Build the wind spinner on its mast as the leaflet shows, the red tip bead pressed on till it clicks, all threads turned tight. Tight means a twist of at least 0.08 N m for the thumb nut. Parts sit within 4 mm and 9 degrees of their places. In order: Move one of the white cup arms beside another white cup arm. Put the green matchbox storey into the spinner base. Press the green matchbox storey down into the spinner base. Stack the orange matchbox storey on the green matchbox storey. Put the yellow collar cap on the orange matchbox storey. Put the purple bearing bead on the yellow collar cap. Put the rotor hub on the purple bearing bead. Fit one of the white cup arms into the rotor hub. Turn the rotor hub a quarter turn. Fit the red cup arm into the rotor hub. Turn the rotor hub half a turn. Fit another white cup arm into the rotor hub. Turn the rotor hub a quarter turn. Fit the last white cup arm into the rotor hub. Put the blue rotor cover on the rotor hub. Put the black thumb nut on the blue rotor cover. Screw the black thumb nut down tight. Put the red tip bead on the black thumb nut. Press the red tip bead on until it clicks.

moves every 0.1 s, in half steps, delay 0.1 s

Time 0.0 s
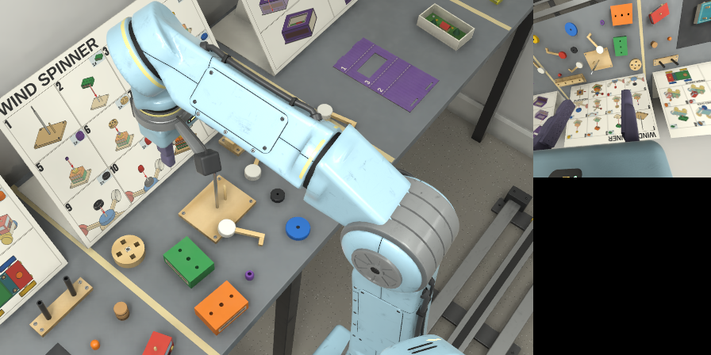C557 R471689381499600500436499423072e537660337

hold
R502504501
R503512503500498500500
R508528507500494500500
R516544511500490500460
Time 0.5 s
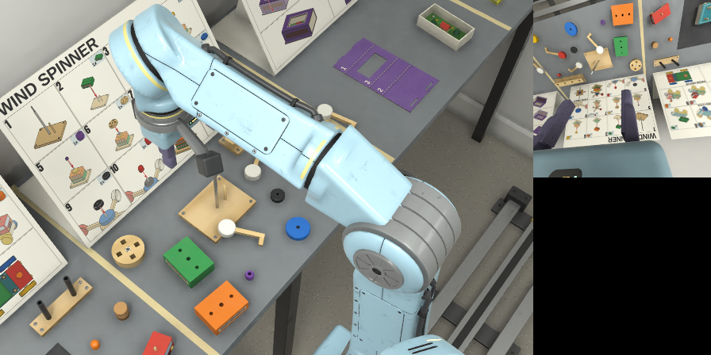C557 R472692382499600500438499422072e538660336

R523562515500486500460
R528580519500482500460
R531592522500480500467
R535600523500478500500
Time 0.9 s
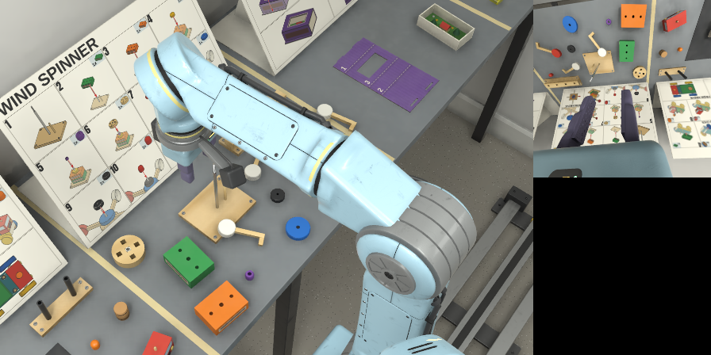C557 R478709386499600500448499414025e541660335

R536606525500476500500
R536608525502476501500
R536608525502476501500
R537606523501476498500
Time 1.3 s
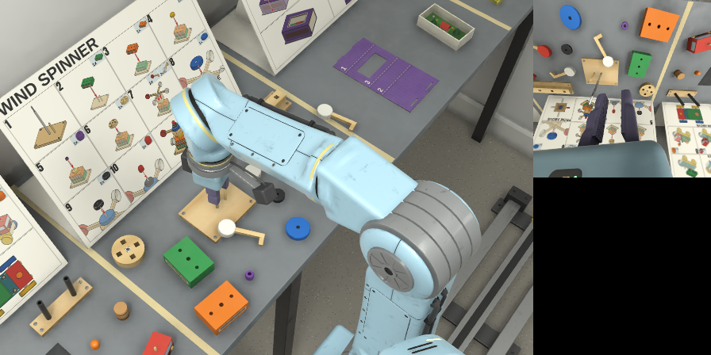C557 R486733391499600500465499406020e541660336

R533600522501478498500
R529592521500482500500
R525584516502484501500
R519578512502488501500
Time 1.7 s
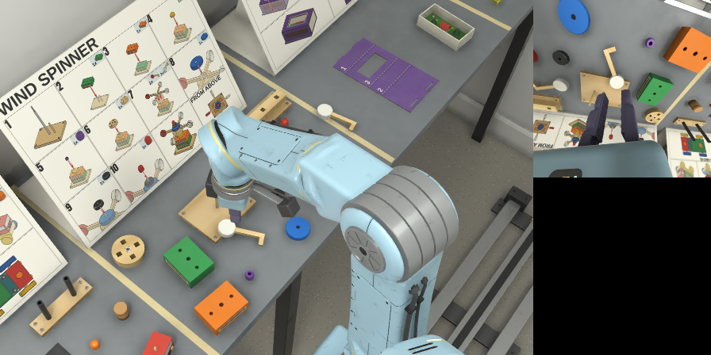C557 R492754396500600500479500402020e535660342

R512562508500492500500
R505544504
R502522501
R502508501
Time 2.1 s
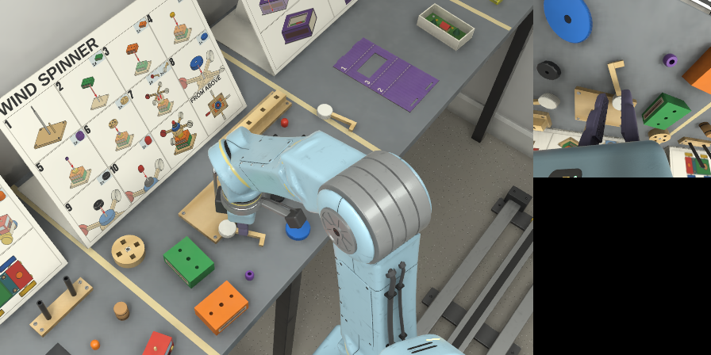C557 R494764397500600500483500402020e530662346

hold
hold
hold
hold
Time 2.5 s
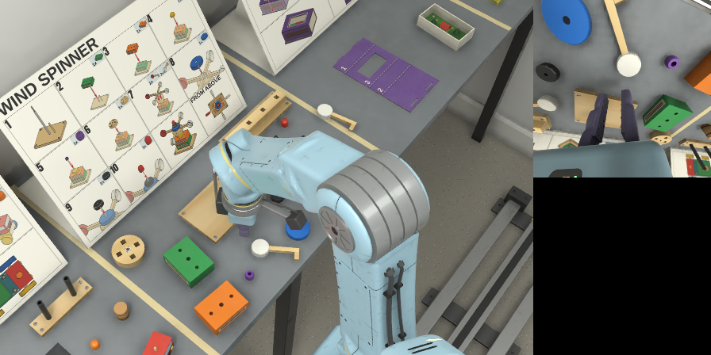C557 R494764397500600500483500402020e530662346

hold
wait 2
R502496499501498496500
R507494496499496489500
R514496487497496480500
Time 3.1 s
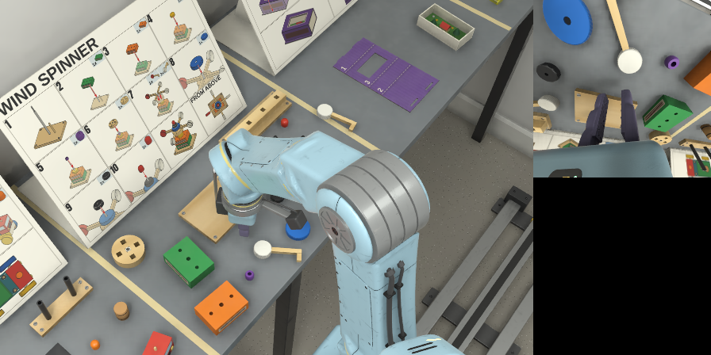C557 R494764397502600500484501401020e530661346

R522498483498494472500
R531500480498492464500
R535504479495490459500
R535506481494490463500
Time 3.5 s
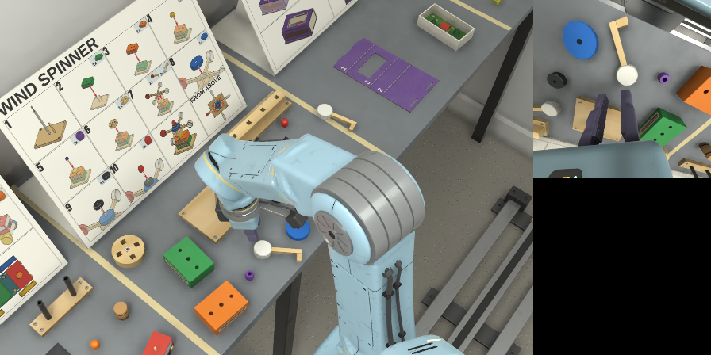C557 R500764393525597499489502401020e527662347

R532506484495492467500
R525508486497496474500
R517508492496498484500
R509504497498498493500
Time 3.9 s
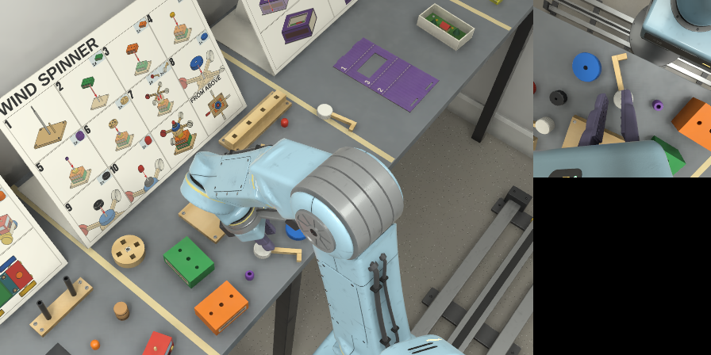C557 R505765390544590498493501400020e523663348

hold
hold
hold
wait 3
R504504499
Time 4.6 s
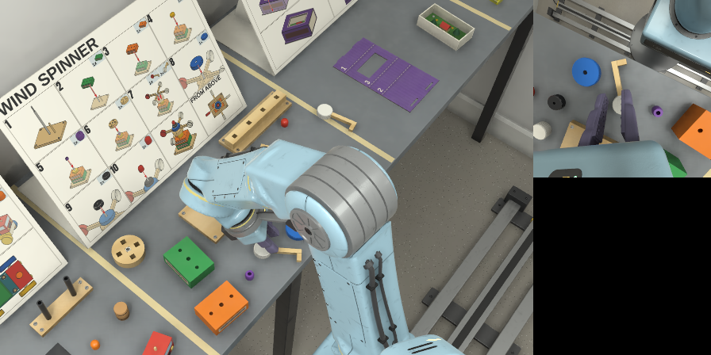C557 R506765390547588498494500400020e522663349

R506510500
R510516501
R511520499
R511518499
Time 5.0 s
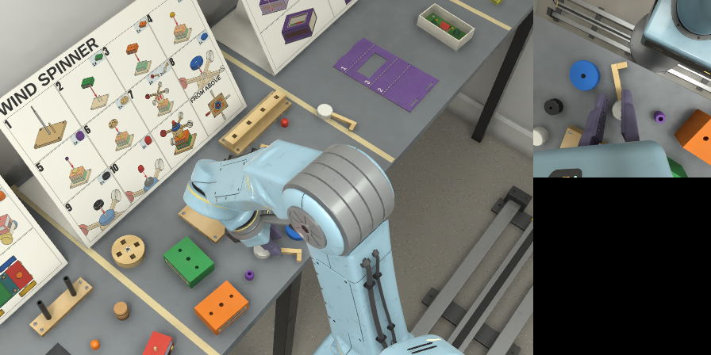C557 R508769390547588497494500400020e521664350

R508514500
R504508499
hold
R500500500
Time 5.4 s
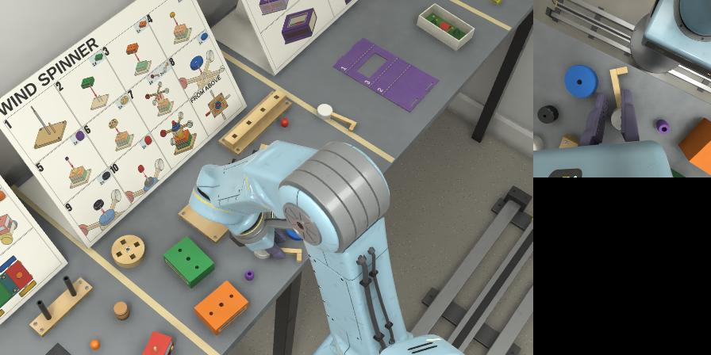C557 R510771390547588498494500400020e521664351

R500500500500500500480
hold
R500500500
hold
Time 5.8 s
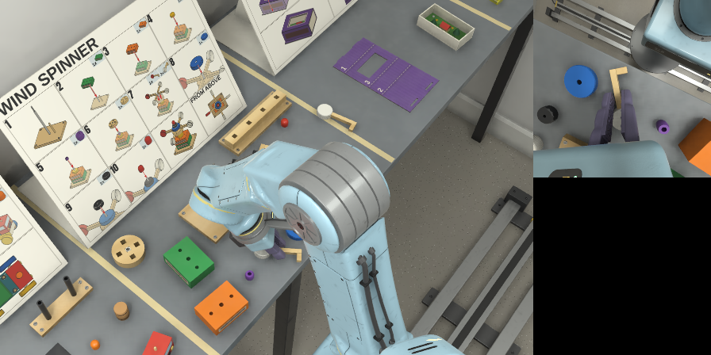C557 R510771390547588498494500400007e521664351

hold
hold
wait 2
R501492502500504500500
R504480507501508502500
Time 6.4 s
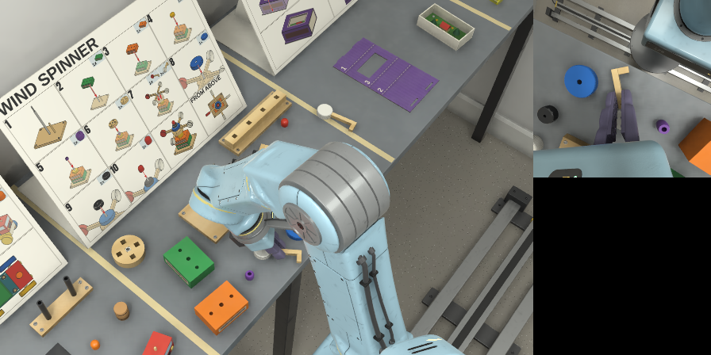C557 R510771390547588497494500400007e521664350

R512468516505520506500
R520458525508532509500
R529452536509546511500
R536454548509558513500
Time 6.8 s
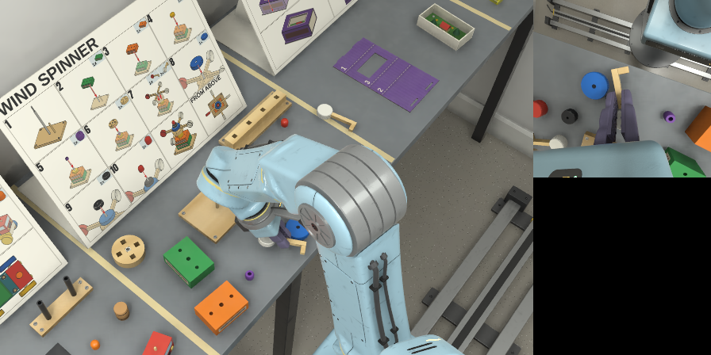C557 R513763394541591493475504403007e528662348

R544462561508568515500
R552472572506574514500
R556486577501574511500
R559498584498570508500
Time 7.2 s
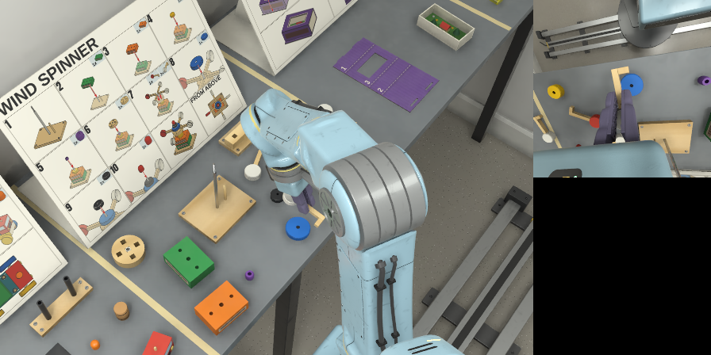C557 R523755408523595480429503429007e530663355

R559508588496568507500
R563514590494570507500
R568520589491570503500
R568524587489568503500
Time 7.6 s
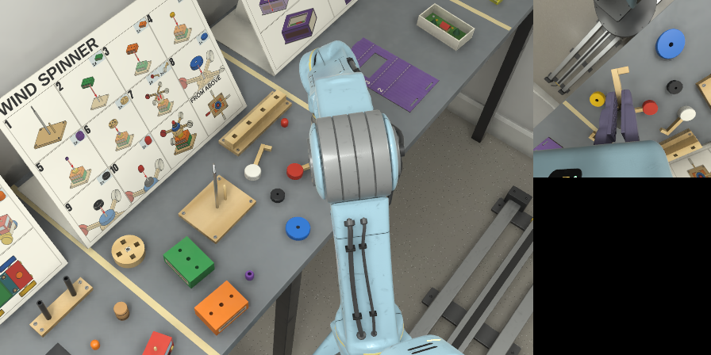C557 R537757427505595468403496475007e527671376

R566528580487564500500
R564528571485560500500
R556530558486552498500
R545532545488542499500
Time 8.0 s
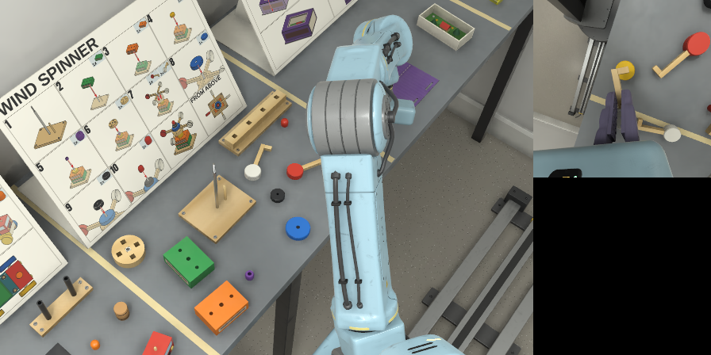C557 R551763444487591460403496522007e532684398

R531532530490528497500
R523528521494518498500
R509522511496510499500
R503514503
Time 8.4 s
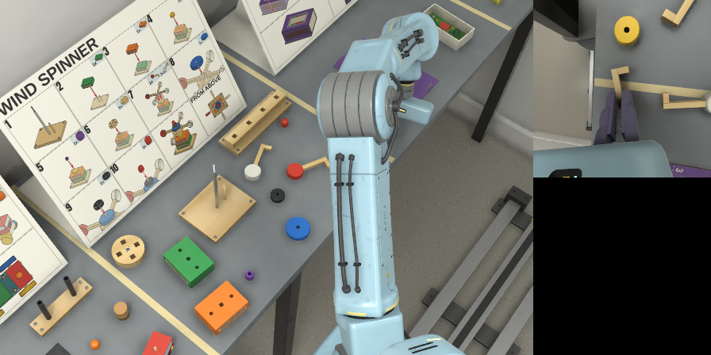C557 R557769451480588457409499541007e535692406

R500508500e493506504
hold
hold
R501502498500500500510
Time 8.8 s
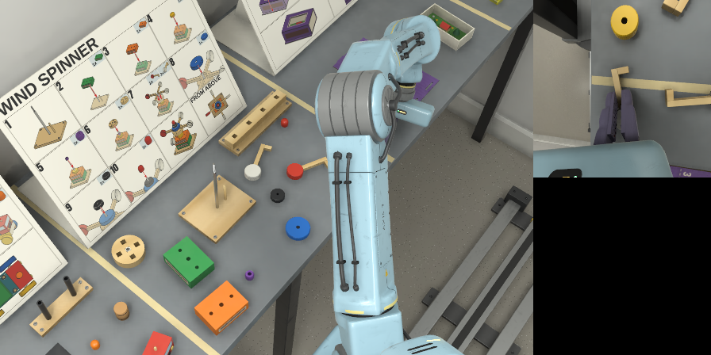C557 R557770451480588457409500542007e534693406

hold
hold
hold
hold
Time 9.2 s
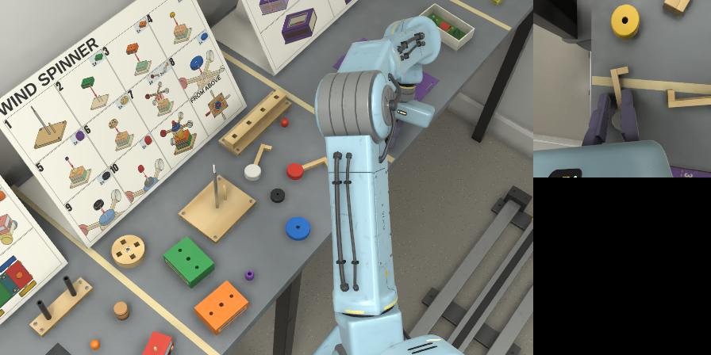C557 R557771451480588457409500542017e534693406

R498500501
R495500503
hold
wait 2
R499492502502498501500
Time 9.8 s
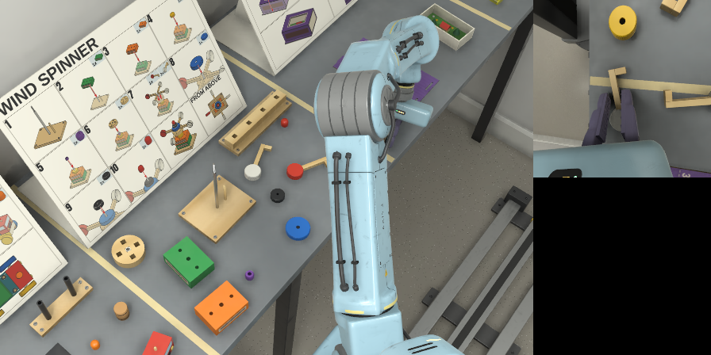C557 R557771451480588457409500542017e534693406

R499480502502494499500
R497468497507484498500
R491460489509474498500
R475462472509468498500
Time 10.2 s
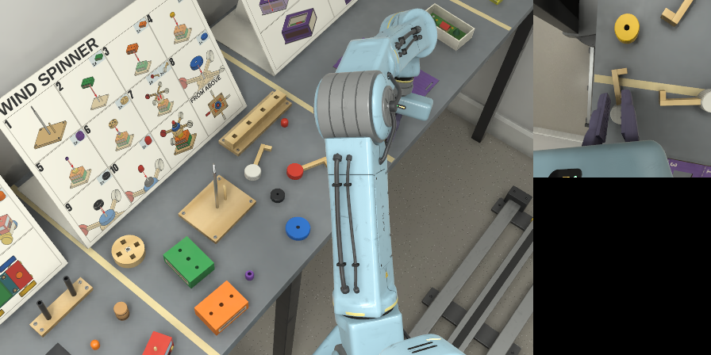C557 R556764450486590459405499531017e533688402

R461472455511464497500
R445478438509464497500
R434480428507466496540
R420482424506472495540
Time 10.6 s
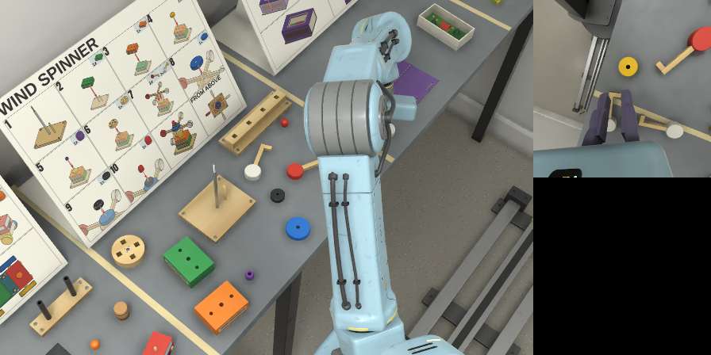C557 R545759438498593464400500505020e527676385

R416484425503480497540
R411484426500484500534
R411484426498488499500
R409486425498490499500
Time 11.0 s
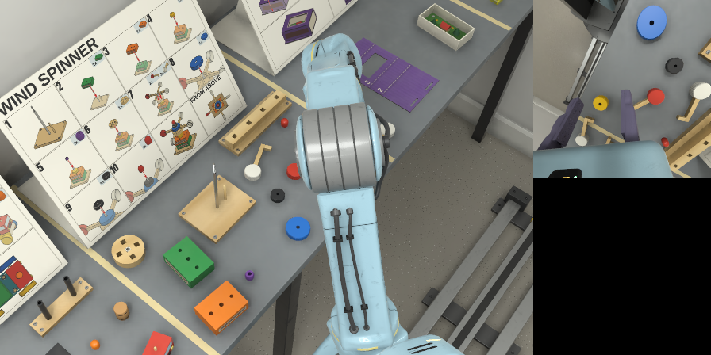C557 R528756423503594465400501493064e524670372

R409486425498490499500
R409486425498490499500
R410486423500490500500
R411486426500490500500
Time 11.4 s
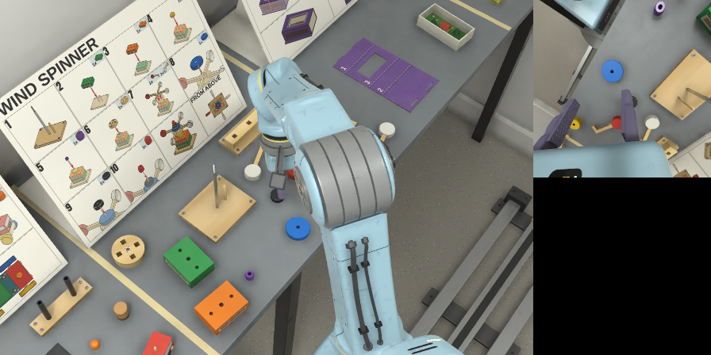C557 R506753404507594465401502484064e524664355

R411486428498488499500
R410490432496486499500
R407494439497482497500
R407502456493474496500
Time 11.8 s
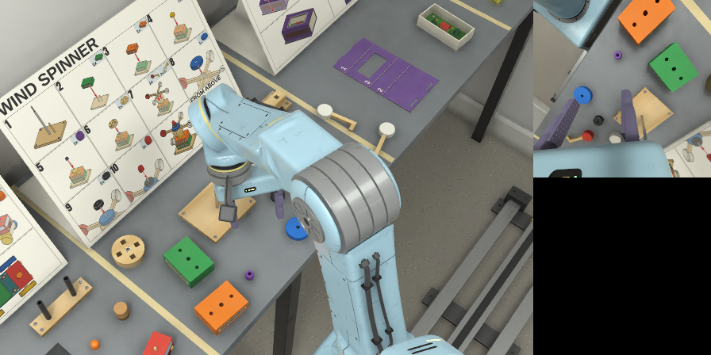C557 R486750389513593465404503473064e522664350

R405510470489464495500
R408518485485458494500e412532524
R416524496483458495500
R435534502483462495500
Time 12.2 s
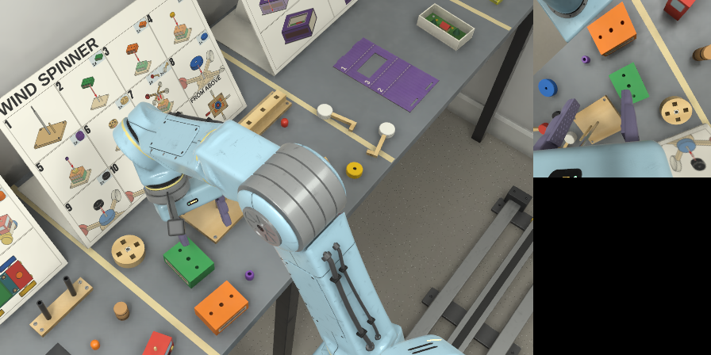C557 R467754385528588462416503446064e504670355

R454538501485468495500
R474538496490478497500
R490532493494488498500
R499518496496494499500
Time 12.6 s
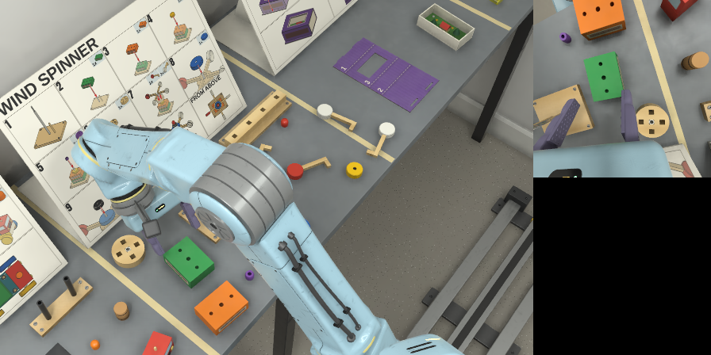C557 R460762384537584461427501432064e494677359

R501508498
hold
hold
hold
hold
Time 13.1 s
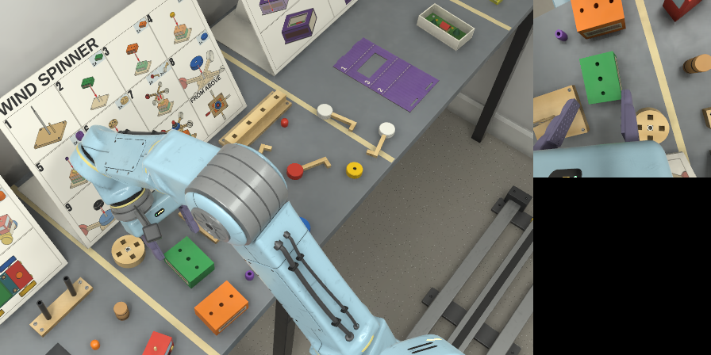C557 R460763384538584460427500431064e494677360

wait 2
R502502499
R505508497
R508514494
R511520493499500502500
R511522491
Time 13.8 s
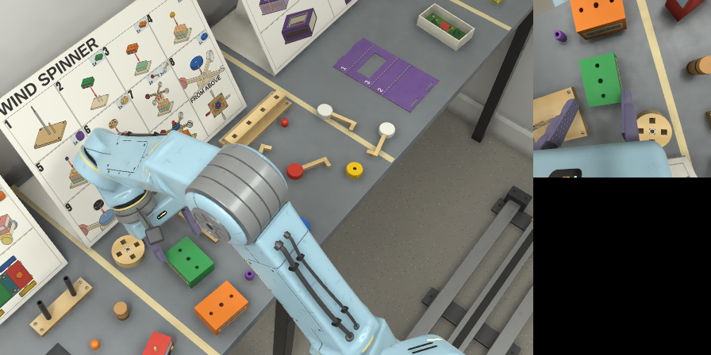C557 R461765383538584460427500431064e494677359

R512522489
R507516492
R506510495
hold
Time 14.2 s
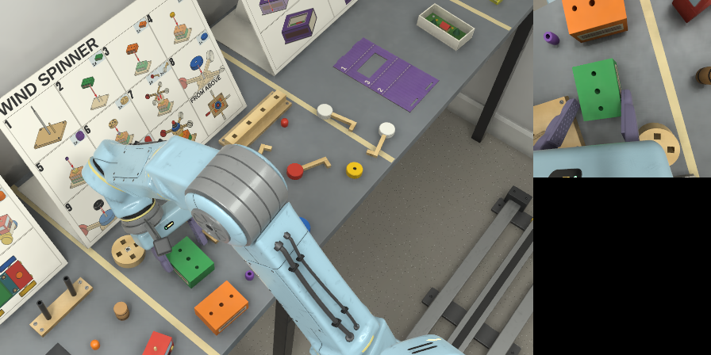C557 R463769381537584460427500431064e493677359

hold
hold
R500500500500500500482
hold
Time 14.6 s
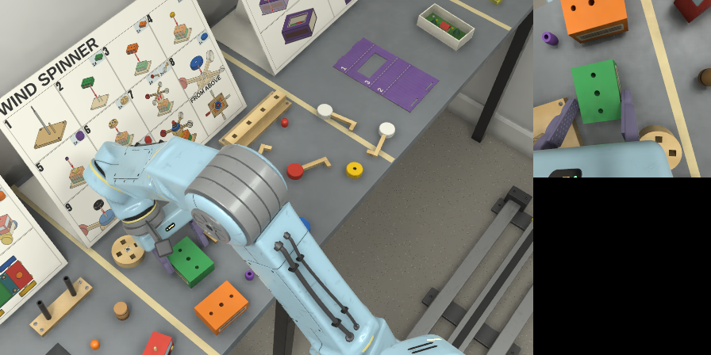C557 R464769381537584460427500431064e493677359

hold
hold
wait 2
R500500500500500500490
hold
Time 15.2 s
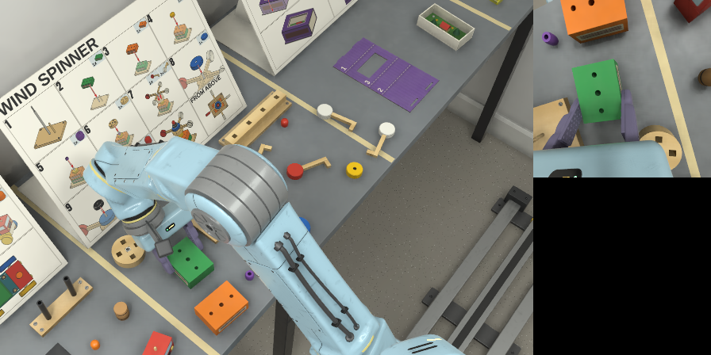C557 R464769381537584460427500431053e493677359

hold
hold
hold
R500490500502502501500
R502476499504504501500
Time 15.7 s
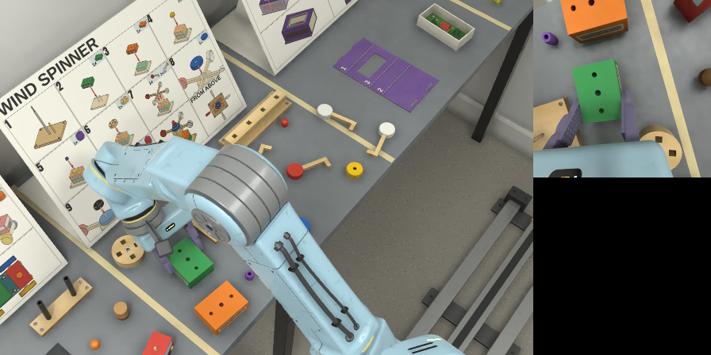C557 R464769381537584460427500432052e494677359

R510456501507510504500
R516442503511516505500
R528434512515524506500
R537436523515532506500
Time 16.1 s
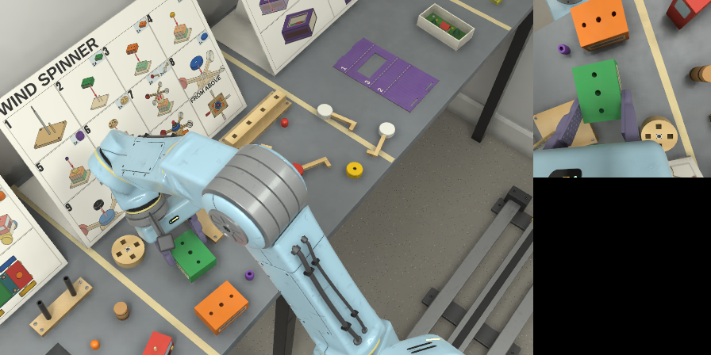C557 R466759381530588463421502439052e504670354

R547436539514540508500
R554440551512546508500
R562446564509550505500
R565452576507552504500
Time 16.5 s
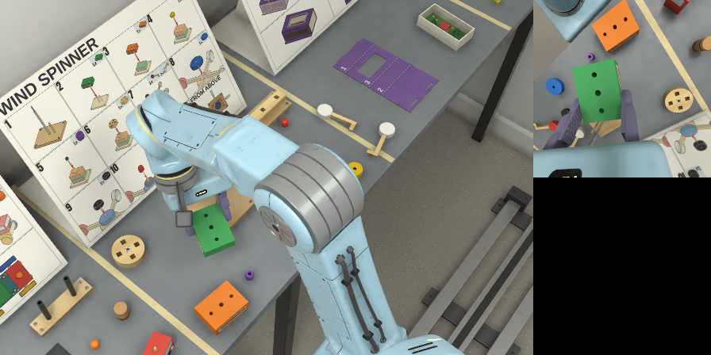C557 R477745391514593465406502467052e518665351

R565458582503552503500
R560460580501550504500
R546466583496556505500
R529472579492560506500
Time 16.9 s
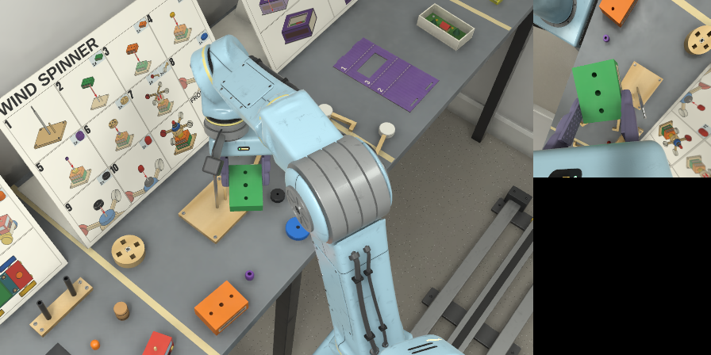C557 R491736409497593465400499506052e522665356

R507480575486558506500
R493484567483556508500
R478492554483548508500
R472498540483540508500
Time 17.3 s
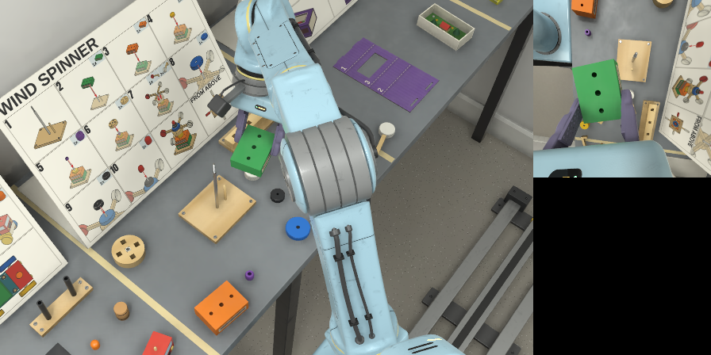C557 R492731424476589460412498548052e518669367

R476500526486528506500
R485500516491518503500
R493500508
hold
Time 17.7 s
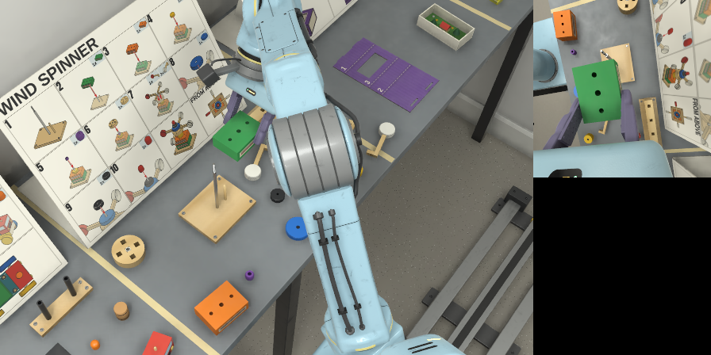C557 R487731429465584458423500564052e516672372

hold
hold
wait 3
R495500494
R489500486
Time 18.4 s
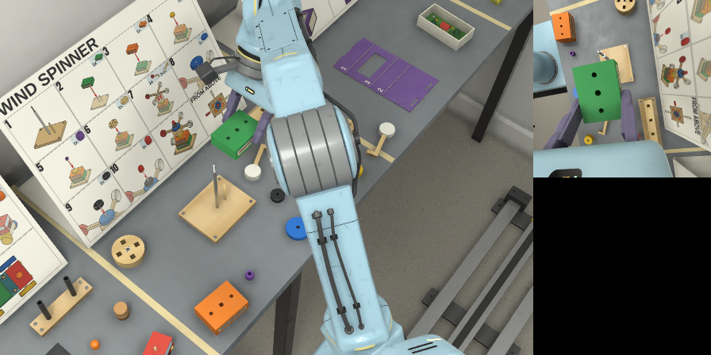C557 R487731429465584458423500564052e516672372

R480500475
R472500467e491492474
R469502464
R469504464498500499500
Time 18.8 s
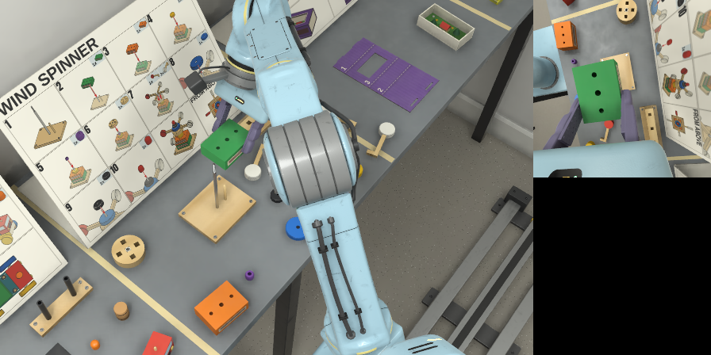C557 R481731423465584458423500564052e515670367

R477508470
R485514481
R492522491
R499528498
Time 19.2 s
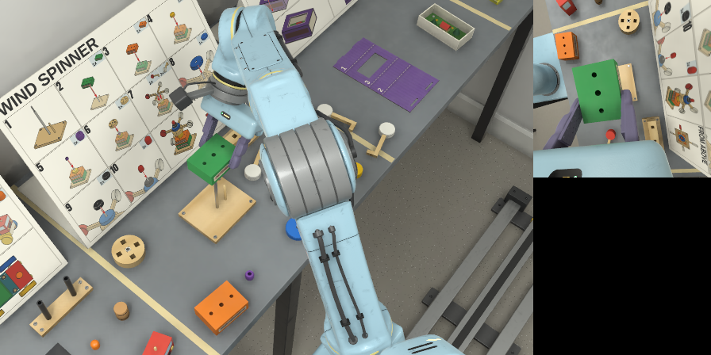C557 R478734418465583457423500564052e514669364

R500526500
R500520500
R500516500
R500510500
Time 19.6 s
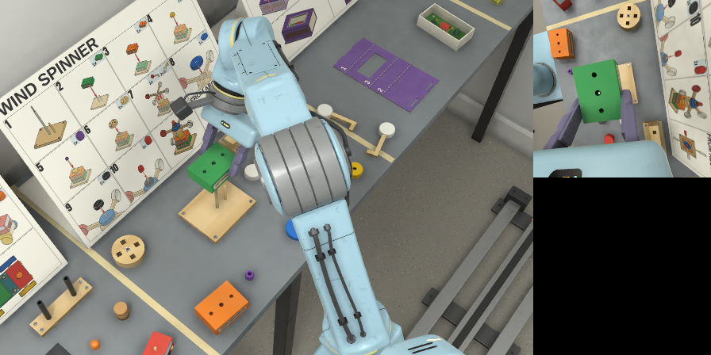C557 R478739418465583457423500564052e513670365

R500504500
hold
hold
R500506500
R500512500
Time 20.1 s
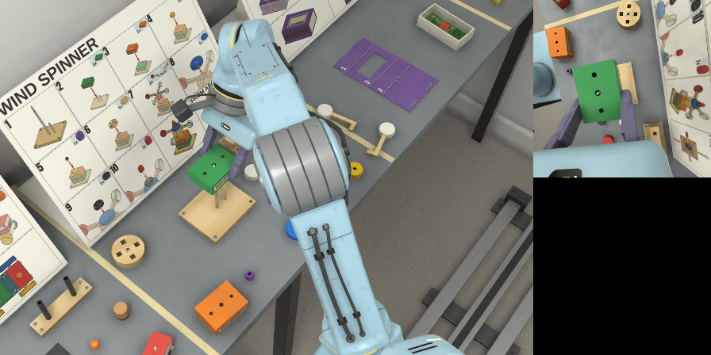C557 R478740418465584457423500564052e512670365

R500524500
R500534500
R500542500
R501546498
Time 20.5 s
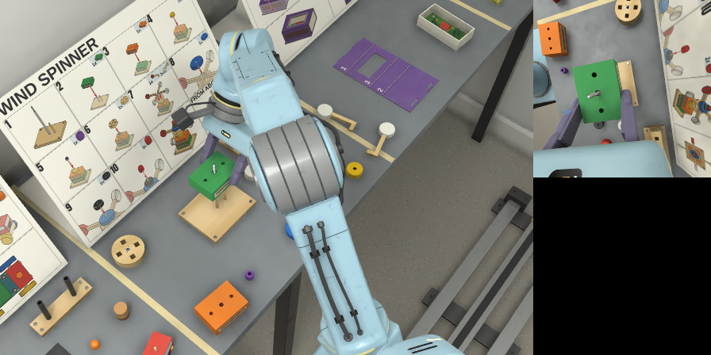C557 R477747418465583457423501564052e510672367

R501550498
R500550500
R500550500
R502548499
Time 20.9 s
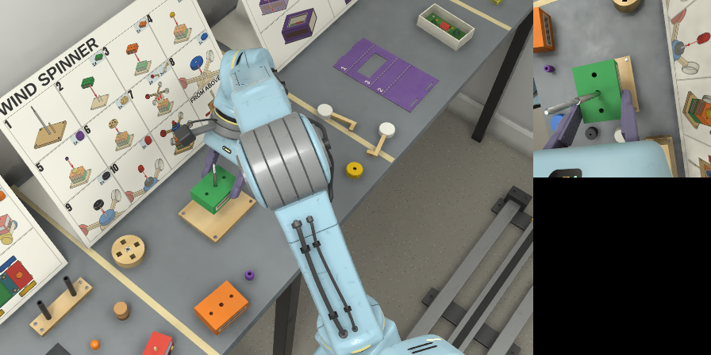C557 R477758418465583457423500564052e507675371

R501542498
R501536498
R501528498
R501516498
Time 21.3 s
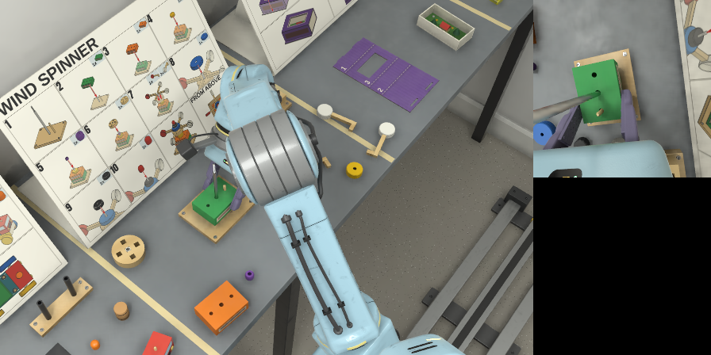C557 R477766418465583457423500564052e504677373

hold
R501504498500500500510
hold
hold
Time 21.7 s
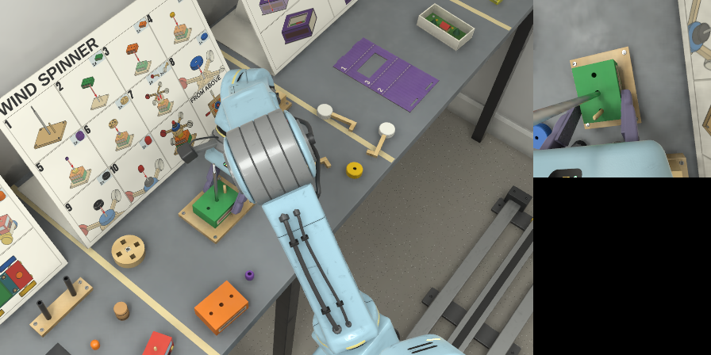C557 R477767418465584458423500564062e503678374

hold
hold
R499500502
R497500503
R495498503
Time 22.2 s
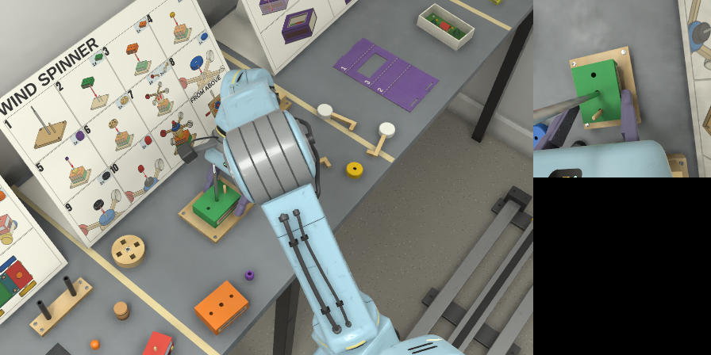C557 R477767419465584458423500564062e503678374

R498498501
hold
hold
R505490504
R514478508e506496495
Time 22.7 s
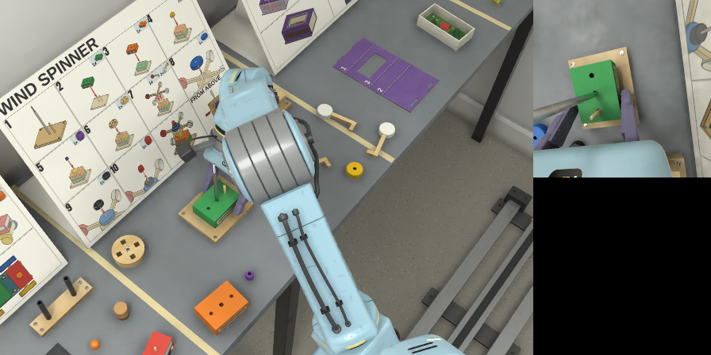C557 R477767419465583457423500564062e504678374

R530460511498502501500
R541448510497504503500
R553448497497504503500
R564444479496504501500
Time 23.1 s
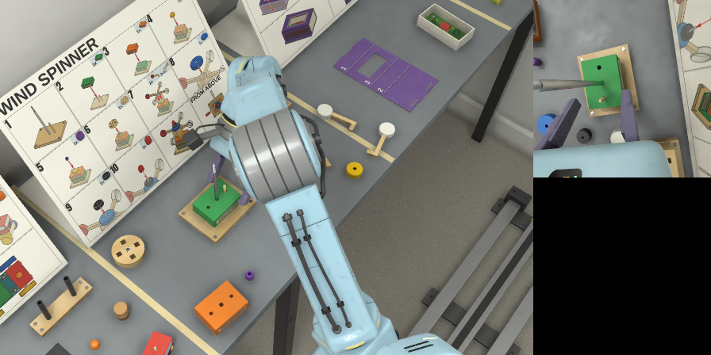C557 R482760421463582457424499565062e509674372

R537464461496504501500
R517484442496504501500
R504494422498504501500
R487506409498504501503
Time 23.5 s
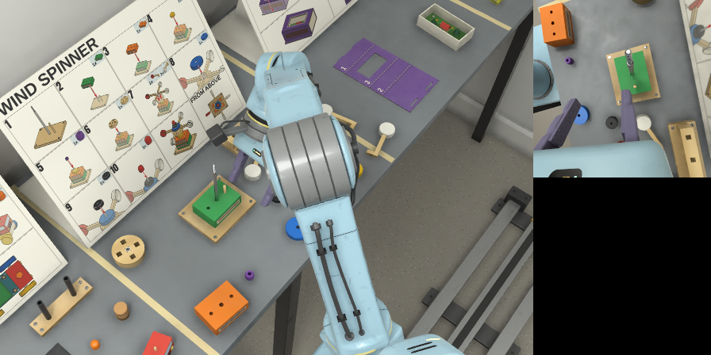C557 R490752411460581457427500568062e518668362

R479512400501504498500
R483516397503504497500
R489518405503504497500
R493520417504504495500
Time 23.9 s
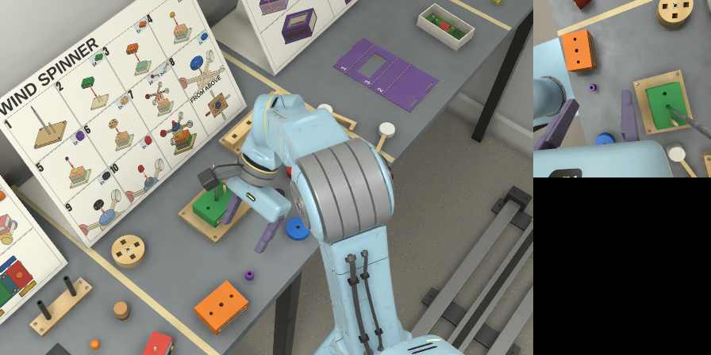C557 R486755389459581459429500570065e527662348

R498524430504504495500
R498528443503504497500
R496526463
R496520478501500498500
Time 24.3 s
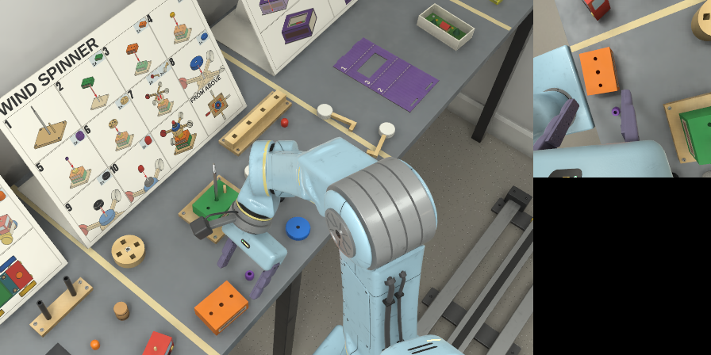C557 R485761375460583462431500572065e533661343

R498510491501500498500
hold
hold
hold
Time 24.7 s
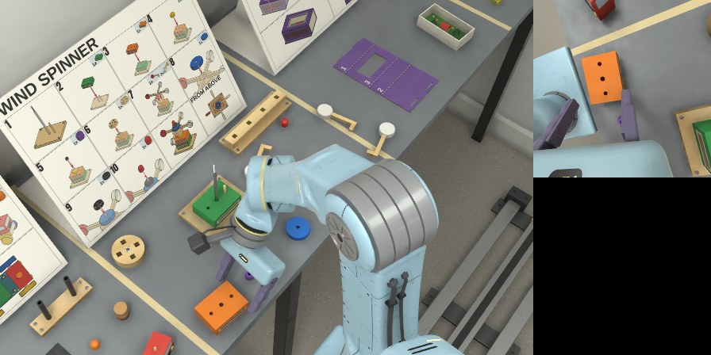C557 R485763373461584462431500573065e532661343

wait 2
R498504499
R494508498
R491514495
R490520493
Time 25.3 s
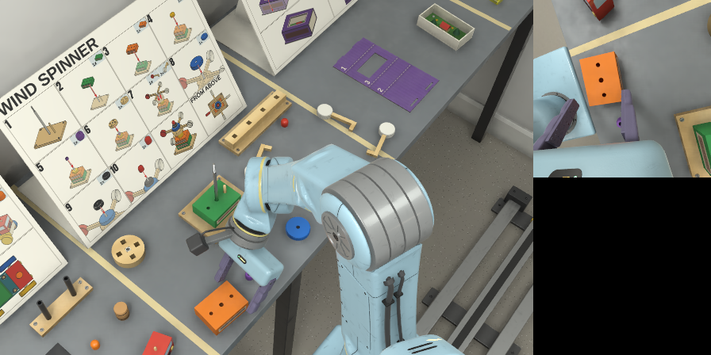C557 R484764373461584462431500573065e530661344

R488522490
R488522490
R492516491
R495510494
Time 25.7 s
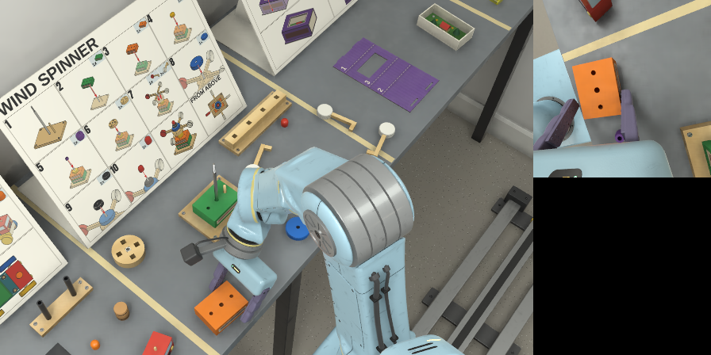C557 R482769371461584462431500572065e526662346

hold
hold
R502500501500500500481
hold
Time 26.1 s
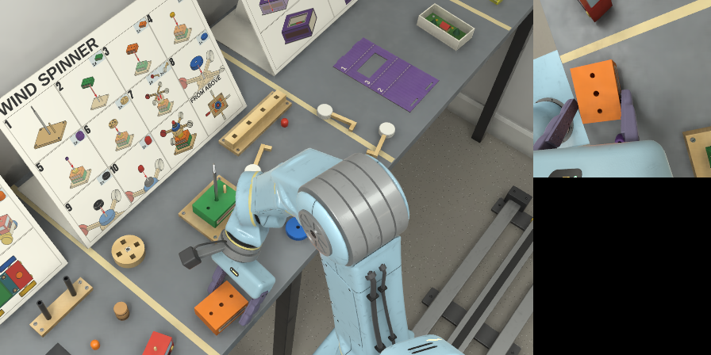C557 R481769371461584462431500573065e525662346

R500500500
hold
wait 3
R500500500500500500490
hold
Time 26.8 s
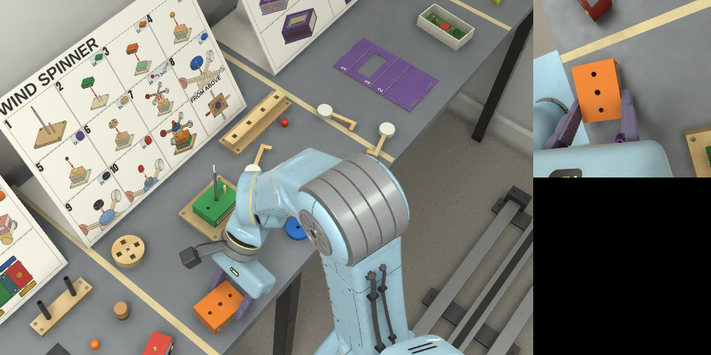C557 R481769371461584462431500573053e525662346

hold
hold
hold
R501490504
R503480511
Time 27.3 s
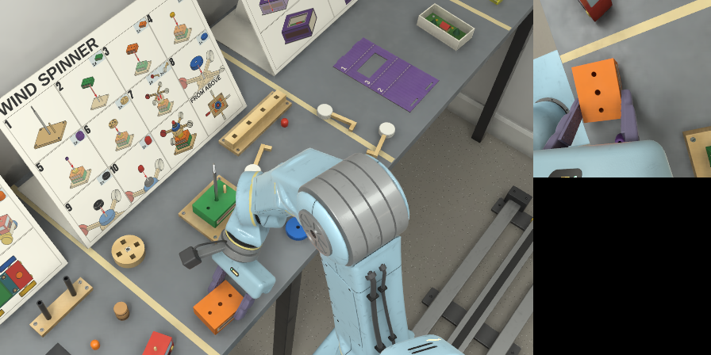C557 R481769371461584462431500572052e526662345

R508466523
R510454536499498502500
R518448553
R522444567498498501500
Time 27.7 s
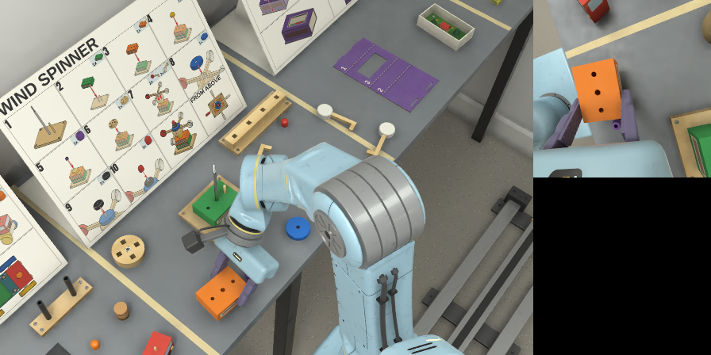C557 R483761377460583462431500572052e531661345

R526438581498496501500
R530436588498494501500
R534436591498494501500
R532436591499494502500
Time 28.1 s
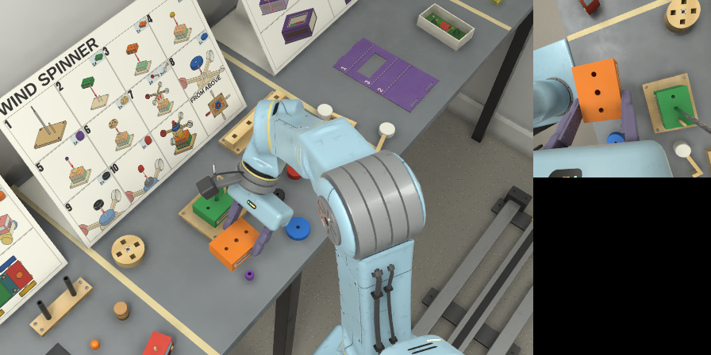C557 R489749392461583460429500570052e530662348

R523440590500492500500
R511448589500492500500
R495460586500494500500
R484470581502496499500
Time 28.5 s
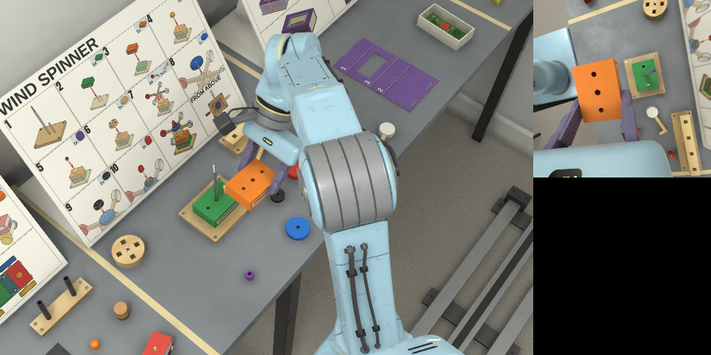C557 R494734414463583457425501566052e522666361

R474482567502496499500
R470492554e464526544
R474500538502498501500
R481502523
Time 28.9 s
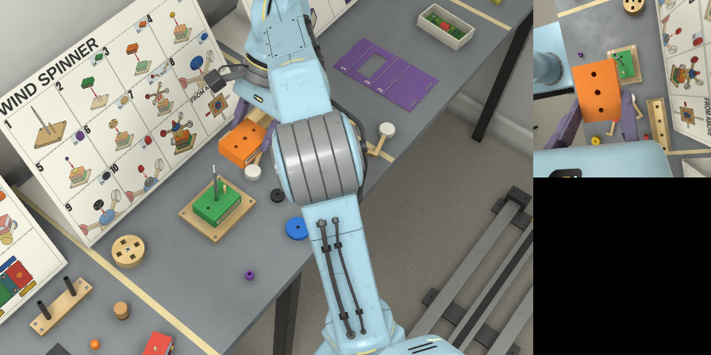C557 R489731427465584457423501564052e515672371

R490500512
hold
hold
hold
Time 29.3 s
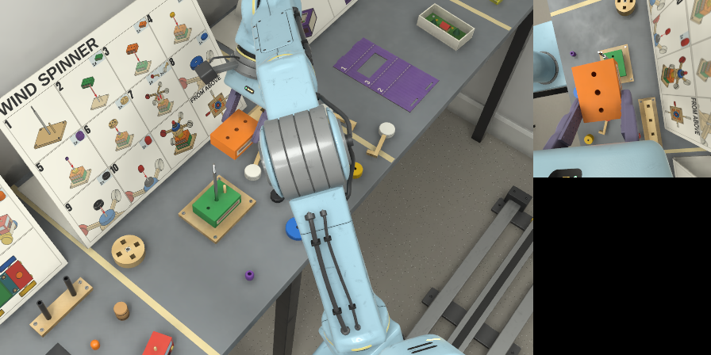C557 R487731430465584458423500564052e514673372

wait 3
R495500494
R489500488
R482502478
R474502467501500498500
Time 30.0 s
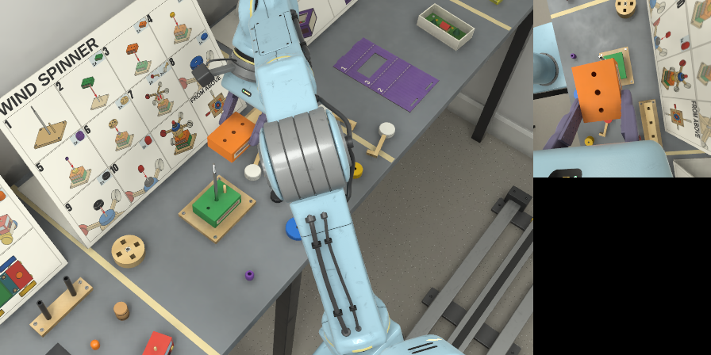C557 R485731427465584458423500564052e514672370

R470502462
R469504464
R477512472498500499500
R485516481
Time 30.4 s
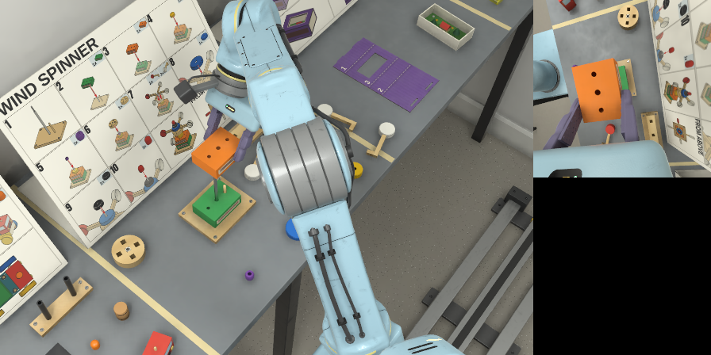C557 R479733419466584458423501564052e513670364

R494522492
R497528497
R498526499
R500520500
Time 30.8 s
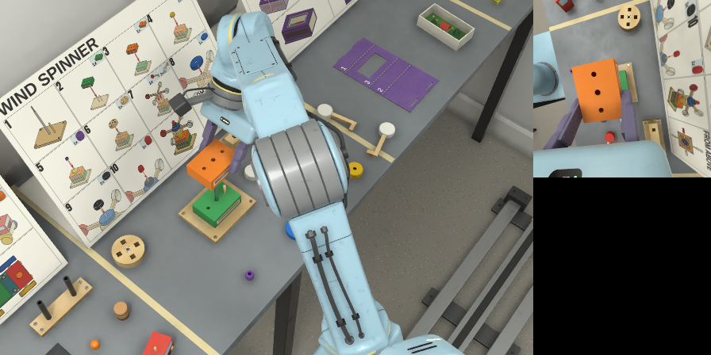C557 R478738418466584457423501564052e512670364

R502516501
R502510501
hold
hold
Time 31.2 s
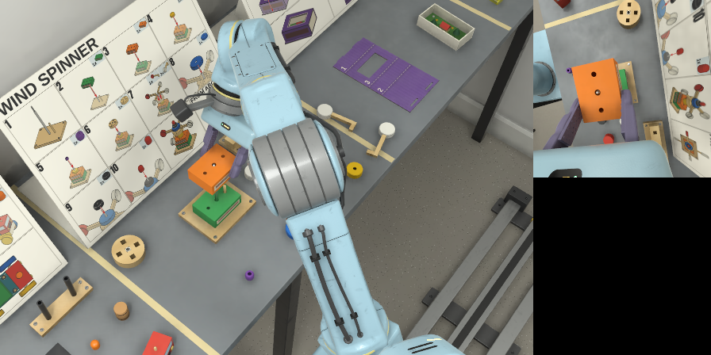C557 R478740418466584457423501564052e511671365

R500500500
hold
R500502500
R500506500
R500512500
R500522500
R500534500
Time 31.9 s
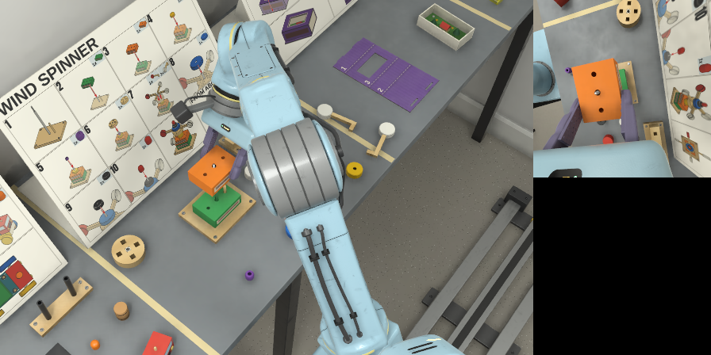C557 R478742418466584457423501564052e510671366

R500542500
R500546500
R500548500
R500546500
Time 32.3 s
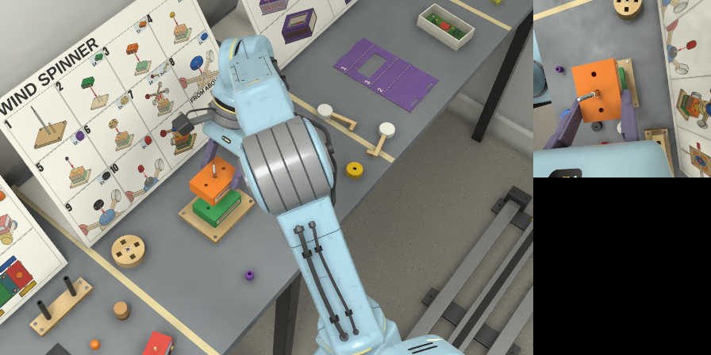C557 R478752418466584457423501564052e507674368

R500540500
R500534500e481512509
R500522500
R500512500
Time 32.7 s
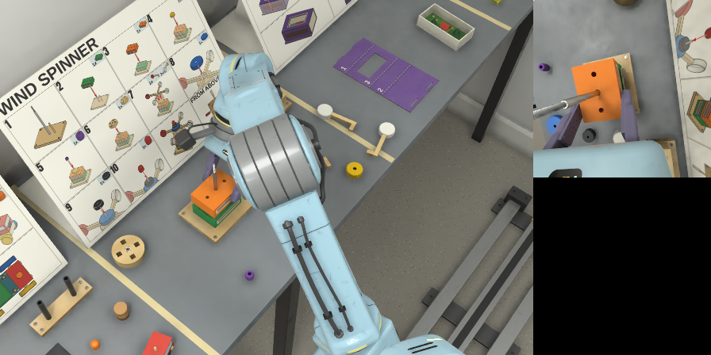C557 R478760418466584457423501564052e503676371

hold
R500502500500500500510
hold
hold
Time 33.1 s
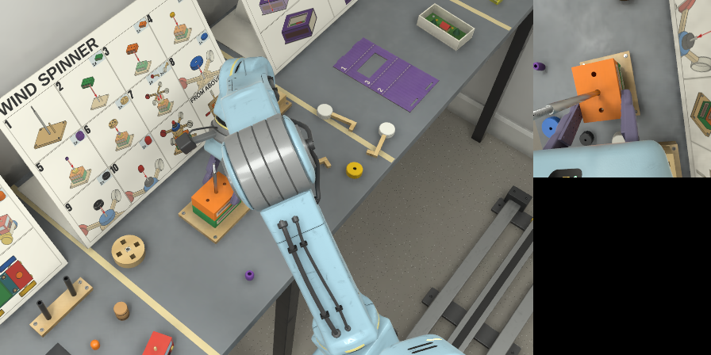C557 R478761419466584457423501564057e503676371

hold
hold
R498500501
R494500505
hold
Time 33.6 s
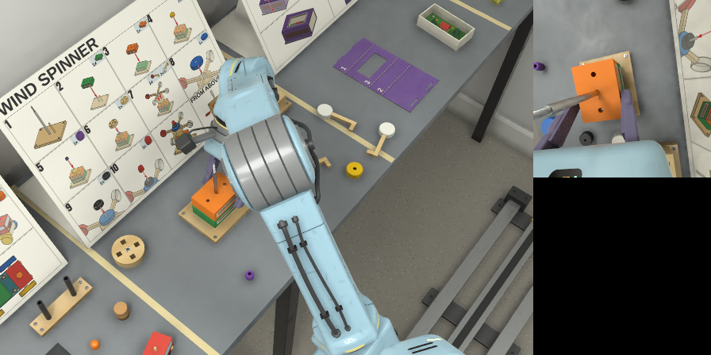C557 R477761419466584457423501564062e503677371

hold
hold
R505492506
R515482513
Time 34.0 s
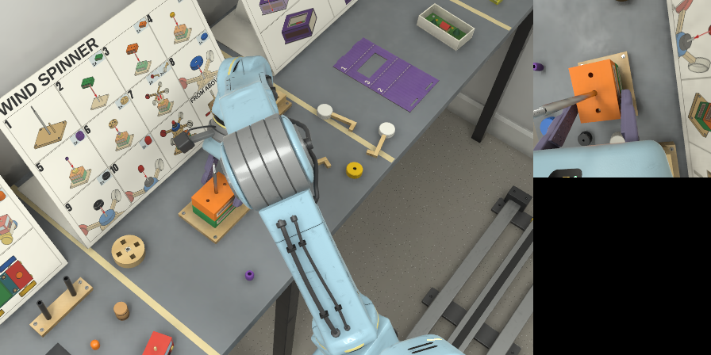C557 R477760419466584457423501564062e503677371

R531472522499500502500
R548468529498500501500
R565474534497500503500
R584484533497500503500
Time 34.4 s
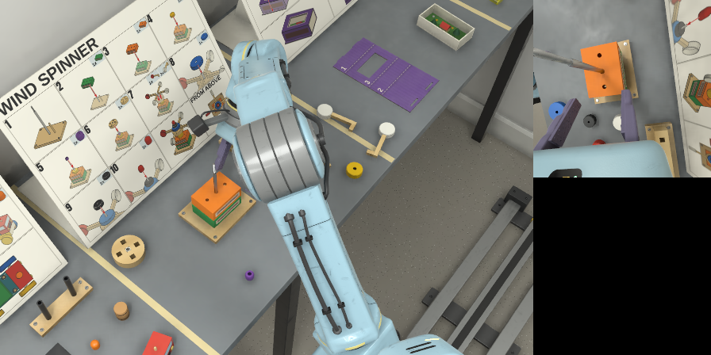C557 R487754425465583456423501564062e509676375

R591498531497500503500
R602508530498500501480
R610512528498500501500
R610516528
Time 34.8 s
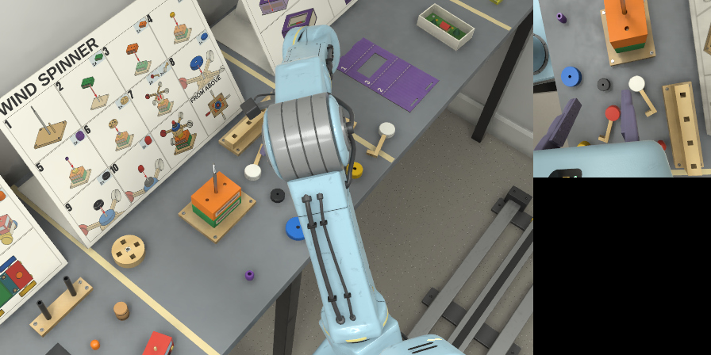C557 R509755432464582455423501564053e517677383

R611520527
R609520526
R598518523502500501500
R582518518502500499500e528518531
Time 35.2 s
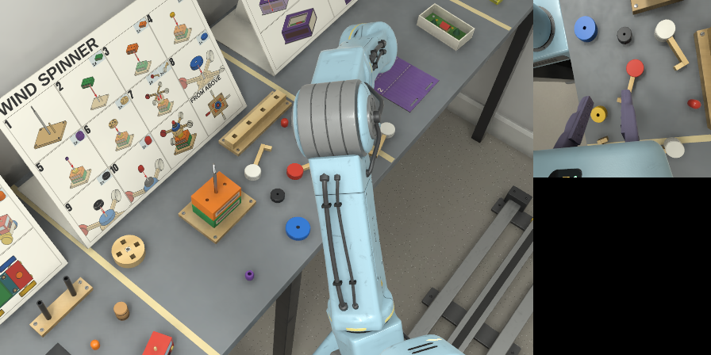C557 R532759438463581455423500563042e527681392

R562524510e515518525
R539528503502500499500
R520526497
R506520493502500499500
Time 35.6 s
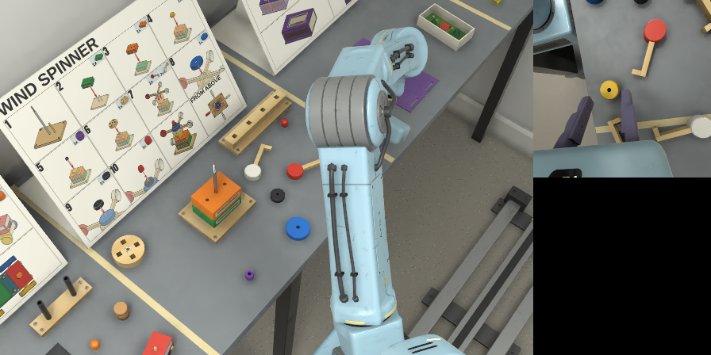C557 R542765439464582456423500563042e530684397

hold
R501502498
hold
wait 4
R498504499
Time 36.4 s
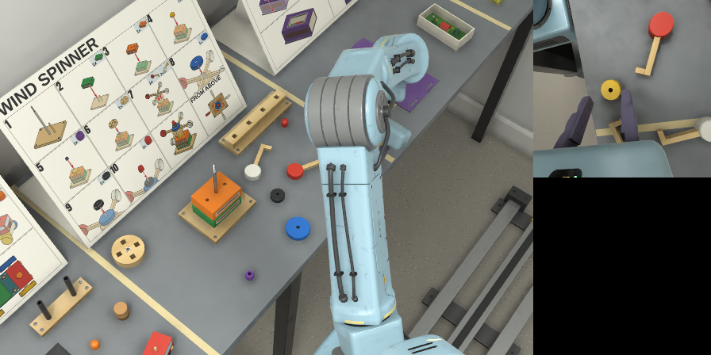C557 R542766438464583457423500563042e529684397

R497508497
R495512494
R494516492
R492516491
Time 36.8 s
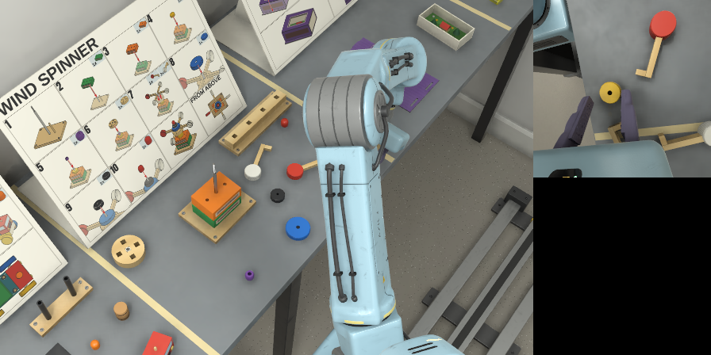C557 R541769437464583457423500563042e528684397

R494512492
hold
R500502500
hold
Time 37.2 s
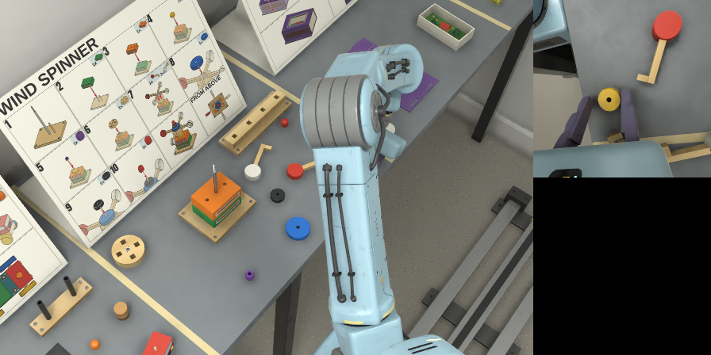C557 R541770436464583457423500563042e528685397

R500500500500500500482
R500500500
hold
hold
hold
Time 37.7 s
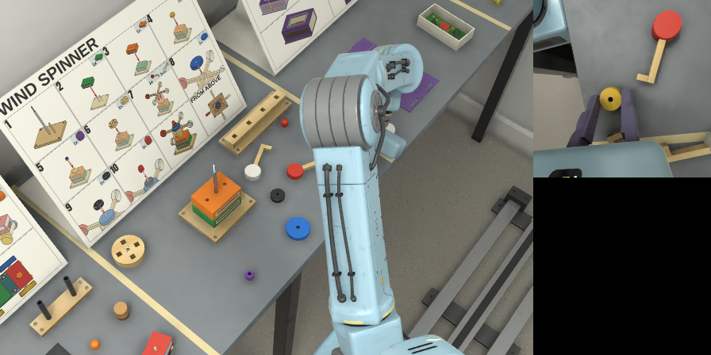C557 R541770436464583457423500563030e528685397

hold
R500500500500500500490
hold
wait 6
R496492499
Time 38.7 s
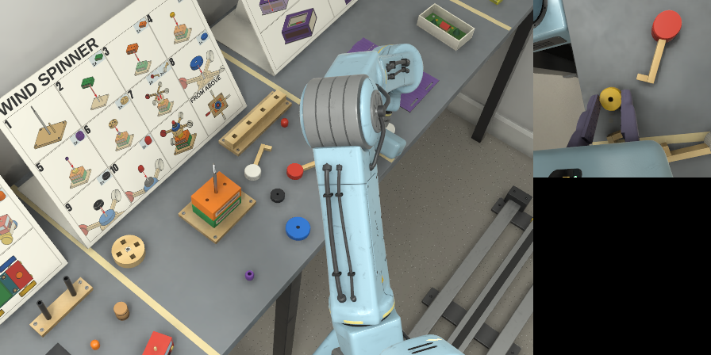C557 R541770436464583457423500563030e528685397

R488482497
R475468493
R461458491
R444450485
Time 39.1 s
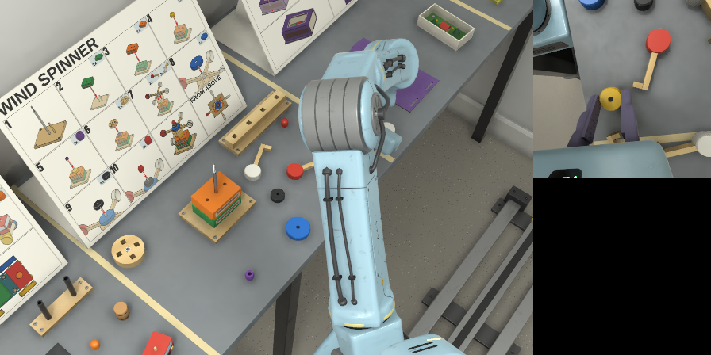C557 R535764435464583457423500564030e526681392

R428448481
R415446477
R405442476500500500500
R401442475
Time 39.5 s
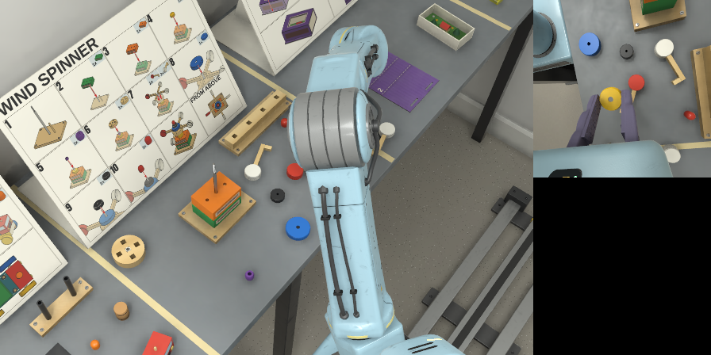C557 R517752430465583457423500564030e522674380

R401444475
R402444473
R407446475
R417450478
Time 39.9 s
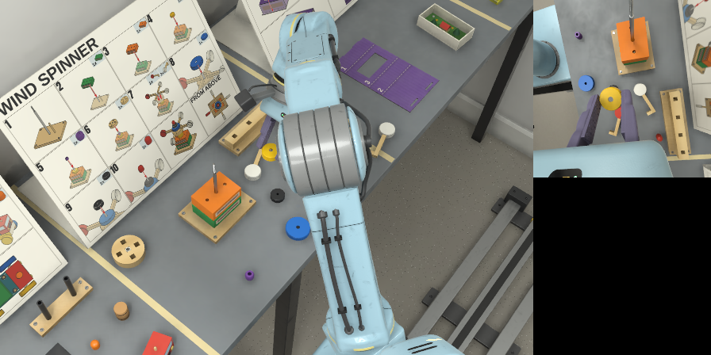C557 R496739424465583457423500564030e518670370

R430460482
R448470487
R463480491
R480488496
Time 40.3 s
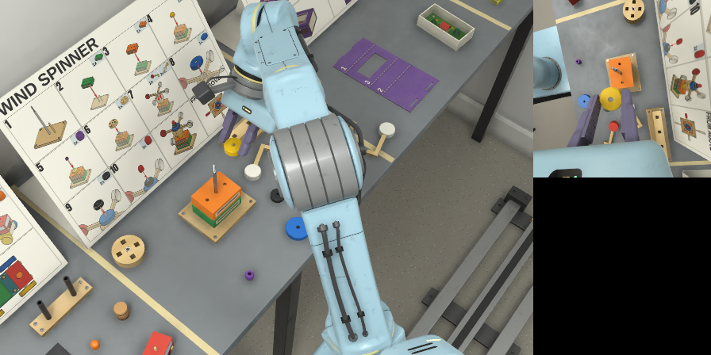C557 R484732421464583457423500563030e516669366

R492494498
hold
R498500499
hold
hold
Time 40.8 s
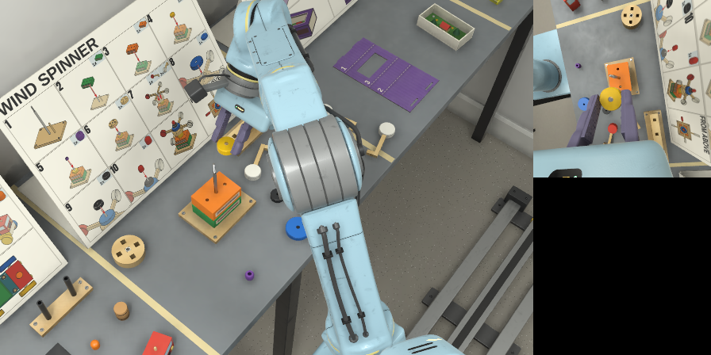C557 R483732421464583457423500563030e516669365

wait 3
R497502495
R491502489
R485502481e492496483
R480504475
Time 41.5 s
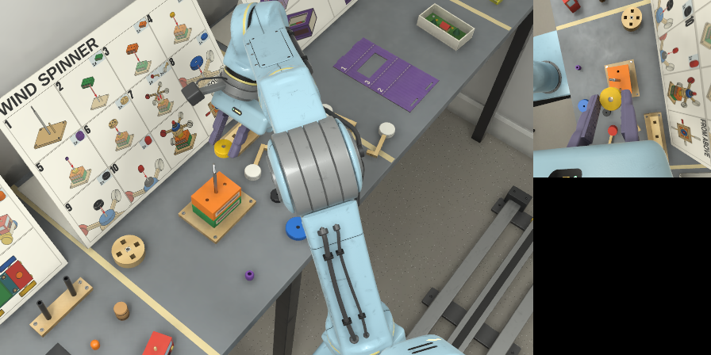C557 R481732418464583457423500564030e516669363

R482510476
R486514483
R492518491
R497522497
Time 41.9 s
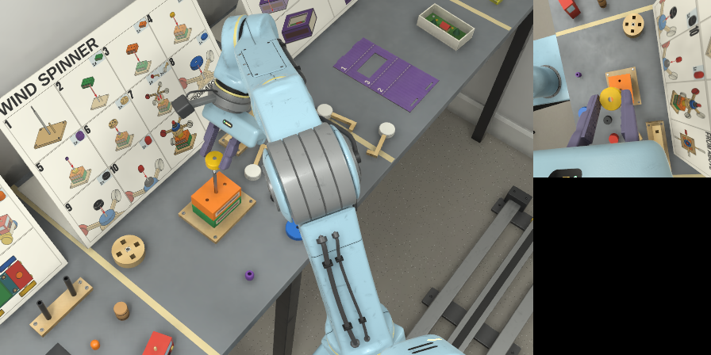C557 R478735414464583457423500563030e515668361

R501524498
R500526500
R500526500
R502524501
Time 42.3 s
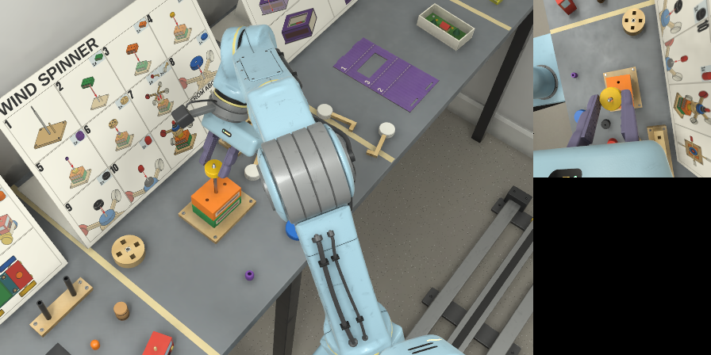C557 R478740414464583457423500563030e513669362

R500518500
R500514500
R500508500
hold
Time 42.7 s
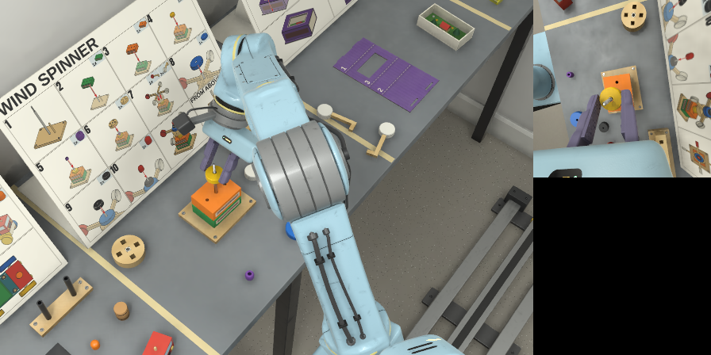C557 R478744414464583457423500563030e512670363

R500500500
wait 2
R500504500
R500512500
R500524500
R500532500
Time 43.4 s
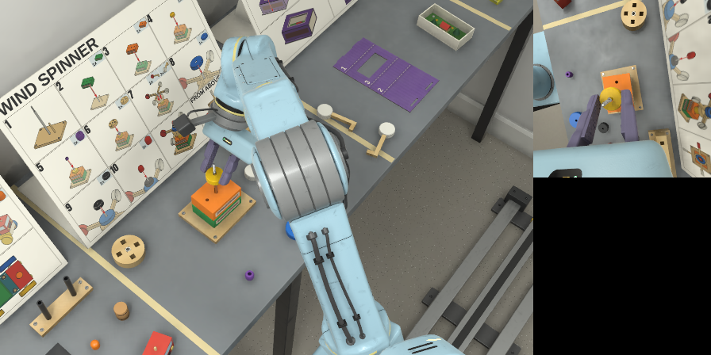C557 R478746414464583457423500563030e511670364

R500536500
R500538500
R500530500
R500520500
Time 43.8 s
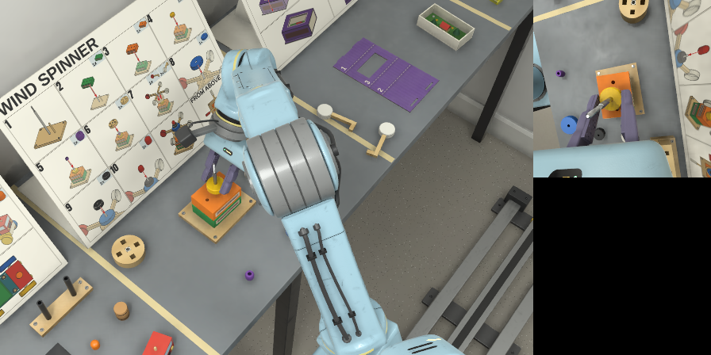C557 R478753414464583457423500563030e509672366

R500512500
hold
hold
R500500500500500500510
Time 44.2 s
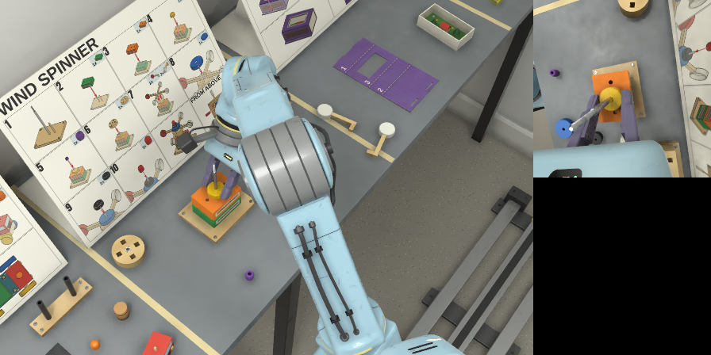C557 R478755414464583457423500564030e508673367

hold
hold
hold
hold
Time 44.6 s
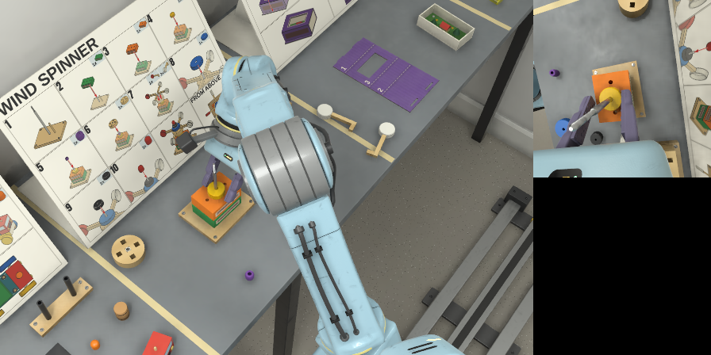C557 R478755414464583457423500564040e508673367

R498500501
R494500505
hold
hold
hold
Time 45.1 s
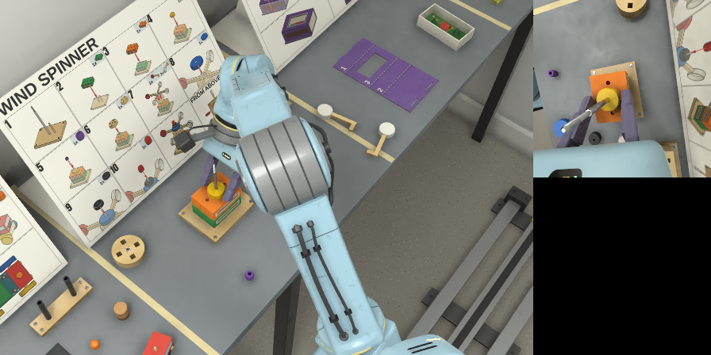C557 R477755415464583457423500563040e507673367

R505492504502500499500
R517484507
R535474508505498497500
R552472509507496496500
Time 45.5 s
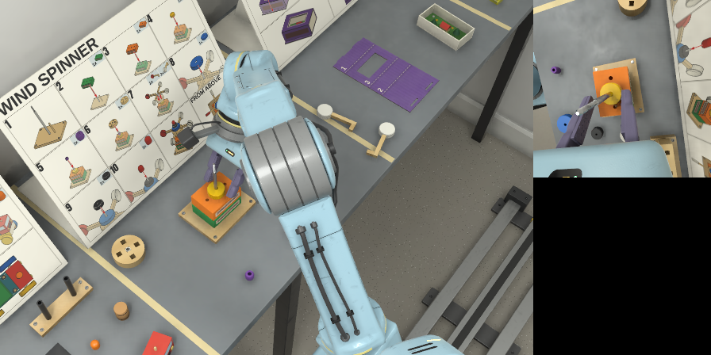C557 R481752416465584458422499563040e510672366

R559478499509494492500
R558492486509492490500
R554506466509490492500
R548516450506488495500
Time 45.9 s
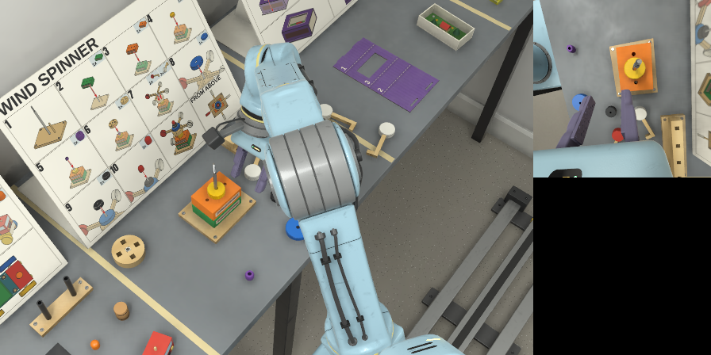C557 R494750413472589463419499559040e518667361

R530522434501488498500
R513528422493488502487
R500534416490490505500
R492536421488492507500
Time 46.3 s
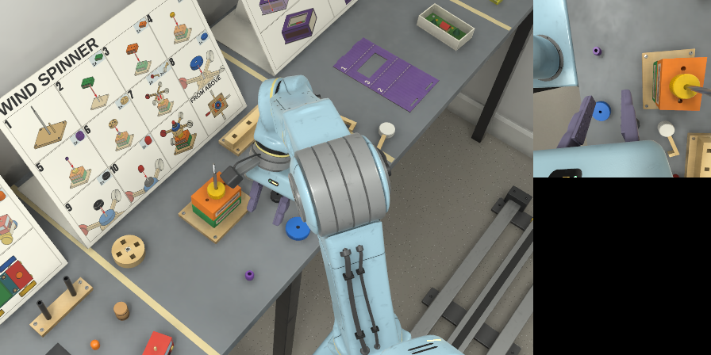C557 R498756397474587458414500552030e523664354

R491538426490496505500
R490540441493498504500
R493532460495498503500
R494522479
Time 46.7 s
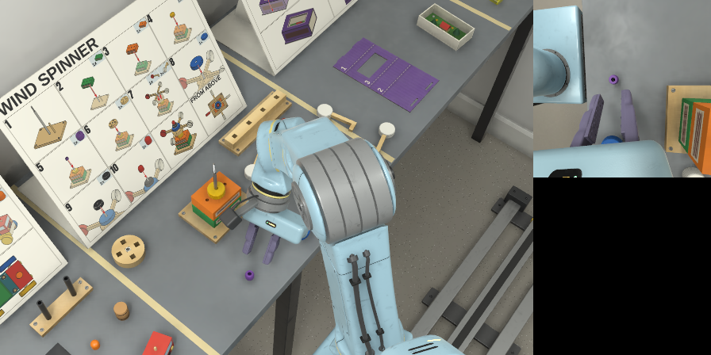C557 R496764384473583452413500549027e523664353

R497510491
hold
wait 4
R499504496
R498508493
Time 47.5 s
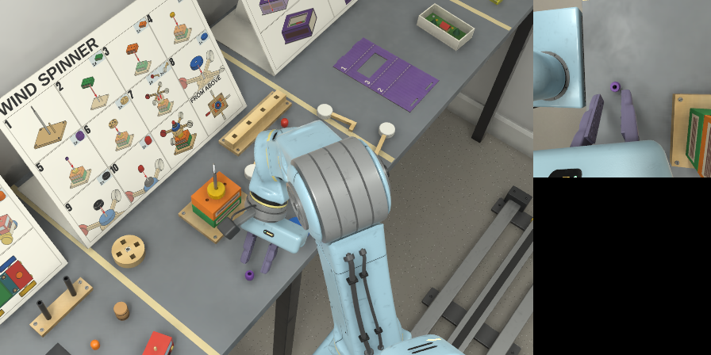C557 R495766383472583452413500549027e522664353

R495514490
R493518488
R493518488498500499500
R497514491
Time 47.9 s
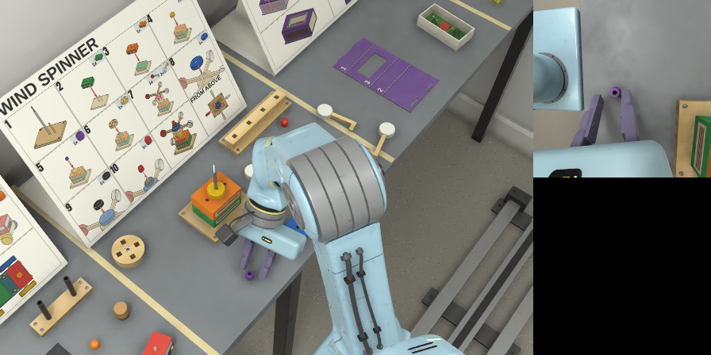C557 R494769381472583452413500549027e520665354

R497508495
hold
hold
R500500500500500500482
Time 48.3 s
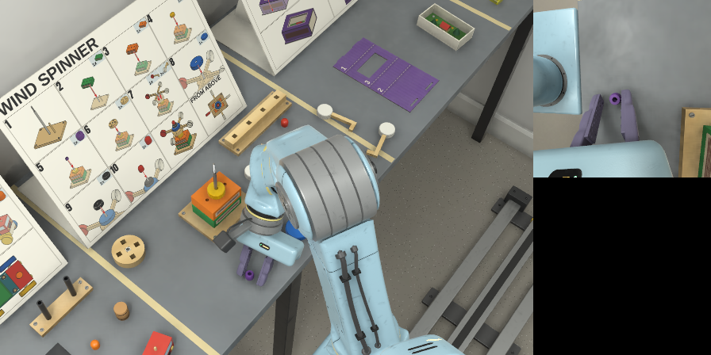C557 R493771380473583451413500549027e519665354

hold
hold
hold
hold
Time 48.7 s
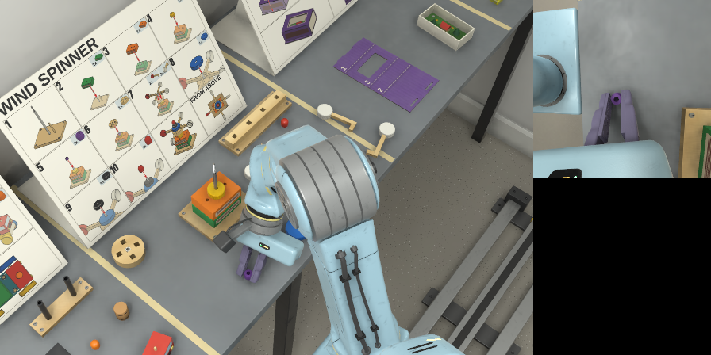C557 R493771380473583451413500549014e519665354

hold
R499490504
R500478508502500501500
R497460518502498499500
R494444527502496499500
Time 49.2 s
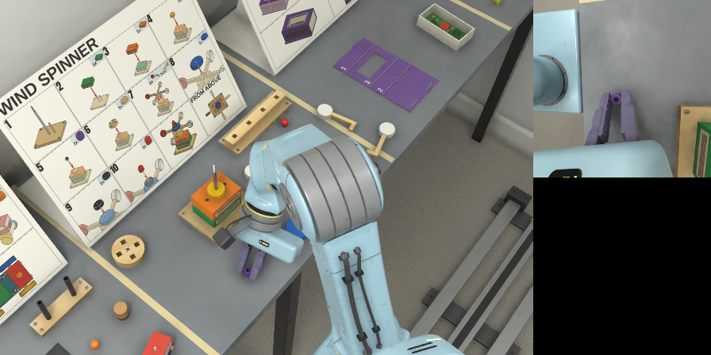C557 R493767381473583452413500549014e522664352

R492432541504496499500
R491426552505496497500
R494422563505494497500
R497420572505494497500
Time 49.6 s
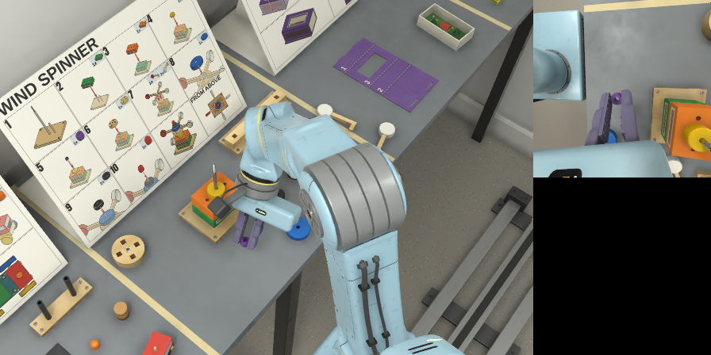C557 R492752391476585454411500546014e526663350

R496426576502496499500
R490436576498496499500e465516535
R483452572496496501500
R474466565495496503500
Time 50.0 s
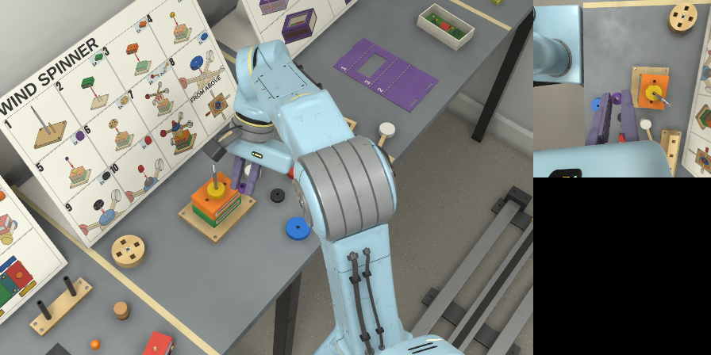C557 R490736407478586454410500543014e520666357

R472480552494498505500
R467488540494500505500
R470496524495500503500
R477500516
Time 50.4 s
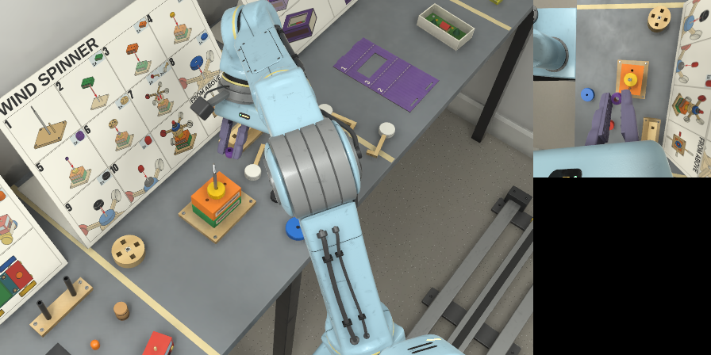C557 R484732417477584450409500542014e514670366

R488500507498500501500
hold
hold
hold
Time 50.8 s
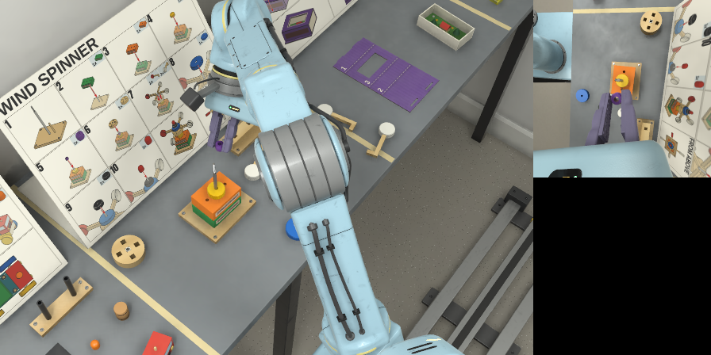C557 R482732418477583449409500542014e513671367

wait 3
R497502495
R495502488
R492504479
R490508476
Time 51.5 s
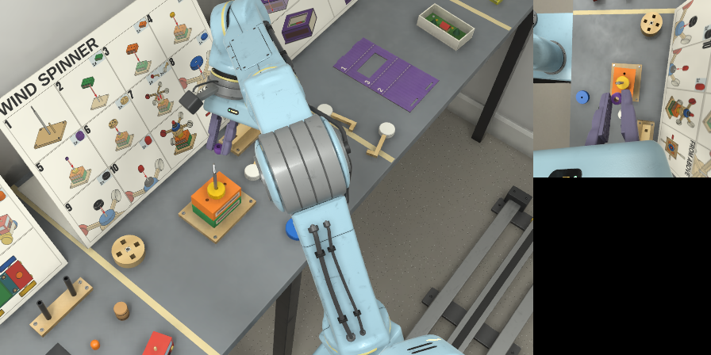C557 R481732416477583449409500542014e513670365

R491516481
R494520486
R496524493
R499532496
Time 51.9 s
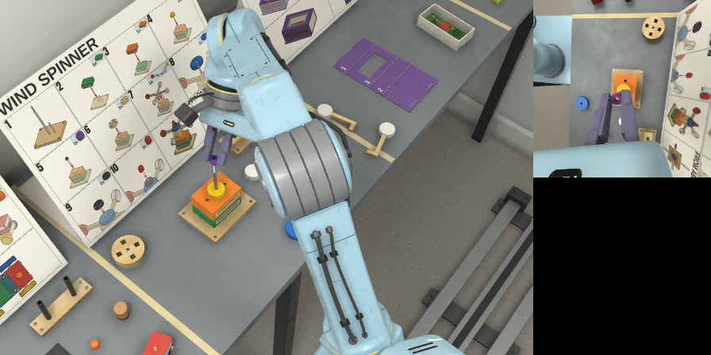C557 R479736412477583449409500542014e512670364

R498532499
R502520501
R500512500
R500506500
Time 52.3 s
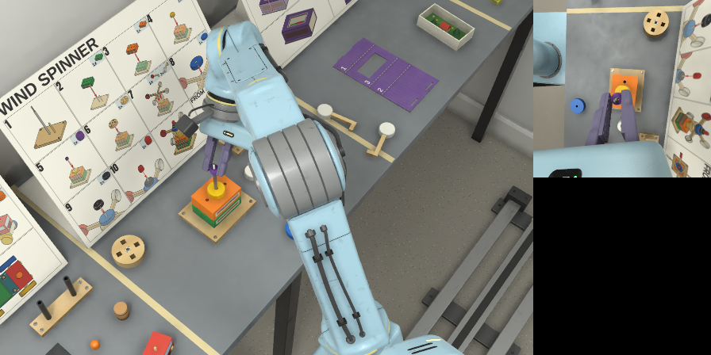C557 R479741412477583449409500542014e511671365

R500504500
hold
hold
hold
R500504500
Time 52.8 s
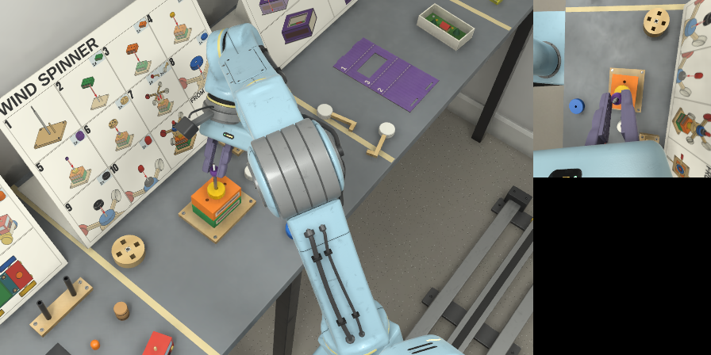C557 R479741412477583449409500542014e511671365

R500512500
R500524500
R502532501
R502536501
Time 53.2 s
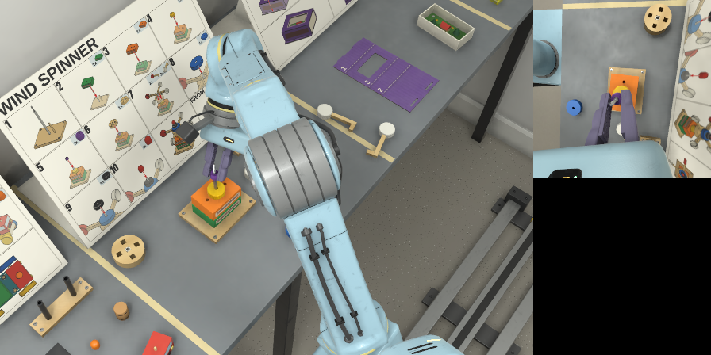C557 R479746412477583449409500542014e509672366

R502536501
R502528501
R502520501
R502510501
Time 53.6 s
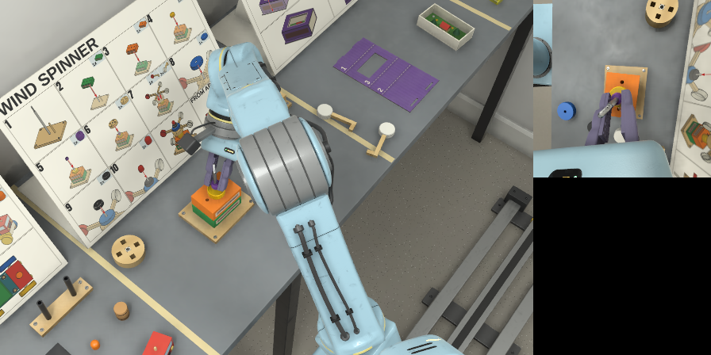C557 R479752412477583449409500542014e507673368

R502504501500500500490
hold
R502500501501500498510
hold
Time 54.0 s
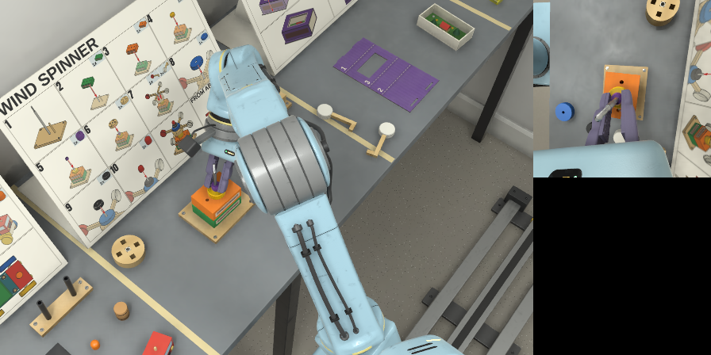C557 R479753412477583449409500542014e507673368

hold
hold
R500500500
R498500501
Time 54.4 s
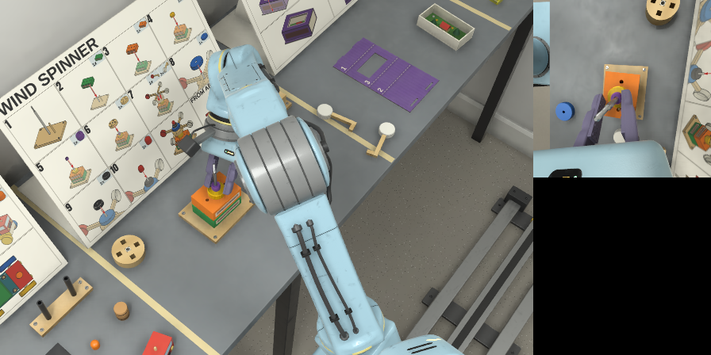C557 R479753412477583449409501542024e507674368

R495500503
hold
hold
R498500499
hold
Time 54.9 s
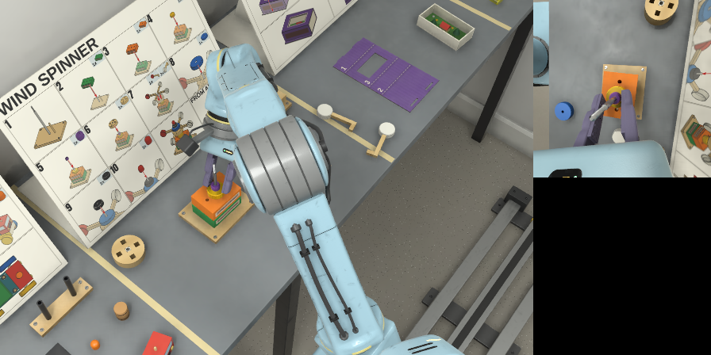C557 R479753413477583449409501542024e507674368

hold
hold
R501492504
R502480509502502501500
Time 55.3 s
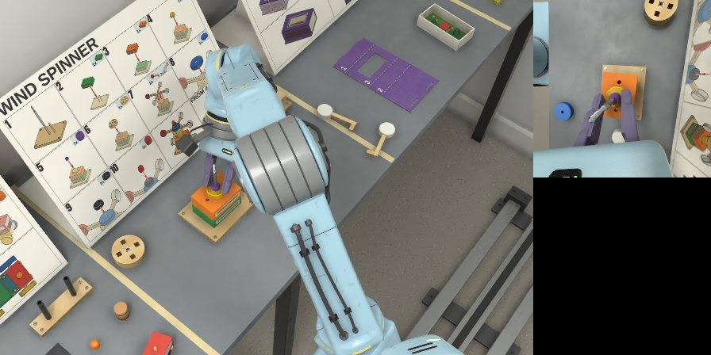C557 R478752413477583449409501542024e507674368

R497466510502504501500
R487460509502506499500e501494488
R468466497502510499500e493494481
R447476482502512499500
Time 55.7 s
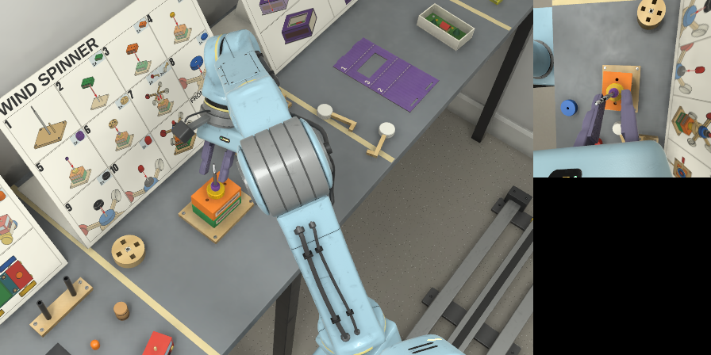C557 R476745414476584452411501546027e507672365

R424484469502512499500
R398492457502514499537
R382506449502516501500
R395528454502516499500
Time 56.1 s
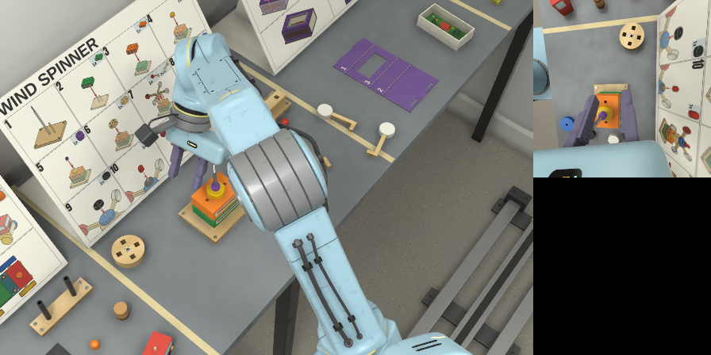C557 R461743408473585455415500553037e505672361

R426538468502514499500
R439550474502512499500
R452562478502510501500
R466568480502508501500
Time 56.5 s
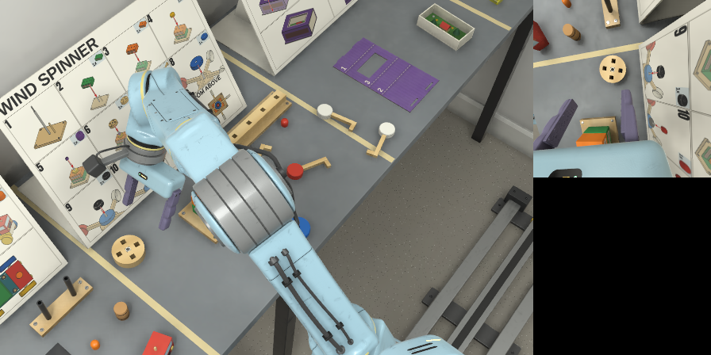C557 R444754400469586460421500561068e494676355

R478562483502506501500e465520492
R484550485500504500500
R492530491
R497514497
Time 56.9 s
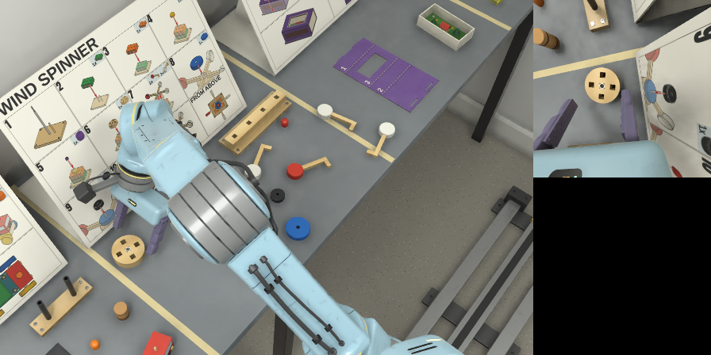C557 R440765397468586461423500563068e488679355

hold
hold
hold
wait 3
R499502496
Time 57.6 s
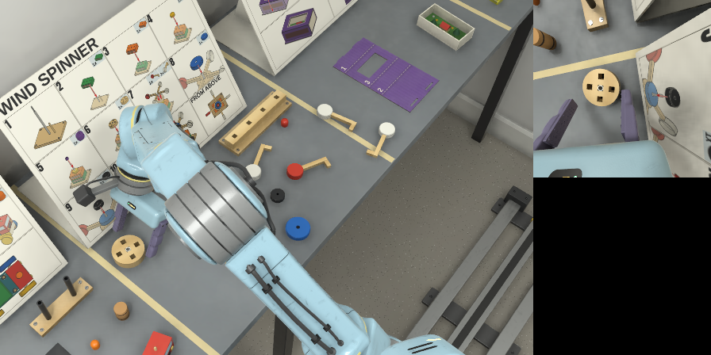C557 R440765397468586461423500563068e487680355

R496506493
R493514488
R493520488
R493520489
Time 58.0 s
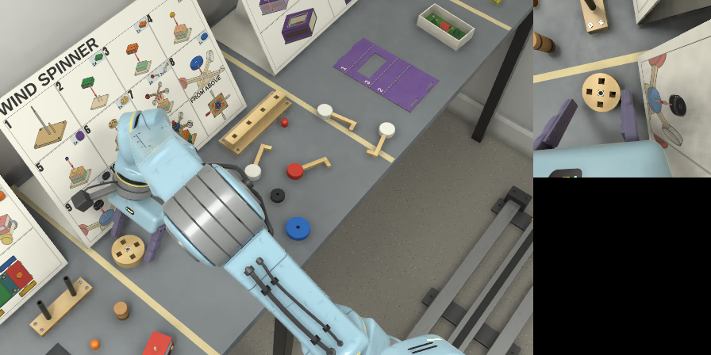C557 R439767395468586461423500563068e487680354

R494516492
R497510495
R499504498
hold
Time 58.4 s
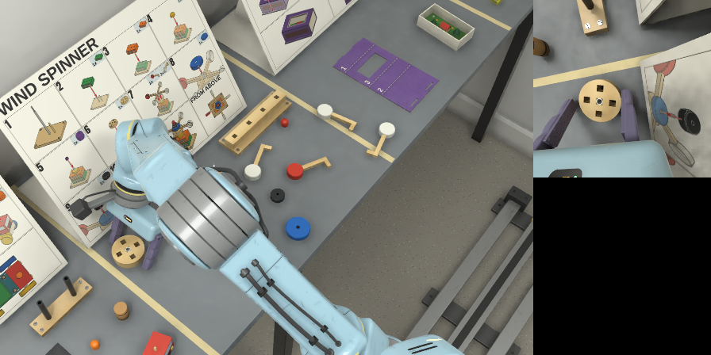C557 R438770394468586461423500563068e485681354

R500500500500500500482
hold
hold
hold
hold
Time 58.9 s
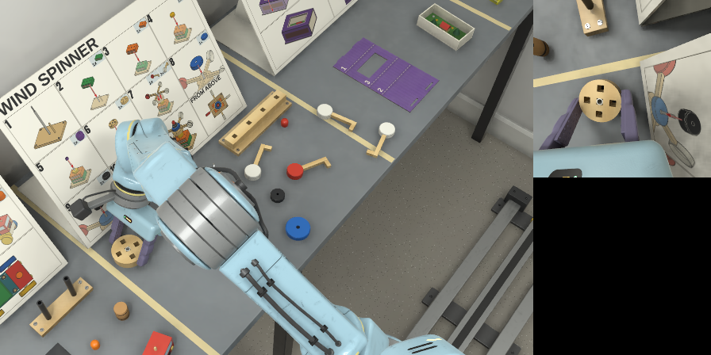C557 R438770394468586461423500563055e485681354

hold
hold
R500500500500500500490
hold
hold
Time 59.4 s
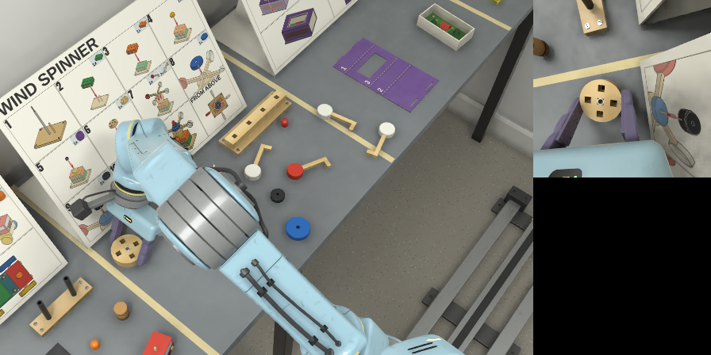C557 R438770394468586461423500563055e485681354

hold
hold
R501490502
R506478508500498500500
R514462517498494501500
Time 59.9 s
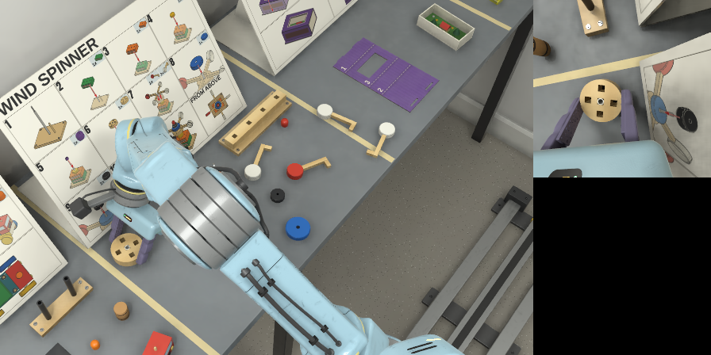C557 R438769394468586461423500563055e485681354

R522450525497492503500
R532442541495490503500
R542442554495488503500
R551444567495488503500
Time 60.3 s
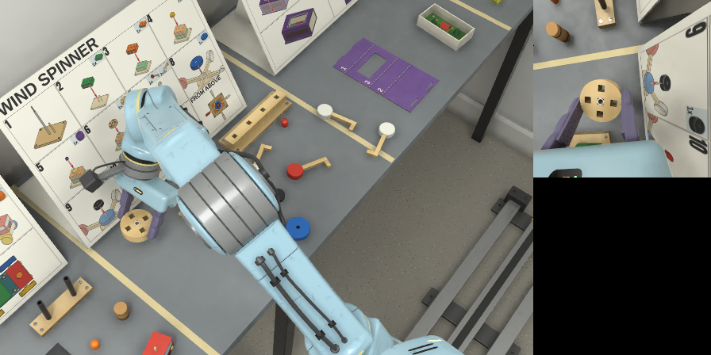C557 R445756403470585456418500557055e493678360

R557444575495488503500
R559452584498492501500
R560458585499494502500
R565458569500492500500
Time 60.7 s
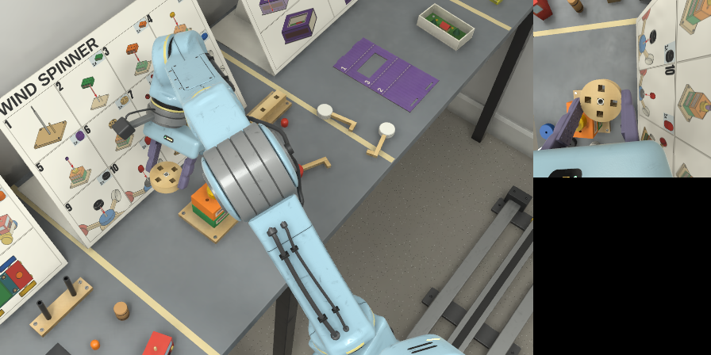C557 R458745421472583453414500551055e499679372

R568460553502492499500
R564462529504492499500
R561462512505490497500
R550466494503488497500
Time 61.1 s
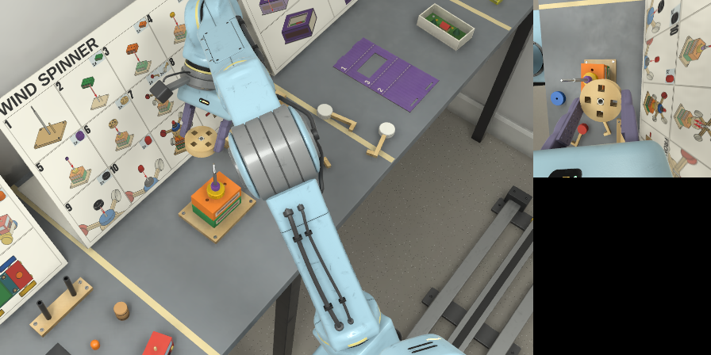C557 R472736428476585453411500545055e507677375

R540474485503488497500
R528482483503492497500
R518490489502496499500
R508496494
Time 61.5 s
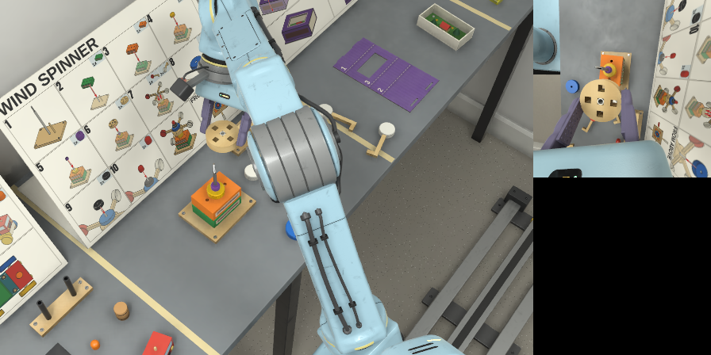C557 R479732426480586454408500540055e510674373

hold
hold
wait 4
R498500493
R494500486
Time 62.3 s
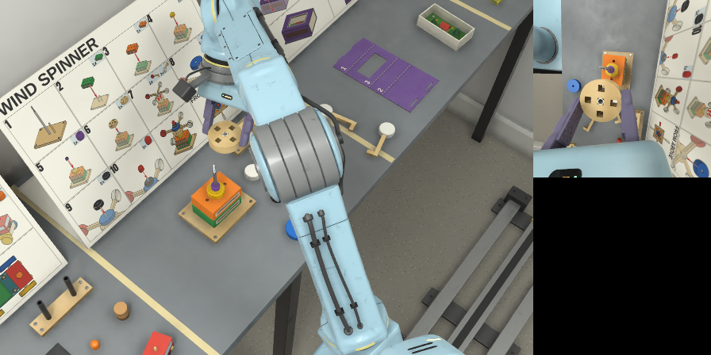C557 R479732425480587454408500540055e511673371

R489500474e494494477
R485502464501500498500
R482506461
R485510466
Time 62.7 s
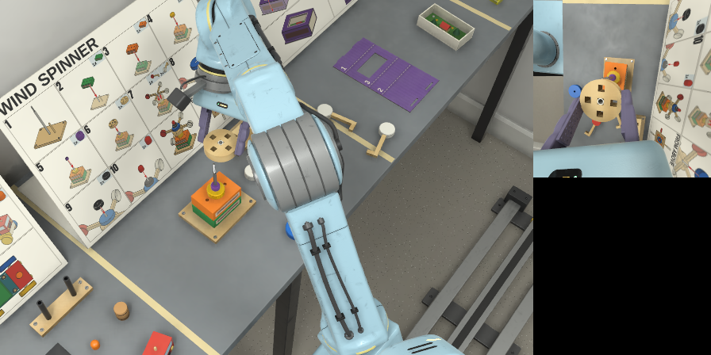C557 R477732419481587454408501540055e511671366

R490518478
R497522489
R499526498
R500526500
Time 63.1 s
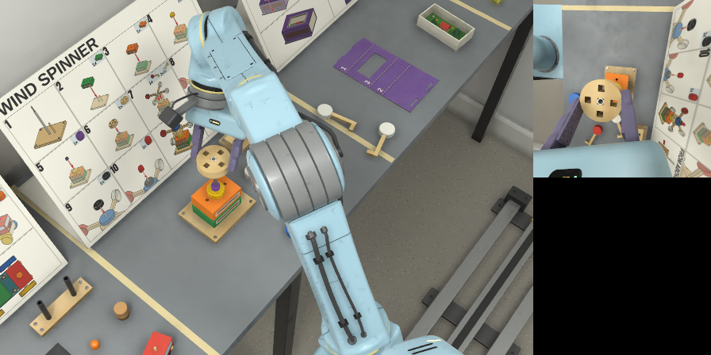C557 R475736415481587454408501540055e510671364

R500522500
R500516500
R500510500
hold
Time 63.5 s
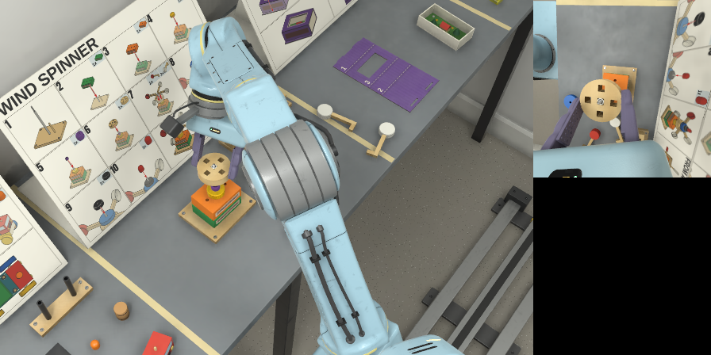C557 R475741414481587454408501540055e509672365

hold
R500500500
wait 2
R500506500
R500512500
R500520500
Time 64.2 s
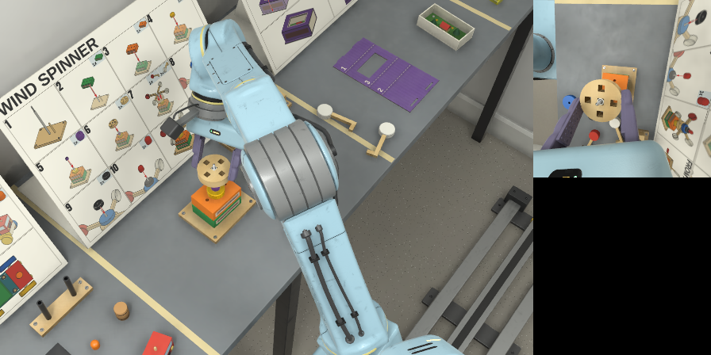C557 R475742415481587454408501540055e509672365

R500526500
R500530500
R502528499
R502518501
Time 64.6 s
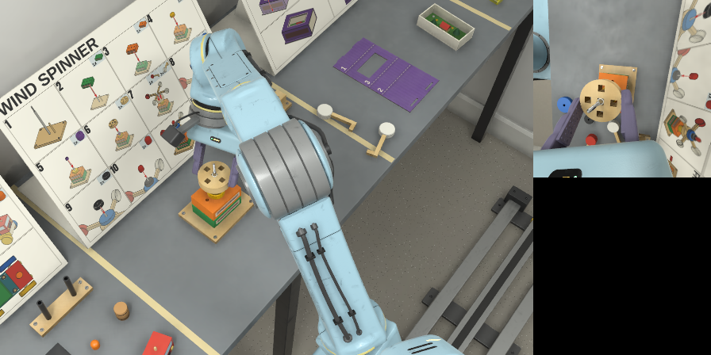C557 R475748414481587454408501540055e507673366

R500508500
hold
R500502500500500500513
hold
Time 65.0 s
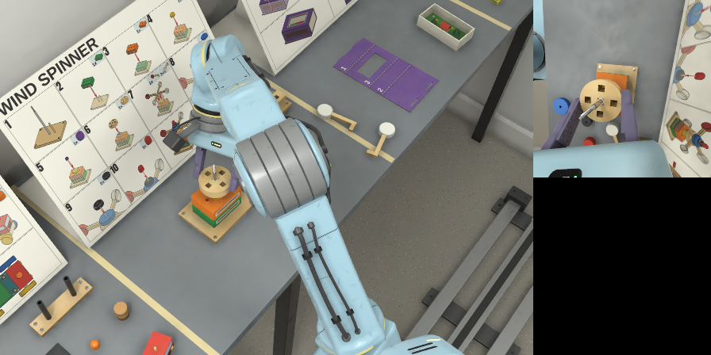C557 R475749415481587454408501540055e507673367

hold
hold
hold
R496500501
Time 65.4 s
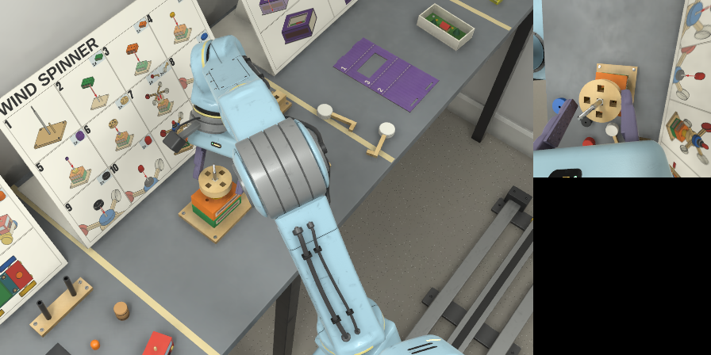C557 R475750415481587454408501540068e507673367

R493500502
R493500502
hold
hold
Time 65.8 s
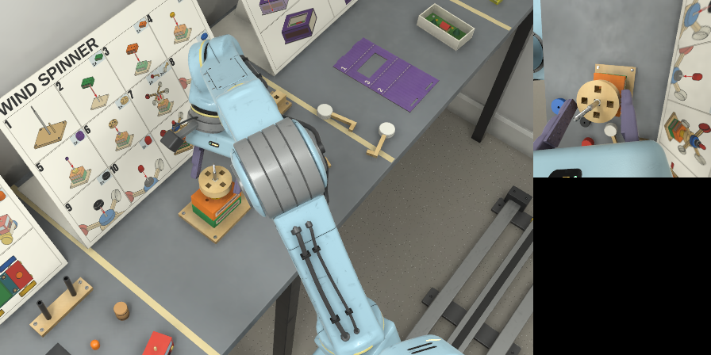C557 R474749415481587454408501540068e506674367

hold
R503492505502498501500
R505482512501494502500
R511468520504484507500
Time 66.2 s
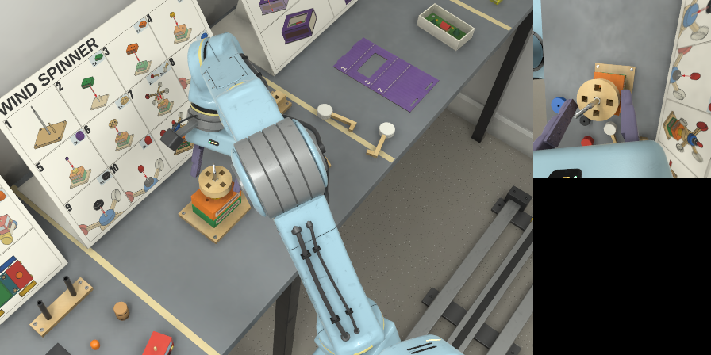C557 R474747416481587454407500538068e507674367

R515464525509474511500
R518470524516462517500
R517482520521452521500
R518492518527440522500
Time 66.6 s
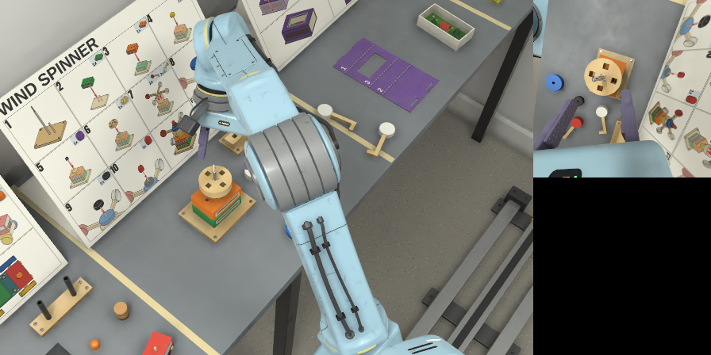C557 R478741421483590459402486510068e511672368

R520496518531430522460
R518502516532424518460
R516506515533422516460
R515508513534422512466
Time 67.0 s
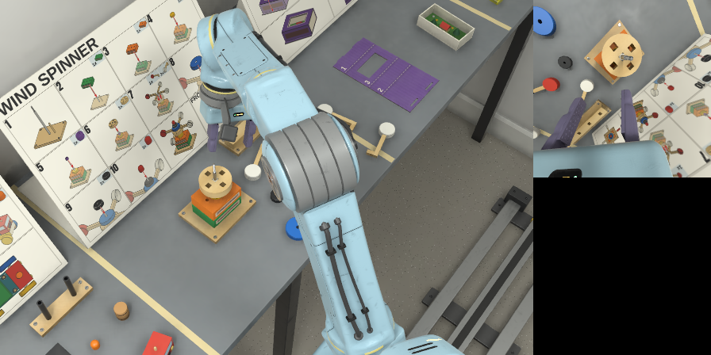C557 R482742425488596473415476452041e516670366

R515508513535420508500
R515506513532420503500
R515508513532418499500
R515508513528418496500
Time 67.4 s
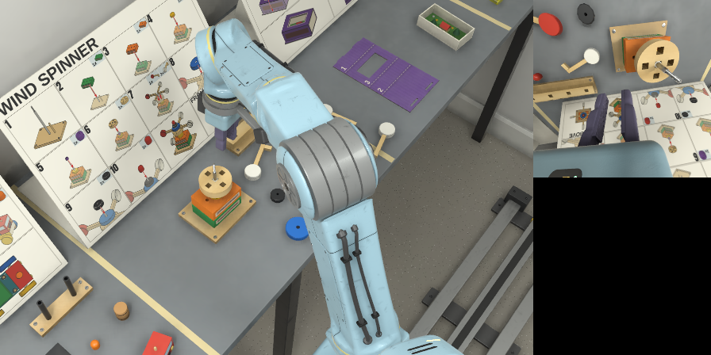C557 R485743428495600493460492409020e520667361

R515506513528418491500
R516506515526418489500
R517508513525418485500
R519514514523418480500
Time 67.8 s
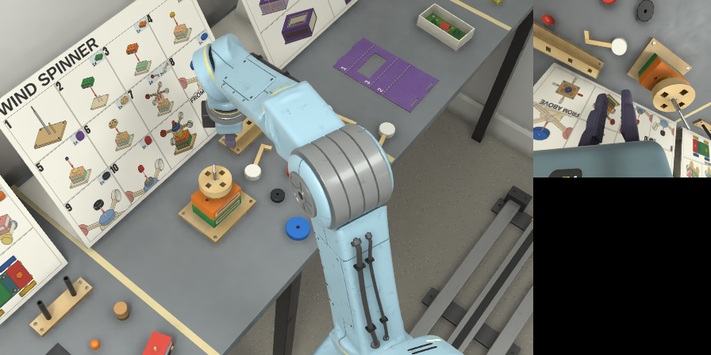C557 R489745431502599513521512403020e524665358

R520520510519418477500
R524528509518422474500
R529536509516424474500
R529544509510430472500
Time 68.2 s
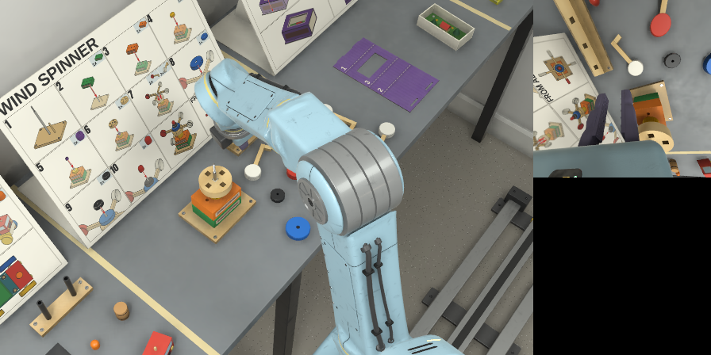C557 R494751433508595530575514435020e526664356

R528550510508440473500
R524552511506454479500
R519552512505468485500
R513542512502482492500e480508519
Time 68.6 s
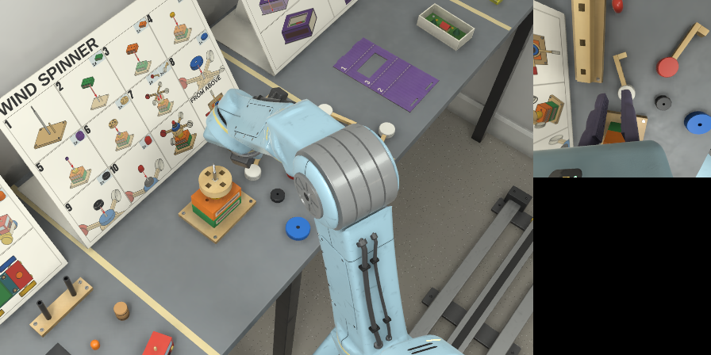C557 R499762436512592538594502467020e523666360

R508530509501492496500
R503514503501496498500
hold
hold
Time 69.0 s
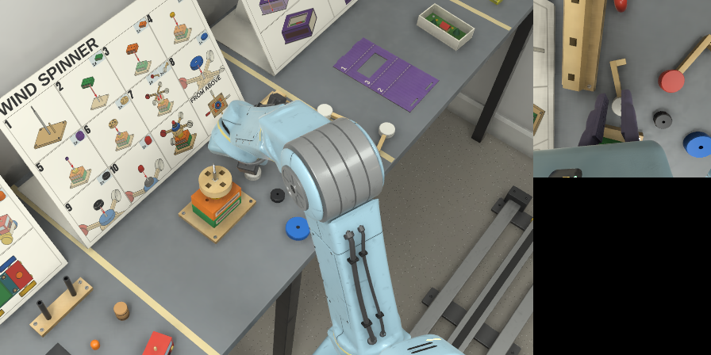C557 R500766437512591539596500471020e521667362

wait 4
R501502504
R502506507
R503514509
R503518511
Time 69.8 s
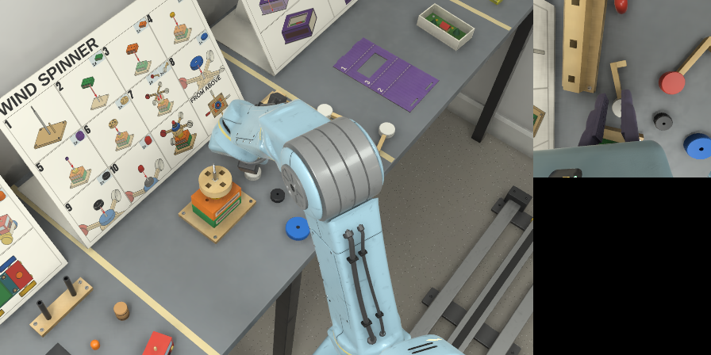C557 R500767438512591539596500471020e520667363

R503518509
R502512507
R501506502
hold
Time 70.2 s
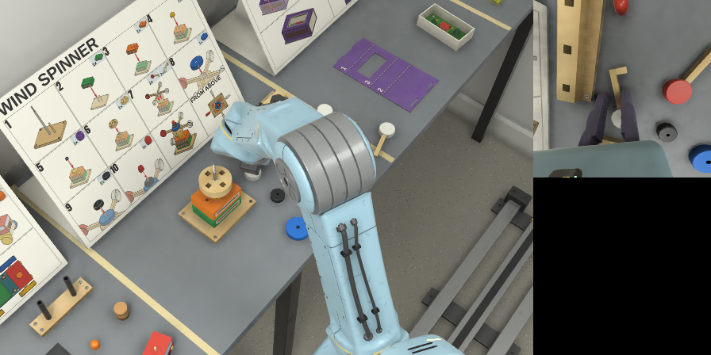C557 R501770440512591539596500471020e519668365

hold
R500500500500502500480
hold
R500500500500500500500
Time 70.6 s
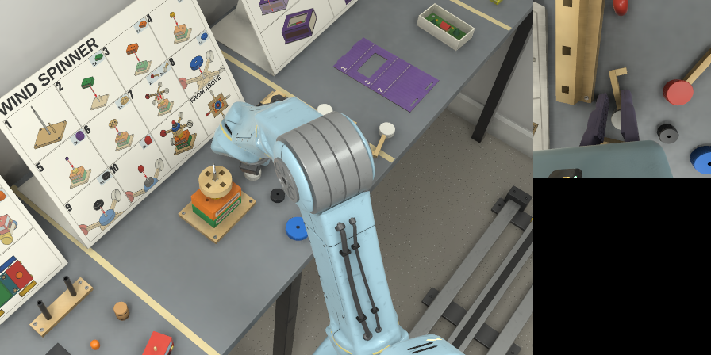C557 R501771440512591539595500470009e519668365

hold
hold
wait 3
R500494500499502502500
R499484498499504504500
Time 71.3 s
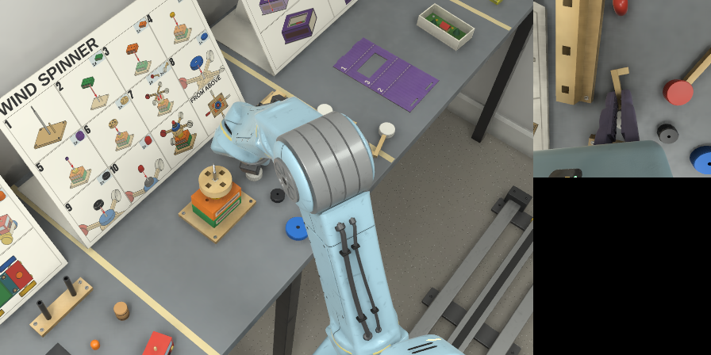C557 R501770440512591539595500470007e519668365

R500472494497514510500
R499466489497524516500
R503468484495536524500
R502470478493548529500
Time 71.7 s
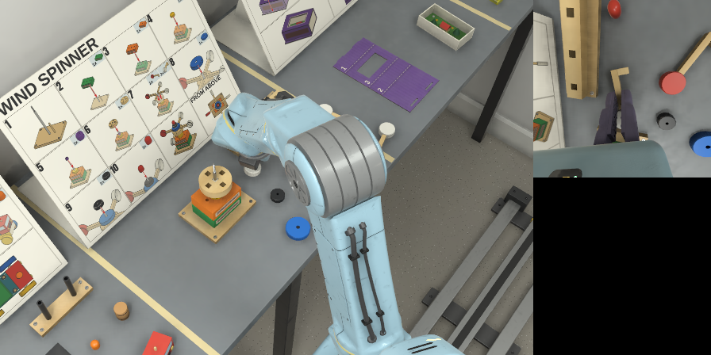C557 R501764438508593536590508458007e524666361

R502474473489560536500
R501476469486568540500
R501476469482574539500
R501476467478576537500
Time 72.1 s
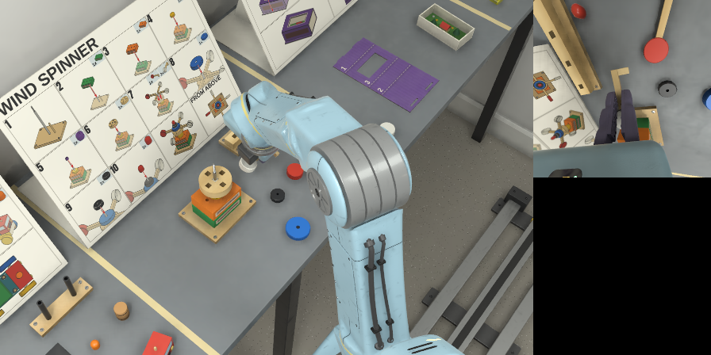C557 R501759432496596527556524421007e530663356

R501476469477576537500
R501476469473574534500
R498478472470574531500
R499482475469576528500
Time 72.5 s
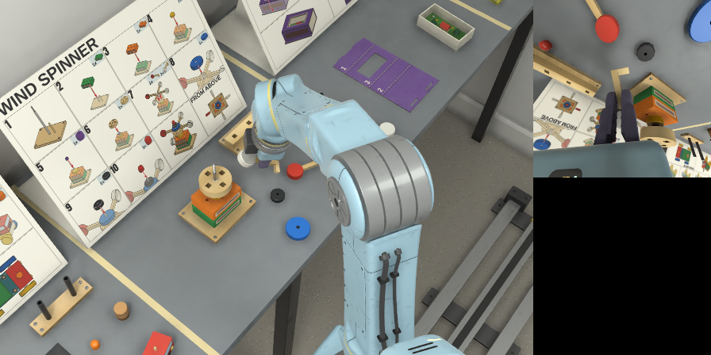C557 R501753425481597514498514401007e534662351

R498484479467576526500
R496484480466576523500
R493486481463574520500
R493486481459572519500
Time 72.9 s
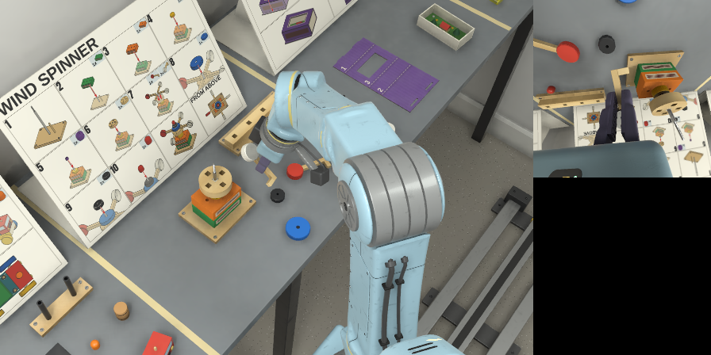C557 R501750420468595504443484419007e536661350

R494488484457572519500
R494488484455574518500
R494488484452570515500
R494486484450568512500
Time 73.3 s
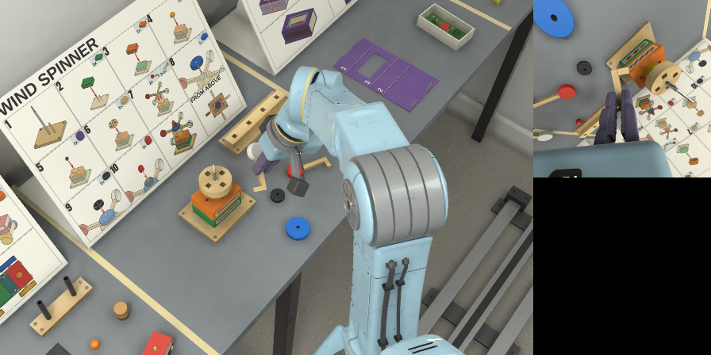C557 R499747416454589495416455470007e537661350

R494486484447568509500
R494486484445566509500
R494488486443564508500
R494486484439562507500
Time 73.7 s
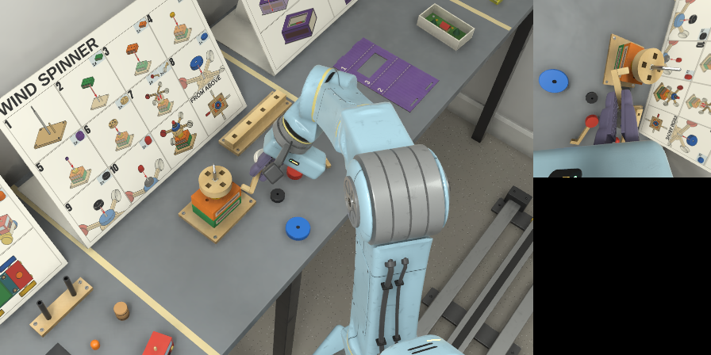C557 R498744413443581486421450534007e537661350

R494486484438560505500
R494488486434558504500
R492488485432554505500
R491488487430550504500
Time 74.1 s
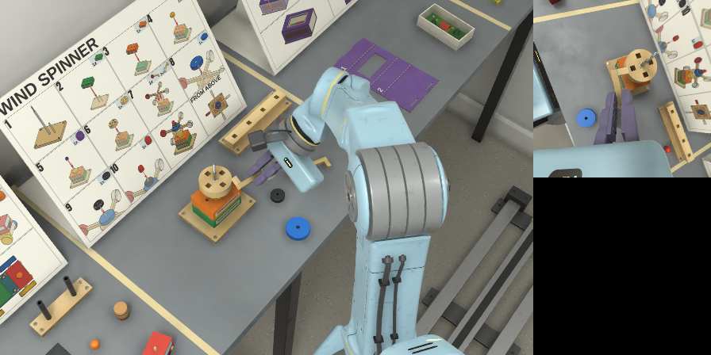C557 R497741410432570478450477583007e537662353

R491488489430546504500
R490490491427544506500
R490492493423540506500
R490492493419534505500
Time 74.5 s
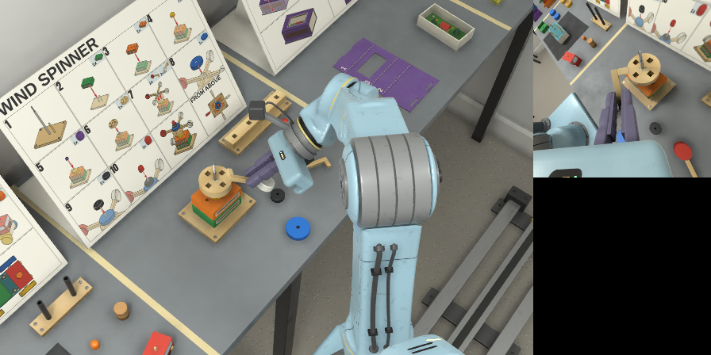C557 R495738407420552470482527595007e535663358

R489490495419530505500
R489490495417526505500
R489490495416522502500
R490492493418516501500
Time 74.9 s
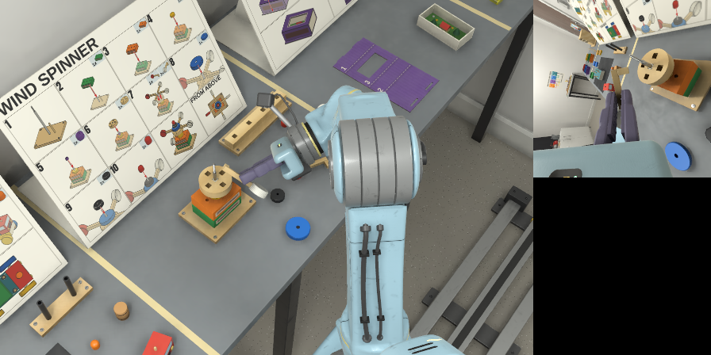C557 R492736406412528463498578563007e532666367

R492492493427510501500
R493494496437506502500
R495494496452504500500
R497496497465502500500
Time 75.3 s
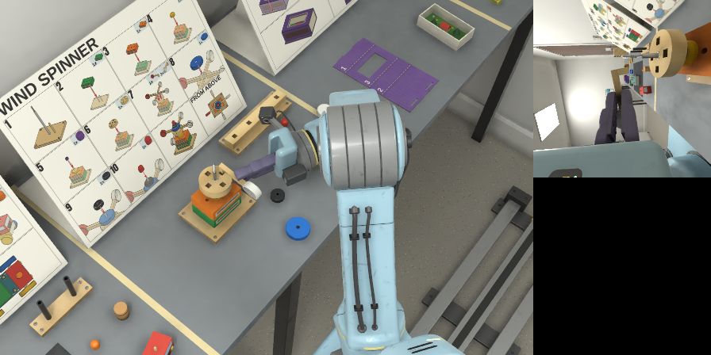C557 R491735405409507460501599515007e530669373

R498498499479500500500
R500500500489500501500
hold
R500498500
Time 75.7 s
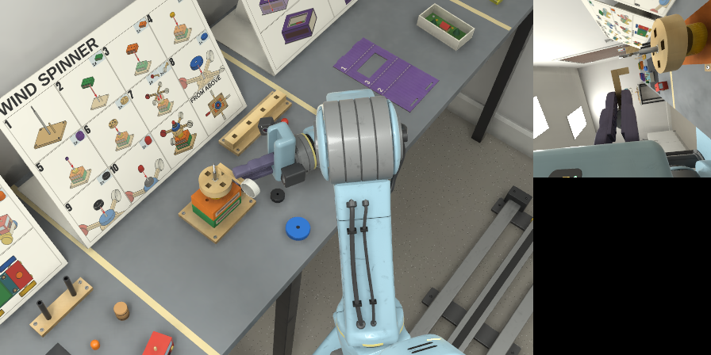C557 R490734405408501460501600501007e530670375

hold
R500500500
hold
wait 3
R500504500
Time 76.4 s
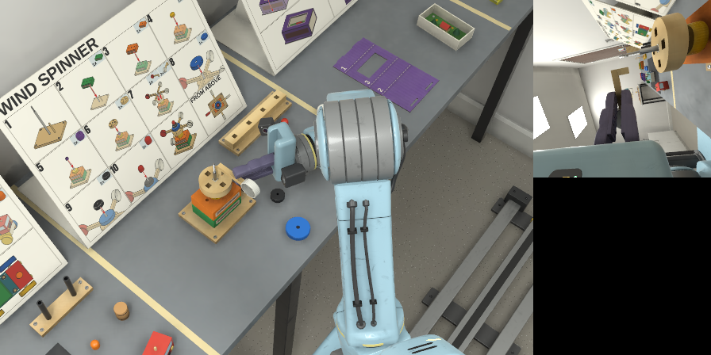C557 R490734405408501460501600501007e530670375

R500510500
R499520502501500498500
R501526502
R502528501
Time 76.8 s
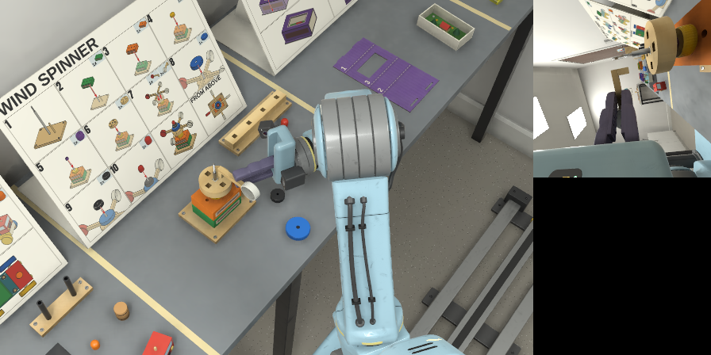C557 R490738405408502460501600501007e529672378

R502528501
R500522500
R499518502
R500512500
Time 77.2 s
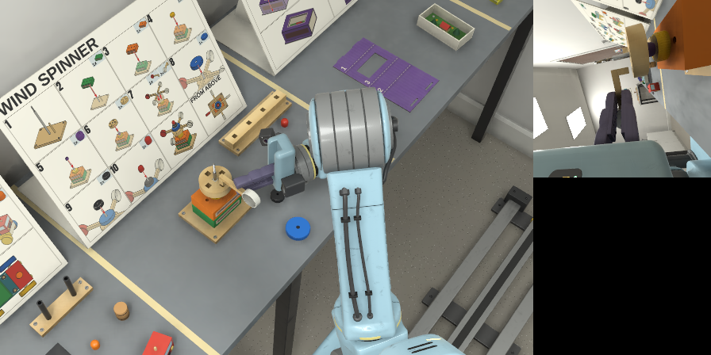C557 R490743405408502460501600501007e528674382

R500510500
hold
hold
R500500500
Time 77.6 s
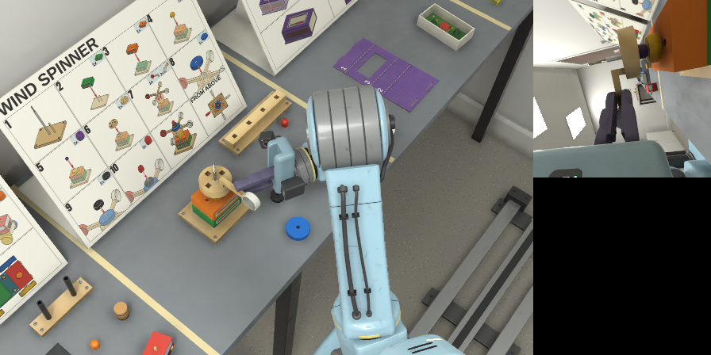C557 R490744405408502460502600501007e528675383

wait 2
R500504500
R500506500
R500510500
R500510500
R500508500
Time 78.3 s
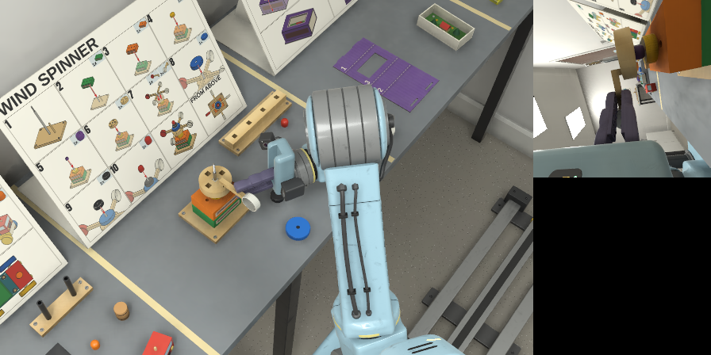C557 R490746405408502460502600501007e527676384

R500504500
hold
R500500500502500501518
R500500500
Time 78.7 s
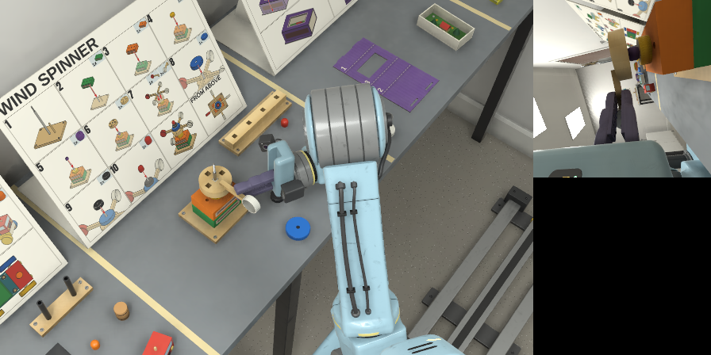C557 R490747405408502460502600502007e527676385

R500500500500500500500
hold
hold
R500504500
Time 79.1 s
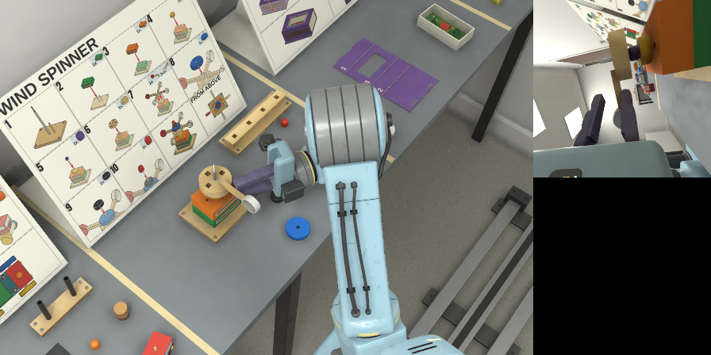C557 R490747405408502460501600502025e527676385

R500508500
R500510500
R500510500
hold
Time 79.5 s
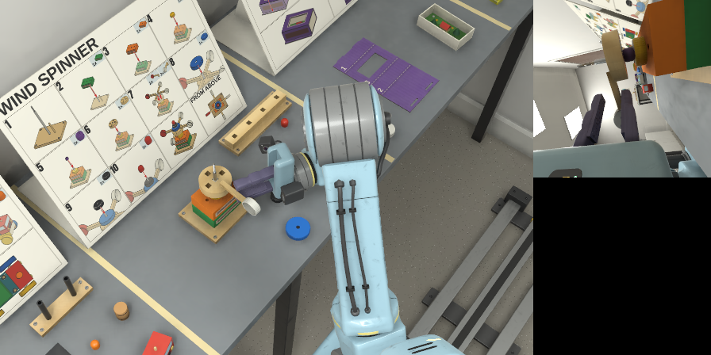C557 R490749405408502460501600502025e527677387

hold
R502500501
hold
hold
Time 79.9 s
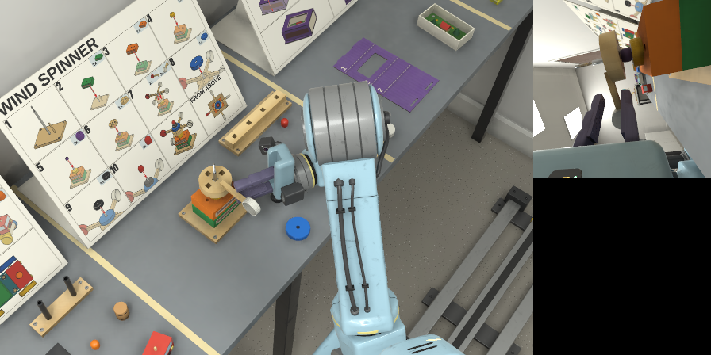C557 R491749405408502460501600502025e527677387

R507498506502500499500
R513494512506500500500
R520486525517500499500
R519478535528498498500
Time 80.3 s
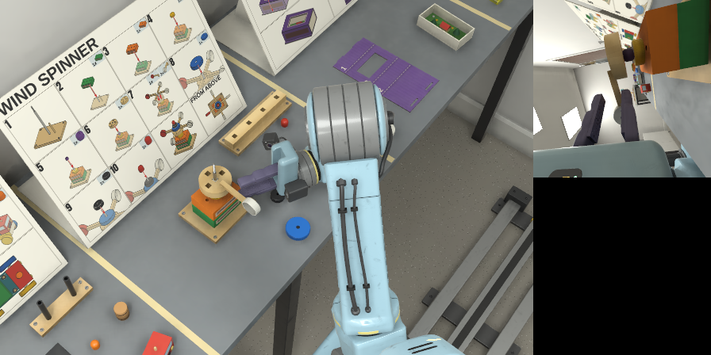C557 R493747408408505460502600508025e529676386

R504472535543494496500
R488470534556492494500
R474468530569488493500
R469470526579482494540
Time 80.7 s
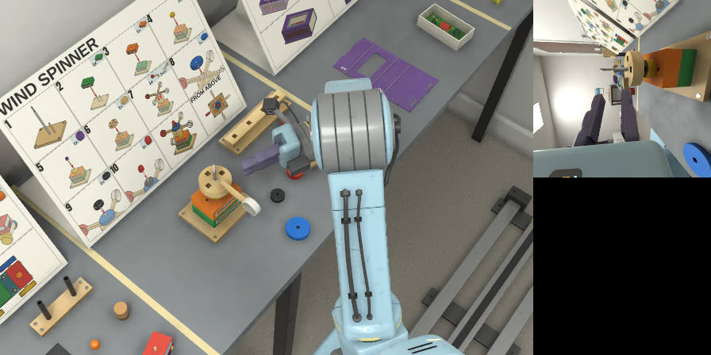C557 R492741416412525461504588547025e528672378

R469476520581474493540
R471480514579468492540
R472484510578464492532
R472486509576460489500
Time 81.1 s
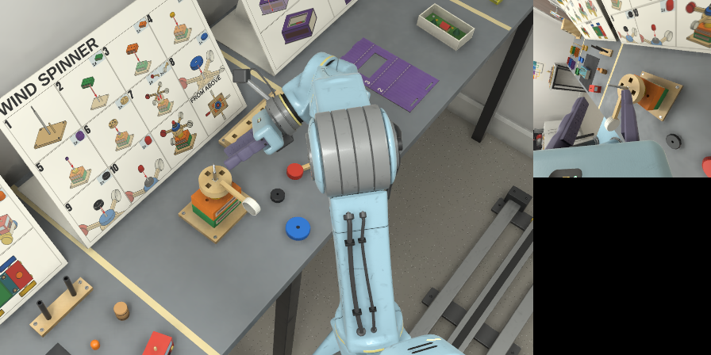C557 R485736419423553465491545589065e527667367

R473488507572454488500
R474488505569448487500
R477492500563444483500
R482494497560442482500
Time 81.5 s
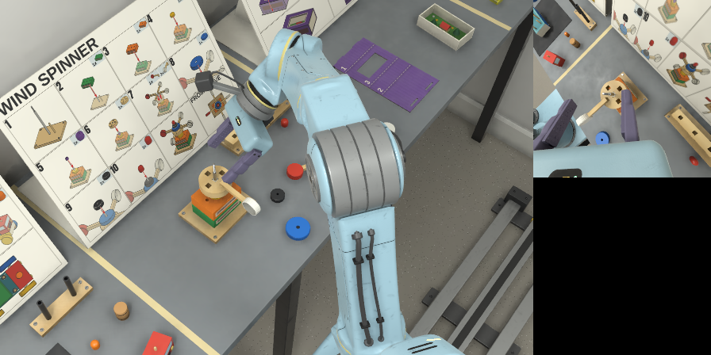C557 R479734420441576473457498590069e527665360

R484498491556438479500
R487502488551436475500
R488506484548432472500
R489508482542430471500
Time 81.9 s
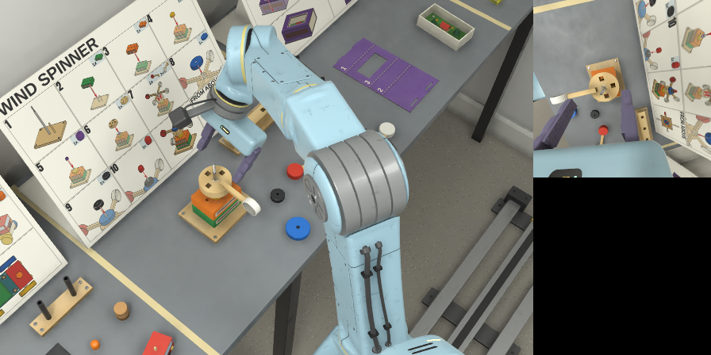C557 R476734417467593485418479553069e527664354

R491506481534434470500
R493504481527438471500
R494504484518448474500
R495504488513460479500
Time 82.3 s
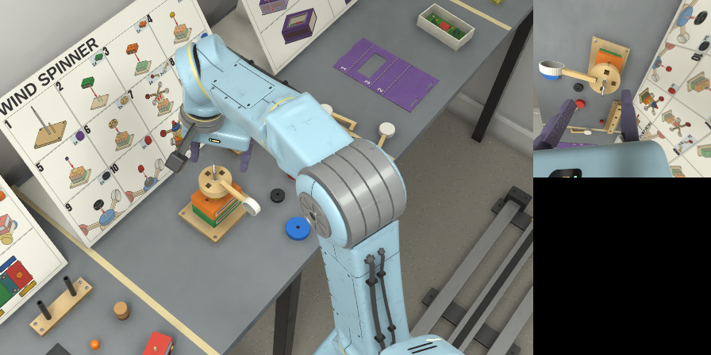C557 R475735413492600496401492507069e525663351

R496504493508472486500
R499502496505482491500
hold
hold
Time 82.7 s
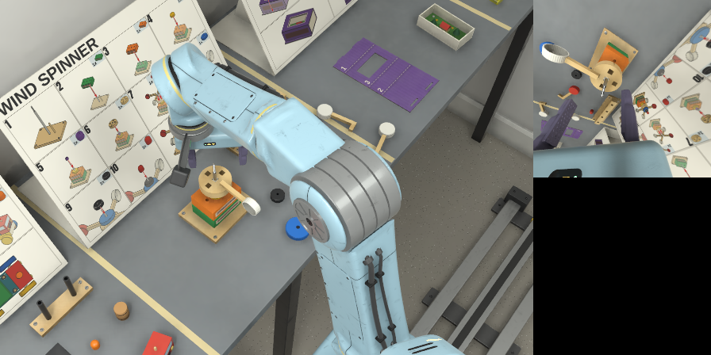C557 R474736412500600500400500492069e523663351

hold
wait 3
R500508500
R498518499
R499530498
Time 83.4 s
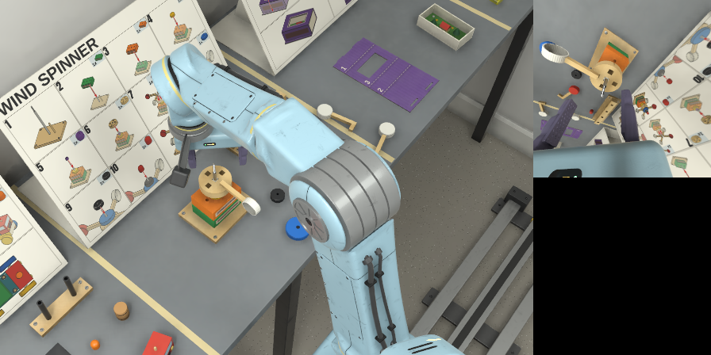C557 R474737412500600500400500492069e523664351

R499542498
R499546498
R501544498
R501532498
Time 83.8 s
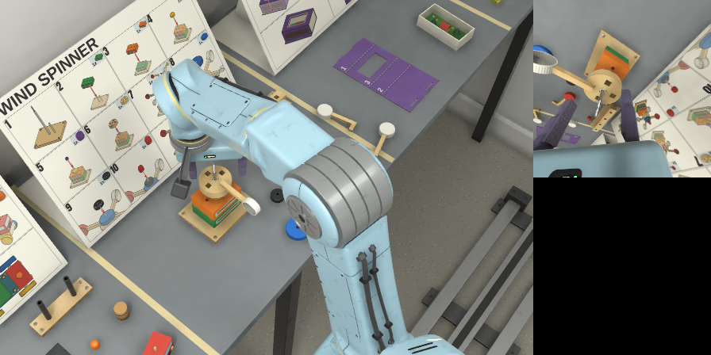C557 R474746412500600500400500492069e521664353

R500520500
hold
R500502500
hold
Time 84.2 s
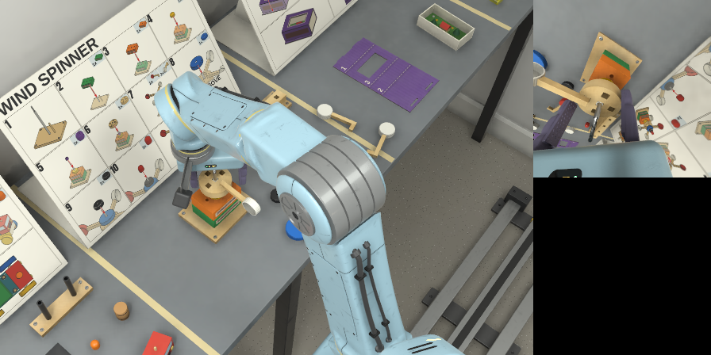C557 R474750412500600500400500492069e520665354

R500500500500500500483
hold
hold
hold
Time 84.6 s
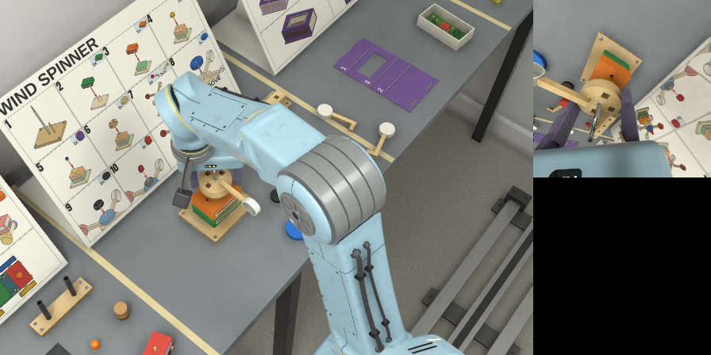C557 R474750412500600500400500492056e520665354

R498500501500500500495
hold
hold
R497500503500508500500
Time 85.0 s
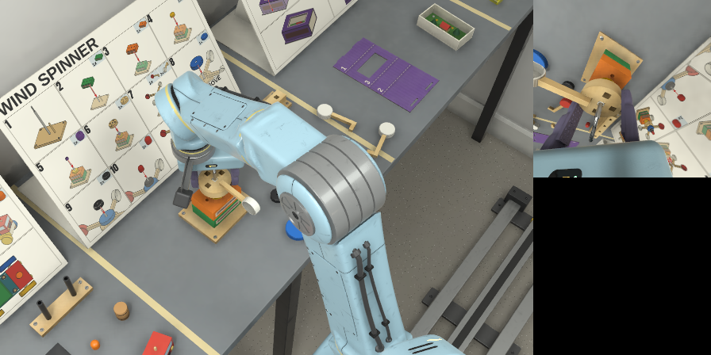C557 R474750412500600500400500492055e520665354

R496500505500522500500
R499500510502542501500
R500500515502562501500
R503500518500578500500
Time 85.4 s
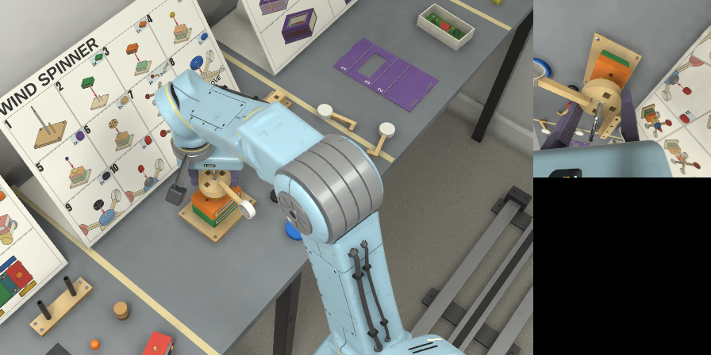C557 R474750413500600500401500516055e519665354

R507500519500586500500
R509500517502592501500
R512500516502592501500
R515500513500588500500
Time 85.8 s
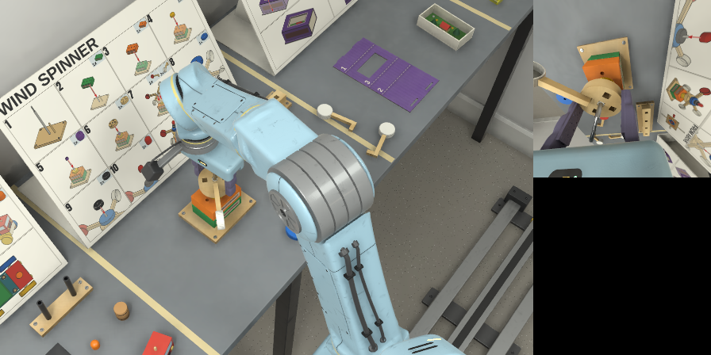C557 R476750417500600500432500573055e517666355

R516500509500584500500
R513500506500568500500
R510500503500550500500
R506500502500530500500
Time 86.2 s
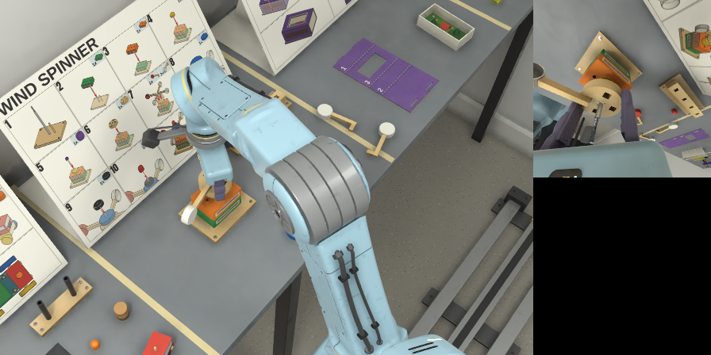C557 R480750419500600500481500598055e516666354

R502500501500514500500
hold
R498500499500500500512
hold
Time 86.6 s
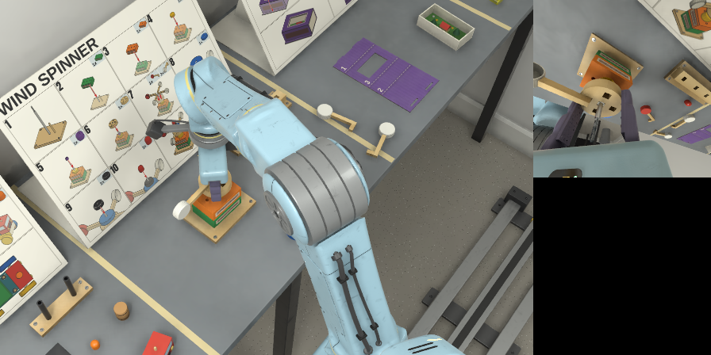C557 R480750419500600500491500600055e516666354

hold
hold
hold
R501500504
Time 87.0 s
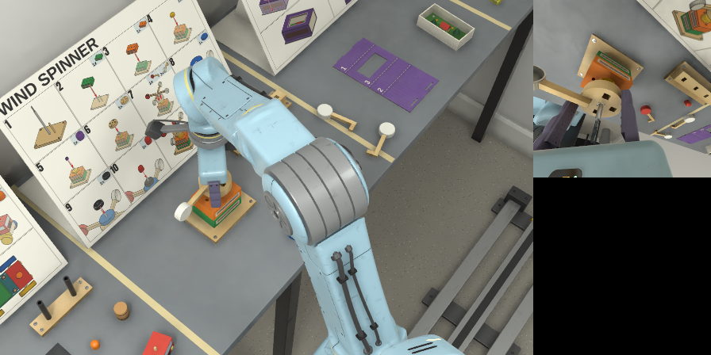C557 R480750419500600500491500600067e516666354

R500500508
hold
hold
R500500500
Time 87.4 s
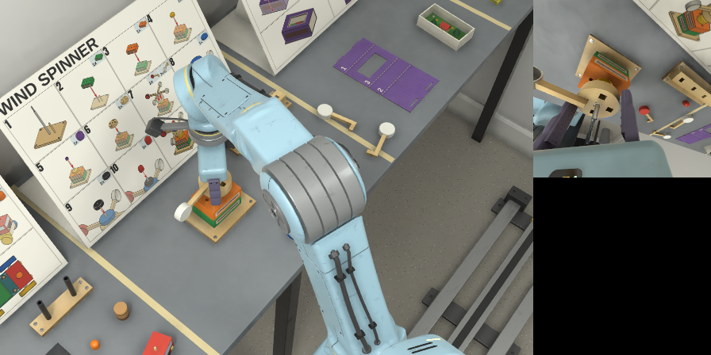C557 R480750420500600500491500600067e515666354

hold
R500498500
R500488500
R500476500500498500500
R504458501501492498500
R506444502501484498500
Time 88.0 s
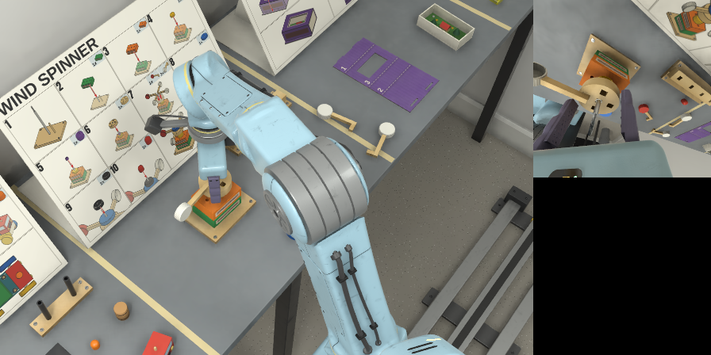C557 R480746420500600500489500599067e517666353

R512452503501470496500
R517472507502456494500
R522496509502440492500
R529512509501430490500
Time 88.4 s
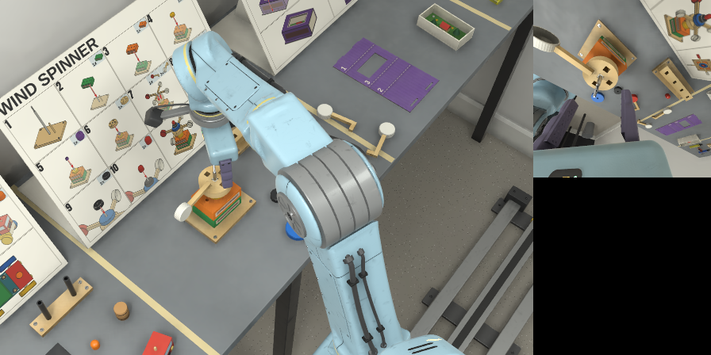C557 R483737421503600502463500593067e520664352

R531520509500422487500
R533522510498416485500
R535520510496414484500
R533520510492416483500
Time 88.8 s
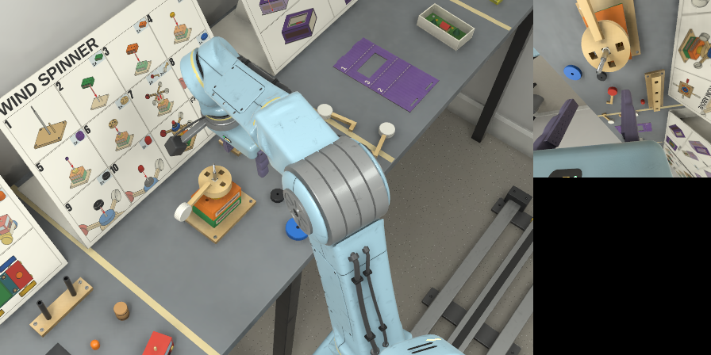C557 R489741423510599505422505562067e521664353

R533522510491416483500
R533522510491416483460
R535520510489416482460
R535520510487416481460
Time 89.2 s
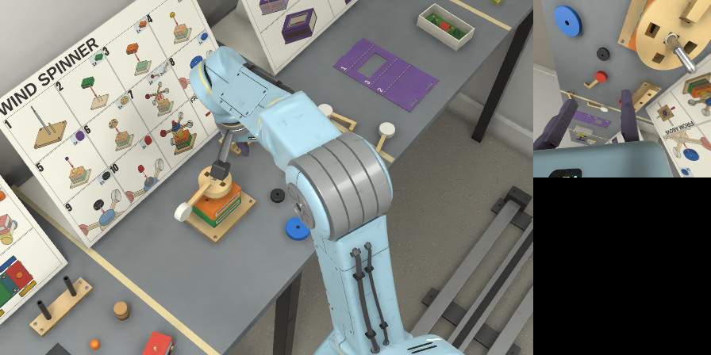C557 R497746426519598509402520494062e523665355

R533520510485416481464
R533520510485416479500
R533522510483418478500
R535522510480418477500
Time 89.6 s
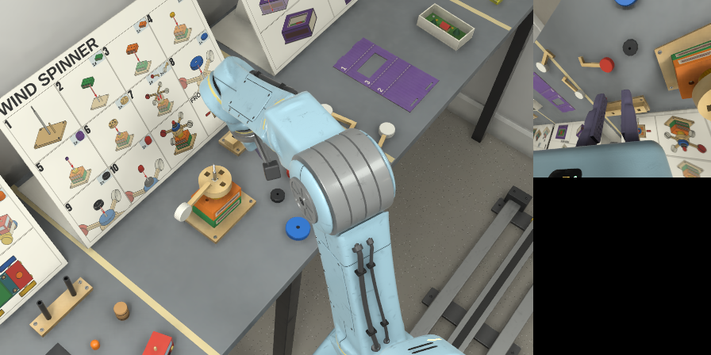C557 R505751428527595513430529435020e523665357

R535520510480420477500
R533520510478420477500
R533520510476422476500
R531520509476424476500
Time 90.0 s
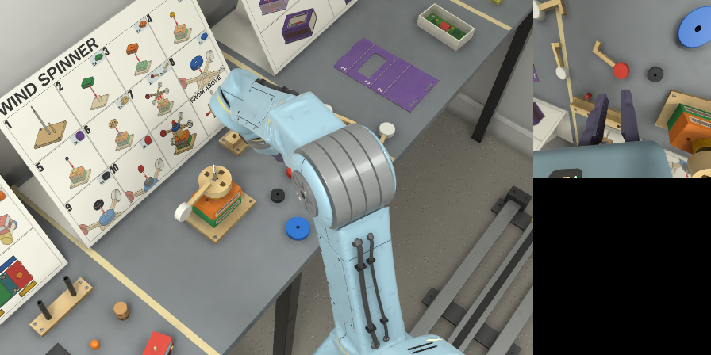C557 R512755430535592517485523404020e524665360

R531520509478434477500
R529524509481446480500
R526532510484458485500
R524532509488470490500
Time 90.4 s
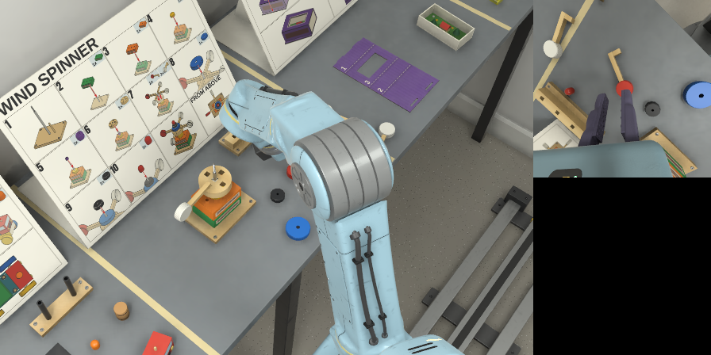C557 R519761432541589520534506406020e523667363

R519528508493484494500
R512518503497494497500
R506508502500498500500
R502502501
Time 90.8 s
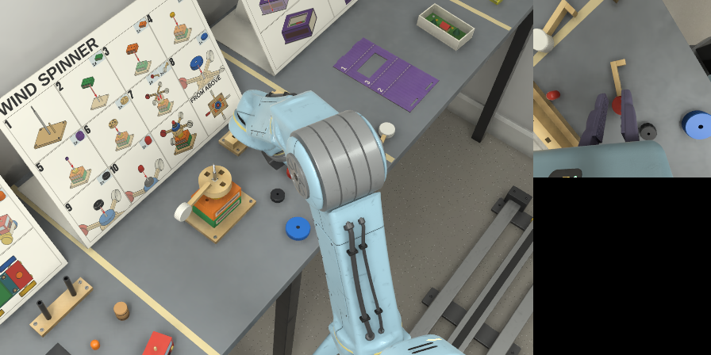C557 R522766434543588520544500410020e522668366

R500500500
hold
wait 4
R501504502
R505508504
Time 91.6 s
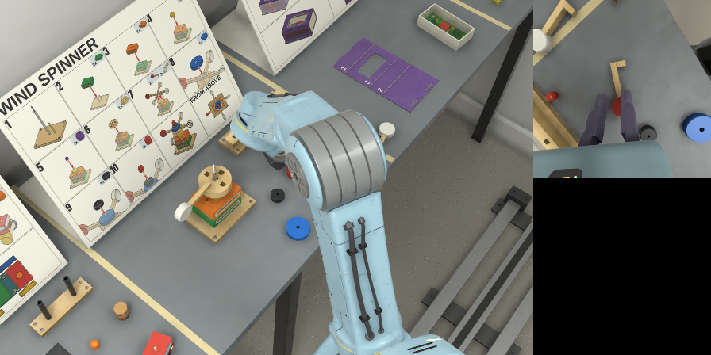C557 R522766434542588521544500410020e522668366

R507514504e489506507
R509518505
R507518504
R507512504
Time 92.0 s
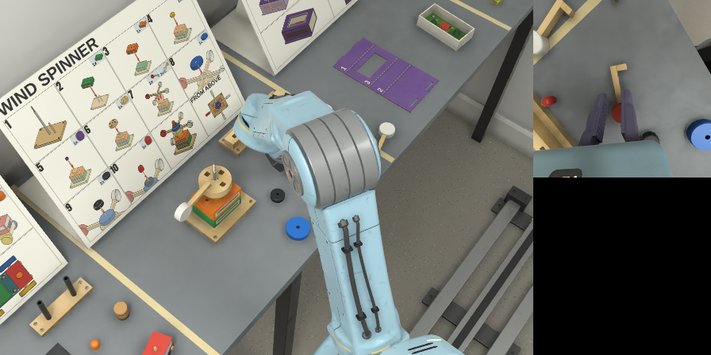C557 R524769435542588521544500410020e521669368

R503506503
R502502501
hold
hold
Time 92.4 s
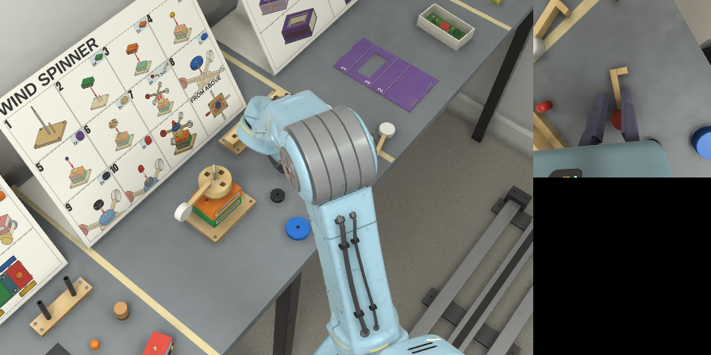C557 R525771435542588521544500410020e521669368

R500500500500500500480
hold
hold
hold
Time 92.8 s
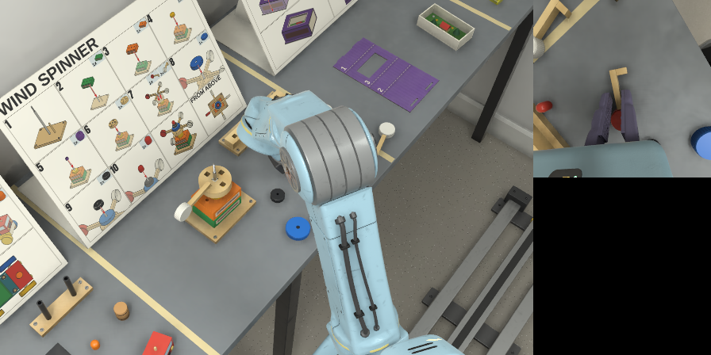C557 R525771435542588521544500410008e521669368

hold
hold
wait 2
R499492498
R495482494501504502500
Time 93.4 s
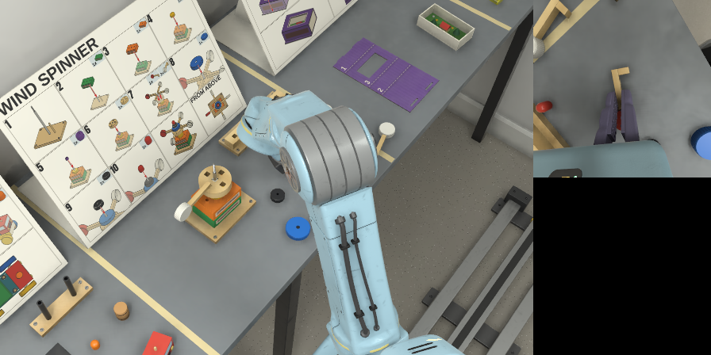C557 R525771435542588521544500410007e521669368

R488466484504512507500
R478456475505520512500
R473454465507532519500
R470460462509544526500
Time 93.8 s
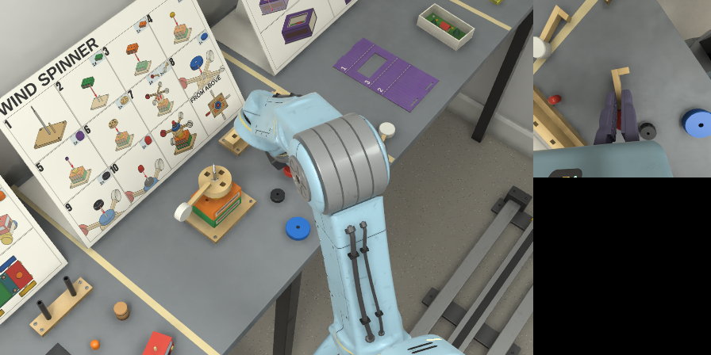C557 R522764432539590520536505407007e524666363

R468466459509556532500
R468470461510566538500
R472478469505572539500
R478484477501576540500
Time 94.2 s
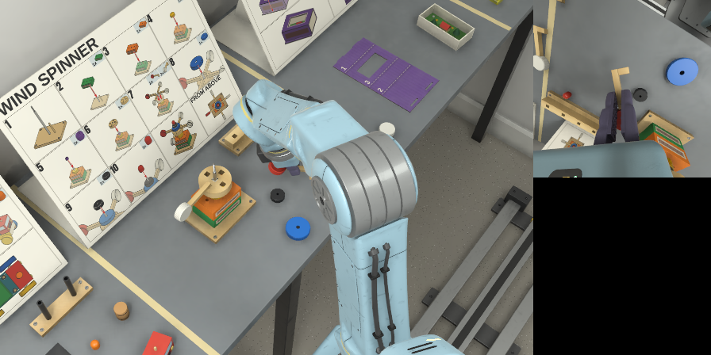C557 R515755422521597513486516402007e531662352

R482488484496578536500
R486488485492578535500
R485490487487580536500
R485490487482578532500
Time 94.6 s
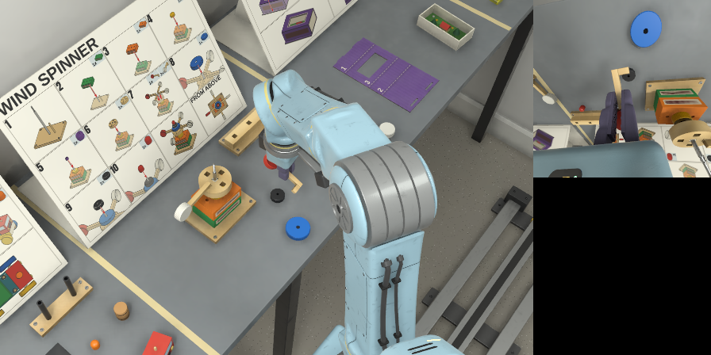C557 R511753419501600504437504422007e534662350

R485488487476578531500
R483488487473578529500
R486488485469576526500
R485488487464574525500
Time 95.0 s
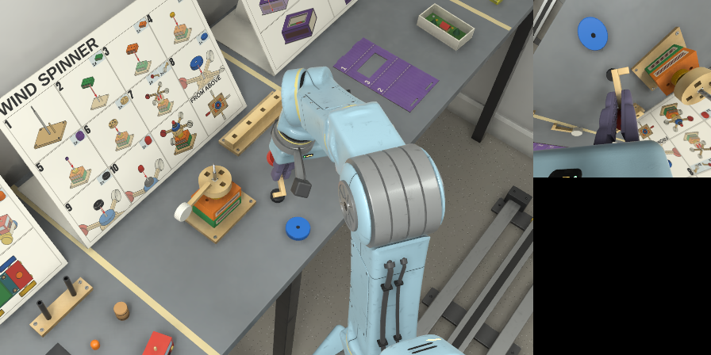C557 R507750416473596493406472480007e536661350

R485486487460572524500
R485486487454570522500
R486486485450568521500
R485486487447564518500
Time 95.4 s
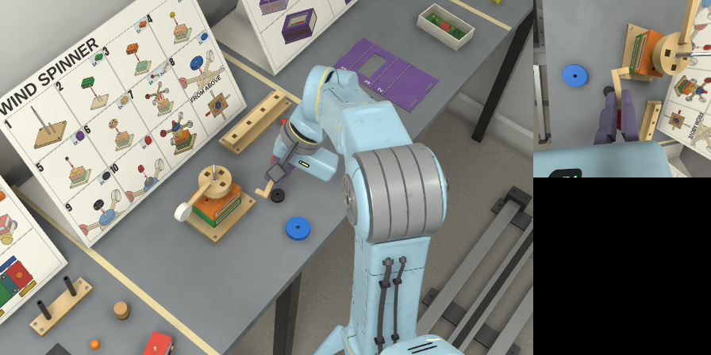C557 R504747413451586484418461542007e537662351

R485484487443562517500
R485484487437560515500
R485486487436556512500
R484486489434552512500
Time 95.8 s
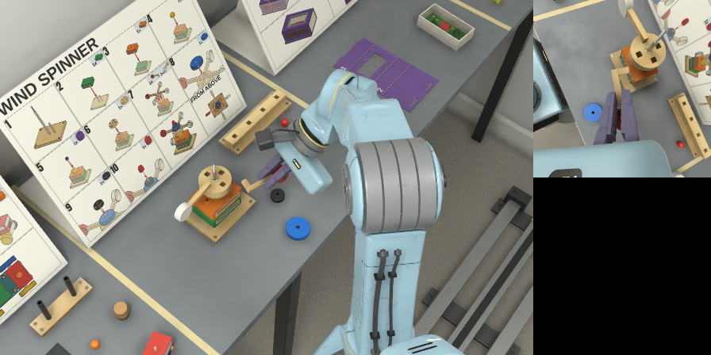C557 R501743410432570477453484587007e536663355

R484486491430548511500
R484486491426544511500
R482486490424540509500
R482484490422536508500
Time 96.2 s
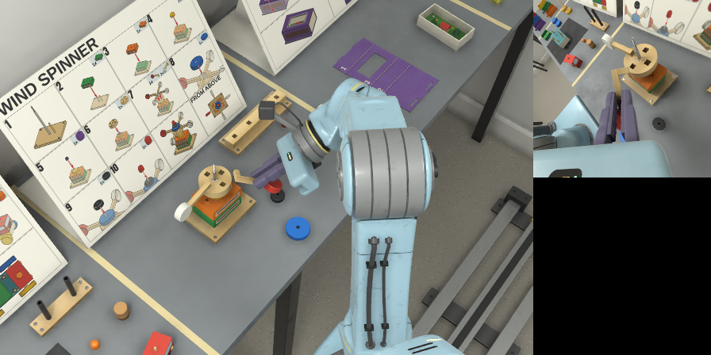C557 R497740408418549471486532594007e534664360

R482484490419530507500
R483486493417526507500
R485486494419522505500
R485486494422516504500
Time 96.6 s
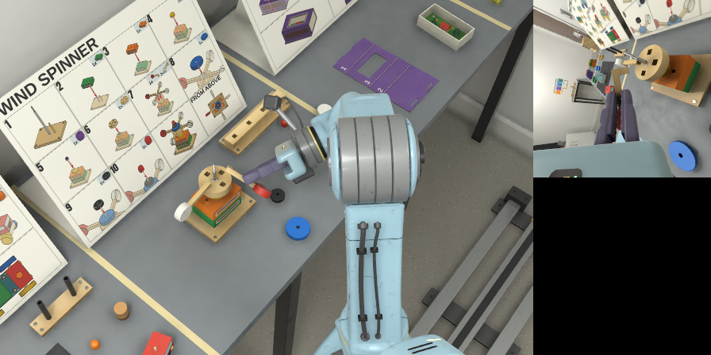C557 R493737406409526467501581559007e532667367

R487488494430510504500
R489490495441508503500
R493492496453504503500
R495494496468502503500
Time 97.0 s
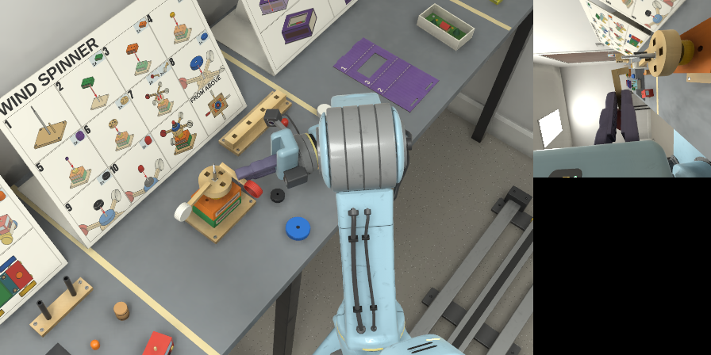C557 R491734405406506466502599513007e530669372

R496496499483500501500
R499498498494500500500
R500500500
hold
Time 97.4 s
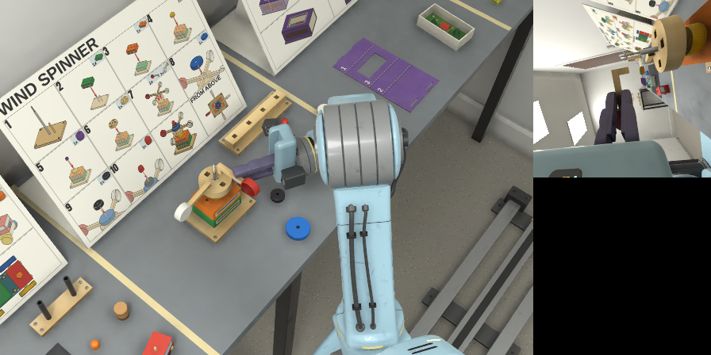C557 R490734405406501466501600501007e530669373

hold
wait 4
R500504500
R500510500500498500500
R501520502
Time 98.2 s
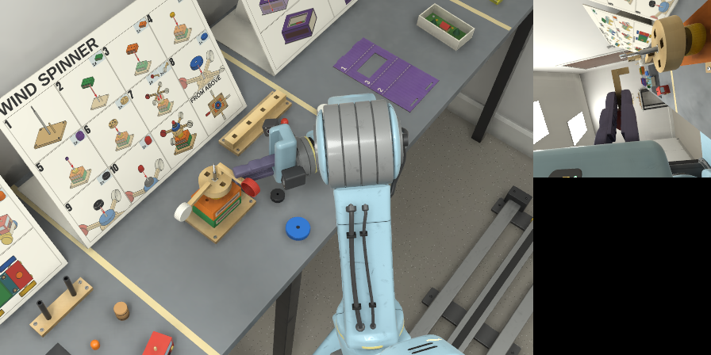C557 R490734405406501466501600501007e529670374

R501526504500496500500
R501530502
R501528502502496501500
R502522501
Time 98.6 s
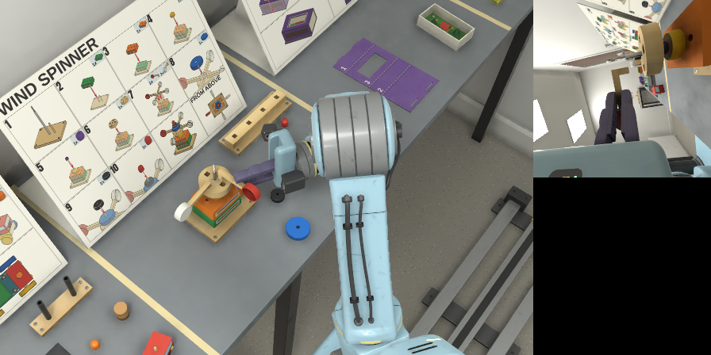C557 R490740405407501463501600501007e528673380

R500518500
R500514500
R500510500
hold
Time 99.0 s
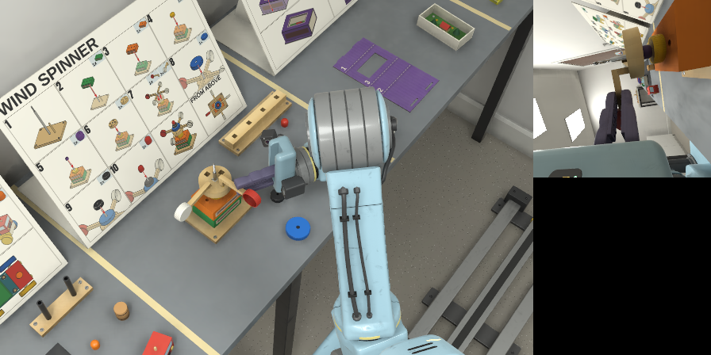C557 R491744406407501462501600502007e528674382

R500502500
hold
hold
R500504500
R500506500
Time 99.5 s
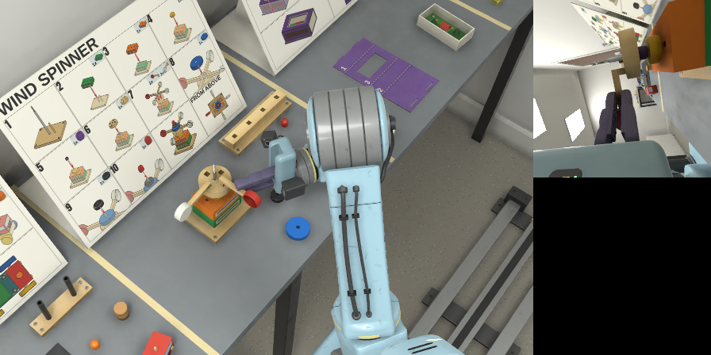C557 R491744406407502462501600502007e528675383

R500510500
R500512500
hold
R500502500
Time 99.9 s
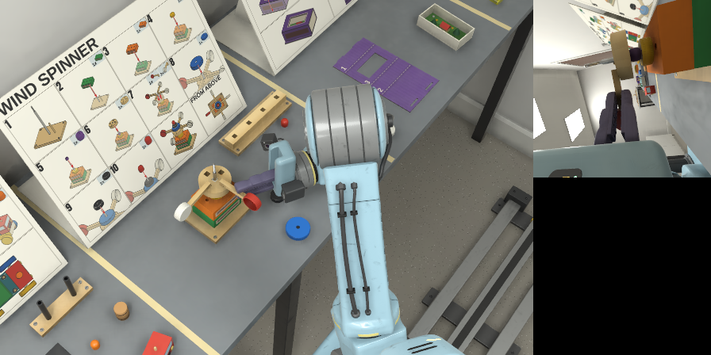C557 R491746406407501462501600502007e527676385

hold
R500502500500500500518
hold
R500500500
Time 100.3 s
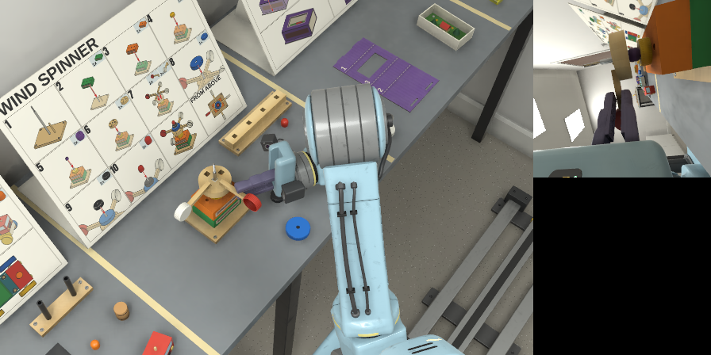C557 R491747406407502462501600502019e527676385

hold
hold
R500504500
R500508500
R500510500
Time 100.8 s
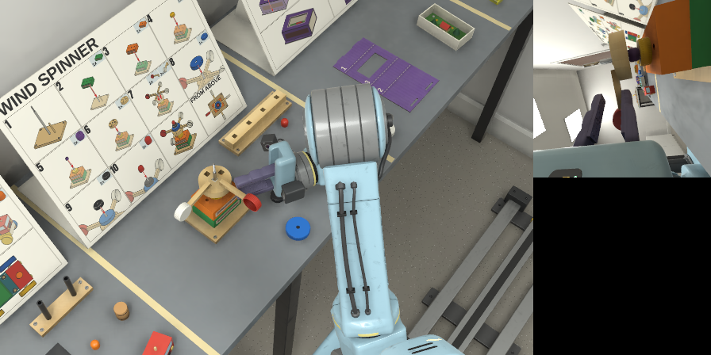C557 R491747406407502462501600502025e527676385

R500510500
hold
hold
R500500500
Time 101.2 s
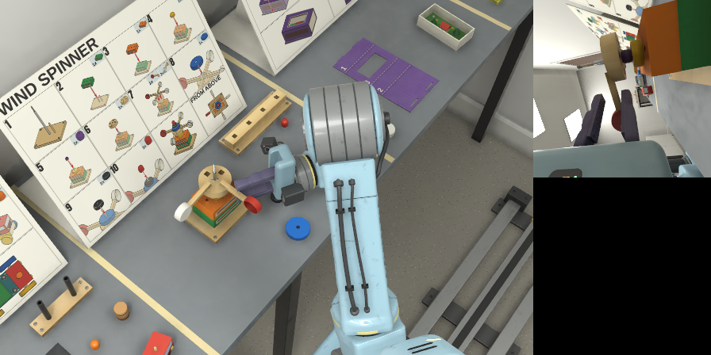C557 R491749406407501462501600502025e527677387

hold
R502500501
R507498504502500499500
R514494510505500497500
R519486520515498492500
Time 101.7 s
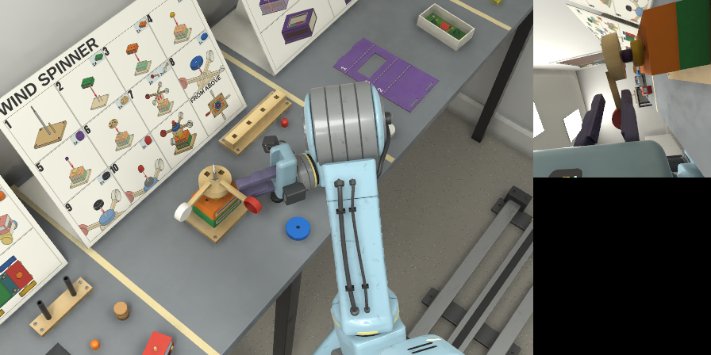C557 R492748407407503462502600504025e528677386

R519480528525498486500
R507478527537496480500
R495478526550492473500
R487482521562484466500
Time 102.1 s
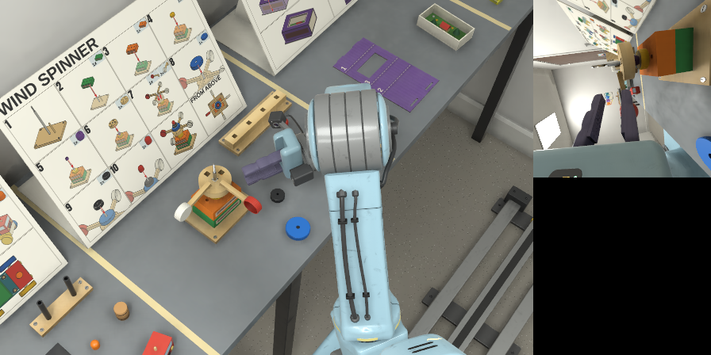C557 R494744412411527463515594531025e527671376

R486488521570478462540
R487496517568472460540
R490500514567466457540
R486498511564460454533
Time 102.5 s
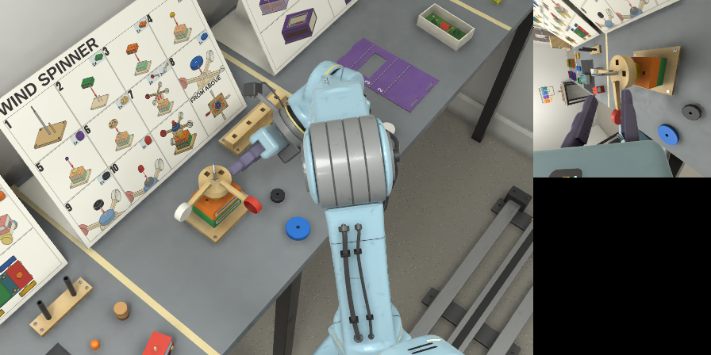C557 R491742416433568471527559576049e526665361

R482494511558458452500
R473488513551454448500
R469480512544452448500
R467478511537456453500
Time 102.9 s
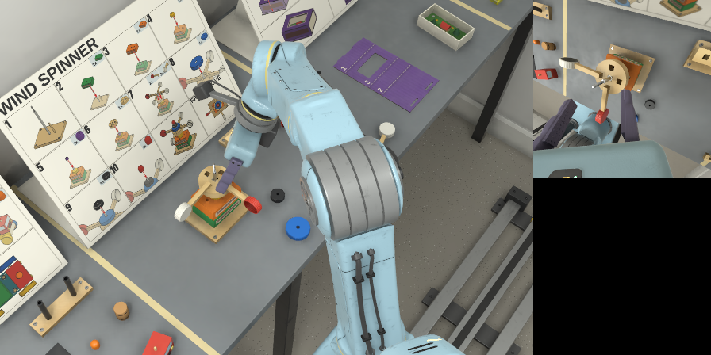C557 R485740418471595488510516598069e525663352

R474480511527464458500
R481484509516472467500
R484488504511478476500
R491494502506488485500
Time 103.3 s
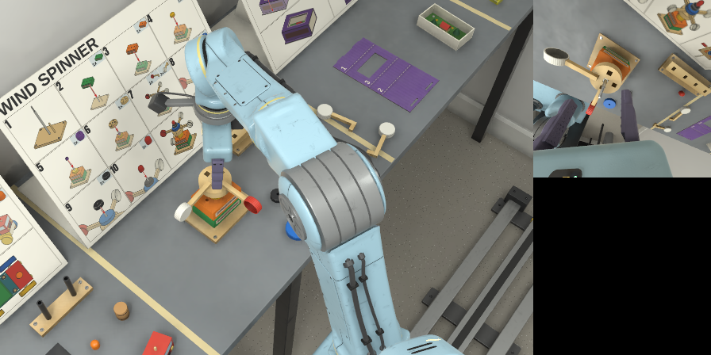C557 R481736420497600499489501599069e519664351

R498498501502496492500
hold
hold
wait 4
R499508498
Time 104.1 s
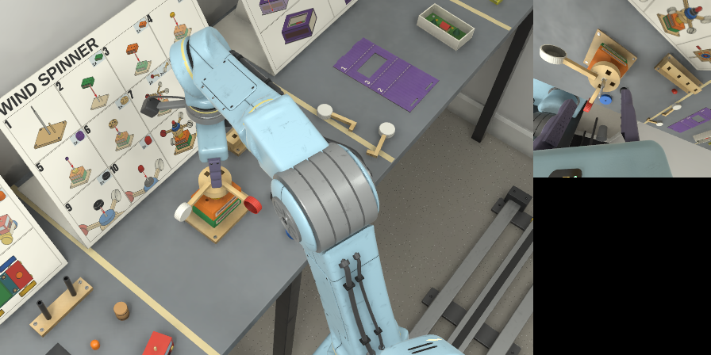C557 R480735420500600500487500599069e518665351

R499518498
R499532498
R501542498
R501546498
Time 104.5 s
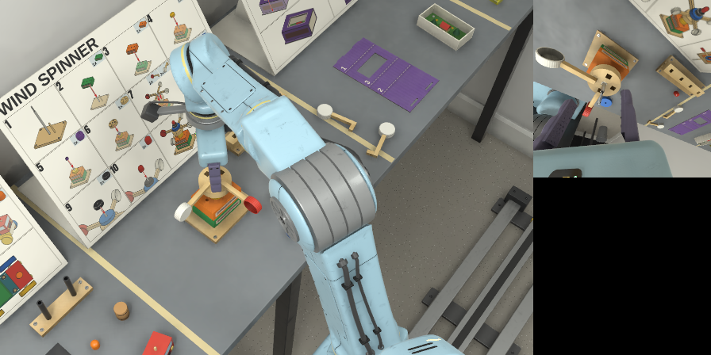C557 R480741420500600500487500599069e517665352

R501544498
R500532500
R500520500
R500510500
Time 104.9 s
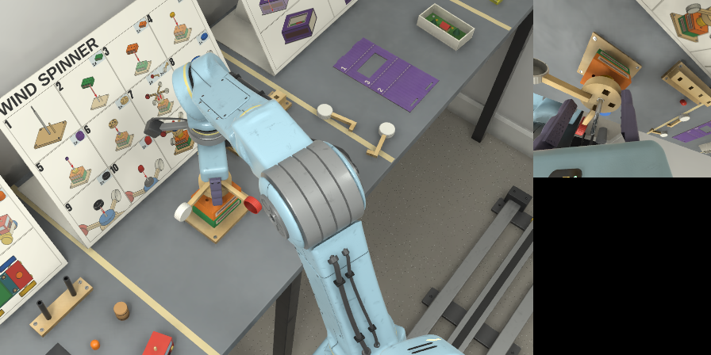C557 R480749420500600500487500599069e514666353

R500504500
hold
hold
R500498500500500500483
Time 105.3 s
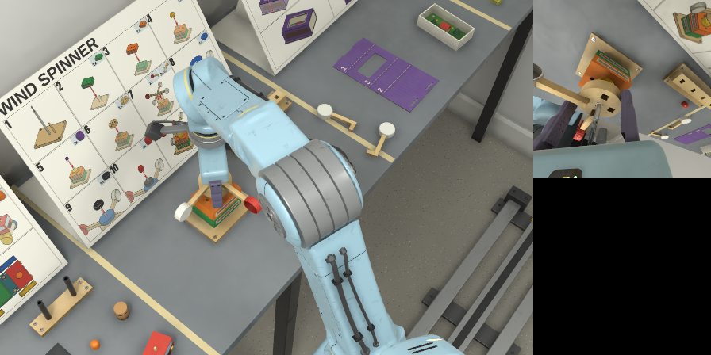C557 R480750420500600500487500599069e514666353

hold
R500500500
hold
hold
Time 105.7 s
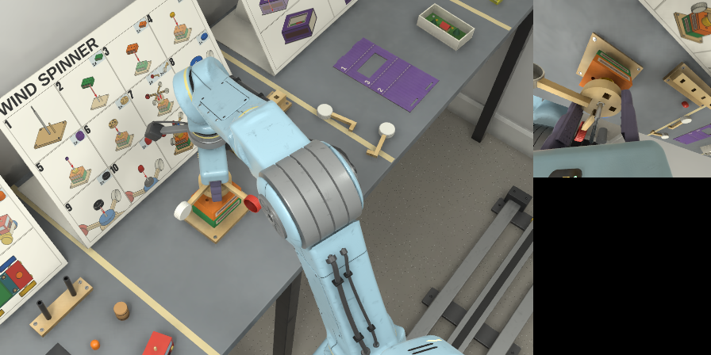C557 R480750419500600500487500599055e514666353

hold
R497500503500490500495
R493500502500476500500
R490500499500458500500
R486500498499438502500
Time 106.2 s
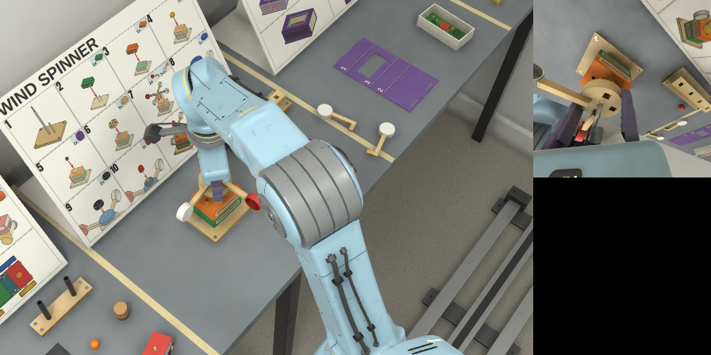C557 R479750419501600500475500597055e514666354

R483500495499422502500
R482500490500412500500
R485500487500406500500
R487502486500408500500
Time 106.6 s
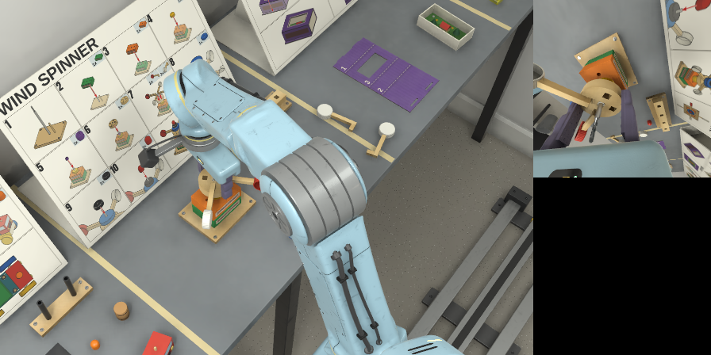C557 R476750417500600500425500566055e516666354

R491502483500408500500
R493500481500406500500
R497500480499404502500
R502500480499406502500
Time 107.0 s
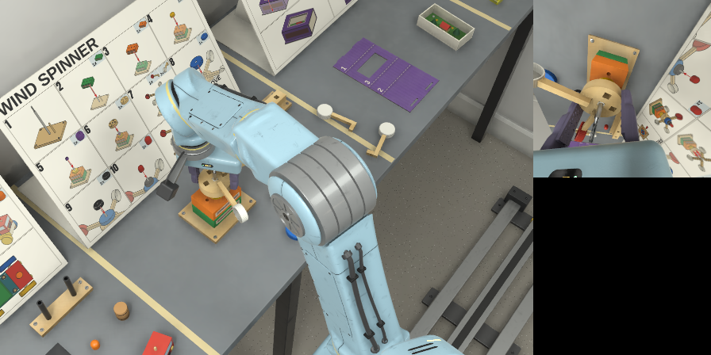C557 R474750413500600500400500503055e519665353

R506500481500406500500
R510502482500404500500
R511500484498406499500
R515500486498406499500
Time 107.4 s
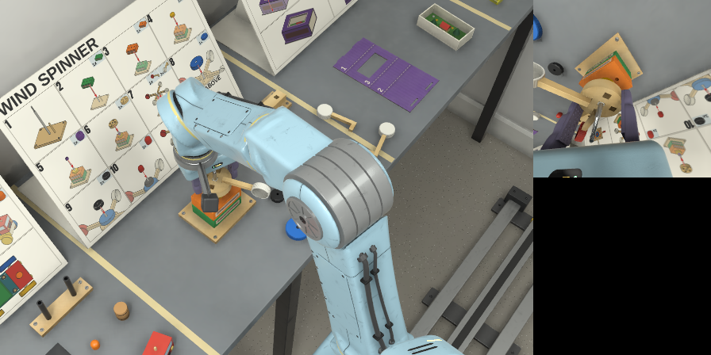C557 R476750408500600500422500438055e523664352

R517500491500406500500
R519500493500408500500
R518500497500418500500
R515500498500432500500
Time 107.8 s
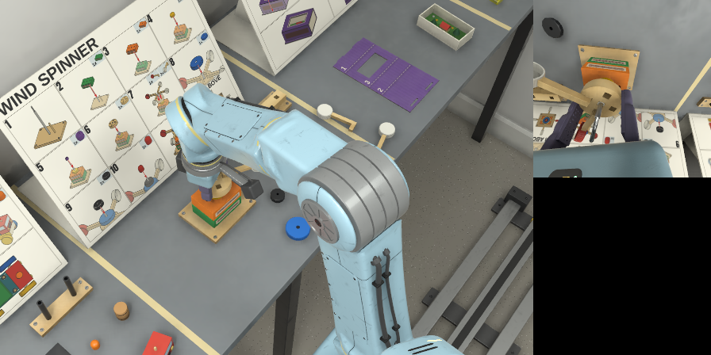C557 R480750406500600500478500402055e527663350

R510500501500454500500
R506502502500472500500
R504502501500488500500
R501500502500496500512
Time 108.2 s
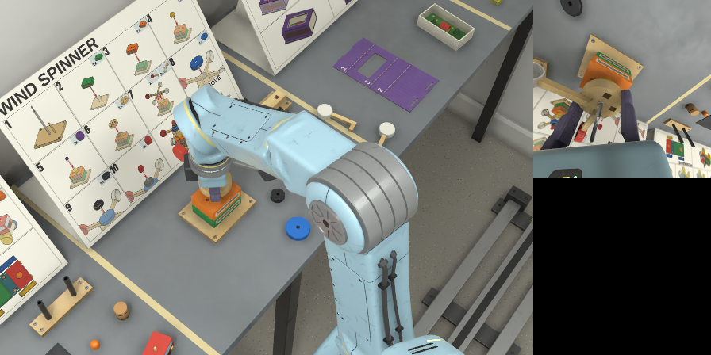C557 R482750406500600500509500400055e528662349

R499500502
hold
hold
R500500500
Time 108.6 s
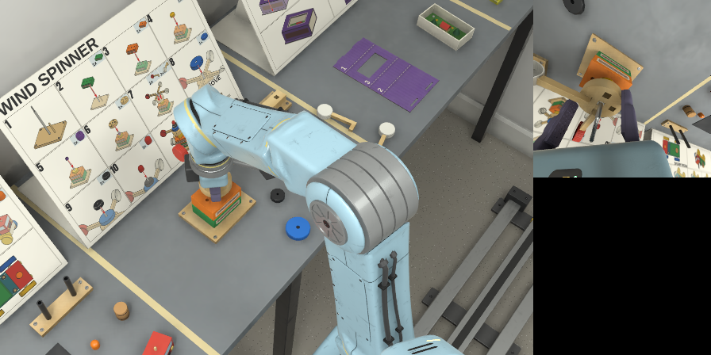C557 R482750406501600500510500400067e528662350

R501500498
R502500494
R500502494
hold
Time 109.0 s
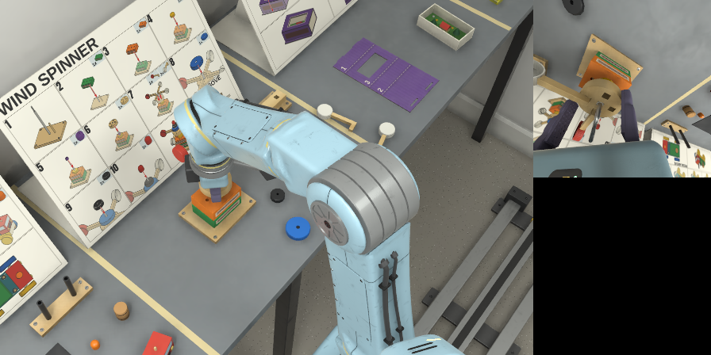C557 R482750405501600500509500400067e528662349

R500500500
hold
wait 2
R500488500
R502474501499502502500
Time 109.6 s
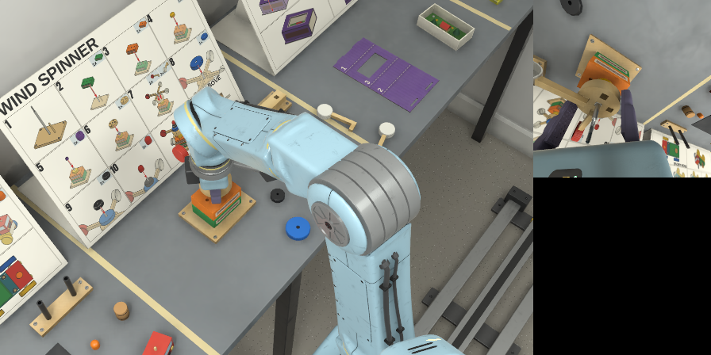C557 R482750405501600500509500400067e529662349

R509454505499508502500
R517442511496516501500
R529448521493528502500
R543464530489542503500
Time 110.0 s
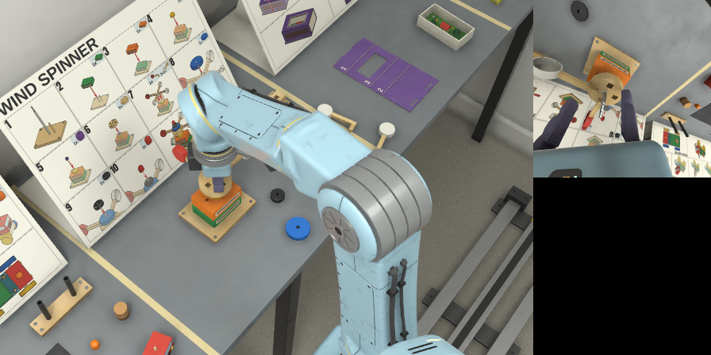C557 R485739406499600498500498400067e532661346

R561486539485554502500
R573506549483562501500
R584518554482566499500
R588524555482564497460
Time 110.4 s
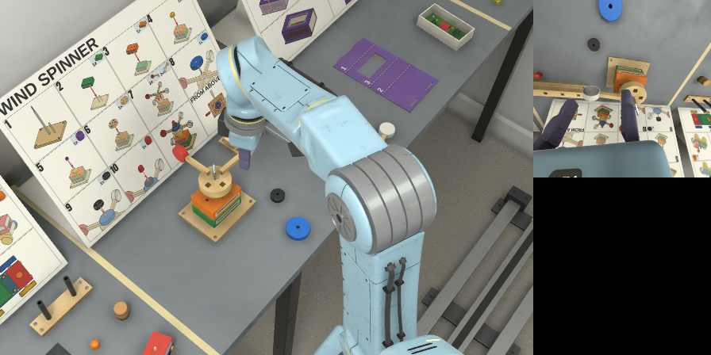C557 R499737416494599488459487410067e533662352

R591530558482560497460
R591534558483554495460
R593540559481554492466
R591540558481554492500
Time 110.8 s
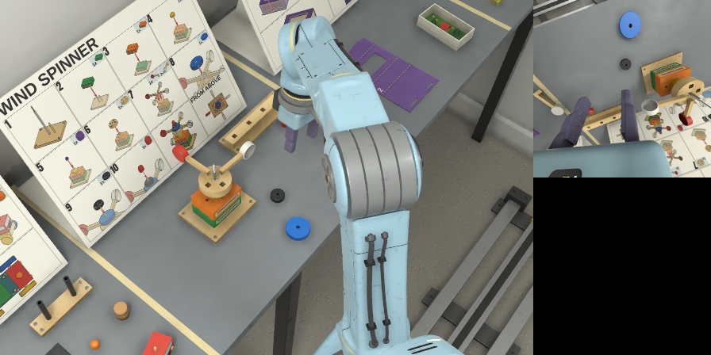C557 R519744428490597478424478439033e531666366

R591538558480558490500e493538586
R591536558479562486500
R590536562478566483500
R590534562476568482500
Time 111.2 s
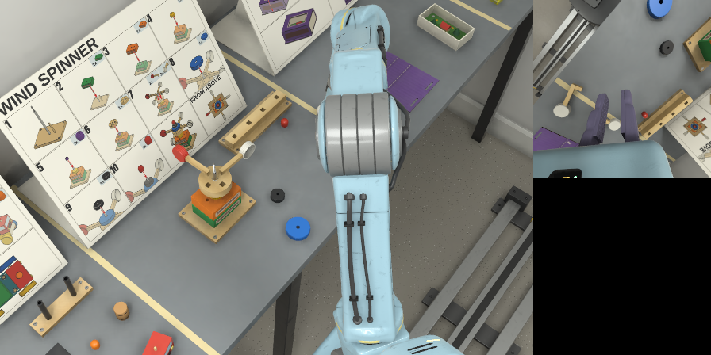C557 R539752441486594468404479482019e531676386

R578532554477564481500
R565532542478556481500
R548536527482544484500
R533538514487532488500
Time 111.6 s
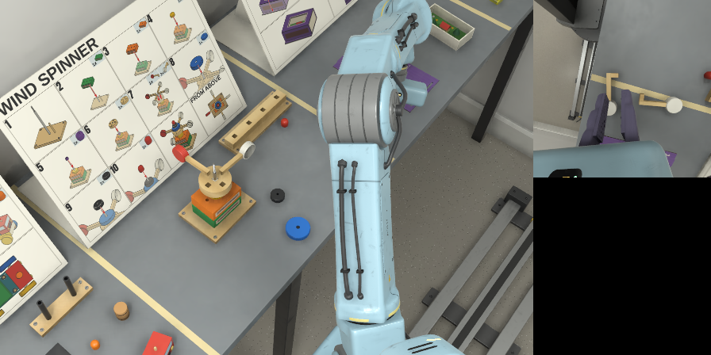C557 R553758452482590461404492526019e534686400

R517534505492518493500
R507522498497508497500
R501512496
hold
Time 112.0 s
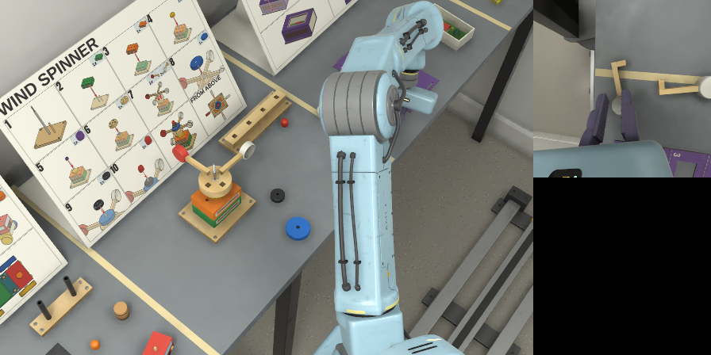C557 R558766453481588457409500542019e535692406

hold
R500500500
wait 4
R498504499
R499508498
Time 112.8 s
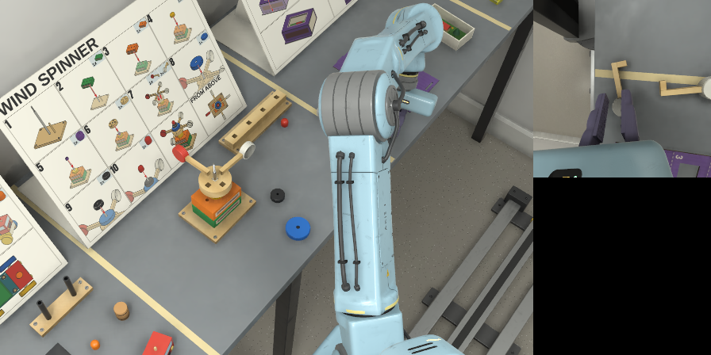C557 R558766453481588457409500541019e535692406

R498516493
R497520489
R497516491
R498512493
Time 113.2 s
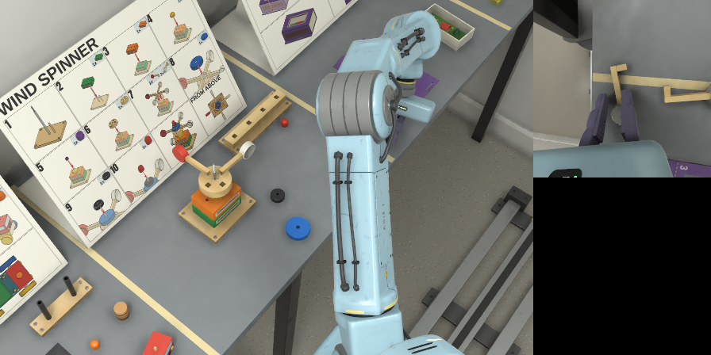C557 R557770451481588457409500541019e534692406

hold
R498502499
hold
R500500500500500500480
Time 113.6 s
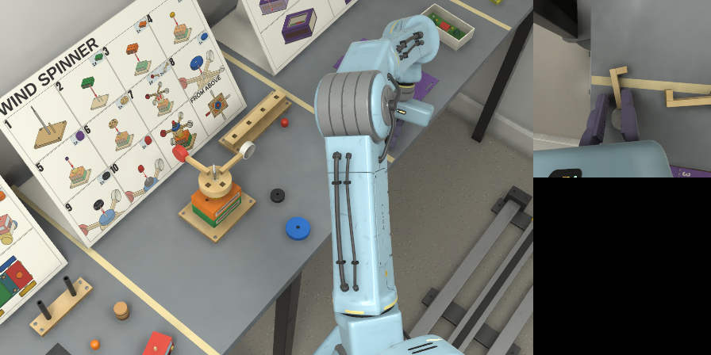C557 R557770451481588457409500541019e534692406

hold
hold
hold
R500502500
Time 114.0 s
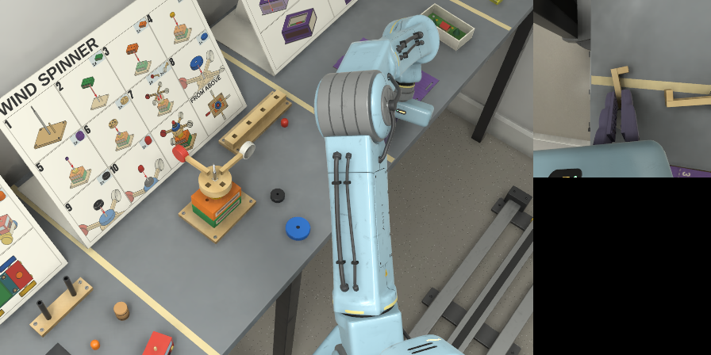C557 R557770451481588457409500541007e534692406

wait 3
R499494498500502500500
R493484496498506499500
R483472489496516501500
R470464481493528504500
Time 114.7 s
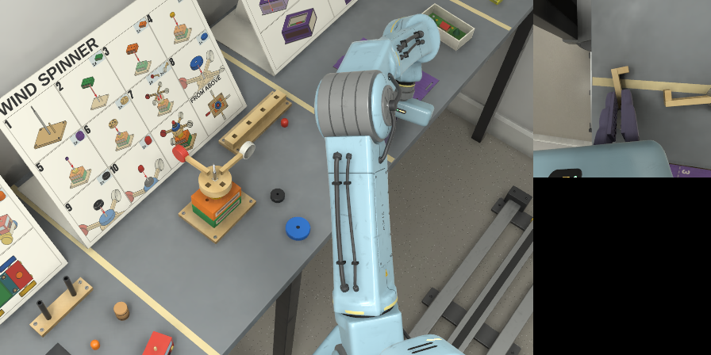C557 R556768450479588457410501545007e533691405

R457460470486542504500e484478476
R444462463480552504500
R430464454469562505500
R420464445460572507500
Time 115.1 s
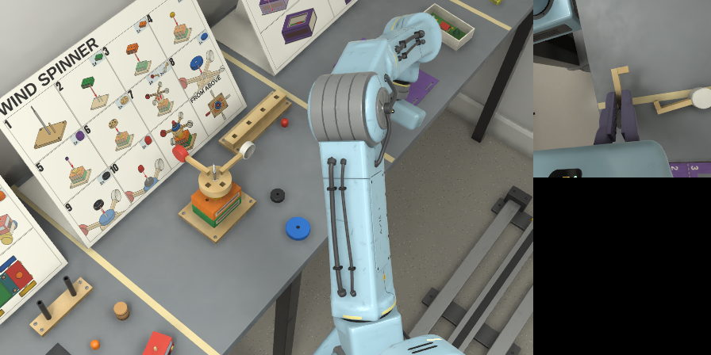C557 R546760443462582457430505572007e529685398

R414464445454572507500
R415464443447568509500
R415462443439564509500
R416462444435560510500
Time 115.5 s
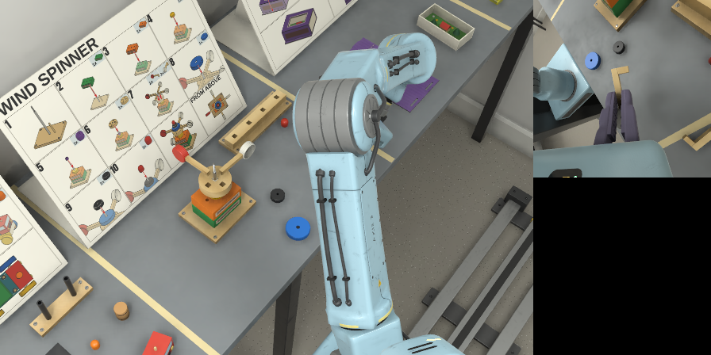C557 R528752431435563458474533591007e523680390

R416460444431554509500
R417460442426548509500
R417462442422540510500e493478460
R420462445421534512500e506476460
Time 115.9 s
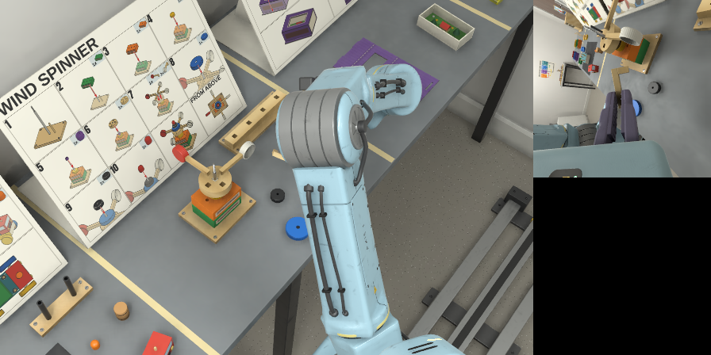C557 R509744419416536461502576565007e519676382

R429464450428526512500e513478464
R436468456432520511500e513480469
R450474464445512509500e511486476
R462480472458508506500e507490483
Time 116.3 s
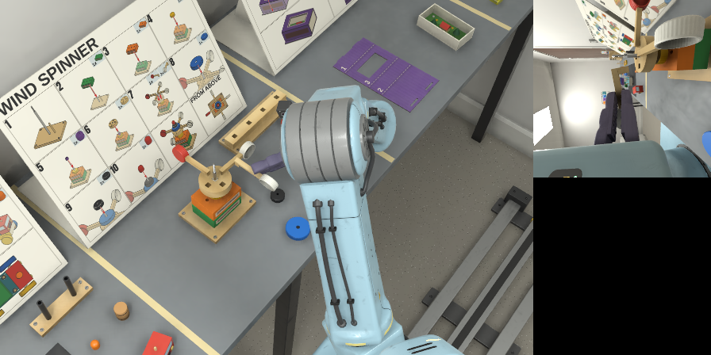C557 R495736408407509465503598518007e521672375

R476488482474504505500e507494492
R488494492487502502500e507498498
hold
R501500498
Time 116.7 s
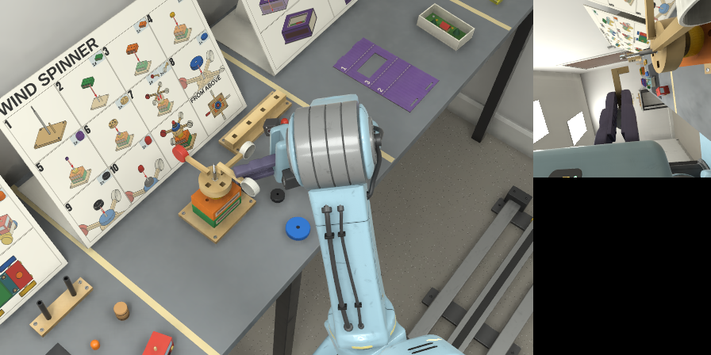C557 R490734405406500466500600500007e522671373

hold
R500500500
hold
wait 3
R500504500
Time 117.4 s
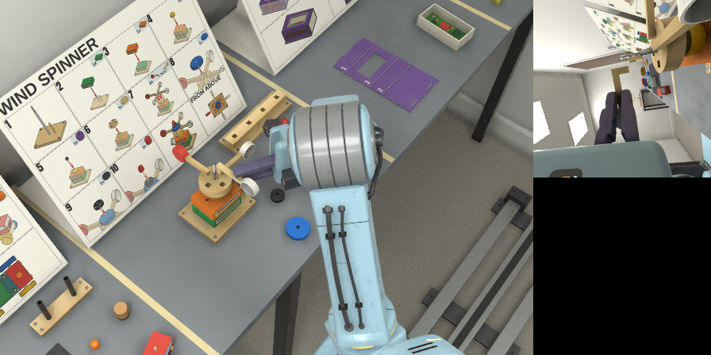C557 R490734405406500466500600501007e522671373

R500510500
R500520500
R500526500500502500500
R500528500
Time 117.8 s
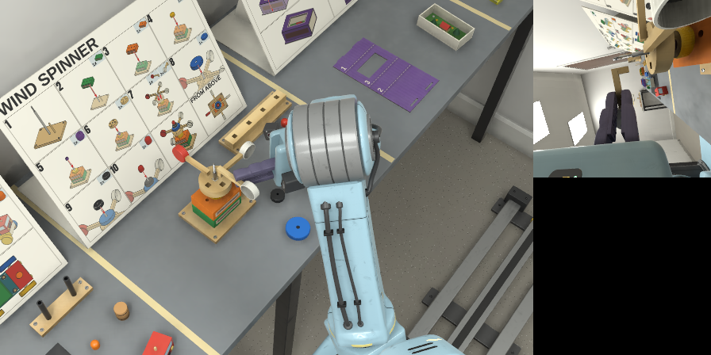C557 R490738405406500467500600501007e521672376

R502528501501502498500
R502522501
R500518500
R500514500
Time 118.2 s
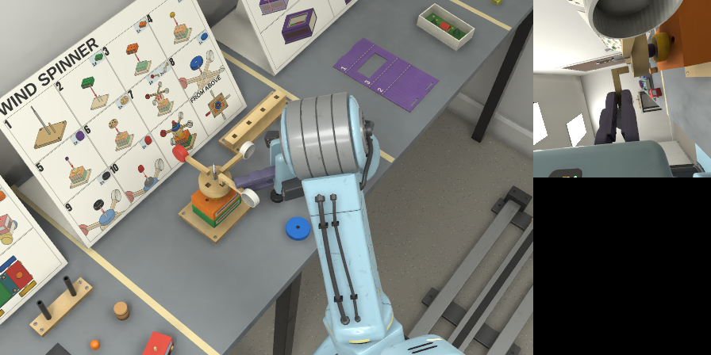C557 R490743405405501468501600501007e520675380

R500508500
R500504500
hold
hold
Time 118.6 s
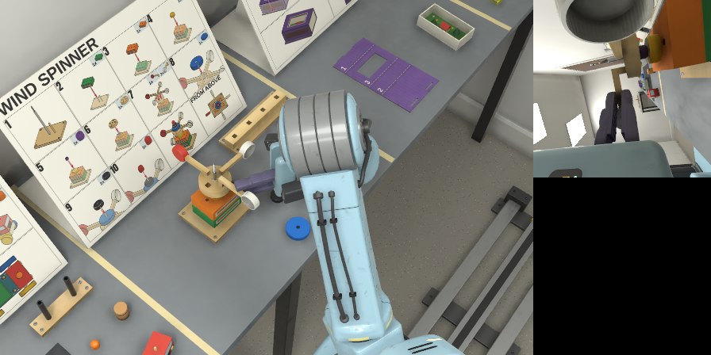C557 R491744405405501468501600501007e520675381

hold
R500504500
R500508500
R500510500
R500510500
R500508500
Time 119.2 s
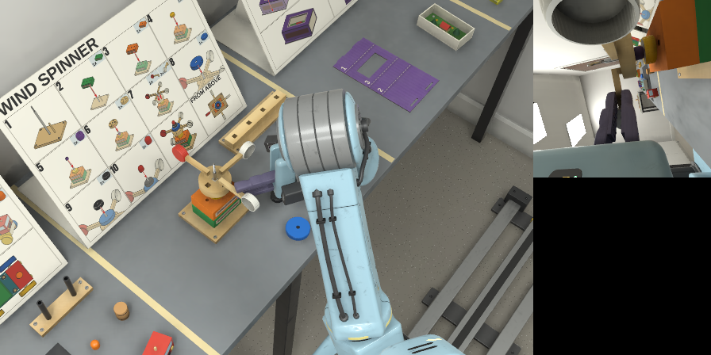C557 R491745405405501468501600501007e519676382

hold
hold
R500500500500500500518
hold
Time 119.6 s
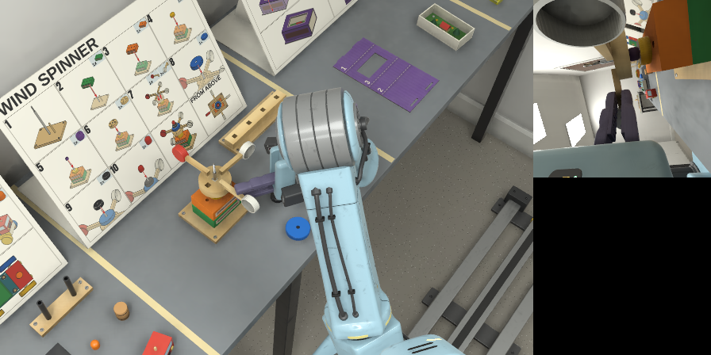C557 R491747405405501468501600501007e519677383

hold
hold
R500502500
R500504500
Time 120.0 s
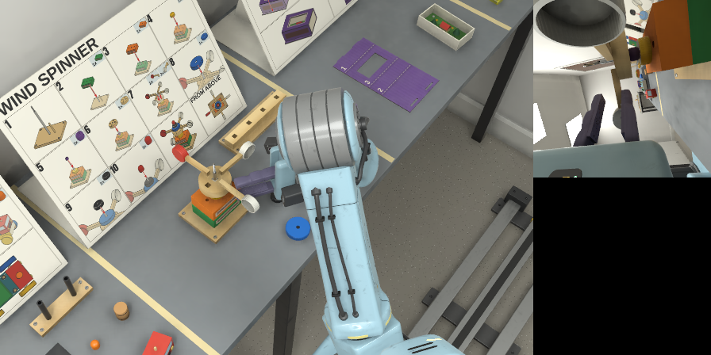C557 R491747405405501468501600501025e519677383

R500508500
R500510500
R500510500
R500506500
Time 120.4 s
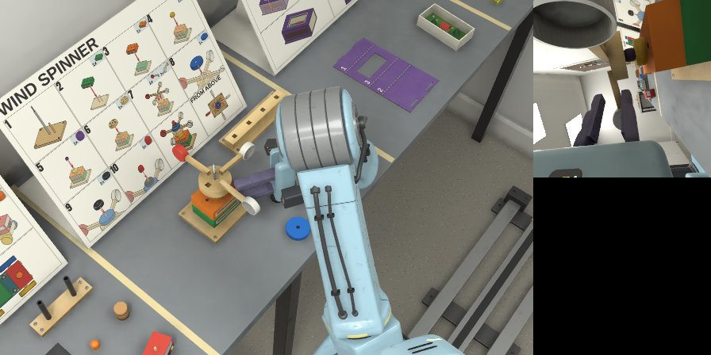C557 R491748405405501468501600501025e519678385

hold
hold
R507498504502500499500
R514494510507500498500
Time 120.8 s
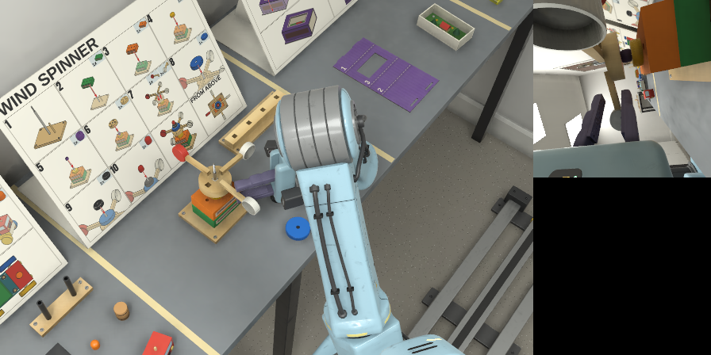C557 R491749406405502468501600502025e519678385

R517484520515500492500
R515476527523498484500
R502468528536496477500
R486466527548492470500
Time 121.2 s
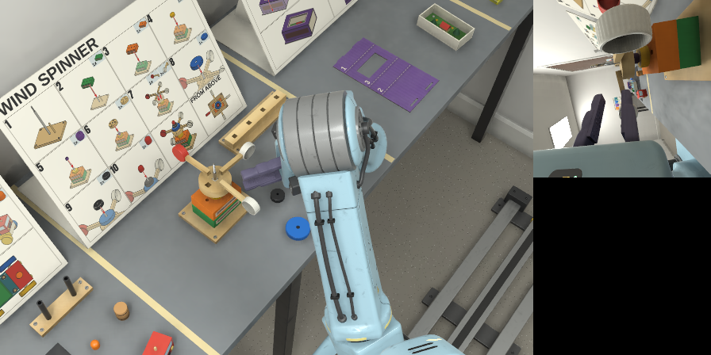C557 R494744411407518468512597520025e518674378

R478468525556486465500
R479470523561482462500
R484478518562474458500e485478423
R490488514563468456540e490482428
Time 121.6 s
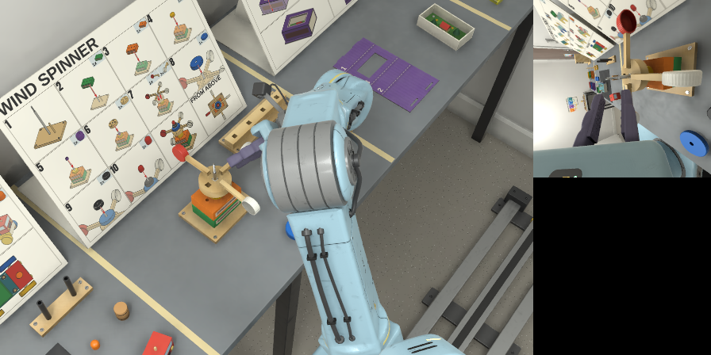C557 R490738415419551472529577557025e515669364

R493498510560462453540
R495500509557458450540
R489500509551452446530
R483498509543452446500
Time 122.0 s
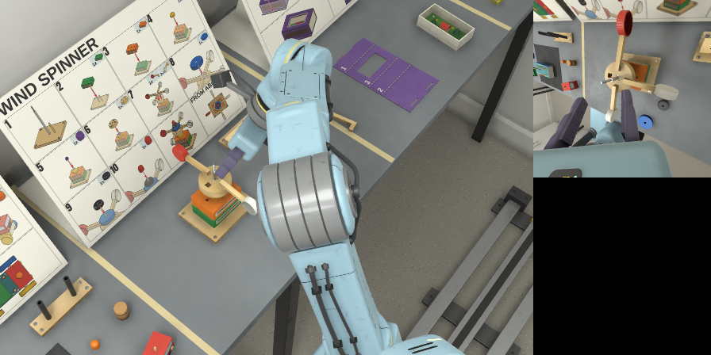C557 R487737417457589485523527593066e512666348

R478496512534456449500
R476494512524460455500
R479496508517470463500
R482496505512478472500
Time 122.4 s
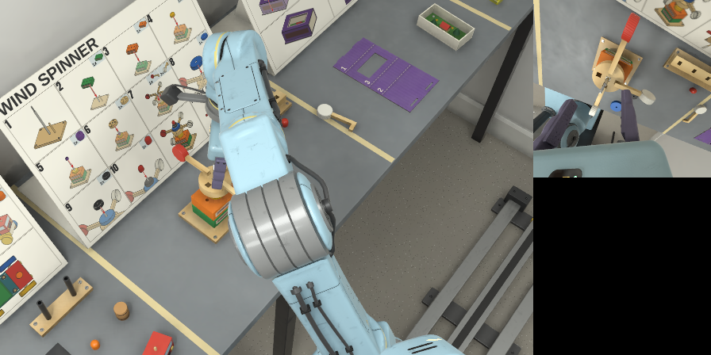C557 R482736420492600497499503600068e504668343

R489498503505486483500
R493500502503494490500
R498502501501498496500
R500500500
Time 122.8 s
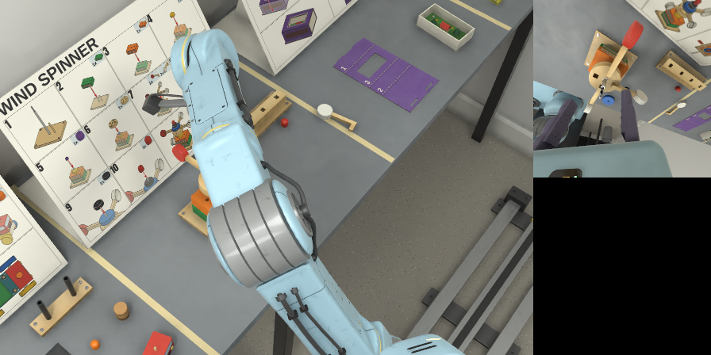C557 R481736420500600500493500600068e500670342

hold
hold
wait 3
R500508500
R500518500
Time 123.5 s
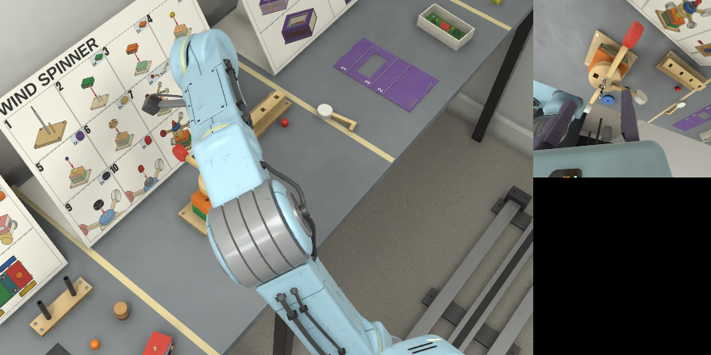C557 R481736420500600500493500600068e500670342

R499532498
R499542498
R501546498e477512501
R501544498
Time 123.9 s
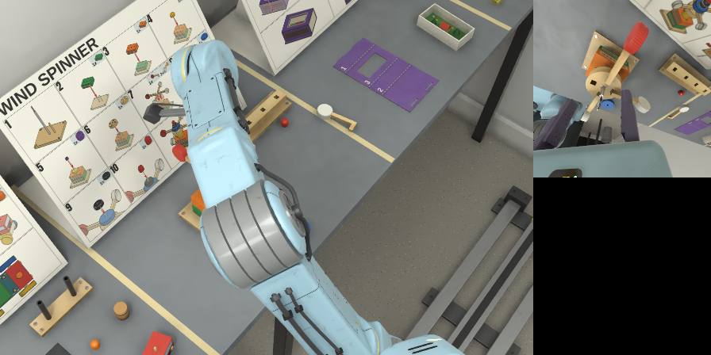C557 R480743420500600500493500600068e497672343

R501532498
R500520500
R500510500
hold
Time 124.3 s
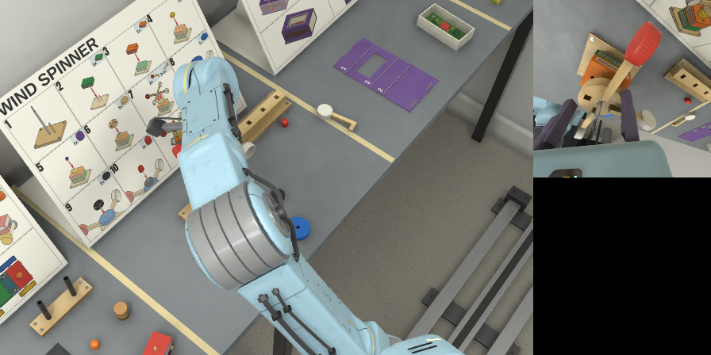C557 R481750420500600500493500600068e494673343

hold
R500498500500500500484
hold
R500500500
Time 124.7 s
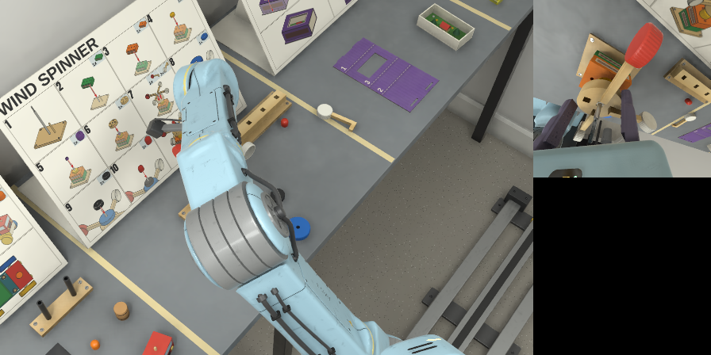C557 R480750420500600500493500600061e494673343

hold
R499500502500500500495
hold
hold
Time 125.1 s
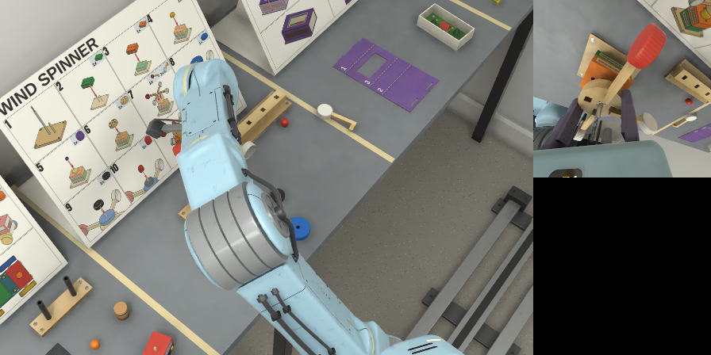C557 R480750419500600500493500600055e494673343

R497500503500490500500
R495500503500478500500
R489500501501458502500
R486500498501438502500
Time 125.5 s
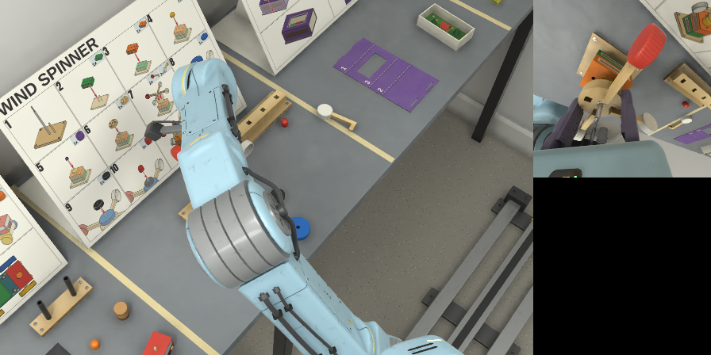C557 R480750419500600500481500598055e496672344

R483500495500422500500
R482500490500410500500
R483500489500406500500
R486500485500408500500
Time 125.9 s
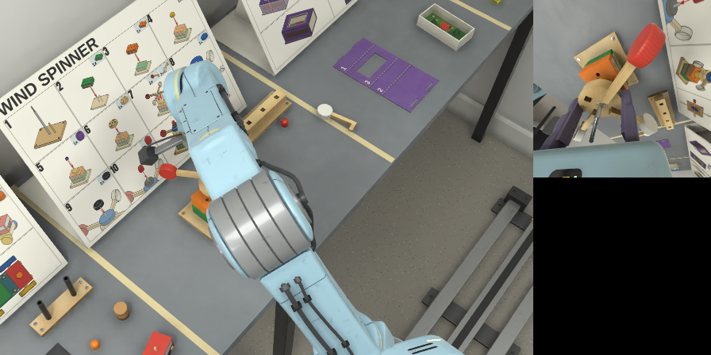C557 R476750417500600500429500570055e503669346

R490500485500408500500
R492500483500412500500
R496500486500426500500
R497500489500444500500
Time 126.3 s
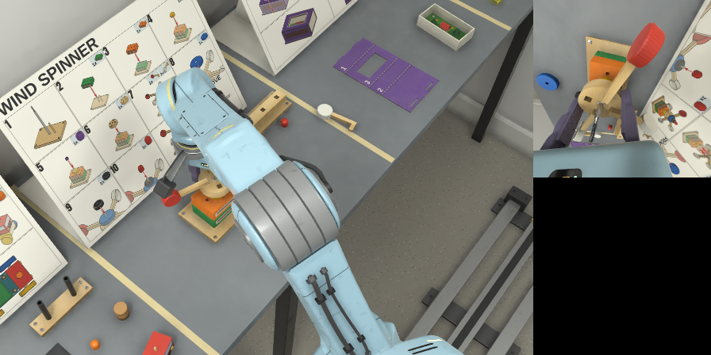C557 R474750413500600500401500513055e509667347

R499500496500466500500
R498500499500484500500
R499500502500492500500
R499500502500496500512
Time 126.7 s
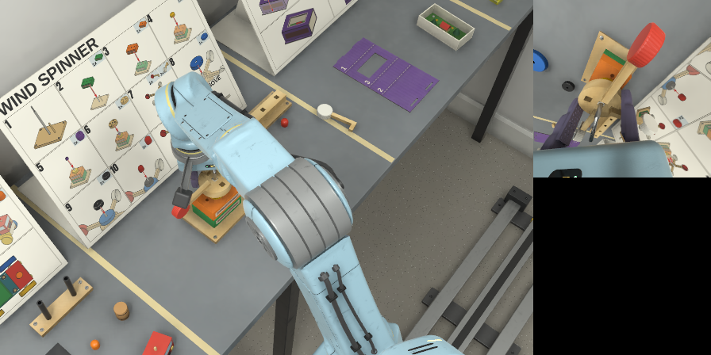C557 R474750412500600500400500492055e511666347

hold
hold
hold
R498500499
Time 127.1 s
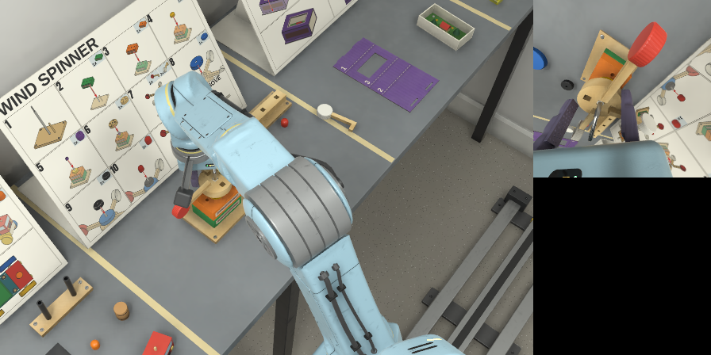C557 R474750412500600500400500491067e511666347

R494500500
R492500500
hold
R498500499
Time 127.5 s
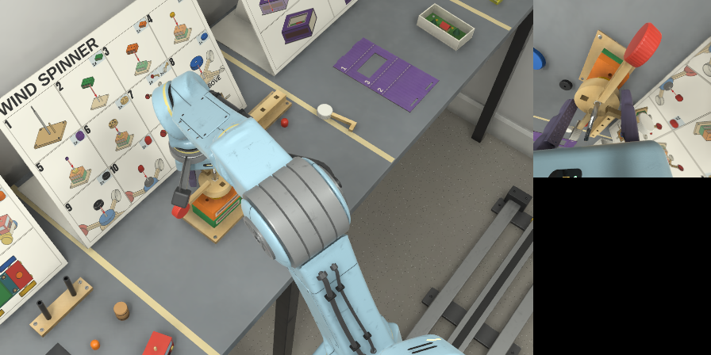C557 R473750412500600500400500491067e510666347

hold
hold
R500488500
R501474502
R503454509500498500500
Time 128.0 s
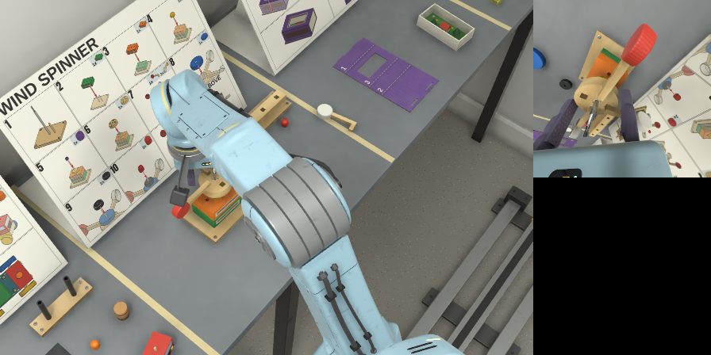C557 R473748412500600500400500491067e510666347

R508440523499496498500
R516448538497490495500e490506514
R524468553496486493500
R537492565493480489500
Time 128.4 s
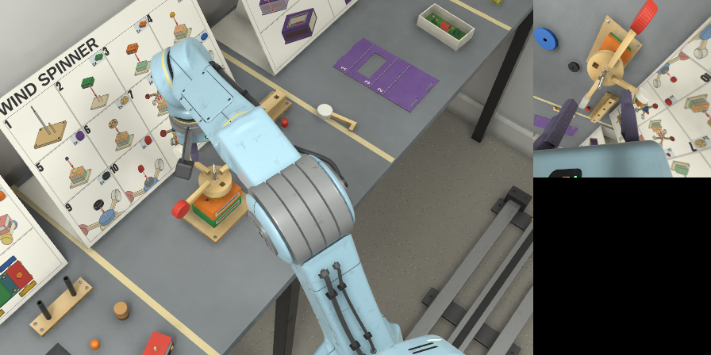C557 R476736420504600499401503484067e510667350

R553510576489472486500
R567524578486466485500
R575530577484464485460
R585534573482462484460
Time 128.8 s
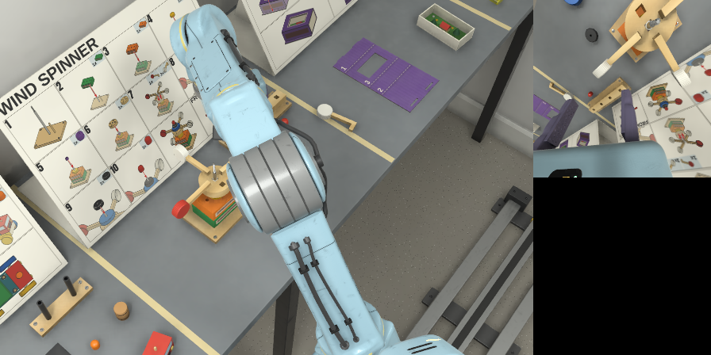C557 R490740437516598491409511460067e504673365

R588538570480458484460
R591540566479458486462
R591540565481460488500
R593540561479462492500
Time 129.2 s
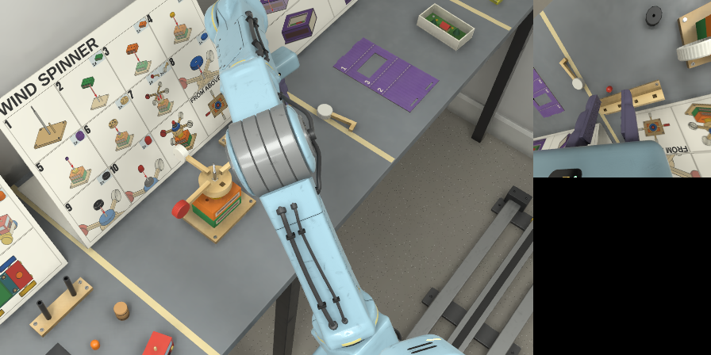C557 R509749451530594483427512433021e505682382

R592540556481464494500e514540567
R583542550483468495500e514538558
R574540541485472495500
R562542529488478497500
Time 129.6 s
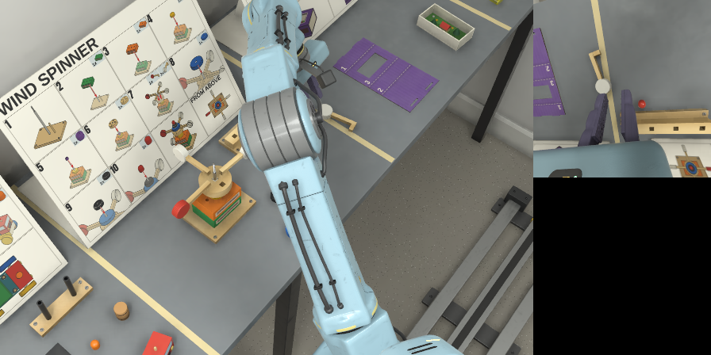C557 R528758463539590479446504416020e508690395

R551544517492484500500
R533534508496492499500
R520524502498496499500
R506512500
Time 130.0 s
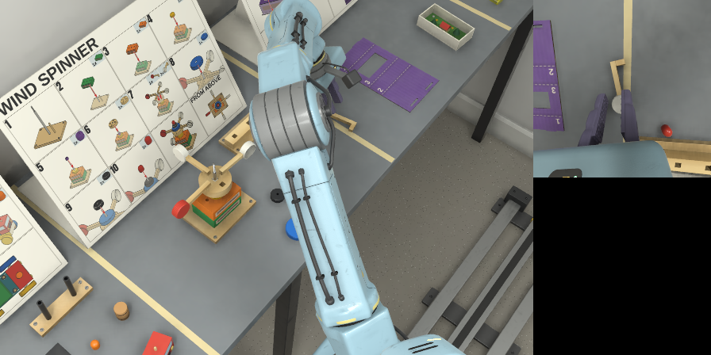C557 R536766465541588478453500412020e511693400

hold
hold
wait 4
R502502499
R504506499
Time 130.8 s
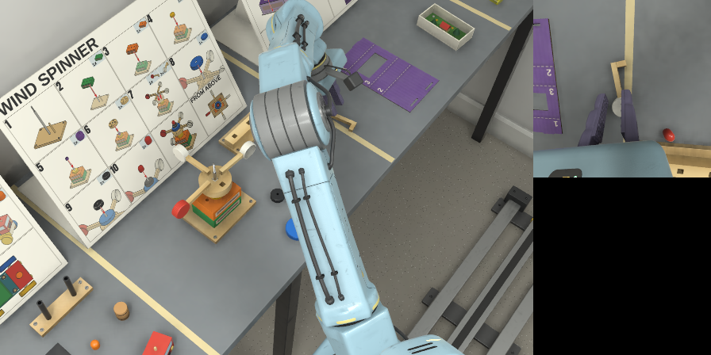C557 R536766465541588478453500412020e511693400

R507512498
R510518495500498500500
R508518494
R506514495500500500500
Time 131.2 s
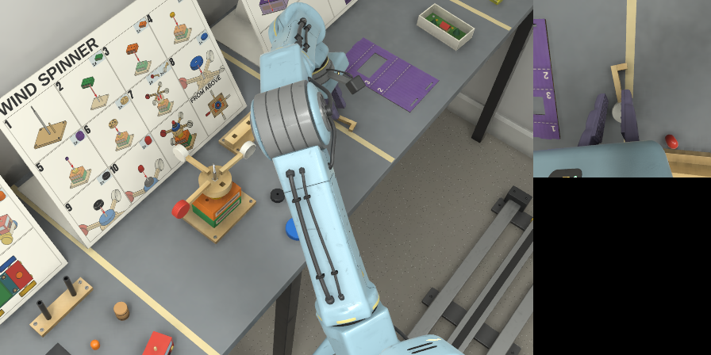C557 R538769464542588479454500411020e511693400

R502508499
R502502501
R500500500500500500480
hold
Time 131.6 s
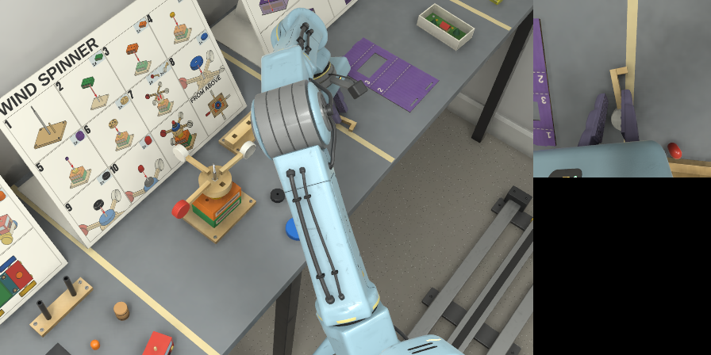C557 R539771464542588479454500411020e511693400

hold
hold
hold
hold
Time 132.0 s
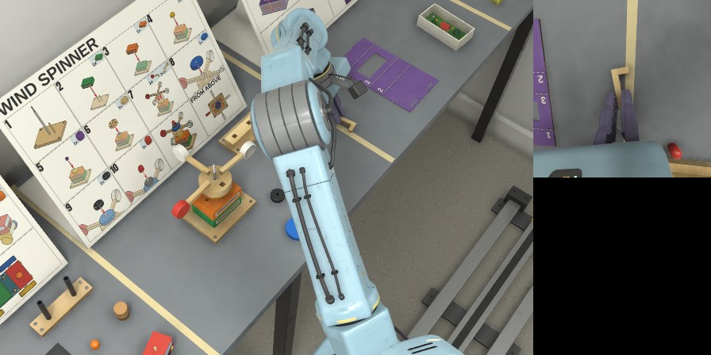C557 R539771464542588478454500411007e511693400

R499492498500502500500
R495484494502506501500
R490474485505516504500
R481466473506526508500
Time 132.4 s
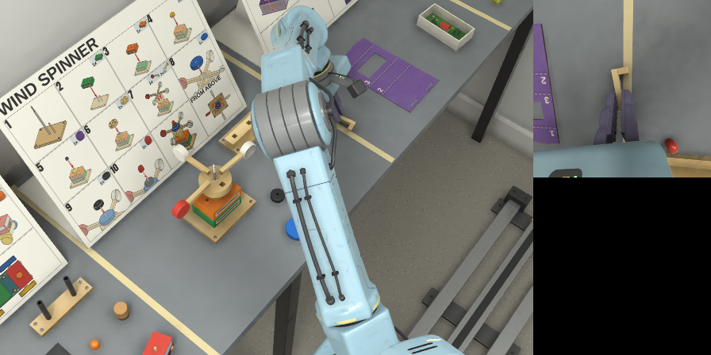C557 R537767462539589478449501414007e512691398

R473464459509542511500
R464468446511556514500
R453470432508568515500
R447470426504578516500
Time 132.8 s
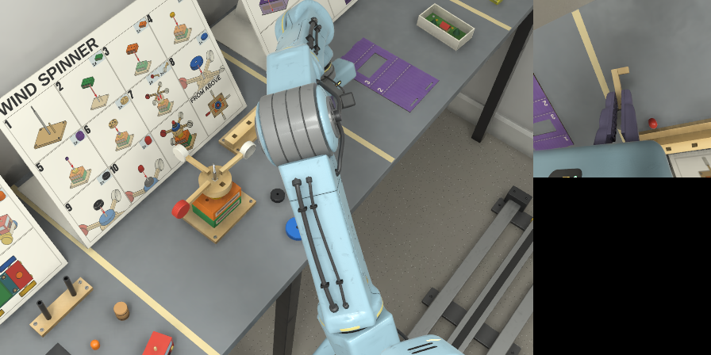C557 R530760451520594472419500441007e513683389

R445472423497584516500e501464448
R447472426494586515500
R451474433486584513500
R457474441480586511500
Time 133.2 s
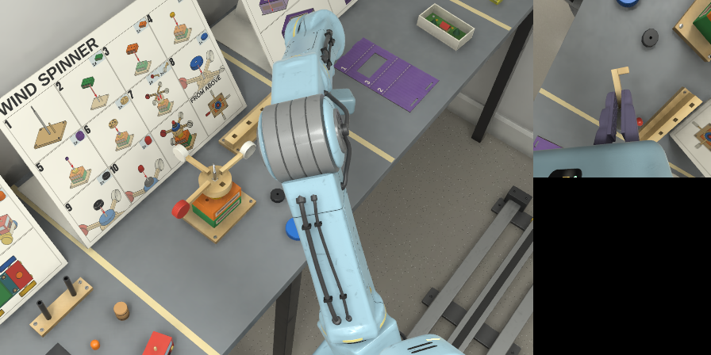C557 R518754435489593465401489501007e514675378

R464478454476584510500
R470480460470584510500
R476480468464580508500
R478482475460576507500
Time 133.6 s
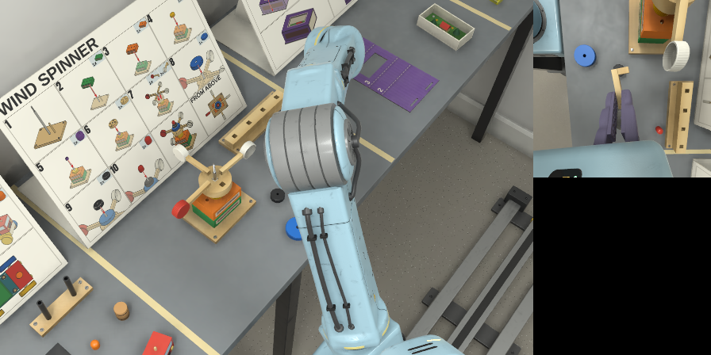C557 R512749426460583462421490561007e516673373

R480482475454574507500e494502500
R480482475448570507500
R480482477444566506500
R482480478439562507500
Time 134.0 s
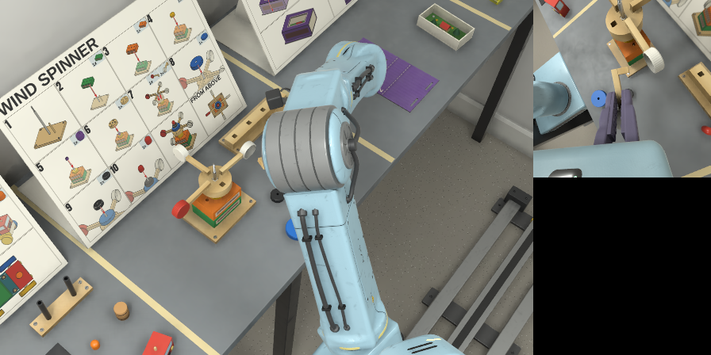C557 R508746421438569461458512590007e515673373

R482480476433558507500
R482480476431552507500
R478480475427546508500
R472480473424540509500
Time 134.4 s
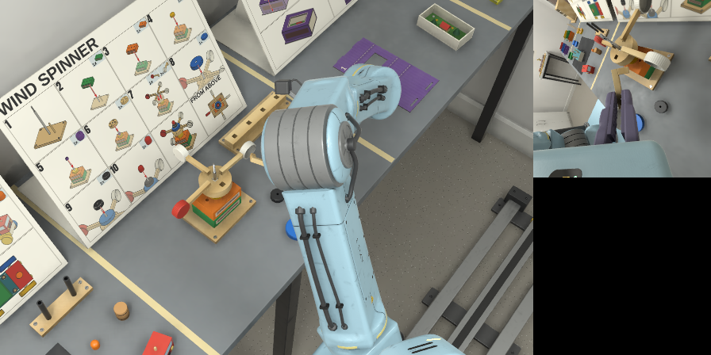C557 R503741415417542463497563578007e515673374

R467480471422534510500e508498500
R463478468422528510500e523490494
R463480470429520508500e529488492
R464482473438512507500e525490493
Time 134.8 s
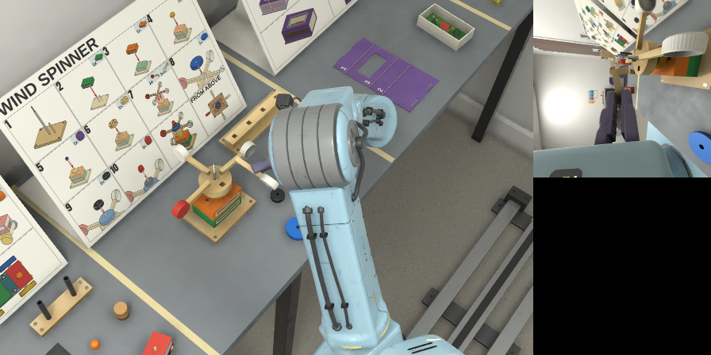C557 R495736409407515465504595530007e519672374

R471486479452508507500e518494495
R478490483465506506500e511496497
R486494490479502502500e505498497
R493498496491500502500
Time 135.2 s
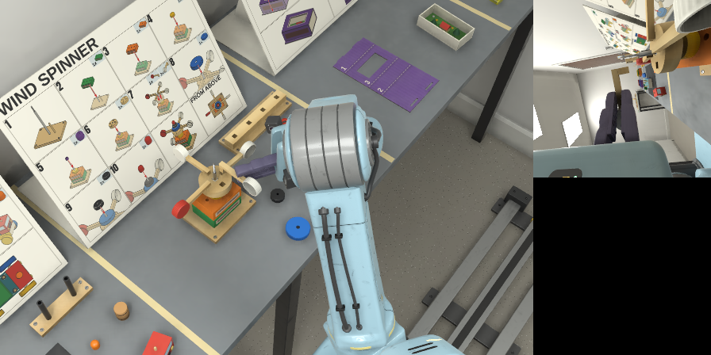C557 R490734405406502467501600502007e521671373

R498500499498500501500
R500500500
hold
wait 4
R500504500
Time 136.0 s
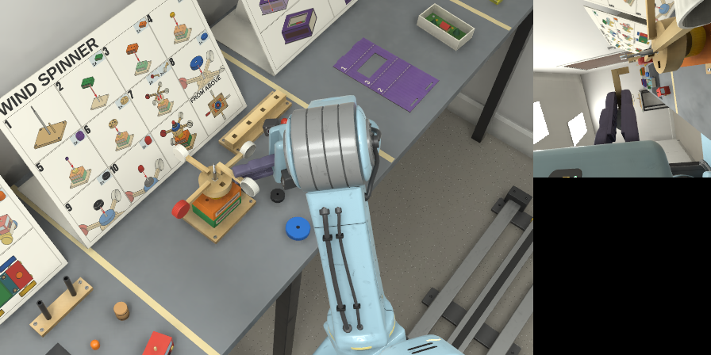C557 R490734405406501467501600501007e521671373

R500510500500502500500
R500518500
R500526500500502500500
R500528500500504500500
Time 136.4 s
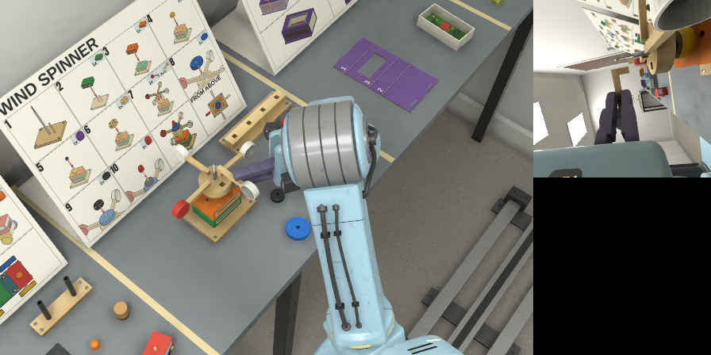C557 R490738405405501468501600501007e520673375

R500528500
R502524499
R502520501
R500512500
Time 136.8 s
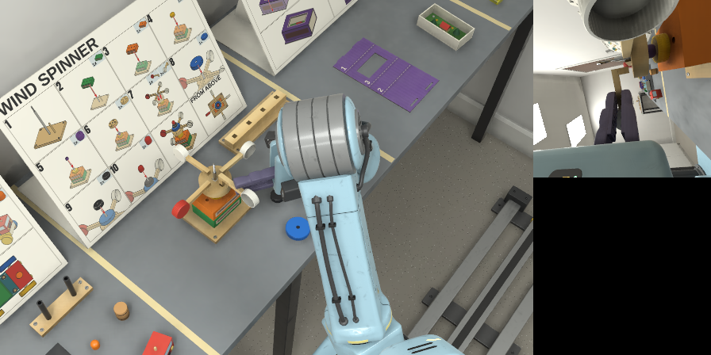C557 R490743405405501469501600501007e519675380

R498508499502500499500
R500506500
hold
hold
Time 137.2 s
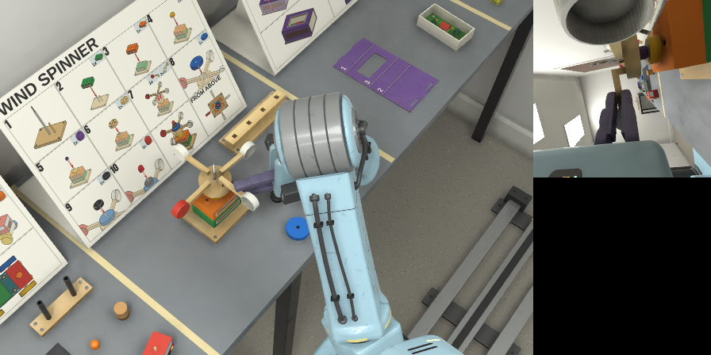C557 R490744405405502469501600502007e518676381

hold
R500502500
R500506500
R500510500
R500512500500498500500
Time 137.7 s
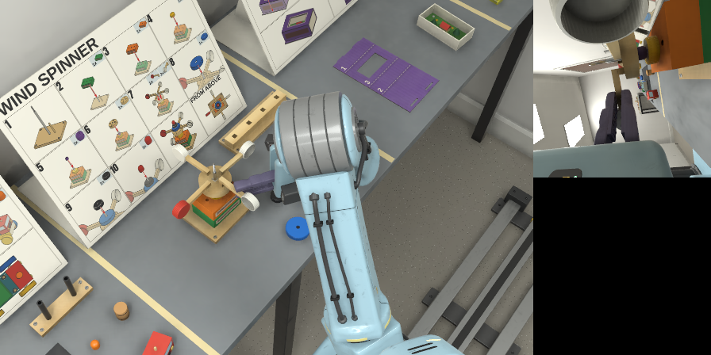C557 R490745405405502469501600502007e518676382

R499508502500496500500
R501504502500496500500
hold
R500500500500500500518
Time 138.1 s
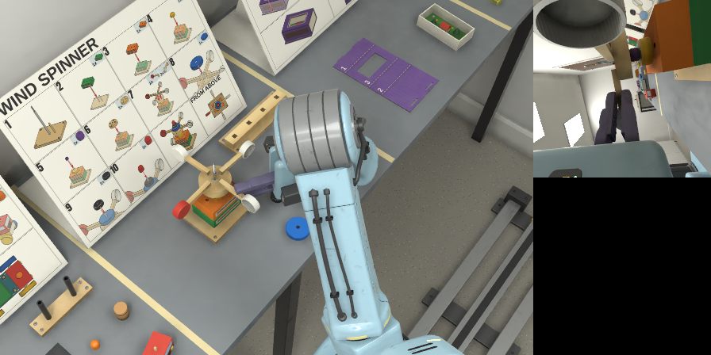C557 R491747405406502467501600502007e518677383

hold
hold
hold
hold
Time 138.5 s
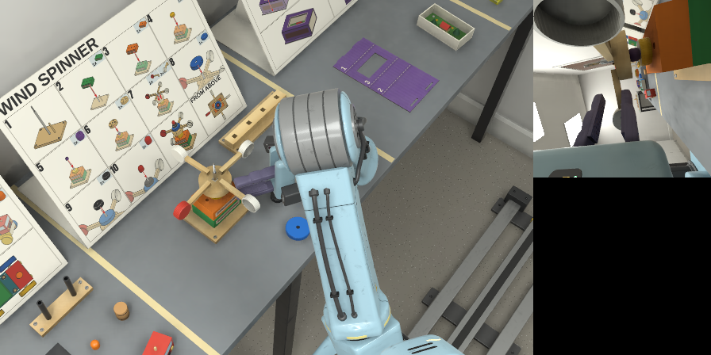C557 R490747405406502467501600502025e518677383

R500504500
R500510500
R500512500
R500510500
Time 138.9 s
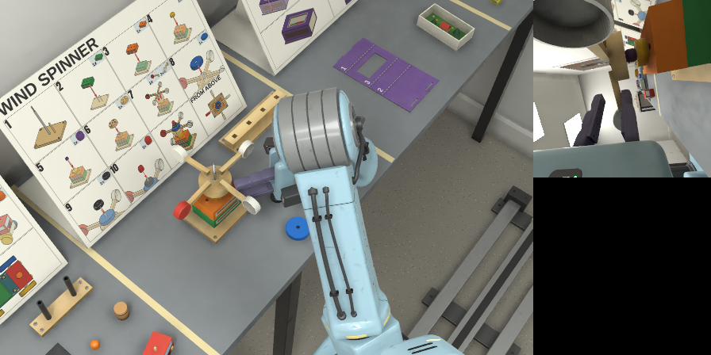C557 R490748405406502467501600502025e518678385

hold
hold
hold
R512502503
R526504505504500499500
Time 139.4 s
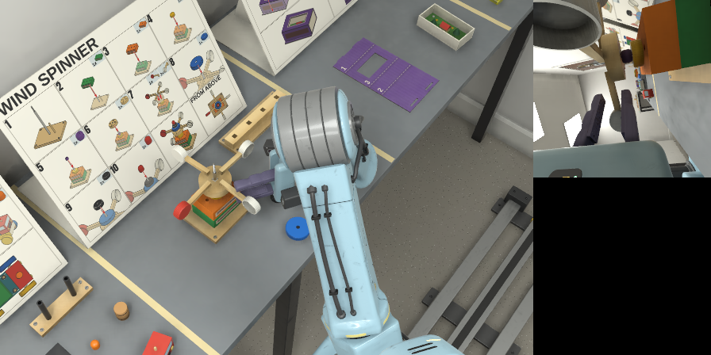C557 R490749405406502467501600502025e518679385

R543510509513498498500
R556516508524496495500
R553520505538494492500
R544520500550492492500
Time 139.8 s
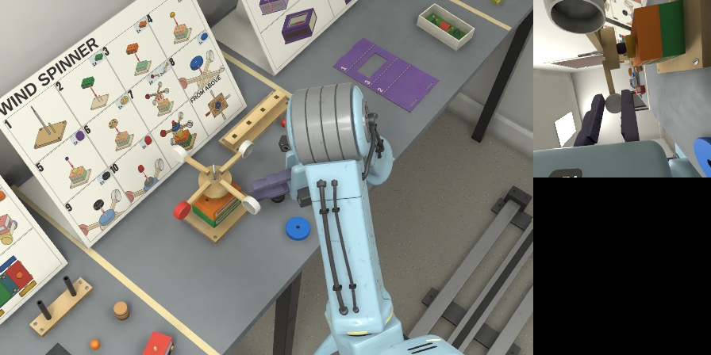C557 R501752407406509466504599516025e525678388

R534520499564486490500
R529520500573480486531
R520516502577472485500
R515510505577466487500
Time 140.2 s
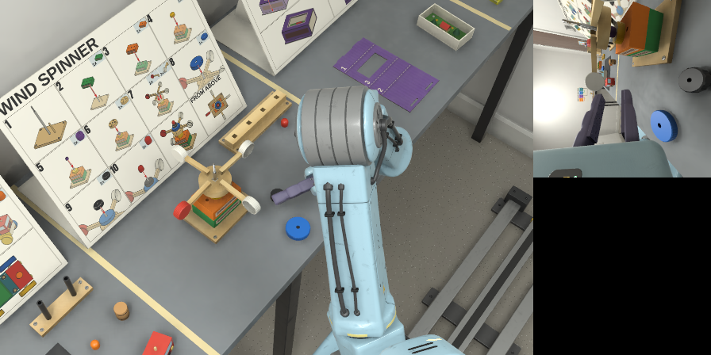C557 R508756407412534466506578562032e525674381

R515508505575458485500
R515508505570454483500
R519508506566452482500
R523510507561450478500
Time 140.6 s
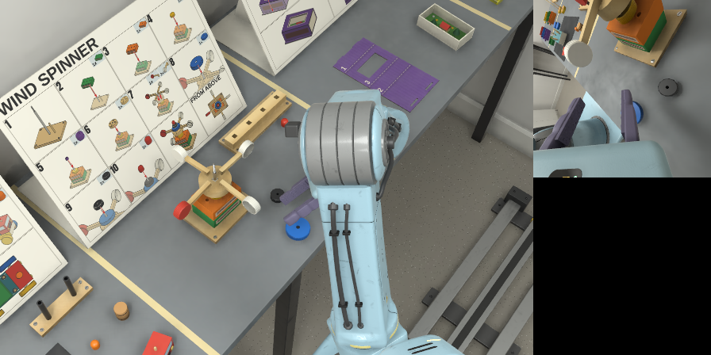C557 R511758408429562467486533593056e526669370

R524514505550452477500
R520518504539458480500
R513526500530468484500
R503530497520476487500
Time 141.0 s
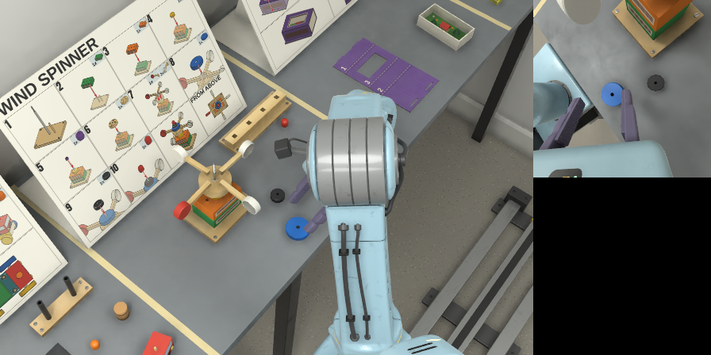C557 R516761409450582473457504590056e527666363

R497526495511486491500
R495518494504494495500
R497508497
hold
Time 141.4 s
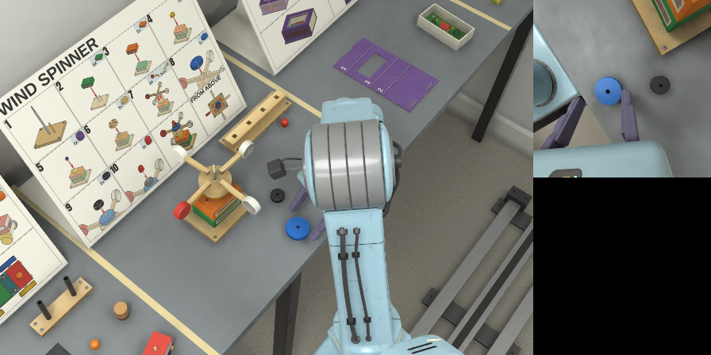C557 R515766408457587475449500586056e526666363

hold
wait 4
R498504499
R496510499
R495516496
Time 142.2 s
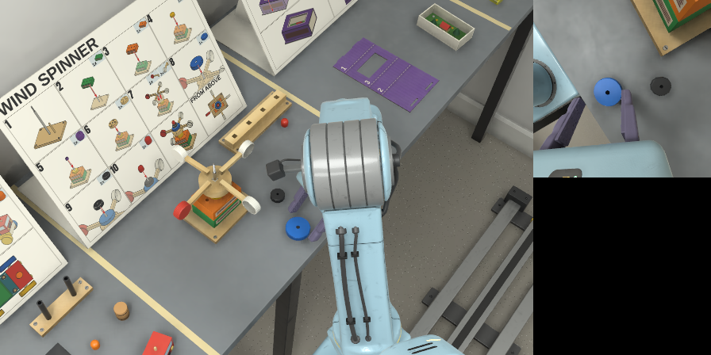C557 R515767408457587474449500586056e525667364

R493518496
R493514496
R494508498e489504503
R498504499e491502502
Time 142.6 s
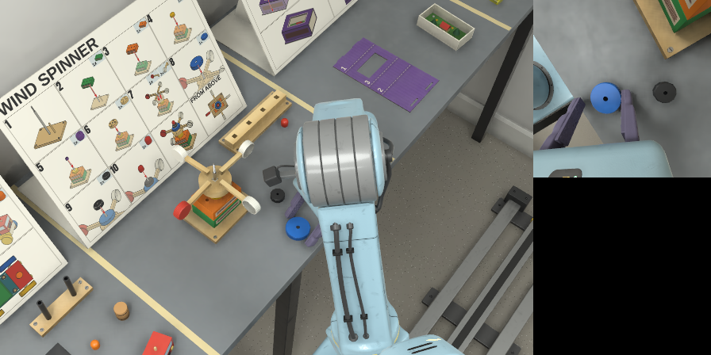C557 R514770407457586474449500586056e523668365

Re496500501
hold
hold
R500500500500500500482
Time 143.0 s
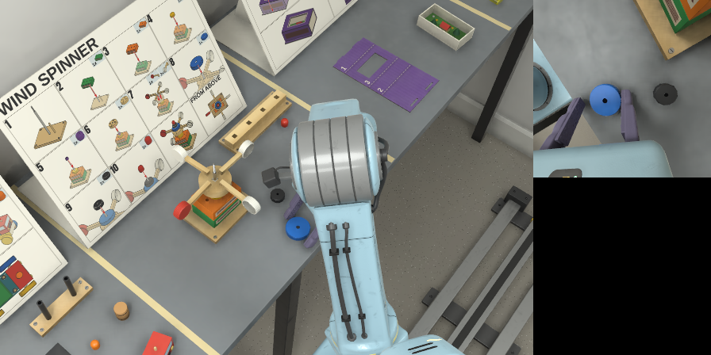C557 R513771407457587474449500586056e522668366

hold
hold
hold
hold
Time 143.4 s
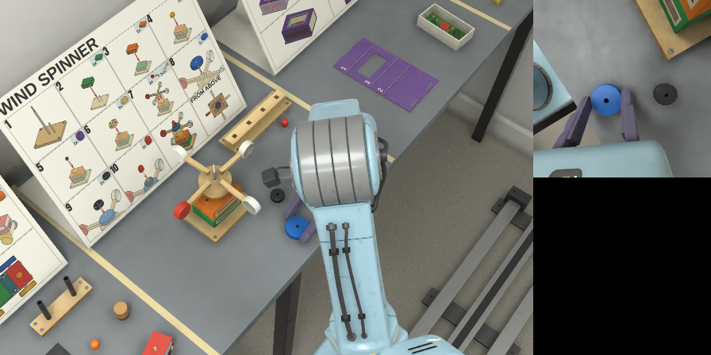C557 R513771407457587474449500586043e522668365

hold
R500500500500500500490
hold
hold
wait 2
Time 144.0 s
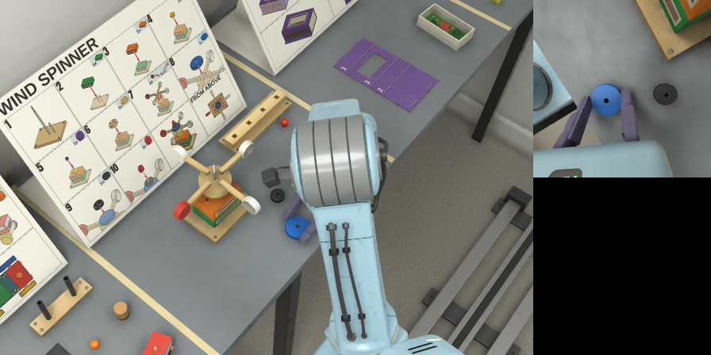C557 R513771407457587474449500586043e522668365

hold
R498490501
R494476505501500498500
R487458509503502497500
R479444515503506497500
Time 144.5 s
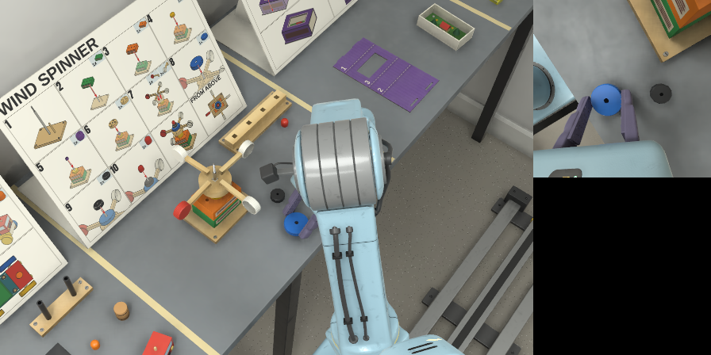C557 R512765408458587475450500587043e524666361

R472430523503514497500
R466422530502522494500
R458416529501530496500
R448418528502534501500
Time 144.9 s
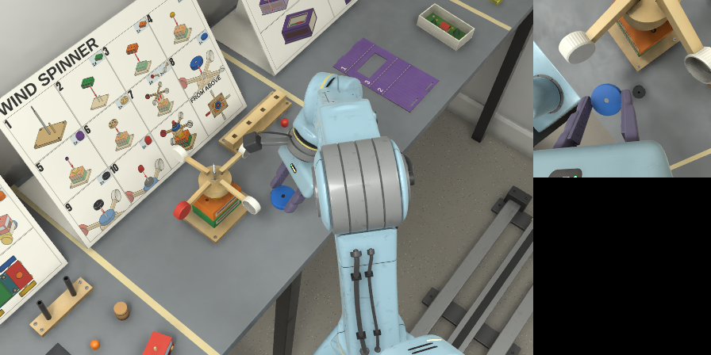C557 R505749414458589483464501593043e529663352

R445424525501534502500
R450438521499532504500
R454454514498524506500
R460468507500516506500
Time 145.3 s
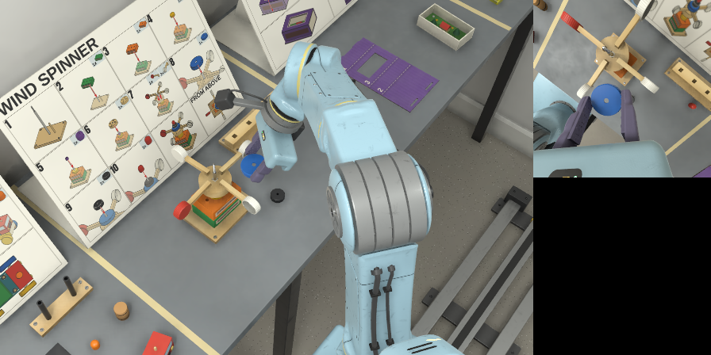C557 R494734418453588493486501599043e533661347

R472482504501508504500
R485490502501504504500
R496498501499502502500
hold
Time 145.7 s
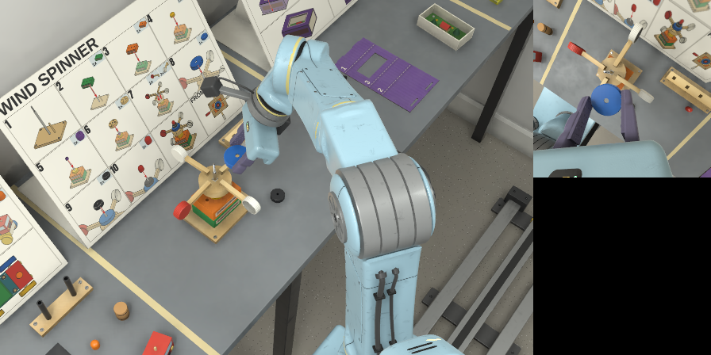C557 R490732419450587495491500600043e533661346

R500500500
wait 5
R494500500
R485500500
R471502498
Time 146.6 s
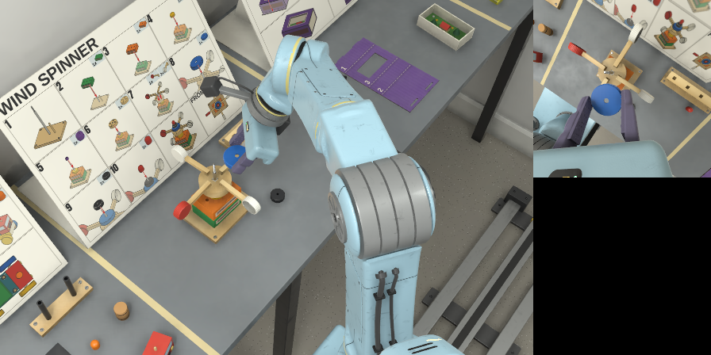C557 R489732419450587495491500600043e532661346

R464504496
R464508496
R471512498
R484516499
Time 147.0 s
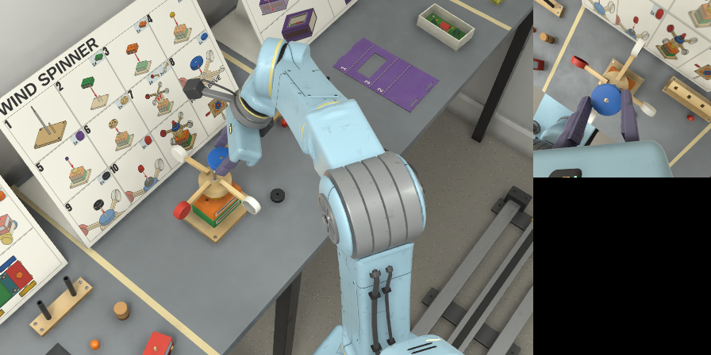C557 R481733418450587495491500600043e529662347

R494520500
R498524499
R500526500
R502526501
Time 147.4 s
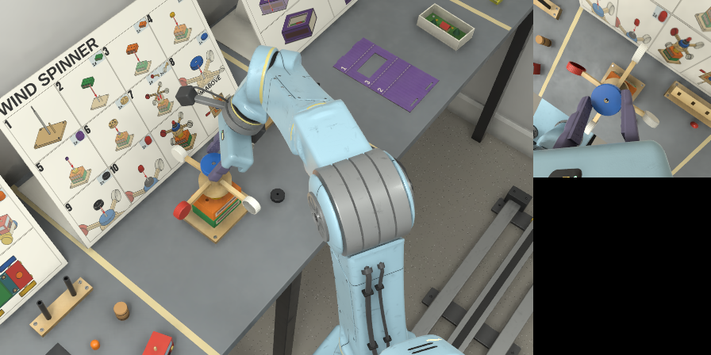C557 R480738418450587495491500600043e527662349

R500524500
R500518500
R501514498
R501508498
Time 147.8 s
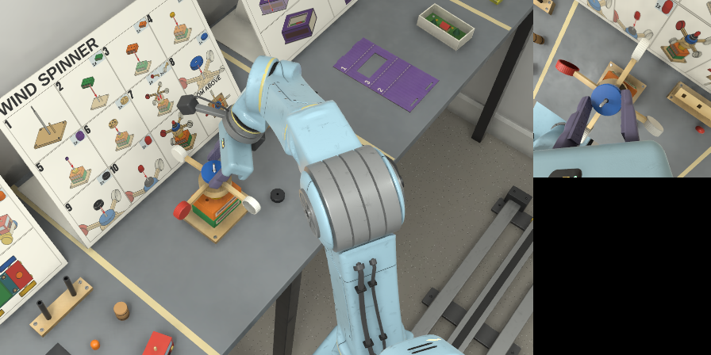C557 R480742418450586495491500600043e525663350

hold
hold
R500500500500500500513
hold
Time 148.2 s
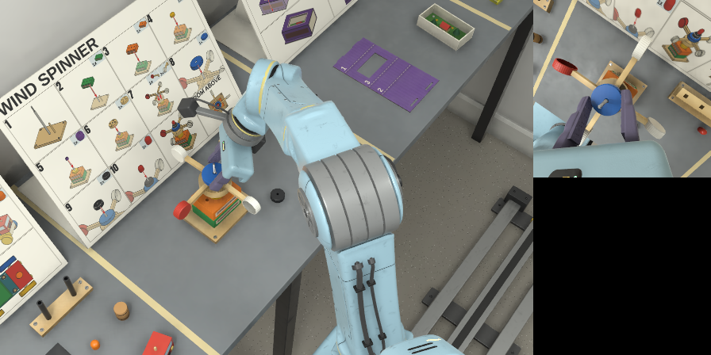C557 R480743418450587495491500600044e525663350

hold
hold
hold
R499500504
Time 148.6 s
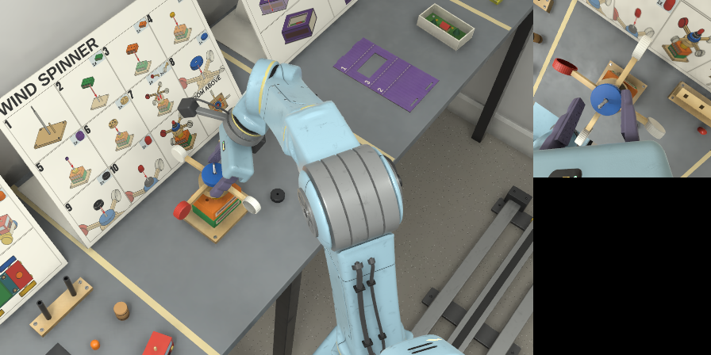C557 R480743418450587495491500600056e525663350

R500500508
R500500508
R499500504
hold
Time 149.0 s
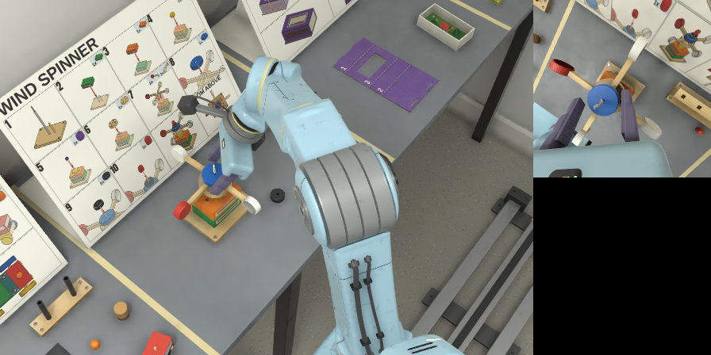C557 R480743419450587495491500600056e524663351

hold
R502498501
R506492500502498501500
R510484501504494499500
R517472499507486496500
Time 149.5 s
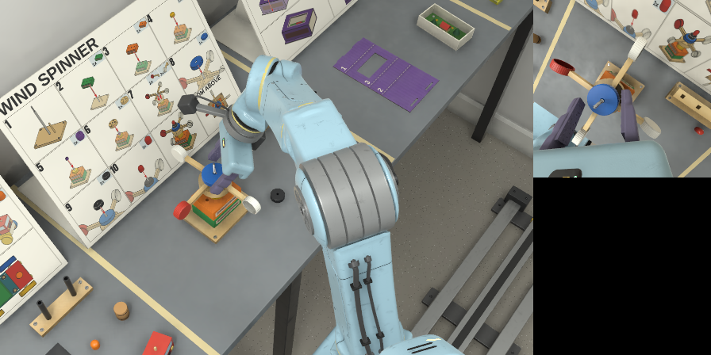C557 R481742419450587495490499599056e525663350

R521464498514476494500
R522470496519462491500
R516482494524450488500
R514492494529438486500
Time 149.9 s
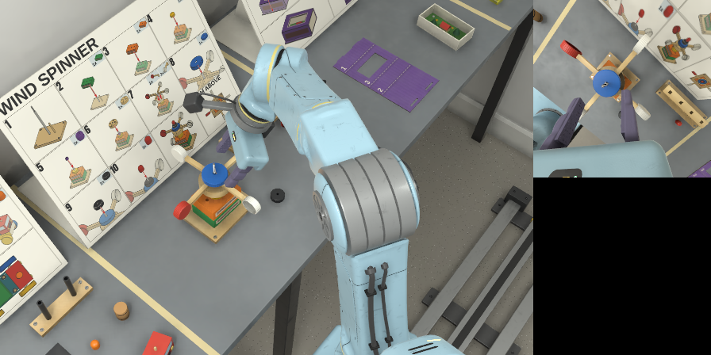C557 R485736418456590495467489594056e530662347

R517498492533428487500
R516504496531422488500
R518508497529420488483
R520510497528418490500
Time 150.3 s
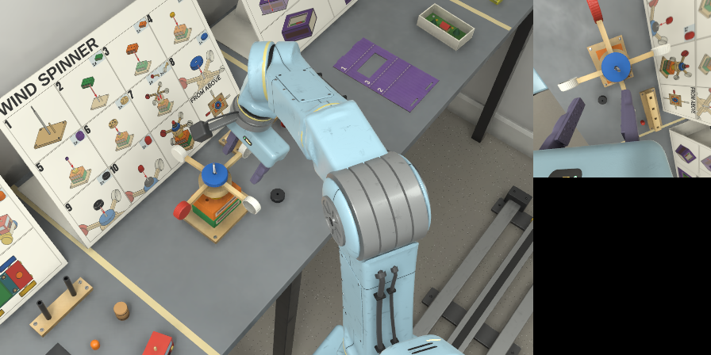C557 R488735417466594496427476564056e531661346

R521510498526418491500
R521512500524418490500
R519514499522416490500
R521512500520416489500
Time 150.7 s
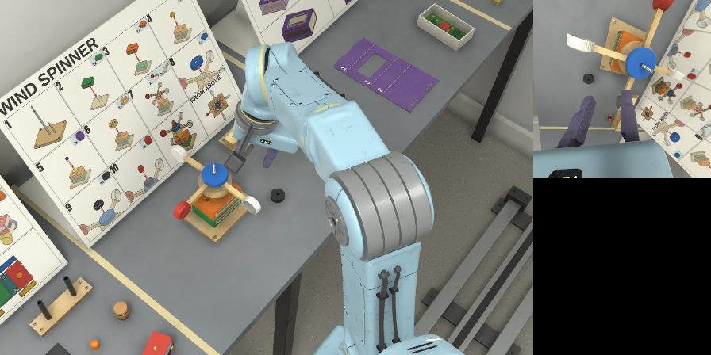C557 R493738417476597498403476495039e532661346

R521512500517416491500
R521512500515416490500
R521512500514414489500
R521516498512416489500
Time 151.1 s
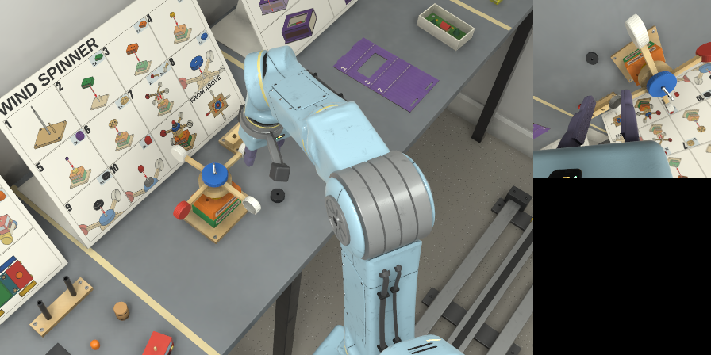C557 R498741417485599499424488436039e532661347

R523520499510416488500
R523532499507418490500
R526544497505424491500
R530554496504434493500
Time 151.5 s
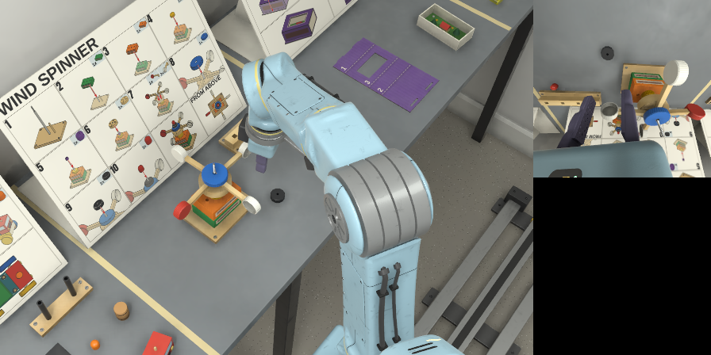C557 R502745417493600499469497405039e532662348

R526560497504446493500
R522566496502460494500e473508519
R518568497501472496500
R511554499501484498500
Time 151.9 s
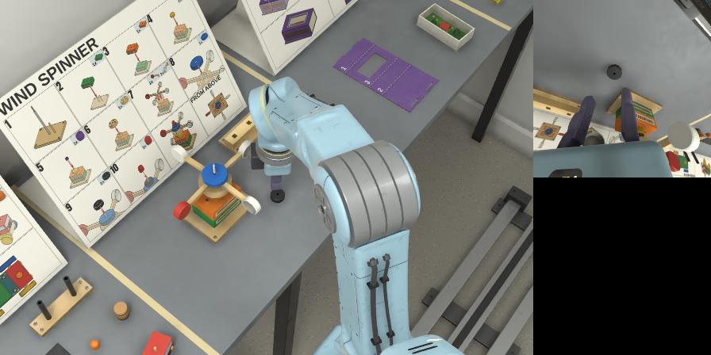C557 R508761416499600500513500401039e526663353

R506536500500494500500
R502518499
hold
hold
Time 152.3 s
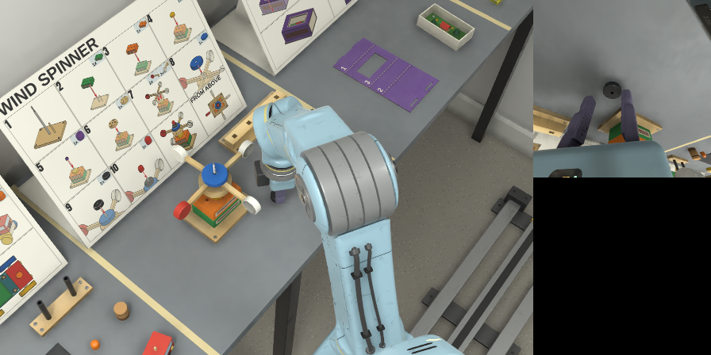C557 R509767416500600500518500402039e524664355

hold
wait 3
R500504500
R500508500
R498514499
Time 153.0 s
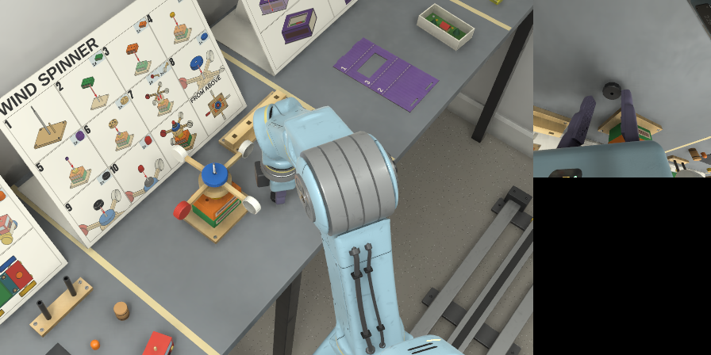C557 R509768416500600500518500402039e524664356

R498518499
R500516500
R500510500
R500504500
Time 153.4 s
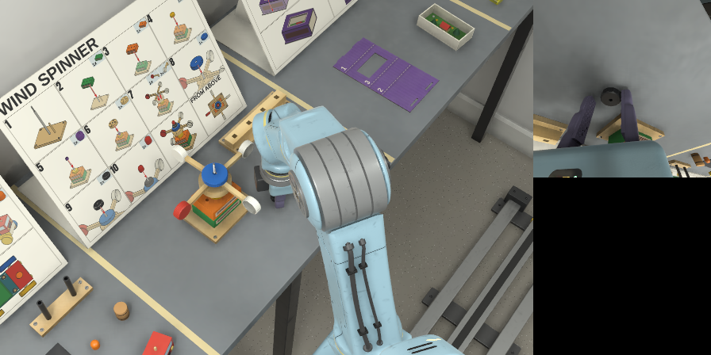C557 R509771416500600500518500402039e523665357

hold
R502500501500500500480
hold
R500500500
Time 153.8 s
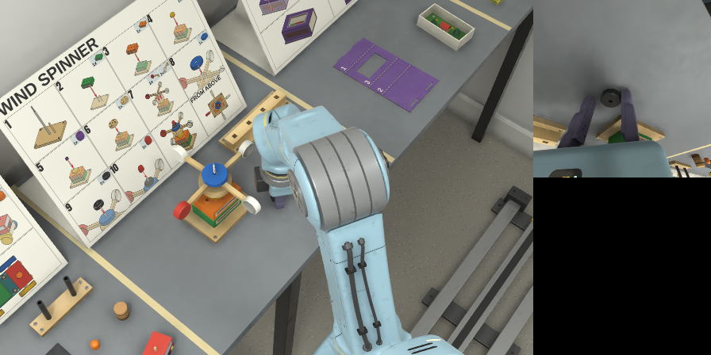C557 R509771416500600500518500402031e522665358

hold
hold
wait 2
R500500500500500500490
hold
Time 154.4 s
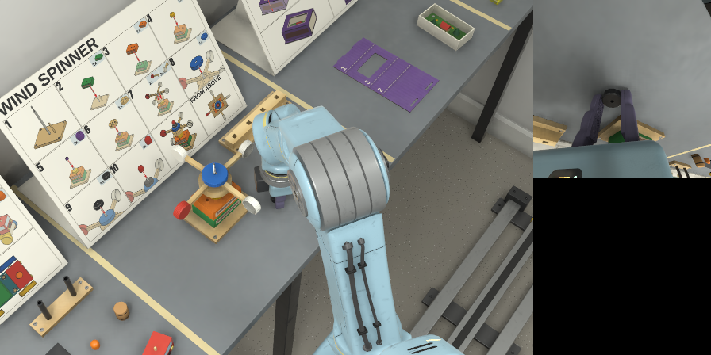C557 R509771416500600500518500402026e522665358

hold
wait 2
R503490497
R506478493
R515464484
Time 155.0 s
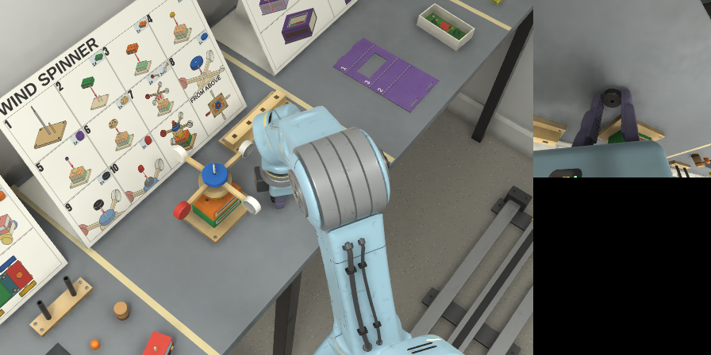C557 R509771416500600500518500402026e523665357

R521452473500498500500
R526442460500496500500
R528436454500492500500
R519428449498482499500
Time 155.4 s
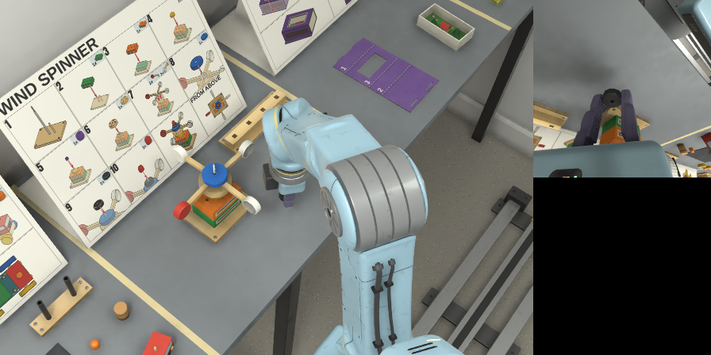C557 R514759409500600500520500402026e538661343

R503426449499470498500
R480428454501456498500
R460430465498442499500
R438442484498430499500
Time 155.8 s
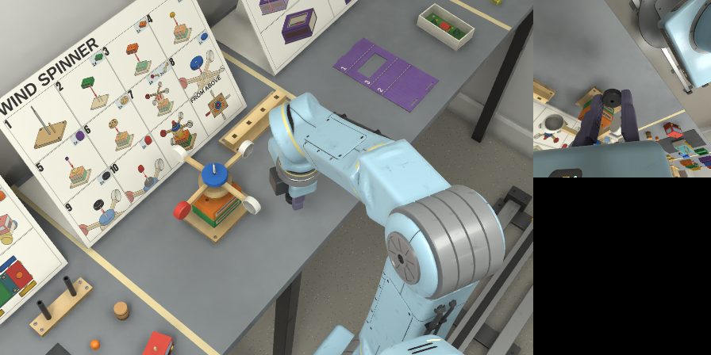C557 R513743398500600501545501411026e550660332

R421452498498420499500
R417468511498420499500
R418478522498422501500
R429488527498430501500
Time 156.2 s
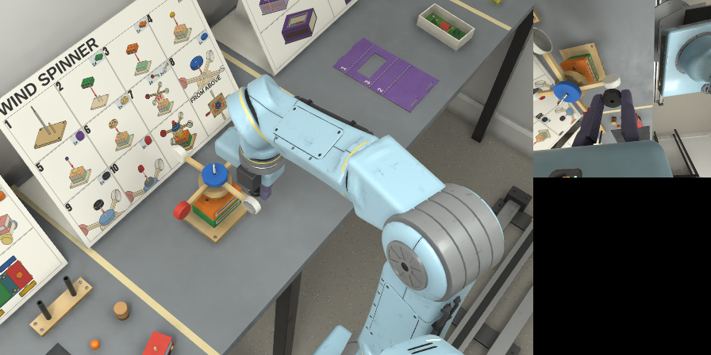C557 R497734398501600500587500450026e542660337

R442496527500442500500
R458500523500458500500
R470500516499472502500
R485500508499484502500
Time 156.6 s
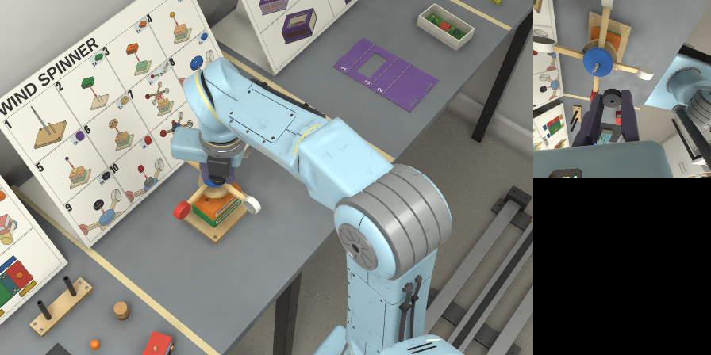C557 R485733404501600500599499487026e533661342

R495500503
hold
hold
hold
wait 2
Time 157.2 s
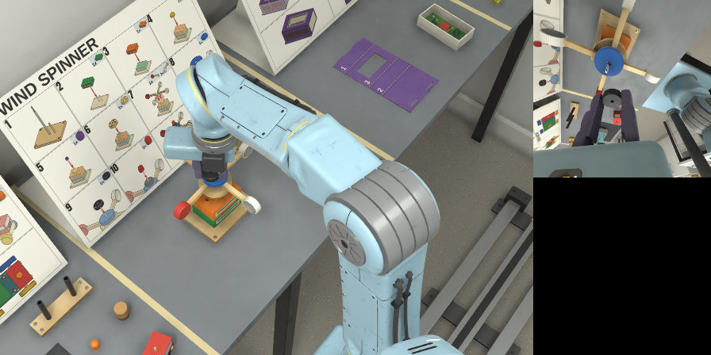C557 R484733404500600500600500492026e532661342

R502502507
R502502515
R501504525
R502506530
R502510528
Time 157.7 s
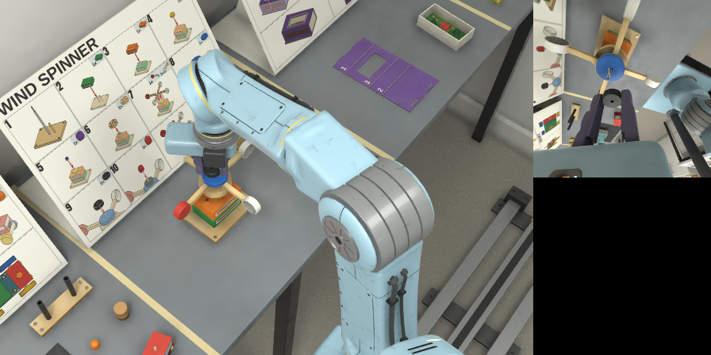C557 R484733408500600500600500492026e529662345

R502510521502500499500
R501512511
R499510504
R500506500
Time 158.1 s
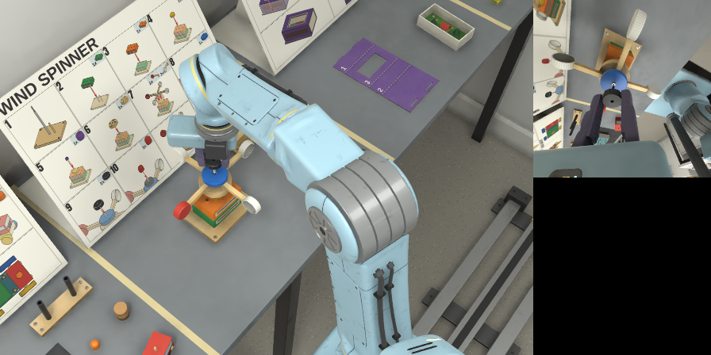C557 R485736412501600501600499492026e527662347

R500504500
hold
hold
hold
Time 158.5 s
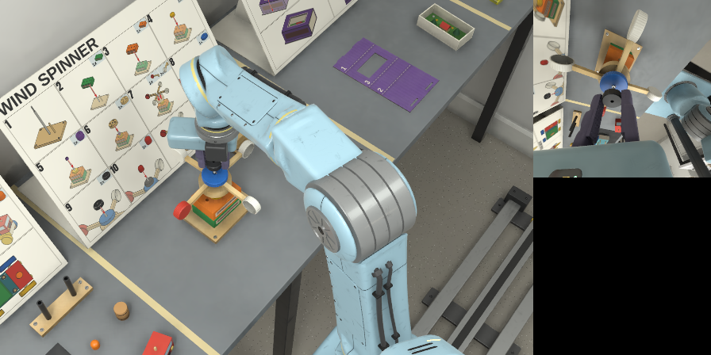C557 R485736412501600501600499492026e527662347

R500504500
R500508500
R500514500
R500518500
R500516500
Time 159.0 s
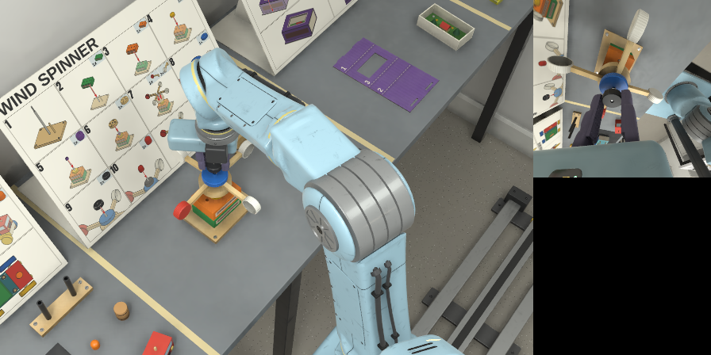C557 R485739412501600501600499492026e526662347

R500512500
R500508500
hold
hold
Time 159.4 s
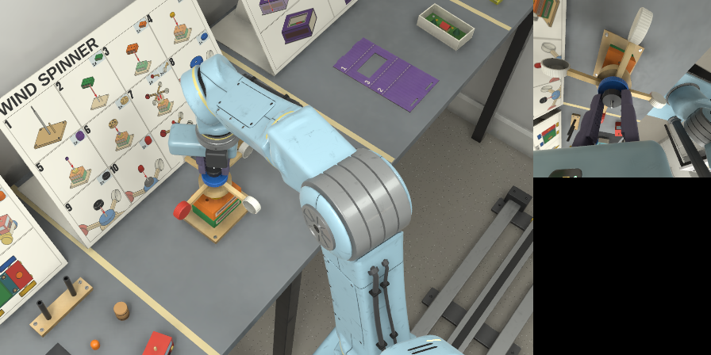C557 R484741412500600501600500492026e526662347

R501504496500532500500
R500504492500566500500
R498504491501584498500
R497504491501592498500
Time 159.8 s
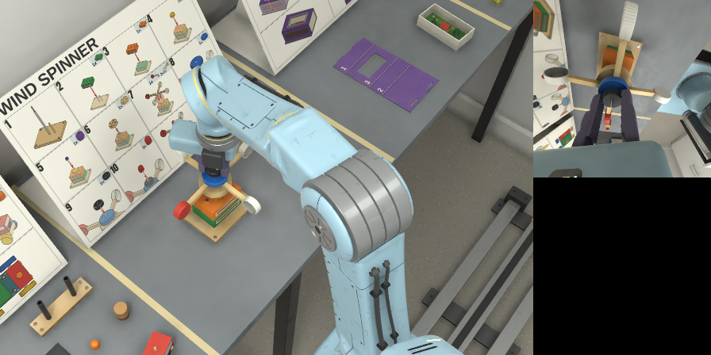C557 R484741411500600500592500461026e526662347

R495504490500596500500
R494502492500598500500
R493502494501598498500
R493502496501598498500
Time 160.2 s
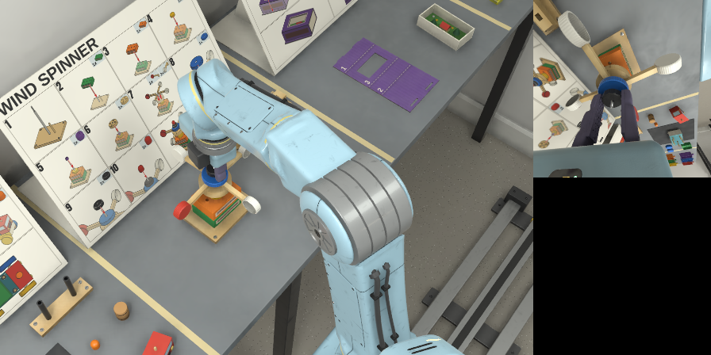C557 R483741409500600500544500410026e526662346

R490502497501602498500e483502495
R492502500500602500500e481502494
R492502500500602500500
R493502502501604498500
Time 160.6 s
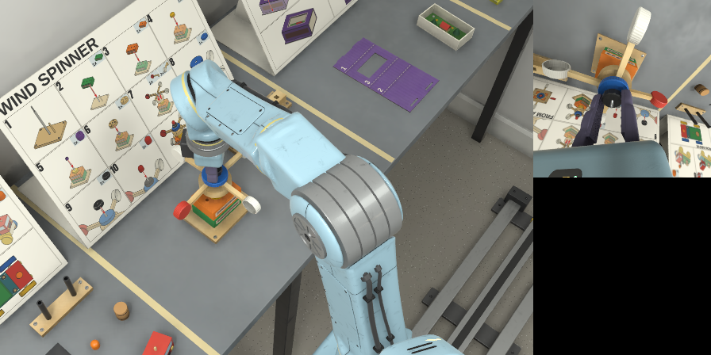C557 R480741409500600500471500404026e522663345

R493502504501606498500
R494502507500606500500
R496502507500608500500
R498502508501608498500
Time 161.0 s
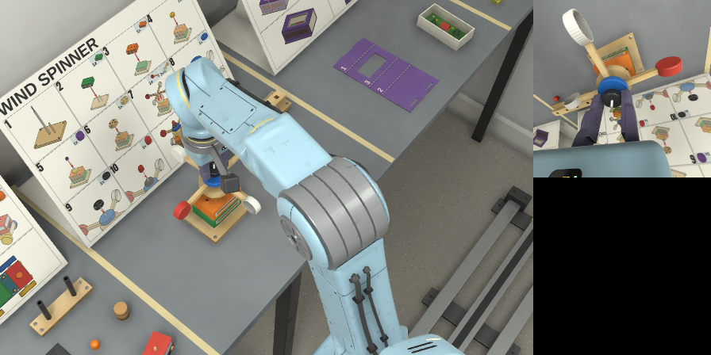C557 R478741411499600500412499453026e519664345

R500502508501610498500
R502502509500612500500e471508493
R503502509500612500500
R506502508501612498500
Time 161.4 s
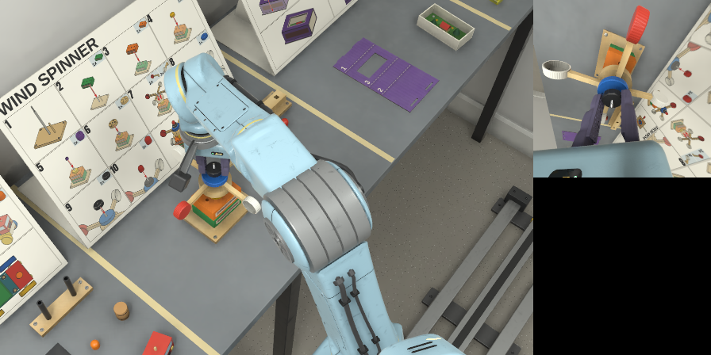C557 R478741413499600500406499533026e513665344

R508502507500612500500
R511502505500612500500
R512502503500612500500e461512482
R512502501500610500500
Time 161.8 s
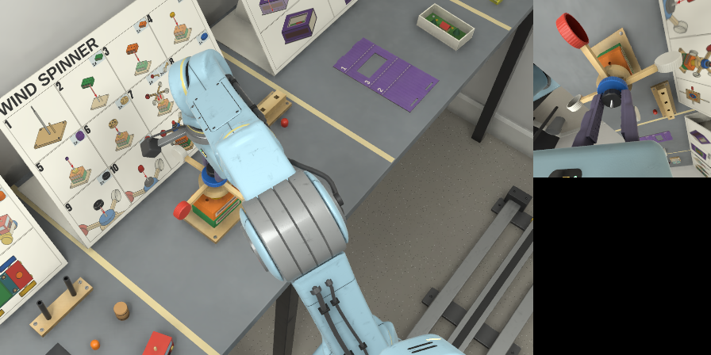C557 R480741415499600500461499592026e506667341

R513502500501612498500
R514502496501610498500
R512502493502612499500
R513502491502612499500
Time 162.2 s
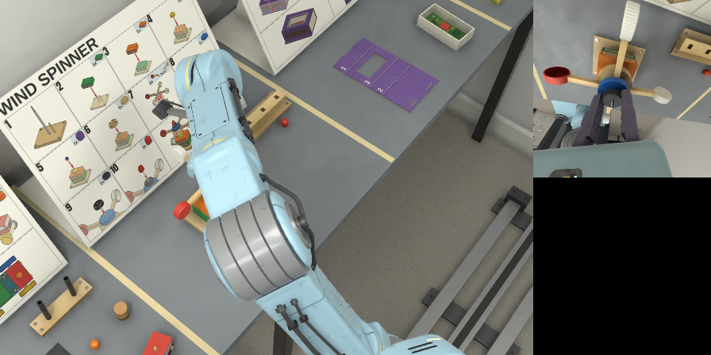C557 R482741415500600500542500591026e496672336

R511502491501612498500
R510500488501610498500
R508500488502610499500
R505500489502600499500
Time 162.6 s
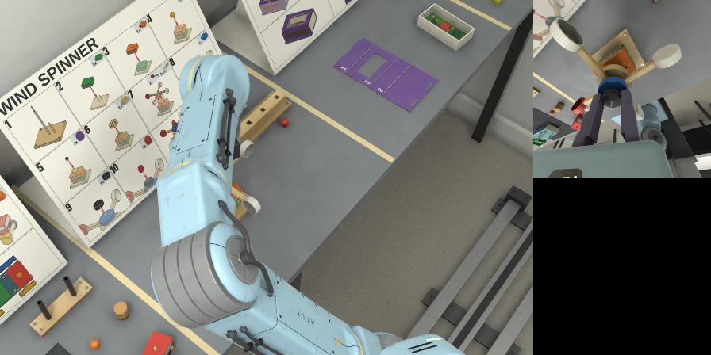C557 R484741413500600500596500529026e479682332

R503500490501584498500
R502500492501554498500
hold
R502500499501504498500
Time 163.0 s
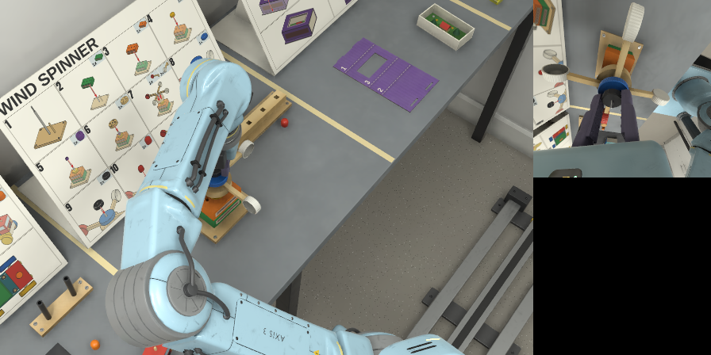C557 R484741412500600500598500480026e471690331

hold
R502500499501500498510
R502500499500500500509
hold
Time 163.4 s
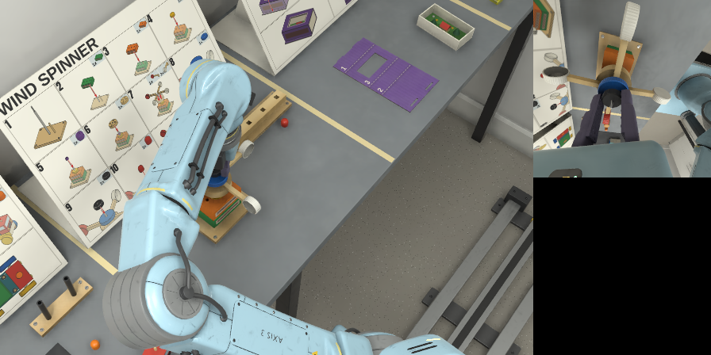C557 R484741412500600501598500478033e471690331

hold
R502500501501498498500
R503500503501474498500
R504498507498442499500
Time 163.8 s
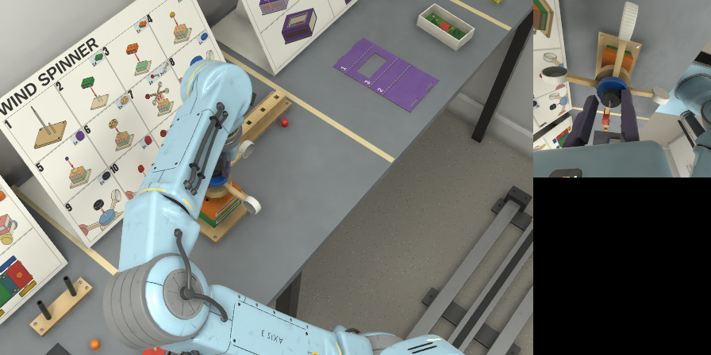C557 R485741412501600501598499481035e472689331

R503496511498414501500
R498494514500396500500
R494494513500392500500
R490496512498388499500
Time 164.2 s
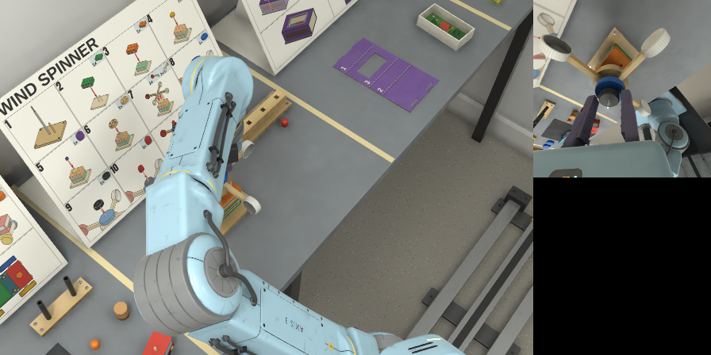C557 R485740414501600501588499547035e487677334

R488496511498390501500
R485498508499388502500
R484500504499390502500
R483500501500388500500
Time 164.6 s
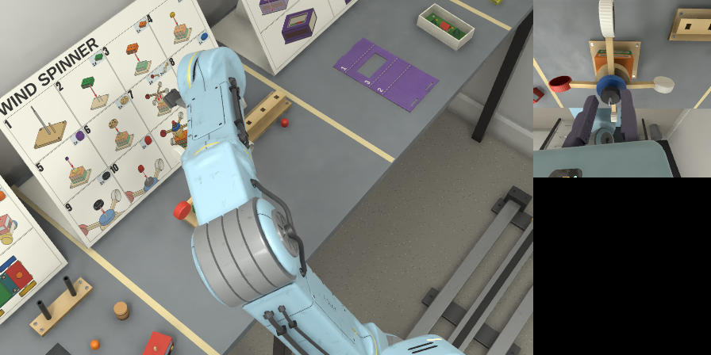C557 R482740416500600500523500597035e502669339

R484500497500390500500
R485500494498390499500
R488500492498388499500
R488500490498388499500
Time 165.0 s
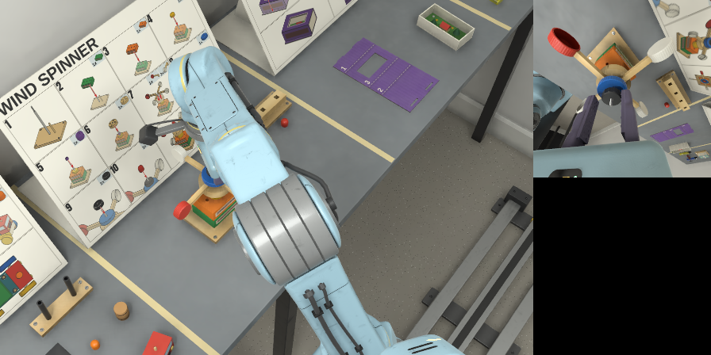C557 R479740415500600500443500582035e510666343

R492500485498390501500
R494500484498388501500
R500500485500390500500
R500500485500390500500
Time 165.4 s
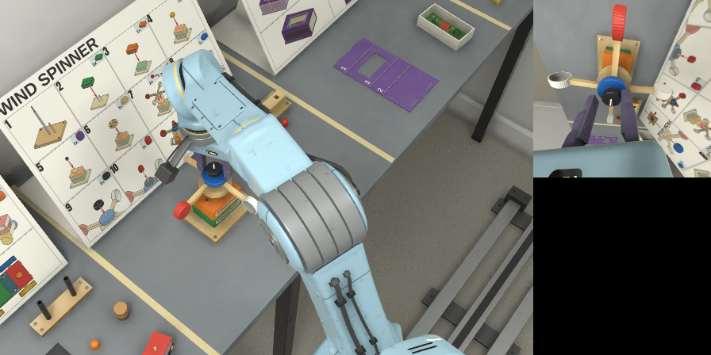C557 R477740412499600499401500512035e517664345

R504500487500392500500
R506500487498392499500
R510500488498394499500
R511500491499398502500
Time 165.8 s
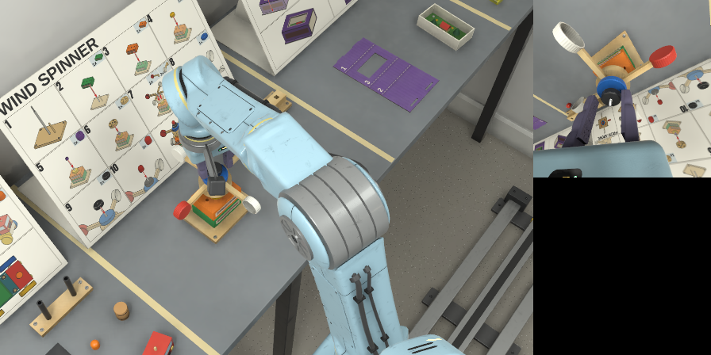C557 R478740409500600499423500436035e522663345

R512500493499400502500
R514500496500398500500
R513500498500398500500
R514498502500400500500
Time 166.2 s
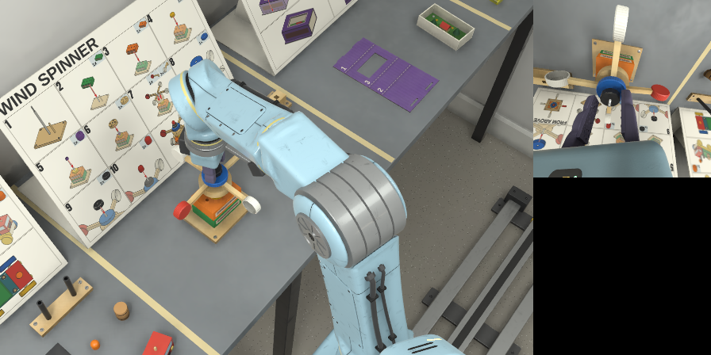C557 R481740408500600500489500401035e526662345

R513500504498402499500
R511500505498404499500
R510500507500404500500
R507500511499410502500
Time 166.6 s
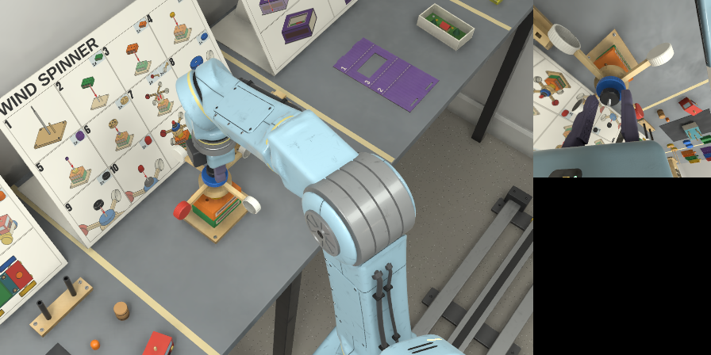C557 R484740409501600500559499419035e527662346

R503500511499418502485e493502502
R500500508500446500500
R499500502500476500500
hold
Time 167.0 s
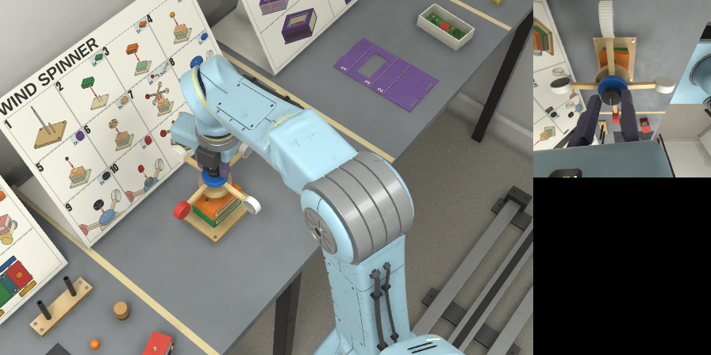C557 R484740411500600500591500458026e526662346

R502500499500502500500
R501500496500526500500
R500500494500558500490
R496500493501580498500
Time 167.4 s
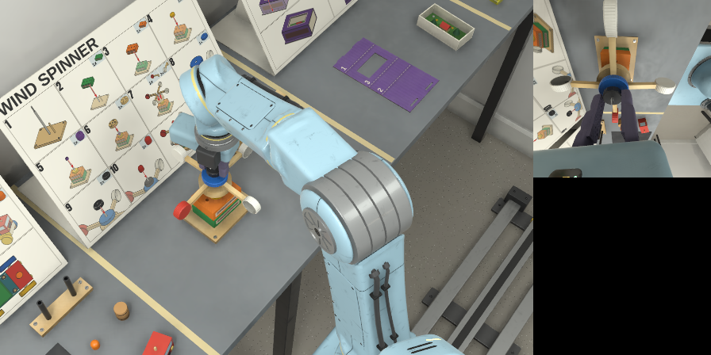C557 R484740411500600500585500448025e526662346

R496500493501592498500
R493500494500596500500
R493500494500602500500
R493500496501602498500
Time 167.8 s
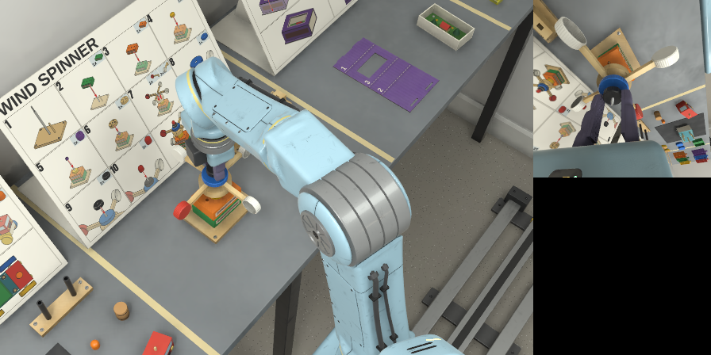C557 R482740409500600500534500406025e525662345

R492500498501602498500
R492500500500604500500
R491500502500604500500
R493500504501604498500
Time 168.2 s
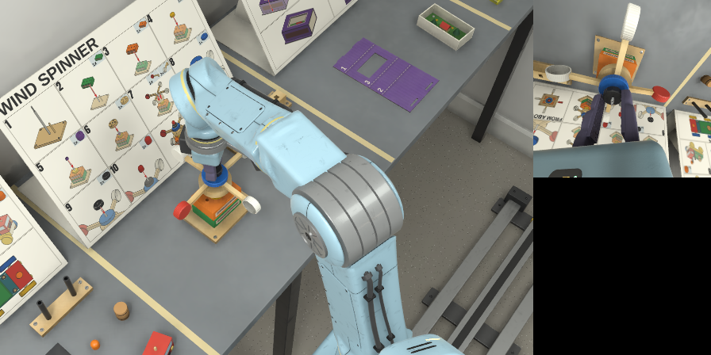C557 R480740409499600499460499408025e523663345

R494500505501608498500e478504496
R494500507501610498500
R496500507501610498500
R500500508500610500500
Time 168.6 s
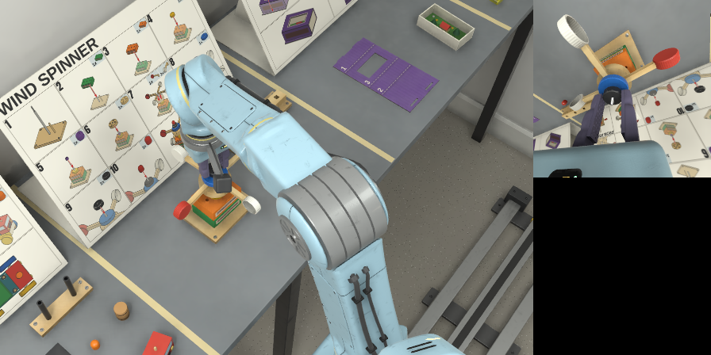C557 R478740411500600500407499464025e518664345

R502500509500614500500
R503500509501616498500e471508491
R505500510501616498500e468508488
R508500509500616500500e470508489
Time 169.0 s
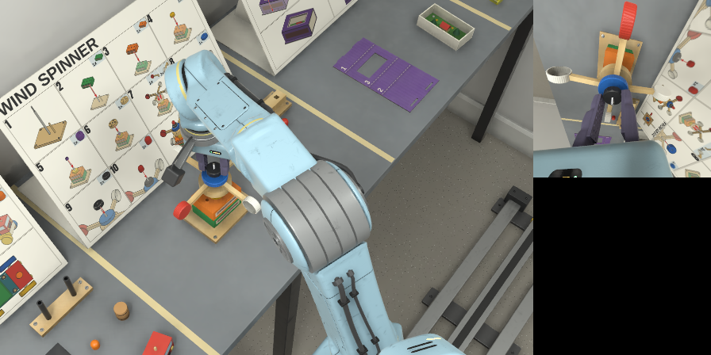C557 R478740414499600500411499545025e513665344

R510500507500618500500
R511498505501616498500
R512498501500616500500
R513498500502616501500
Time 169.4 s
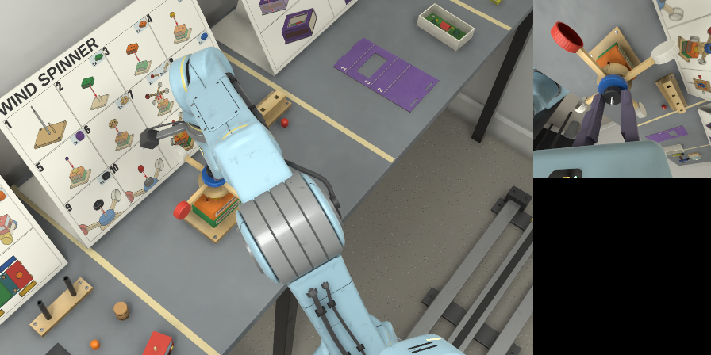C557 R480740415500600500466500594025e508667342

R513498498501616498500e447522474
R514498496500612500500e437528473
R512498493502614499500e433534472
R511498491502614499500e426542474
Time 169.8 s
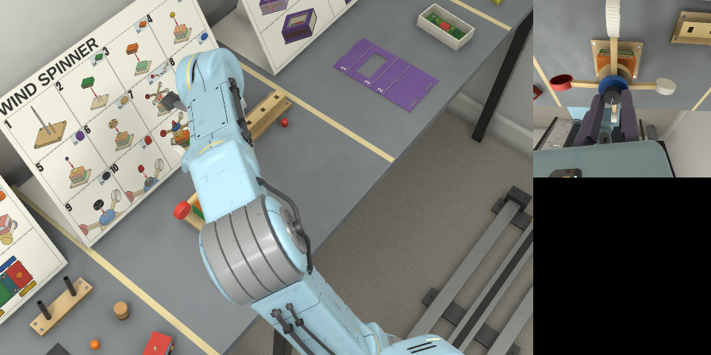C557 R483740415499600500559500581025e493673335

R509498490501614498500e421550477
R508498488501614498500
R506498487502612499500
R504498487502614499500
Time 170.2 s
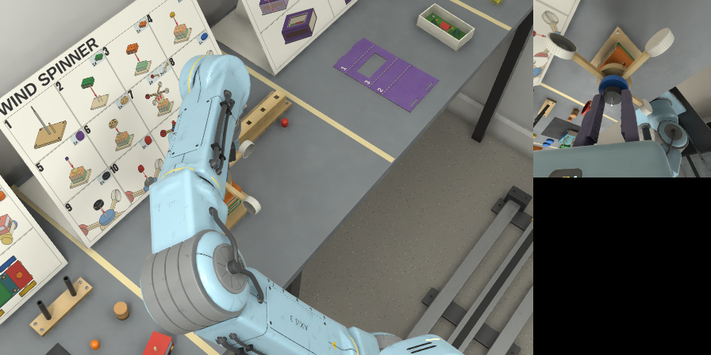C557 R484740413500600500600500507025e476685331

R501498488501608498500
R501498490501596498500e425586513
R500498492501572498500e431588521
R503498497501536498500e459554517
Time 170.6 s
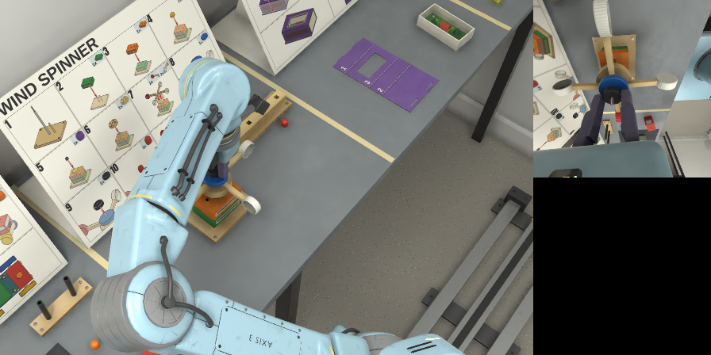C557 R484740410500600500582500442025e464698332

hold
hold
hold
R504498499501500498510
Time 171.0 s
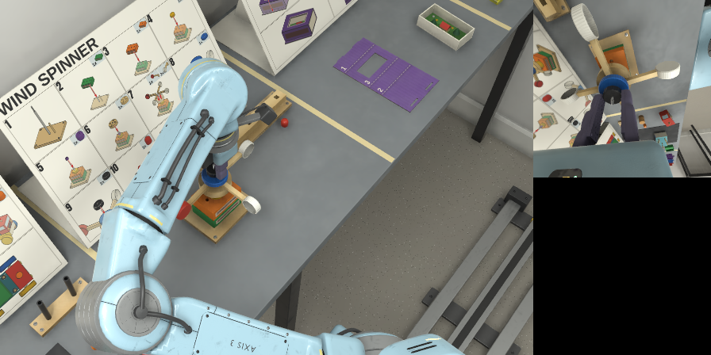C557 R483740410500600500571500430025e459705334

hold
hold
R502502501
R504502501498488499500e501502504
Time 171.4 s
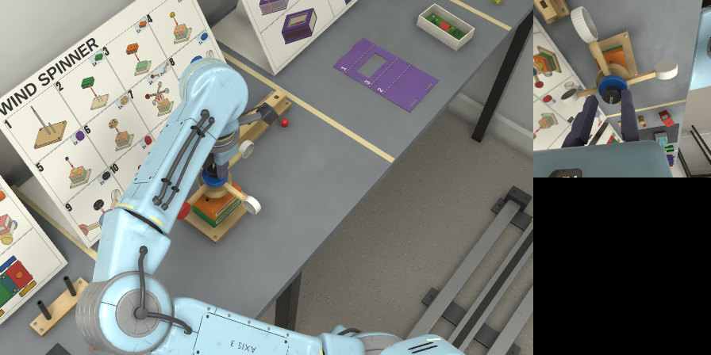C557 R484739410501600500571500430035e459705334

R506500502498458499500e508490502
R509500505500428500500e530456490
R507500511499406502500e552430486
R504500514499396502500
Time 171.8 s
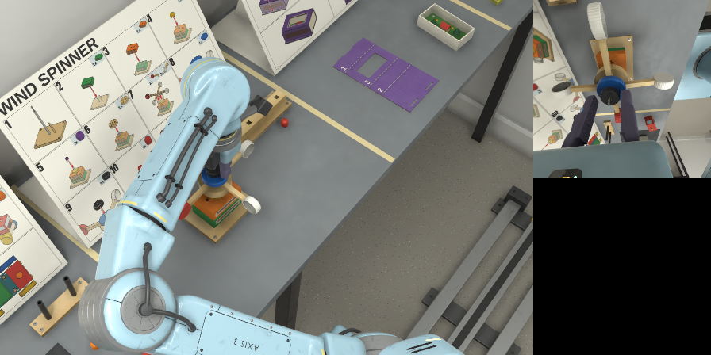C557 R485740411501600500592499462035e465697333

R499500516500390500500
R496500513500390500500
R494500515500390500500
R492498512500390500500
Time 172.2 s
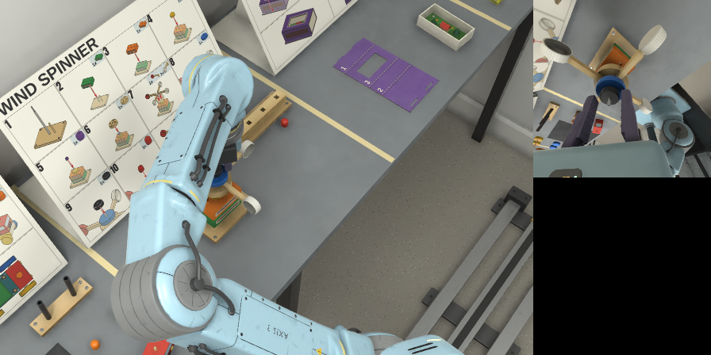C557 R485740414500600500591499542035e479683333

R488500511498390499500
R485500508498390499500
R486500504499392502500
R485498500499392502500
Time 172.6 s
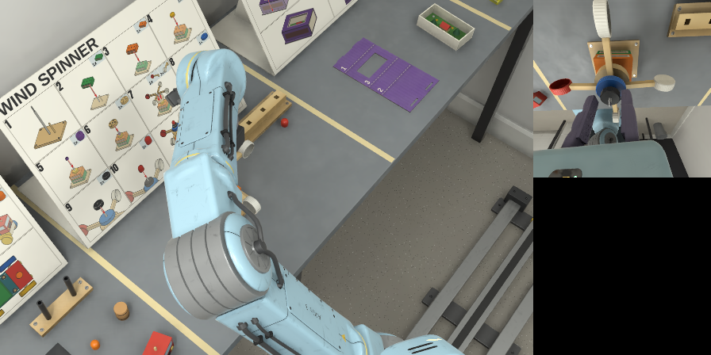C557 R482740416500600500529499596035e495672337

R485498500498392499500
R484500497498392499500
R488500492498392501500
R489500488499390502500
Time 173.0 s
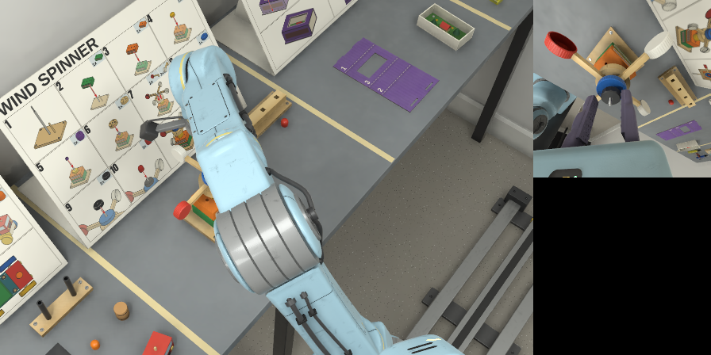C557 R479740416500600500450500587035e507667342

R491500487500390500500
R493500488500390500500
R496500486498392499500
R500500485498398499500
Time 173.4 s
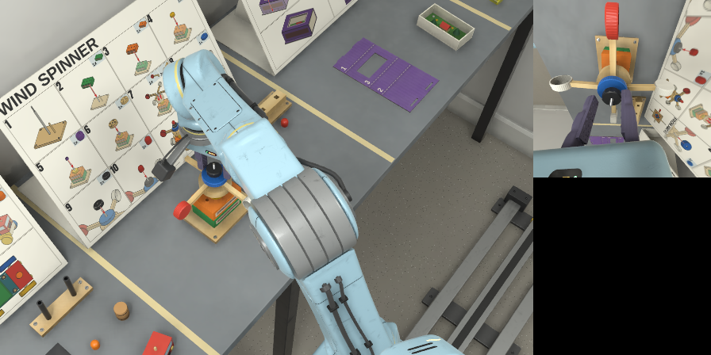C557 R478740413499600500402499522035e514665344

R503500488500408500500
R506500493500430500484
R505500497500464500500
hold
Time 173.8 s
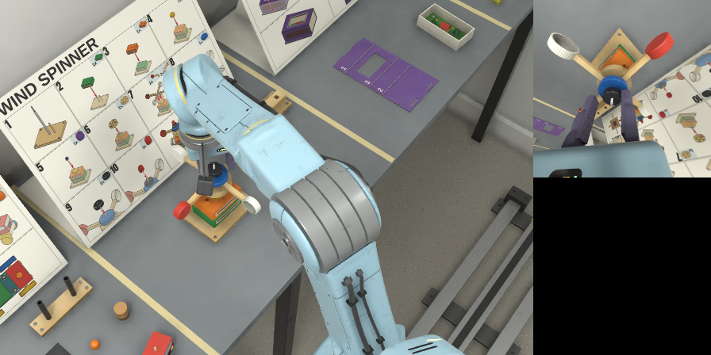C557 R478740411500600500407500462030e519664344

hold
hold
hold
R500500500500514500490
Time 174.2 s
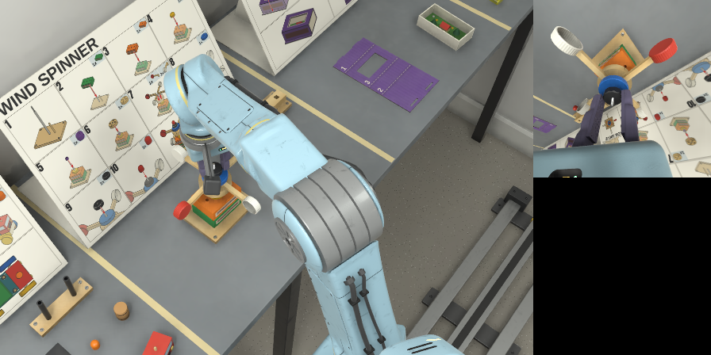C557 R478740411500600500408500461025e519664344

R499500504500544500500e483504495
R498500508500574500500
R499500510500598500500
R503500511500610500500
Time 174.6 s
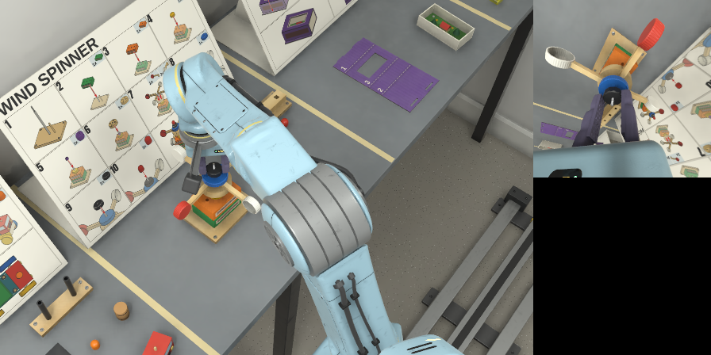C557 R478740412499600500401499510025e515665344

R505500512501614498500
R507500511502612501500e466510488
R510500509502614499500
R513500506501614498500
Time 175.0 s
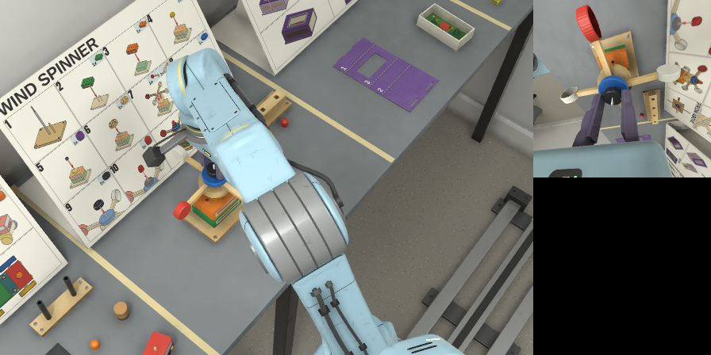C557 R479740415500600500442500582025e507667341

R513500504500614500500
R516500503500614500500
R515500498501612498500e436530475
R516500496502614499500
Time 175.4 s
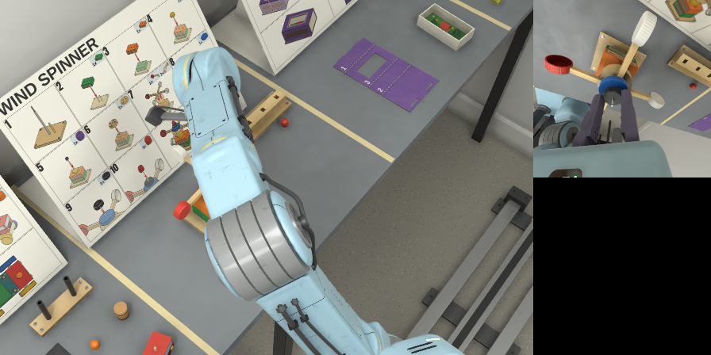C557 R482740415499600500524500597025e496671337

R515500492502614499500
R513500491501612498500
R512500489501614498500
R510500488501612498500
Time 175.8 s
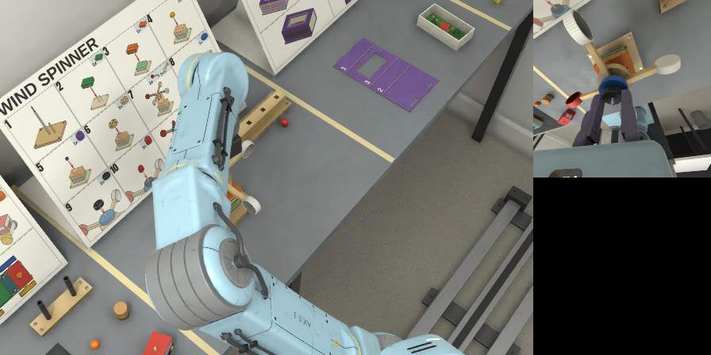C557 R484740414500600500589500545025e480682333

R506498485501612498500
R504498487501614498500
R502498486502614499500
R500498487502608499500
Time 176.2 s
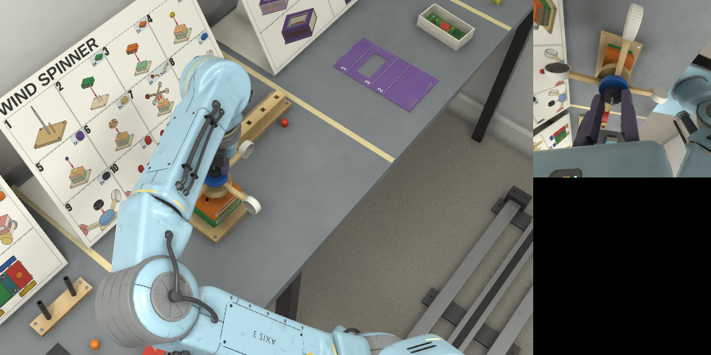C557 R484740411500600500593500462025e464698332

R499498489501594498500e435594529
R500498492501572498500e449584533
R501500496501538498500e476544518
hold
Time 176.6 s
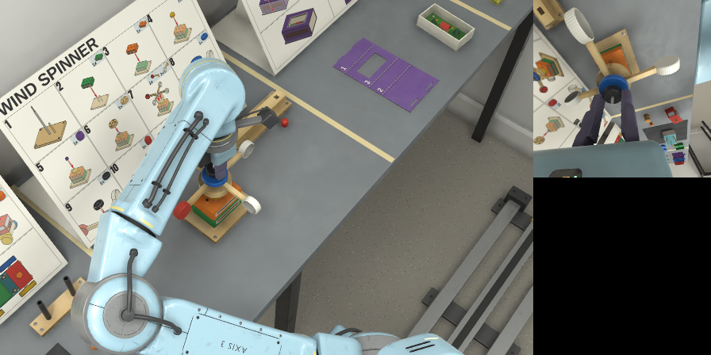C557 R483740410500600500561500421025e455713337

hold
R505500497500500500510
hold
hold
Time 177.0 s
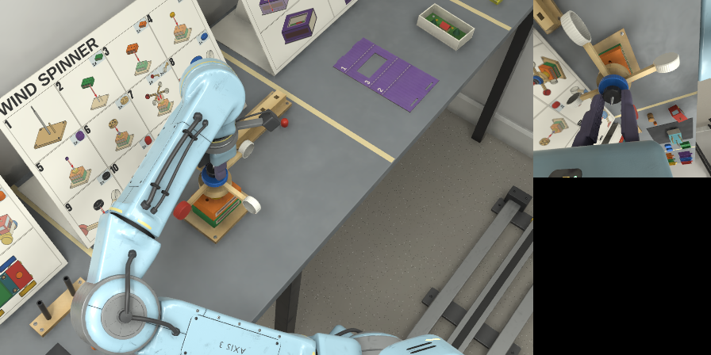C557 R483740409500600500560500420034e454713337

hold
R502500501498496499500
R506500502498474499500
R510500503500442500500
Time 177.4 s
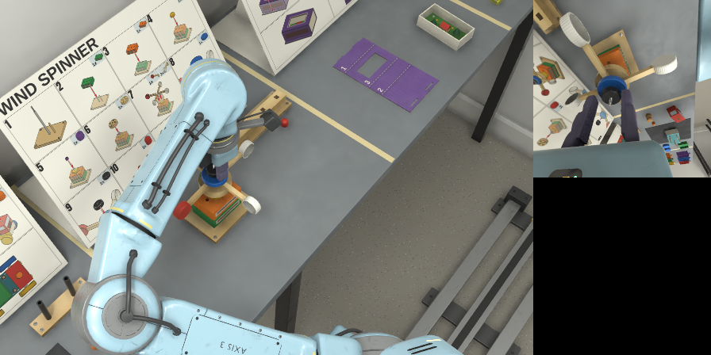C557 R484740410500600499567499425035e455711337

R508500507500416500500
R505502512500400500500
R504502516500392500500
R502500515500390500500
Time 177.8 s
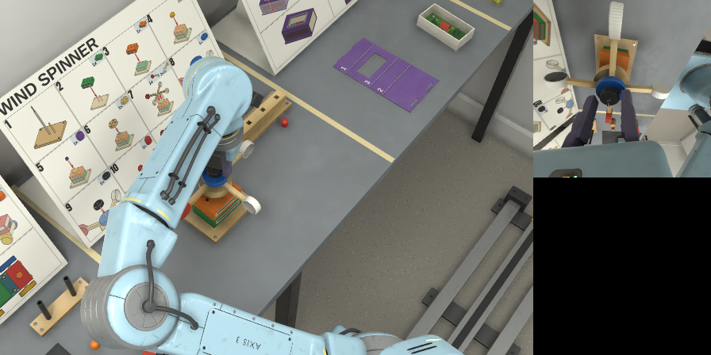C557 R485740412501600500599499487035e464699334

R498498514500390500500
R494498513499392502500
R490500512498392501500
R488500511498390499500
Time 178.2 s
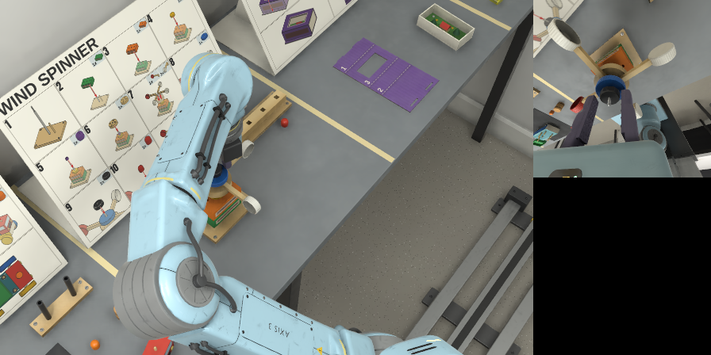C557 R484740415500600500576500565035e478684334

R487500509500392500500
R486500506499390502500
R487498502499392502500
R485498500500390500500
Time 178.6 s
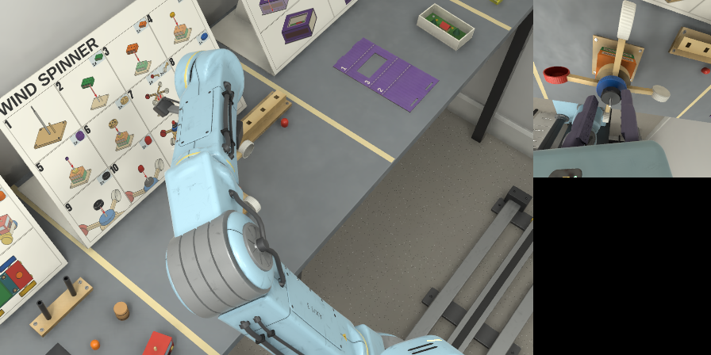C557 R481740416500600500503500600035e494673337

R487500496500392500500
R485500494498390499500
R488500490498390499500
R489500488500390500500
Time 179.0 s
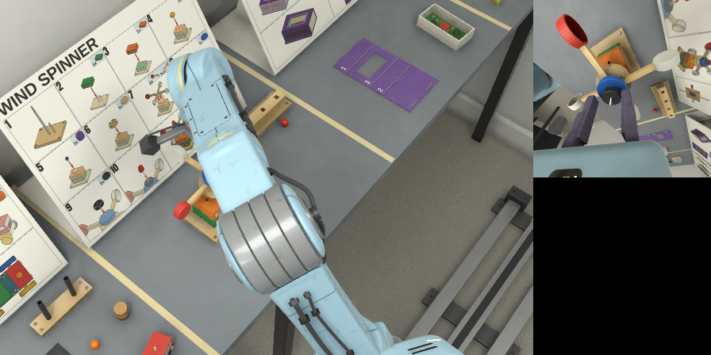C557 R478740415500600500428500570035e506667341

R494500486498392499500
R496500486498392499500
R500500487498402501500
R505500489499418502484
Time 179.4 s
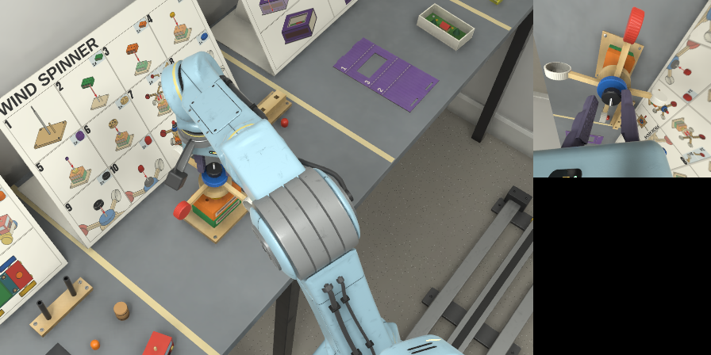C557 R478740412500600499400500498035e514665343

R506500493500448500500
R502500499500480500500
R500500500
R500500500500502500500
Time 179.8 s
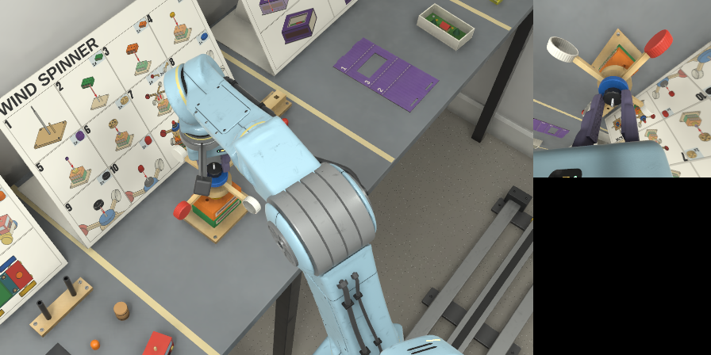C557 R478740411499600500403499474025e517664344

R499500504500528500500e485502495
R500500506500560500490
R501500511501588498500
R503500511501604498500
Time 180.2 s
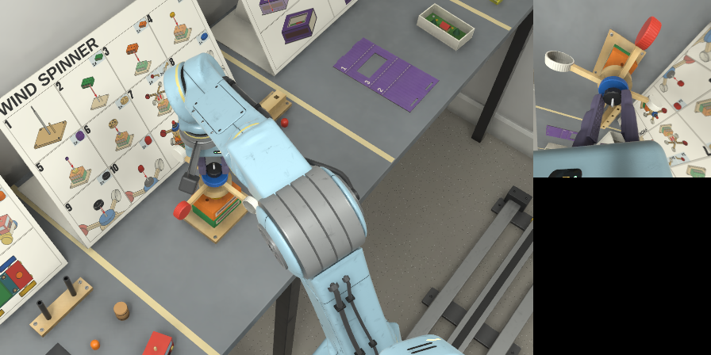C557 R478740412500600499401500513025e513665343

R507500512502614499500e462512487
R509500511502614499500
R512500510501612498500
R514500508500612500500
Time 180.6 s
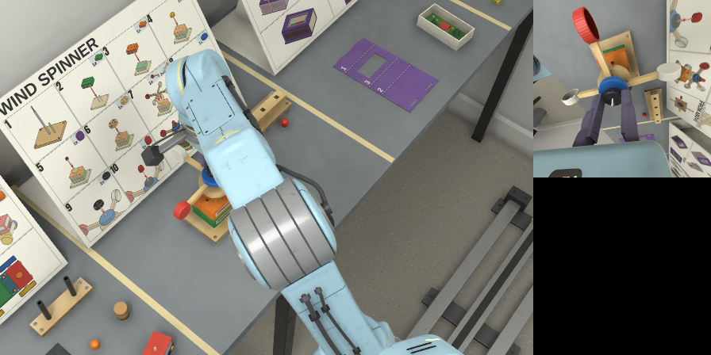C557 R479740415499600500445500583025e504668340

R515500505501616498500e442526479
R516500501501614498500e432532476
R517500499502614499500
R518500495501614498500
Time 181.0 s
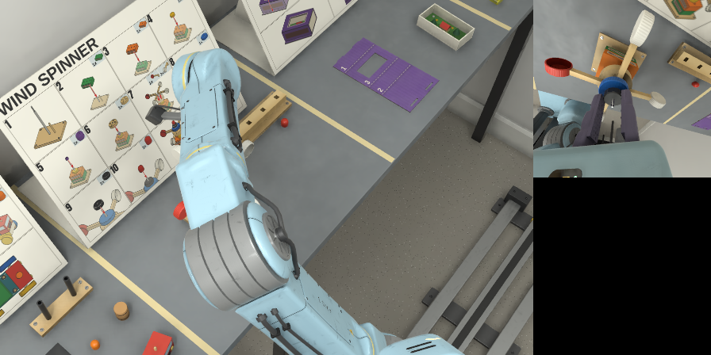C557 R481740415499600500527500596025e491674335

R517498492501614498500
R515498490501612498500
R512498487501614498500
R511498484501612498500
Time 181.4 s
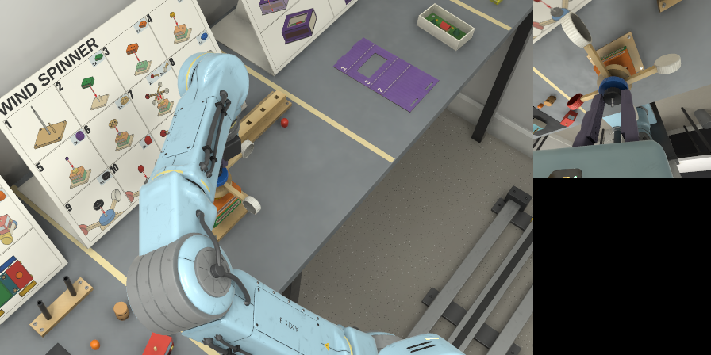C557 R484740414500600500591500542025e475687333

R507498483501614498500
R505498485501614498500
R503498484501614498500
R500498485501612498500
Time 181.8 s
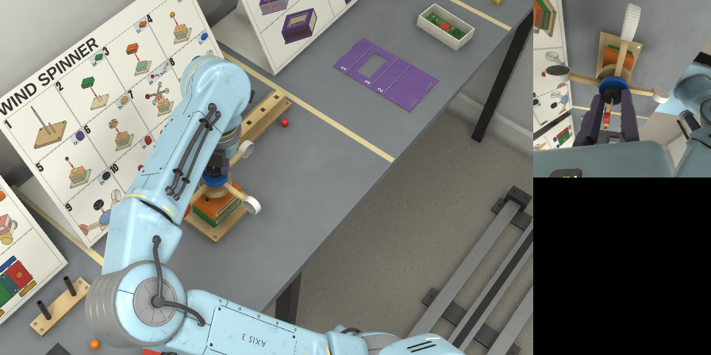C557 R484740411500600500591500460025e460703334

R498498487501602498500e453576524
R497500491501588498500e461572526
R500500494501556498500e478546518
R501500496500524500500
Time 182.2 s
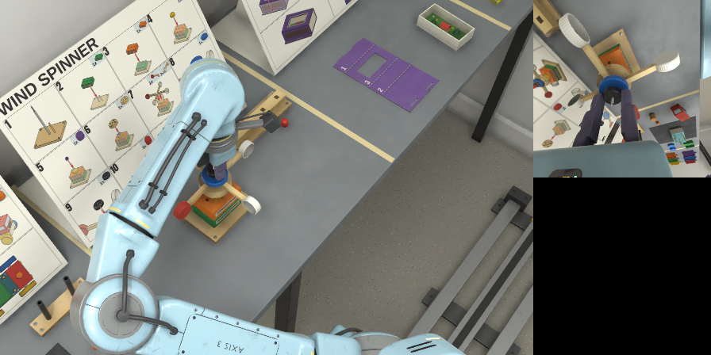C557 R483740410500600500553500415025e454714338

hold
hold
R505500497501500498510
hold
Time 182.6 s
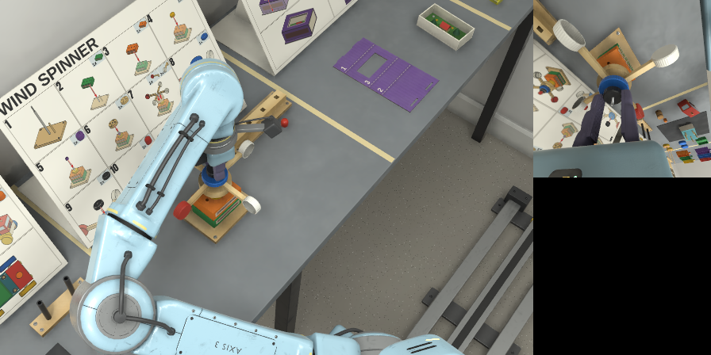C557 R483740410500600500549500413028e453717339

R501500498
hold
R502500501498488499500
R508500500498458499500
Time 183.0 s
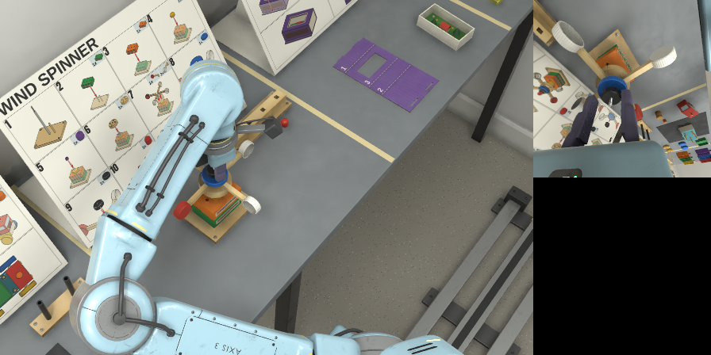C557 R483740409501600500552499414035e453716339

R510500503499428502500
R508500507499406502500
R507500512500394500500
R504500514500390500500
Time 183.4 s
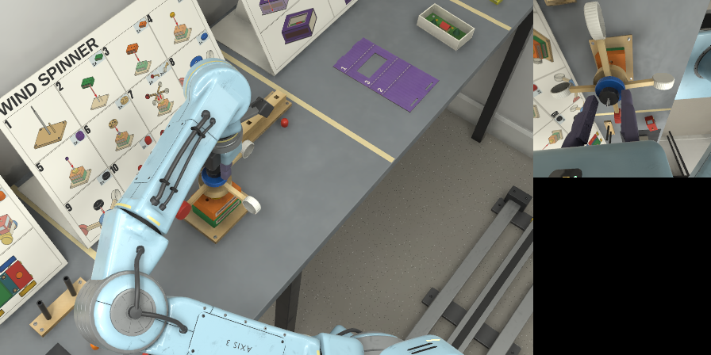C557 R485740411501600500593499464035e459705335

R502500515500390500500
R499498516500390500500
R494498515500390500500
R492500512498392501500
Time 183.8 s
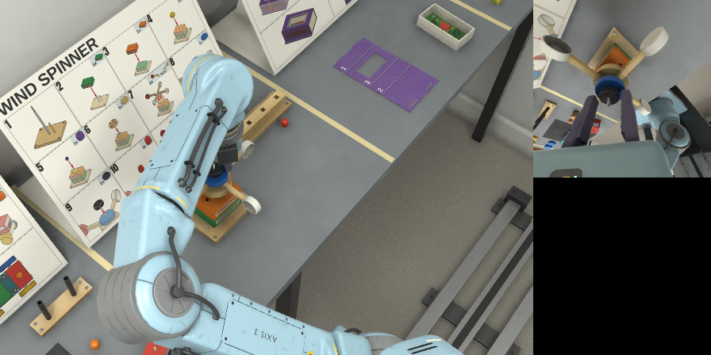C557 R485740414501600501589499545035e472690333

R490500512498390501500
R489500509500392500500
R486500506500392500500
R482500503500390500500
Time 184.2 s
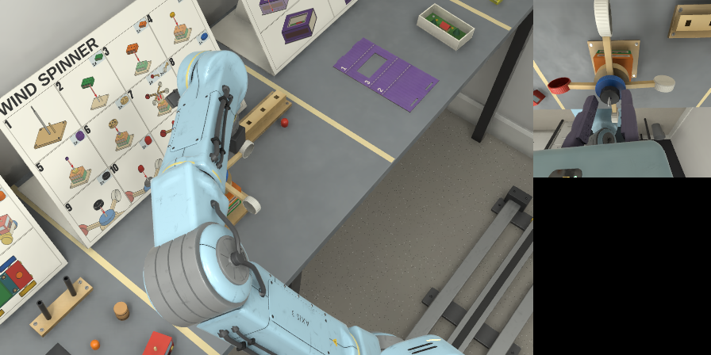C557 R482740416500600500527500596035e487677335

R485498500498392501500
R485498495498394501500
R487500494500392500500
R488500490500390500500
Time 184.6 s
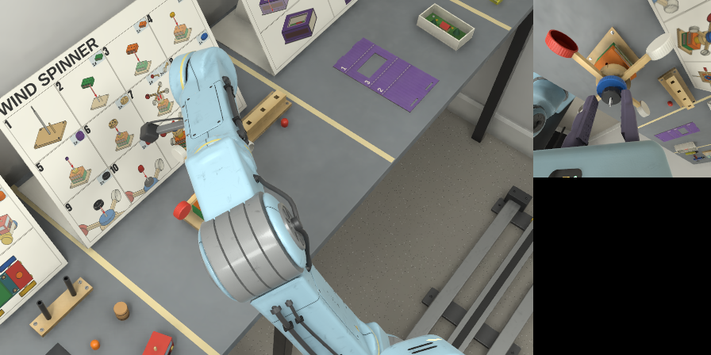C557 R479740415500600500447500585035e502669339

R491500489498392499500
R491500487498390499500
R496500486498394499500
R501500488499410502500
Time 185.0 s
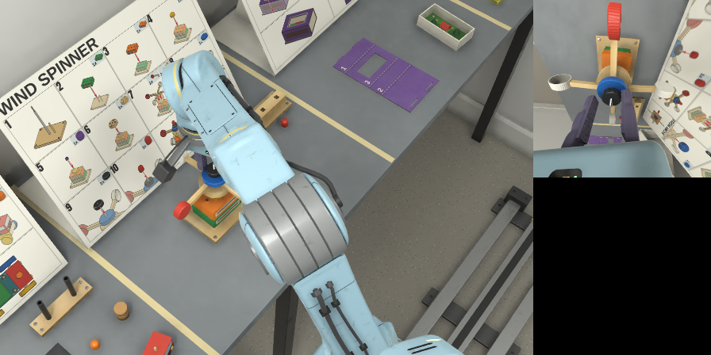C557 R478740413500600500402500519035e512666343

R505500491499432502484
R504500495500466500500
hold
hold
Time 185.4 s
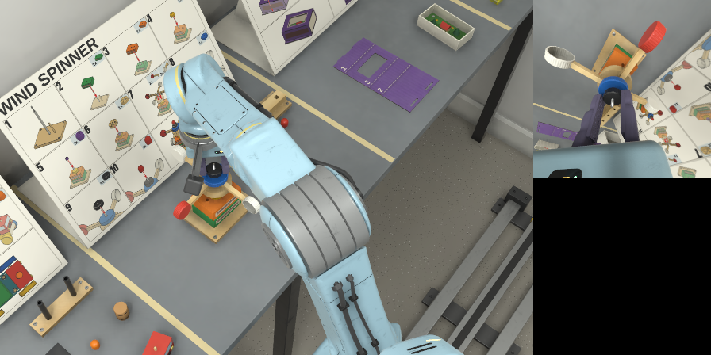C557 R478740411499600500401499488025e515665343

R499500502500514500500e488502497
R501500504500542500500
R502500509501572498490
R503500511501594498500
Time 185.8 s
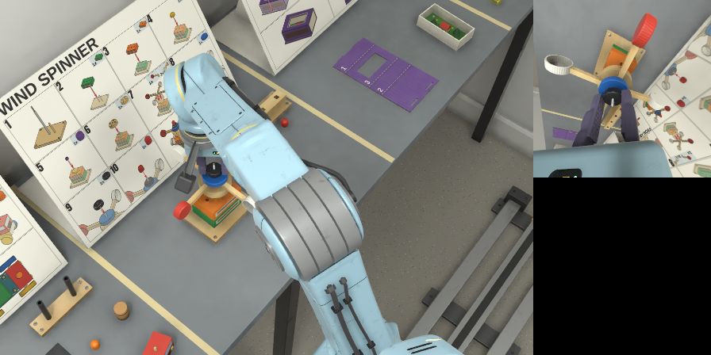C557 R478740412499600500402499518025e512665342

R505500512501606498500e460512488
R509500511500610500500e455516484
R512500510502610499500
R515500506501610498500
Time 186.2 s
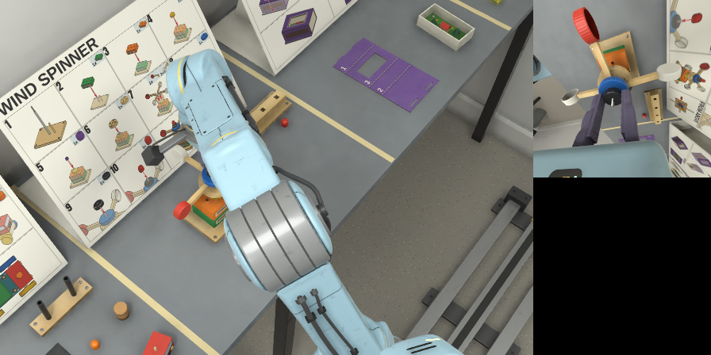C557 R479740415499600500445500584025e503669339

R515500505501610498500
R516500501501612498500
R517498499501610498500
R518498495501612498500e423548479
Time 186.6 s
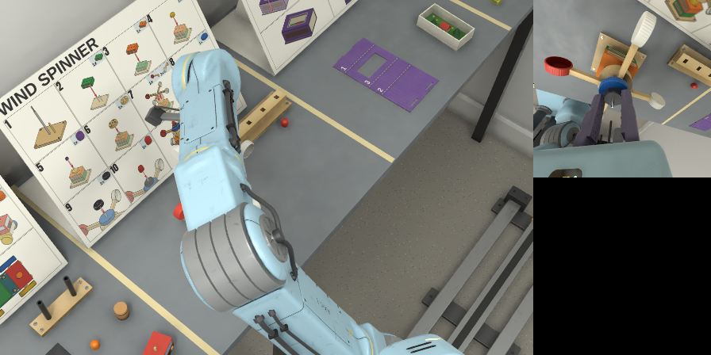C557 R481740415499600500525500597025e490675335

R517498492501612498500
R515498490501610498500
R514498487501610498500
R510498486501610498500
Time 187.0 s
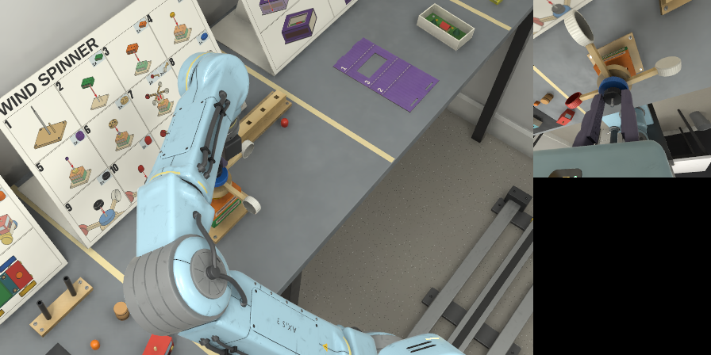C557 R484740414500600500588500547025e474688333

R508498486501606498500
R506498487501592498500
R503498488501580498500
R501498488501572498500
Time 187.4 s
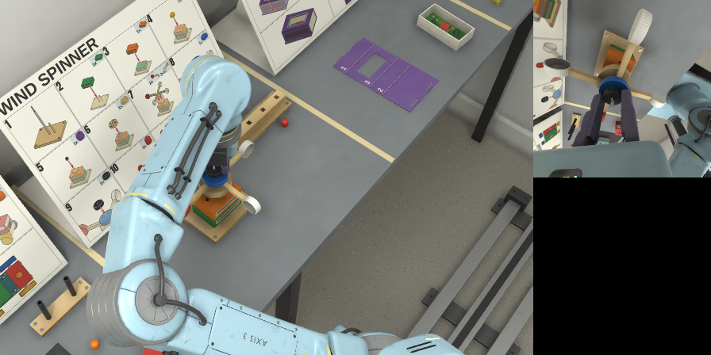C557 R484740412500600500598500479025e462701334

R501498490500566500500
R500498492500564500500
R500498494501566498500
R498500493499566498500
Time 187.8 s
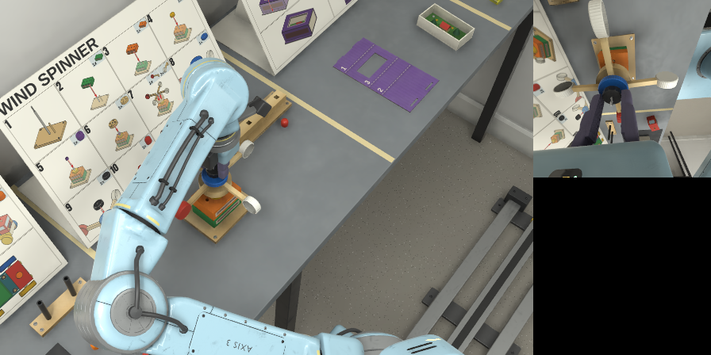C557 R483740410500600500577500436026e456710336

R498500493498566499500
R499500496500566500500e476550524
R499500496501556498500
R501500496499530498500
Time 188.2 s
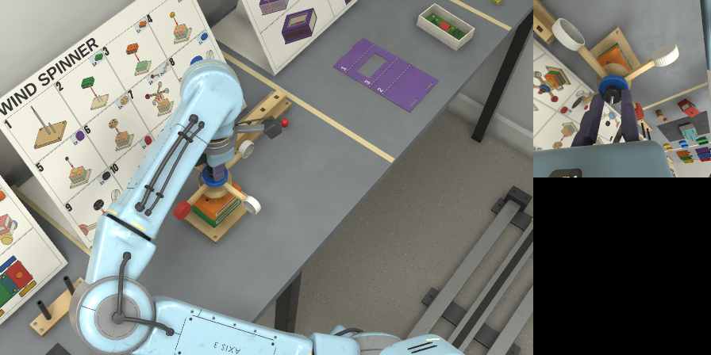C557 R482740409500600501541500409026e451719340

R504500499498510499500
hold
R505500497
hold
hold
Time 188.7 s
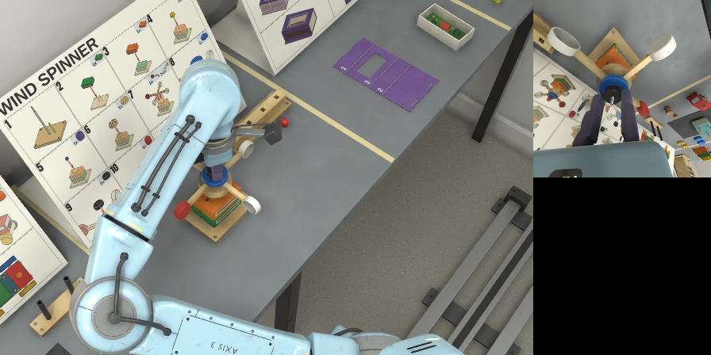C557 R482740409500600500537500407025e451720340

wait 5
R505500497499500498510
hold
hold
hold
hold
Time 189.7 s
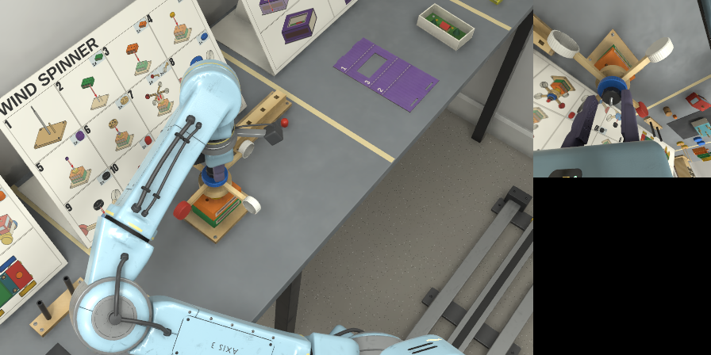C557 R483740409501600500536500407035e451720340

R501500496
hold
hold
hold
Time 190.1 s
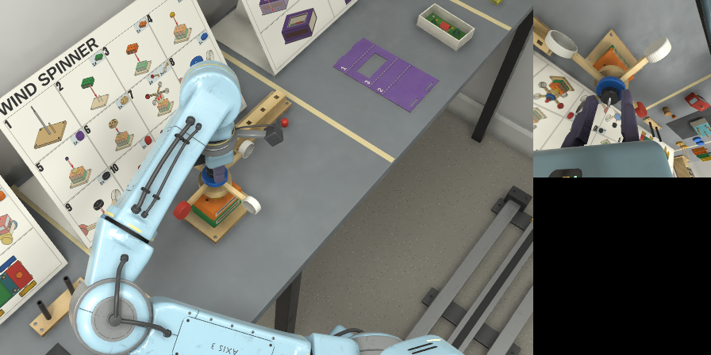C557 R483740409501600500537499407035e451720340

R504504501500470500500
R508506502500436500500
R509504505499414502500
R508500509499404502500
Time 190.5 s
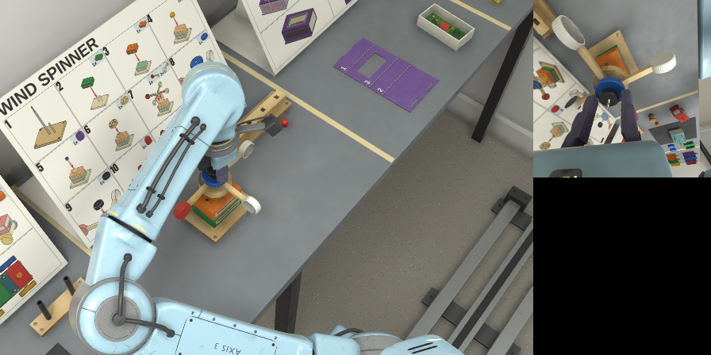C557 R484741409500600500570500429035e454714337

R505500512500408500500
R500500513500426500483
R498500508500456500500
hold
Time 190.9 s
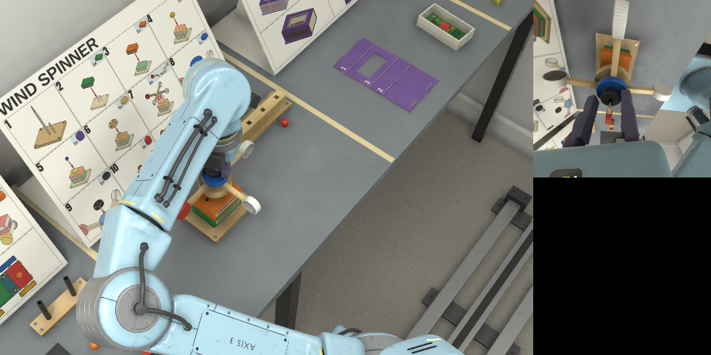C557 R484741411500600500597500476027e459705335

hold
hold
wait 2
R503500497500514500490
R502500494500526500500
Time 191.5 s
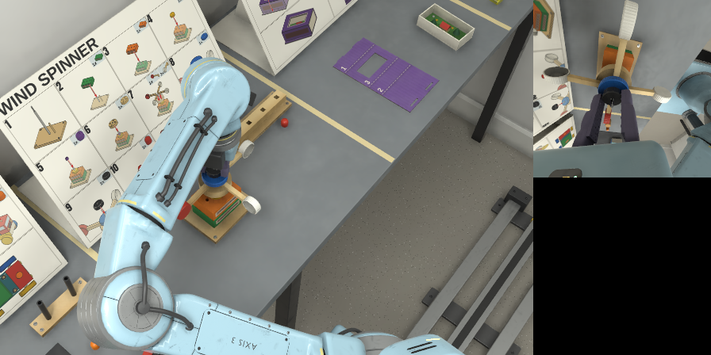C557 R484741411500600500597500476025e459705335

R502500494501532498500
R501500496501536498500
R501500496500548500500
R500500494498562499500
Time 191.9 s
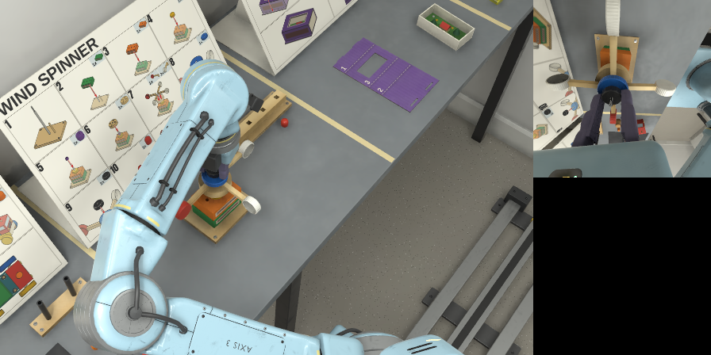C557 R484741411500600501589500455026e456710336

R500500494499568498500
R500500494501570498500
R498500493501570498500
R498500493499564498500
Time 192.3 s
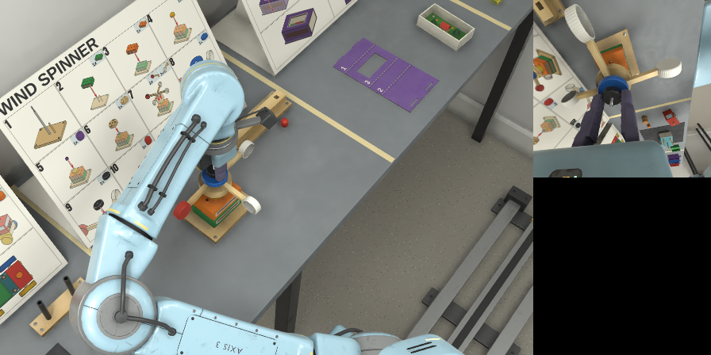C557 R483741409500600501558501419026e452719339

R501500496498542499500
R503500497498518499500
R505500497
hold
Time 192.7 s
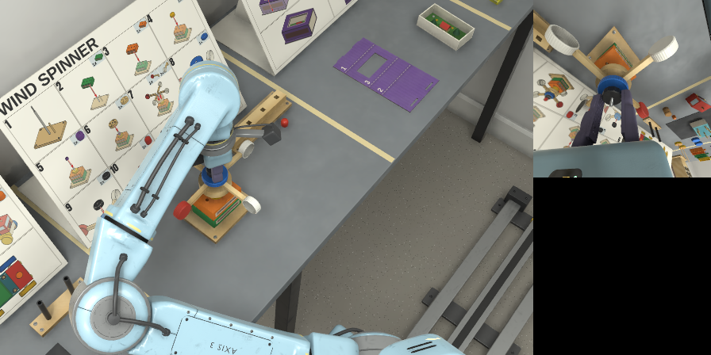C557 R482741409500600500538500408026e451721341

R505500497501506498500
R502500499501512498500
R501500498498516499500
R499500498498518499500
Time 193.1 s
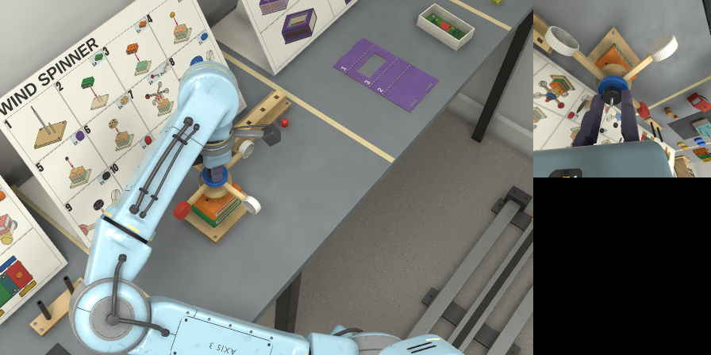C557 R482741409500600500534500406026e450722341

R499500498500518500500
R501500498500514500500
hold
hold
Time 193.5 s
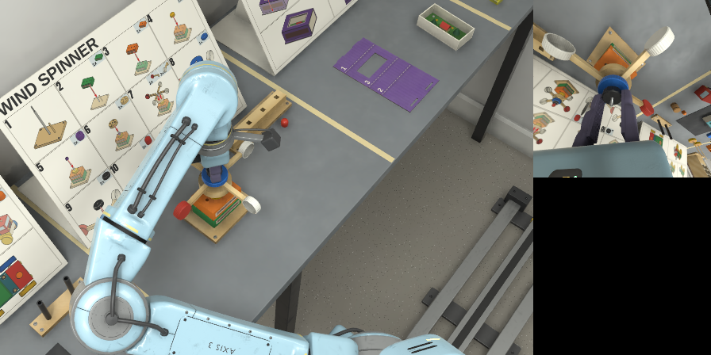C557 R481741409500600500526500403025e450723342

R502500499501502498510
hold
R502500499498504499500
hold
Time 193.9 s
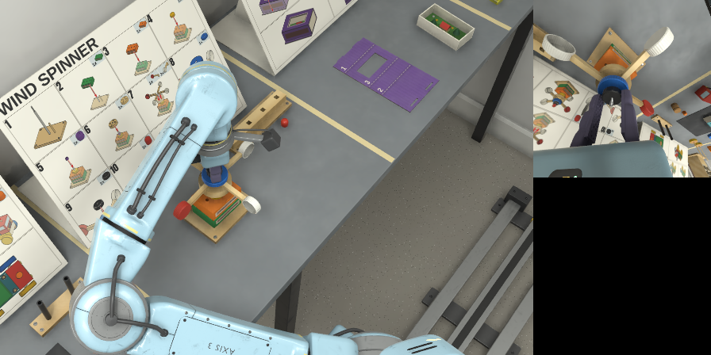C557 R482741409501600500526500403035e450723342

R501500498
R501500496
R501500496
hold
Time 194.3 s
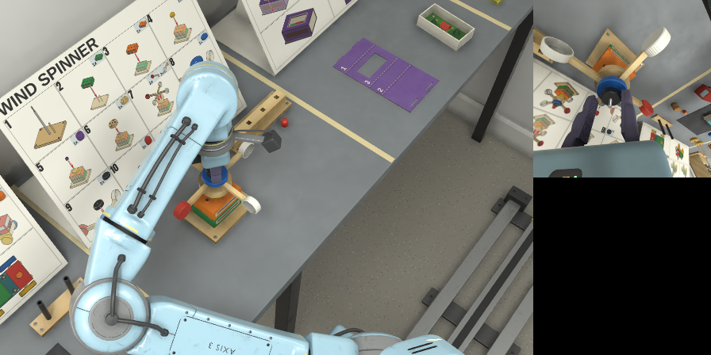C557 R482741409500600499525499403035e450723341

hold
hold
R502490501500498500500
R505480504502494501500
R517470511501486502500
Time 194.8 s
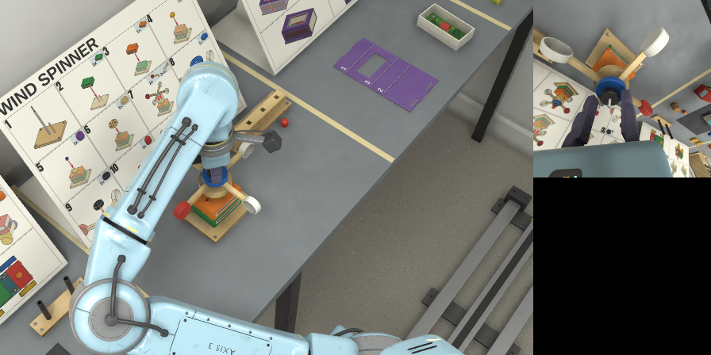C557 R482739409500600499526499403035e451721341

R529466521501476504500
R543474531502462509500
R553490539503448511500e539438530
R562502545507436512500e546436534
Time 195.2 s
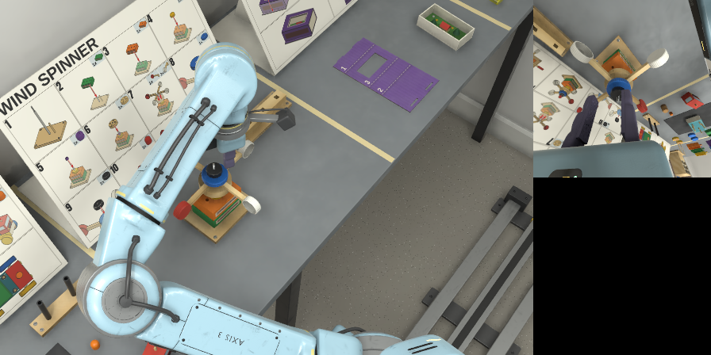C557 R490734414496600500547502412035e458709347

R564508546511426514500
R558510544513422514500
R549510539514420515492
R540510535519416514500
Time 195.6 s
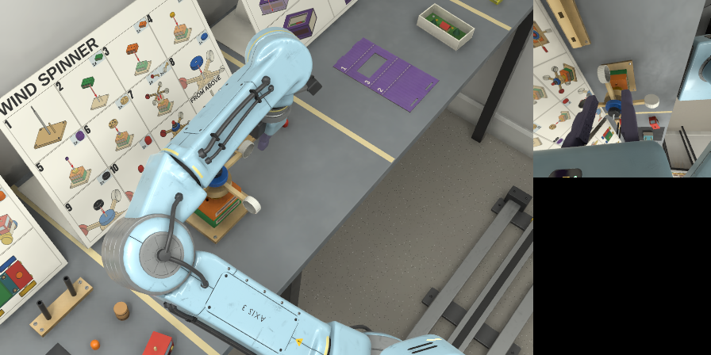C557 R503735424484599502586515451035e471694354

R533510531521416513500
R528512531523418513500
R530514534525420514500
R527520541530420513500
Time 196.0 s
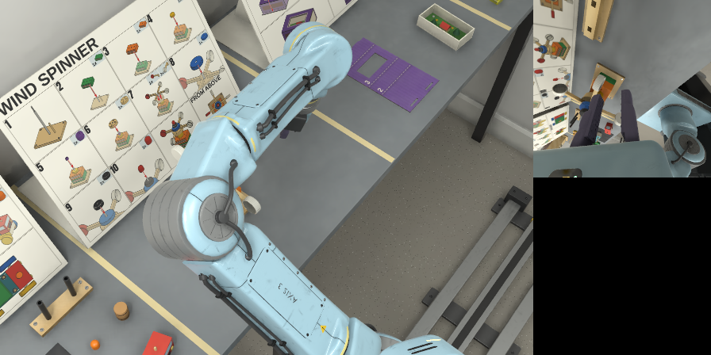C557 R510738431472596505595527514027e487681358

R525528549531420513500
R522538559531424513500
R520544566533430514500
R516550572534434512500
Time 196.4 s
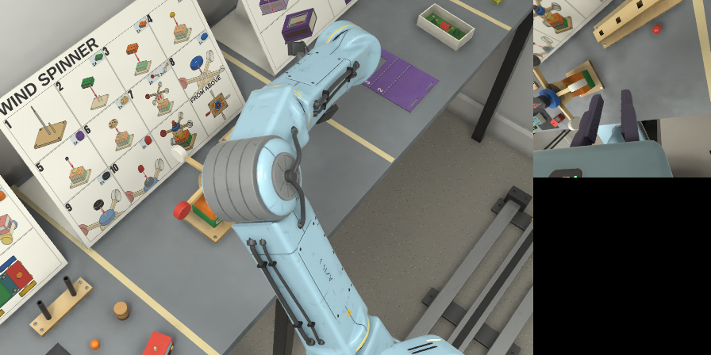C557 R515745443459591507567525570027e503676371

R513554575536438513500
R508560571532446512500
R501560561529458509500
R493554544521470506500
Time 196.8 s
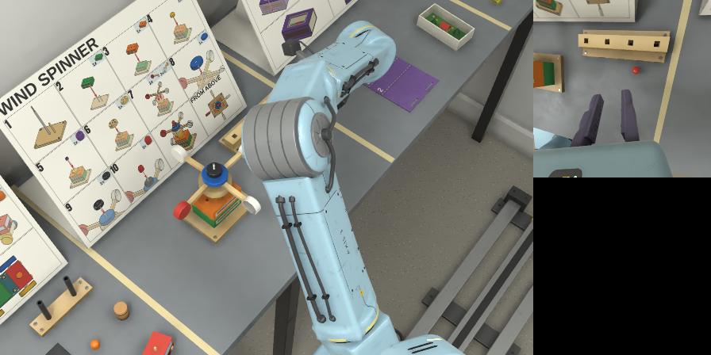C557 R517757458448585509529508595027e511683388

R489544530513480504500e494532540
R489530516506490502500
R492516506502498501500
hold
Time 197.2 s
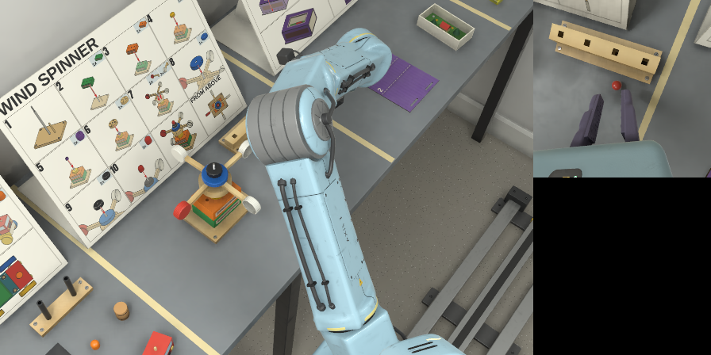C557 R515765464445583509516500599027e510687394

hold
hold
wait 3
R498506499
R494510498
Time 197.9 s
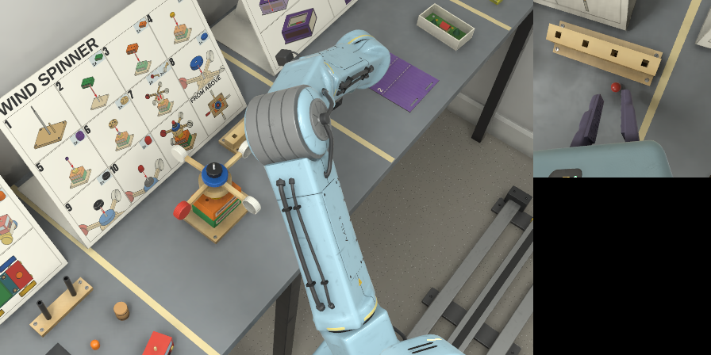C557 R515765464445583510517500599027e510688394

R490518499
R487522500
R487522502
R489514501
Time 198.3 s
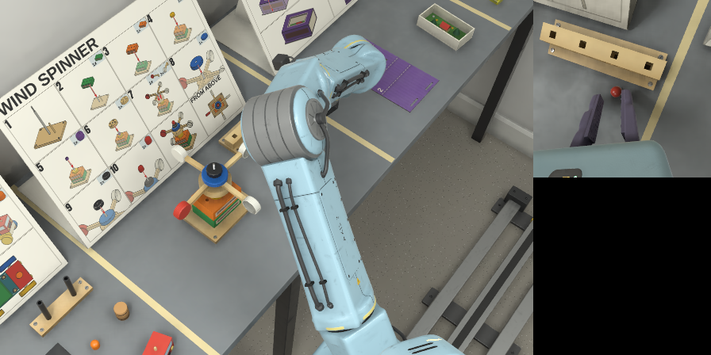C557 R513769464445583509517500599027e508690395

R494508500
hold
hold
R498502499500500500481
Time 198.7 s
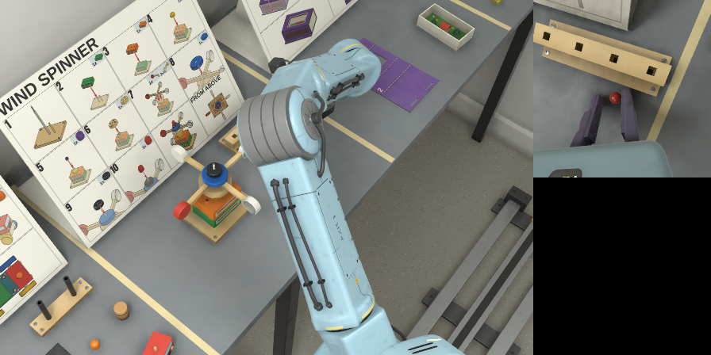C557 R512770464445583510517500599027e507690395

hold
hold
hold
hold
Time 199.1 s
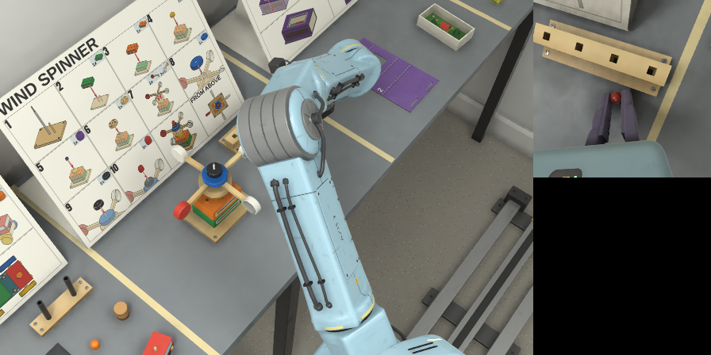C557 R512770464445583510517500599014e507690395

hold
R497494497
R494482492499498498500
R491462483
R486446471499500496500
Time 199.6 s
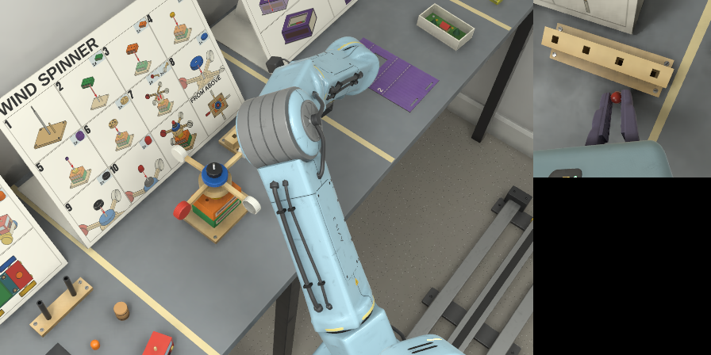C557 R510766462446583509516500599014e507687392

R480436456500498494500
R474432446500494492500
R469424435498484491500
R468418426498472491500
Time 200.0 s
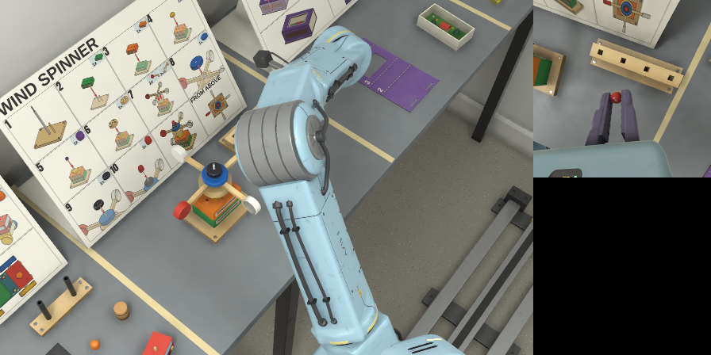C557 R505751450450586506511499599014e508676375

R466420423498462491500
R464426423498452493500
R457438420496444499500
R452452421494440505500
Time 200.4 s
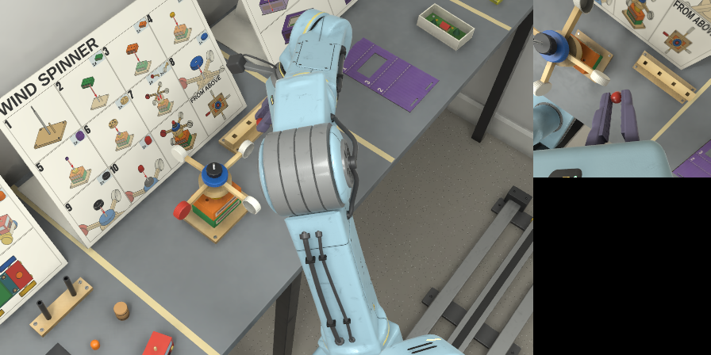C557 R497735433455588489477500597014e516668361

R450470429495446509500
R453484440494456513500
R458494452495468511500
R467502465495480509500
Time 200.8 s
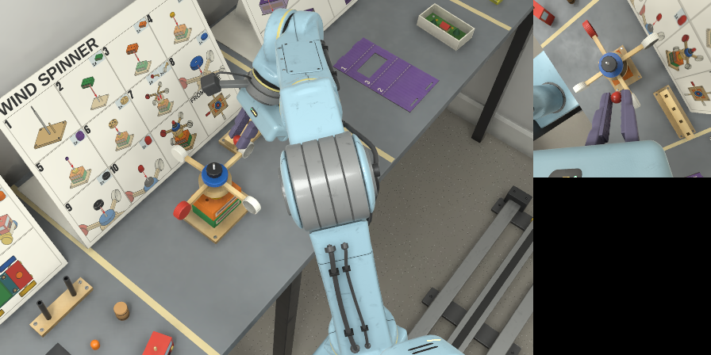C557 R488731420455585471446500584014e519666357

R479504479496488505500
R490502491
R495500496499498502500
hold
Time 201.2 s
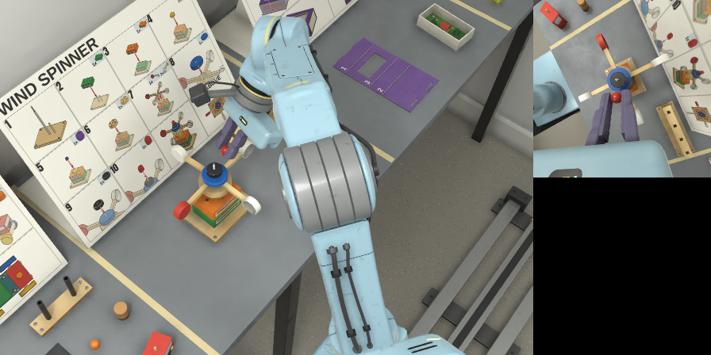C557 R484731417454583468442500581014e519666356

hold
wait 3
R495502496
R490504493
R483504489
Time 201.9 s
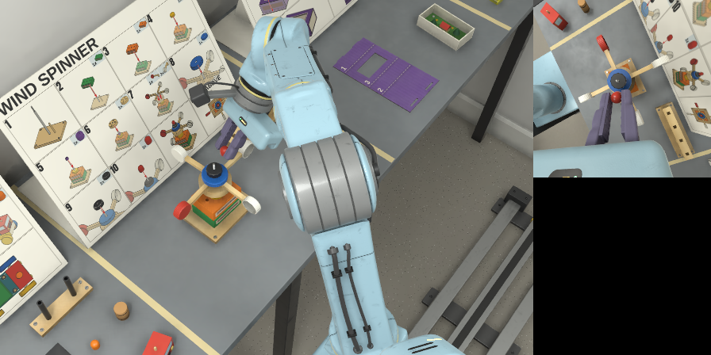C557 R484732416454583468442500581014e519665356

R481506488e491500489
R484508489
R490510493
R495510496
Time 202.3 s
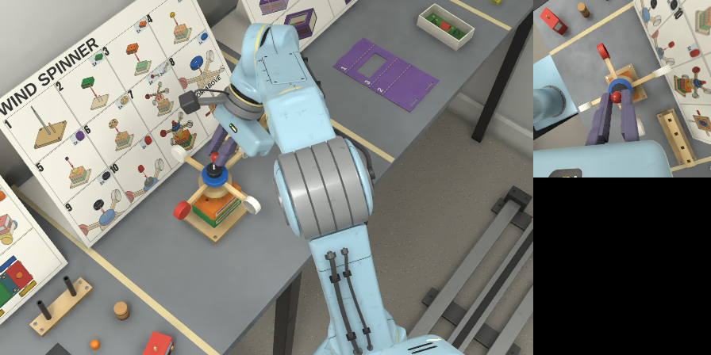C557 R480733414454583468442500581014e518666354

R496510499
hold
hold
hold
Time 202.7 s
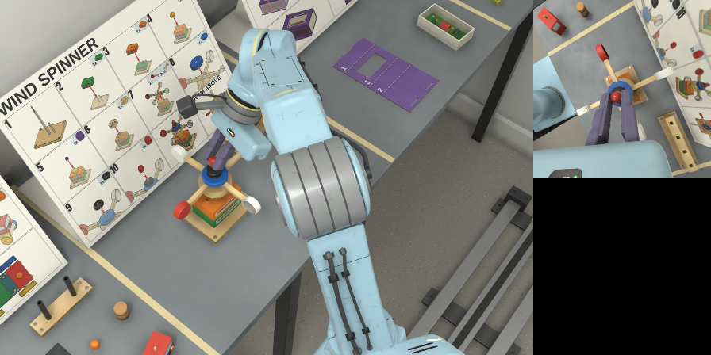C557 R480735414454583467442500581014e517666355

R500502500
R500506500
R500506500
R500504500
hold
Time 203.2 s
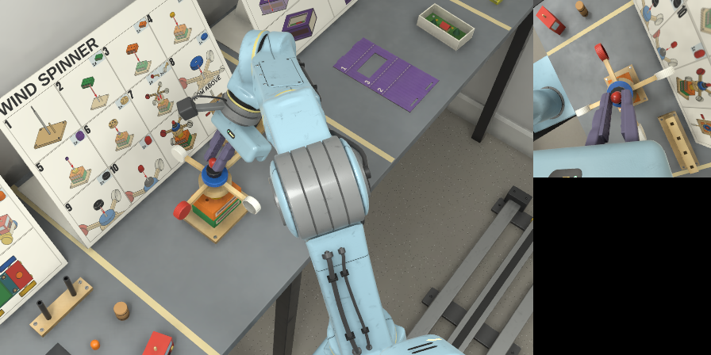C557 R480736414454583468442499581014e517666355

R500502500501500498510
hold
hold
hold
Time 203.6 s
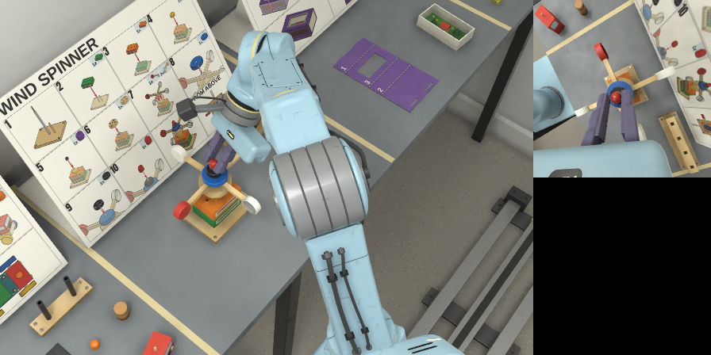C557 R480736414455583468442500581024e517666355

hold
R499500504
R496500505
R497500503
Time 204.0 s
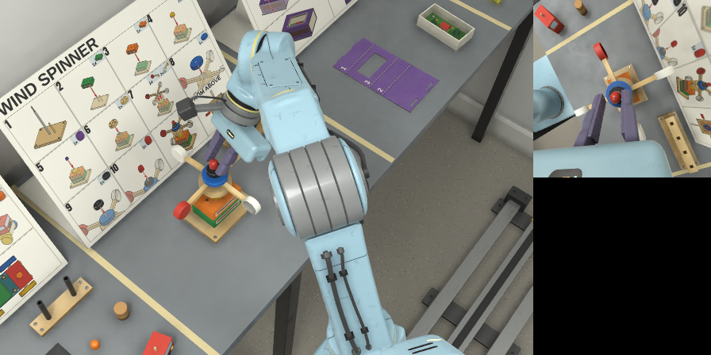C557 R480736414455583468442500581024e517666355

hold
hold
R500494500
R500486500
R500478500503500497500
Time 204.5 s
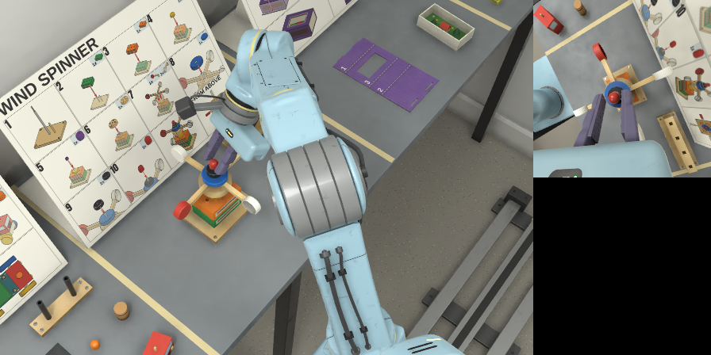C557 R479735414455583468442500581024e517666355

R501476498507500490476
R503484497514500481500
R503494497518500476500
R503498497521500471500
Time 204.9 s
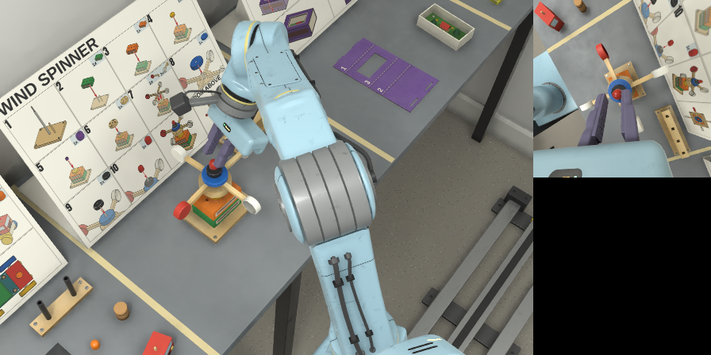C557 R480731414463589474442500581009e519664350

R505500497522500467500
R506502495524500468500
R506502495524500468500
R503500497519500472500
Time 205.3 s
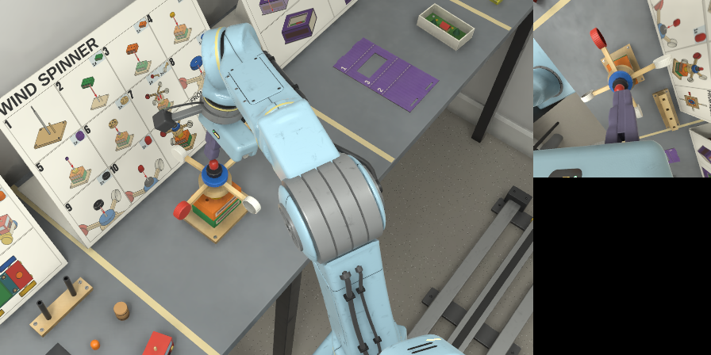C557 R481731413486599491442499581000e520663345

R501500498514500479500
R502500499510500486500
R502500499504500493500
hold
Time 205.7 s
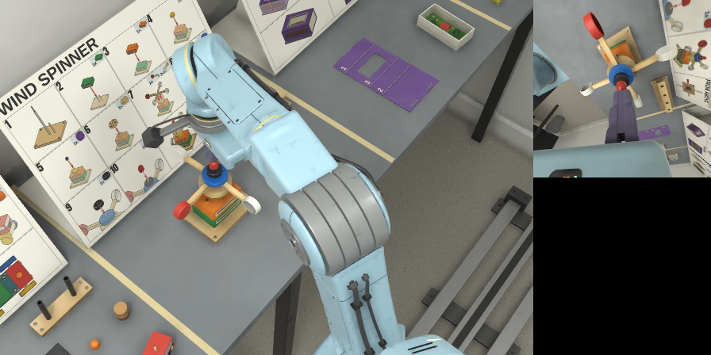C557 R481731412499600500442500581000e520663343

hold
R501502498
R500506500
R500510500
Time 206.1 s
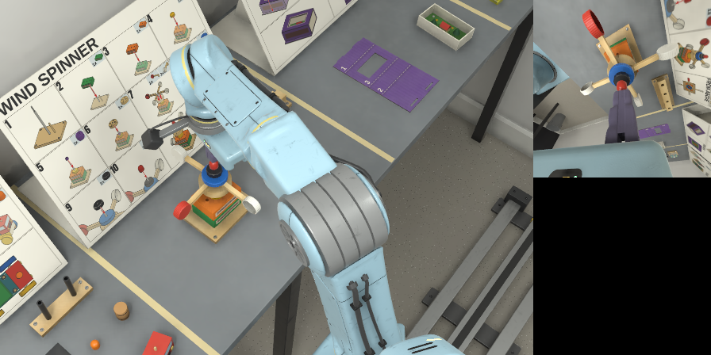C557 R481732412500600500442500581000e520663343

R500512500
R500512500
R500512500
R500516500
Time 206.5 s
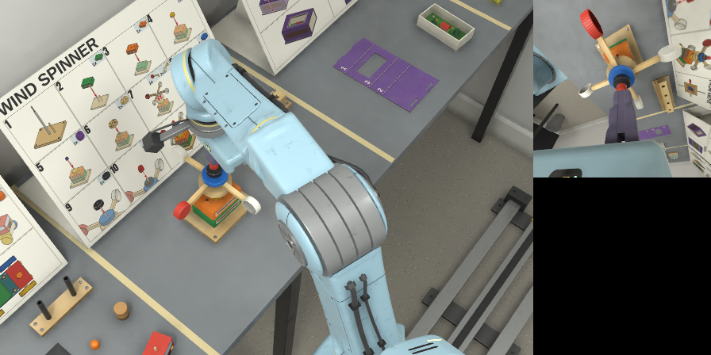C557 R481734412500600500442500581000e519663343

R498518499
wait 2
R498512499
R498506499498500499521
R498498501
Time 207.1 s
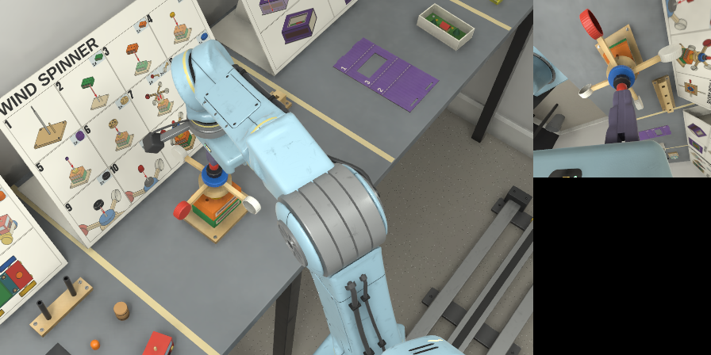C557 R481734412500600500442500581000e519663343

R498490501500500500500
R496488505
R495494509
R493500508
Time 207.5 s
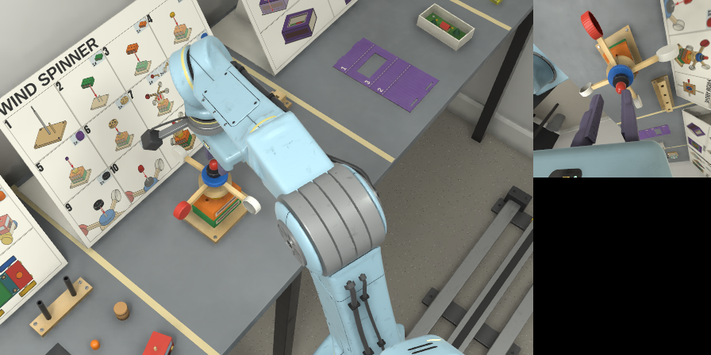C557 R481732413500600500442500581027e518664344

R496498505
hold
R500500500
R500506500
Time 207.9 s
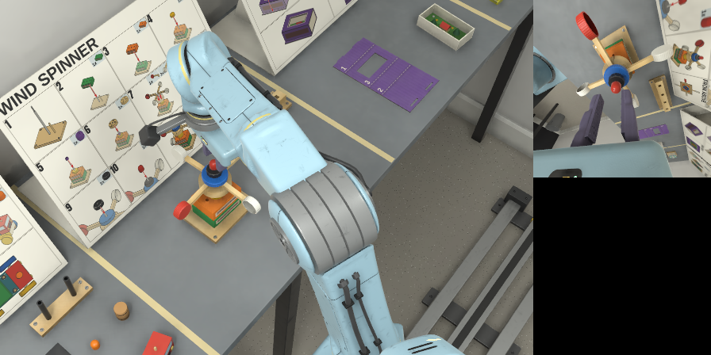C557 R480732414500600500442500581027e517664344

R500510500
R500518500
R500524500
R500522500
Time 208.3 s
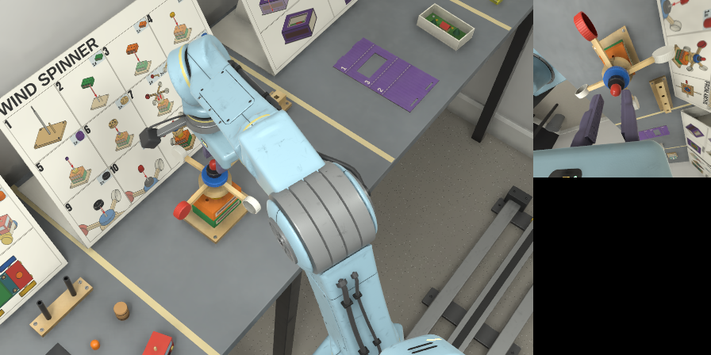C557 R480735414500600500442500581027e516664344

R500514500
hold
R500502500
R500500500500500500482
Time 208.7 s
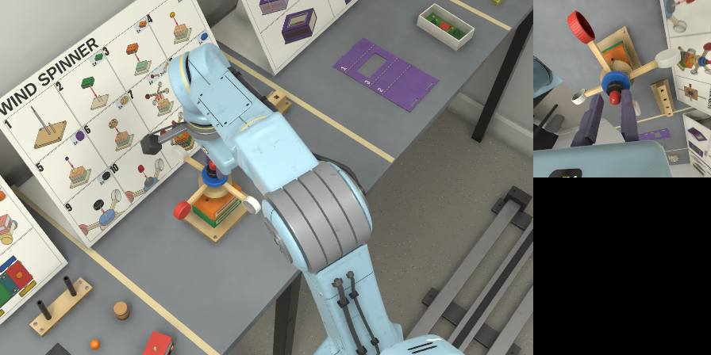C557 R480737414500600500442500581027e516664344

hold
hold
hold
hold
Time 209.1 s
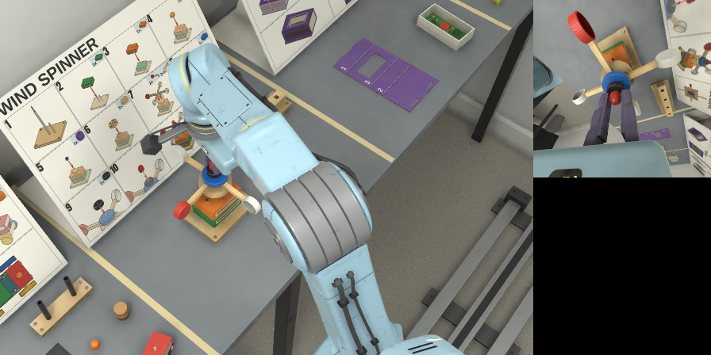C557 R480737414500600500442500581014e516664344

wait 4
R497498503
R497496503
hold
hold
hold
R499498504
R499500504
hold
hold
R497500503500500500512
hold
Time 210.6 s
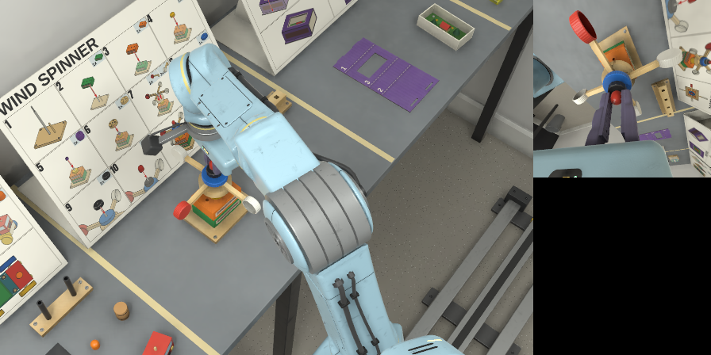C557 R480737414500600500442500581016e516664344

R499502502
hold
hold
R498500501
R497500503
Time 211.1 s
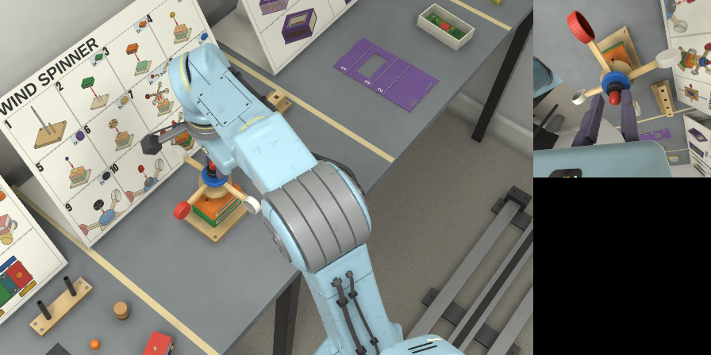C557 R480738414500600500442500581026e515664345

R497500503
hold
hold
R500488500
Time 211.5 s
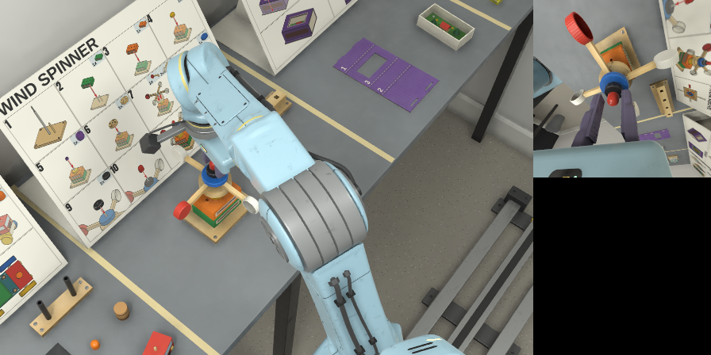C557 R480738415500600500442500581026e515665345

R502474501
R504452499
R506434495500500500540
R509428492500500500540
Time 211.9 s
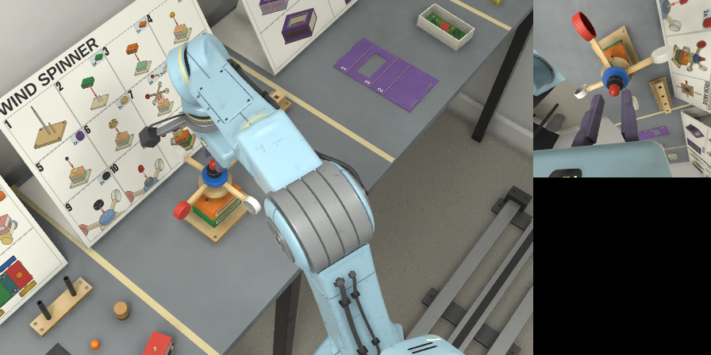C557 R480730415500600500442500581026e519663344

R511432491500500500540
R512442489500500500535
R512454489
R508470494
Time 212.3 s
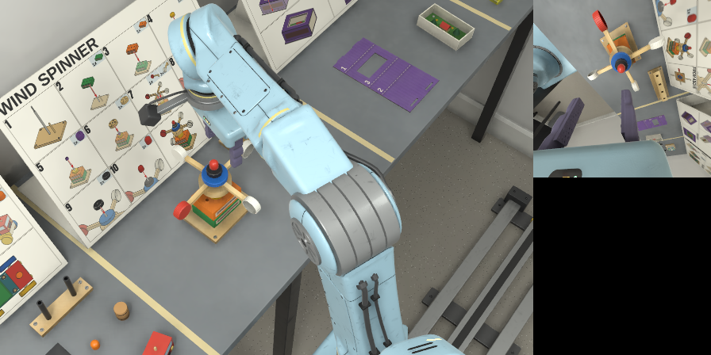C557 R483716412500600500442500581071e525662342

R503484497
hold
R500498500
hold
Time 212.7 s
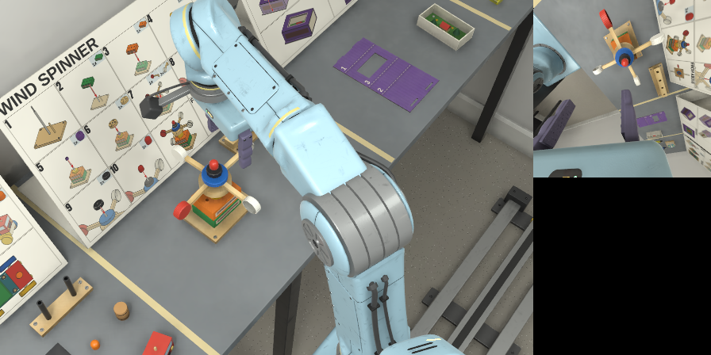C557 R483713411500600500442500581072e526662342

hold
hold
hold
hold
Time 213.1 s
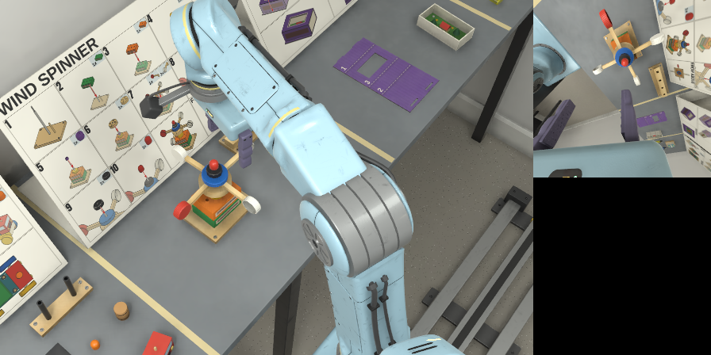C557 R483712412500600500442500581072e526662342

hold
hold
hold
hold
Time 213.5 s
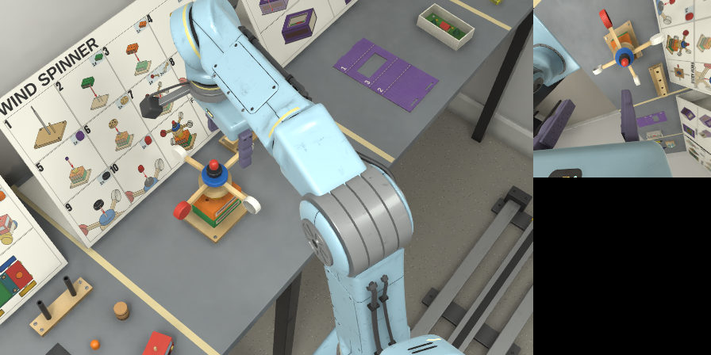C557 R483713412500600500442500581072e526662342

done
